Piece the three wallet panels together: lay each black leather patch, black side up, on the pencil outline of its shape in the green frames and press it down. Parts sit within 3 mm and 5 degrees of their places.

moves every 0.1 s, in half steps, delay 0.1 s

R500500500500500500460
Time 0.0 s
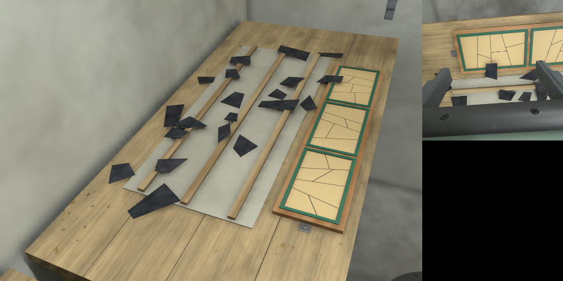C539 R615607508500600500458500409110e647515431

R494512503498500499460
R484532509497502496460
R473560517497504494482
R462584525496506491500
R455598528495506488500
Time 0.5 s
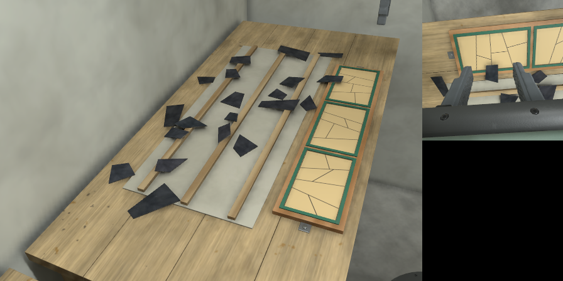C539 R610617511504600498456500410052e645517438

R452602529495506488500
R453600527497508489500
R453600527497508489500
R453600527494506490500
R455600528495506488500
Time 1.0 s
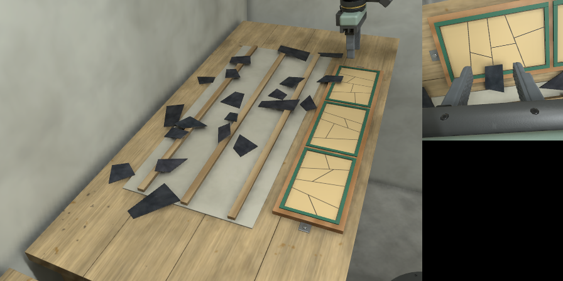C539 R597645519514599492450500413052e632534460

R463578521498504492500
R478544511500502496500
R493516505
R497506501
hold
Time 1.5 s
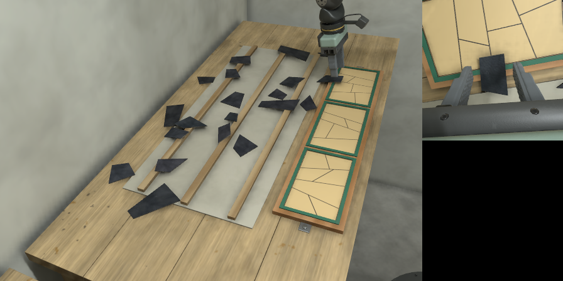C539 R591660523520598490448501415052e621549470

hold
R499502502
R495516504503500499500
R492530507504500497500
R494530506
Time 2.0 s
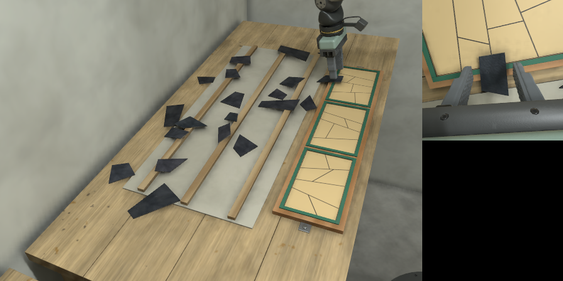C539 R590662524520598491448503415052e621550470

R501522503
R503512499
R501508498
hold
hold
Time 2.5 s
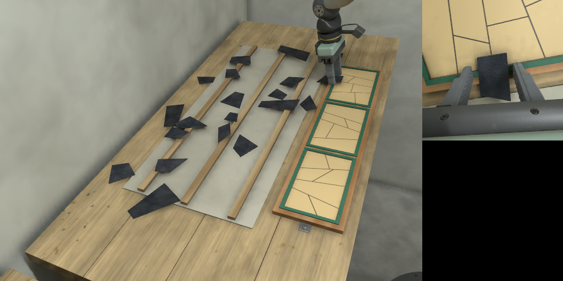C539 R590667524521597491448503415052e619553472

R500500500500500500485
hold
hold
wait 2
R500496500
R500488500
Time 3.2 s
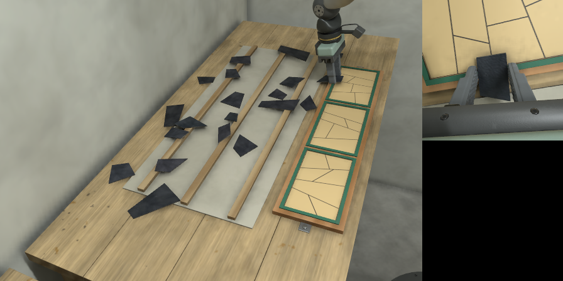C539 R590667524521597491448503415039e619553472

R500474500e511488497
R500466500
R502476501
hold
hold
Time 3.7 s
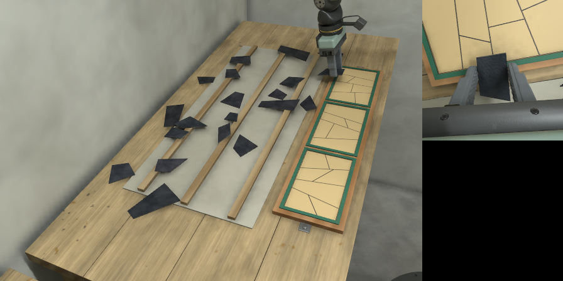C539 R590661524520598491448503415039e621550470

R532496492502500508500
R564490483507498517500
R590496476510496524500
R594512474509496525500
R570526481506496519500
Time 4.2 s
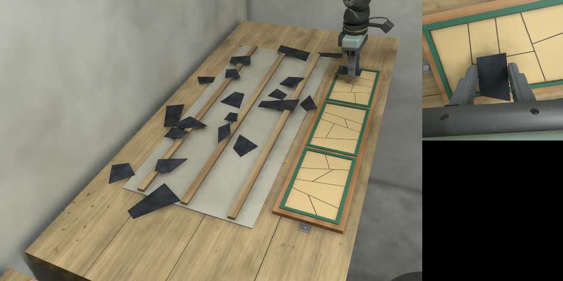C539 R605660520507600497449501414039e632540467

R537532491504498509500
R511528497501500503500
R503516499
R500508500
hold
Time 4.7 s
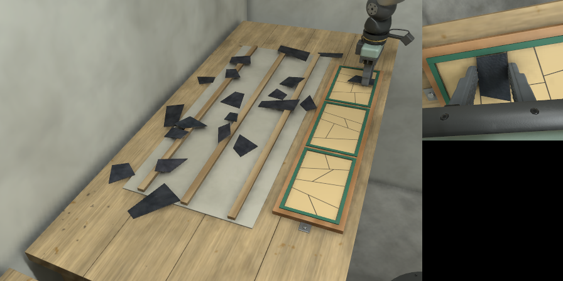C539 R612667518500600499450500413039e641539467

hold
R500500500500500500508
hold
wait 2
R500498500
R500494500
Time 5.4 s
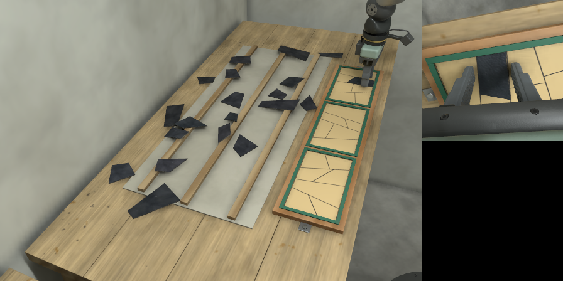C539 R612667518500600499450500413047e641539467

R499492502
R490494506
R482496508502500501500
R485498506
hold
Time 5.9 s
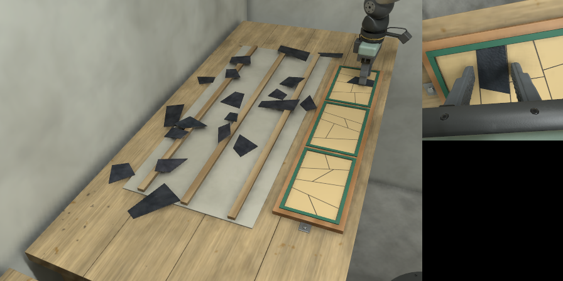C539 R610665519500600500450500413047e640539467

hold
hold
R500500500500500500460
R500500500500500500460
R500500500500500500470
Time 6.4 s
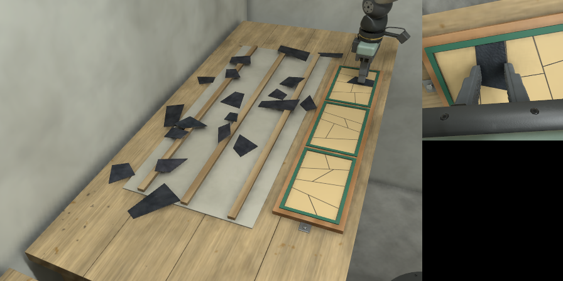C539 R609665519500600500450500413014e640539467

hold
R500504500
R500510500
R500514500
R500518500
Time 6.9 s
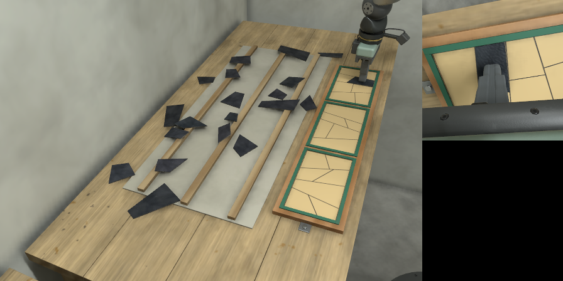C539 R609667519500600500450500413000e639540468

R498516499
hold
hold
R500500500
R500486500
R498484499
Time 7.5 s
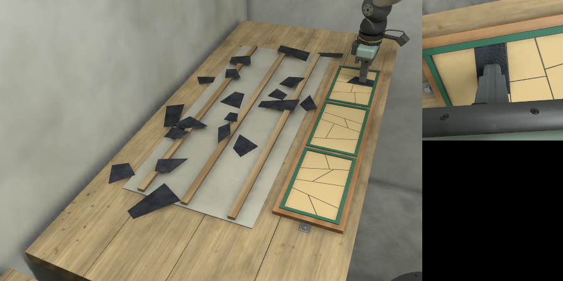C539 R609667519500600500450500413000e639540468

hold
hold
hold
R485480494500498500540
R461464488499496497540
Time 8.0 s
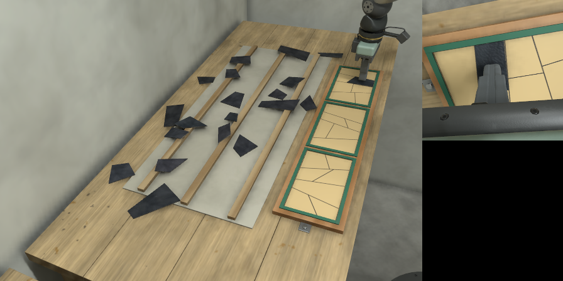C539 R609665519500600500450500413000e639539467

R429470475497494496540
R400488466497492496528
R389498462498492495500
R388500459497492494500
R388500459496492495500e438524496
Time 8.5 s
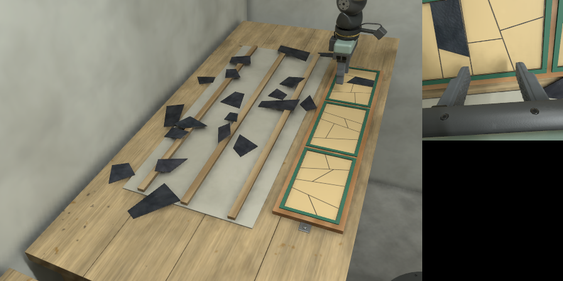C539 R588659512504600499455500410059e628538463

R387500461497492496500e440526497
R387500461497490496500
R387502461497490496500
R390504460498492495500
R396506461498492495500
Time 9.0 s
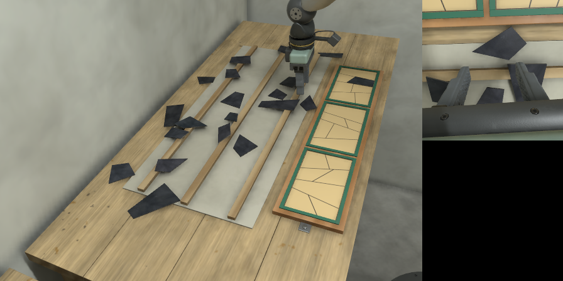C539 R557660501508600496463499407059e610546461

R429508475496494498500
R467510489
R490508497500500500500
hold
hold
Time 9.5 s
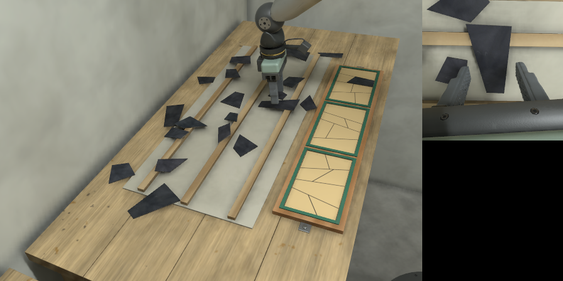C539 R541662495511599495467499406059e599554459

hold
hold
R499514502
R499528502
R500530500
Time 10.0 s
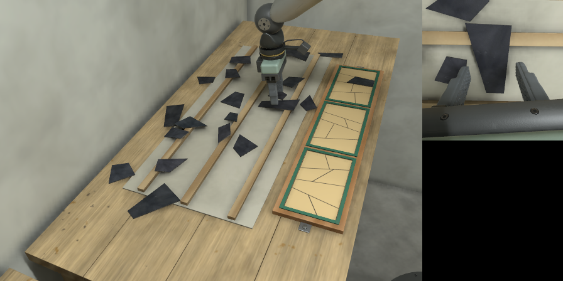C539 R540663495511599495467499406059e598554460

R501522498
R501514498
R502508501
hold
hold
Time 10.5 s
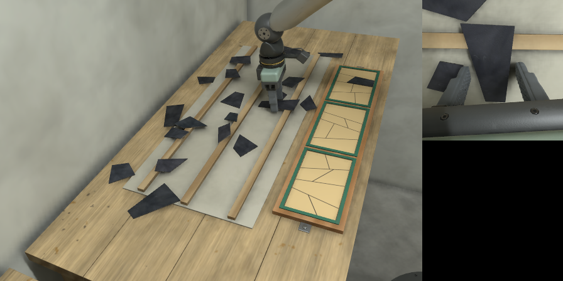C539 R541668495511599495467499406059e597557461

hold
R501500498500500500484
hold
hold
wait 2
R497496501
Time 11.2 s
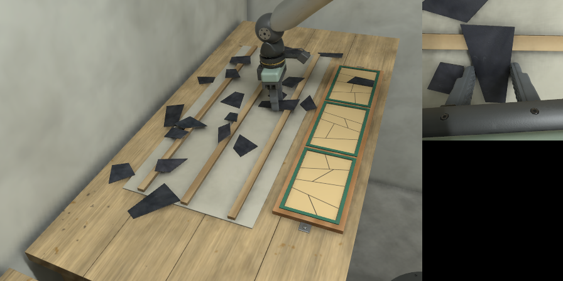C539 R541668495511599495467499406045e597557461

R497488501
R500474500
R503466499
R500476500
hold
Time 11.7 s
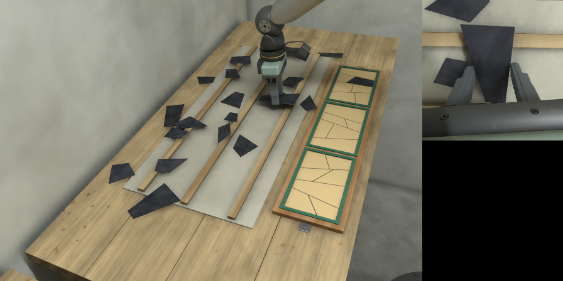C539 R541662495511599495467499406045e598554460

R500500500
hold
R502498496
R510490482
R523482462501500503500
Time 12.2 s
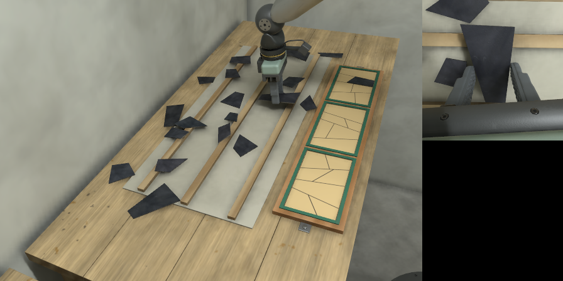C539 R541662495511599495467499406045e599553459

R538484434502498505500
R552494412503498506500
R558498402503498506500
R559500400503498506500
R559500400502498505500e535448453
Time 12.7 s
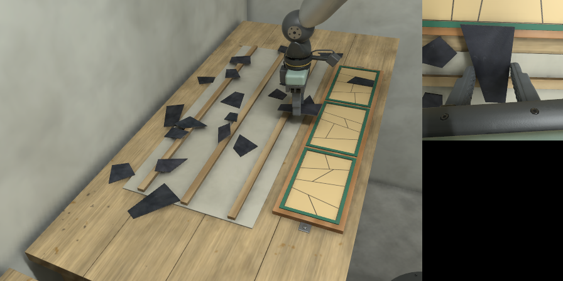C539 R554659473506600498469500405045e606538449

R561502401502498505500
R558514406502498505500
R551526414502498505500
R533528447
R513522480500500500500
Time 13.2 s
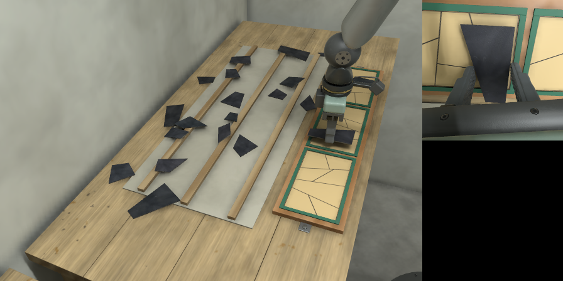C539 R568663449500600500470500405045e612526436

R500518496
R500514500
hold
hold
hold
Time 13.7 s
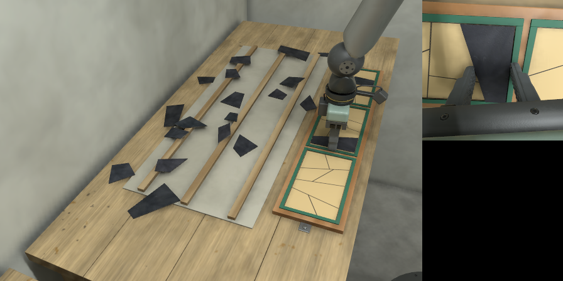C539 R569667447500600500470500405045e609528436

R498500499
hold
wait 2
R500500500500500500508
hold
hold
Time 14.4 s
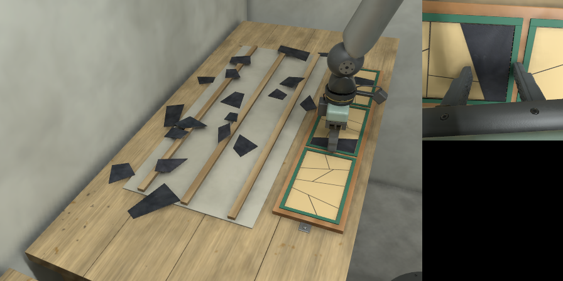C539 R569667447500600500470500405053e609528436

hold
R500498500
R500494500
R504492500
R513494498
R514496496
hold
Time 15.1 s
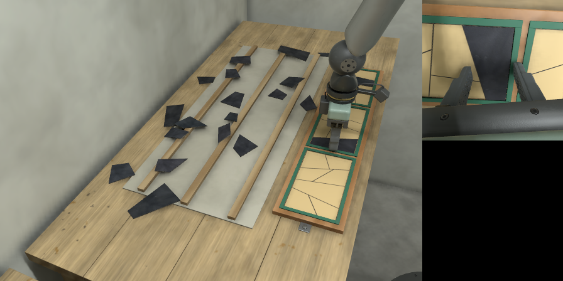C539 R570666447500600500470500405053e610527435

hold
hold
R500500500499500502460
R500500500499500502460
R502500501500500500460
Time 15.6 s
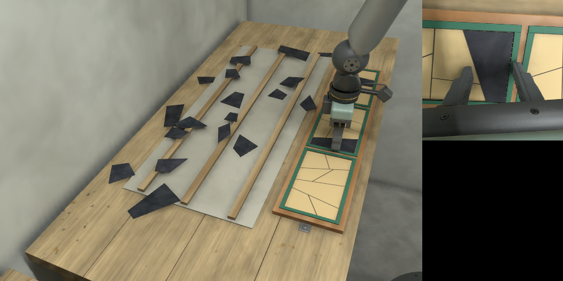C539 R571665446499600500470500405036e611526435

R500500500500500500480
hold
hold
R500504500
R500510500
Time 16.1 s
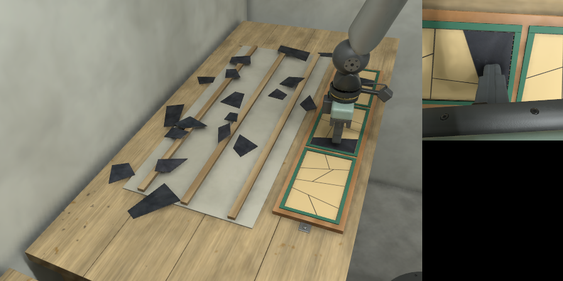C539 R571665446499600500470500405000e611526435

R500514500
R500518500
R500516500
hold
hold
R500500500
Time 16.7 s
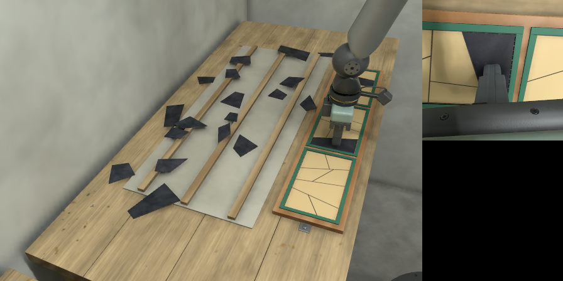C539 R571667446499600500470500405000e610527436

R500488500
R500484500
hold
hold
hold
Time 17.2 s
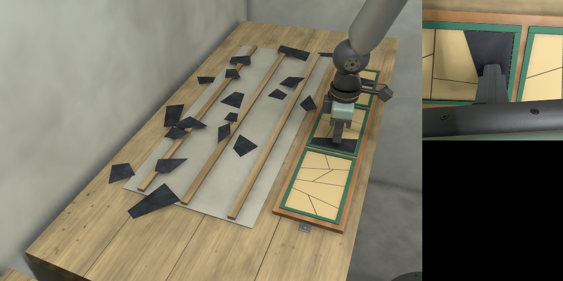C539 R571665446499600500470500405000e612526435

R491480525500506500540
R478462554501512498540
R466472584500518500540
R456490601500522500500
R455500612498524499500
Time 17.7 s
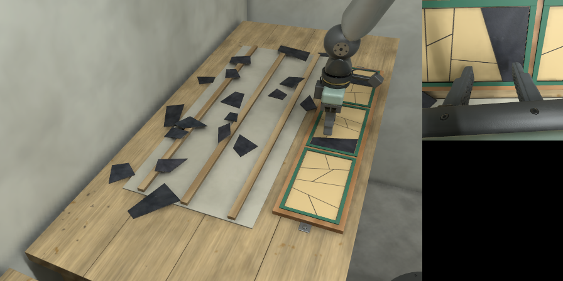C539 R568660454500600500464500407049e614526438

R455500612500526500500
R456502615500526500500
R455502612500524500500
R455502612502524501500e480556553
R458502607502524501500
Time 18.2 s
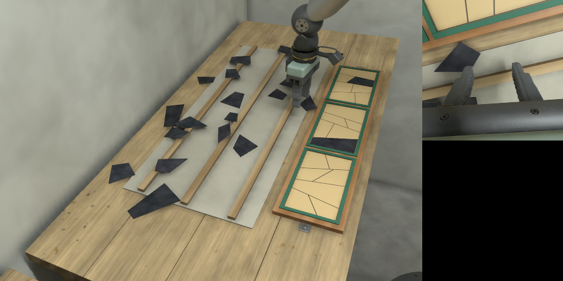C539 R554660489500600499441499419049e608539453

R467512582500518500500
R478522552500512500500
R489516524
R496506507
hold
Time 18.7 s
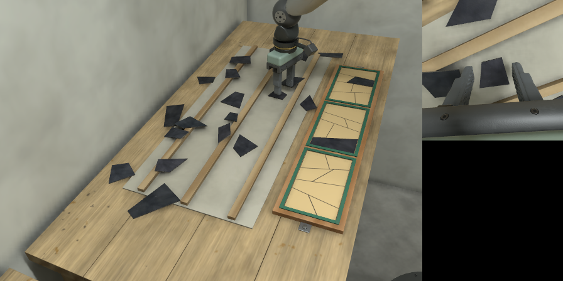C539 R547663507501600499430499429049e604552462

hold
R495514504500500500503
R493528508
R494530506500498500500
R499520502
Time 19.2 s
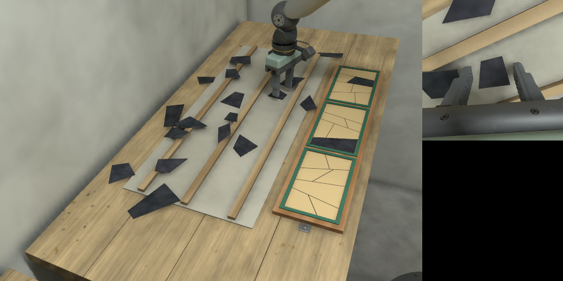C539 R546666509501600499430499429052e603554463

R500514500
R500508500
hold
hold
R500500500500500500484
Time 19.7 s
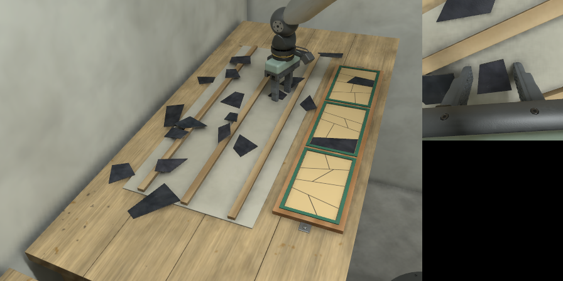C539 R546670509500600499431499428052e602557464

hold
hold
hold
R500498500
R500494500
R500482500
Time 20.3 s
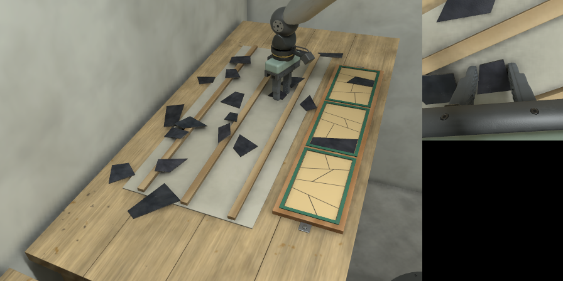C539 R546669509500600499431499428039e602556464

R500468500
R500468500
hold
hold
R500500500
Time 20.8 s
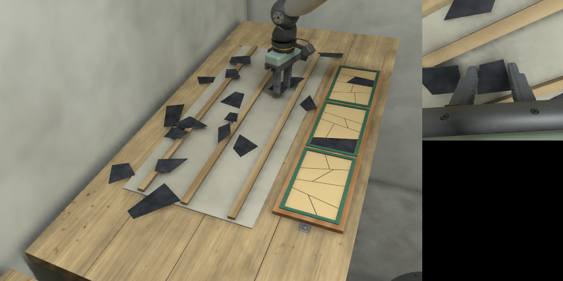C539 R546664509500600499431499428039e603553463

hold
R508492502500508500500
R521480507500518500500
R542476514500534500500
R566486520500554500500
R580494525500566500500
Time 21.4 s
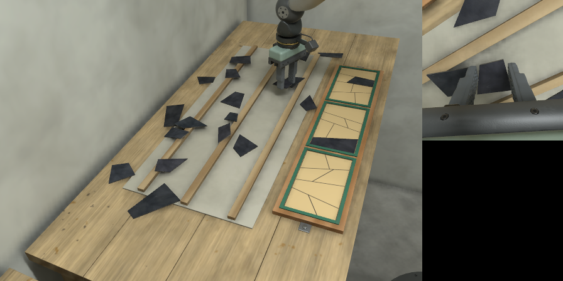C539 R551660510500600499421500439039e606550462

R582498524501568498500
R582500524501568498500
R582500524500568500500
R583500527500568500500
R581500526501566498500
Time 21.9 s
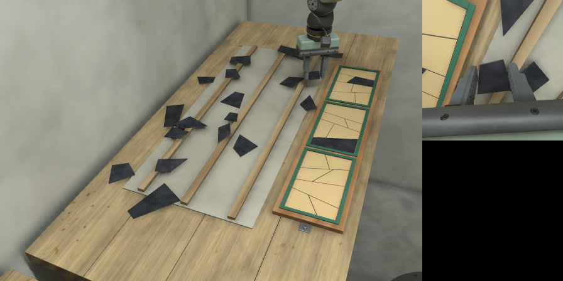C539 R573660517500600499400500500039e613543460

R582508524501566498500
R582520524500566500500
R562526520500552500500
R531526510500526500500
R510520503500508500500
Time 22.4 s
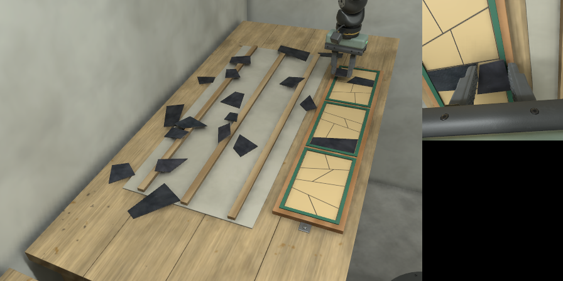C539 R595663524500600500418500557039e617542462

R504516502
R500510500
hold
hold
hold
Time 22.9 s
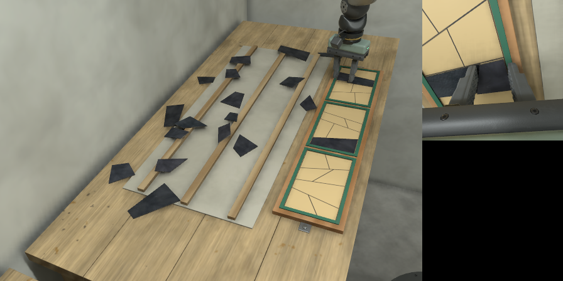C539 R596667524500600500420500560039e617544464

R500500500500500500508
hold
hold
hold
R500498500
R500494500
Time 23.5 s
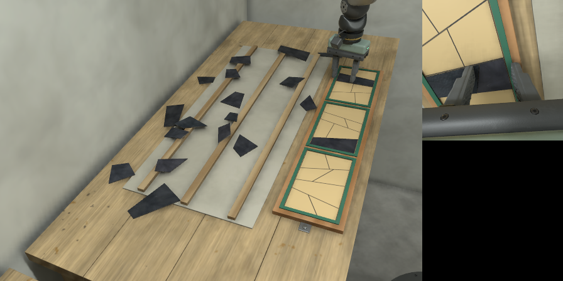C539 R596667524500600500420500560047e617544464

R501492503
R507494508e511498504
R512496516
R509498512502500501500
hold
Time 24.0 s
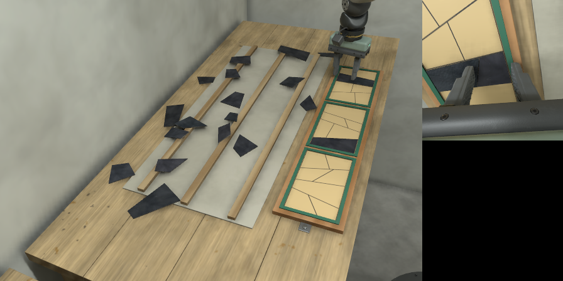C539 R598665526500600500420500560047e619544465

hold
R500500500500500500460
R500500500500500500460
R500500500500500500460
R500500500500500500489
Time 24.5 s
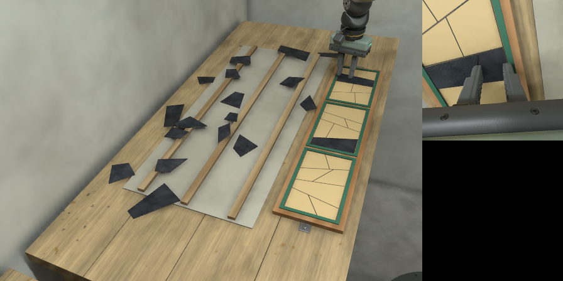C539 R598665526499600501420499560011e619544465

hold
R500506500
R500512500
R500516500
R500518500
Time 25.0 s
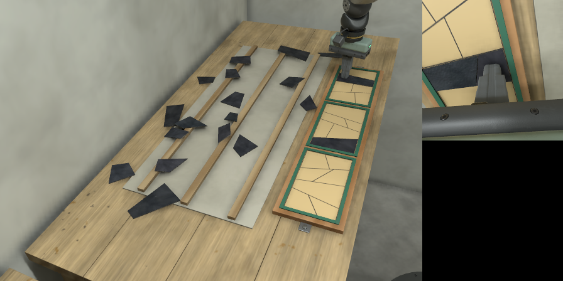C539 R598667527499600501420499560000e619544465

hold
hold
R500500500
R500486500
R500484500
hold
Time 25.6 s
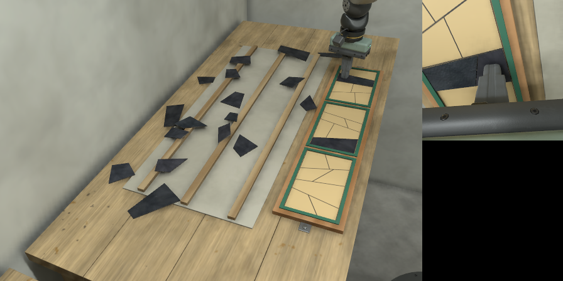C539 R598667527499600500420499560000e619544465

hold
R482480495500490500540
R458464489500478500540
R424472481500460500540
R397490476501444498540
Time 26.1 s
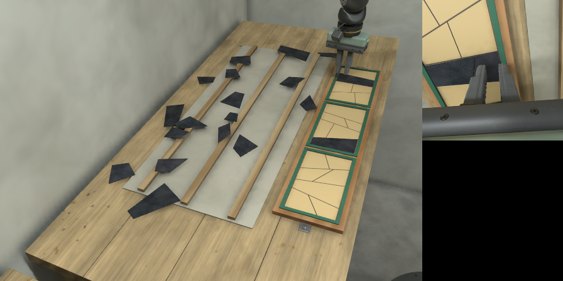C539 R593661525499600500415499553031e618542462

R383498473501438498540
R382500470498436499516
R384500471498436499500
R381500472500438500500
R381500472501438503500
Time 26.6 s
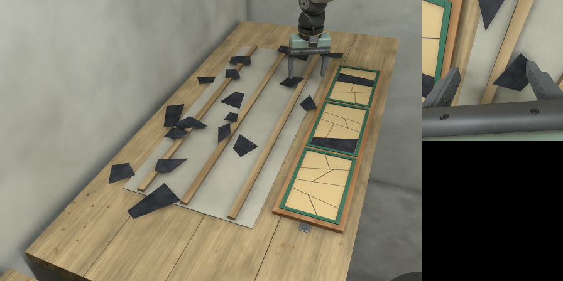C539 R563660518501600500400501497086e607547460

R384500471499438502500
R384500471500438500500
R381502472500438500500
R383506473500438500500
R394510474499442502500
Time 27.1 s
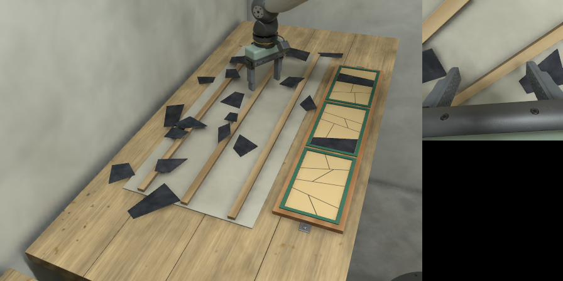C539 R530660510500600500419500441086e593561460

R430516482501462503500
R470516493502482501500
R491508500
hold
hold
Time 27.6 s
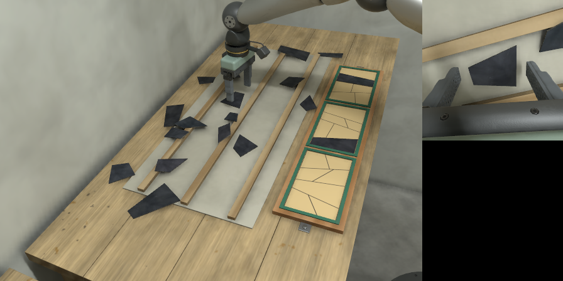C539 R513663506500600500442500419086e584574459

R502500501
R500504500
R498516504
R499530506499500502500
R499530506
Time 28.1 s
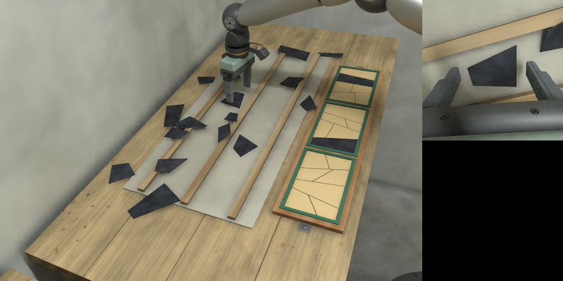C539 R513664506500600500441500419086e584575459

R499522502
R498514499
R500508500
hold
hold
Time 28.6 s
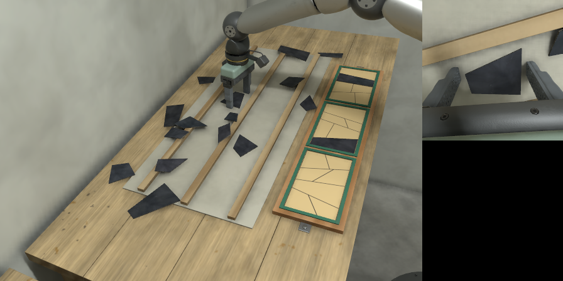C539 R513670507499600500441500419086e583579460

R500502500500500500485
hold
hold
hold
R501500498
R501494498
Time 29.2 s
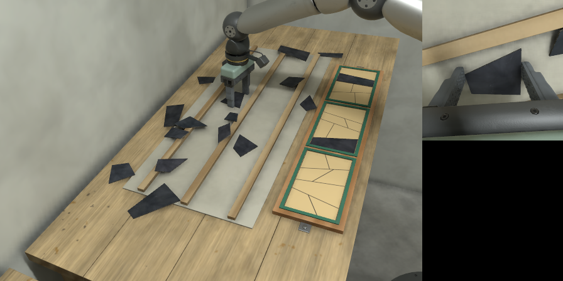C539 R513670507500600500441500419073e583579460

R500482500
R499466502
R500468500
R500484500
hold
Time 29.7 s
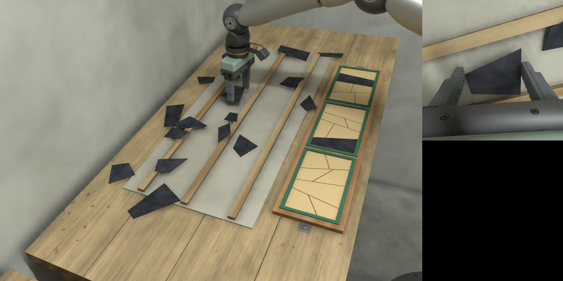C539 R513664507499600500441500419073e584575459

hold
hold
R513486489500510500500
R532472474500522500500e527434492
R560476453500538500500e539404483
R581492435500552500500e541392466
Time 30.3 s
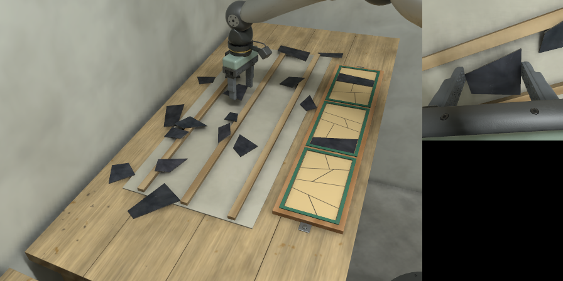C539 R516661504499600500435500424073e587568458

R593498425500560500500e540398456
R594500424498562499500e538412452
R594500424498562499500e535424448
R594500424499560497500
R594500424499560497500
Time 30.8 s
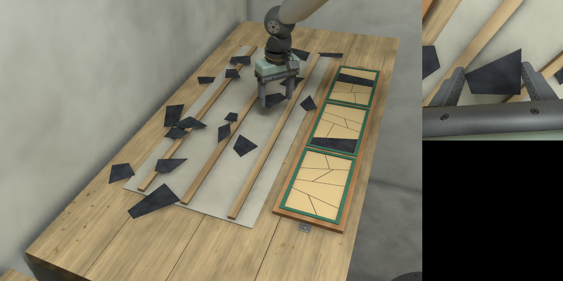C539 R538660487499600500407499464073e598542446

R591502424498562499500
R594502424498560499500
R593502425498560499500
R589512428498558499500
R581524435499554497500
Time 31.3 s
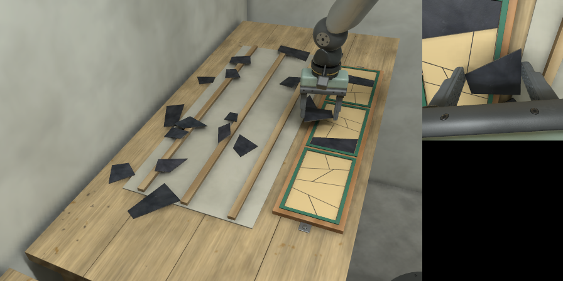C539 R566660464499600501404499528073e607527431

R552526460499534497500
R520524484498512499500
R504518497
R500512500500500500500
R500506500
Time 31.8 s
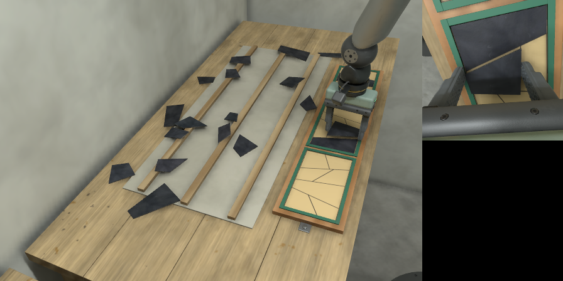C539 R578666454500600500415500553073e607526428

hold
hold
R499500502
hold
hold
hold
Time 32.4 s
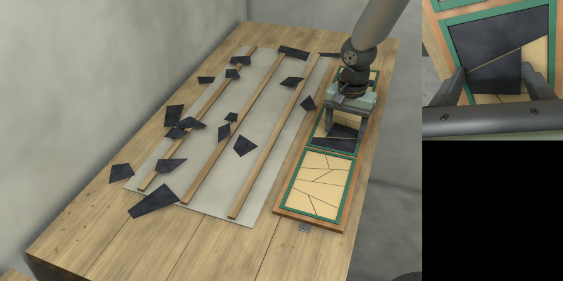C539 R578667454500600500415500553073e606526428

R500500500500500500508
hold
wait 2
R500498500
R500494500
R501492507
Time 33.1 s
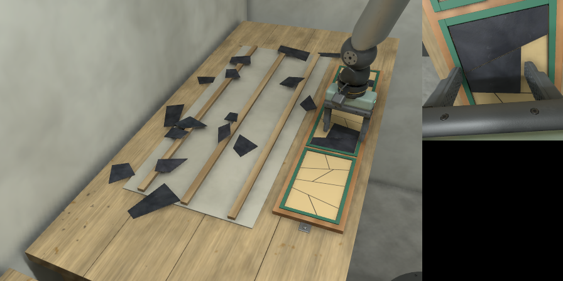C539 R578667454500600500415500553081e606526428

R502494517
R503498520
hold
hold
hold
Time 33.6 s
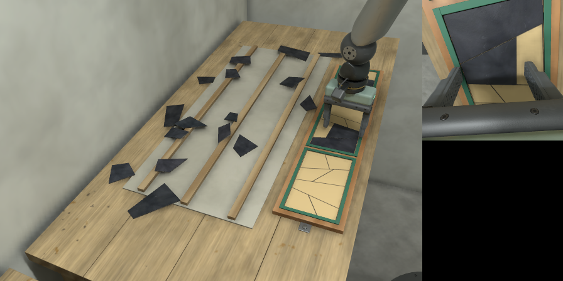C539 R578666457500600500415500553081e607526429

R500500500500500500460
R500500500500500500460
R500500500500500500460
R500500500500500500460
hold
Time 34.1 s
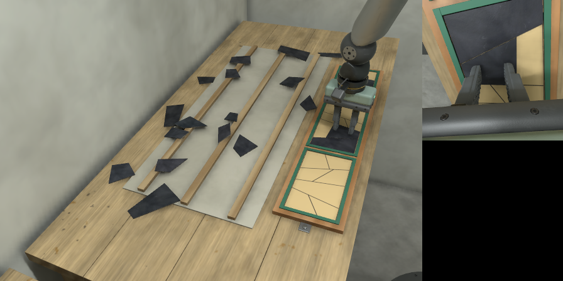C539 R578666457500600500415500552015e607526429

hold
R500502500
R500508500
R500514500
R500518500
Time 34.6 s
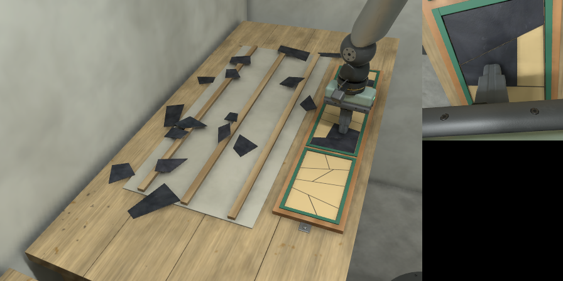C539 R578667457500600500415500552000e607526430

R500516500
hold
hold
R500500500
R500488500
R500486500
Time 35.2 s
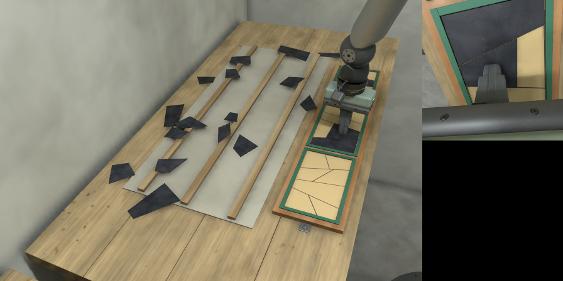C539 R578667457500600500415500552000e606527430

R500492500
hold
hold
R480478496502490501540
R455460491501476503540
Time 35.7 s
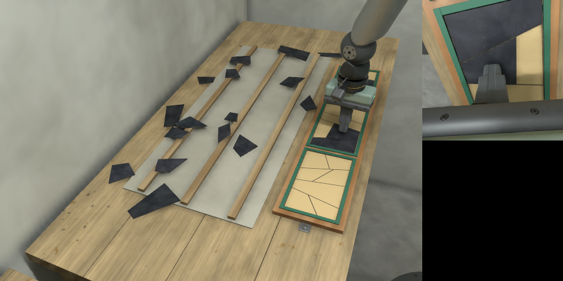C539 R578665457500600500414500552000e607526429

R421470482503454504540
R393490478504438505519
R379498475504432505500e461524504
R381500476506432506500e459528509
R381500476507432504500e455532507
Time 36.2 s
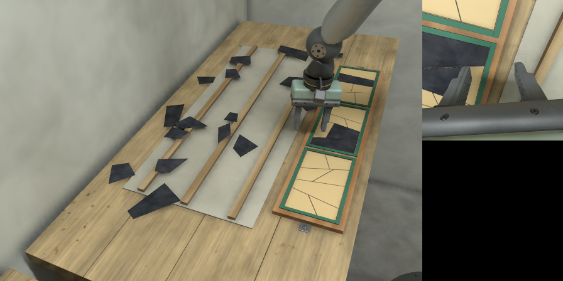C539 R552659452495600502400495503056e603527426

R379500475509432505500
R379500475509432505500
R379500475509432505500
R379502475509432505500
R381500476511432504500
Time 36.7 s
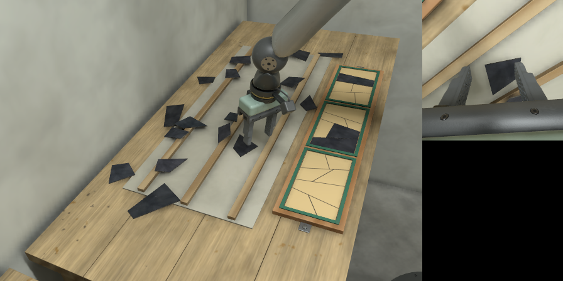C539 R518659445489599505420494440056e590538427

R381500476512432502500
R379500475512432502500
R380500478512434502500
R381500476514434503500
R382502474514434503500
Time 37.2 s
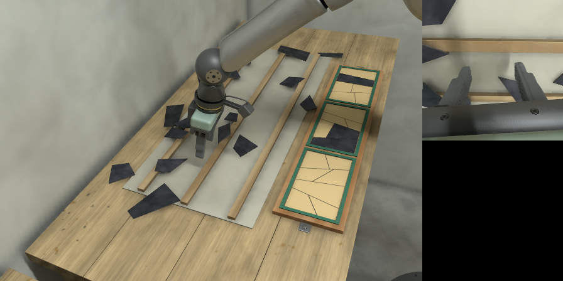C539 R485659439484598508473503404056e575556428

R387504477515438501500
R419508485512456502500
R455510491508476502500
R481506497504488502500
hold
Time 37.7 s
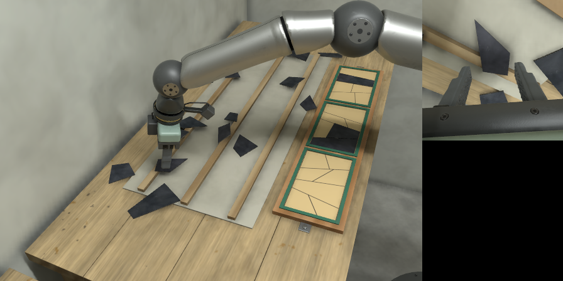C539 R463661434479597510514513402056e563580423

hold
hold
R501514498
R503528499
R500530500
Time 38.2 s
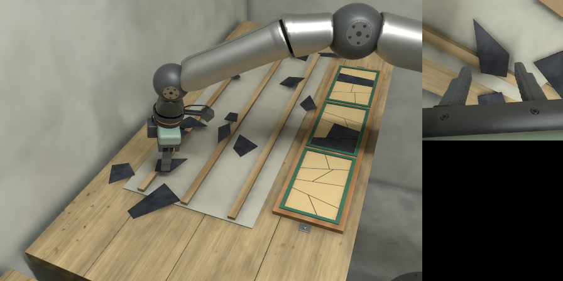C539 R463662434479597510515514402056e563581422

R499522502
R497514501
R497506501
hold
R501502498
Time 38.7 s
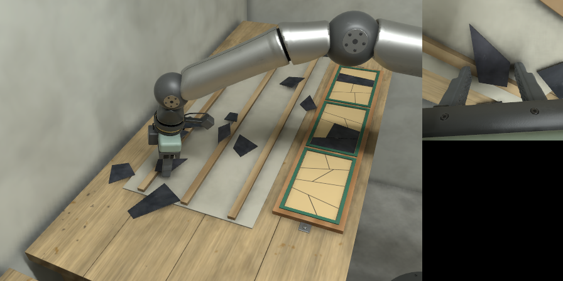C539 R463667434479597510515514402056e562585422

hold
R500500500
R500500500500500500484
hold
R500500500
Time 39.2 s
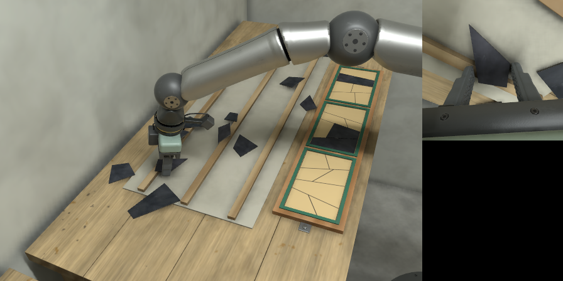C539 R463668434479597510515514402042e562585422

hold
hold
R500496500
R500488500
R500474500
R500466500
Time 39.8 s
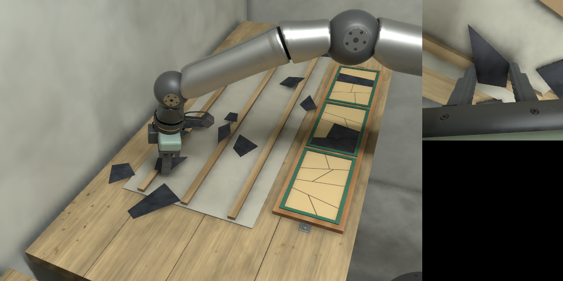C539 R463666434479597510515514402042e562584422

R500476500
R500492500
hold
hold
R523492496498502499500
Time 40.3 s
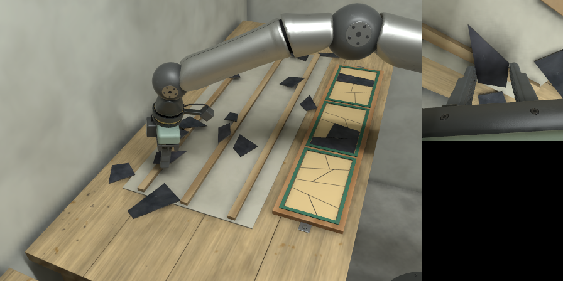C539 R463662434479597510515514402043e563581422

R549484493496506498500
R584484489496510495500
R608496481495512493500e552398522
R620498481493512492500e557406517
R621498479493512492500e555416507
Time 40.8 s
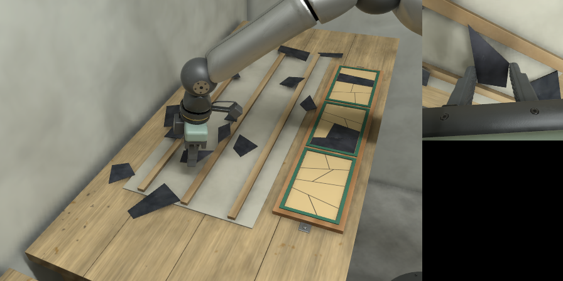C539 R483659431483598508508510401042e571562426

R621500479494514490500
R621500479494514490500
R621500479494512490500
R620500481494512490500
R620502481494514490500
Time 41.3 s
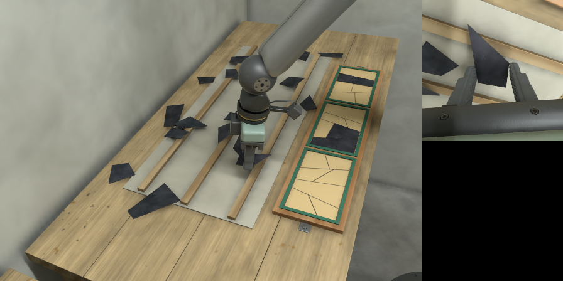C539 R517659425491600504496504400042e586541426

R620504481494514490500
R615514481494512490500
R602528485496510491500
R562530491497506494500
R523524495
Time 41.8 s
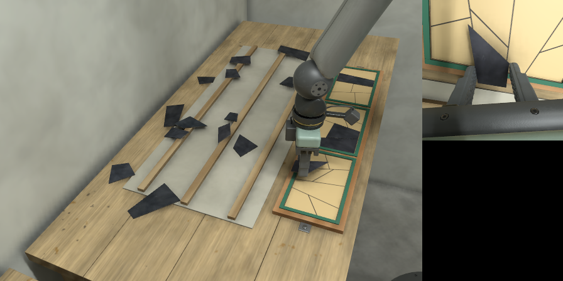C539 R547663421499600500485500401042e598530423

R504518497
R498514499500500500500
hold
hold
hold
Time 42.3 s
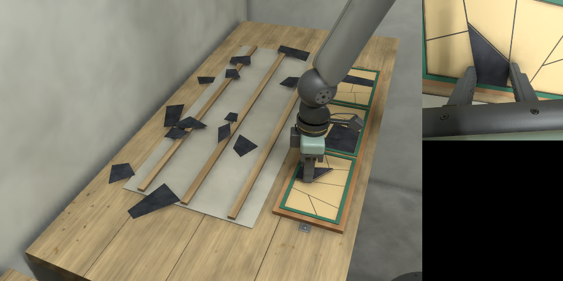C539 R548667420500600500484500401042e596532424

R500500500500500500508
hold
hold
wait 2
R500496500
R502492501
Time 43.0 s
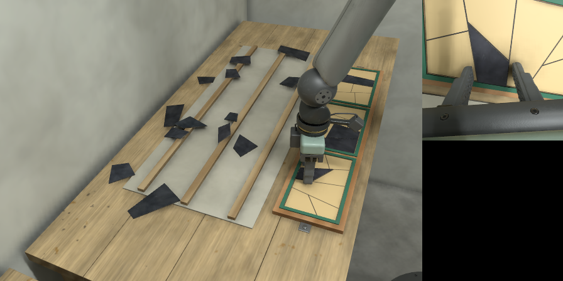C539 R548667420500600500485500401050e596532424

R510492503
R517494502
hold
R504500500
hold
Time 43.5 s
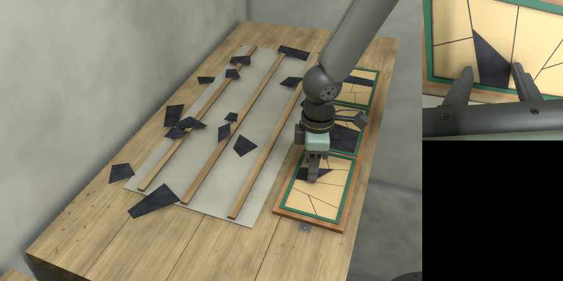C539 R550665421500600500485500401050e598530424

hold
R500500500500500500460
R500500500500500500460
R500500500500500500470
hold
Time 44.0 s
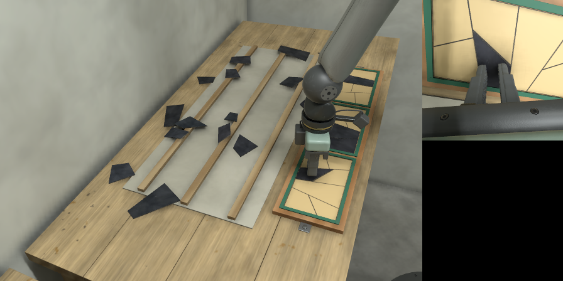C539 R550665421500600500485500401011e598530424

hold
hold
hold
R500506500
R499512502
R499516502
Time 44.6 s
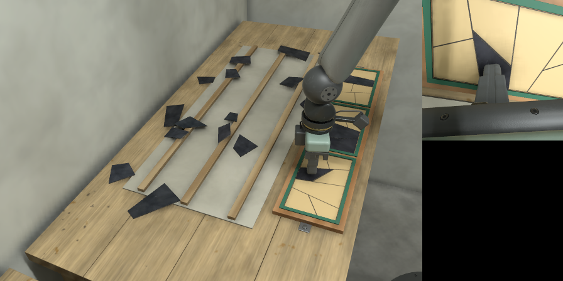C539 R550666421500600500485500401000e598530424

R500518500
hold
R501516498
hold
R501516498500500500500
hold
R501514498
R501500498
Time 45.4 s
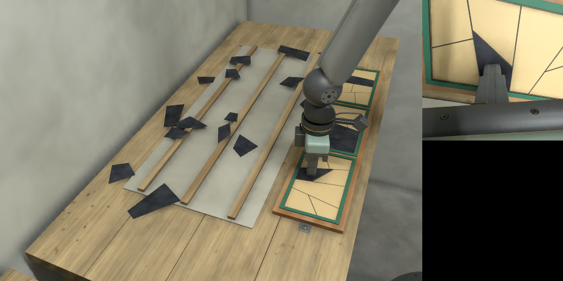C539 R550667421499600500484500401000e597531423

R501488498
R501486498
R500492500
hold
hold
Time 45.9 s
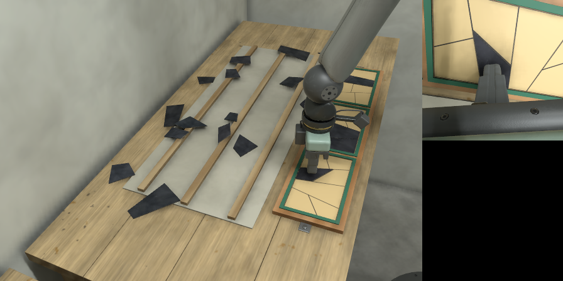C539 R550665421500600500485500401000e598530423

R488480509499490497540
R473462520497476496540
R456470535496456495540
R440486547495440493516
R432498554491434491500e474554572
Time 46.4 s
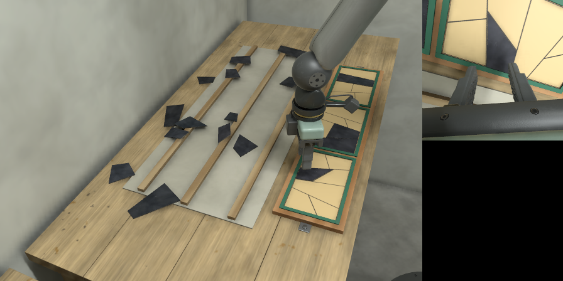C539 R545660425502600499503498400040e600530429

R433500557490432492500e472562572
R433500557489432494500
R430500553489432494500
R432502554487432495500
R432502554484432496500
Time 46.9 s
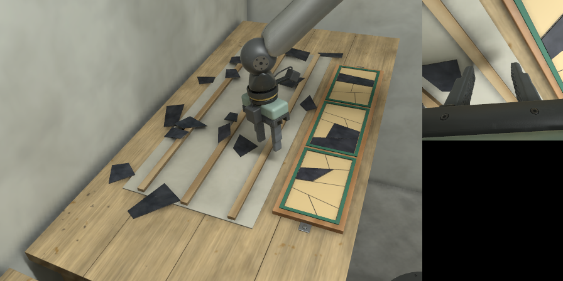C539 R526659440512599494562487423047e592548446

R432500554484434496500
R430500553483434498500
R433502552483438498500
R437504548485442499500
R453506536488456500500
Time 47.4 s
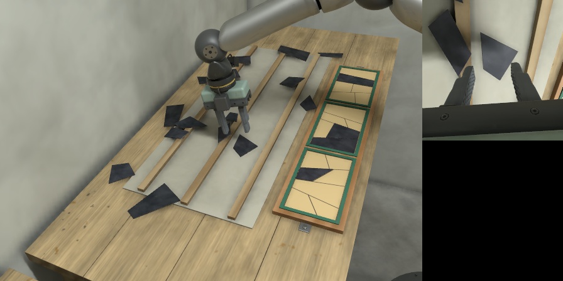C539 R507659455522597488594475477047e579573452

R473508520493474501500
R490504510497488501500
hold
hold
R497516505
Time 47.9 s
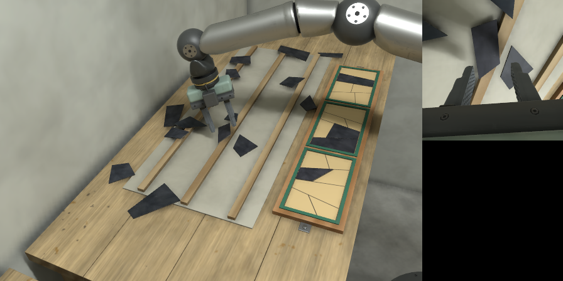C539 R501661461526596487597474502047e572587448

R496532511
R500532509
R504520502
R503512499502500501500
R501508498
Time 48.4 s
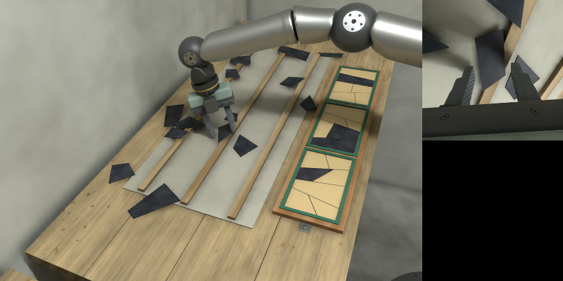C539 R501666462525596488597474501047e571591448

hold
hold
R500500500500500500485
hold
hold
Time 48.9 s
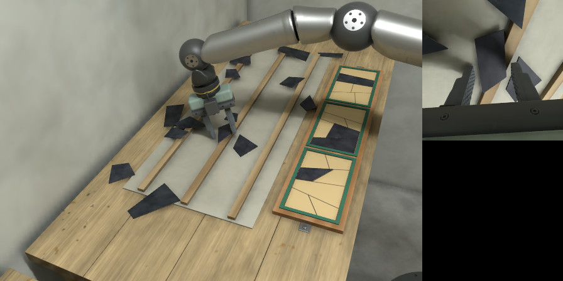C539 R501667462525596488597475501035e572590448

hold
R500498500
R499494502
R499482502
R500468500
R501468498
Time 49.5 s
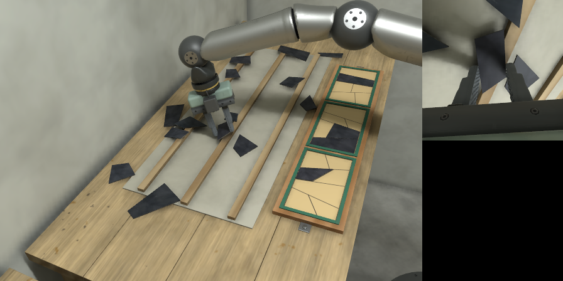C539 R501664462525596488597475501034e572590448

hold
R500498500
hold
hold
R532492504498490504500
R564484508498480508500e570412563
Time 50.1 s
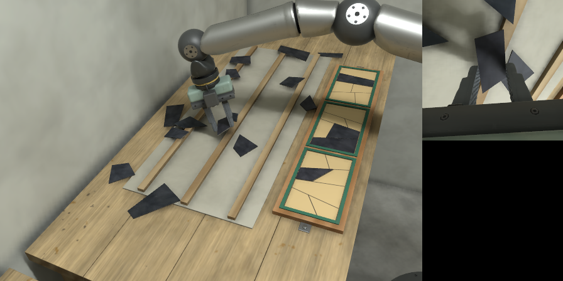C539 R501661462525596488597475501034e572587448

R591484513498472512500
R602496513497466514500
R614498512497462514500
R619498512498462512500
R619500512500460513500
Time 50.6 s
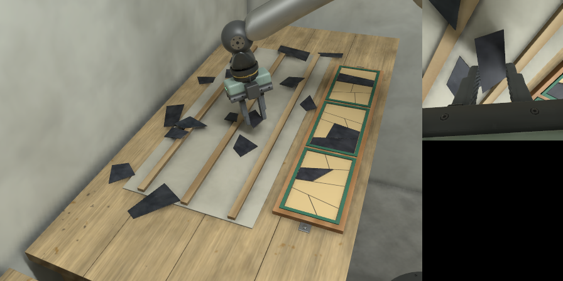C539 R525659465517598492595486529034e597562464

R620500513500460513500
R619500512500460512500e607448517
R618502514500462512500
R618504514501462510500
R616506513503462511500
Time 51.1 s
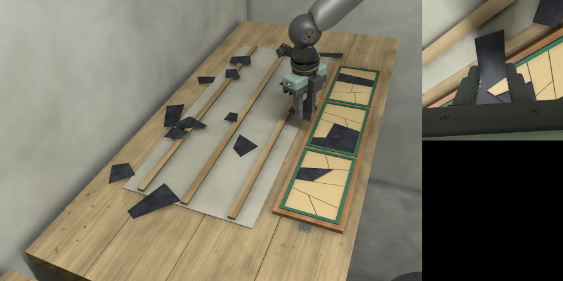C539 R558659469506600498578497562034e626545469

R591520509502470508500
R556538506503480504500
R523538504502490501500
R509522500
R503510499
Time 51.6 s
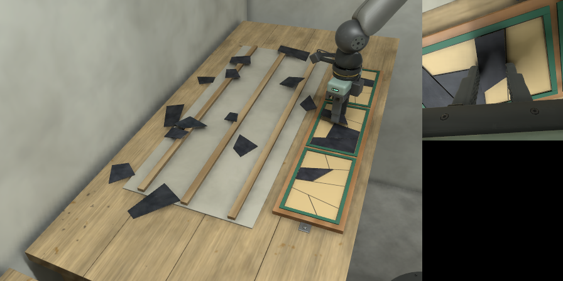C539 R579666471499600501561500579034e641541469

hold
hold
hold
R498500499498500499500
hold
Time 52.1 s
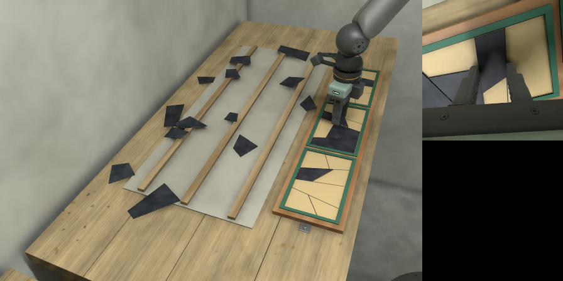C539 R579667471499600501561500579034e640541469

hold
hold
hold
R502500501
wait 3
R500500500500500500508
hold
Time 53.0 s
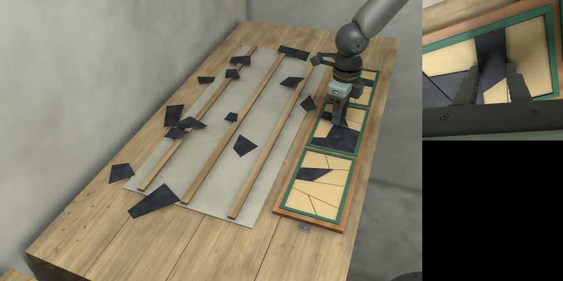C539 R579667471500600500561500579034e640542470

hold
hold
R500498500
R500494500
R495492504
R485492510
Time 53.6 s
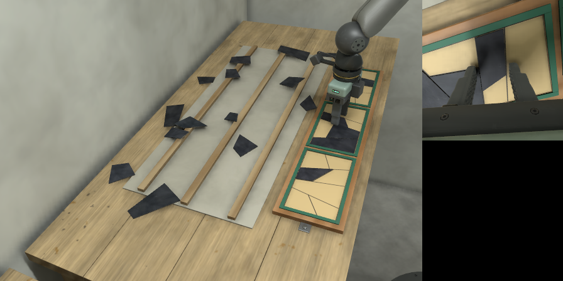C539 R579666471500600500561500579042e641541470

R483496511
R490498506
hold
hold
hold
R500500500500500500460
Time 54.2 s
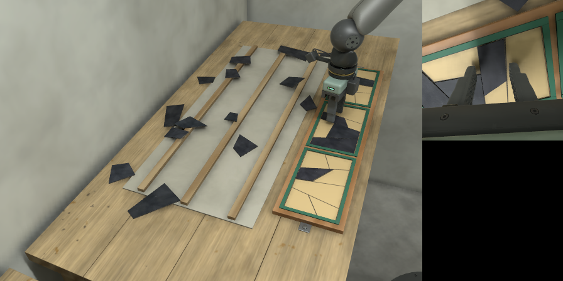C539 R577665473500600500561500579042e640542470

R500500500500500500460
R500500500500500500460
hold
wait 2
R500504500
R500510500
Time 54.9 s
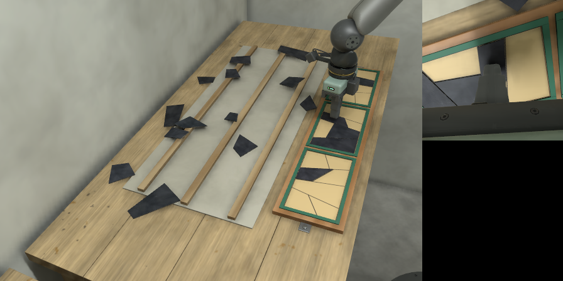C539 R577665473500600500561500579000e640542470

R500514500
R500518500
R500516500
hold
hold
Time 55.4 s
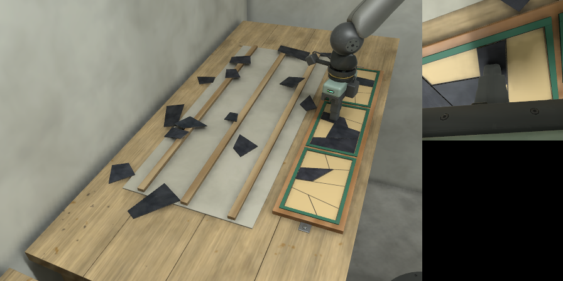C539 R577667473500600500561500579000e639543471

R500500500
R500488500
R500486500
R500492500
hold
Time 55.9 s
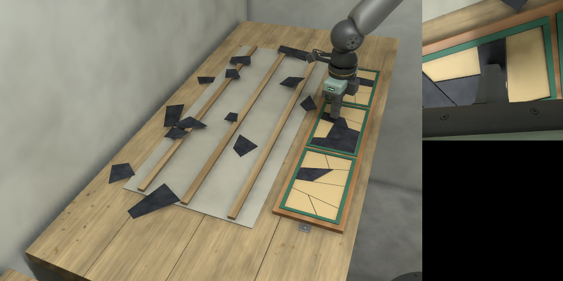C539 R577665473500600500561500579000e640542470

hold
R490478518500518500540
R477462538500538500540
R466472554500554500540e494506503
R461492563500564500514
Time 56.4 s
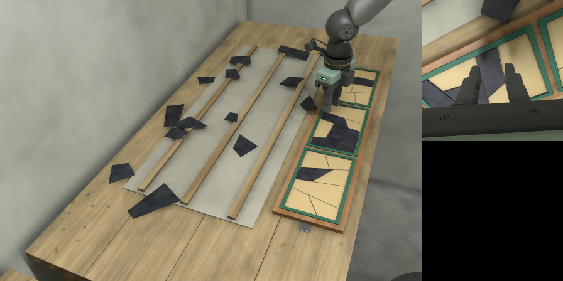C539 R573660478500600500575500566040e640541469

R460502569497570501500
R460504565499568502500
R470514552500552500500
R480520532500534500500
R490514518500518500500
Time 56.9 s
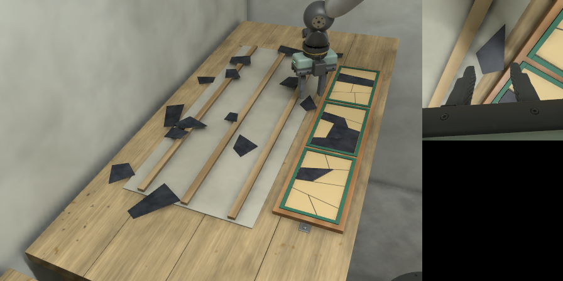C539 R563662494499600499599501514045e633547473

hold
hold
hold
R499516502503498499500
R500530504505498498500
R500530504
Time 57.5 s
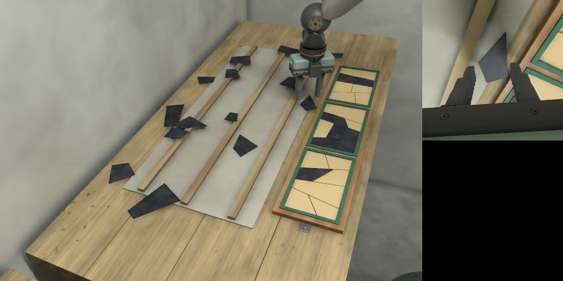C539 R563664496500600500600500510045e630550474

R500520500
R500518500
R500520500
hold
hold
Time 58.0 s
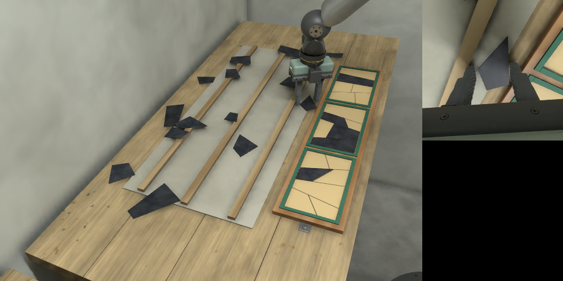C539 R563667497499600502599501510044e629551474

R500512500
R500502500
R500486500
R500470500
R501474498
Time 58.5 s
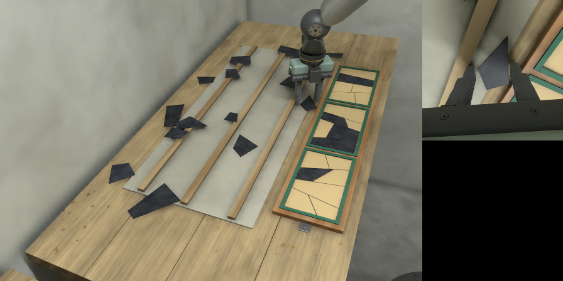C539 R563666497499600501599500510045e629550474

hold
R500500500
hold
R500500500500502500540
R500494500500512500540
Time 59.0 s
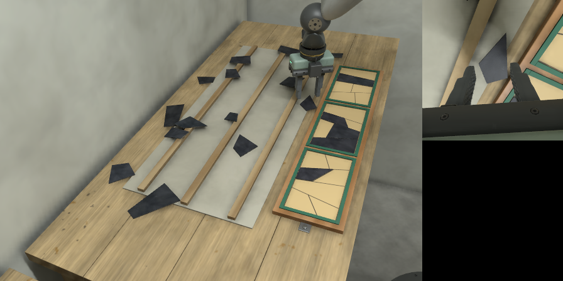C539 R563663496500600501600500510045e630548473

R502488501500524500540
R502488501500544500523
R499490502500560500500
R499492502500566500500
R502496501500566500500e489488487
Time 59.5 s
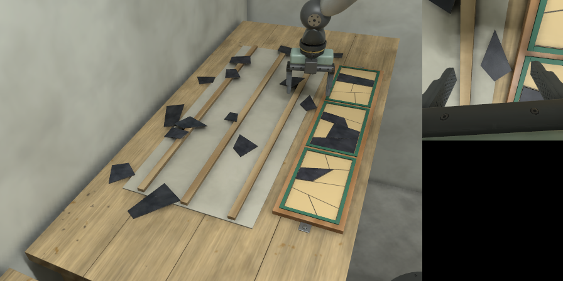C539 R563660497500600501596500472098e628545469

R502496501502566501500
R502498501502568501500
R502500501500568500500
R501500503499566502500
R501500503499566502500
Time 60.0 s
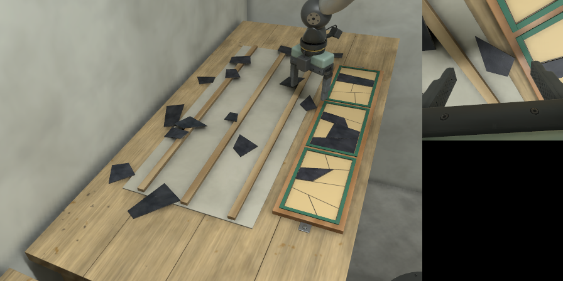C539 R563660497500600501559501419098e624542465

R500502500500566500500
R502504501500566500500
R502506501500566500500
R502508501500568500500
R499510502502564501500
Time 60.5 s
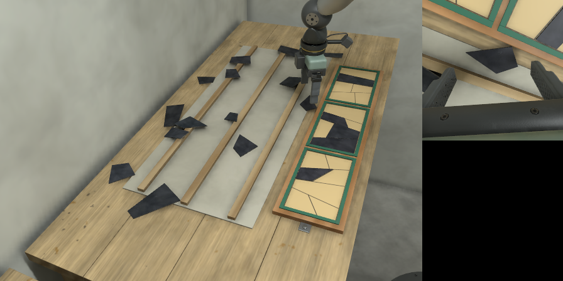C539 R563661497500600501499501400098e619540461

R500510500502544501500
R502510501500522500500
R502506501
hold
hold
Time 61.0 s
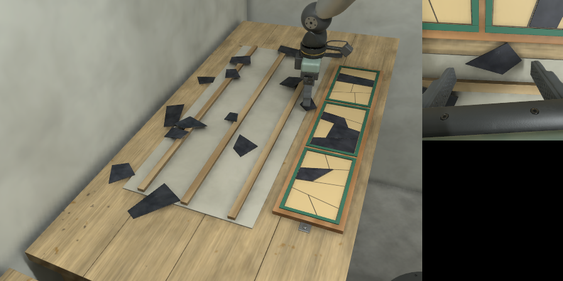C539 R564663498500600501470501405098e615540459

R497516501497500501500
R495532502
R495532502497500501500
R497522501
R499512502
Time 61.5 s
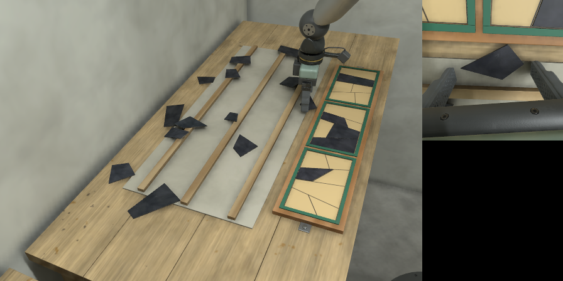C539 R563669498500600499470499405098e613544461

R500508500
hold
hold
R501502498500500500485
hold
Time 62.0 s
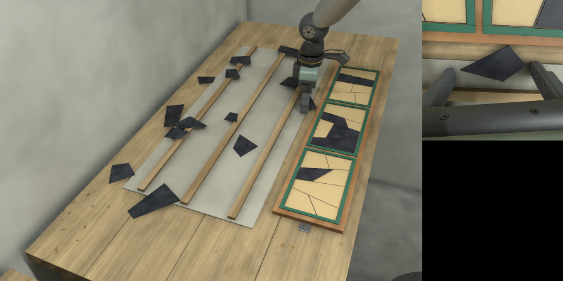C539 R563670498500600500470500405095e613545462

R500502500
hold
R500500500
R500494500
R500482500e513492500
R500468500
R500470500
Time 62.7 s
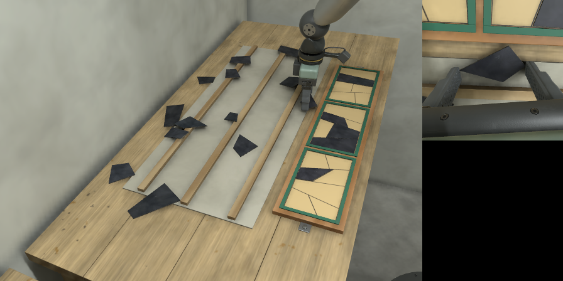C539 R563667498500600500470500405084e614544462

R500484500
R500496500
hold
hold
R497484471500494500500
R492470439500486500500
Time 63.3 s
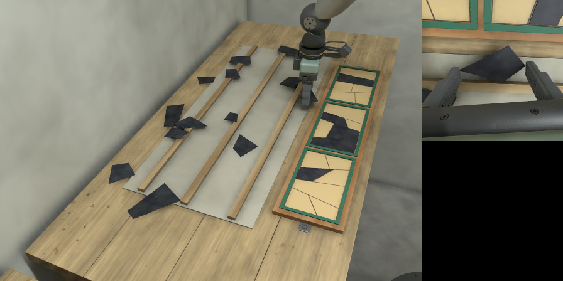C539 R563664498500600500470500405084e615542461

R489478407502480501500
R485494389500476500500
R485500380500474500500
R485500380500472500500
R485500380500472500500
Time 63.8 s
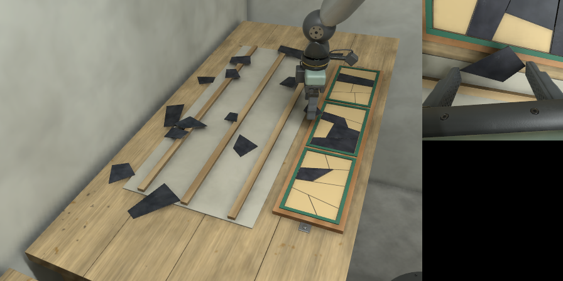C539 R559660472499600500489500401084e614532449

R485500380500474500500
R486500379500474500500
R485500380500474500500
R485500380500474500500
R485500380500474500500e477496455
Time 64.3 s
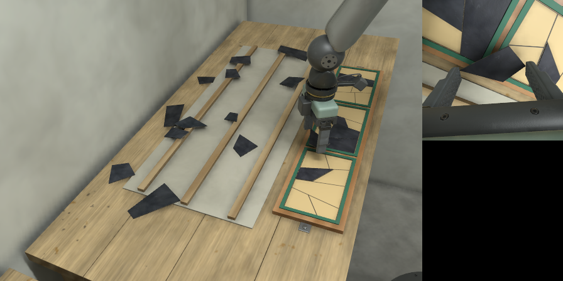C539 R555660439499600501515501401084e608527434

R485500380499474497500
R485500380499472497500
R485504380500472500500
R486510388500476500500
R490524422500484500500
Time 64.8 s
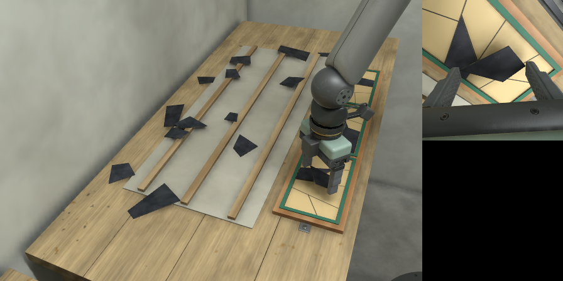C539 R551660405500600501540501409084e600527420

R493534458499490502500
R497528485
R500516496
hold
R500502500
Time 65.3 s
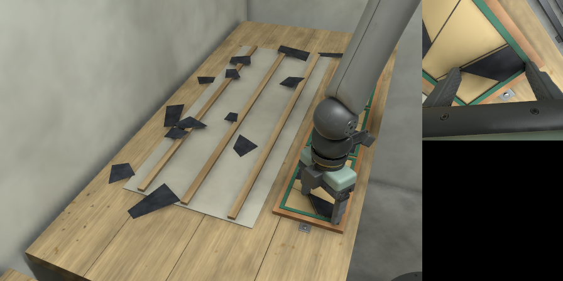C539 R550667394499600501548501412084e593531414

hold
hold
R499500502500500500508
hold
R500500500
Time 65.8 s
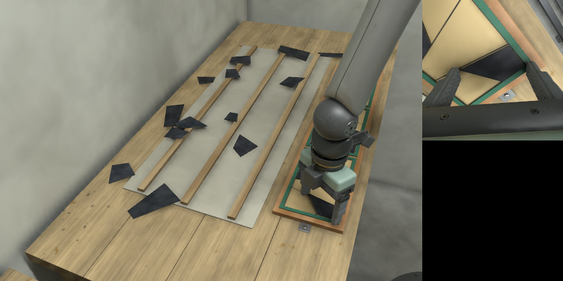C539 R550667394499600501548501412092e593531414

hold
hold
R500496500
R503492499
R510492499
R514496499498500499500
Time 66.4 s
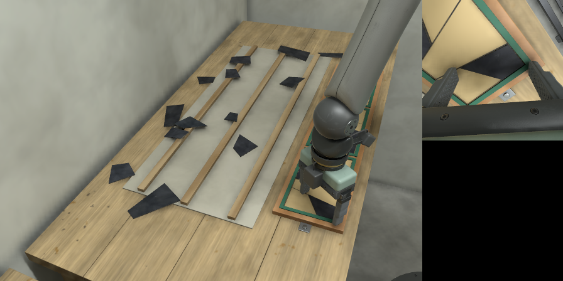C539 R550666394499600501548501412092e594530414

R510498499
hold
hold
hold
R500500500500500500460
R500500500500500500460
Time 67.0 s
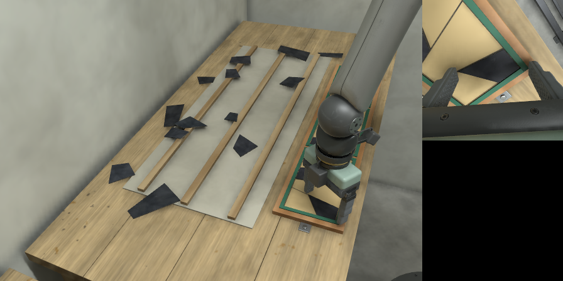C539 R552665393499600500548500412092e595530414

R500500500500500500460
R500500500500500500460
R500500500500500500460
R500500500500500500483
R500502500
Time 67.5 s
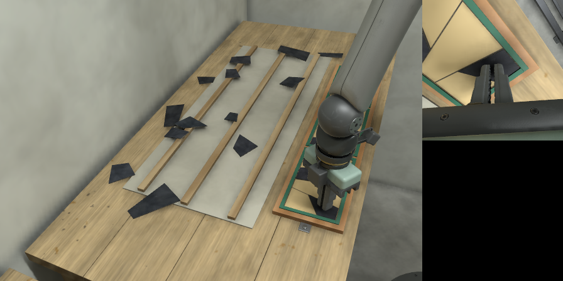C539 R552665393499600500548500412004e595530414

R500506500
R501512498
R500518500
R500518500
R500516500
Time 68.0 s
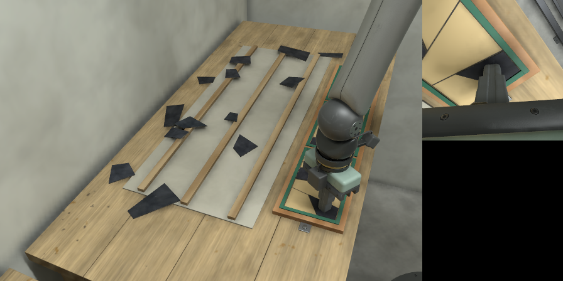C539 R552667393499600500548500412000e593531414

hold
hold
R500500500
R500488500
R500486500
R500492500
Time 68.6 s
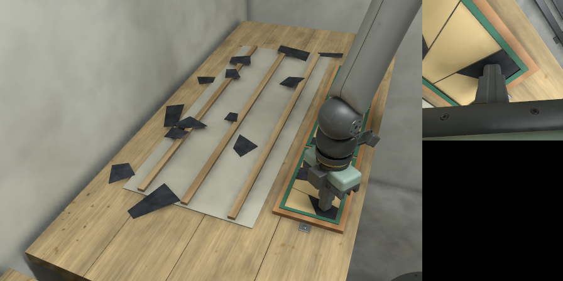C539 R552666393499600500548500412000e594530414

hold
hold
R492482514500496500540
R481466531500490500540
R463472560500480500540
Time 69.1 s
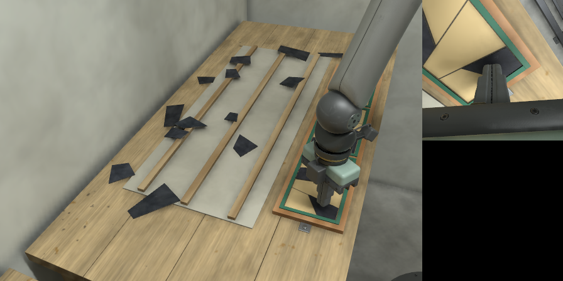C539 R551663395499600500550500414015e596529415

R446486587501470498540
R438496601501466498532
R438500601500464500500
R439502599499464502500e493544576
R438502601500466500500
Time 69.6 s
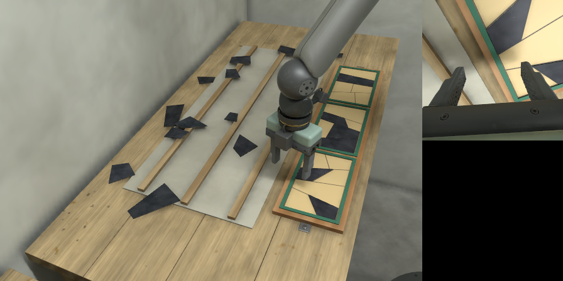C539 R536660420500600500573500432072e596534432

R438500601500466500500
R437500598500464500500
R439506599502466501500
R442510594501468503500
R462514561499478502500
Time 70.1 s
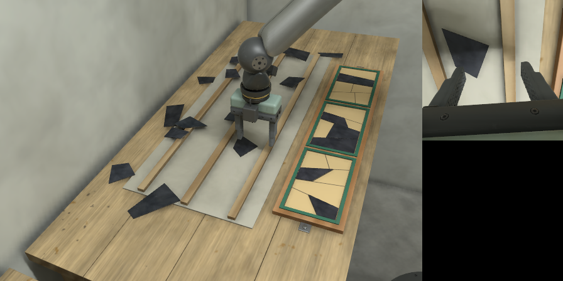C539 R519661448500600500591500460072e593549449

R483516527500490500500
R495510504
R498504499
R500500500
hold
R500502500
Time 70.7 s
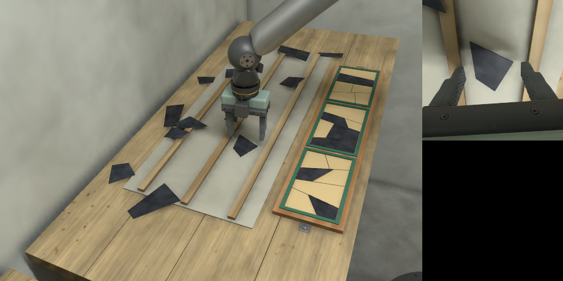C539 R515663454500600500594500467072e591556454

R500516500
R503530499
R503530499502500501500
R500520500
R498512499
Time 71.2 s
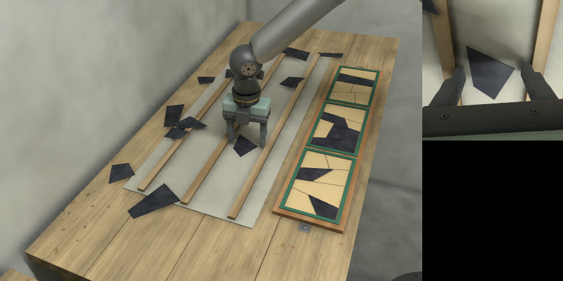C539 R515668454500600500594500467072e590558454

R500508500
hold
hold
hold
R500500500500500500485
hold
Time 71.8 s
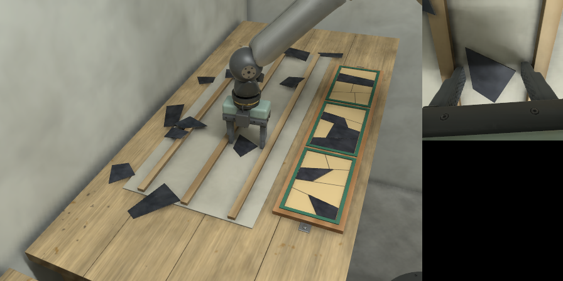C539 R515670454500600501594500467072e589559454

hold
hold
R500498500
R500494500500500500497
R500482500
R500468500
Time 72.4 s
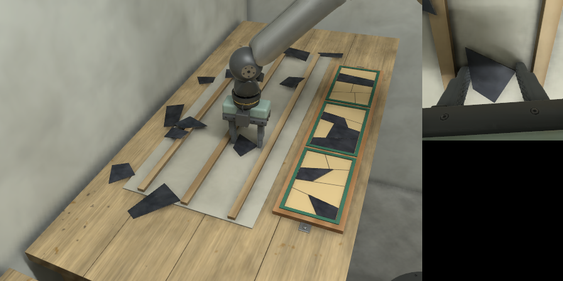C539 R515669454500600501594501467059e589558454

R500468500
hold
R500498500
hold
hold
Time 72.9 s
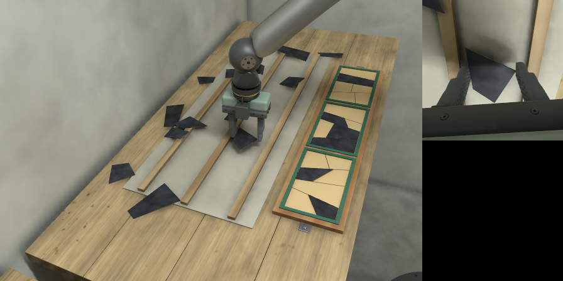C539 R515664453500600501594500467059e591555453

R505486487500520500500
R513474473500540500500
R518478459500554500500e508464473
R520492451498564499500
R522498448498570499500
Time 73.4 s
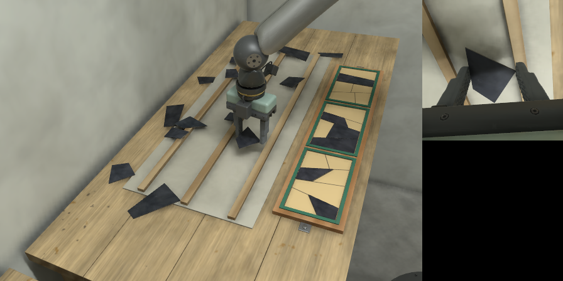C539 R518660447500600500578500438059e592550449

R522498448500570500500
R521500450500570500500
R521500450500570500500
R522500448500570500500
R522500448498570499500
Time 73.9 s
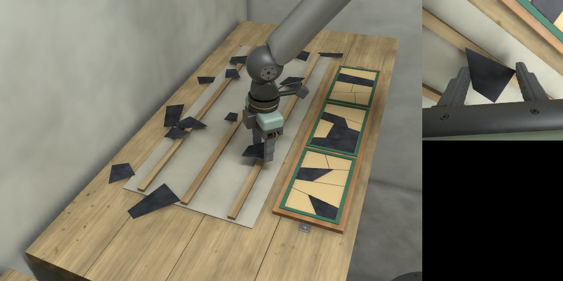C539 R524660432500600500522500402059e591541436

R522500448498570499500
R522500448500570500500
R522500448501570498500
R521500450498570499500
R522500451498568499500
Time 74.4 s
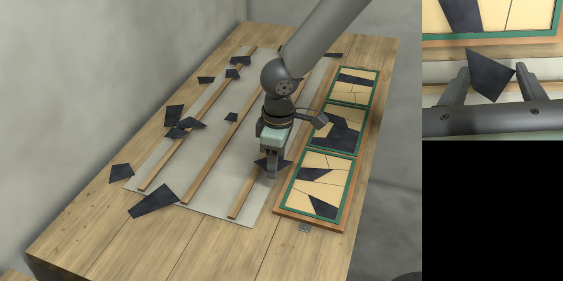C539 R530660418500600500456500410059e591535421

R522498451500568500500
R522500448500570500500
R522502448500570500500e504488455
R521508450501570498500
R520516451499566497500
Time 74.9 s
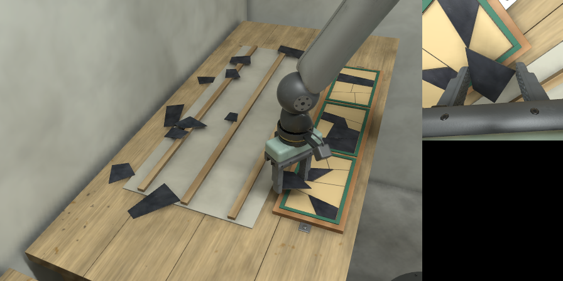C539 R536660404500600500410499457059e592531408

R515524465500548500500
R508530481500528500500
R505524491500512500500
R502514496500504500500
R500506500
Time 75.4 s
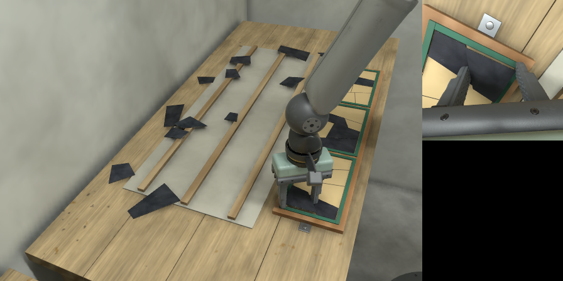C539 R539666397500600500401500488059e589532399

hold
hold
hold
R500500500500500500508
hold
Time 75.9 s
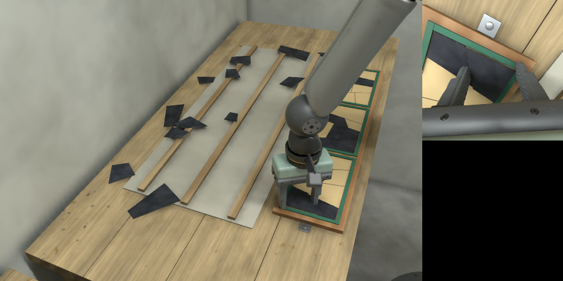C539 R539667397500600500401500488060e589533399

hold
hold
R500498500
R500494500
R502492505
R508494514
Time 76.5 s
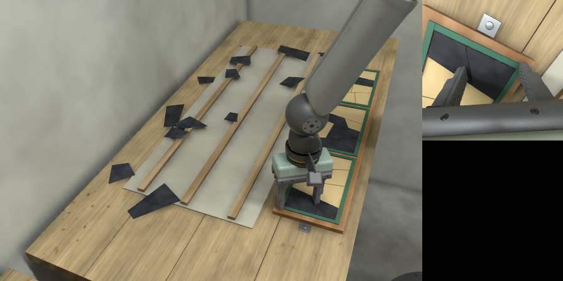C539 R539666397500600500401500488067e589533399

R509496516502500501500
hold
hold
hold
hold
R500500500500500500460
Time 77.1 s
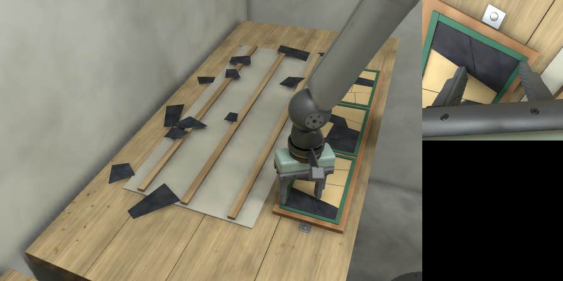C539 R540665399500600500401500488067e590531400

R500500500500500500460
R500500500500500500460
R500500500500500500472
hold
hold
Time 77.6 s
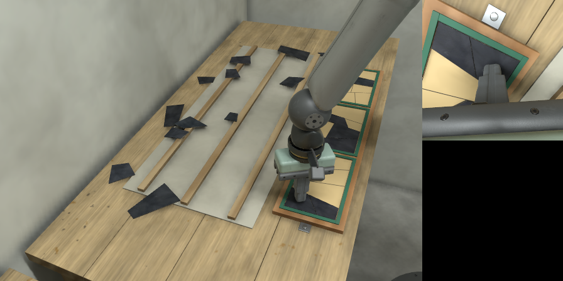C539 R540665399500600500401500488000e590531400

R500504500
R500510500
R500514500
R500518500
R500516500
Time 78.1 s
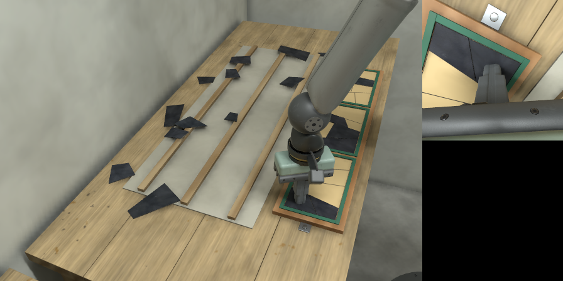C539 R540667399500600500401500488000e589533400

hold
hold
R500500500
R500488500
R500484500
hold
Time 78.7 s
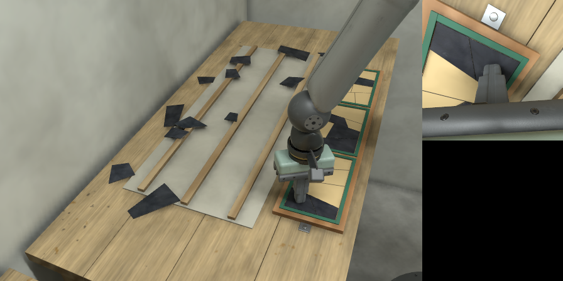C539 R540666399500600500401500488000e590532400

hold
hold
R493478517498496499540
R485460540497490496540
R474468572497482494535
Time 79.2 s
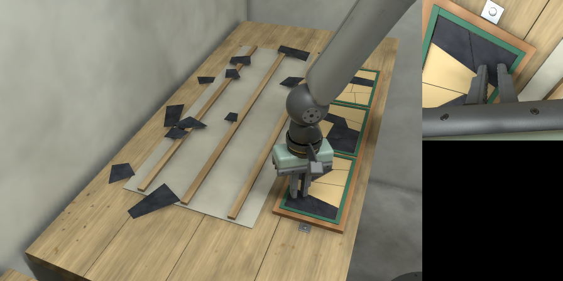C539 R539662402500600500401500486028e591531401

R461490597496474491500
R458500611494472490500
R458500611493472492500
R458500611493472492500
R458502611491472491500
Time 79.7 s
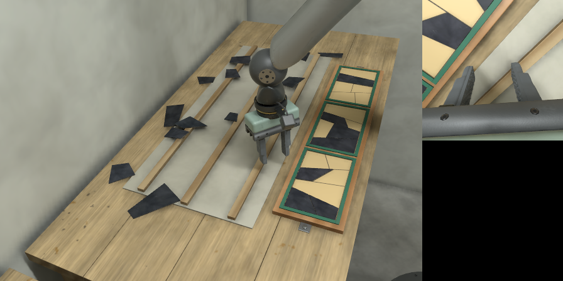C539 R528659430509599496408507462047e588537419

R457500613491472491500
R457500613493474492500
R459500610492474493500
R459502610490472492500
R461502602490476492500
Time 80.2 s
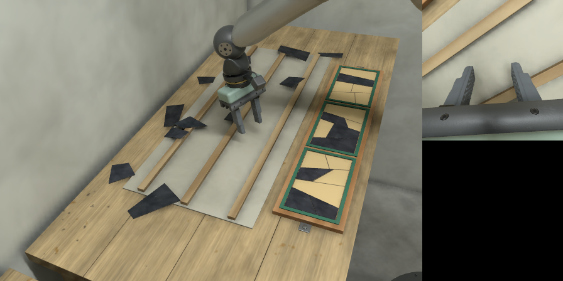C539 R517659461520598491422510438047e580555437

R463504589491478495500
R470504572495482497500
R480508549496488498500
R489508524
R495504509500498500500
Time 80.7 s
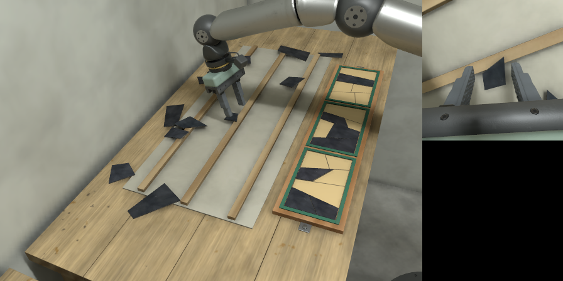C539 R509661481526596488434508426047e573582447

hold
hold
hold
R499516502
R497530501
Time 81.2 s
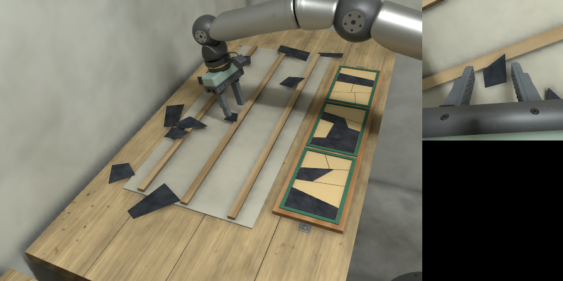C539 R509661481526596488434508425047e572585447

R500530500
R503520499
R503514499
R501508498
hold
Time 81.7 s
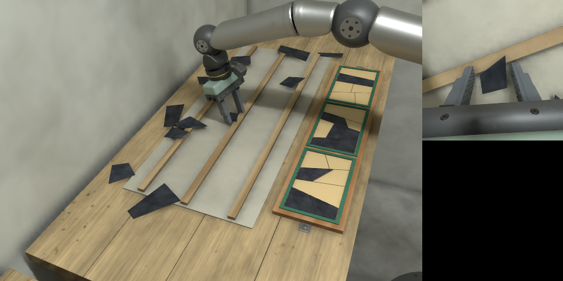C539 R509667481526596488434509425047e572588448

hold
hold
R500500500500500500485
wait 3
R500498500
R499494502
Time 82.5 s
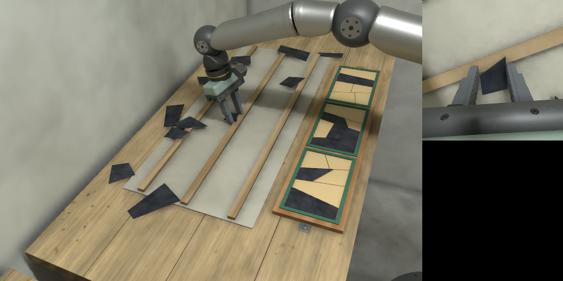C539 R509667481526596488434509425035e572588448

R499482502
R501468498
R503468499
hold
hold
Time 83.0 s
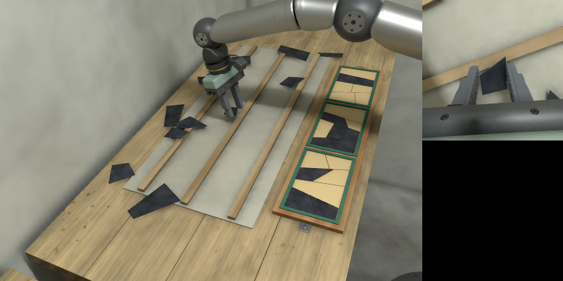C539 R509662481526596488434509425035e572584447

hold
hold
R511492497504512500500
R523486495509528500500
R542484493513546500500e533414502
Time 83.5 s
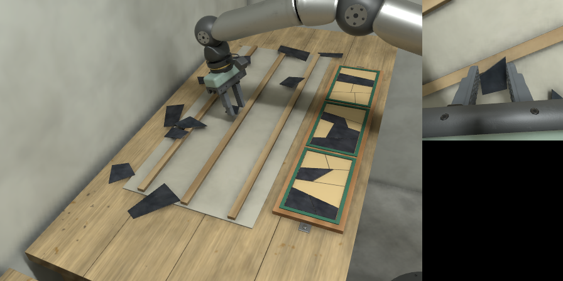C539 R511661481525596489429510430035e573581447

R553494490517560498500
R559496489517566498500
R560498487516566500500
R560500490516568500500
R559500489516568500500
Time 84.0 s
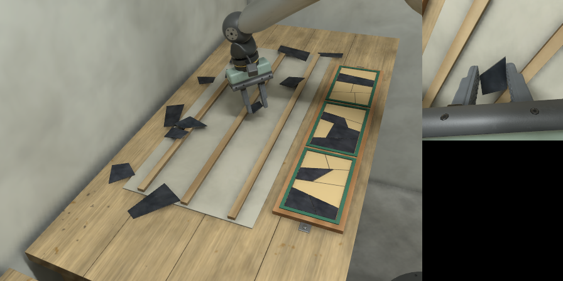C539 R526659478519598491403518483035e582559445

R559500489514566499500
R560498490513566500500
R559500489513568500500
R559500489513568500500
R559500489511568501500
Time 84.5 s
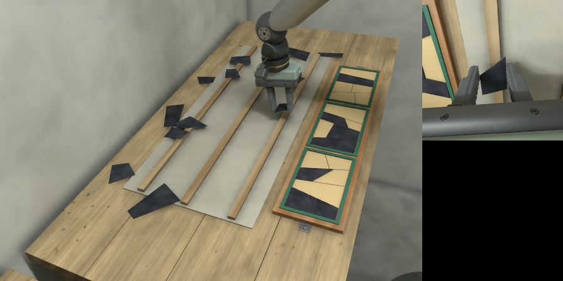C539 R543659475514599494414515548035e589544437

R559498489511568501500
R558500490511566501500
R557500488508566502500
R559500489508568502500
R559500489508568502500e524474481
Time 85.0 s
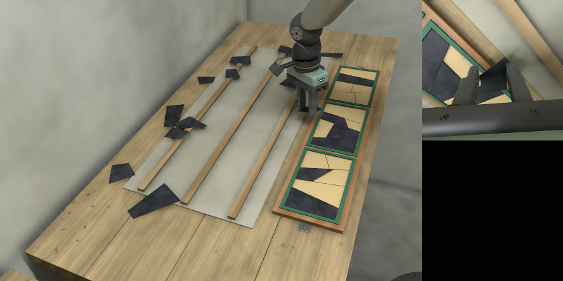C539 R559659471508600496461507592035e594535429

R559500489507568504500
R560500490507568504500
R559500489505568503500
R556502489504568505500
R558514490504568505500
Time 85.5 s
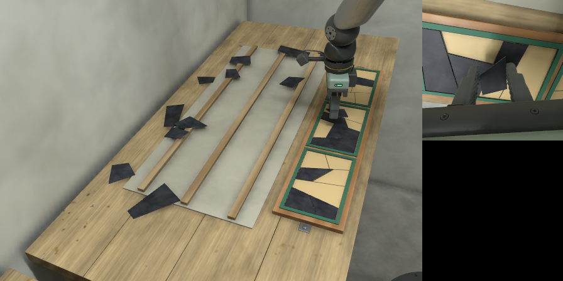C539 R575659468502600499526501597035e601528424

R556528489503564504500
R536530492501540503500
R515524497502516501500
R503518499500504500500
R500512500
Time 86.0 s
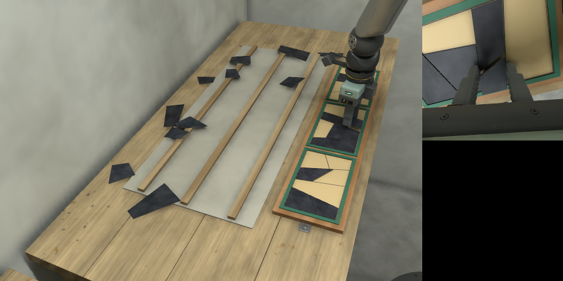C539 R585666466499600500561500579035e602528425

hold
R500502500
hold
hold
R498500499503500499500
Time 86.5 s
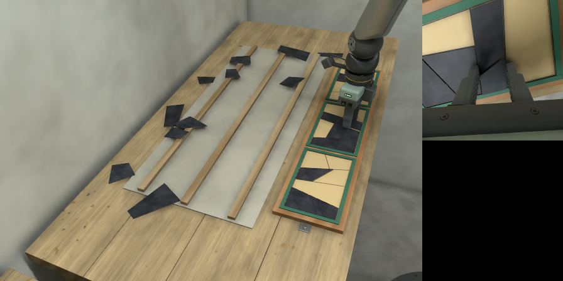C539 R585667467499600500561501579035e601529427

hold
hold
hold
hold
R499500502498500499500
hold
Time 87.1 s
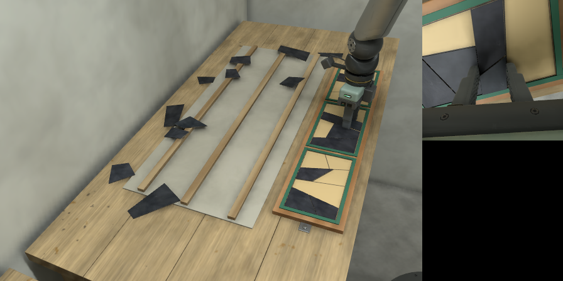C539 R585667466500600501561499579035e601529426

hold
hold
R501500498
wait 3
R500500500500500500508
hold
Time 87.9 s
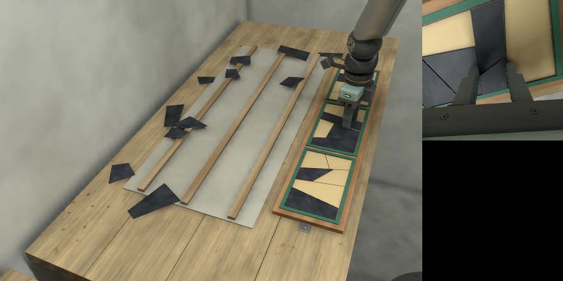C539 R585667466500600500561500579035e601529426

hold
hold
R500498500
R500492500
R506492497
R515494490
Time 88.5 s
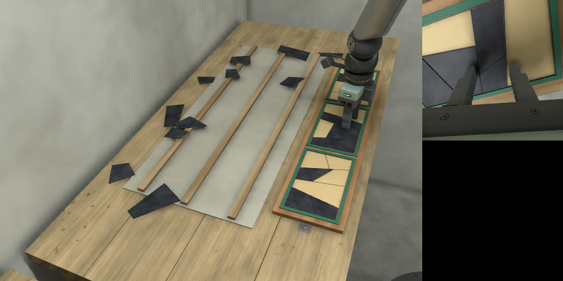C539 R585666466500600500561500579043e601528425

R517498489
hold
hold
hold
R500498500500500500460
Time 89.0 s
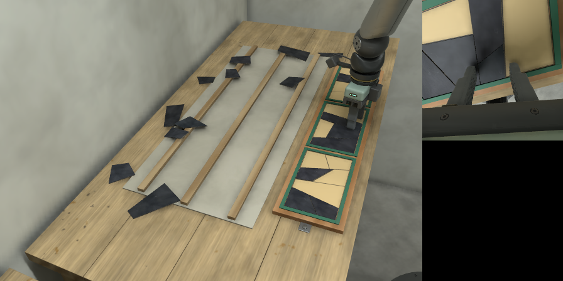C539 R588666465500600500561500579043e603527425

R500500500500500500460
R500500500500500500466
hold
R500502500
R500508500
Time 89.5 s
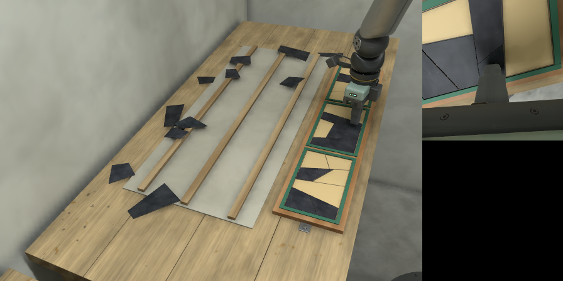C539 R588665465500600500561500579000e603527425

R500514500
R500518500
R500516500
hold
hold
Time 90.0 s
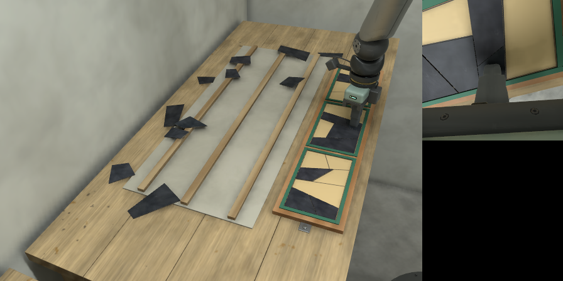C539 R588667465500600500561500579000e602528426

R500500500
R500486500
R500484500
hold
hold
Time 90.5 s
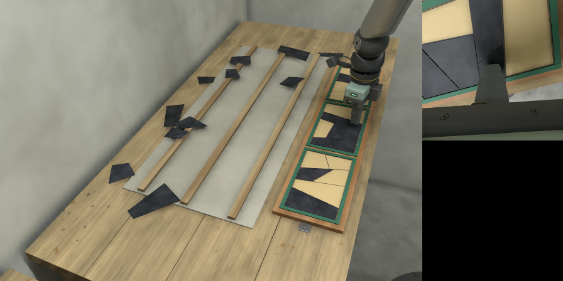C539 R588665465500600500561500579000e603527424

hold
R497480514499500502540
R493462533501498503540
R486468568503498506540
R477484601506496510534e509512550
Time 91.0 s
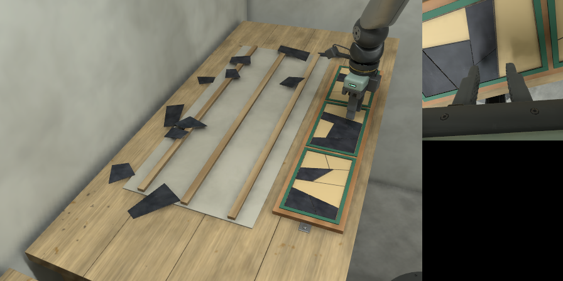C539 R587660470498600501560500580043e605525424

R476496619505496512500
R476500619507496513500
R474500618507496513500
R473500620508496511500
R474500618508496511500
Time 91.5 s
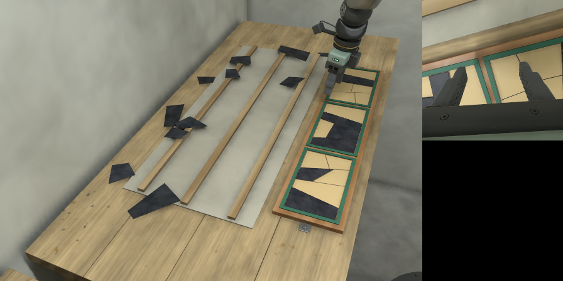C539 R580659502487599506557502582068e606532440

R474500618507496513500
R476500619507496513500
R476500619507496513500
R472500619508496514500
R473500620509498512500
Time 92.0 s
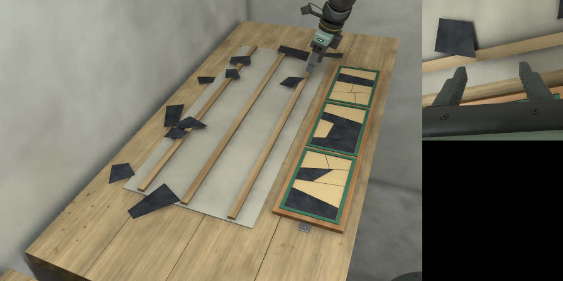C539 R573659535476596511553503585068e607545458

R474500618508498511500
R474500618507496513500
R476502615508496514500
R476504607509496512500
R480506578
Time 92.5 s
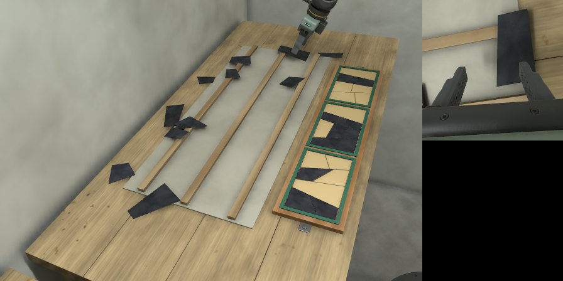C539 R567659568465592517550503586068e610567476

R489510542503500504500
R494506515
R498502504
R499500502502500501500
R500500500
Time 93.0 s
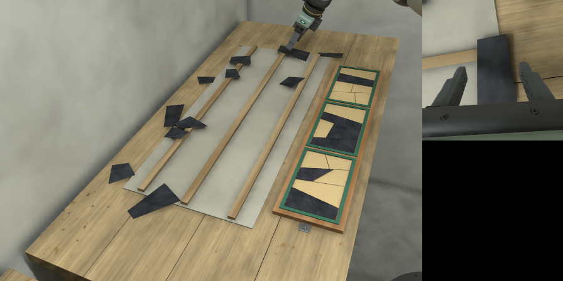C539 R565660576463591518550503587068e612582482

hold
R498502499
R500514500
R503528499
R502532501
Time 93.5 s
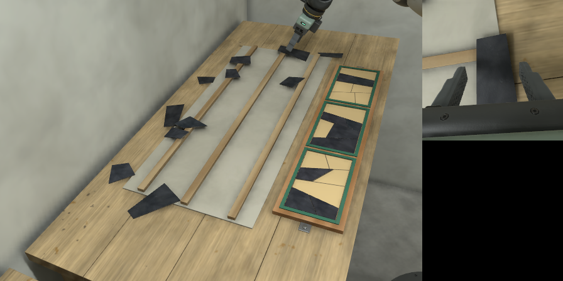C539 R565662576463591519549502587068e612582482

R500524500
R498514499
R498508499
hold
hold
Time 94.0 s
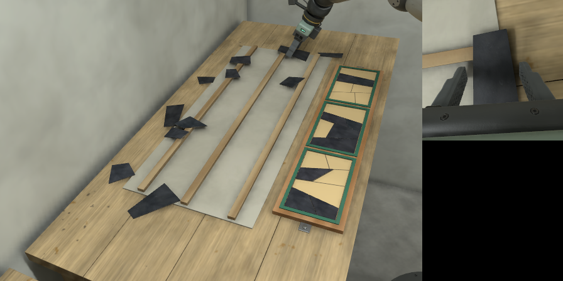C539 R565667576463591519550502587068e612585483

hold
R500500500500500500484
hold
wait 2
R500498500
R500494500
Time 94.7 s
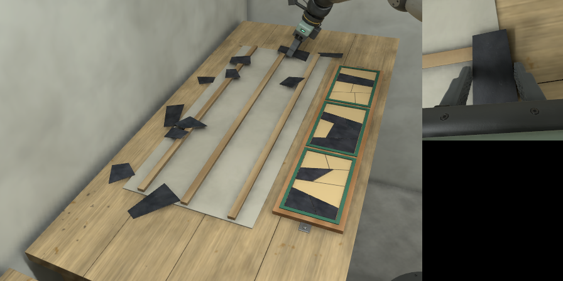C539 R565667576463591519550502587054e612585483

R500486500
R500472500
R500466500
R500480500
R500496500
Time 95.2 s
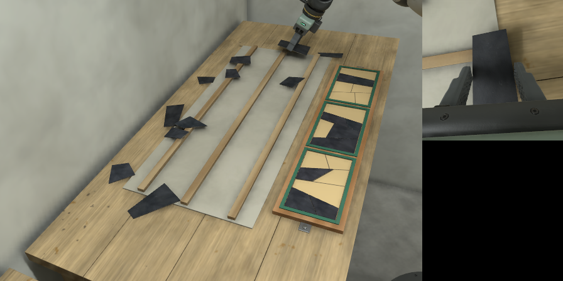C539 R565661576463591519549502587054e612582482

hold
hold
R505492482
R509484459
R513484425499500497500
R521496400
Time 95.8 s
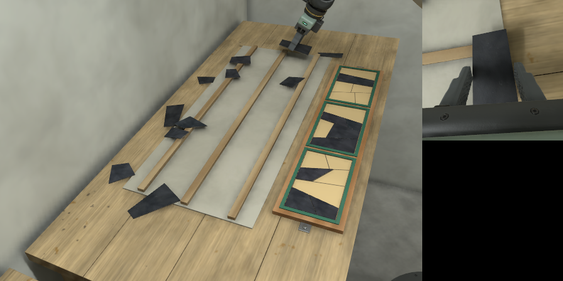C539 R566659572463591519550502587054e612574480

R525498388497500496500
R526500385497502496500e514408446
R525502384497502494500e515418447
R526500382e515428447
R525500384497500496500e517436448
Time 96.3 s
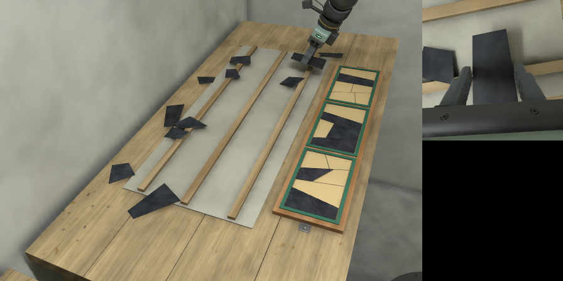C539 R572659542466592518551502586054e614547465

R526502385496500495500e519444449
R525502384496500495500
R525502384497502496500
R525500384497502496500
R526502385496500495500
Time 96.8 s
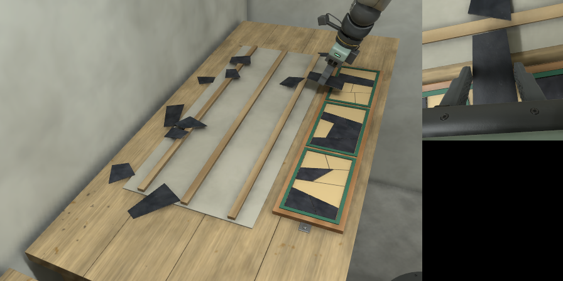C539 R579659509469594517551501586054e620531451

R525512388496500495500
R522524396497502496500
R515528435
R507524474
R501520494
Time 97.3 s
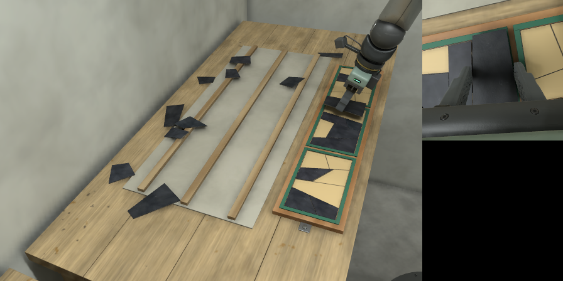C539 R584663482472595516552501585054e628525446

R498514499
hold
hold
hold
R500500500500500500508
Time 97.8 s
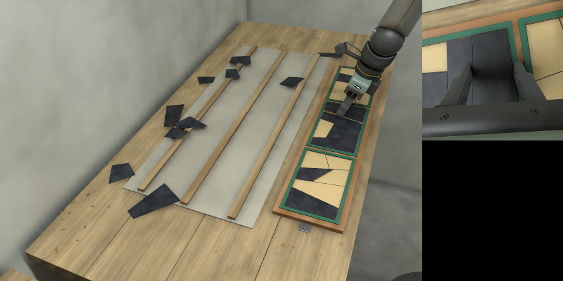C539 R585666481472595515552501585054e630527451

hold
hold
hold
hold
R500496500
R500494500
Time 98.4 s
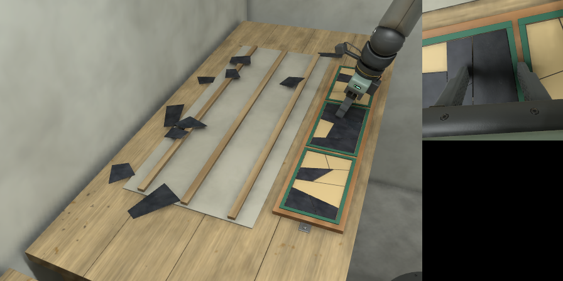C539 R585666481472595515552501585062e630527451

R501498498497500494500
R504500497493500487500e420494447
R499498497493498487500
R504500500493500487500
R504502497492500485500
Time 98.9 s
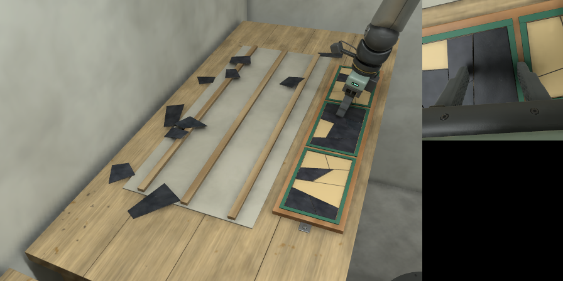C539 R585665481480597511552501585062e618526442

R503502495488500480500
R507502495484500471500
R506502497487500474500
R503500499495500488500
hold
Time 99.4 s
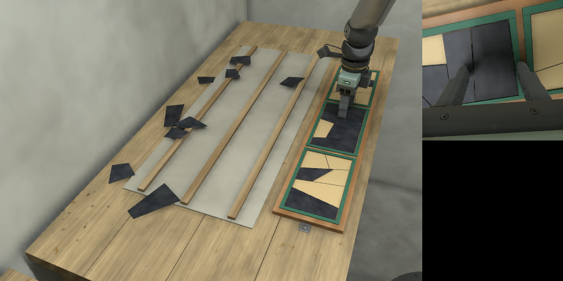C539 R586665480499600500552500585062e600531431

hold
hold
hold
R500500500500500500460
R500500500500500500460
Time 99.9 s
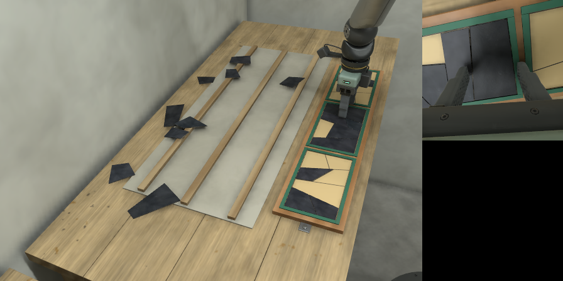C539 R586665480500600500552500585061e599532431

R500500500500500500460
R500500500500500500478
hold
hold
R500502500
R500506500
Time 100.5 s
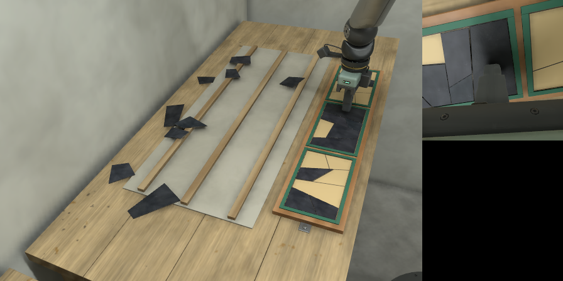C539 R586665480500600500552500585000e599532431

R500512500
R500518500
R500518500
R500516500
hold
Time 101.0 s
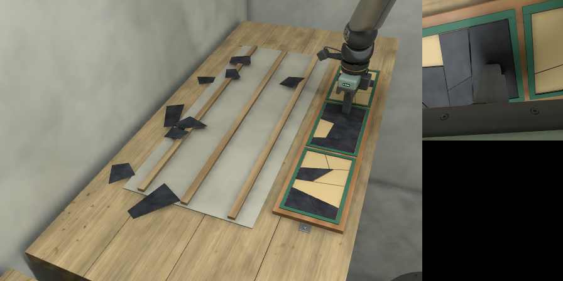C539 R586667480499600500552500585000e598533433

hold
R500500500
R500488500
R500486500
R500492500
hold
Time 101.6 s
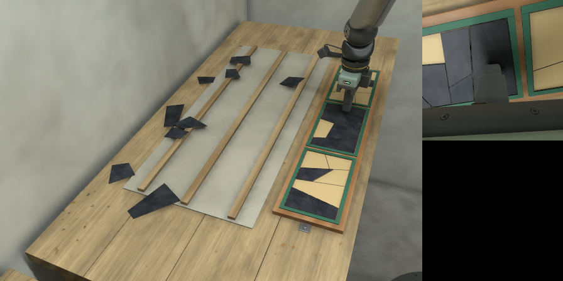C539 R587665480500600500552500585000e599532431

hold
R503478524500498500540
R507460554500494500540
R511472584497492501540
R514492608497488501517
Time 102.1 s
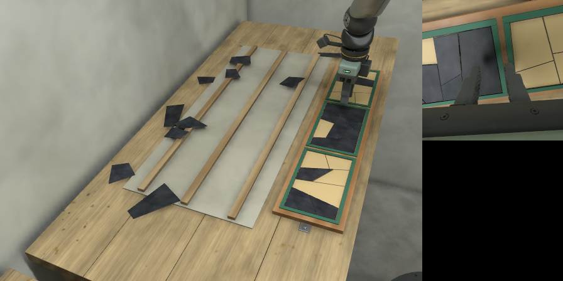C539 R587660488499600500550500587040e601531432

R515500620497488501500
R515500620497488501500
R515500620499486502500e514550578
R516500621499488502500e519552579
R516500621499488502500
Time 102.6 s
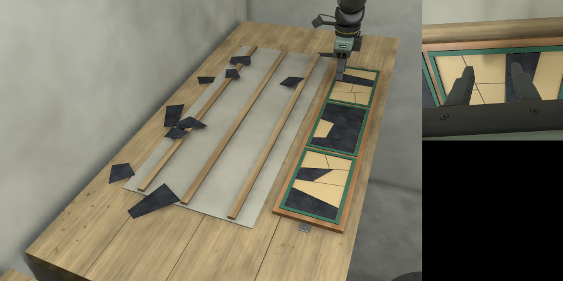C539 R592660521499600497539503592048e602542451

R513502619499488502500
R515500620499488502500
R515500618498486504500
R512502607498488504500
R511502597499490502500
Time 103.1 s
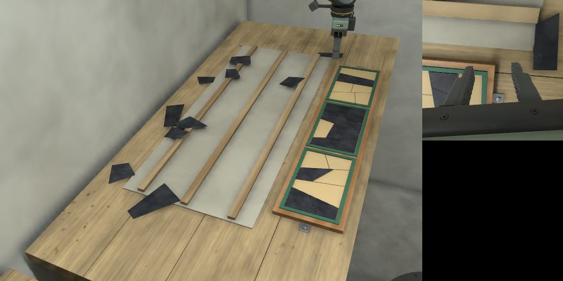C539 R596660553498600494527507596048e609563473

R508506582501492503500
R506518560501494503500
R503522536
R499512515
hold
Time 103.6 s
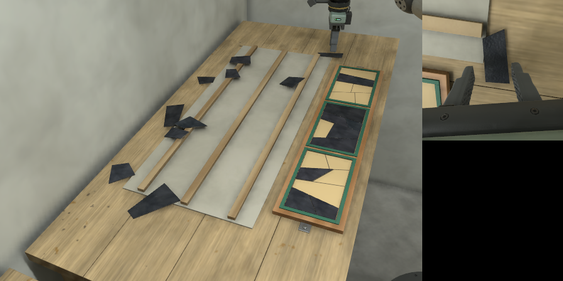C539 R598663570497600493522508597048e619588487

hold
hold
R498516504
R495532504499500502500
R496532503
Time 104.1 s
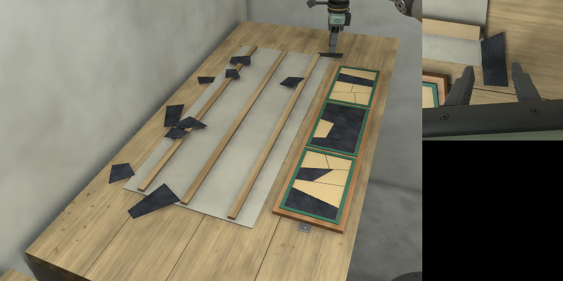C539 R598664570497600493522507597048e619590487

R500522500
R500514500
R500508500
R500502500
hold
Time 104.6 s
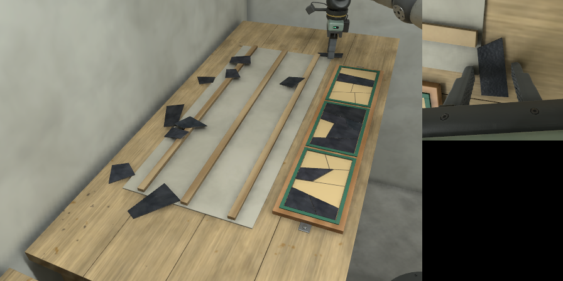C539 R598670570496600493522508597048e620595488

hold
R500502500499500502484
hold
R500502500500500500500
hold
R500498500
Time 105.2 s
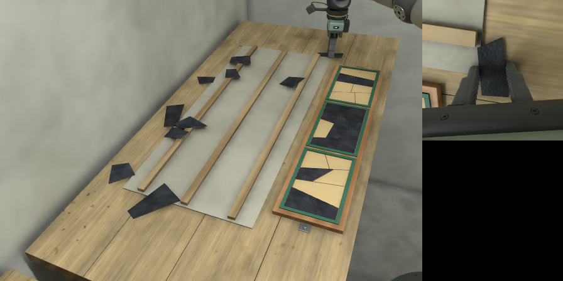C539 R598670570496600493522508597035e620595488

R500494500
R500482500
R500468500
R500468500
R500484500
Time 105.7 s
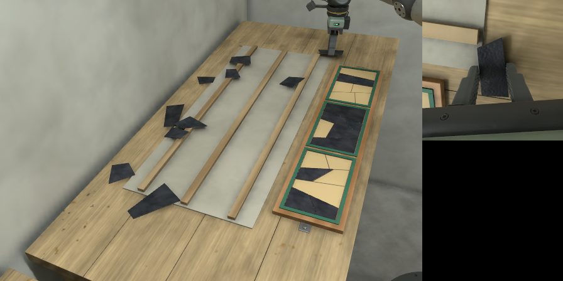C539 R598666570496600493522508597035e620592488

hold
hold
R494484481502492501500
R487468457502484501500
R477472428502476501500
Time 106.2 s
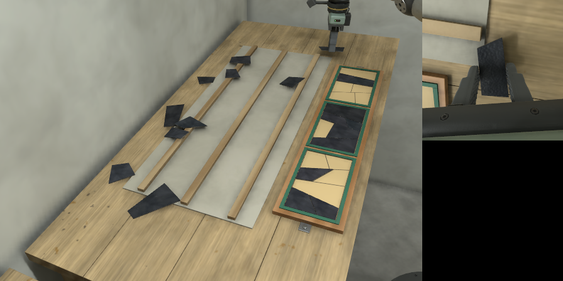C539 R597663569496600493520508598035e618587486

R475492411502470501500
R471498398503466499500
R470500388503462499500
R468502383502462501500
R469500381503462499500
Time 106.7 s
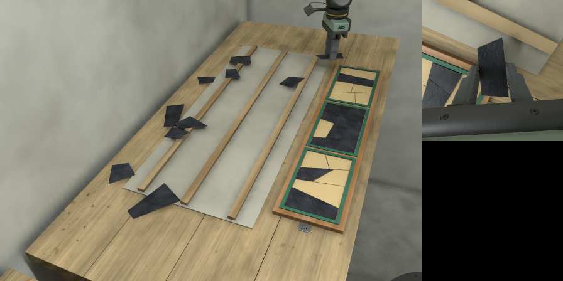C539 R590660544497600495490504599035e608558469

R468500383503460499500
R468502383503460499500
R468502383500460500500
R467500384501460498500
R469500385501462498500
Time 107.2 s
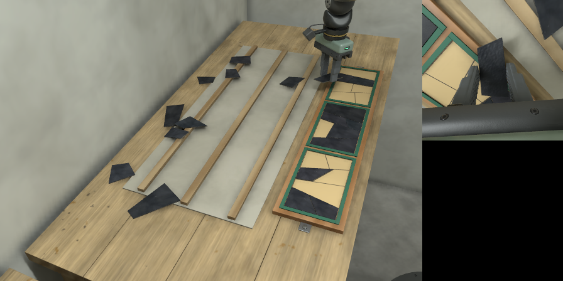C539 R581660511498600497453501588035e605540451

R467500384503460499500
R467500384503460499500
R467500384501460498500
R468508387501462498500
R470520392501464498500
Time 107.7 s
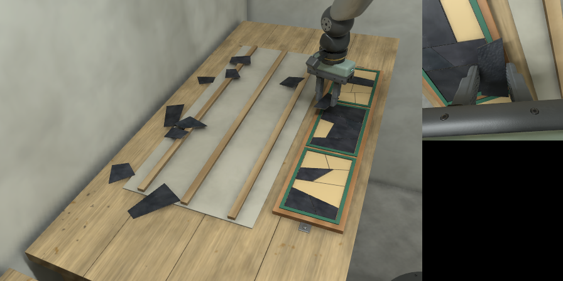C539 R571660479500600500423500564035e604530434

R480526421500474500500
R491526463500488500500
R498520492500496500500
R498514499
R500510500
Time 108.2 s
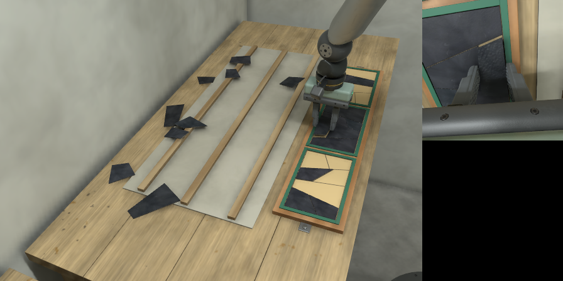C539 R567666462500600501412500547035e600530428

hold
hold
R499500502500500500508
hold
hold
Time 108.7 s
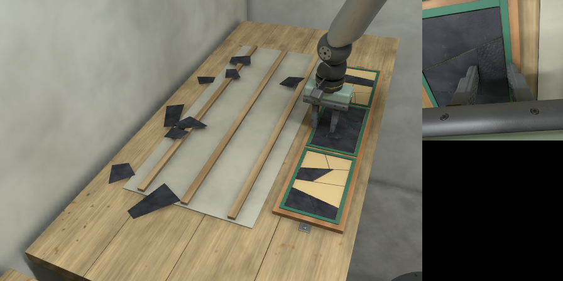C539 R567667462500600501412500547043e599531429

R502496501
R503490504
R503490504
R501496503499500502500
hold
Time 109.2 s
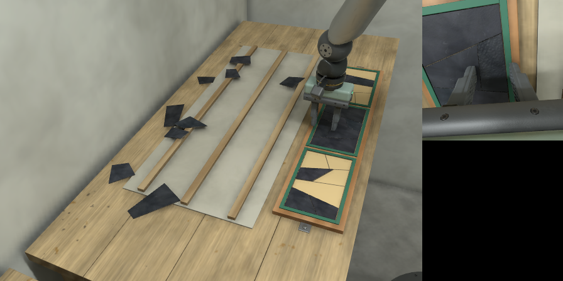C539 R567665463500600501412500547043e600530428

hold
R498500499500500500460
R500500500500500500460
R500500500500500500472
hold
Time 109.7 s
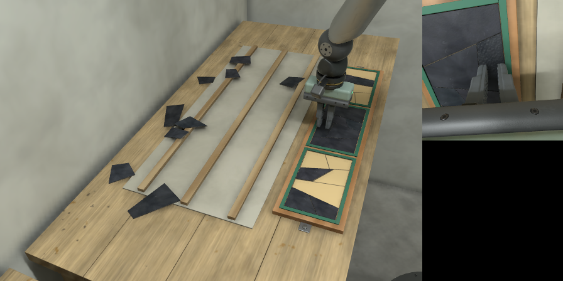C539 R567665463499600500412499547000e600530429

hold
R500504500
R500510500
R500514500
R500518500
R500516500
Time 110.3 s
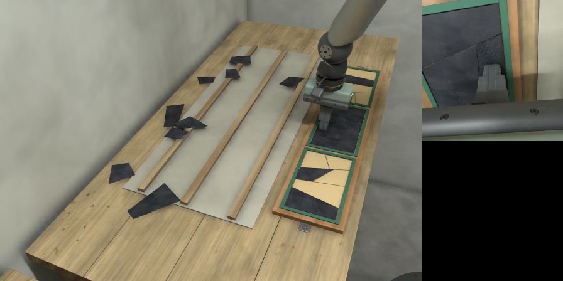C539 R567667463499600500412499547000e600531430

hold
hold
R500500500
R500488500
R500486500
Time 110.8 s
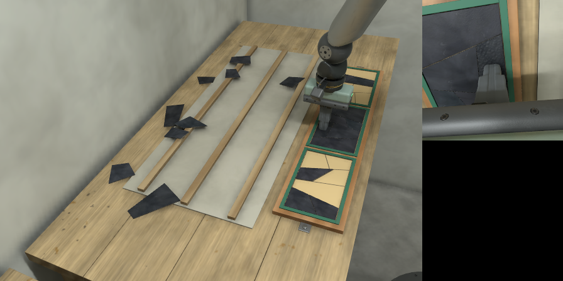C539 R567667463500600500412500547000e600531430

R501492498
R500498500
hold
R499496502500500500540e504500505
R496482511499494497540e513494505
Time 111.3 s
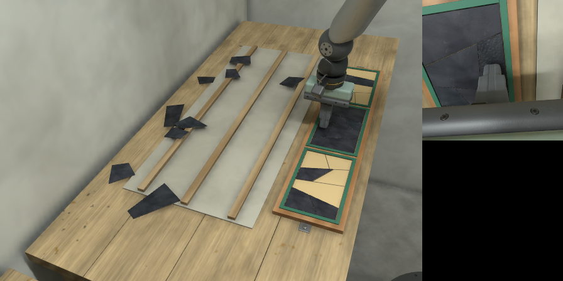C539 R567665463499600500412499547000e601530429

R496468528499484497540e517492507
R490472560497462496531
R481486592496442495500
R477496608494436494500
R477498608494434494500
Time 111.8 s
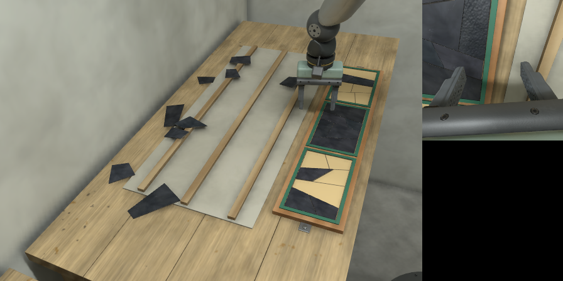C539 R564660479503600498401504515071e603531436

R478500607491434495500
R479502609491434495500
R479502609493434496500
R478502607490434497500
R477504608489434499500
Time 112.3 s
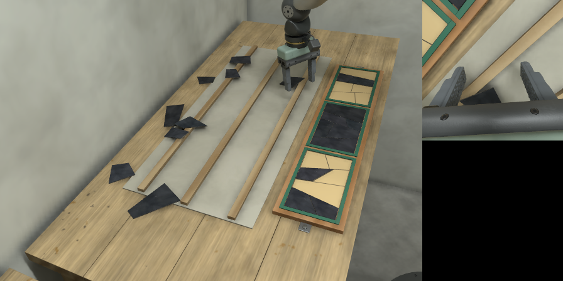C539 R558659509511599494412507453071e602547456

R478508602489438499500
R486510568494458499500
R492512532497480501500
R497506510
hold
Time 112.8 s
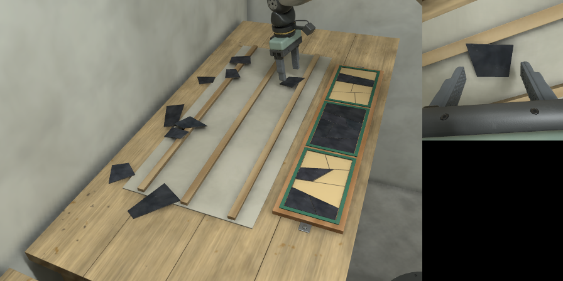C539 R554662527515599492437503422071e600567470

R500500500
hold
hold
hold
R499516502501500498500
R498530504503500499500
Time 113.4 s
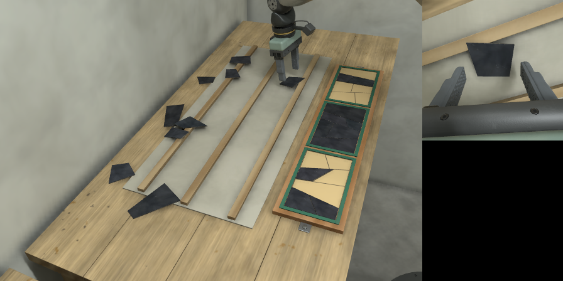C539 R554662528515599492437503422071e600568470

R500530500
R501520498
R501514498
R500508500
hold
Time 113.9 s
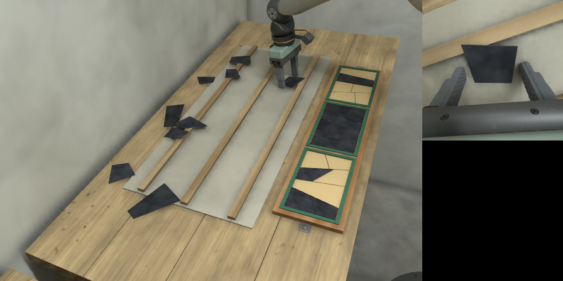C539 R555669528515599493437504422071e599571471

hold
R500500500500500500484
hold
hold
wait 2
R500496500
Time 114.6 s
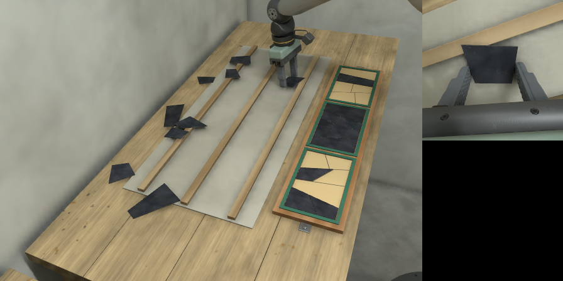C539 R555669528515599493437504422058e599571471

R500488500
R500474500
R500466500
R500476500
hold
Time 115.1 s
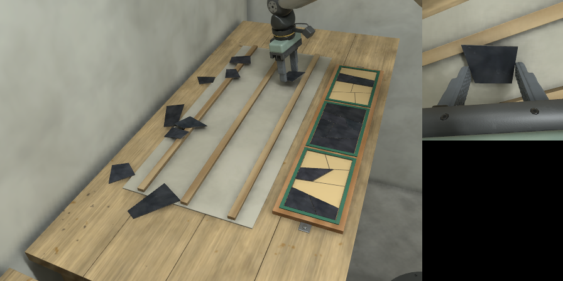C539 R555663528515599494437504422058e600568470

R500500500
hold
R501498498501502498500
R506492497503512499500
R512486495504526500500
R524484493507544499500
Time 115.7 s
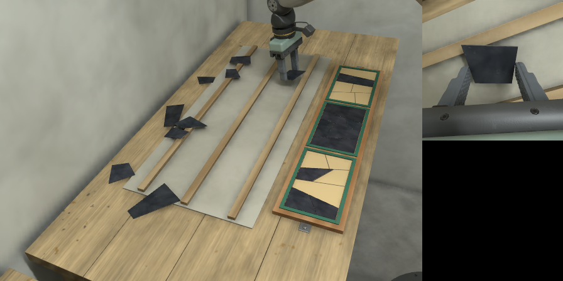C539 R555662527515599494434505425058e600566469

R531488489510558499500
R534492487510566499500
R534498487509568500500
R534500487511566501500
R534498487511566501500
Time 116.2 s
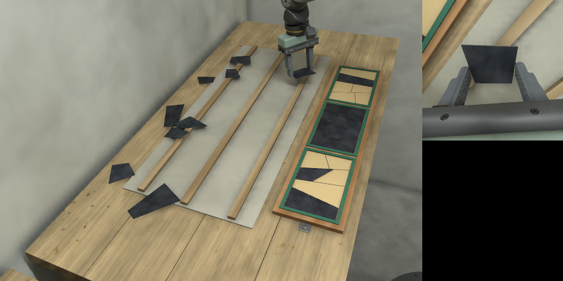C539 R563660525512599495405510471058e602556464

R534498487509568500500
R535500490507568499500
R534500489507568499500
R534500487508566502500
R534500487508566502500
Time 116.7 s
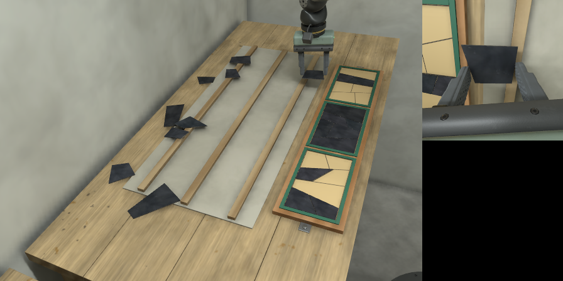C539 R573659521509600497407510536058e603548459

R534500487506568501500e507480483
R532500488506568501500
R536500488505566503500
R536500488505566503500
R534500487505568503500
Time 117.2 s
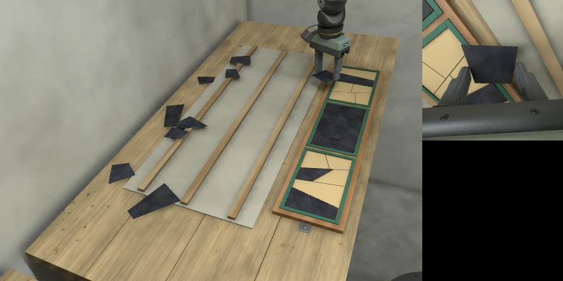C539 R582659517505600499447504585058e604543454

R532502488504568502500
R534504489504568502500
R534516487503566504500
R534526489503562504500
R523528492502542501500
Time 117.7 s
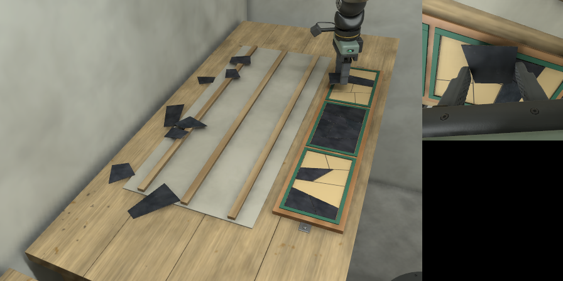C539 R592661514501600500510500599058e604540450

R509522496502520501500
R503516499
R500512500
hold
R500502500
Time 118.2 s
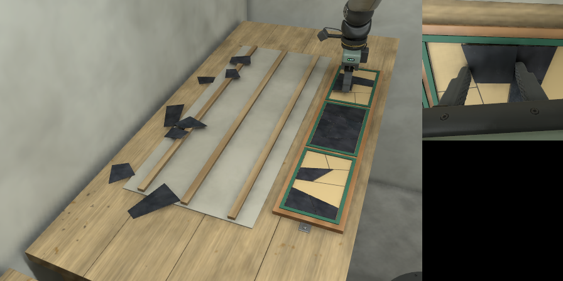C539 R595667513500600501531499595058e603542451

hold
hold
R500500500500500500508
hold
hold
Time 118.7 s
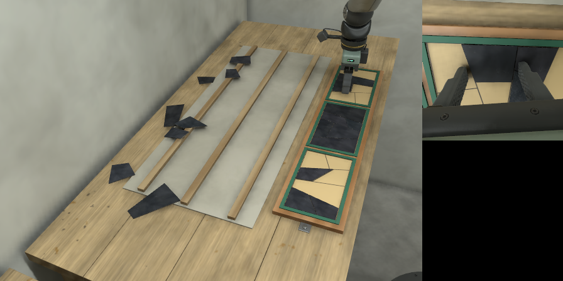C539 R595667513500600501531499595066e603542451

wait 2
R500496500
R498492499
R490492501
R484494505497500501500
R489498503
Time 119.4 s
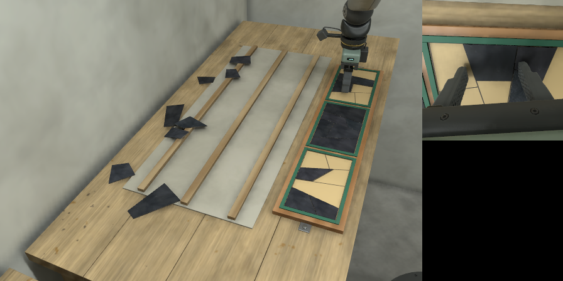C539 R594666513500600501531499595066e602542450

R497500501
hold
hold
R500500500500500500460
R500500500500500500460
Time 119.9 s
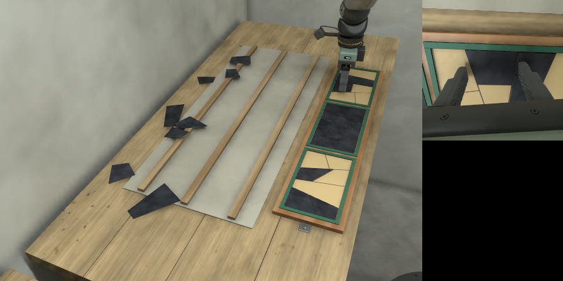C539 R593665513500600500531500595065e602542451

R500500500500500500460
R500500500500500500475
hold
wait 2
R500506500
R500512500
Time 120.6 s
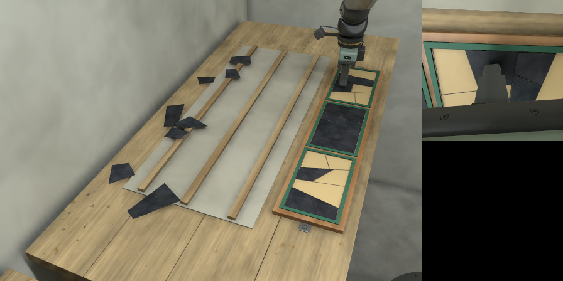C539 R593665513500600500531500595000e602542451

R500516500
R500518500
hold
R500516500
hold
hold
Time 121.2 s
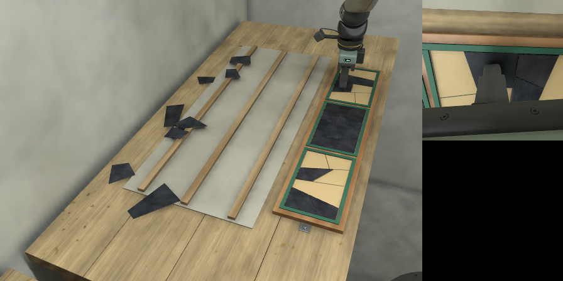C539 R593667513500600500531500595000e602543452

R500500500
R500488500
R500484500
hold
hold
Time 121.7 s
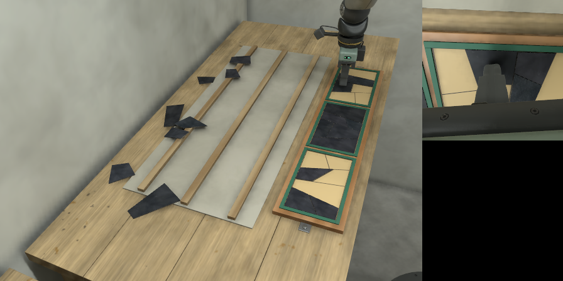C539 R593665513500600500531500595000e602542451

hold
R474476493499496502540
R443458483500492504540
R414468474499486506540
R393490467498482508526
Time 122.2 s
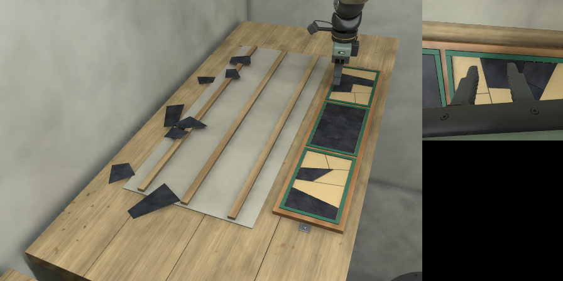C539 R584659511498600500526501596046e601540447

R381500463497482510500
R382500461497482510500
R383502464498482508500
R381502463500482509500
R381500463499480511500
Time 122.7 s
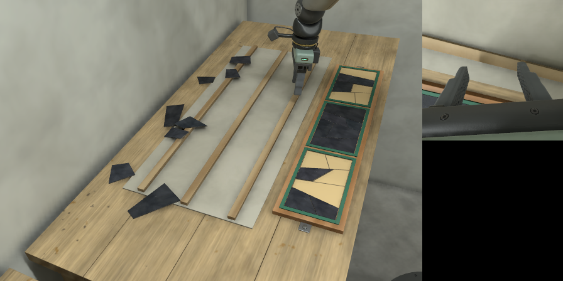C539 R552659501490599496509504600063e593543442

R383498464499480511500
R383500464500482509500
R381502463501482510500e468536496
R382500465500482512500
R385500465500482512500
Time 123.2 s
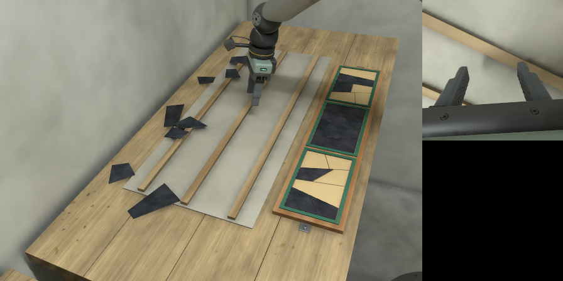C539 R519659491482598494490504599063e583552439

R381500463500482512500
R381500463500482512500
R383500464500482512500
R387500466503482511500
R406504472502486508500
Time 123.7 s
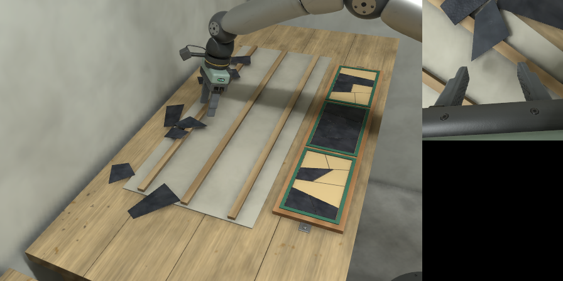C539 R486659481474596490472502596063e573569438

R434506480501490507500
R468504492
R489500499
hold
hold
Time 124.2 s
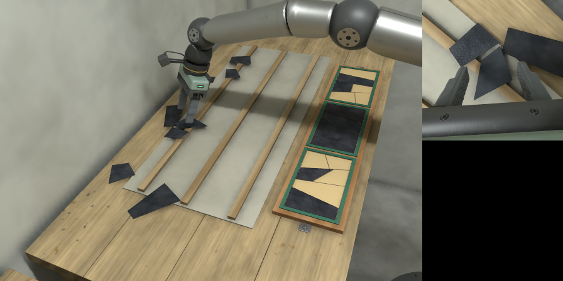C539 R474660477471595489466500594063e568585439

hold
hold
R502516501
R502530501499500502500
R502532501
R500522500
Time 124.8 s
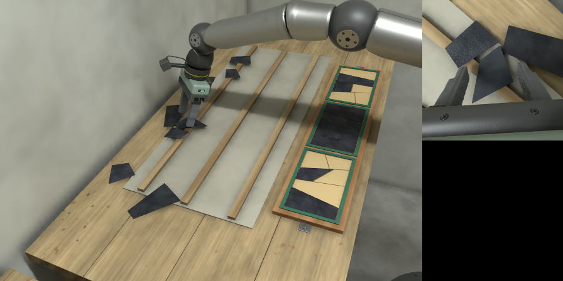C539 R475664477470595489466500594063e568586439

R500512500
R500506500
hold
hold
hold
R500500500500500500484
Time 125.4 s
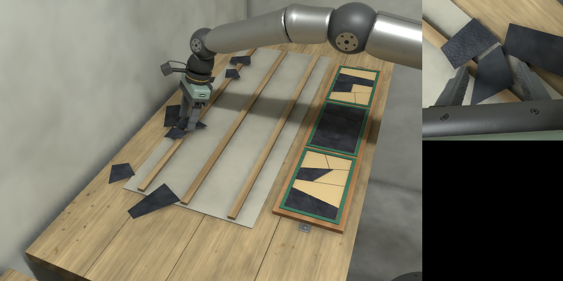C539 R475667477470595489466500594063e567587439

hold
hold
hold
R500498500
R500494500
R500482500
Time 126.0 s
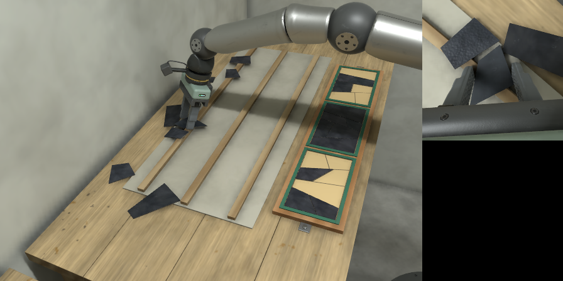C539 R475666477470595489466500594049e567587439

R500468500
R500468500
hold
hold
R500500500
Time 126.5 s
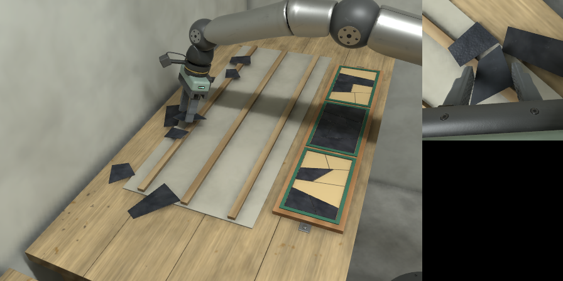C539 R475661477470595489466500594049e568584439

hold
R507496495504492500500
R522492485512476500500
R539490474517458498500
R552494467520444497500
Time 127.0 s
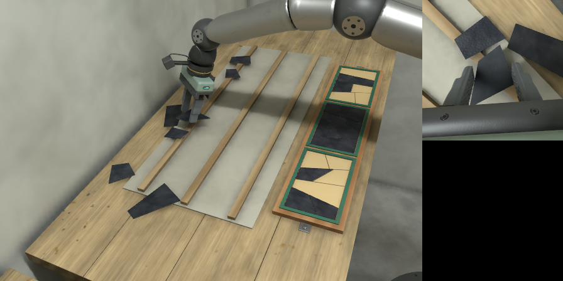C539 R478659475472596491455495589049e569578437

R557498463521436495500
R560498462522434494500
R560500462522434494500
R560500460520434493500
R558500461518432492500
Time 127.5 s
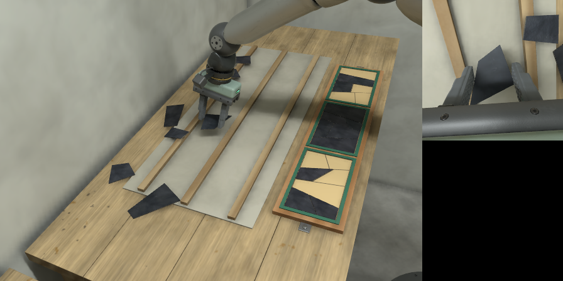C539 R492659465479598496415484550049e575559430

R558500461518432492500
R560500462516434491500
R560500462515434490500
R559500464514432487500
R560500462512432486500
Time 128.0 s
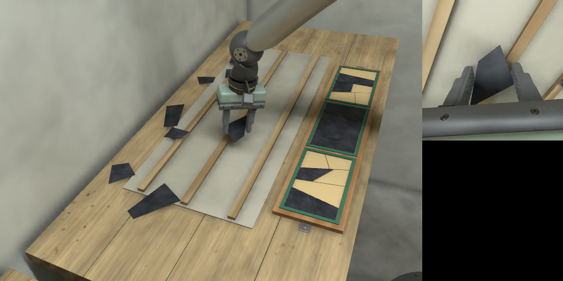C539 R510659454489599503403490479049e582546425

R560500462511434488500
R558500461509434487500
R558500461509432484500
R560500462507432483500
R560500462507434483500
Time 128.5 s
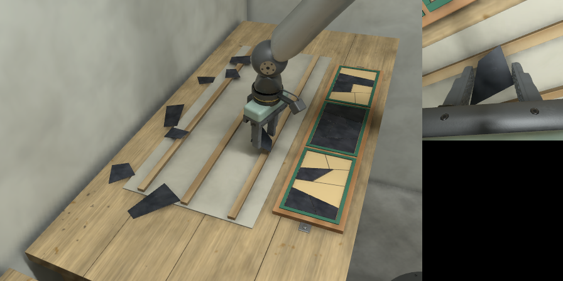C539 R527659443499600508436506423049e588537420

R560500462504434484500
R560500462502434483500
R559500464503434481500
R558500461502434480500
R558500461500434479500
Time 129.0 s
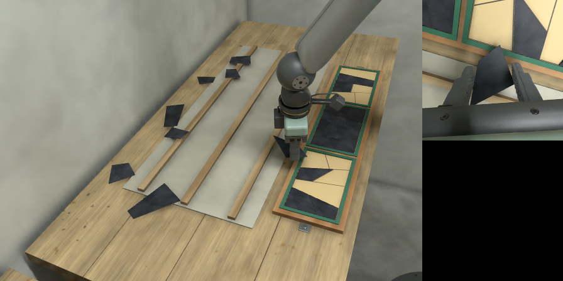C539 R543659432507599515497515401049e594531417

R561500463498434478500
R560500462498434478500
R560504462496434477500
R558514461495436477500
R547522469497448480500e490508501
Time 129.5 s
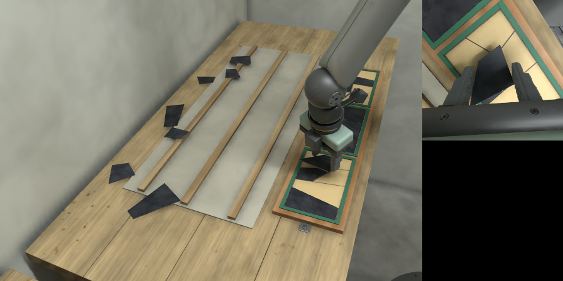C539 R560660421516597520560507420049e598527414

R527528483498470487500e482514504
R512526495498488495500e481514501
R504518497
R501508498
R500504500
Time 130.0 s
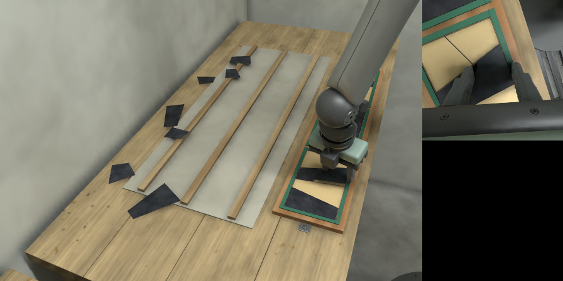C539 R565666418520595523575500434049e595530414

hold
hold
hold
R500500500500500500508
hold
hold
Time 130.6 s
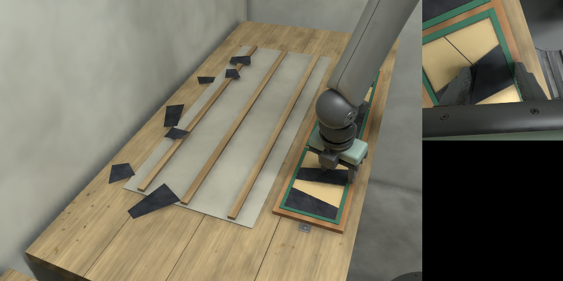C539 R565666418520595522575500434057e594530414

hold
R500498500
R500494500
R498492499493500505500
R493498496481500517500
R490500497473500524500
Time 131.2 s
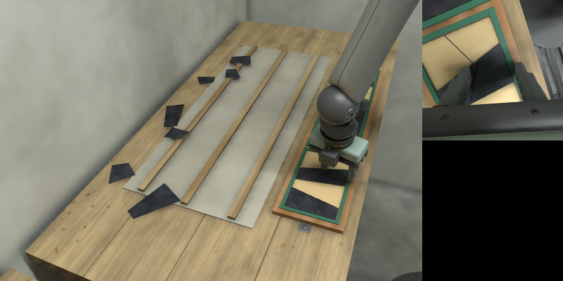C539 R565665417516597518575500434057e596529415

R491500495470500527500
R493500496477500522500
R496500498
hold
hold
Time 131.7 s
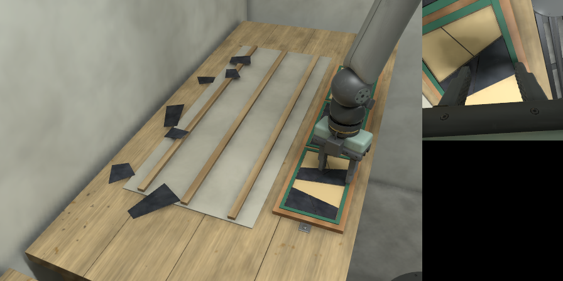C539 R563665417500600501575501434057e604526424

hold
hold
R500500500500500500460
R500500500500500500460
R500500500500500500464
hold
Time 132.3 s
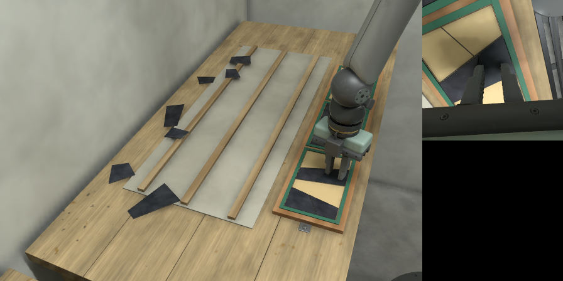C539 R563665416500600501575501434017e604526424

R500502500
R500506500
R500512500
R501518498
R501518498
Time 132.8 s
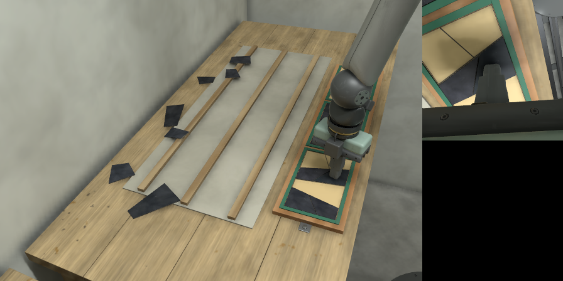C539 R563667417500600501575501434000e602527424

R500516500
R500516500498500499500
hold
hold
R500500500
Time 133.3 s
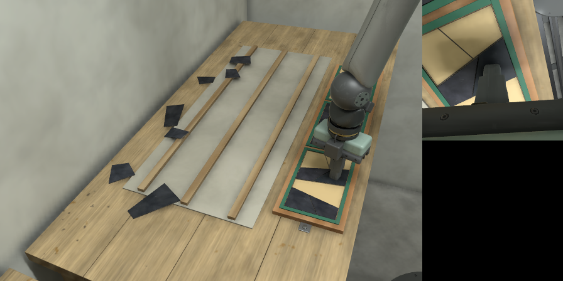C539 R563667416500600500575500434000e602527424

R500488500
R501486498
R501492498
hold
hold
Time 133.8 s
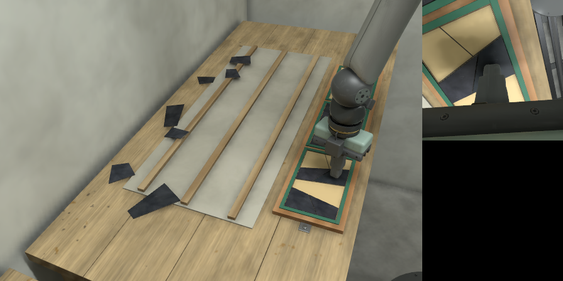C539 R563665416500600500575500434000e604526424

R497480510502498501540
R489464524503496499540
R476468557507490499540
R459482592512484500515
R454492609513482500500
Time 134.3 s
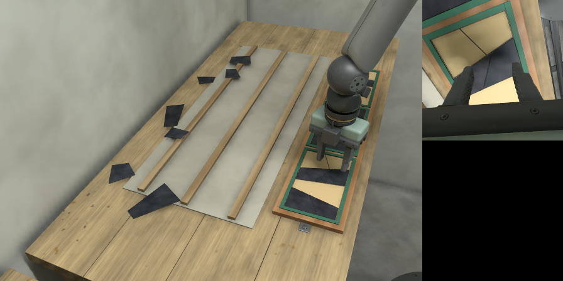C539 R560660423500600503577502437049e608524426

R454496614516482500500
R452500613517480498500
R451500610517480498500
R453500611516482500500
R452500613515480497500
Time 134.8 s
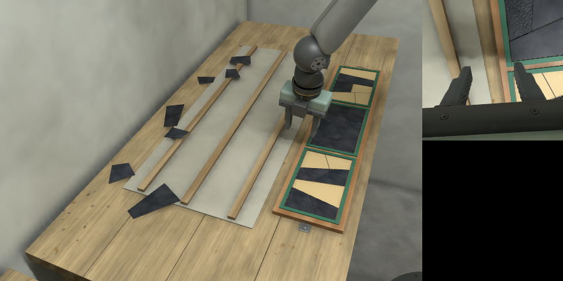C539 R548659454500599517588509453054e604530436

R452500613515480497500
R452500613515482497500
R453500611516482495500
R451502610518482496500
R451500610518482496500
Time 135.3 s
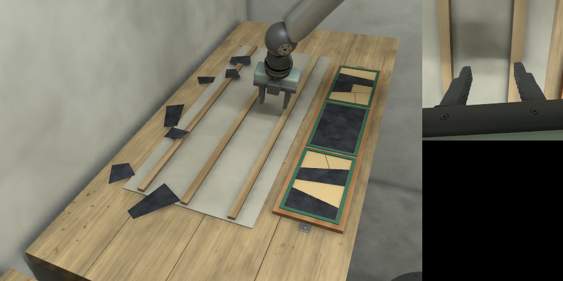C539 R535658485499595531595510471054e598541446

R452500613516482495500
R452500613515482492500
R451500610517482493500
R450500609517482493500
R451500610515482492500
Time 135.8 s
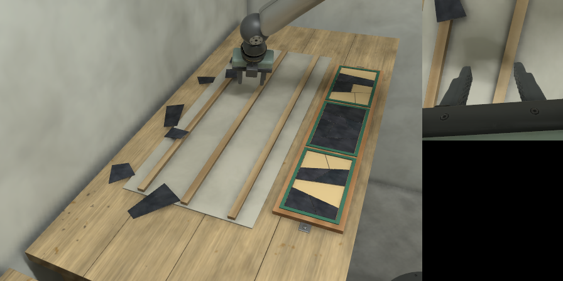C539 R522658516499590544599507489054e591558456

R451502607515484492500
R452502601515484492500
R465504572512488495500
R482504538507494499500
R491500513
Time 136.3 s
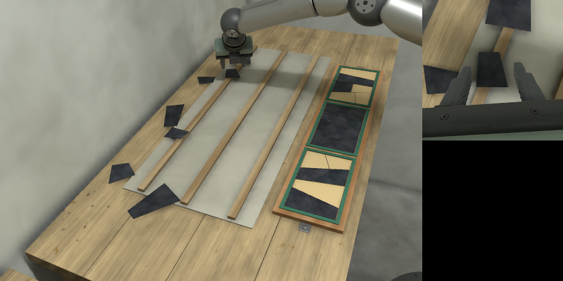C539 R511659544498584555600500504054e584585462

R495500502502498501500
hold
hold
R500516500
R503532499497502501500
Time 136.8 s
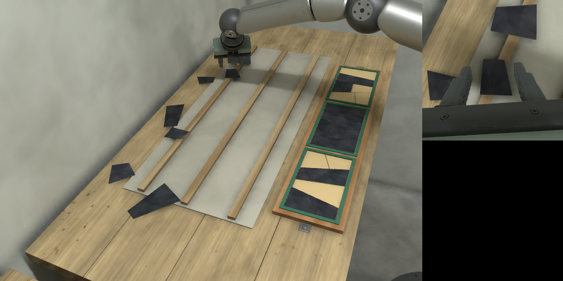C539 R509659545497583556600500505054e583588462

R501532498
R500520500
R500512500
R500510500
hold
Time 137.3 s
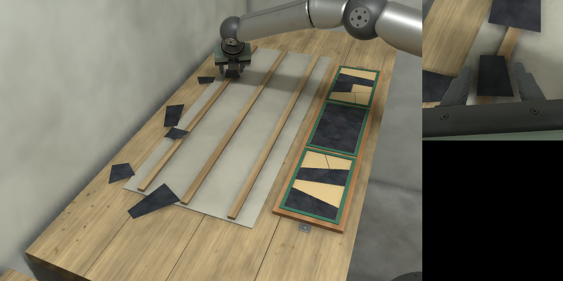C539 R510665545497583555600500504054e582592463

hold
hold
R500500500500500500485
hold
hold
hold
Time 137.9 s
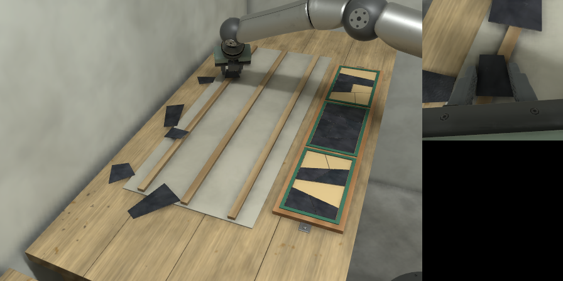C539 R510666545497583555600500504042e582592463

R500496500
R500492500
R500482500
R500470500
R500470500
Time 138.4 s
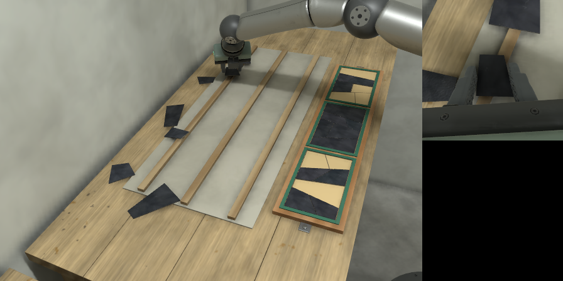C539 R509663545497583555600500504042e582591463

R500484500
hold
hold
R528494490494514503500
R559490480487530507500e535436515
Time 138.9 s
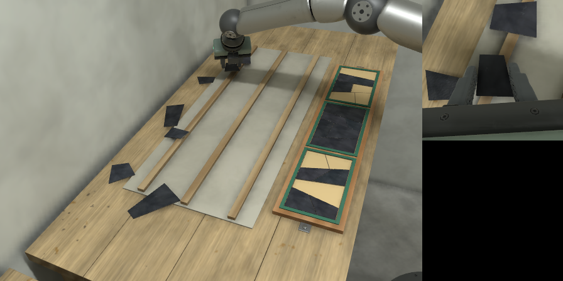C539 R510660545498584555600501503042e583588462

R587488470484546509500
R606498460478558511500
R617500457477566508500
R621500457479568505500
R618502455484568500500
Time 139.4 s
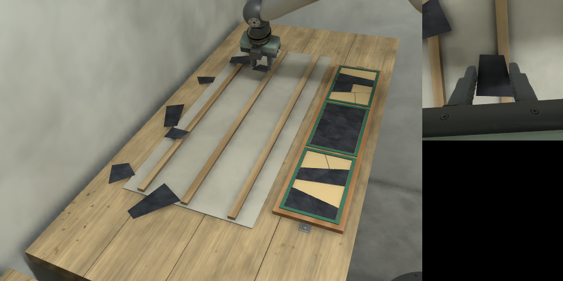C539 R537659535513592537588506453042e595568466

R620500456486570497500
R617500457489570494500
R619500458491570491500
R617500457493570487500
R619500458497568485500e532476504
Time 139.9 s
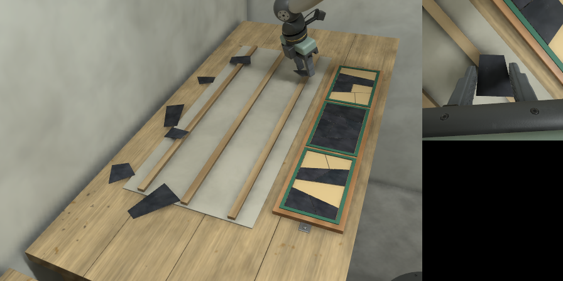C539 R570659523533594512541497409042e605555465

R619500458500568479500
R618502455501566478500
R612512458504562475500
R604524463505556473500
R565526476503536481500
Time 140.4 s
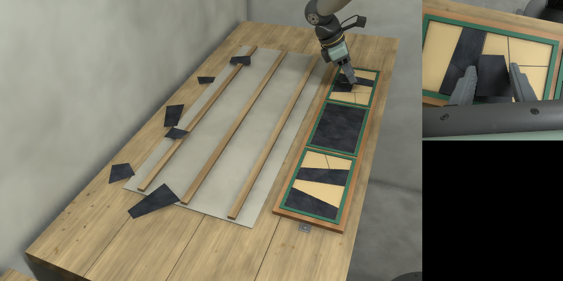C539 R602660511551585487479497402042e612549465

R524522490502514492500
R504518497
R500514500
hold
hold
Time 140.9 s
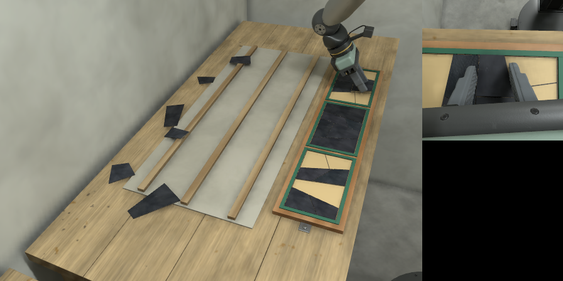C539 R608666509554582482469500405042e611552467

hold
R499500502500500500508
hold
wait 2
R501498498
R501494498
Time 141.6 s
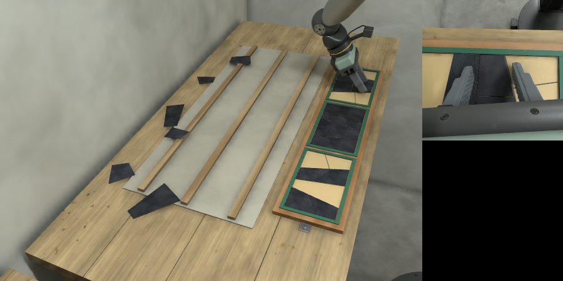C539 R608666509554582482469500405050e611552467

R498494499502500513500
R496500503510500533500
R496502503516500545500
R496504500516500550500
R495504502515500552500
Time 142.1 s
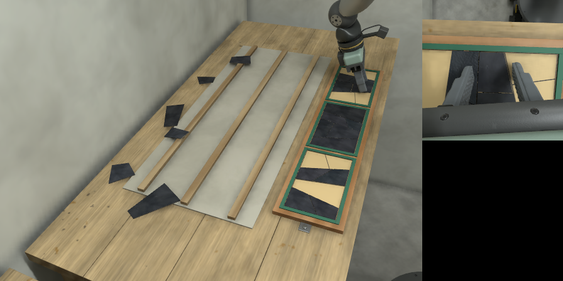C539 R607665509532594490469500405050e619544465

R496500503516500550500
R495498502513500539500
hold
hold
R500500500500500500500
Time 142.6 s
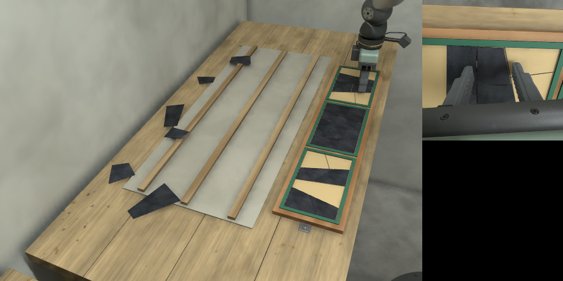C539 R606665509500600500469500405050e636535462

hold
hold
R500500500500500500460
R500500500500500500460
R500500500500500500468
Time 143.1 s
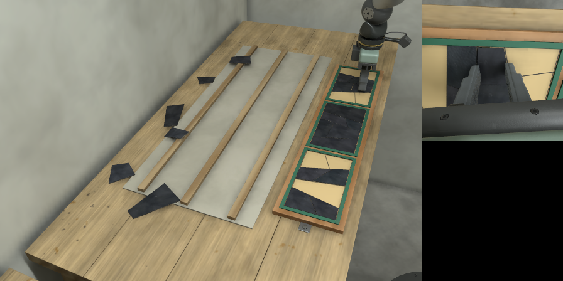C539 R606665509500600500469500405017e636535462

hold
hold
hold
R500504500
R500510500
R500514500
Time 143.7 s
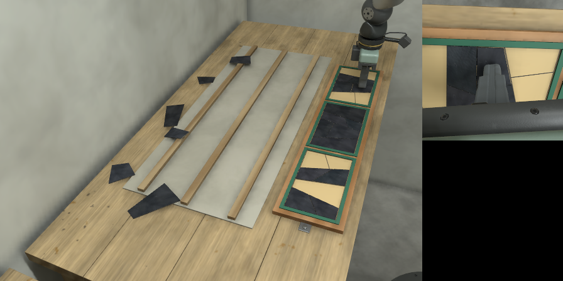C539 R606666509500600500469500405000e636535463

R500518500
R500516500
hold
hold
R500500500
R500488500
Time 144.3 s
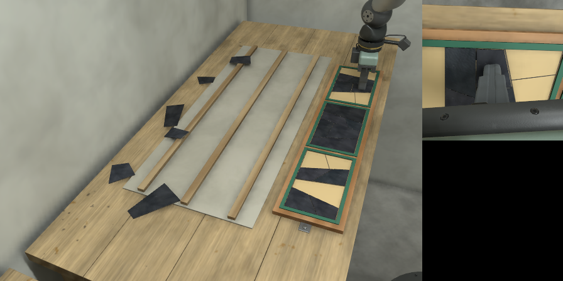C539 R606667509500600500469500405000e635536464

R500486500
R501492498
R500498500
hold
R496496498500502500540
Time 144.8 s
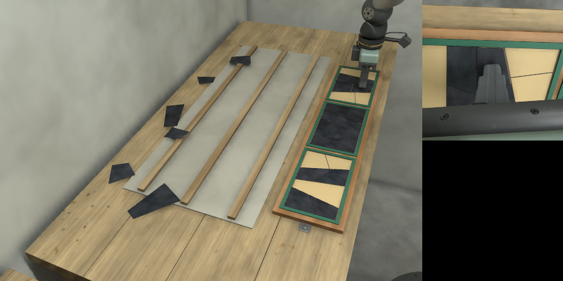C539 R606665509500600500469500405000e636535462

R483478489499508502540
R467460477499514502540
R438468455498526504528
R411488438495536504500
R399498431494540506500
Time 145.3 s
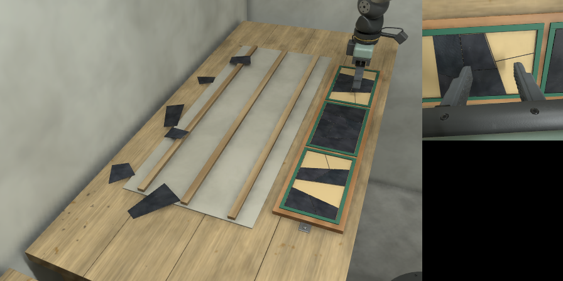C539 R598659504498600500458499409056e633531457

R400500429494542506500
R401500428493542505500
R400500429493542505500
R400500429493542505500e450506475
R398500428494542503500e448508474
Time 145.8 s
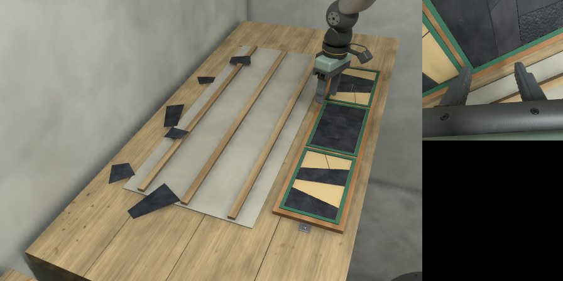C539 R570659484492600496426491433056e617531448

R399500431492542502500e446510470
R400500429491540504500e446514466
R400500429491540504500
R400500429491542504500
R400500429489542503500
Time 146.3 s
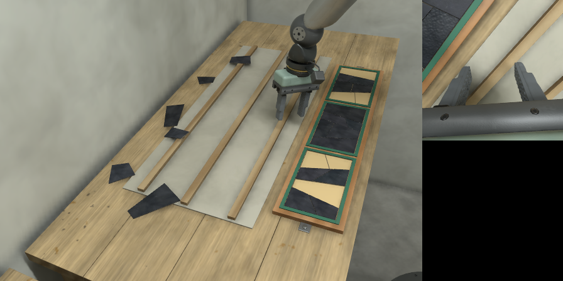C539 R542659465487599492406485468056e602534439

R401500430489540503500
R400500429490540501500
R399500431490540501500
R400502429487540502500
R400500429487542502500
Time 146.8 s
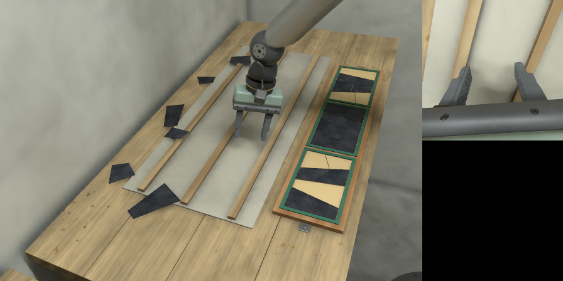C539 R514659445481598488402482508056e587541428

R400500432488542500500
R400500429487540502500
R400500429486540501500
R400500429487540500500
R400500429487540500500
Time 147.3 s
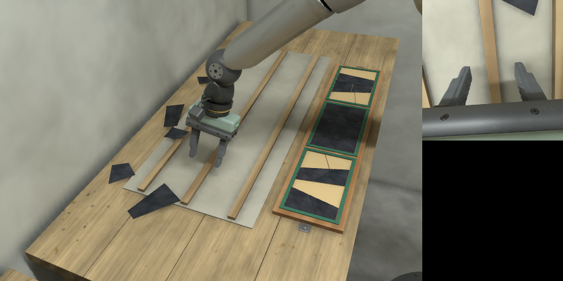C539 R486659425476596484413486548056e573553415

R400500429486540501500
R400504432484538500500
R406512438484536500500
R437518457490526501500
R470518479497512501500
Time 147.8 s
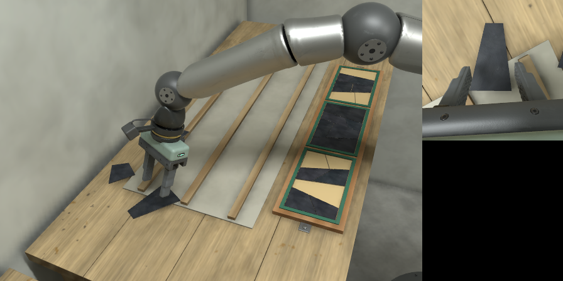C539 R458660406470594481437496577056e561578404

R489510496499504502500
hold
R501500503
hold
R502502501500500500507
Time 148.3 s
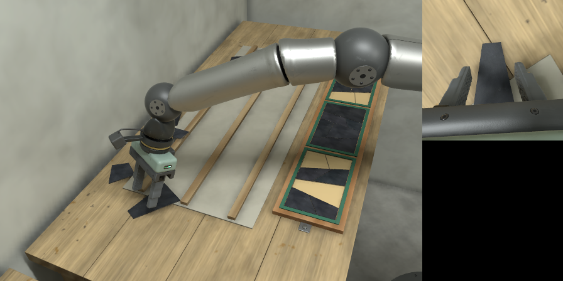C539 R454663404469593481441497581056e559584403

R507514504
R512526507499500502500
R511526506
R505520503
R502516501
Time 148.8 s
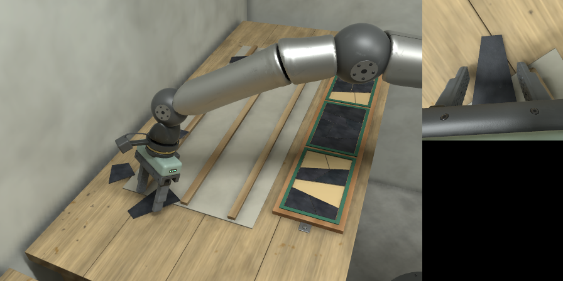C539 R456667405468593481441496581062e559582403

R502518501
hold
R500518500497500496500
hold
hold
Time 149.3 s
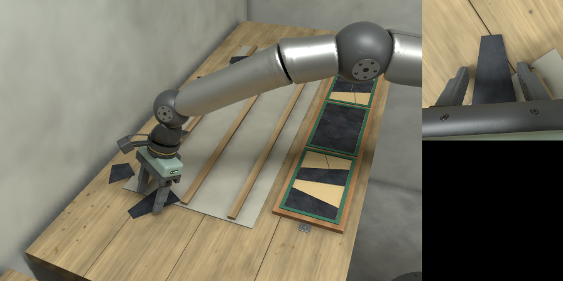C539 R456667405467592481441495581062e559582403

R500510500
R500500500
R502484501
R502468501
R500474500
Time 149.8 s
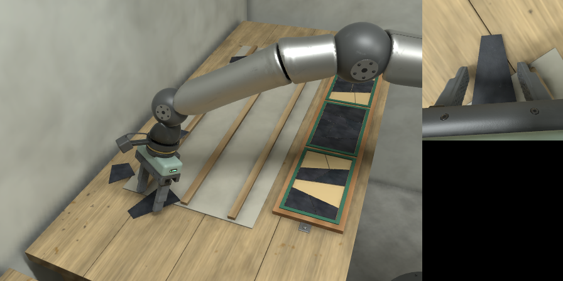C539 R456666405468593481441496581063e560581403

R500492500
hold
hold
R499486518500506500460
R498476542499512502460
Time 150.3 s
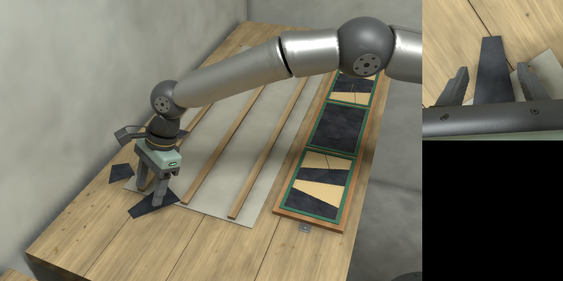C539 R456662405468593480441497581063e560580404

R499480577500524504460
R496494607500534504476
R497498619497536505500
R496502621496536507500
R496500621497536510500
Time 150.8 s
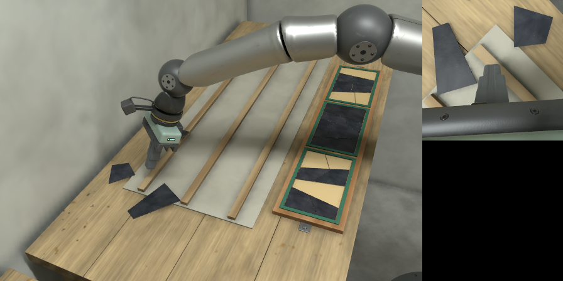C539 R456659427461591488462497593000e562577412

R497500619497536510500
R497504619495536509500
R497510610495534509500
R496514573496522507500
R499514531498508504500
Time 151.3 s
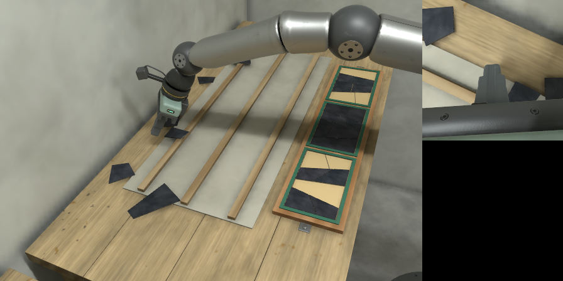C539 R455660460452587499496499600000e563583425

R500508509
hold
hold
R498500499500502500500
hold
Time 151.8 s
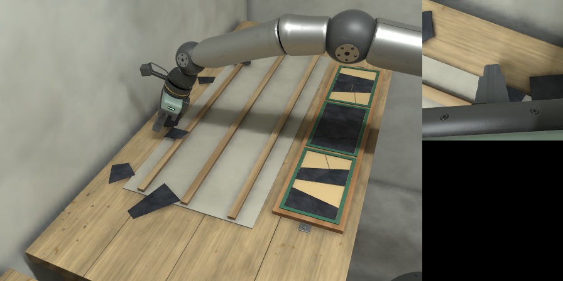C539 R455662465450587500500500600000e563586427

hold
R501516498
R501532498
R500532500
R499522502
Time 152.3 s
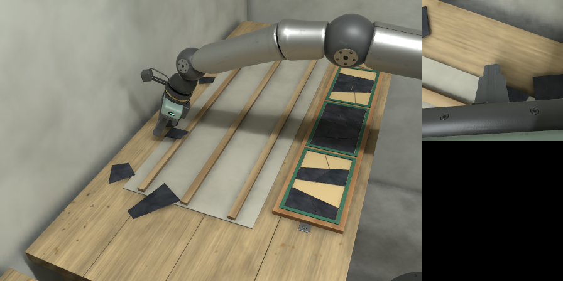C539 R455666464450587500501500600000e563588427

R500512500
R504506502
R516502504
R527500508
R534498512
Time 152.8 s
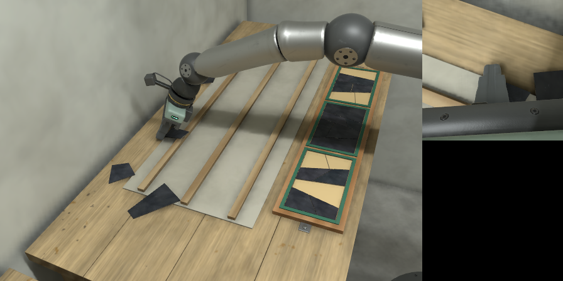C539 R457668465450587500501500600000e563588428

R536500513
R534500512
R533500511
R518498505
R504494502
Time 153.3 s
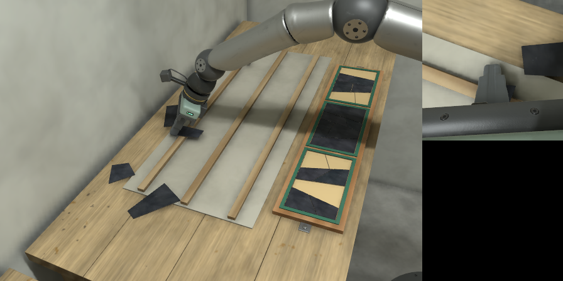C539 R466668468450587500501500600000e566577430

R498486499
R497478501
R498484499
hold
hold
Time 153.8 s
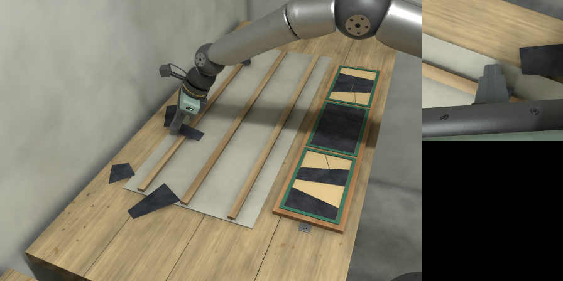C539 R466665468450587500501500600000e567574429

hold
R502490501510484499540
R504478502518468496540
R505476503526456494540
R508484502533446490516
R510488503534440491500
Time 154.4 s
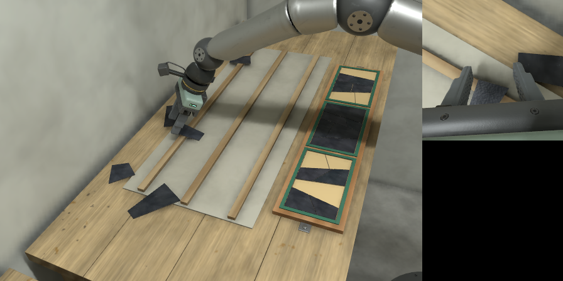C539 R467661468452588501479488597052e567573429

R510490503533440490500
R509494505532440488500
R508496502532438488500
R510498503531438489500
R510498503529438489500
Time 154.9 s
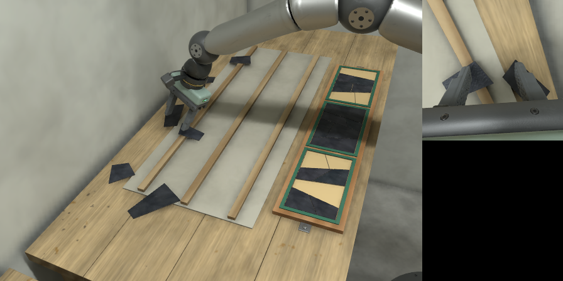C539 R469659469460591504433467566056e568572429

R508500502527438488500
R507500504527438488500
R510500503526438487500
R510502503524436486500
R510502503523436487500
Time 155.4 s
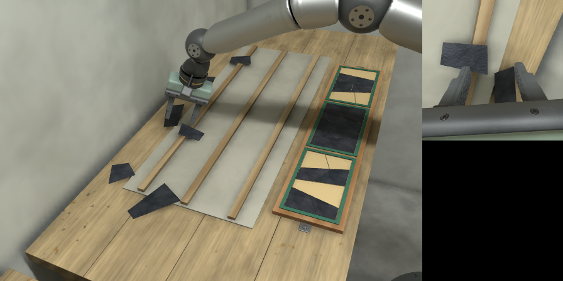C539 R472659470468594508405468500056e568572431

R510502503523436487500
R508502502522436485500
R507504504519440485500
R505504503513456489500
R504502500508476493500
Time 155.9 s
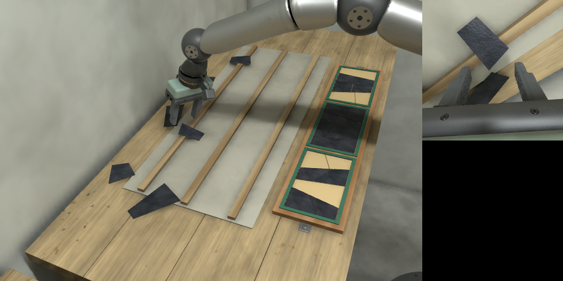C539 R474659471475596510421486440056e568574432

hold
R500498500500498500500
hold
hold
R500500496503490499500
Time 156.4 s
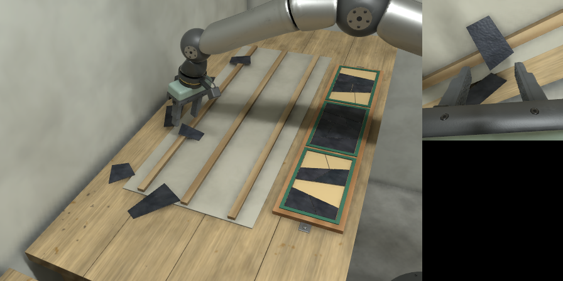C539 R474659471477597511428491431056e568575433

R499498493505478498500
R498498487509464496500
R499502486510454494500
R500504488507464495500
R498504495504482497500
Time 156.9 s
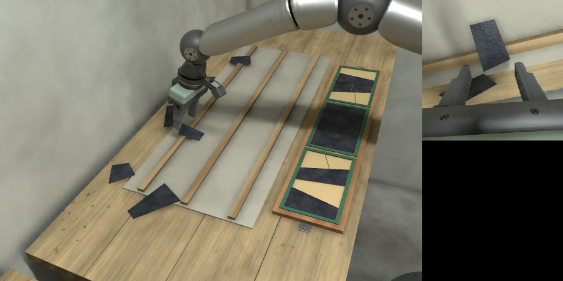C539 R474659468477597511448497414056e568574432

R499504497501492498500
hold
hold
hold
R503514499
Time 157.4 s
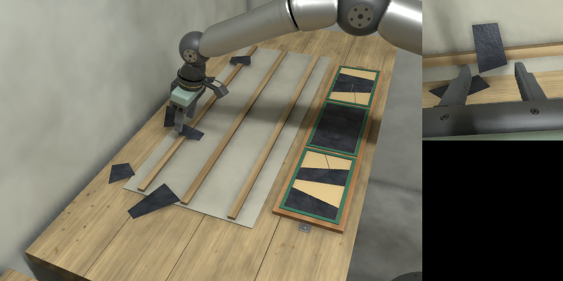C539 R474660468477597510456499410056e568575433

R505530498502500501500
R503530499
R497520501
R497512501
R497508501
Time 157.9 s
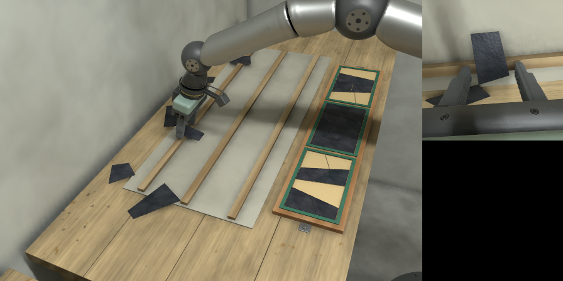C539 R474666467477597511456500410056e567576433

hold
R500502500
hold
hold
R500500500500500500484
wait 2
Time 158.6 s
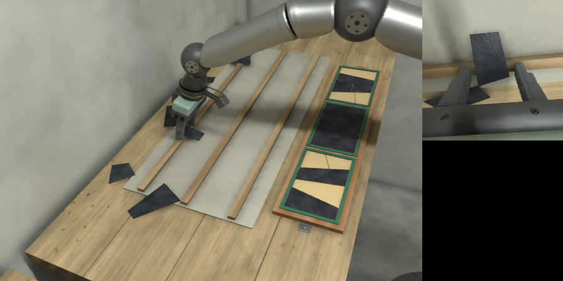C539 R474667468477597511456500410045e567577433

hold
R500498500
R500494500
R500482500
R500468500
R500470500
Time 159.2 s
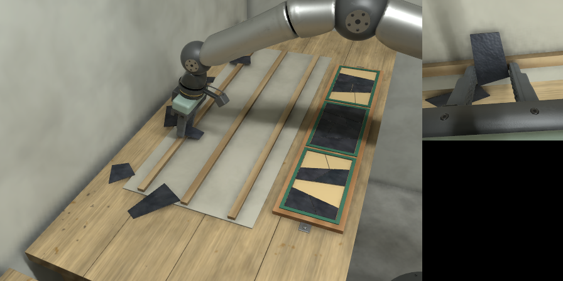C539 R474665468477597511456500410043e567576433

R500484500
hold
hold
R534494509496512500500
R570490518492524498500
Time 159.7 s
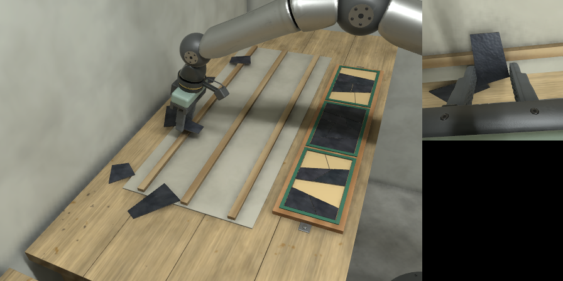C539 R474661467477597511456500410043e568574432

R598490526491532500500
R610498528489536499500e553420520
R620498531489540496500e555428521
R620500531489540496500
R616502529490540497500
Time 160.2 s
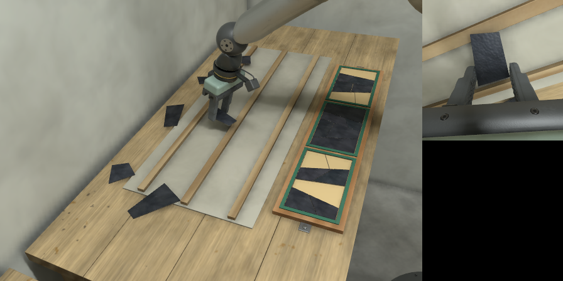C539 R501659474481598509431493428043e581553436

R618500530491540495500
R618500530491540495500
R618500530491540495500
R620500531491540495500
R618500530491540495500
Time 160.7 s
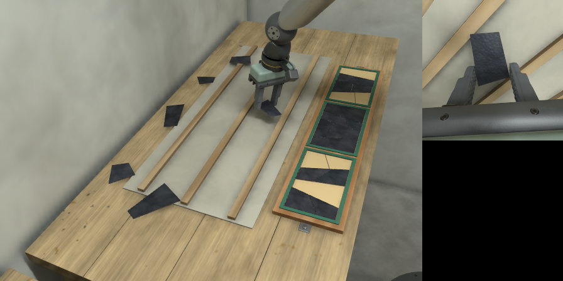C539 R534659483487599506409491460043e594540439

R618500530494540494500
R618500530494540494500
R620500531494540494500
R619500533494540494500
R618500530494540494500
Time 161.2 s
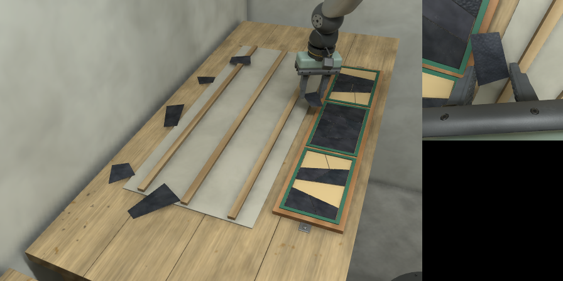C539 R567659491493600504400493499043e607532442

R618502530497540494500
R615506531497540494500
R608514527497536494500
R576526519497524496500
R536534508499512497500
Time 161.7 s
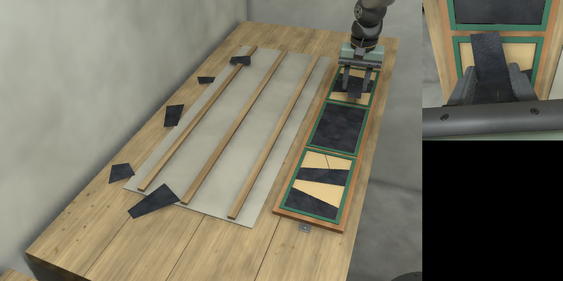C539 R599661499499600501407499536043e616530447

R511530504
R504518502500502500500
hold
hold
hold
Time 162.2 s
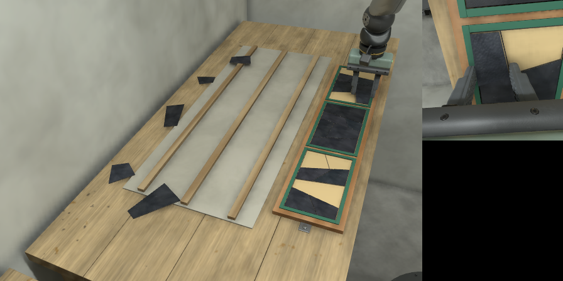C539 R604667500500600500409500542043e617533451

hold
R500500500500500500508
hold
hold
hold
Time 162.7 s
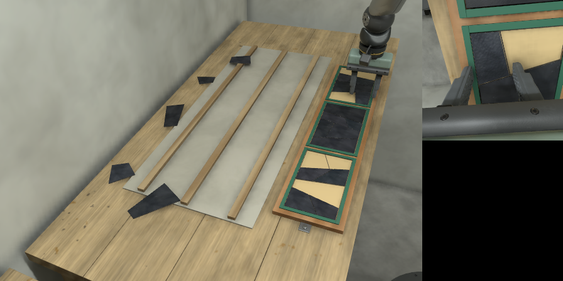C539 R604667500500600501409500542051e616533451

hold
R500496500
R499492497
R497492485
R493494476
R496498482
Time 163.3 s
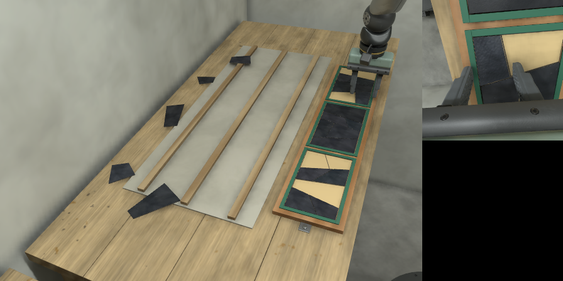C539 R604666499500600501409500542051e617532450

hold
R500500500
hold
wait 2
R500500500500500500460
R500500500500500500460
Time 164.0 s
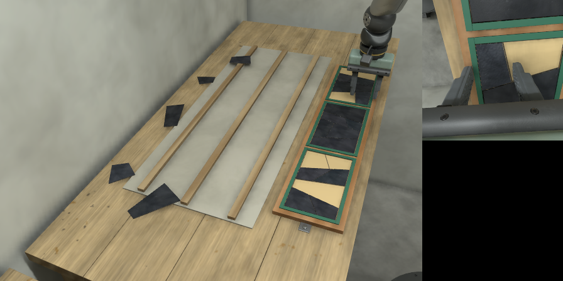C539 R603665497500600501409500542051e616531448

R500500500500500500460
R500500500500500500482
hold
hold
R500504500
R500508500
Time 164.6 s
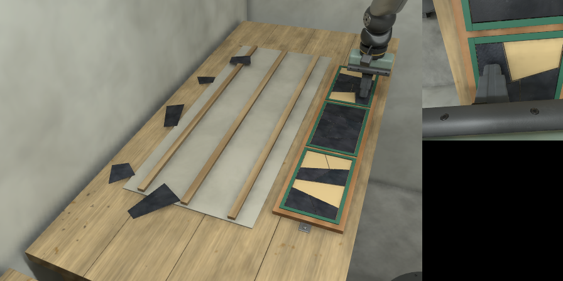C539 R603665497500600501409500542000e616531448

R500514500
R500518500
R500516500
hold
hold
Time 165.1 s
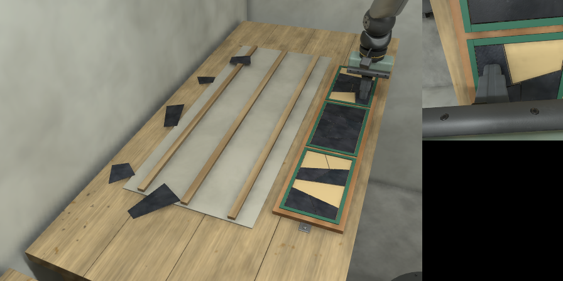C539 R603667497500600501409499542000e616532450

R500500500
R500488500
R500484500
hold
hold
hold
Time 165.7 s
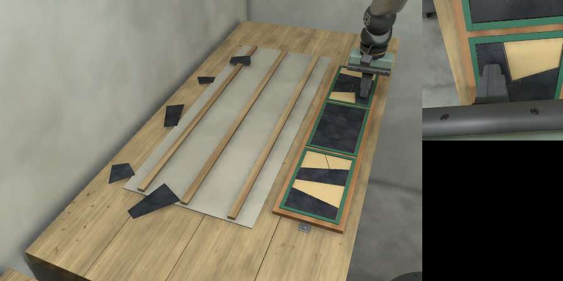C539 R603665497500600500409500542000e616531448

R491478504499504502500
R474460511502508505500
R438464526504522514500
R404480543505536521500
R388492551503540524500
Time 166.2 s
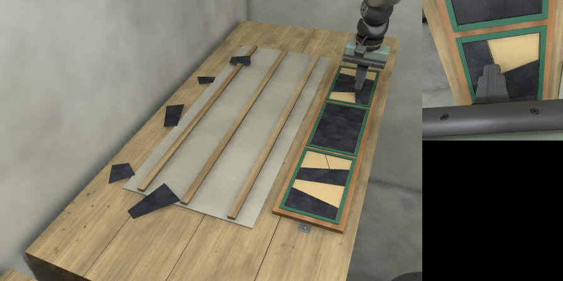C539 R596659500495600502413494549000e617529446

R386498550502540526500
R385500551502542526500
R384502550501542528500
R385502551499540531500
R387500552496540532500
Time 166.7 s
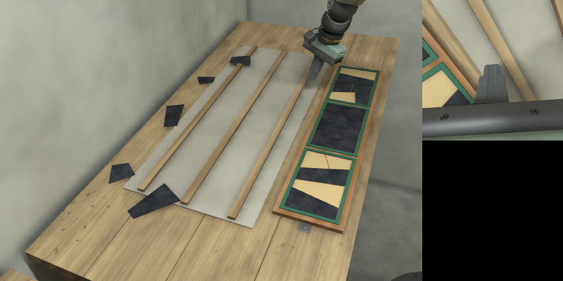C539 R565658514473596510443476578000e609537451

R386500554493540530500
R383500552493538530500
R385502551492538532500
R385502551489538533500
R385500551488536534500
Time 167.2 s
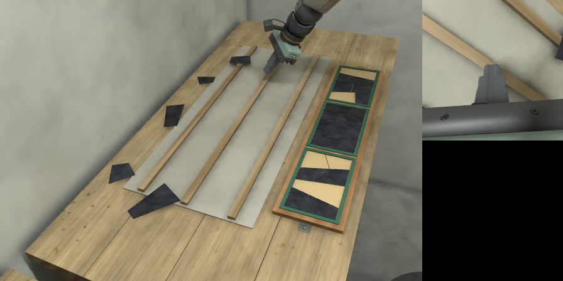C539 R533658528452586518483471594000e601551459

R385500551486534534500
R387500552484532534500
R388504551484530534500
R398508549485528533500
R407510545486524529500
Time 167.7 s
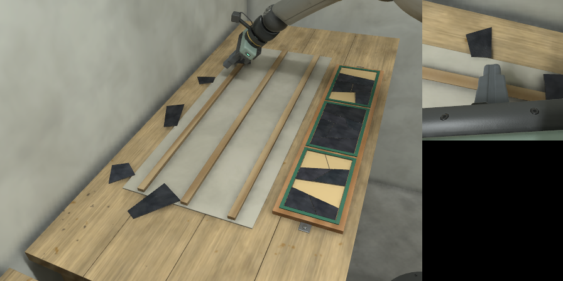C539 R502658542434571524521486597000e591574465

R430516532489518524500
R464520517494510515500
R488514509
R495506504
R499504502500500500500
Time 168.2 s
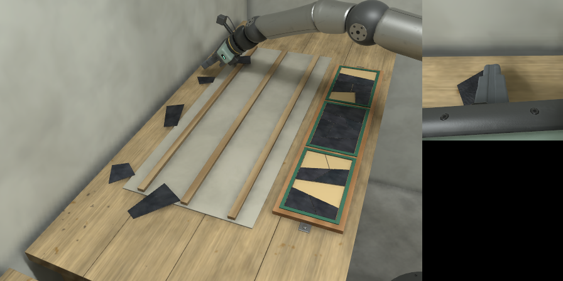C539 R486661549426561528535500594000e586598467

hold
hold
R500516500
R500532500
R500532500
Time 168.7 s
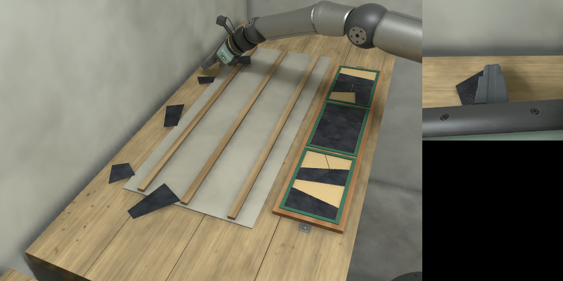C539 R486663549426561528535500594000e586600468

R502520501
R502512501
R501508498
R500502487
R503500474
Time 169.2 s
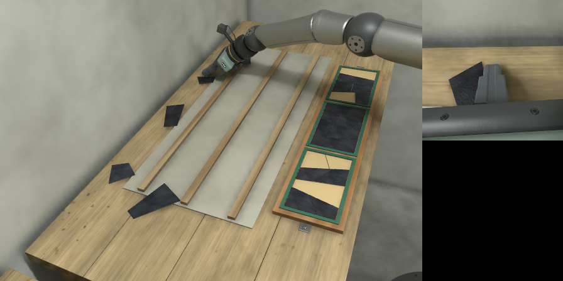C539 R486669549426561528535500594000e586604468

R502500467
R503500465
R503500465
R505500466
R504500468
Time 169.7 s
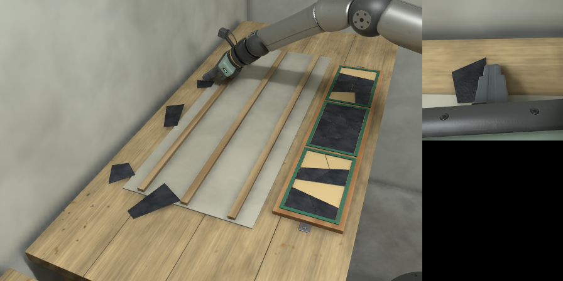C539 R487669541426561528535500594000e587591468

R503498470
R502498480
R500494496
R500488504
R500480504
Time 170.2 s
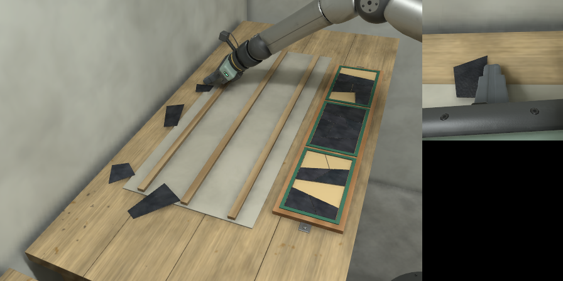C539 R488668535426561528535500594000e590585468

R499484502
R500494500
hold
R500500500
R498498499498502499500
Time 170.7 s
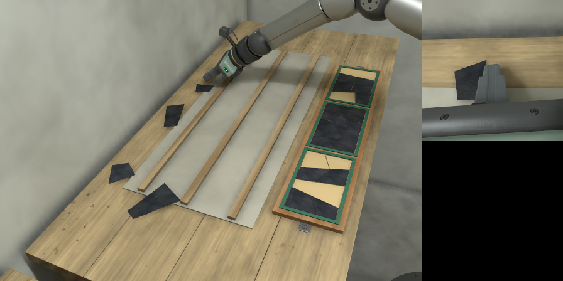C539 R488665535426561528535500594000e589583467

R500482500497506494500
R503464499494510490500
R504466500489516483500
R505480503484524475500
R502494501486530472500
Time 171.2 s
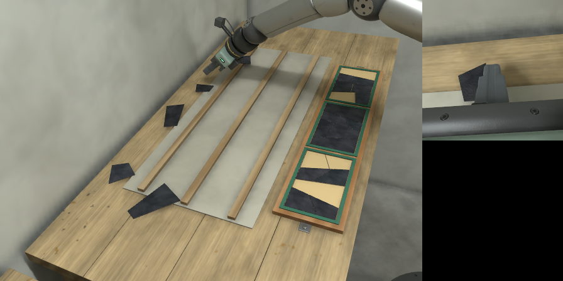C539 R489660535433569530542502591000e582579459

R504506500489530474500
R504516500492522482500
R503518499496512491500
R502512501500506496500
hold
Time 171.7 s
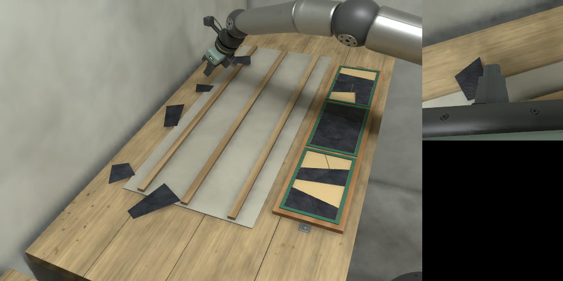C539 R489661535455583534561500579000e573589449

hold
hold
R501516498
R501532498
R500532500
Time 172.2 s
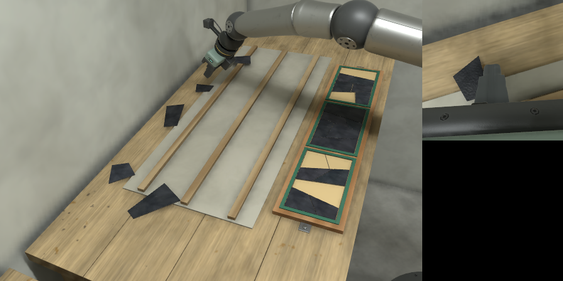C539 R489664535456583535561499579000e572590449

R499520502
R500512500
R502508496
R504502484
R506498472
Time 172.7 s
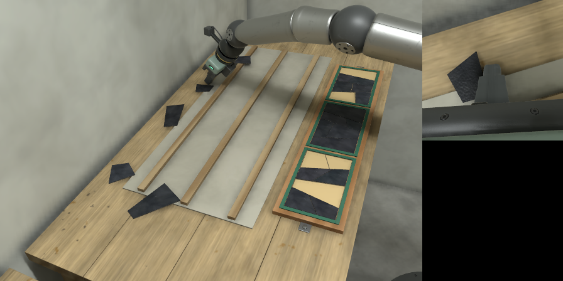C539 R490668535456583535561499579000e572593449

R508500464
R508500468
R505498482498500499500
R502494496
R500486504
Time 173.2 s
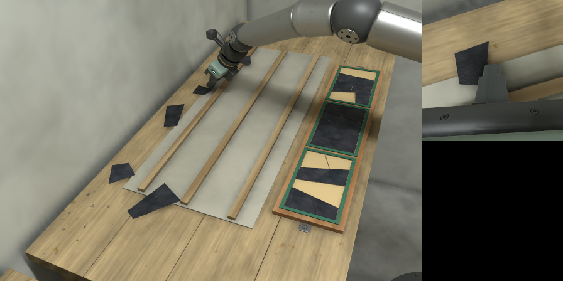C539 R491668528456583534561500579000e570584444

R498478504
R499484502
hold
hold
R484502491501486503500
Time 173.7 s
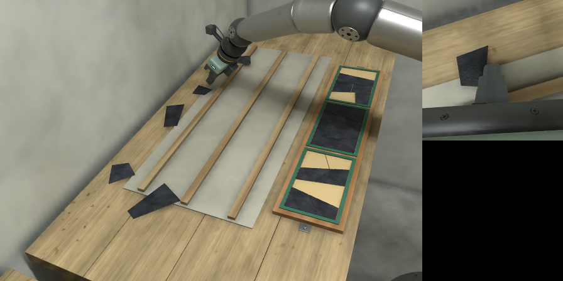C539 R491665528456583534561500579000e571583444

R469502481503474506500
R463502480503470506500
R462500477503470506500
R464502478503470506500
R464502478502468508500
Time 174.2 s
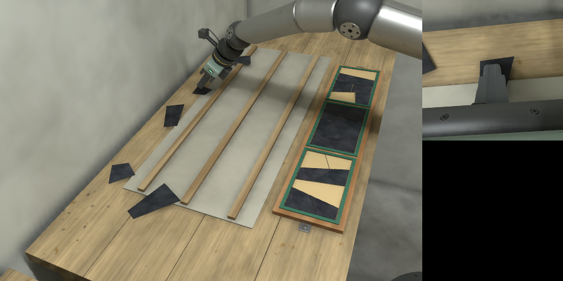C539 R483665523445580524540500591000e573584448

R464504478501468507500
R468504480502472505500
R480512487503484504500
R495520497501494503500
R500518500
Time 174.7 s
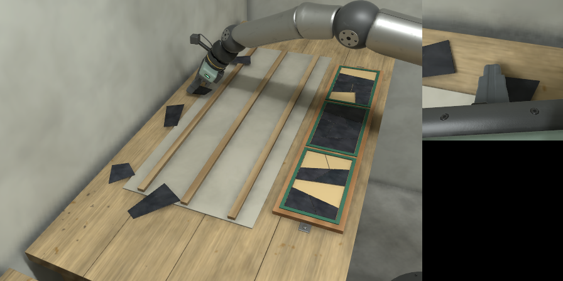C539 R475667519437577513519499598000e575592453

R501508503
R507502513500504500500
R513500526500508500500
R515500531500510500500
R515502531500510500500
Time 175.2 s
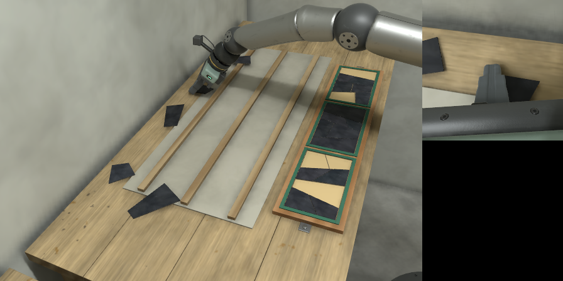C539 R477669522437576515522499598000e576594455

R516502529500510500500
R516500529500512500500
R518498530500512500500
R518496530500512500500
R519496531500512500500
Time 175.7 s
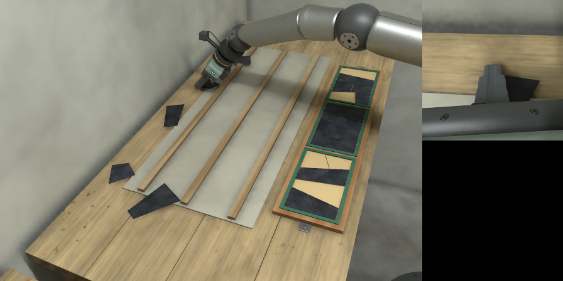C539 R482669531439576521532500595000e577595457

R520498529500512500500
R521500528500510500500
R521500525500510500500
R521500525500510500500
R521500525500510500500
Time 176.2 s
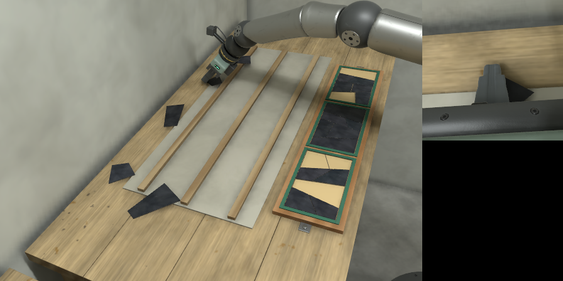C539 R487668538441576527541500591000e578594458

R522500526501512498500
R522500523501512498500
R514498512500506500500
R504496505
R496484498
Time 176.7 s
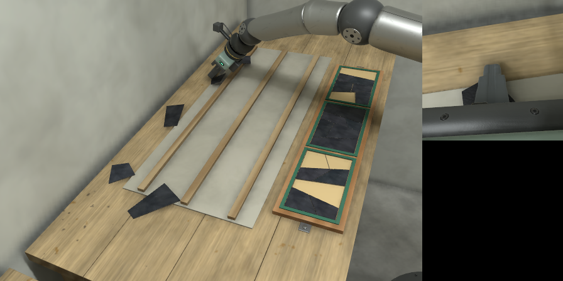C539 R492668544444576532549500587000e579593459

R496474495
R499480497
hold
hold
hold
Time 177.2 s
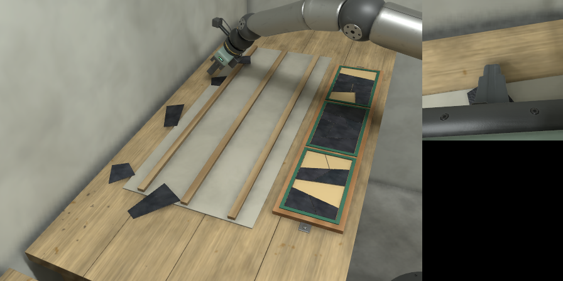C539 R492664543444577532549500587000e579590458

R504480493499488497540
R508462486498474495540
R515472476497454496540
R519496469497442496526
R516508479498456499500
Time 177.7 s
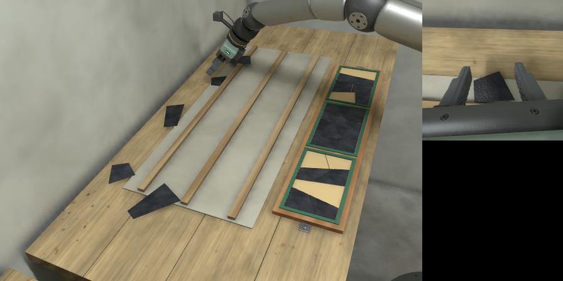C539 R494660539440579516525499597066e583586462

R507512488500478500500
R501512494500492500500
hold
hold
hold
R497516501
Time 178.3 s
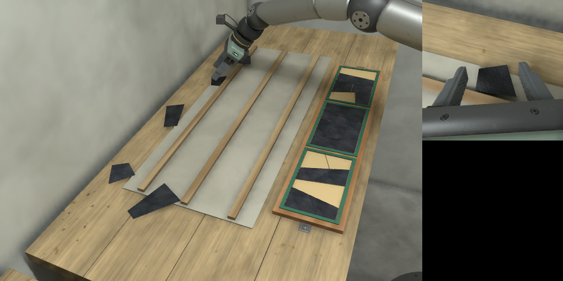C539 R496661537439579507510499600066e586589466

R496532500502502501500
R496532500
R498522499
R500514500
R500506500
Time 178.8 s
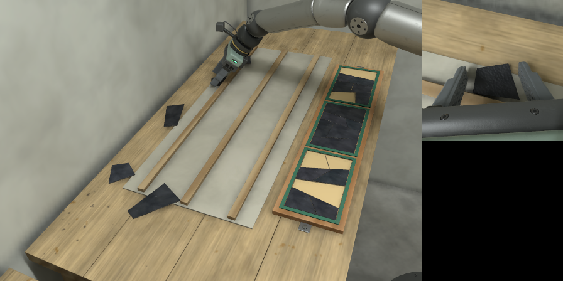C539 R495667537439579508511499599066e585593466

R500502500
hold
hold
R500502500500500500483
hold
hold
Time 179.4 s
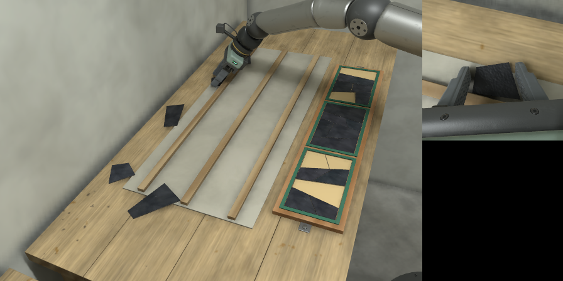C539 R495668536438578507510499599051e585593466

hold
R499500502
R499494502
R500482500
R500466500
R500468500
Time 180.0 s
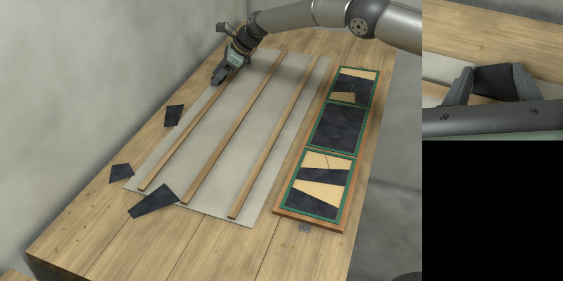C539 R495667537438578508511499599051e586592466

hold
hold
hold
R513484480502494496500
R528470456503484495500
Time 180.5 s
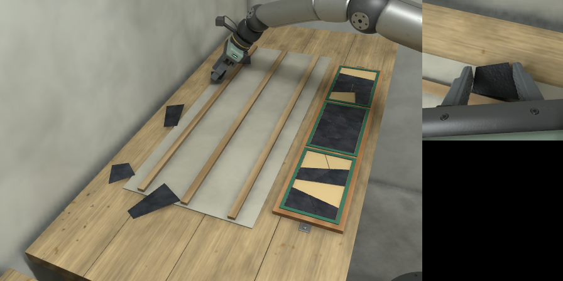C539 R495663537438578508511499599051e586589465

R546474427503474490500
R562496406503466486500e513400464
R570500392503460486500
R573500392500460487500
R572502393500460488500
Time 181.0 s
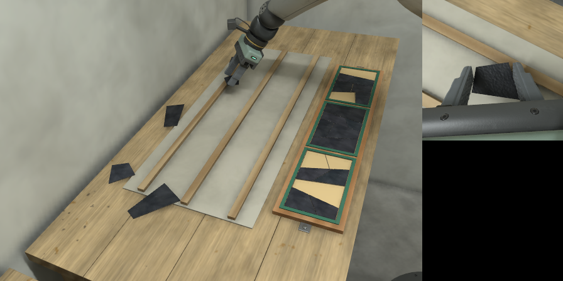C539 R508658516445584496484495599051e589563458

R571502391499458490500
R573500392499458490500
R574500394498458492500
R572502393496458495500
R572502393495458497500
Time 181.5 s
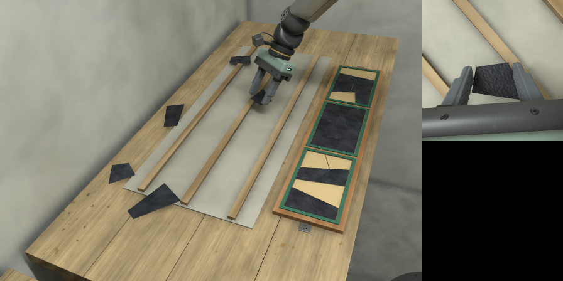C539 R528658486458588477448498586051e597546450

R570500392494458499500
R572500393492458498500
R572502393491458500500
R572502393490458501500
R572500393488460505500
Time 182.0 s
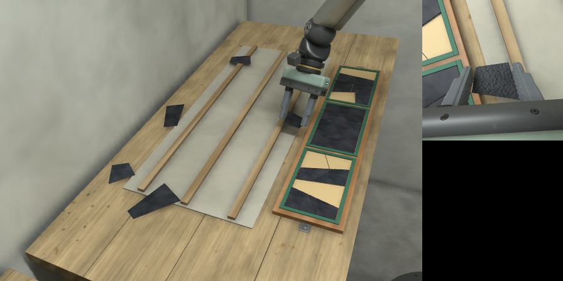C539 R547658457471586458419502559051e605535445

R571502395487460507500
R570514397487462507500
R562524406489466508500
R539524441493478505500
R516522479
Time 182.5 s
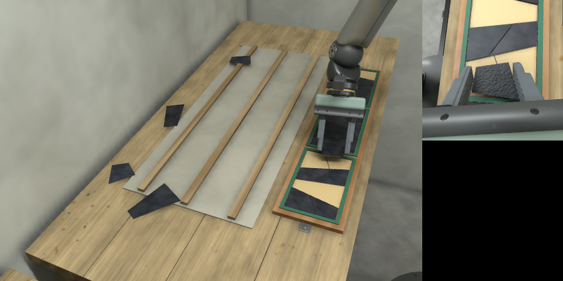C539 R566661428484580442404500526051e609532444

R502518496498498499500
R500514500
hold
hold
hold
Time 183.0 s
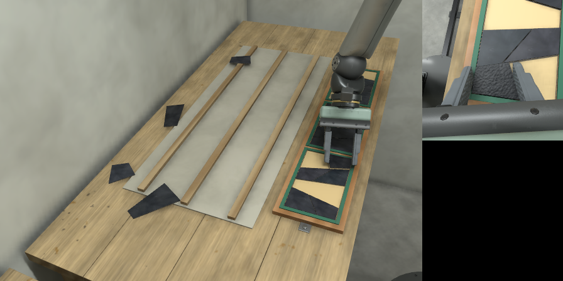C539 R568665425486579440403500522051e607535447

R500500500500500500508
hold
hold
hold
R500498500
R500494500
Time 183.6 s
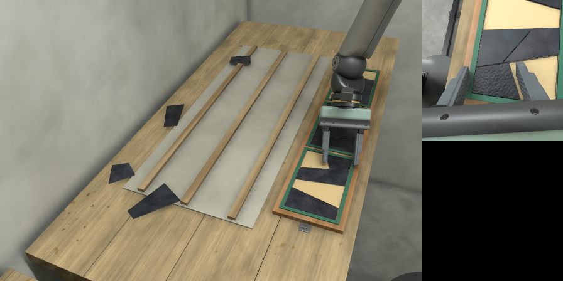C539 R568665425486579440403500523059e607535447

R499494502513500498500
R500500504536500492500
R502506505552500488500
R501506510558500486500
R500504512555500487500
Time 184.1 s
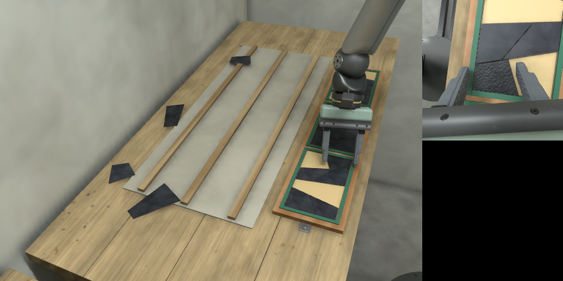C539 R568665426491591460403500523059e606529434

R500502509551500489500e482484399
R501500507544500490500e484492412
R500498504525500496500
hold
hold
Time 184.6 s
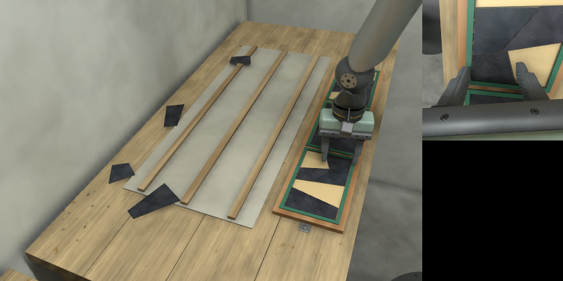C539 R568665428499600499403500523059e602524411

R502502501501500498500
R500500500501500498460
R500500500500500500460
R500500500500500500460
R500500500500500500471
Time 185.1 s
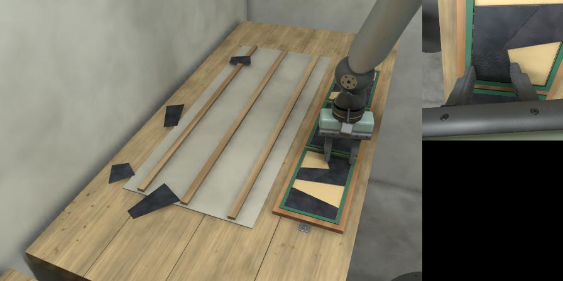C539 R568665428500600500403500523029e601524410

hold
hold
hold
R500504500
R500510500
R500516500
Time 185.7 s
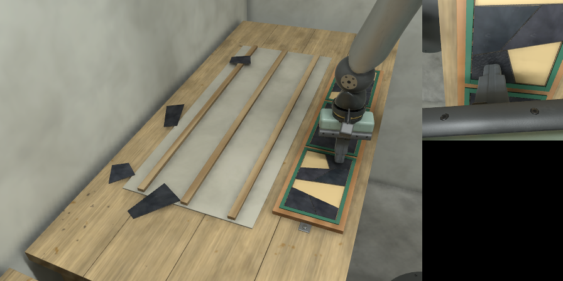C539 R568666428500600500403500523000e601525410

R500518500
R500516500
hold
hold
R500500500
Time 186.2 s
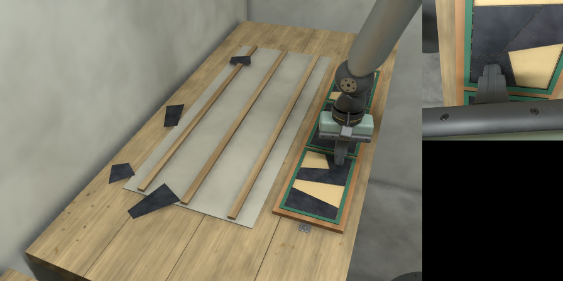C539 R568667428500600500403500523000e599526411

R500488500
R500486500
R500492500
R500498500
hold
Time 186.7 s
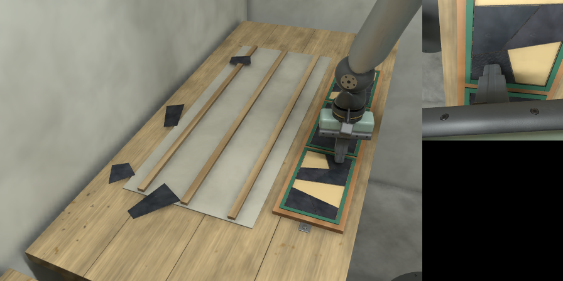C539 R568665428500600500403500523000e601524410

R499496502500498500540
R493476517503488499540
R485456535507474499540
R475466559510456499540
R465486581514440496533
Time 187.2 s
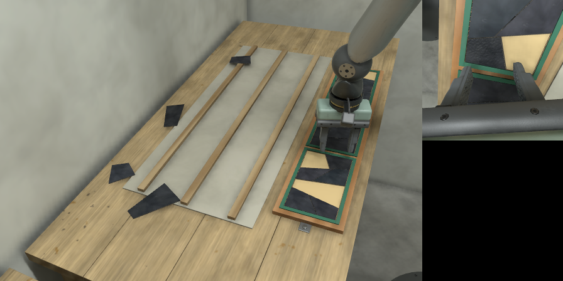C539 R566659434500600504400500508067e605522409

R461498593515434492500
R462500591516432491500
R462500591516432491500
R462500591516434488500
R462500591517434486500
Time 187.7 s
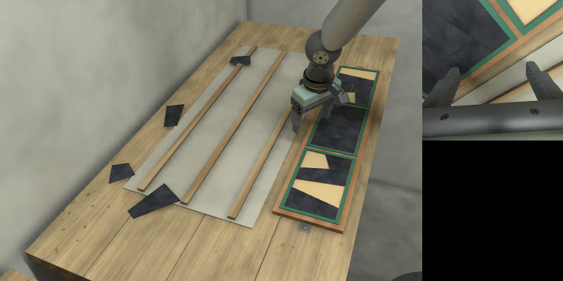C539 R556658459501598518416511448085e599527417

R461500593516434484500
R462500591517436482500
R462500591515436481500
R462500591514436478500
R462500591515436476500
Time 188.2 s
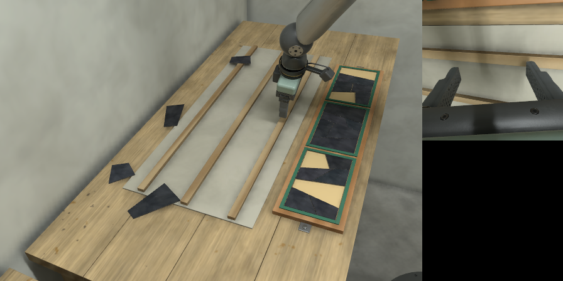C539 R545658485502594533466532412085e593535427

R460500590516438475500
R462500591517438473500
R462500591516438470500
R462500591515440469500
R459500592515442467500
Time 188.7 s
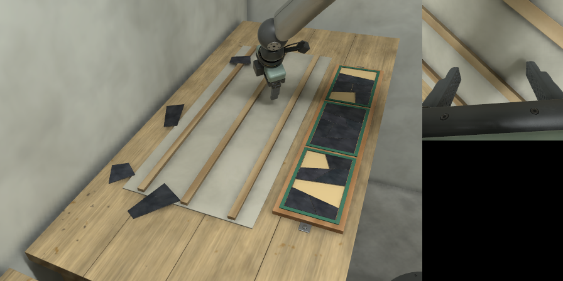C539 R535658508502589546524545414085e588546439

R461500593515442465500
R460500590516442463500
R462500591517444461500
R460500590515446460500
R460500590514446458500
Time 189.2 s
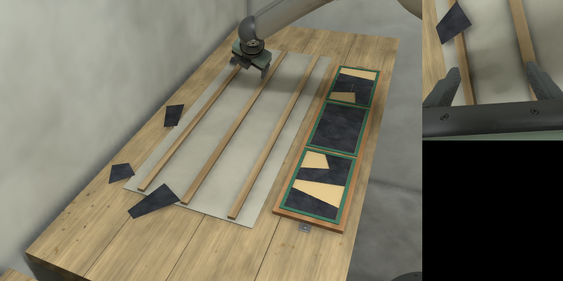C539 R524658536503579561582532454085e584563451

R459502592515448456500
R460502585514452458500
R473504563510464469500
R484504534507478483500
R490502515504490493500
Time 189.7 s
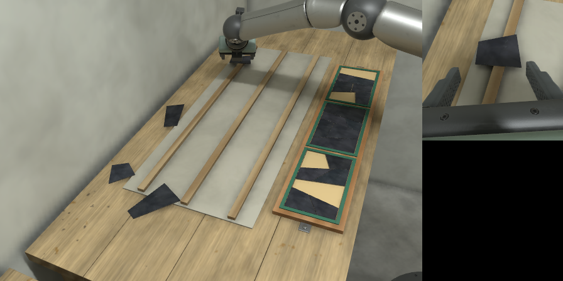C539 R515659557503571570600501494085e581590461

hold
hold
hold
hold
hold
B500496500
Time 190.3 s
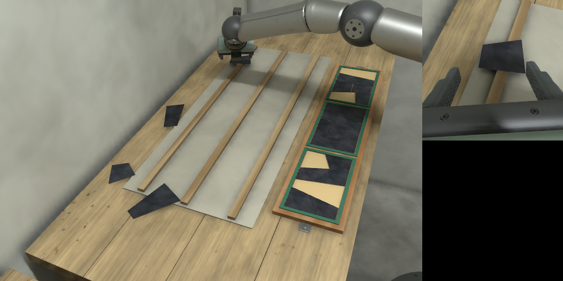C539 R514659558503571571600500496085e581595461

B500487500
B500479500
B500480500
B500490500
hold
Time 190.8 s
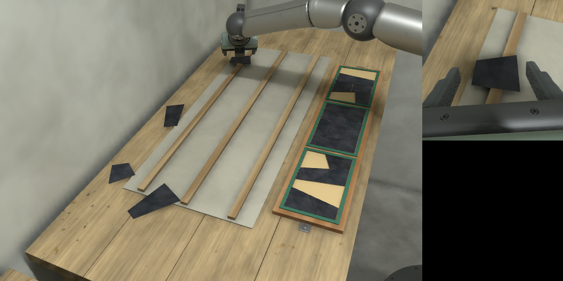C539 R518659565503571571600500496085e584595468

R499500497
hold
hold
R500502500
R503516506502500501500
R505528512
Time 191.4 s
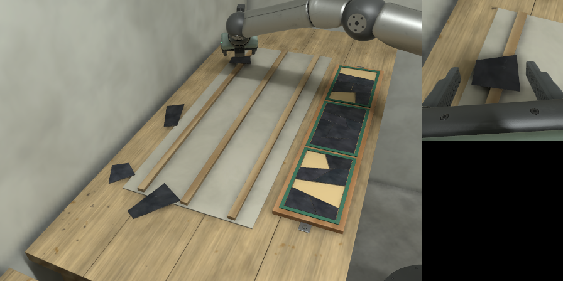C539 R517659565503571571600500496085e584595468

R503528511502500501500
R500520504
R500514500
R500508500
hold
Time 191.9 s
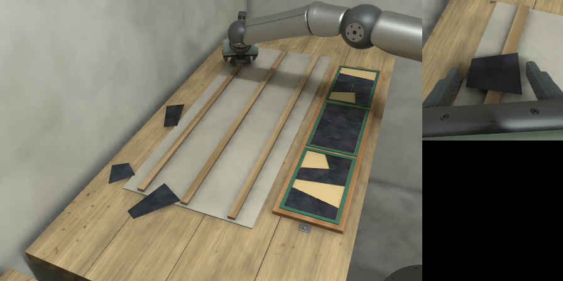C539 R518665566502570572600501496085e584600469

hold
hold
R500500500500500500483
hold
hold
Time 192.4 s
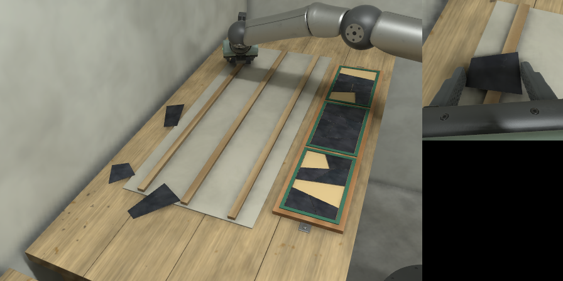C539 R518666566502570572600501496071e584600469

hold
R500498500
R500492500
R500482500
R500468500
R500468500
hold
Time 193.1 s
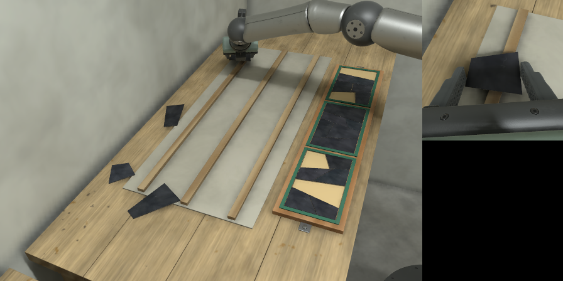C539 R518662567502570572600501496071e584597468

hold
hold
hold
R514494487500502500500
R531488472
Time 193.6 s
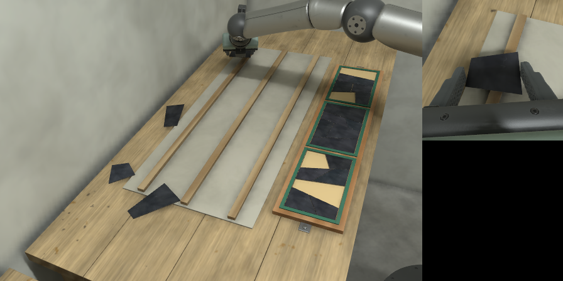C539 R518660566502570572600501496071e584596468

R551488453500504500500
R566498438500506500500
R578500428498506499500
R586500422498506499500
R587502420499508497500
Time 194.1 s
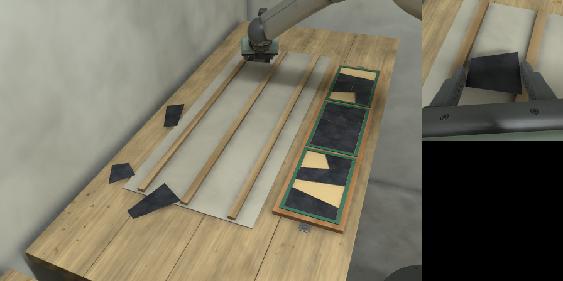C539 R533658553505570572600501493071e586567460

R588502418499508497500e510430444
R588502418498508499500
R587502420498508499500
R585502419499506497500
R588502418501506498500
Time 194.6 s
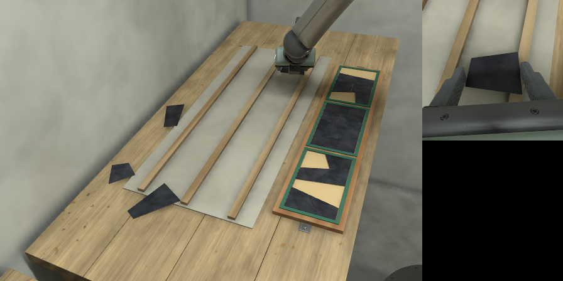C539 R559658528510570571599501486071e588548443

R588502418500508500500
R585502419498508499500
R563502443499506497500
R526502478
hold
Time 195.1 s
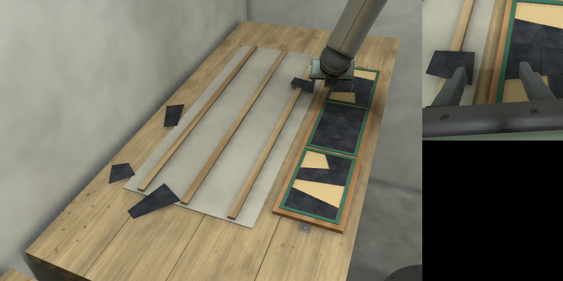C539 R580658509514570570598500480068e591538430

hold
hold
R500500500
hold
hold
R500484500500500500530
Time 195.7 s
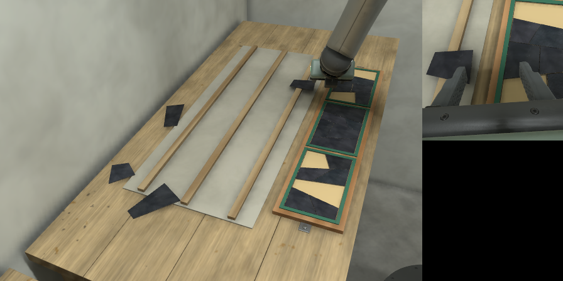C539 R580658509514570570598500480068e591538430

R500472500
R500480500
R500494500
hold
hold
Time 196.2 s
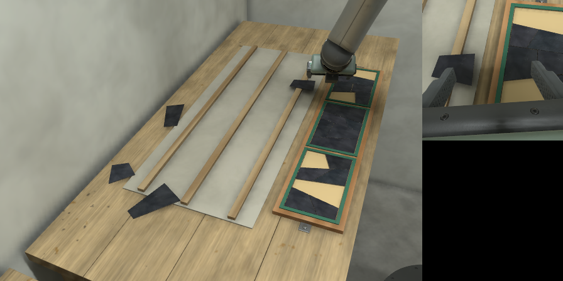C539 R580654509514570570598500480098e594535429

hold
hold
R492502507488502505484
R483506514476504510500
R480506521468506512500
R475506521464508512500
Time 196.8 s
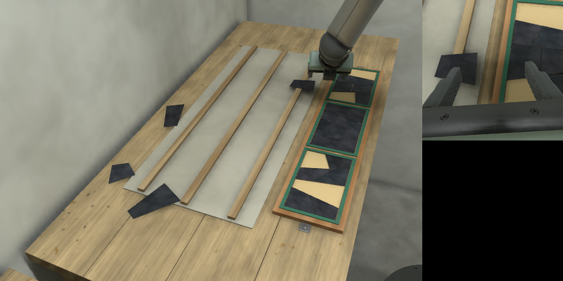C539 R578655511513576563598501478082e597534433

R474506522463510514500
R472508521461508513500
R472508521459508512500
R472508521459510512500
R472510521459510512500
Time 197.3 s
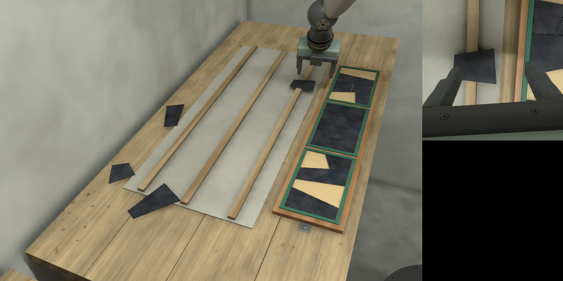C539 R571657517507595532595503469082e613536457

R473514520462508511500
R482516515470506509500
R488514509481504506500
R494510503492502502500
hold
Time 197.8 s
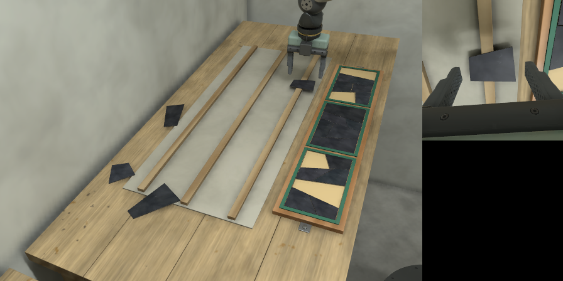C539 R565660521500600502592501461082e621548474

R500500500500500500500
hold
R500502500
R501516503503500499500
R503530504504500497500
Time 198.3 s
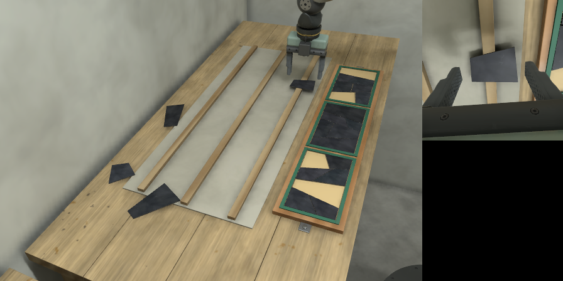C539 R565661522500600500592501461082e621548475

R501530503
R502522501
R500512500
R500508500
hold
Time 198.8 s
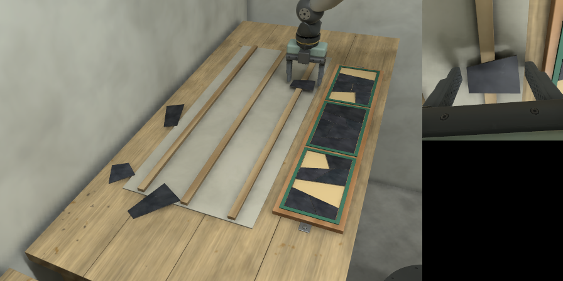C539 R565667522501600502592500461082e619551476

hold
hold
R500500500500500500484
hold
hold
hold
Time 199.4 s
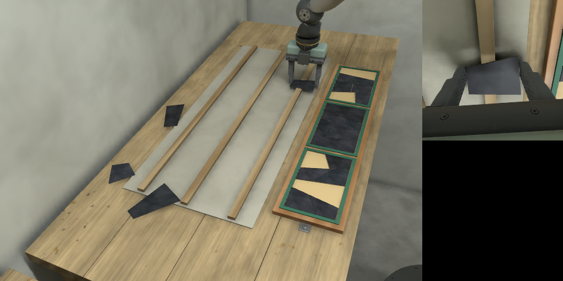C539 R565667522501600502592500461069e619552476

hold
R500494500
R500488500
R500476500
R500466500
R500474500
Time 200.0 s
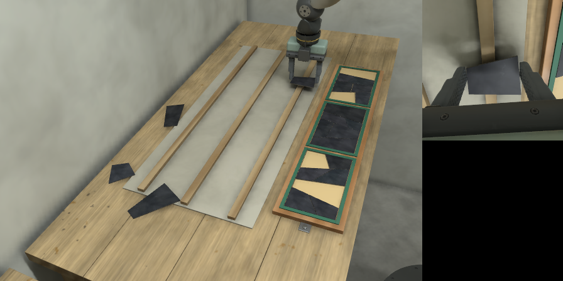C539 R565664522501600502592500461069e619550475

hold
hold
hold
R519492485
R542488468500498500500
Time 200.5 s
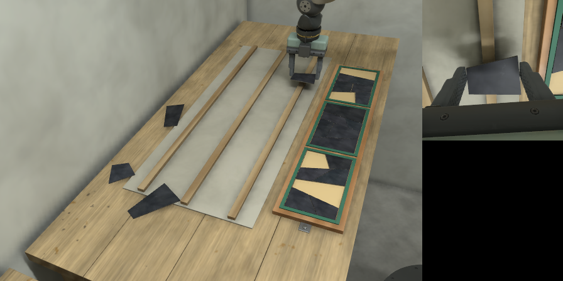C539 R565661522501600502592500461069e620549474

R568490451499496502500
R584500439496494503500
R591512433495494502500
R582524438496496503500
R551528462497496501500
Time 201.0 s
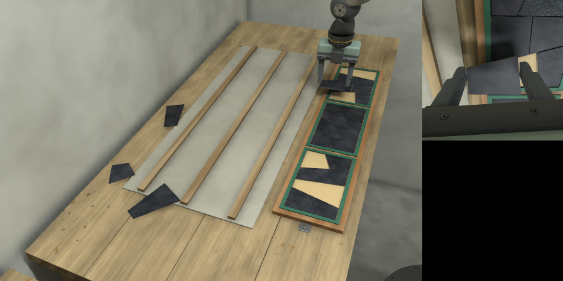C539 R586662507499600500594501465069e632536468

R519524485
R503518499
R500512500
R500506500
hold
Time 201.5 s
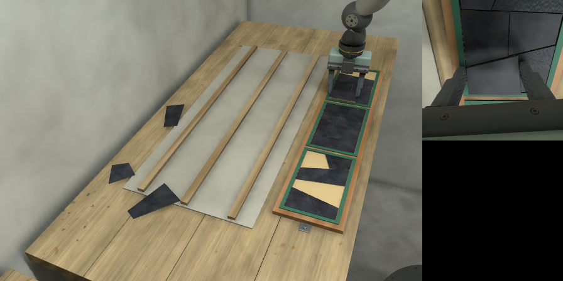C539 R591667503499600499594501466069e634536469

hold
R500500500500500500508
hold
hold
hold
hold
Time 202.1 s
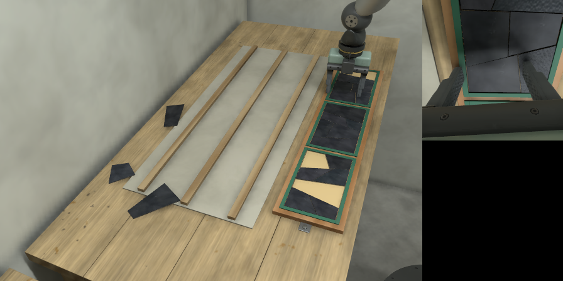C539 R591667503499600499594501466077e634536469

R500496500
R499492497
R498492487501500498500
R497496480
R496498486503500499500
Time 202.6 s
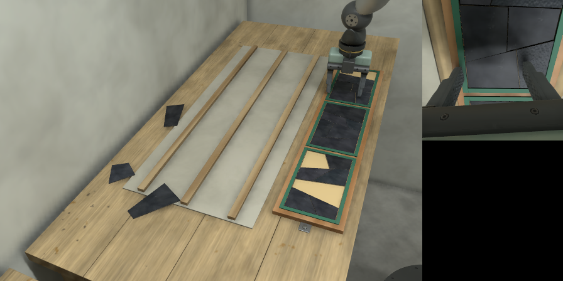C539 R590666501499600500594500466077e633535467

hold
hold
hold
R501500498500500500460
R501500498500500500460
R500500500500500500460
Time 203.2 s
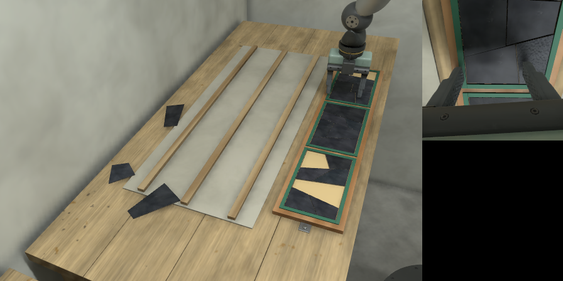C539 R590665500500600501594501466065e632534466

R500500500498500499464
R500500500
hold
R500504500
R500510500
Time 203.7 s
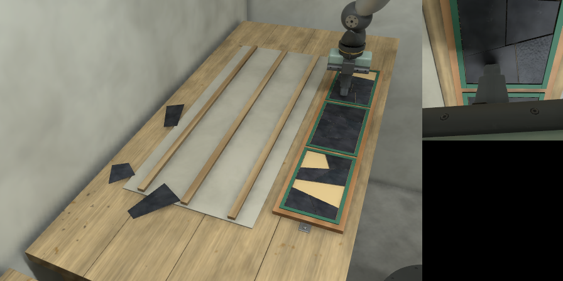C539 R590665500500600500594500466000e632534466

R500514500
R500516500
R500516500
hold
hold
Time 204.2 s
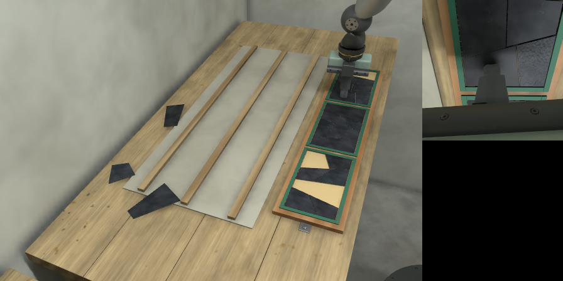C539 R590667500500600500594500466000e631535467

R500500500
R500488500
R500484500
hold
hold
hold
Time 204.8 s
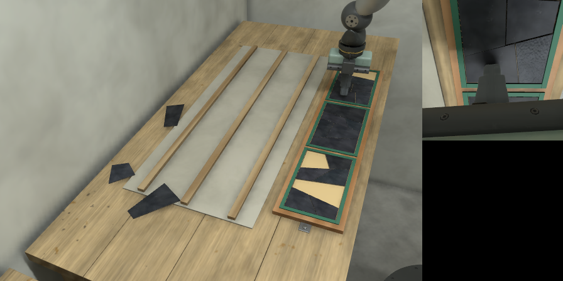C539 R590665500500600500594500466000e633534466

R491480500501510503500
R477462501500524504500
R458466502499542506500
R441480504497558510500
R434492505495566513500
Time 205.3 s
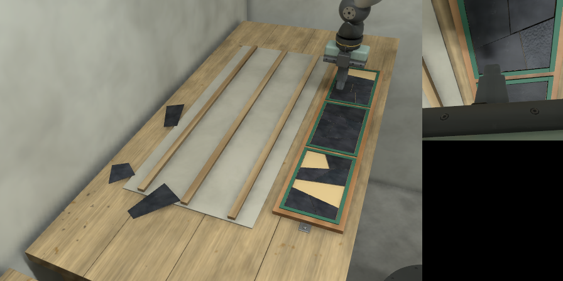C539 R585659500497600500586503450000e632532463

R434498505495568513500
R434500505492568511500
R432500504491568513500
R434500505489566512500
R434500505487566511500
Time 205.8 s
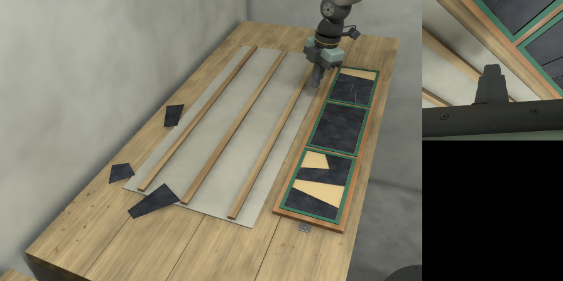C539 R566658502485599500537505407000e623535462

R434500505486566513500
R434500505486566513500
R434500505483566511500
R435500503480564512500
R435500503479564514500
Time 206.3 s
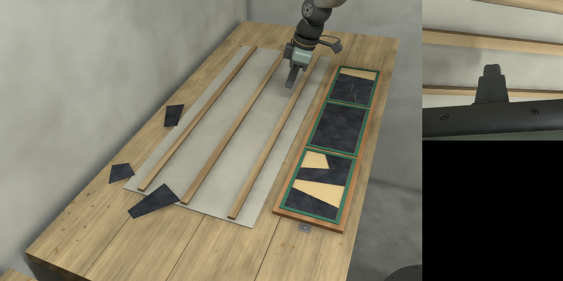C539 R548658503473596499475492404000e614539461

R434500505479564514500
R434500505477564513500
R434500505475564512500
R434500505474562511500
R434500505471560511500
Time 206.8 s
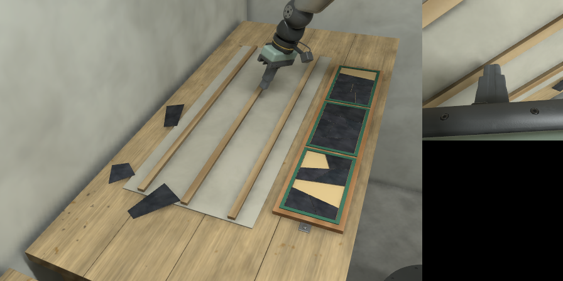C539 R529658504461592499426468440000e605545461

R434500505470560513500
R434500505468560512500
R432500504468560512500
R434500505466560511500
R435500503465558510500
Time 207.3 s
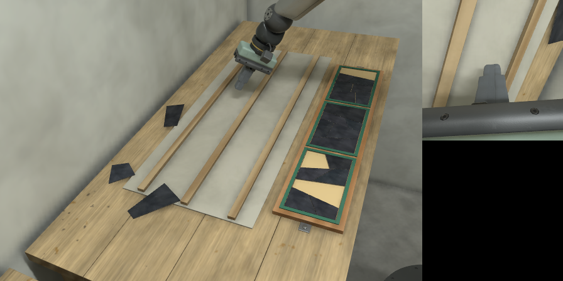C539 R511658506450587498413450501000e596554460

R435500506465556510500
R434500505462556511500
R434500505461556513500
R434500505459554512500
R435500503458552511500
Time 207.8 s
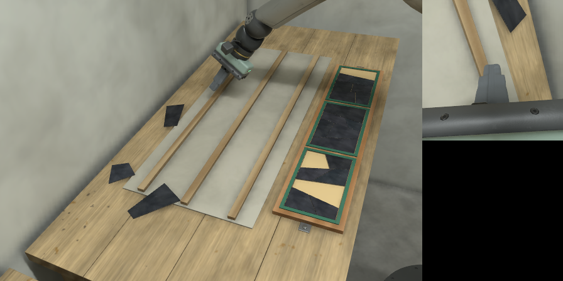C539 R492658507440580498436454562000e587565458

R434500505457552513500
R434500505455552512500
R434506505453552511500
R436514504456548510500
R458518502471532507500
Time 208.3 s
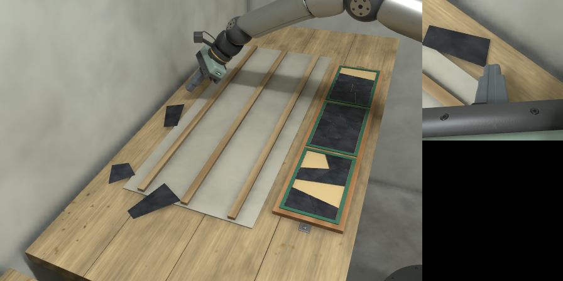C539 R474659508431572497481486597000e579581458

R480516503486514504500
R493508501
R499506502499502502500
hold
hold
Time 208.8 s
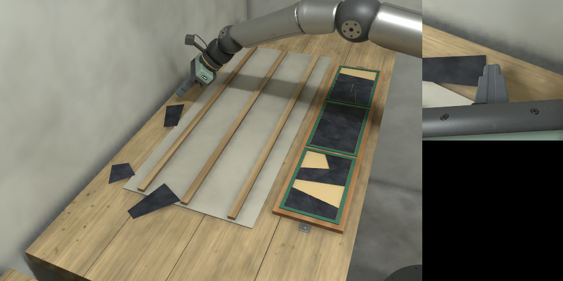C539 R467662509428569498496500600000e577590458

R500514500
R503528499499500502500
R502530501
R502522501
R501514498
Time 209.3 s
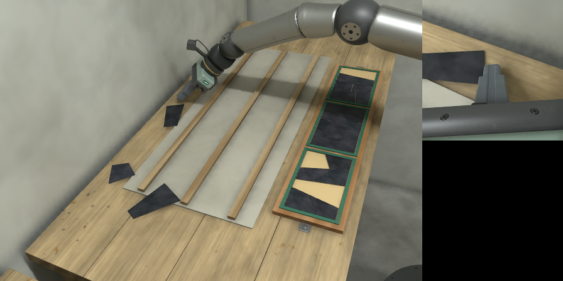C539 R468666509427569498497500600000e577593459

R499506497
R503502486502508501500
R508500473502518501500
R512496466500524500500
R513498464498528499500
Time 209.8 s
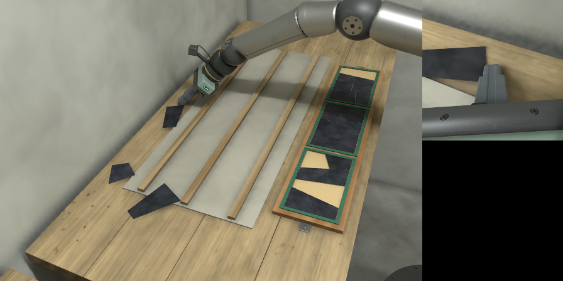C539 R469668506427568503503499600000e577587457

R509498462500528500500
R507496463500526500500
R507498467501526498500
R505500466501526498500
R504502463498528499500e520494527
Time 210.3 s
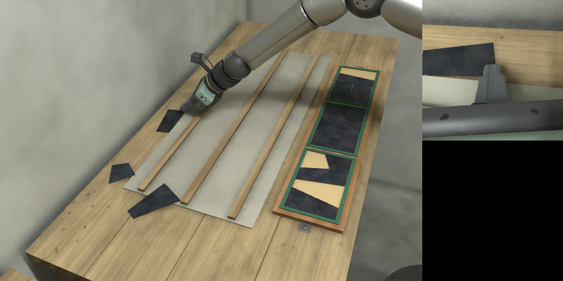C539 R471668496430568521529499596000e578574452

R501500464500530500500e514500521
R500498463500528500500
R496500461500526500500
R497502464500528500500
R495500463500530500500
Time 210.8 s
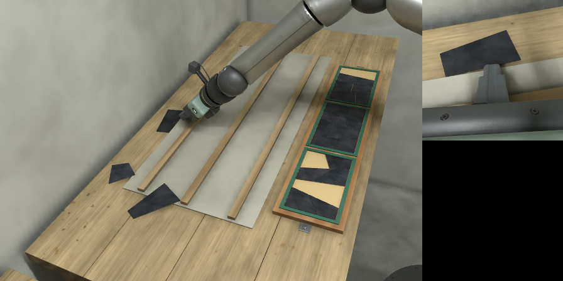C539 R471668485438568539553500585000e579573453

R492500464500528500500
R491500466500526500500
R490500467500526500500
R489500466500526500500
R486500467500528500500
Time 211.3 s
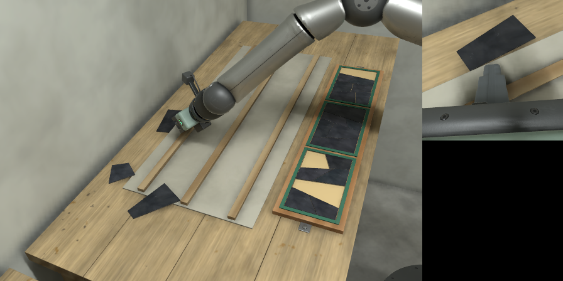C539 R469668476451568554574500568000e572576443

R486500467501530498500
R484500466501528498500
R485500469500526500500
R492498485502516501500
R499494497
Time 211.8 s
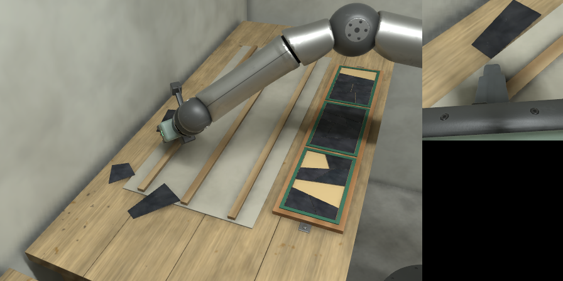C539 R465668467465569564588500548000e565586432

R503484504500500500500
R501476503
R501482503
hold
hold
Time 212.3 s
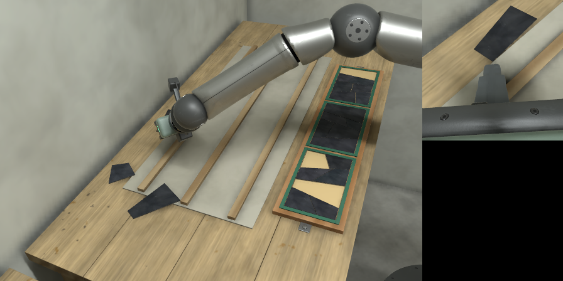C539 R465664467468568566590500544000e566585431

hold
R497486505497492496540
R495472513495484493540
R494472524492474489540
R491482529489466487540
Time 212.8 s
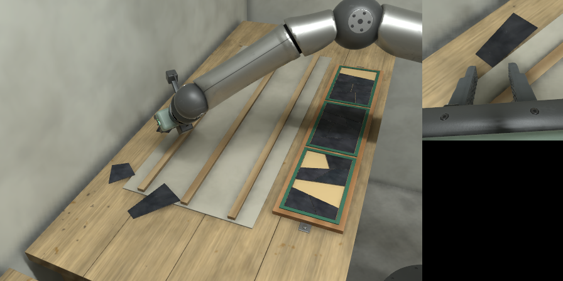C539 R465660469466571561586497551054e567582434

R491490534489462487540
R492494532491460488530
R490500531491460491500
R491500534490460492500
R492502532492458493500
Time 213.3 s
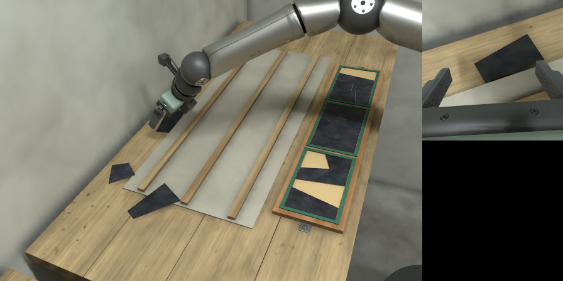C539 R462658477456581539561495579110e573581448

R490504531493458496500
R490512531495458497500
R490518531496460500500
R494518519497472501500
R499516511499486502500
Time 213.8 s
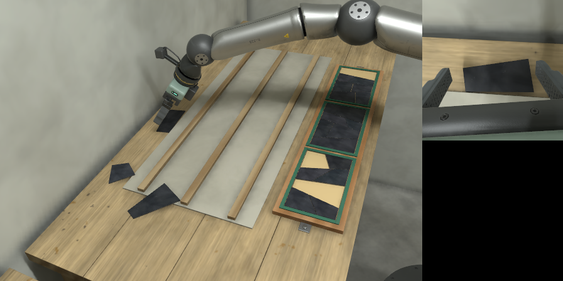C539 R460661486448584516527499596110e577593460

R499508502
hold
hold
R499514497504500500500
R500528496509500500500
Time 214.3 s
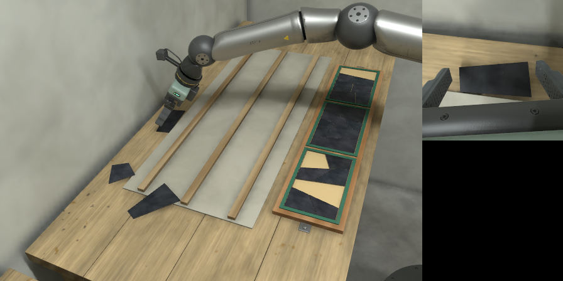C539 R459663487446583514524499597110e578596461

R500530496
R498520499
R499512502
R500508500
R501502503
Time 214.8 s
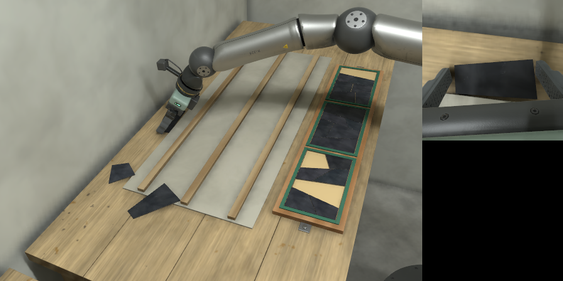C539 R459669486446583517524496597110e577598460

R502502505
R502502505497500501500
R502504505495500502500
R500504504495500502500
hold
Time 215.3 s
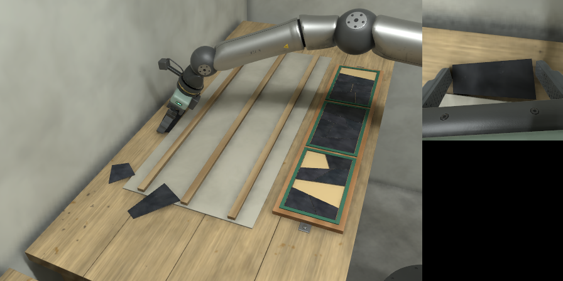C539 R460669487446583514524499597110e578599461

R502502501498500499500
hold
hold
R500500500500500500495
hold
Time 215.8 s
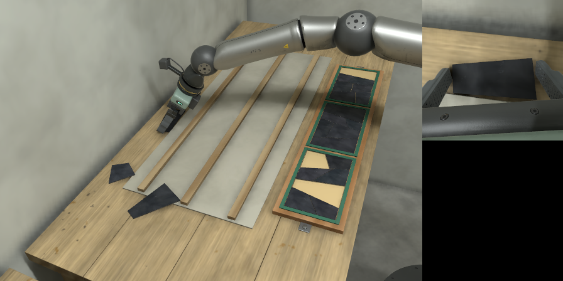C539 R460669487446583513523500597109e578600461

hold
R500496500
R500488500
R500474500
R500466500
R500476500
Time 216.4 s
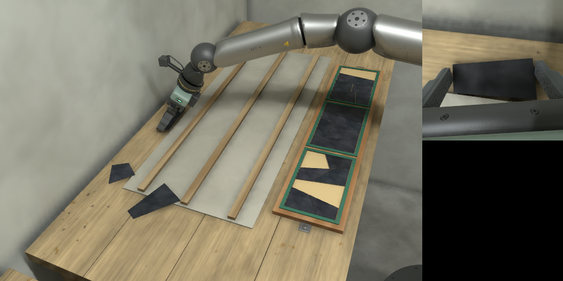C539 R460667487446583513523500597108e578598462

hold
hold
R518482505499506497500
R541466513496514495500
R575472525492524493500
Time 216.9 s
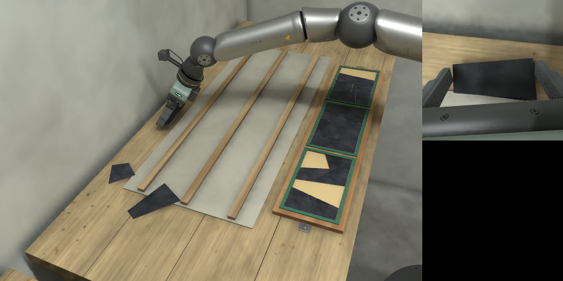C539 R461662488447583514525500597108e580594463

R604492534490532490500
R620498538491538488500
R623500537491540488500
R621502537491540488500
R620500538492540489500
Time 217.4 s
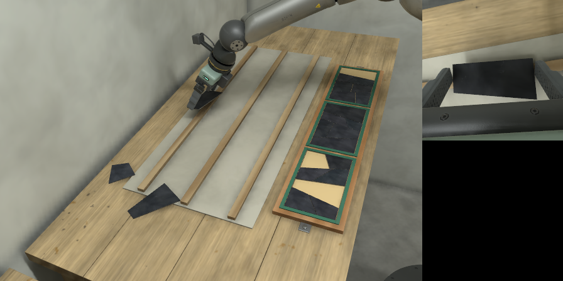C539 R489658496459588522554504584108e596572473

R620500538496540491500
R620500538496542491500
R620500538498542492500
R620500538499542493500
R620500538501542494500
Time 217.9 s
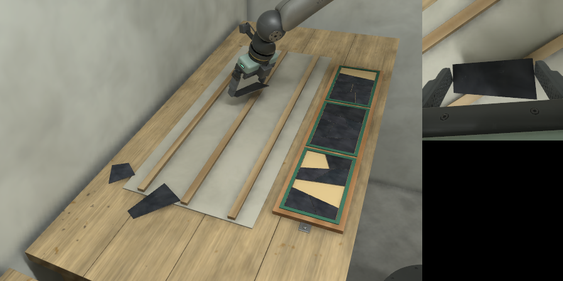C539 R519658506474592529580503560108e611555474

R619500537503540495500
R619500537503540495500
R620500538505542496500
R619500537506542497500
R619500537508540498500
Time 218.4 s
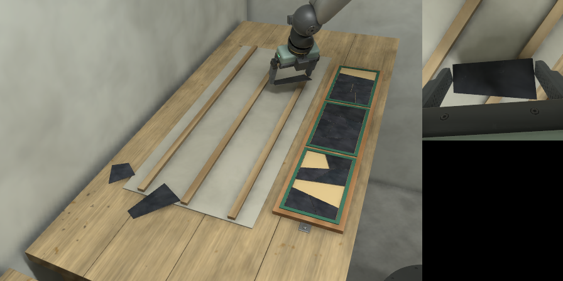C539 R556659517494592539598498520108e621543470

R619500540510540499500
R619500537512540500500
R617500536513540498500
R619502537514540499500
R616510538515538501500e516498504
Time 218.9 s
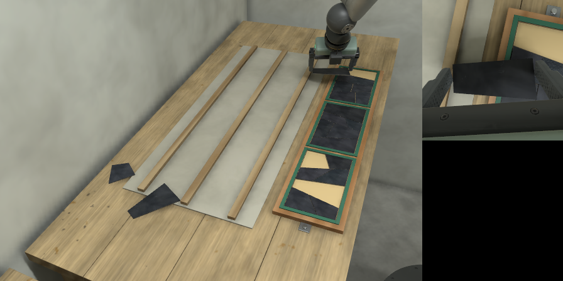C539 R589659528511588547598497481108e627536466

R605520532515534501500
R566524520509520500500
R523522508504508500500
R506518501
R500512500
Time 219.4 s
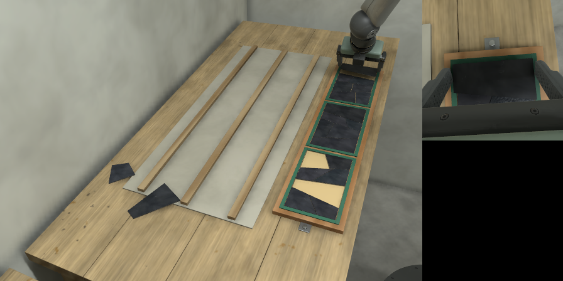C539 R611663535522583552591502458108e628538468

R498506499
hold
hold
R500500500500500500510
hold
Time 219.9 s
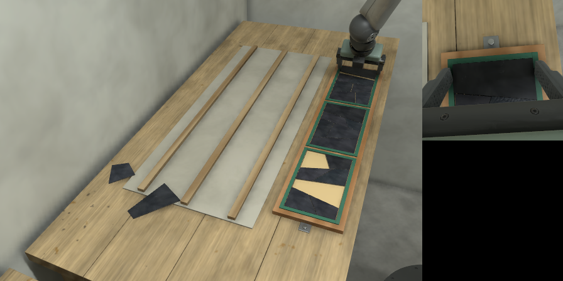C539 R611665535523582552591502458108e627539469

hold
R500496500
R500494500496500500500
R500498496479500509500
R501504494461500517500
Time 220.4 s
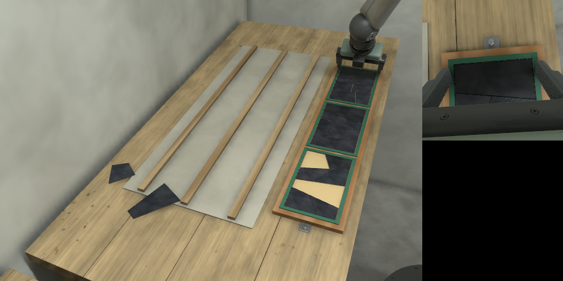C539 R611664534523583552591501458110e628538469

R500506496455500521500
R497506494453500520500
R498502492452500522500
R499500493455500521500
R497500496472500514500
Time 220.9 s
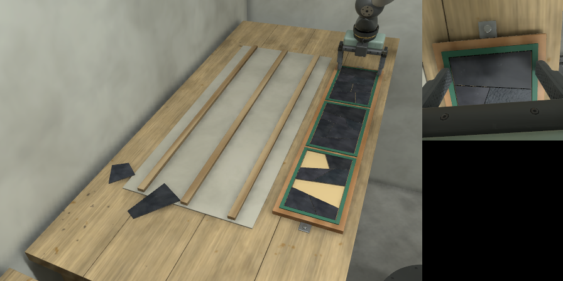C539 R611665532506599513590500457110e652544479

hold
hold
hold
hold
hold
R503500499500500500460
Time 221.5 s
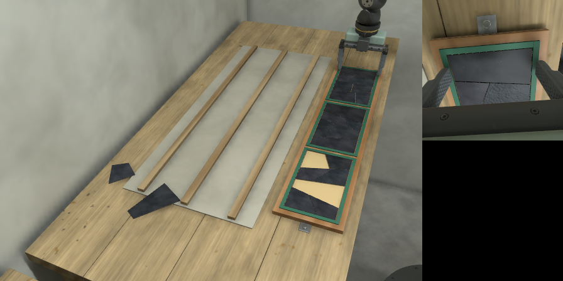C539 R610665532500600500590500457110e658548482

R501500498500500500460
R500500500500500500460
R499500502500500500460
R500500500500500500460
R500500500500500500462
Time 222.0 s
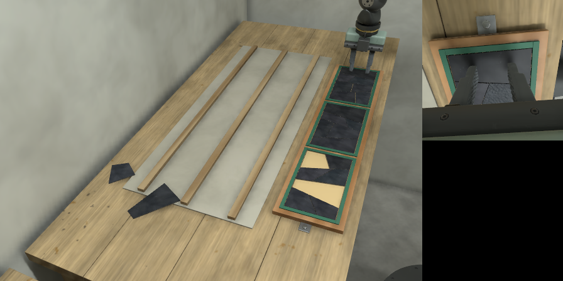C539 R611665532500600500590500457028e658548482

R500500500
hold
R500504500
R500510500
R500514500
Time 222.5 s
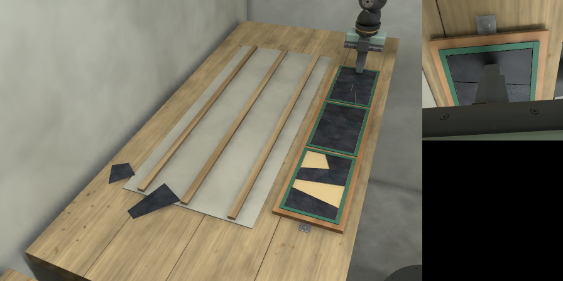C539 R611666532500600500590500457000e658548482

R501518498
R500516500
hold
hold
R500500500
R500488500
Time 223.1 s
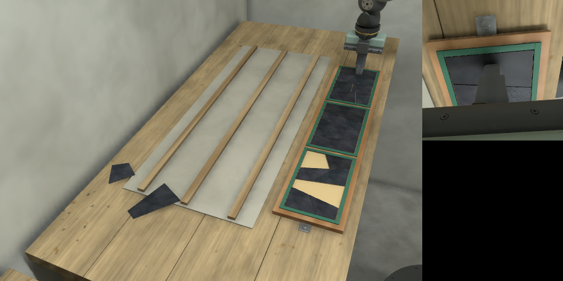C539 R611667532500600500590500457000e658549483

R500484500
hold
hold
hold
R476478489500484500540
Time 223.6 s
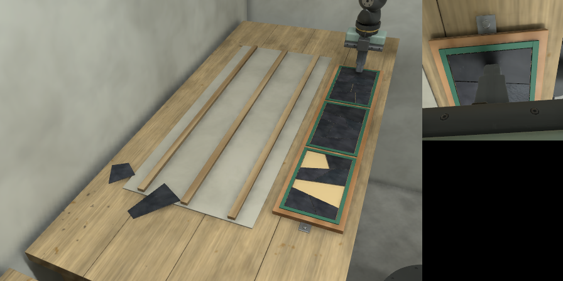C539 R611665532500600500590500457000e658548482

R449462477500468500540e491488491
R420470463501452498540
R400492454501438498522
R388500450501432498500
R390500451501432498500
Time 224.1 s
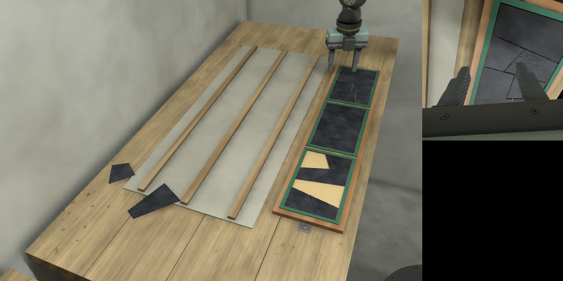C539 R591660523501600501600499498059e653547482

R390500451501432498500
R388502450500432500500
R391500450500432500500
R390500451501432498500
R390500451501432498500
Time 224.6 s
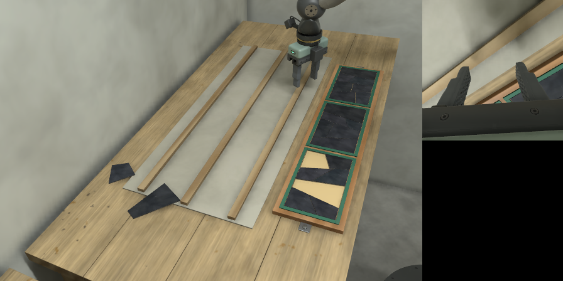C539 R563660511501600502584498555059e636554484

R388500450501432498500
R390500451501434498500
R388500450501432498500
R391500450499432497500
R391500450500432496500
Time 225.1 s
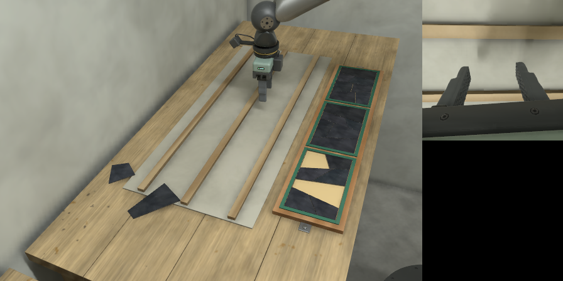C539 R529659496502600504526496596059e614566482

R390502451501432498500
R390502451501432498500
R390500451500432496500
R393504453500436496500
R422516464501452498500
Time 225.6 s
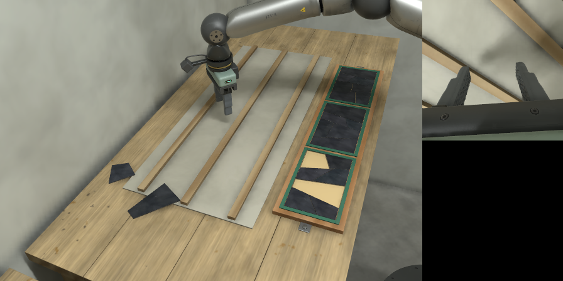C539 R499660482503600505462497593059e588583469

R451524478500470500500
R477516492500484500500
R492506498
hold
hold
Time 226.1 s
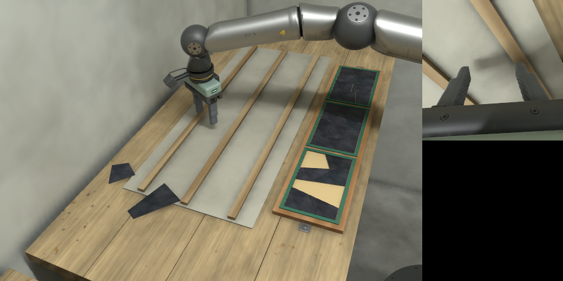C539 R489663478503600506444497583059e575594456

hold
B500506500
B500516500
B500527500
B500537500
B500546500
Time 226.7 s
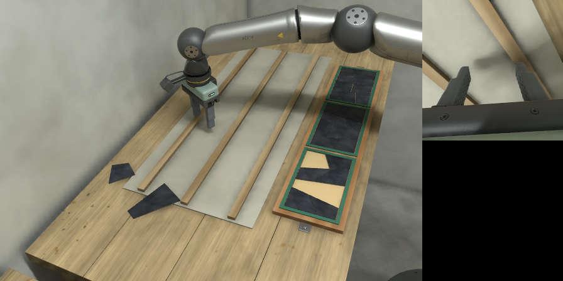C539 R487663472503600506444497583059e573594451

B500553500
B501559500
B501563500
B500565500
B500564500
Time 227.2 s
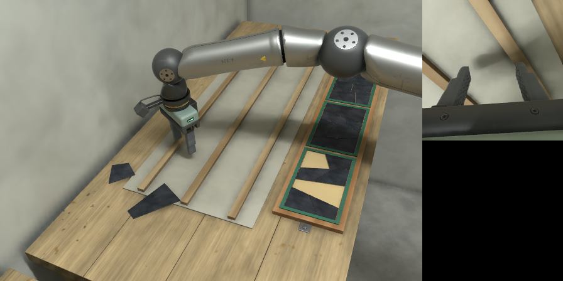C539 R474663445503600506444497583059e560594424

B500562500
B501558500
B501553500
B500546500
B500537500
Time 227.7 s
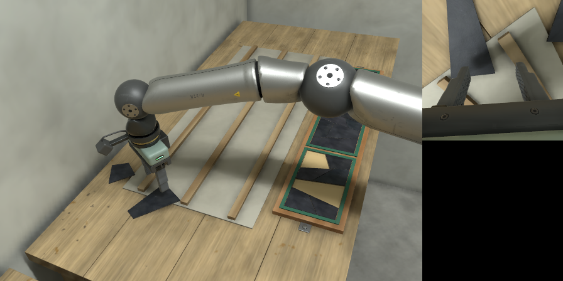C539 R459664414503600506444497583059e546594393

B500526500
B500516500
hold
hold
hold
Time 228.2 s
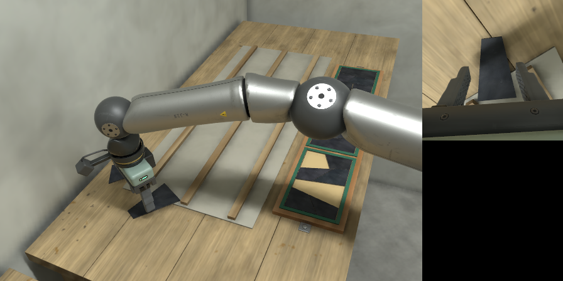C539 R454663403503600506444497583059e540594381

hold
hold
hold
R499516502
R499532502499500502500
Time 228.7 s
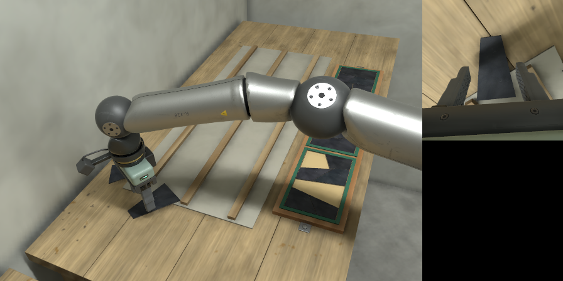C539 R454664403503600506444497583059e540594382

R499532502
R502520501
R500514500
hold
R500502500
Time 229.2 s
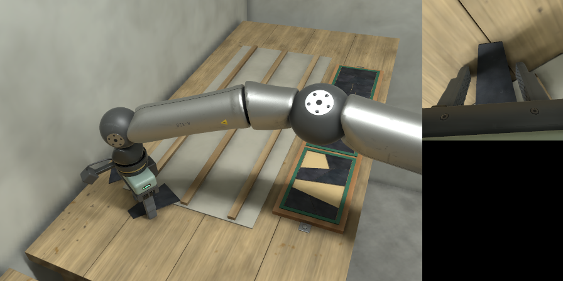C539 R454670403502600505444497583059e540597382

hold
hold
hold
R500500500500500500484
hold
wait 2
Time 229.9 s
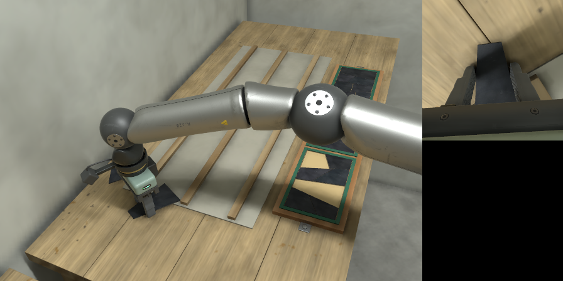C539 R454670403502600505444497583045e540597382

R500498500
R500492500
R500482500
R500468500
R500470500
R500484500
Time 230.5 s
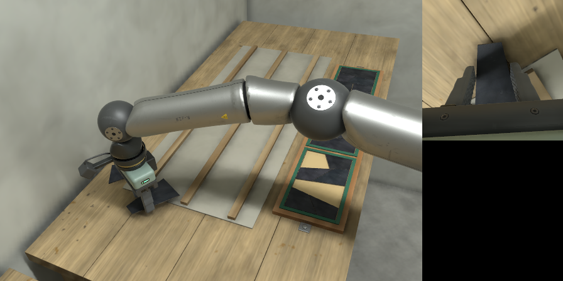C539 R454665403502600505444497583045e540595382

hold
hold
R512486502500504500500
R530472503500510500500
R562474507499520502500
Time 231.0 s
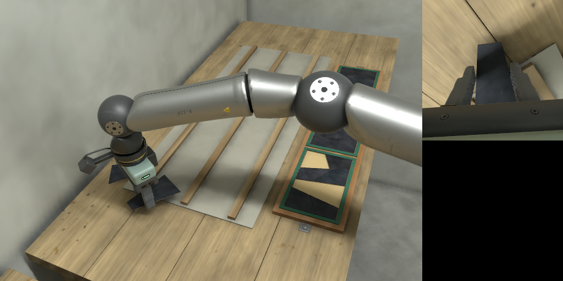C539 R456662403503600505446497584045e542592384

R587488507499530502500
R607496508499536502500
R614500508497538501500
R619500508497538501500
R617500507499538502500
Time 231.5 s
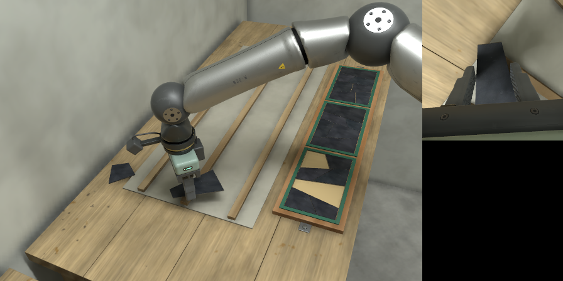C539 R482660405502600504474496596045e564573401

R617500507497538501500
R618500510497540501500
R618500510497540501500
R616500509497538501500
R616500509497538501500
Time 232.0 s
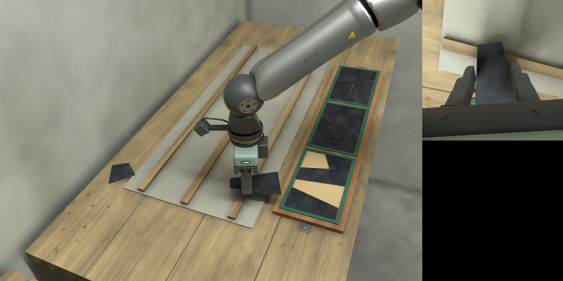C539 R515660407501600502511498599045e589556407

R616500509497538501500
R613510507497536501500
R607524508498536499500e565474490
R574528506498526499500
R533524502
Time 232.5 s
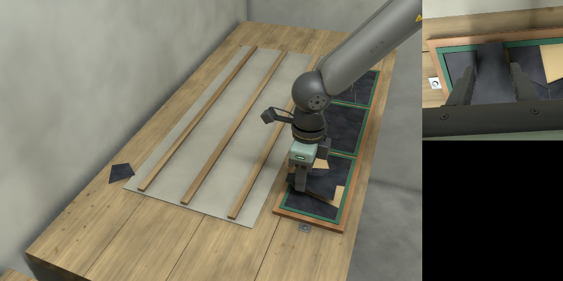C539 R546663409501600500544499590045e611544403

R507518499500502500500
R500514500
R500508500
hold
R500500500
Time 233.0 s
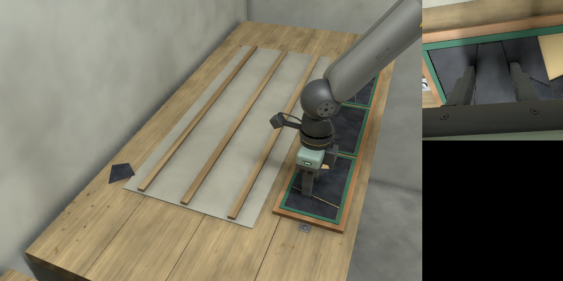C539 R548667410500600500546500589045e612545404

hold
R500500500500500500508
hold
hold
R500498500
R500494500
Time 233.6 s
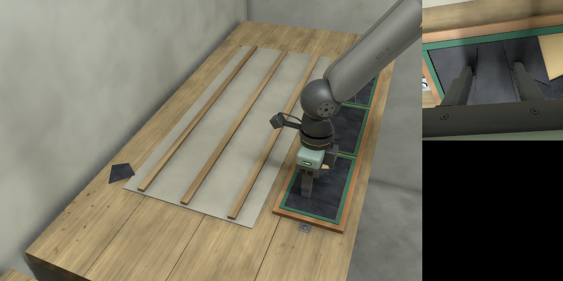C539 R548667409500600500546500589053e612545404

R515492492
R536494481
R533496481
hold
hold
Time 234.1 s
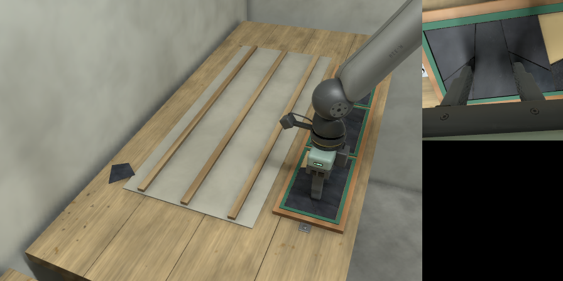C539 R553666406500600500546500589053e615541402

hold
R500500500500500500460
R500500500500500500460
R500500500500500500465
hold
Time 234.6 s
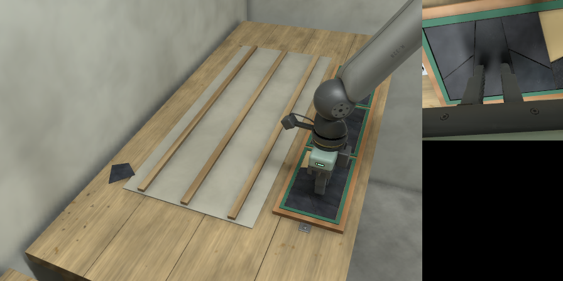C539 R553666406500600500546500589013e615541401

hold
R500504500
R500510500
R500516500
R500518500
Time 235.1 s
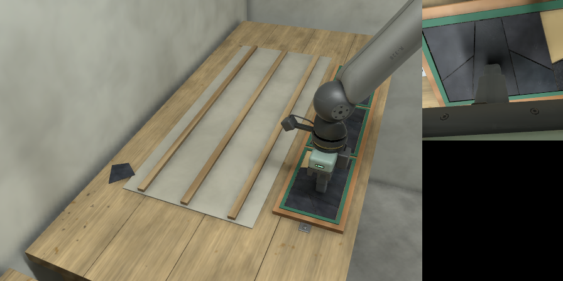C539 R553667406500600500546500589000e615542402

R500516500
hold
hold
R500500500
R500488500
R500486500
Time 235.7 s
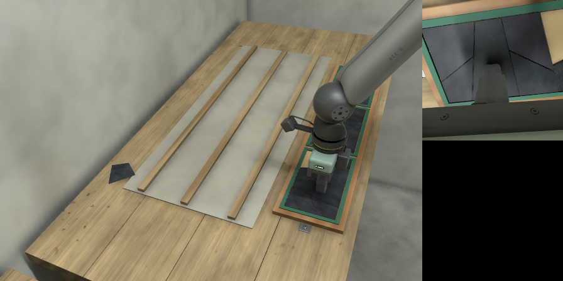C539 R553667406500600500547500589000e614542402

hold
R500498500
hold
hold
hold
R485478503501500503500
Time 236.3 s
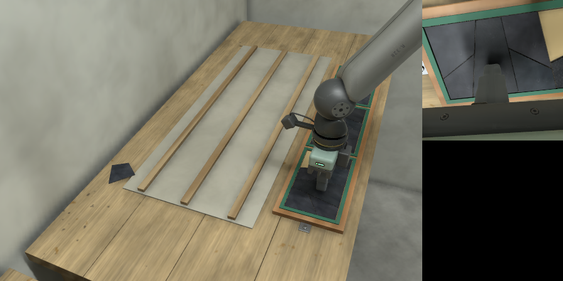C539 R553665406500600500546500589000e615541401

R465458506503500504500
R428466511507500508500
R393484517508500514500e452518513
R376496519508500515500
R376500519508500518500
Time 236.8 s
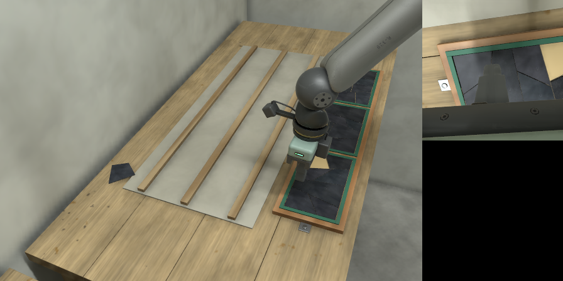C539 R538659409494600504546499589000e610541401

R374500518508502518500
R376500519509502516500
R376502519509500516500
R376500519511500517500
R375500521511500517500
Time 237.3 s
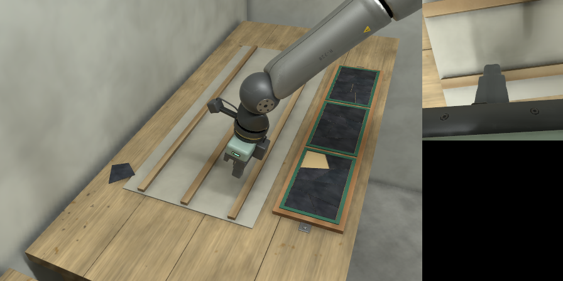C539 R507659414480597511547500588000e590550403

R376500519509500516500
R376502519508502518500
R375500521510502519500
R377500522511500517500
R378500520511500517500
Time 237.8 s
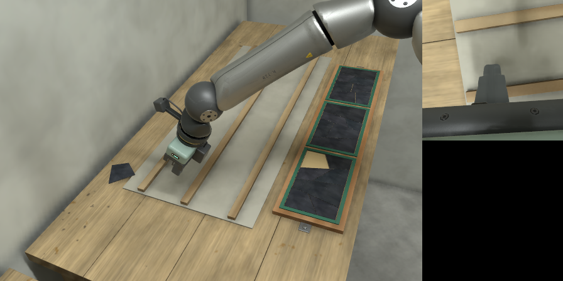C539 R469658419464591520548500588000e570563401

R376500519508500518500
R376500519509500516500
R385506519509500516500
R393510517509500516500
R423516515507502513500
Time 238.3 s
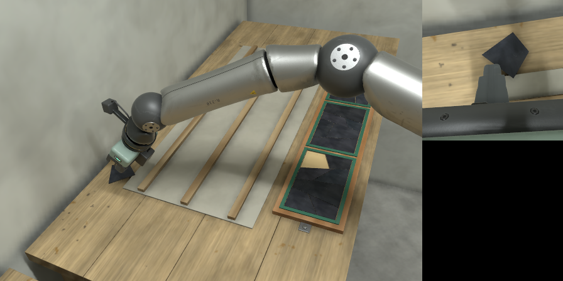C539 R435659424451583527548500588000e550585392

R462520507
R486514504503500504500
hold
hold
hold
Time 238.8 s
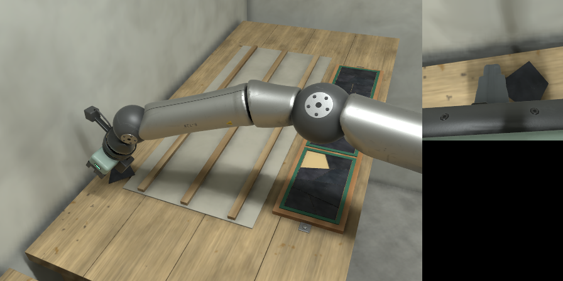C539 R425663426446579530548500588000e541598384

hold
hold
R500516500
R500530500
R500532500
R500522500
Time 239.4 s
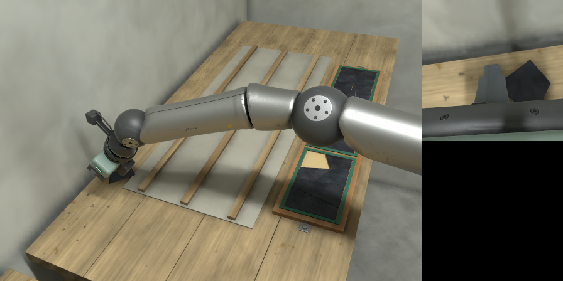C539 R425666426446579530548500588000e541600384

R500512500
R503504499
R515502501
R529500502
R537500504
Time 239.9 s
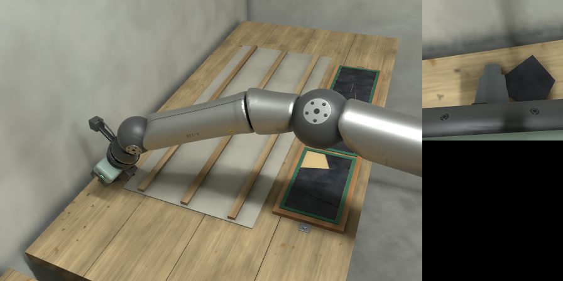C539 R425669426446579530548500588000e542600385

R538500502
R538502502
R533500502
R520498502
R503496499
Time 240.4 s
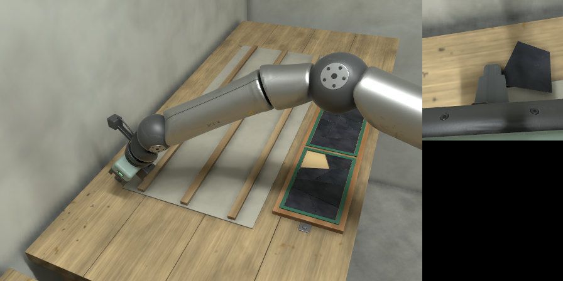C539 R435669427446579530548500587000e550589393

R498488499
R498478499
R498482499
hold
hold
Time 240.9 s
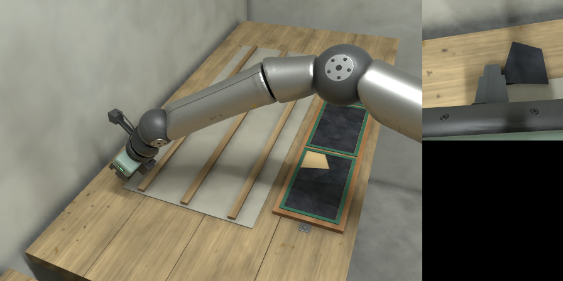C539 R436665427446579530548500587000e550586393

hold
R501482507501502498540
R502468517499506497540
R506470547498518495540
R512486575499528490528
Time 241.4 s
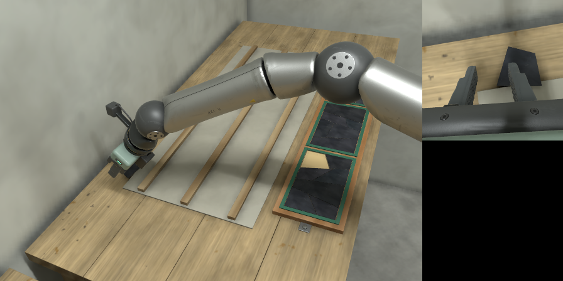C539 R436661430448580532552500586052e551585393

R509504555499522490500
R504512523500510496500
R501508507500504500500
hold
hold
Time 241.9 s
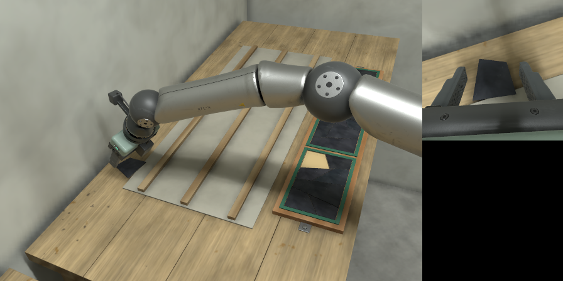C539 R438662440457582537563497578068e547592390

hold
R498516499
R498532499
R500532500
R500520500499500502500
R501512498
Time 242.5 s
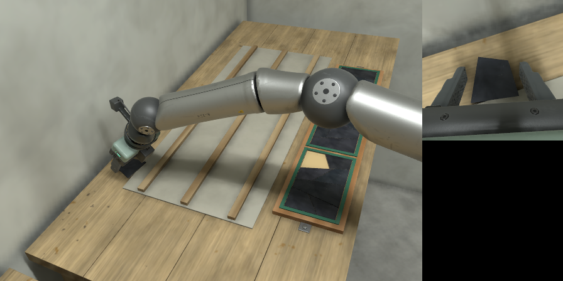C539 R438667440457582537563498578068e546595390

R500508500
hold
R500502500
hold
hold
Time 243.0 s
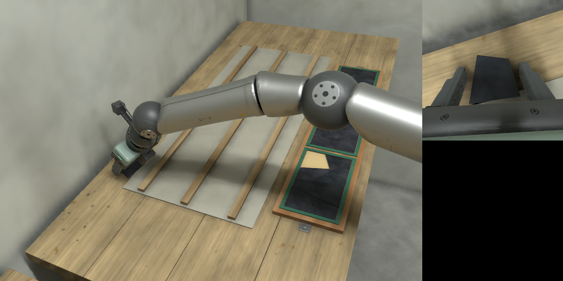C539 R438669440457582537563498578068e546597390

R500500500500500500484
hold
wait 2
R500498500
R500494500
R500488500
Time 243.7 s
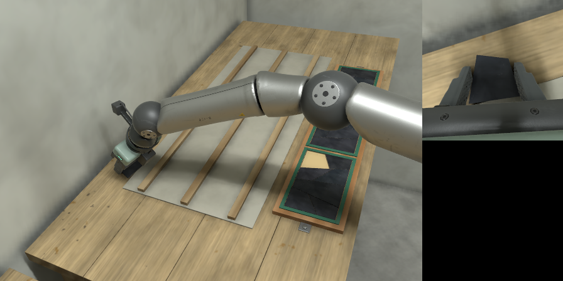C539 R438669440457582537563498578054e546596390

R500476500
R500466500
R500476500
R500492500
hold
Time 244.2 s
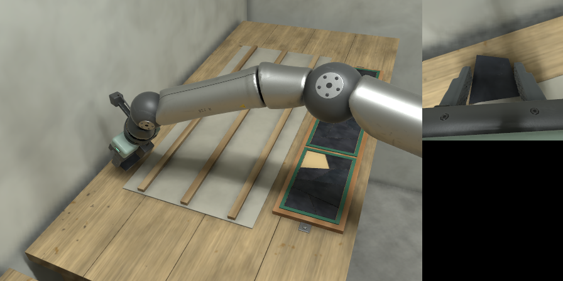C539 R438663440457582537563498578054e547593391

hold
R523484499498506499500
R549468497497514496500
R585472499497524496500
R612494495496530495500
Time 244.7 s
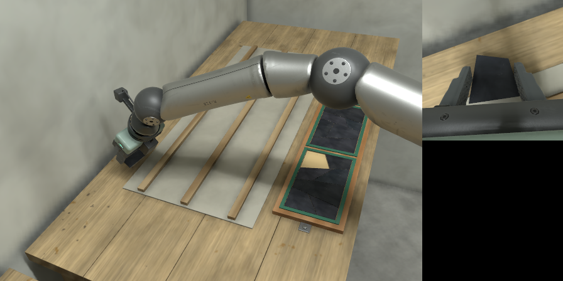C539 R443659440459583538567498574054e551585393

R628502495494534494500
R628502495496536495500
R626502494497536496500
R628500495497536496500
R628500495499536497500
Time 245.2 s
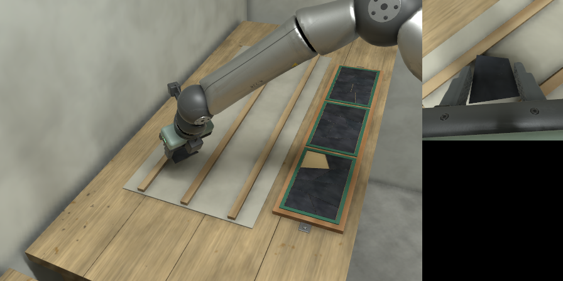C539 R476658438475585546587498550054e565559394

R625502496501536498500e539444483
R624500495504536497500e537450482
R625500496504536497500
R626500494505536498500
R626502494506534501500
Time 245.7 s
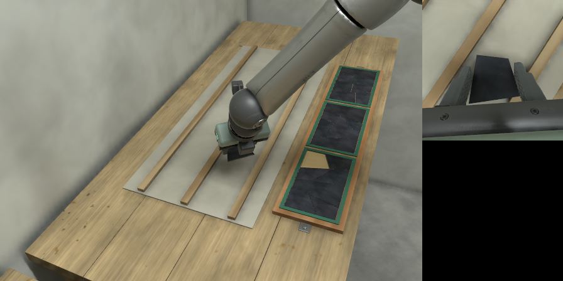C539 R512658437493584553598497518054e576543389

R625502496508534502500
R625502496509534500500e527474488
R621512495509534500500e523484496
R610522494511530501500e513496505
R568524496507518499500
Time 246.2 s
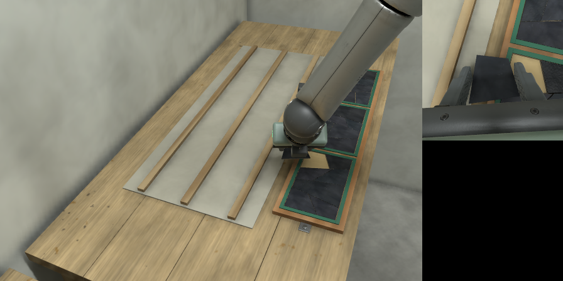C539 R546659435510580559599499486054e584534384

R528524499503508499500
R504520500
R500514500
hold
R498502499
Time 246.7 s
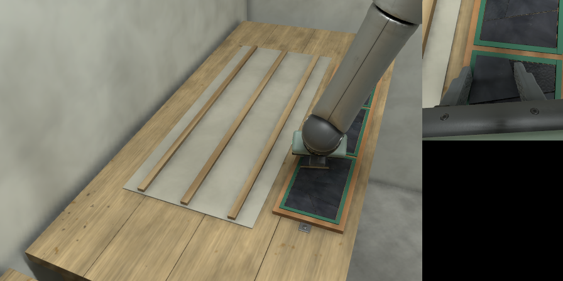C539 R556665434515578561597500477054e583537387

hold
hold
R500500500500500500508
hold
hold
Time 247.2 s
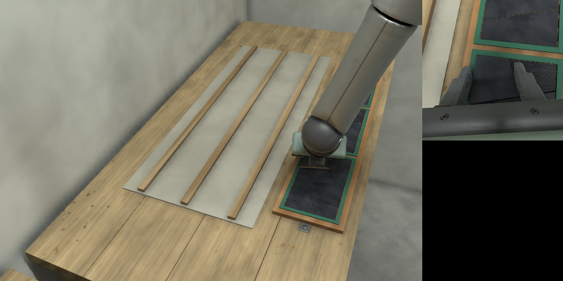C539 R556665434515578561597500477063e583537387

hold
R500498500
R500494500
R500494500496500500500
R501500498475500504500
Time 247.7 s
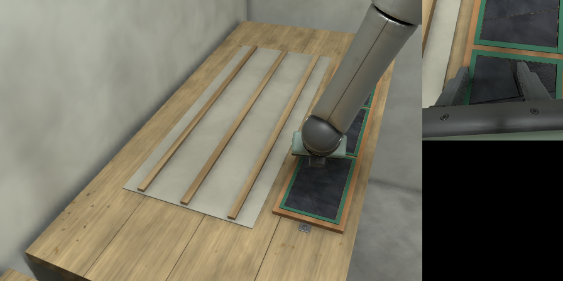C539 R556665434515578561597500477062e583537386

R500504496453500511500
R498504495445500513500e578496536
R495504493444500515500
R497504494444500515500
R497502494447500514500
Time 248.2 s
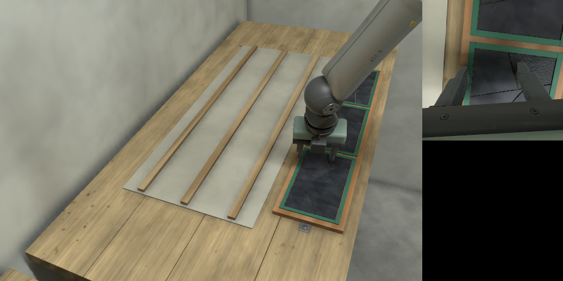C539 R555665433507596526597499477062e599536393

R497500494465500510500
hold
hold
hold
hold
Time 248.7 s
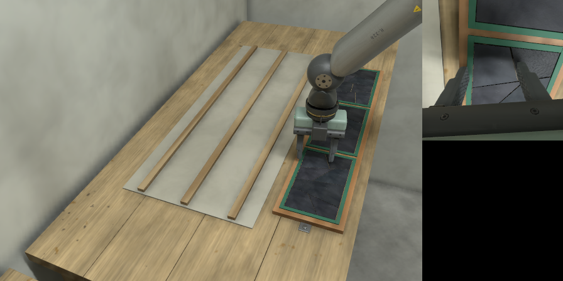C539 R555665432500600501597500477062e612543403

hold
R500500500500500500460
R500500500500500500460
R500500500500500500460
R500500500500500500478
hold
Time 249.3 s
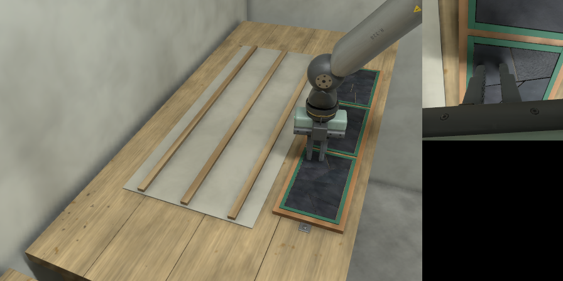C539 R555665432500600500597500477011e612543403

hold
R500502500
R502508501
R500514500
R500518500
R500516500
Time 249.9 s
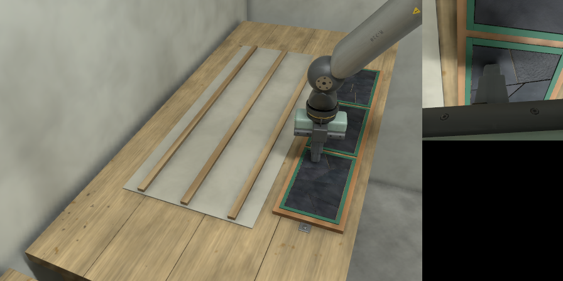C539 R555667432500600500597500477000e612544404

hold
hold
R500500500
R500486500
R500484500
hold
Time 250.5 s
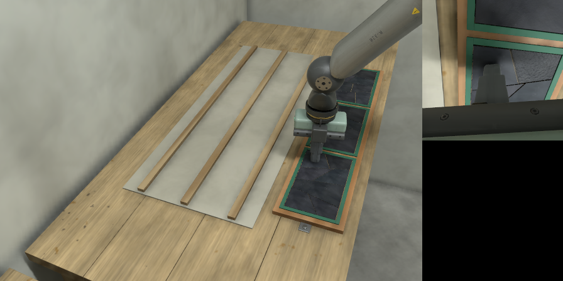C539 R555666432500600500597500477000e612543403

hold
hold
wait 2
R499500502
hold
hold
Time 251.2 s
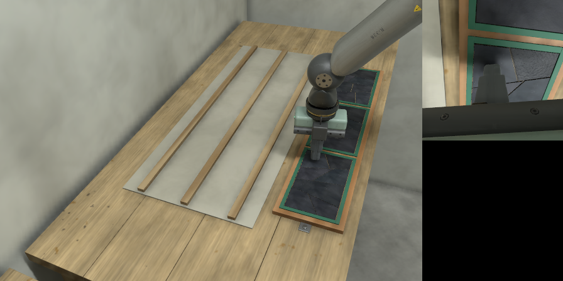C539 R555665432500600500597500477000e612543403

hold
R505466498500500500540
R515430494500500500540e533464468
R534410484500500500540
R552406476498500499540
R567408468498500499540
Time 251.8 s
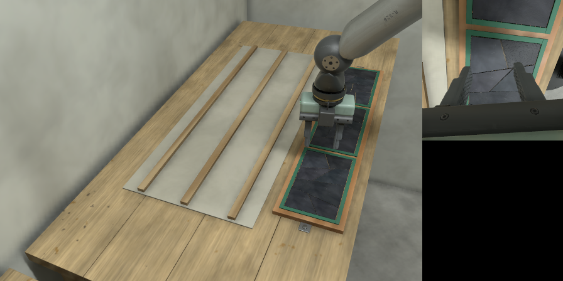C539 R559652430500600501597500477055e619535396

R573420467500500500530
R558442473
R537464482498500499500e529478459
R518484492e520494488
hold
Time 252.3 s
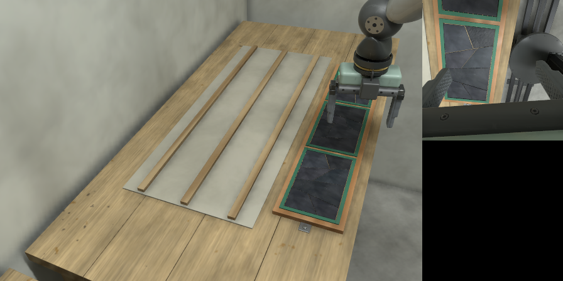C539 R574633423500600501597500477110e630521376

hold
R499500502
hold
hold
hold
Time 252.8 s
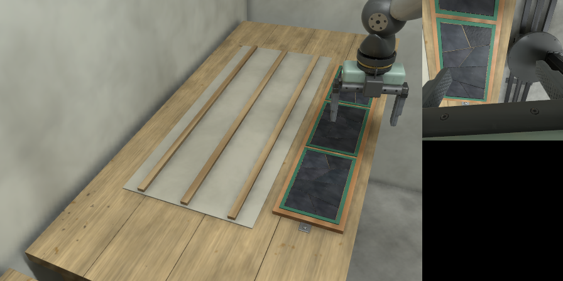C539 R575633423500600500597500477110e631521376

hold
hold
hold
hold
hold
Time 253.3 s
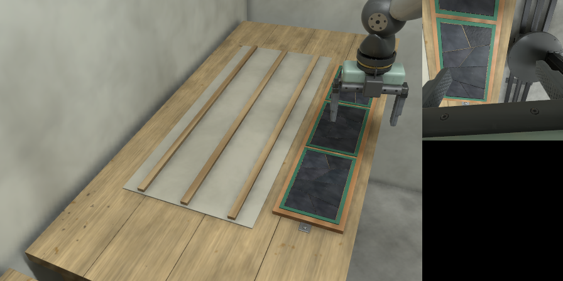C539 R575633423500600500597500477110e631521376

hold
hold
hold
hold
hold
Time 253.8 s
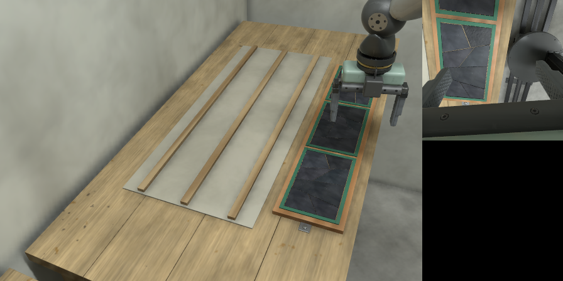C539 R575633423500600500597500477110e631521376

done
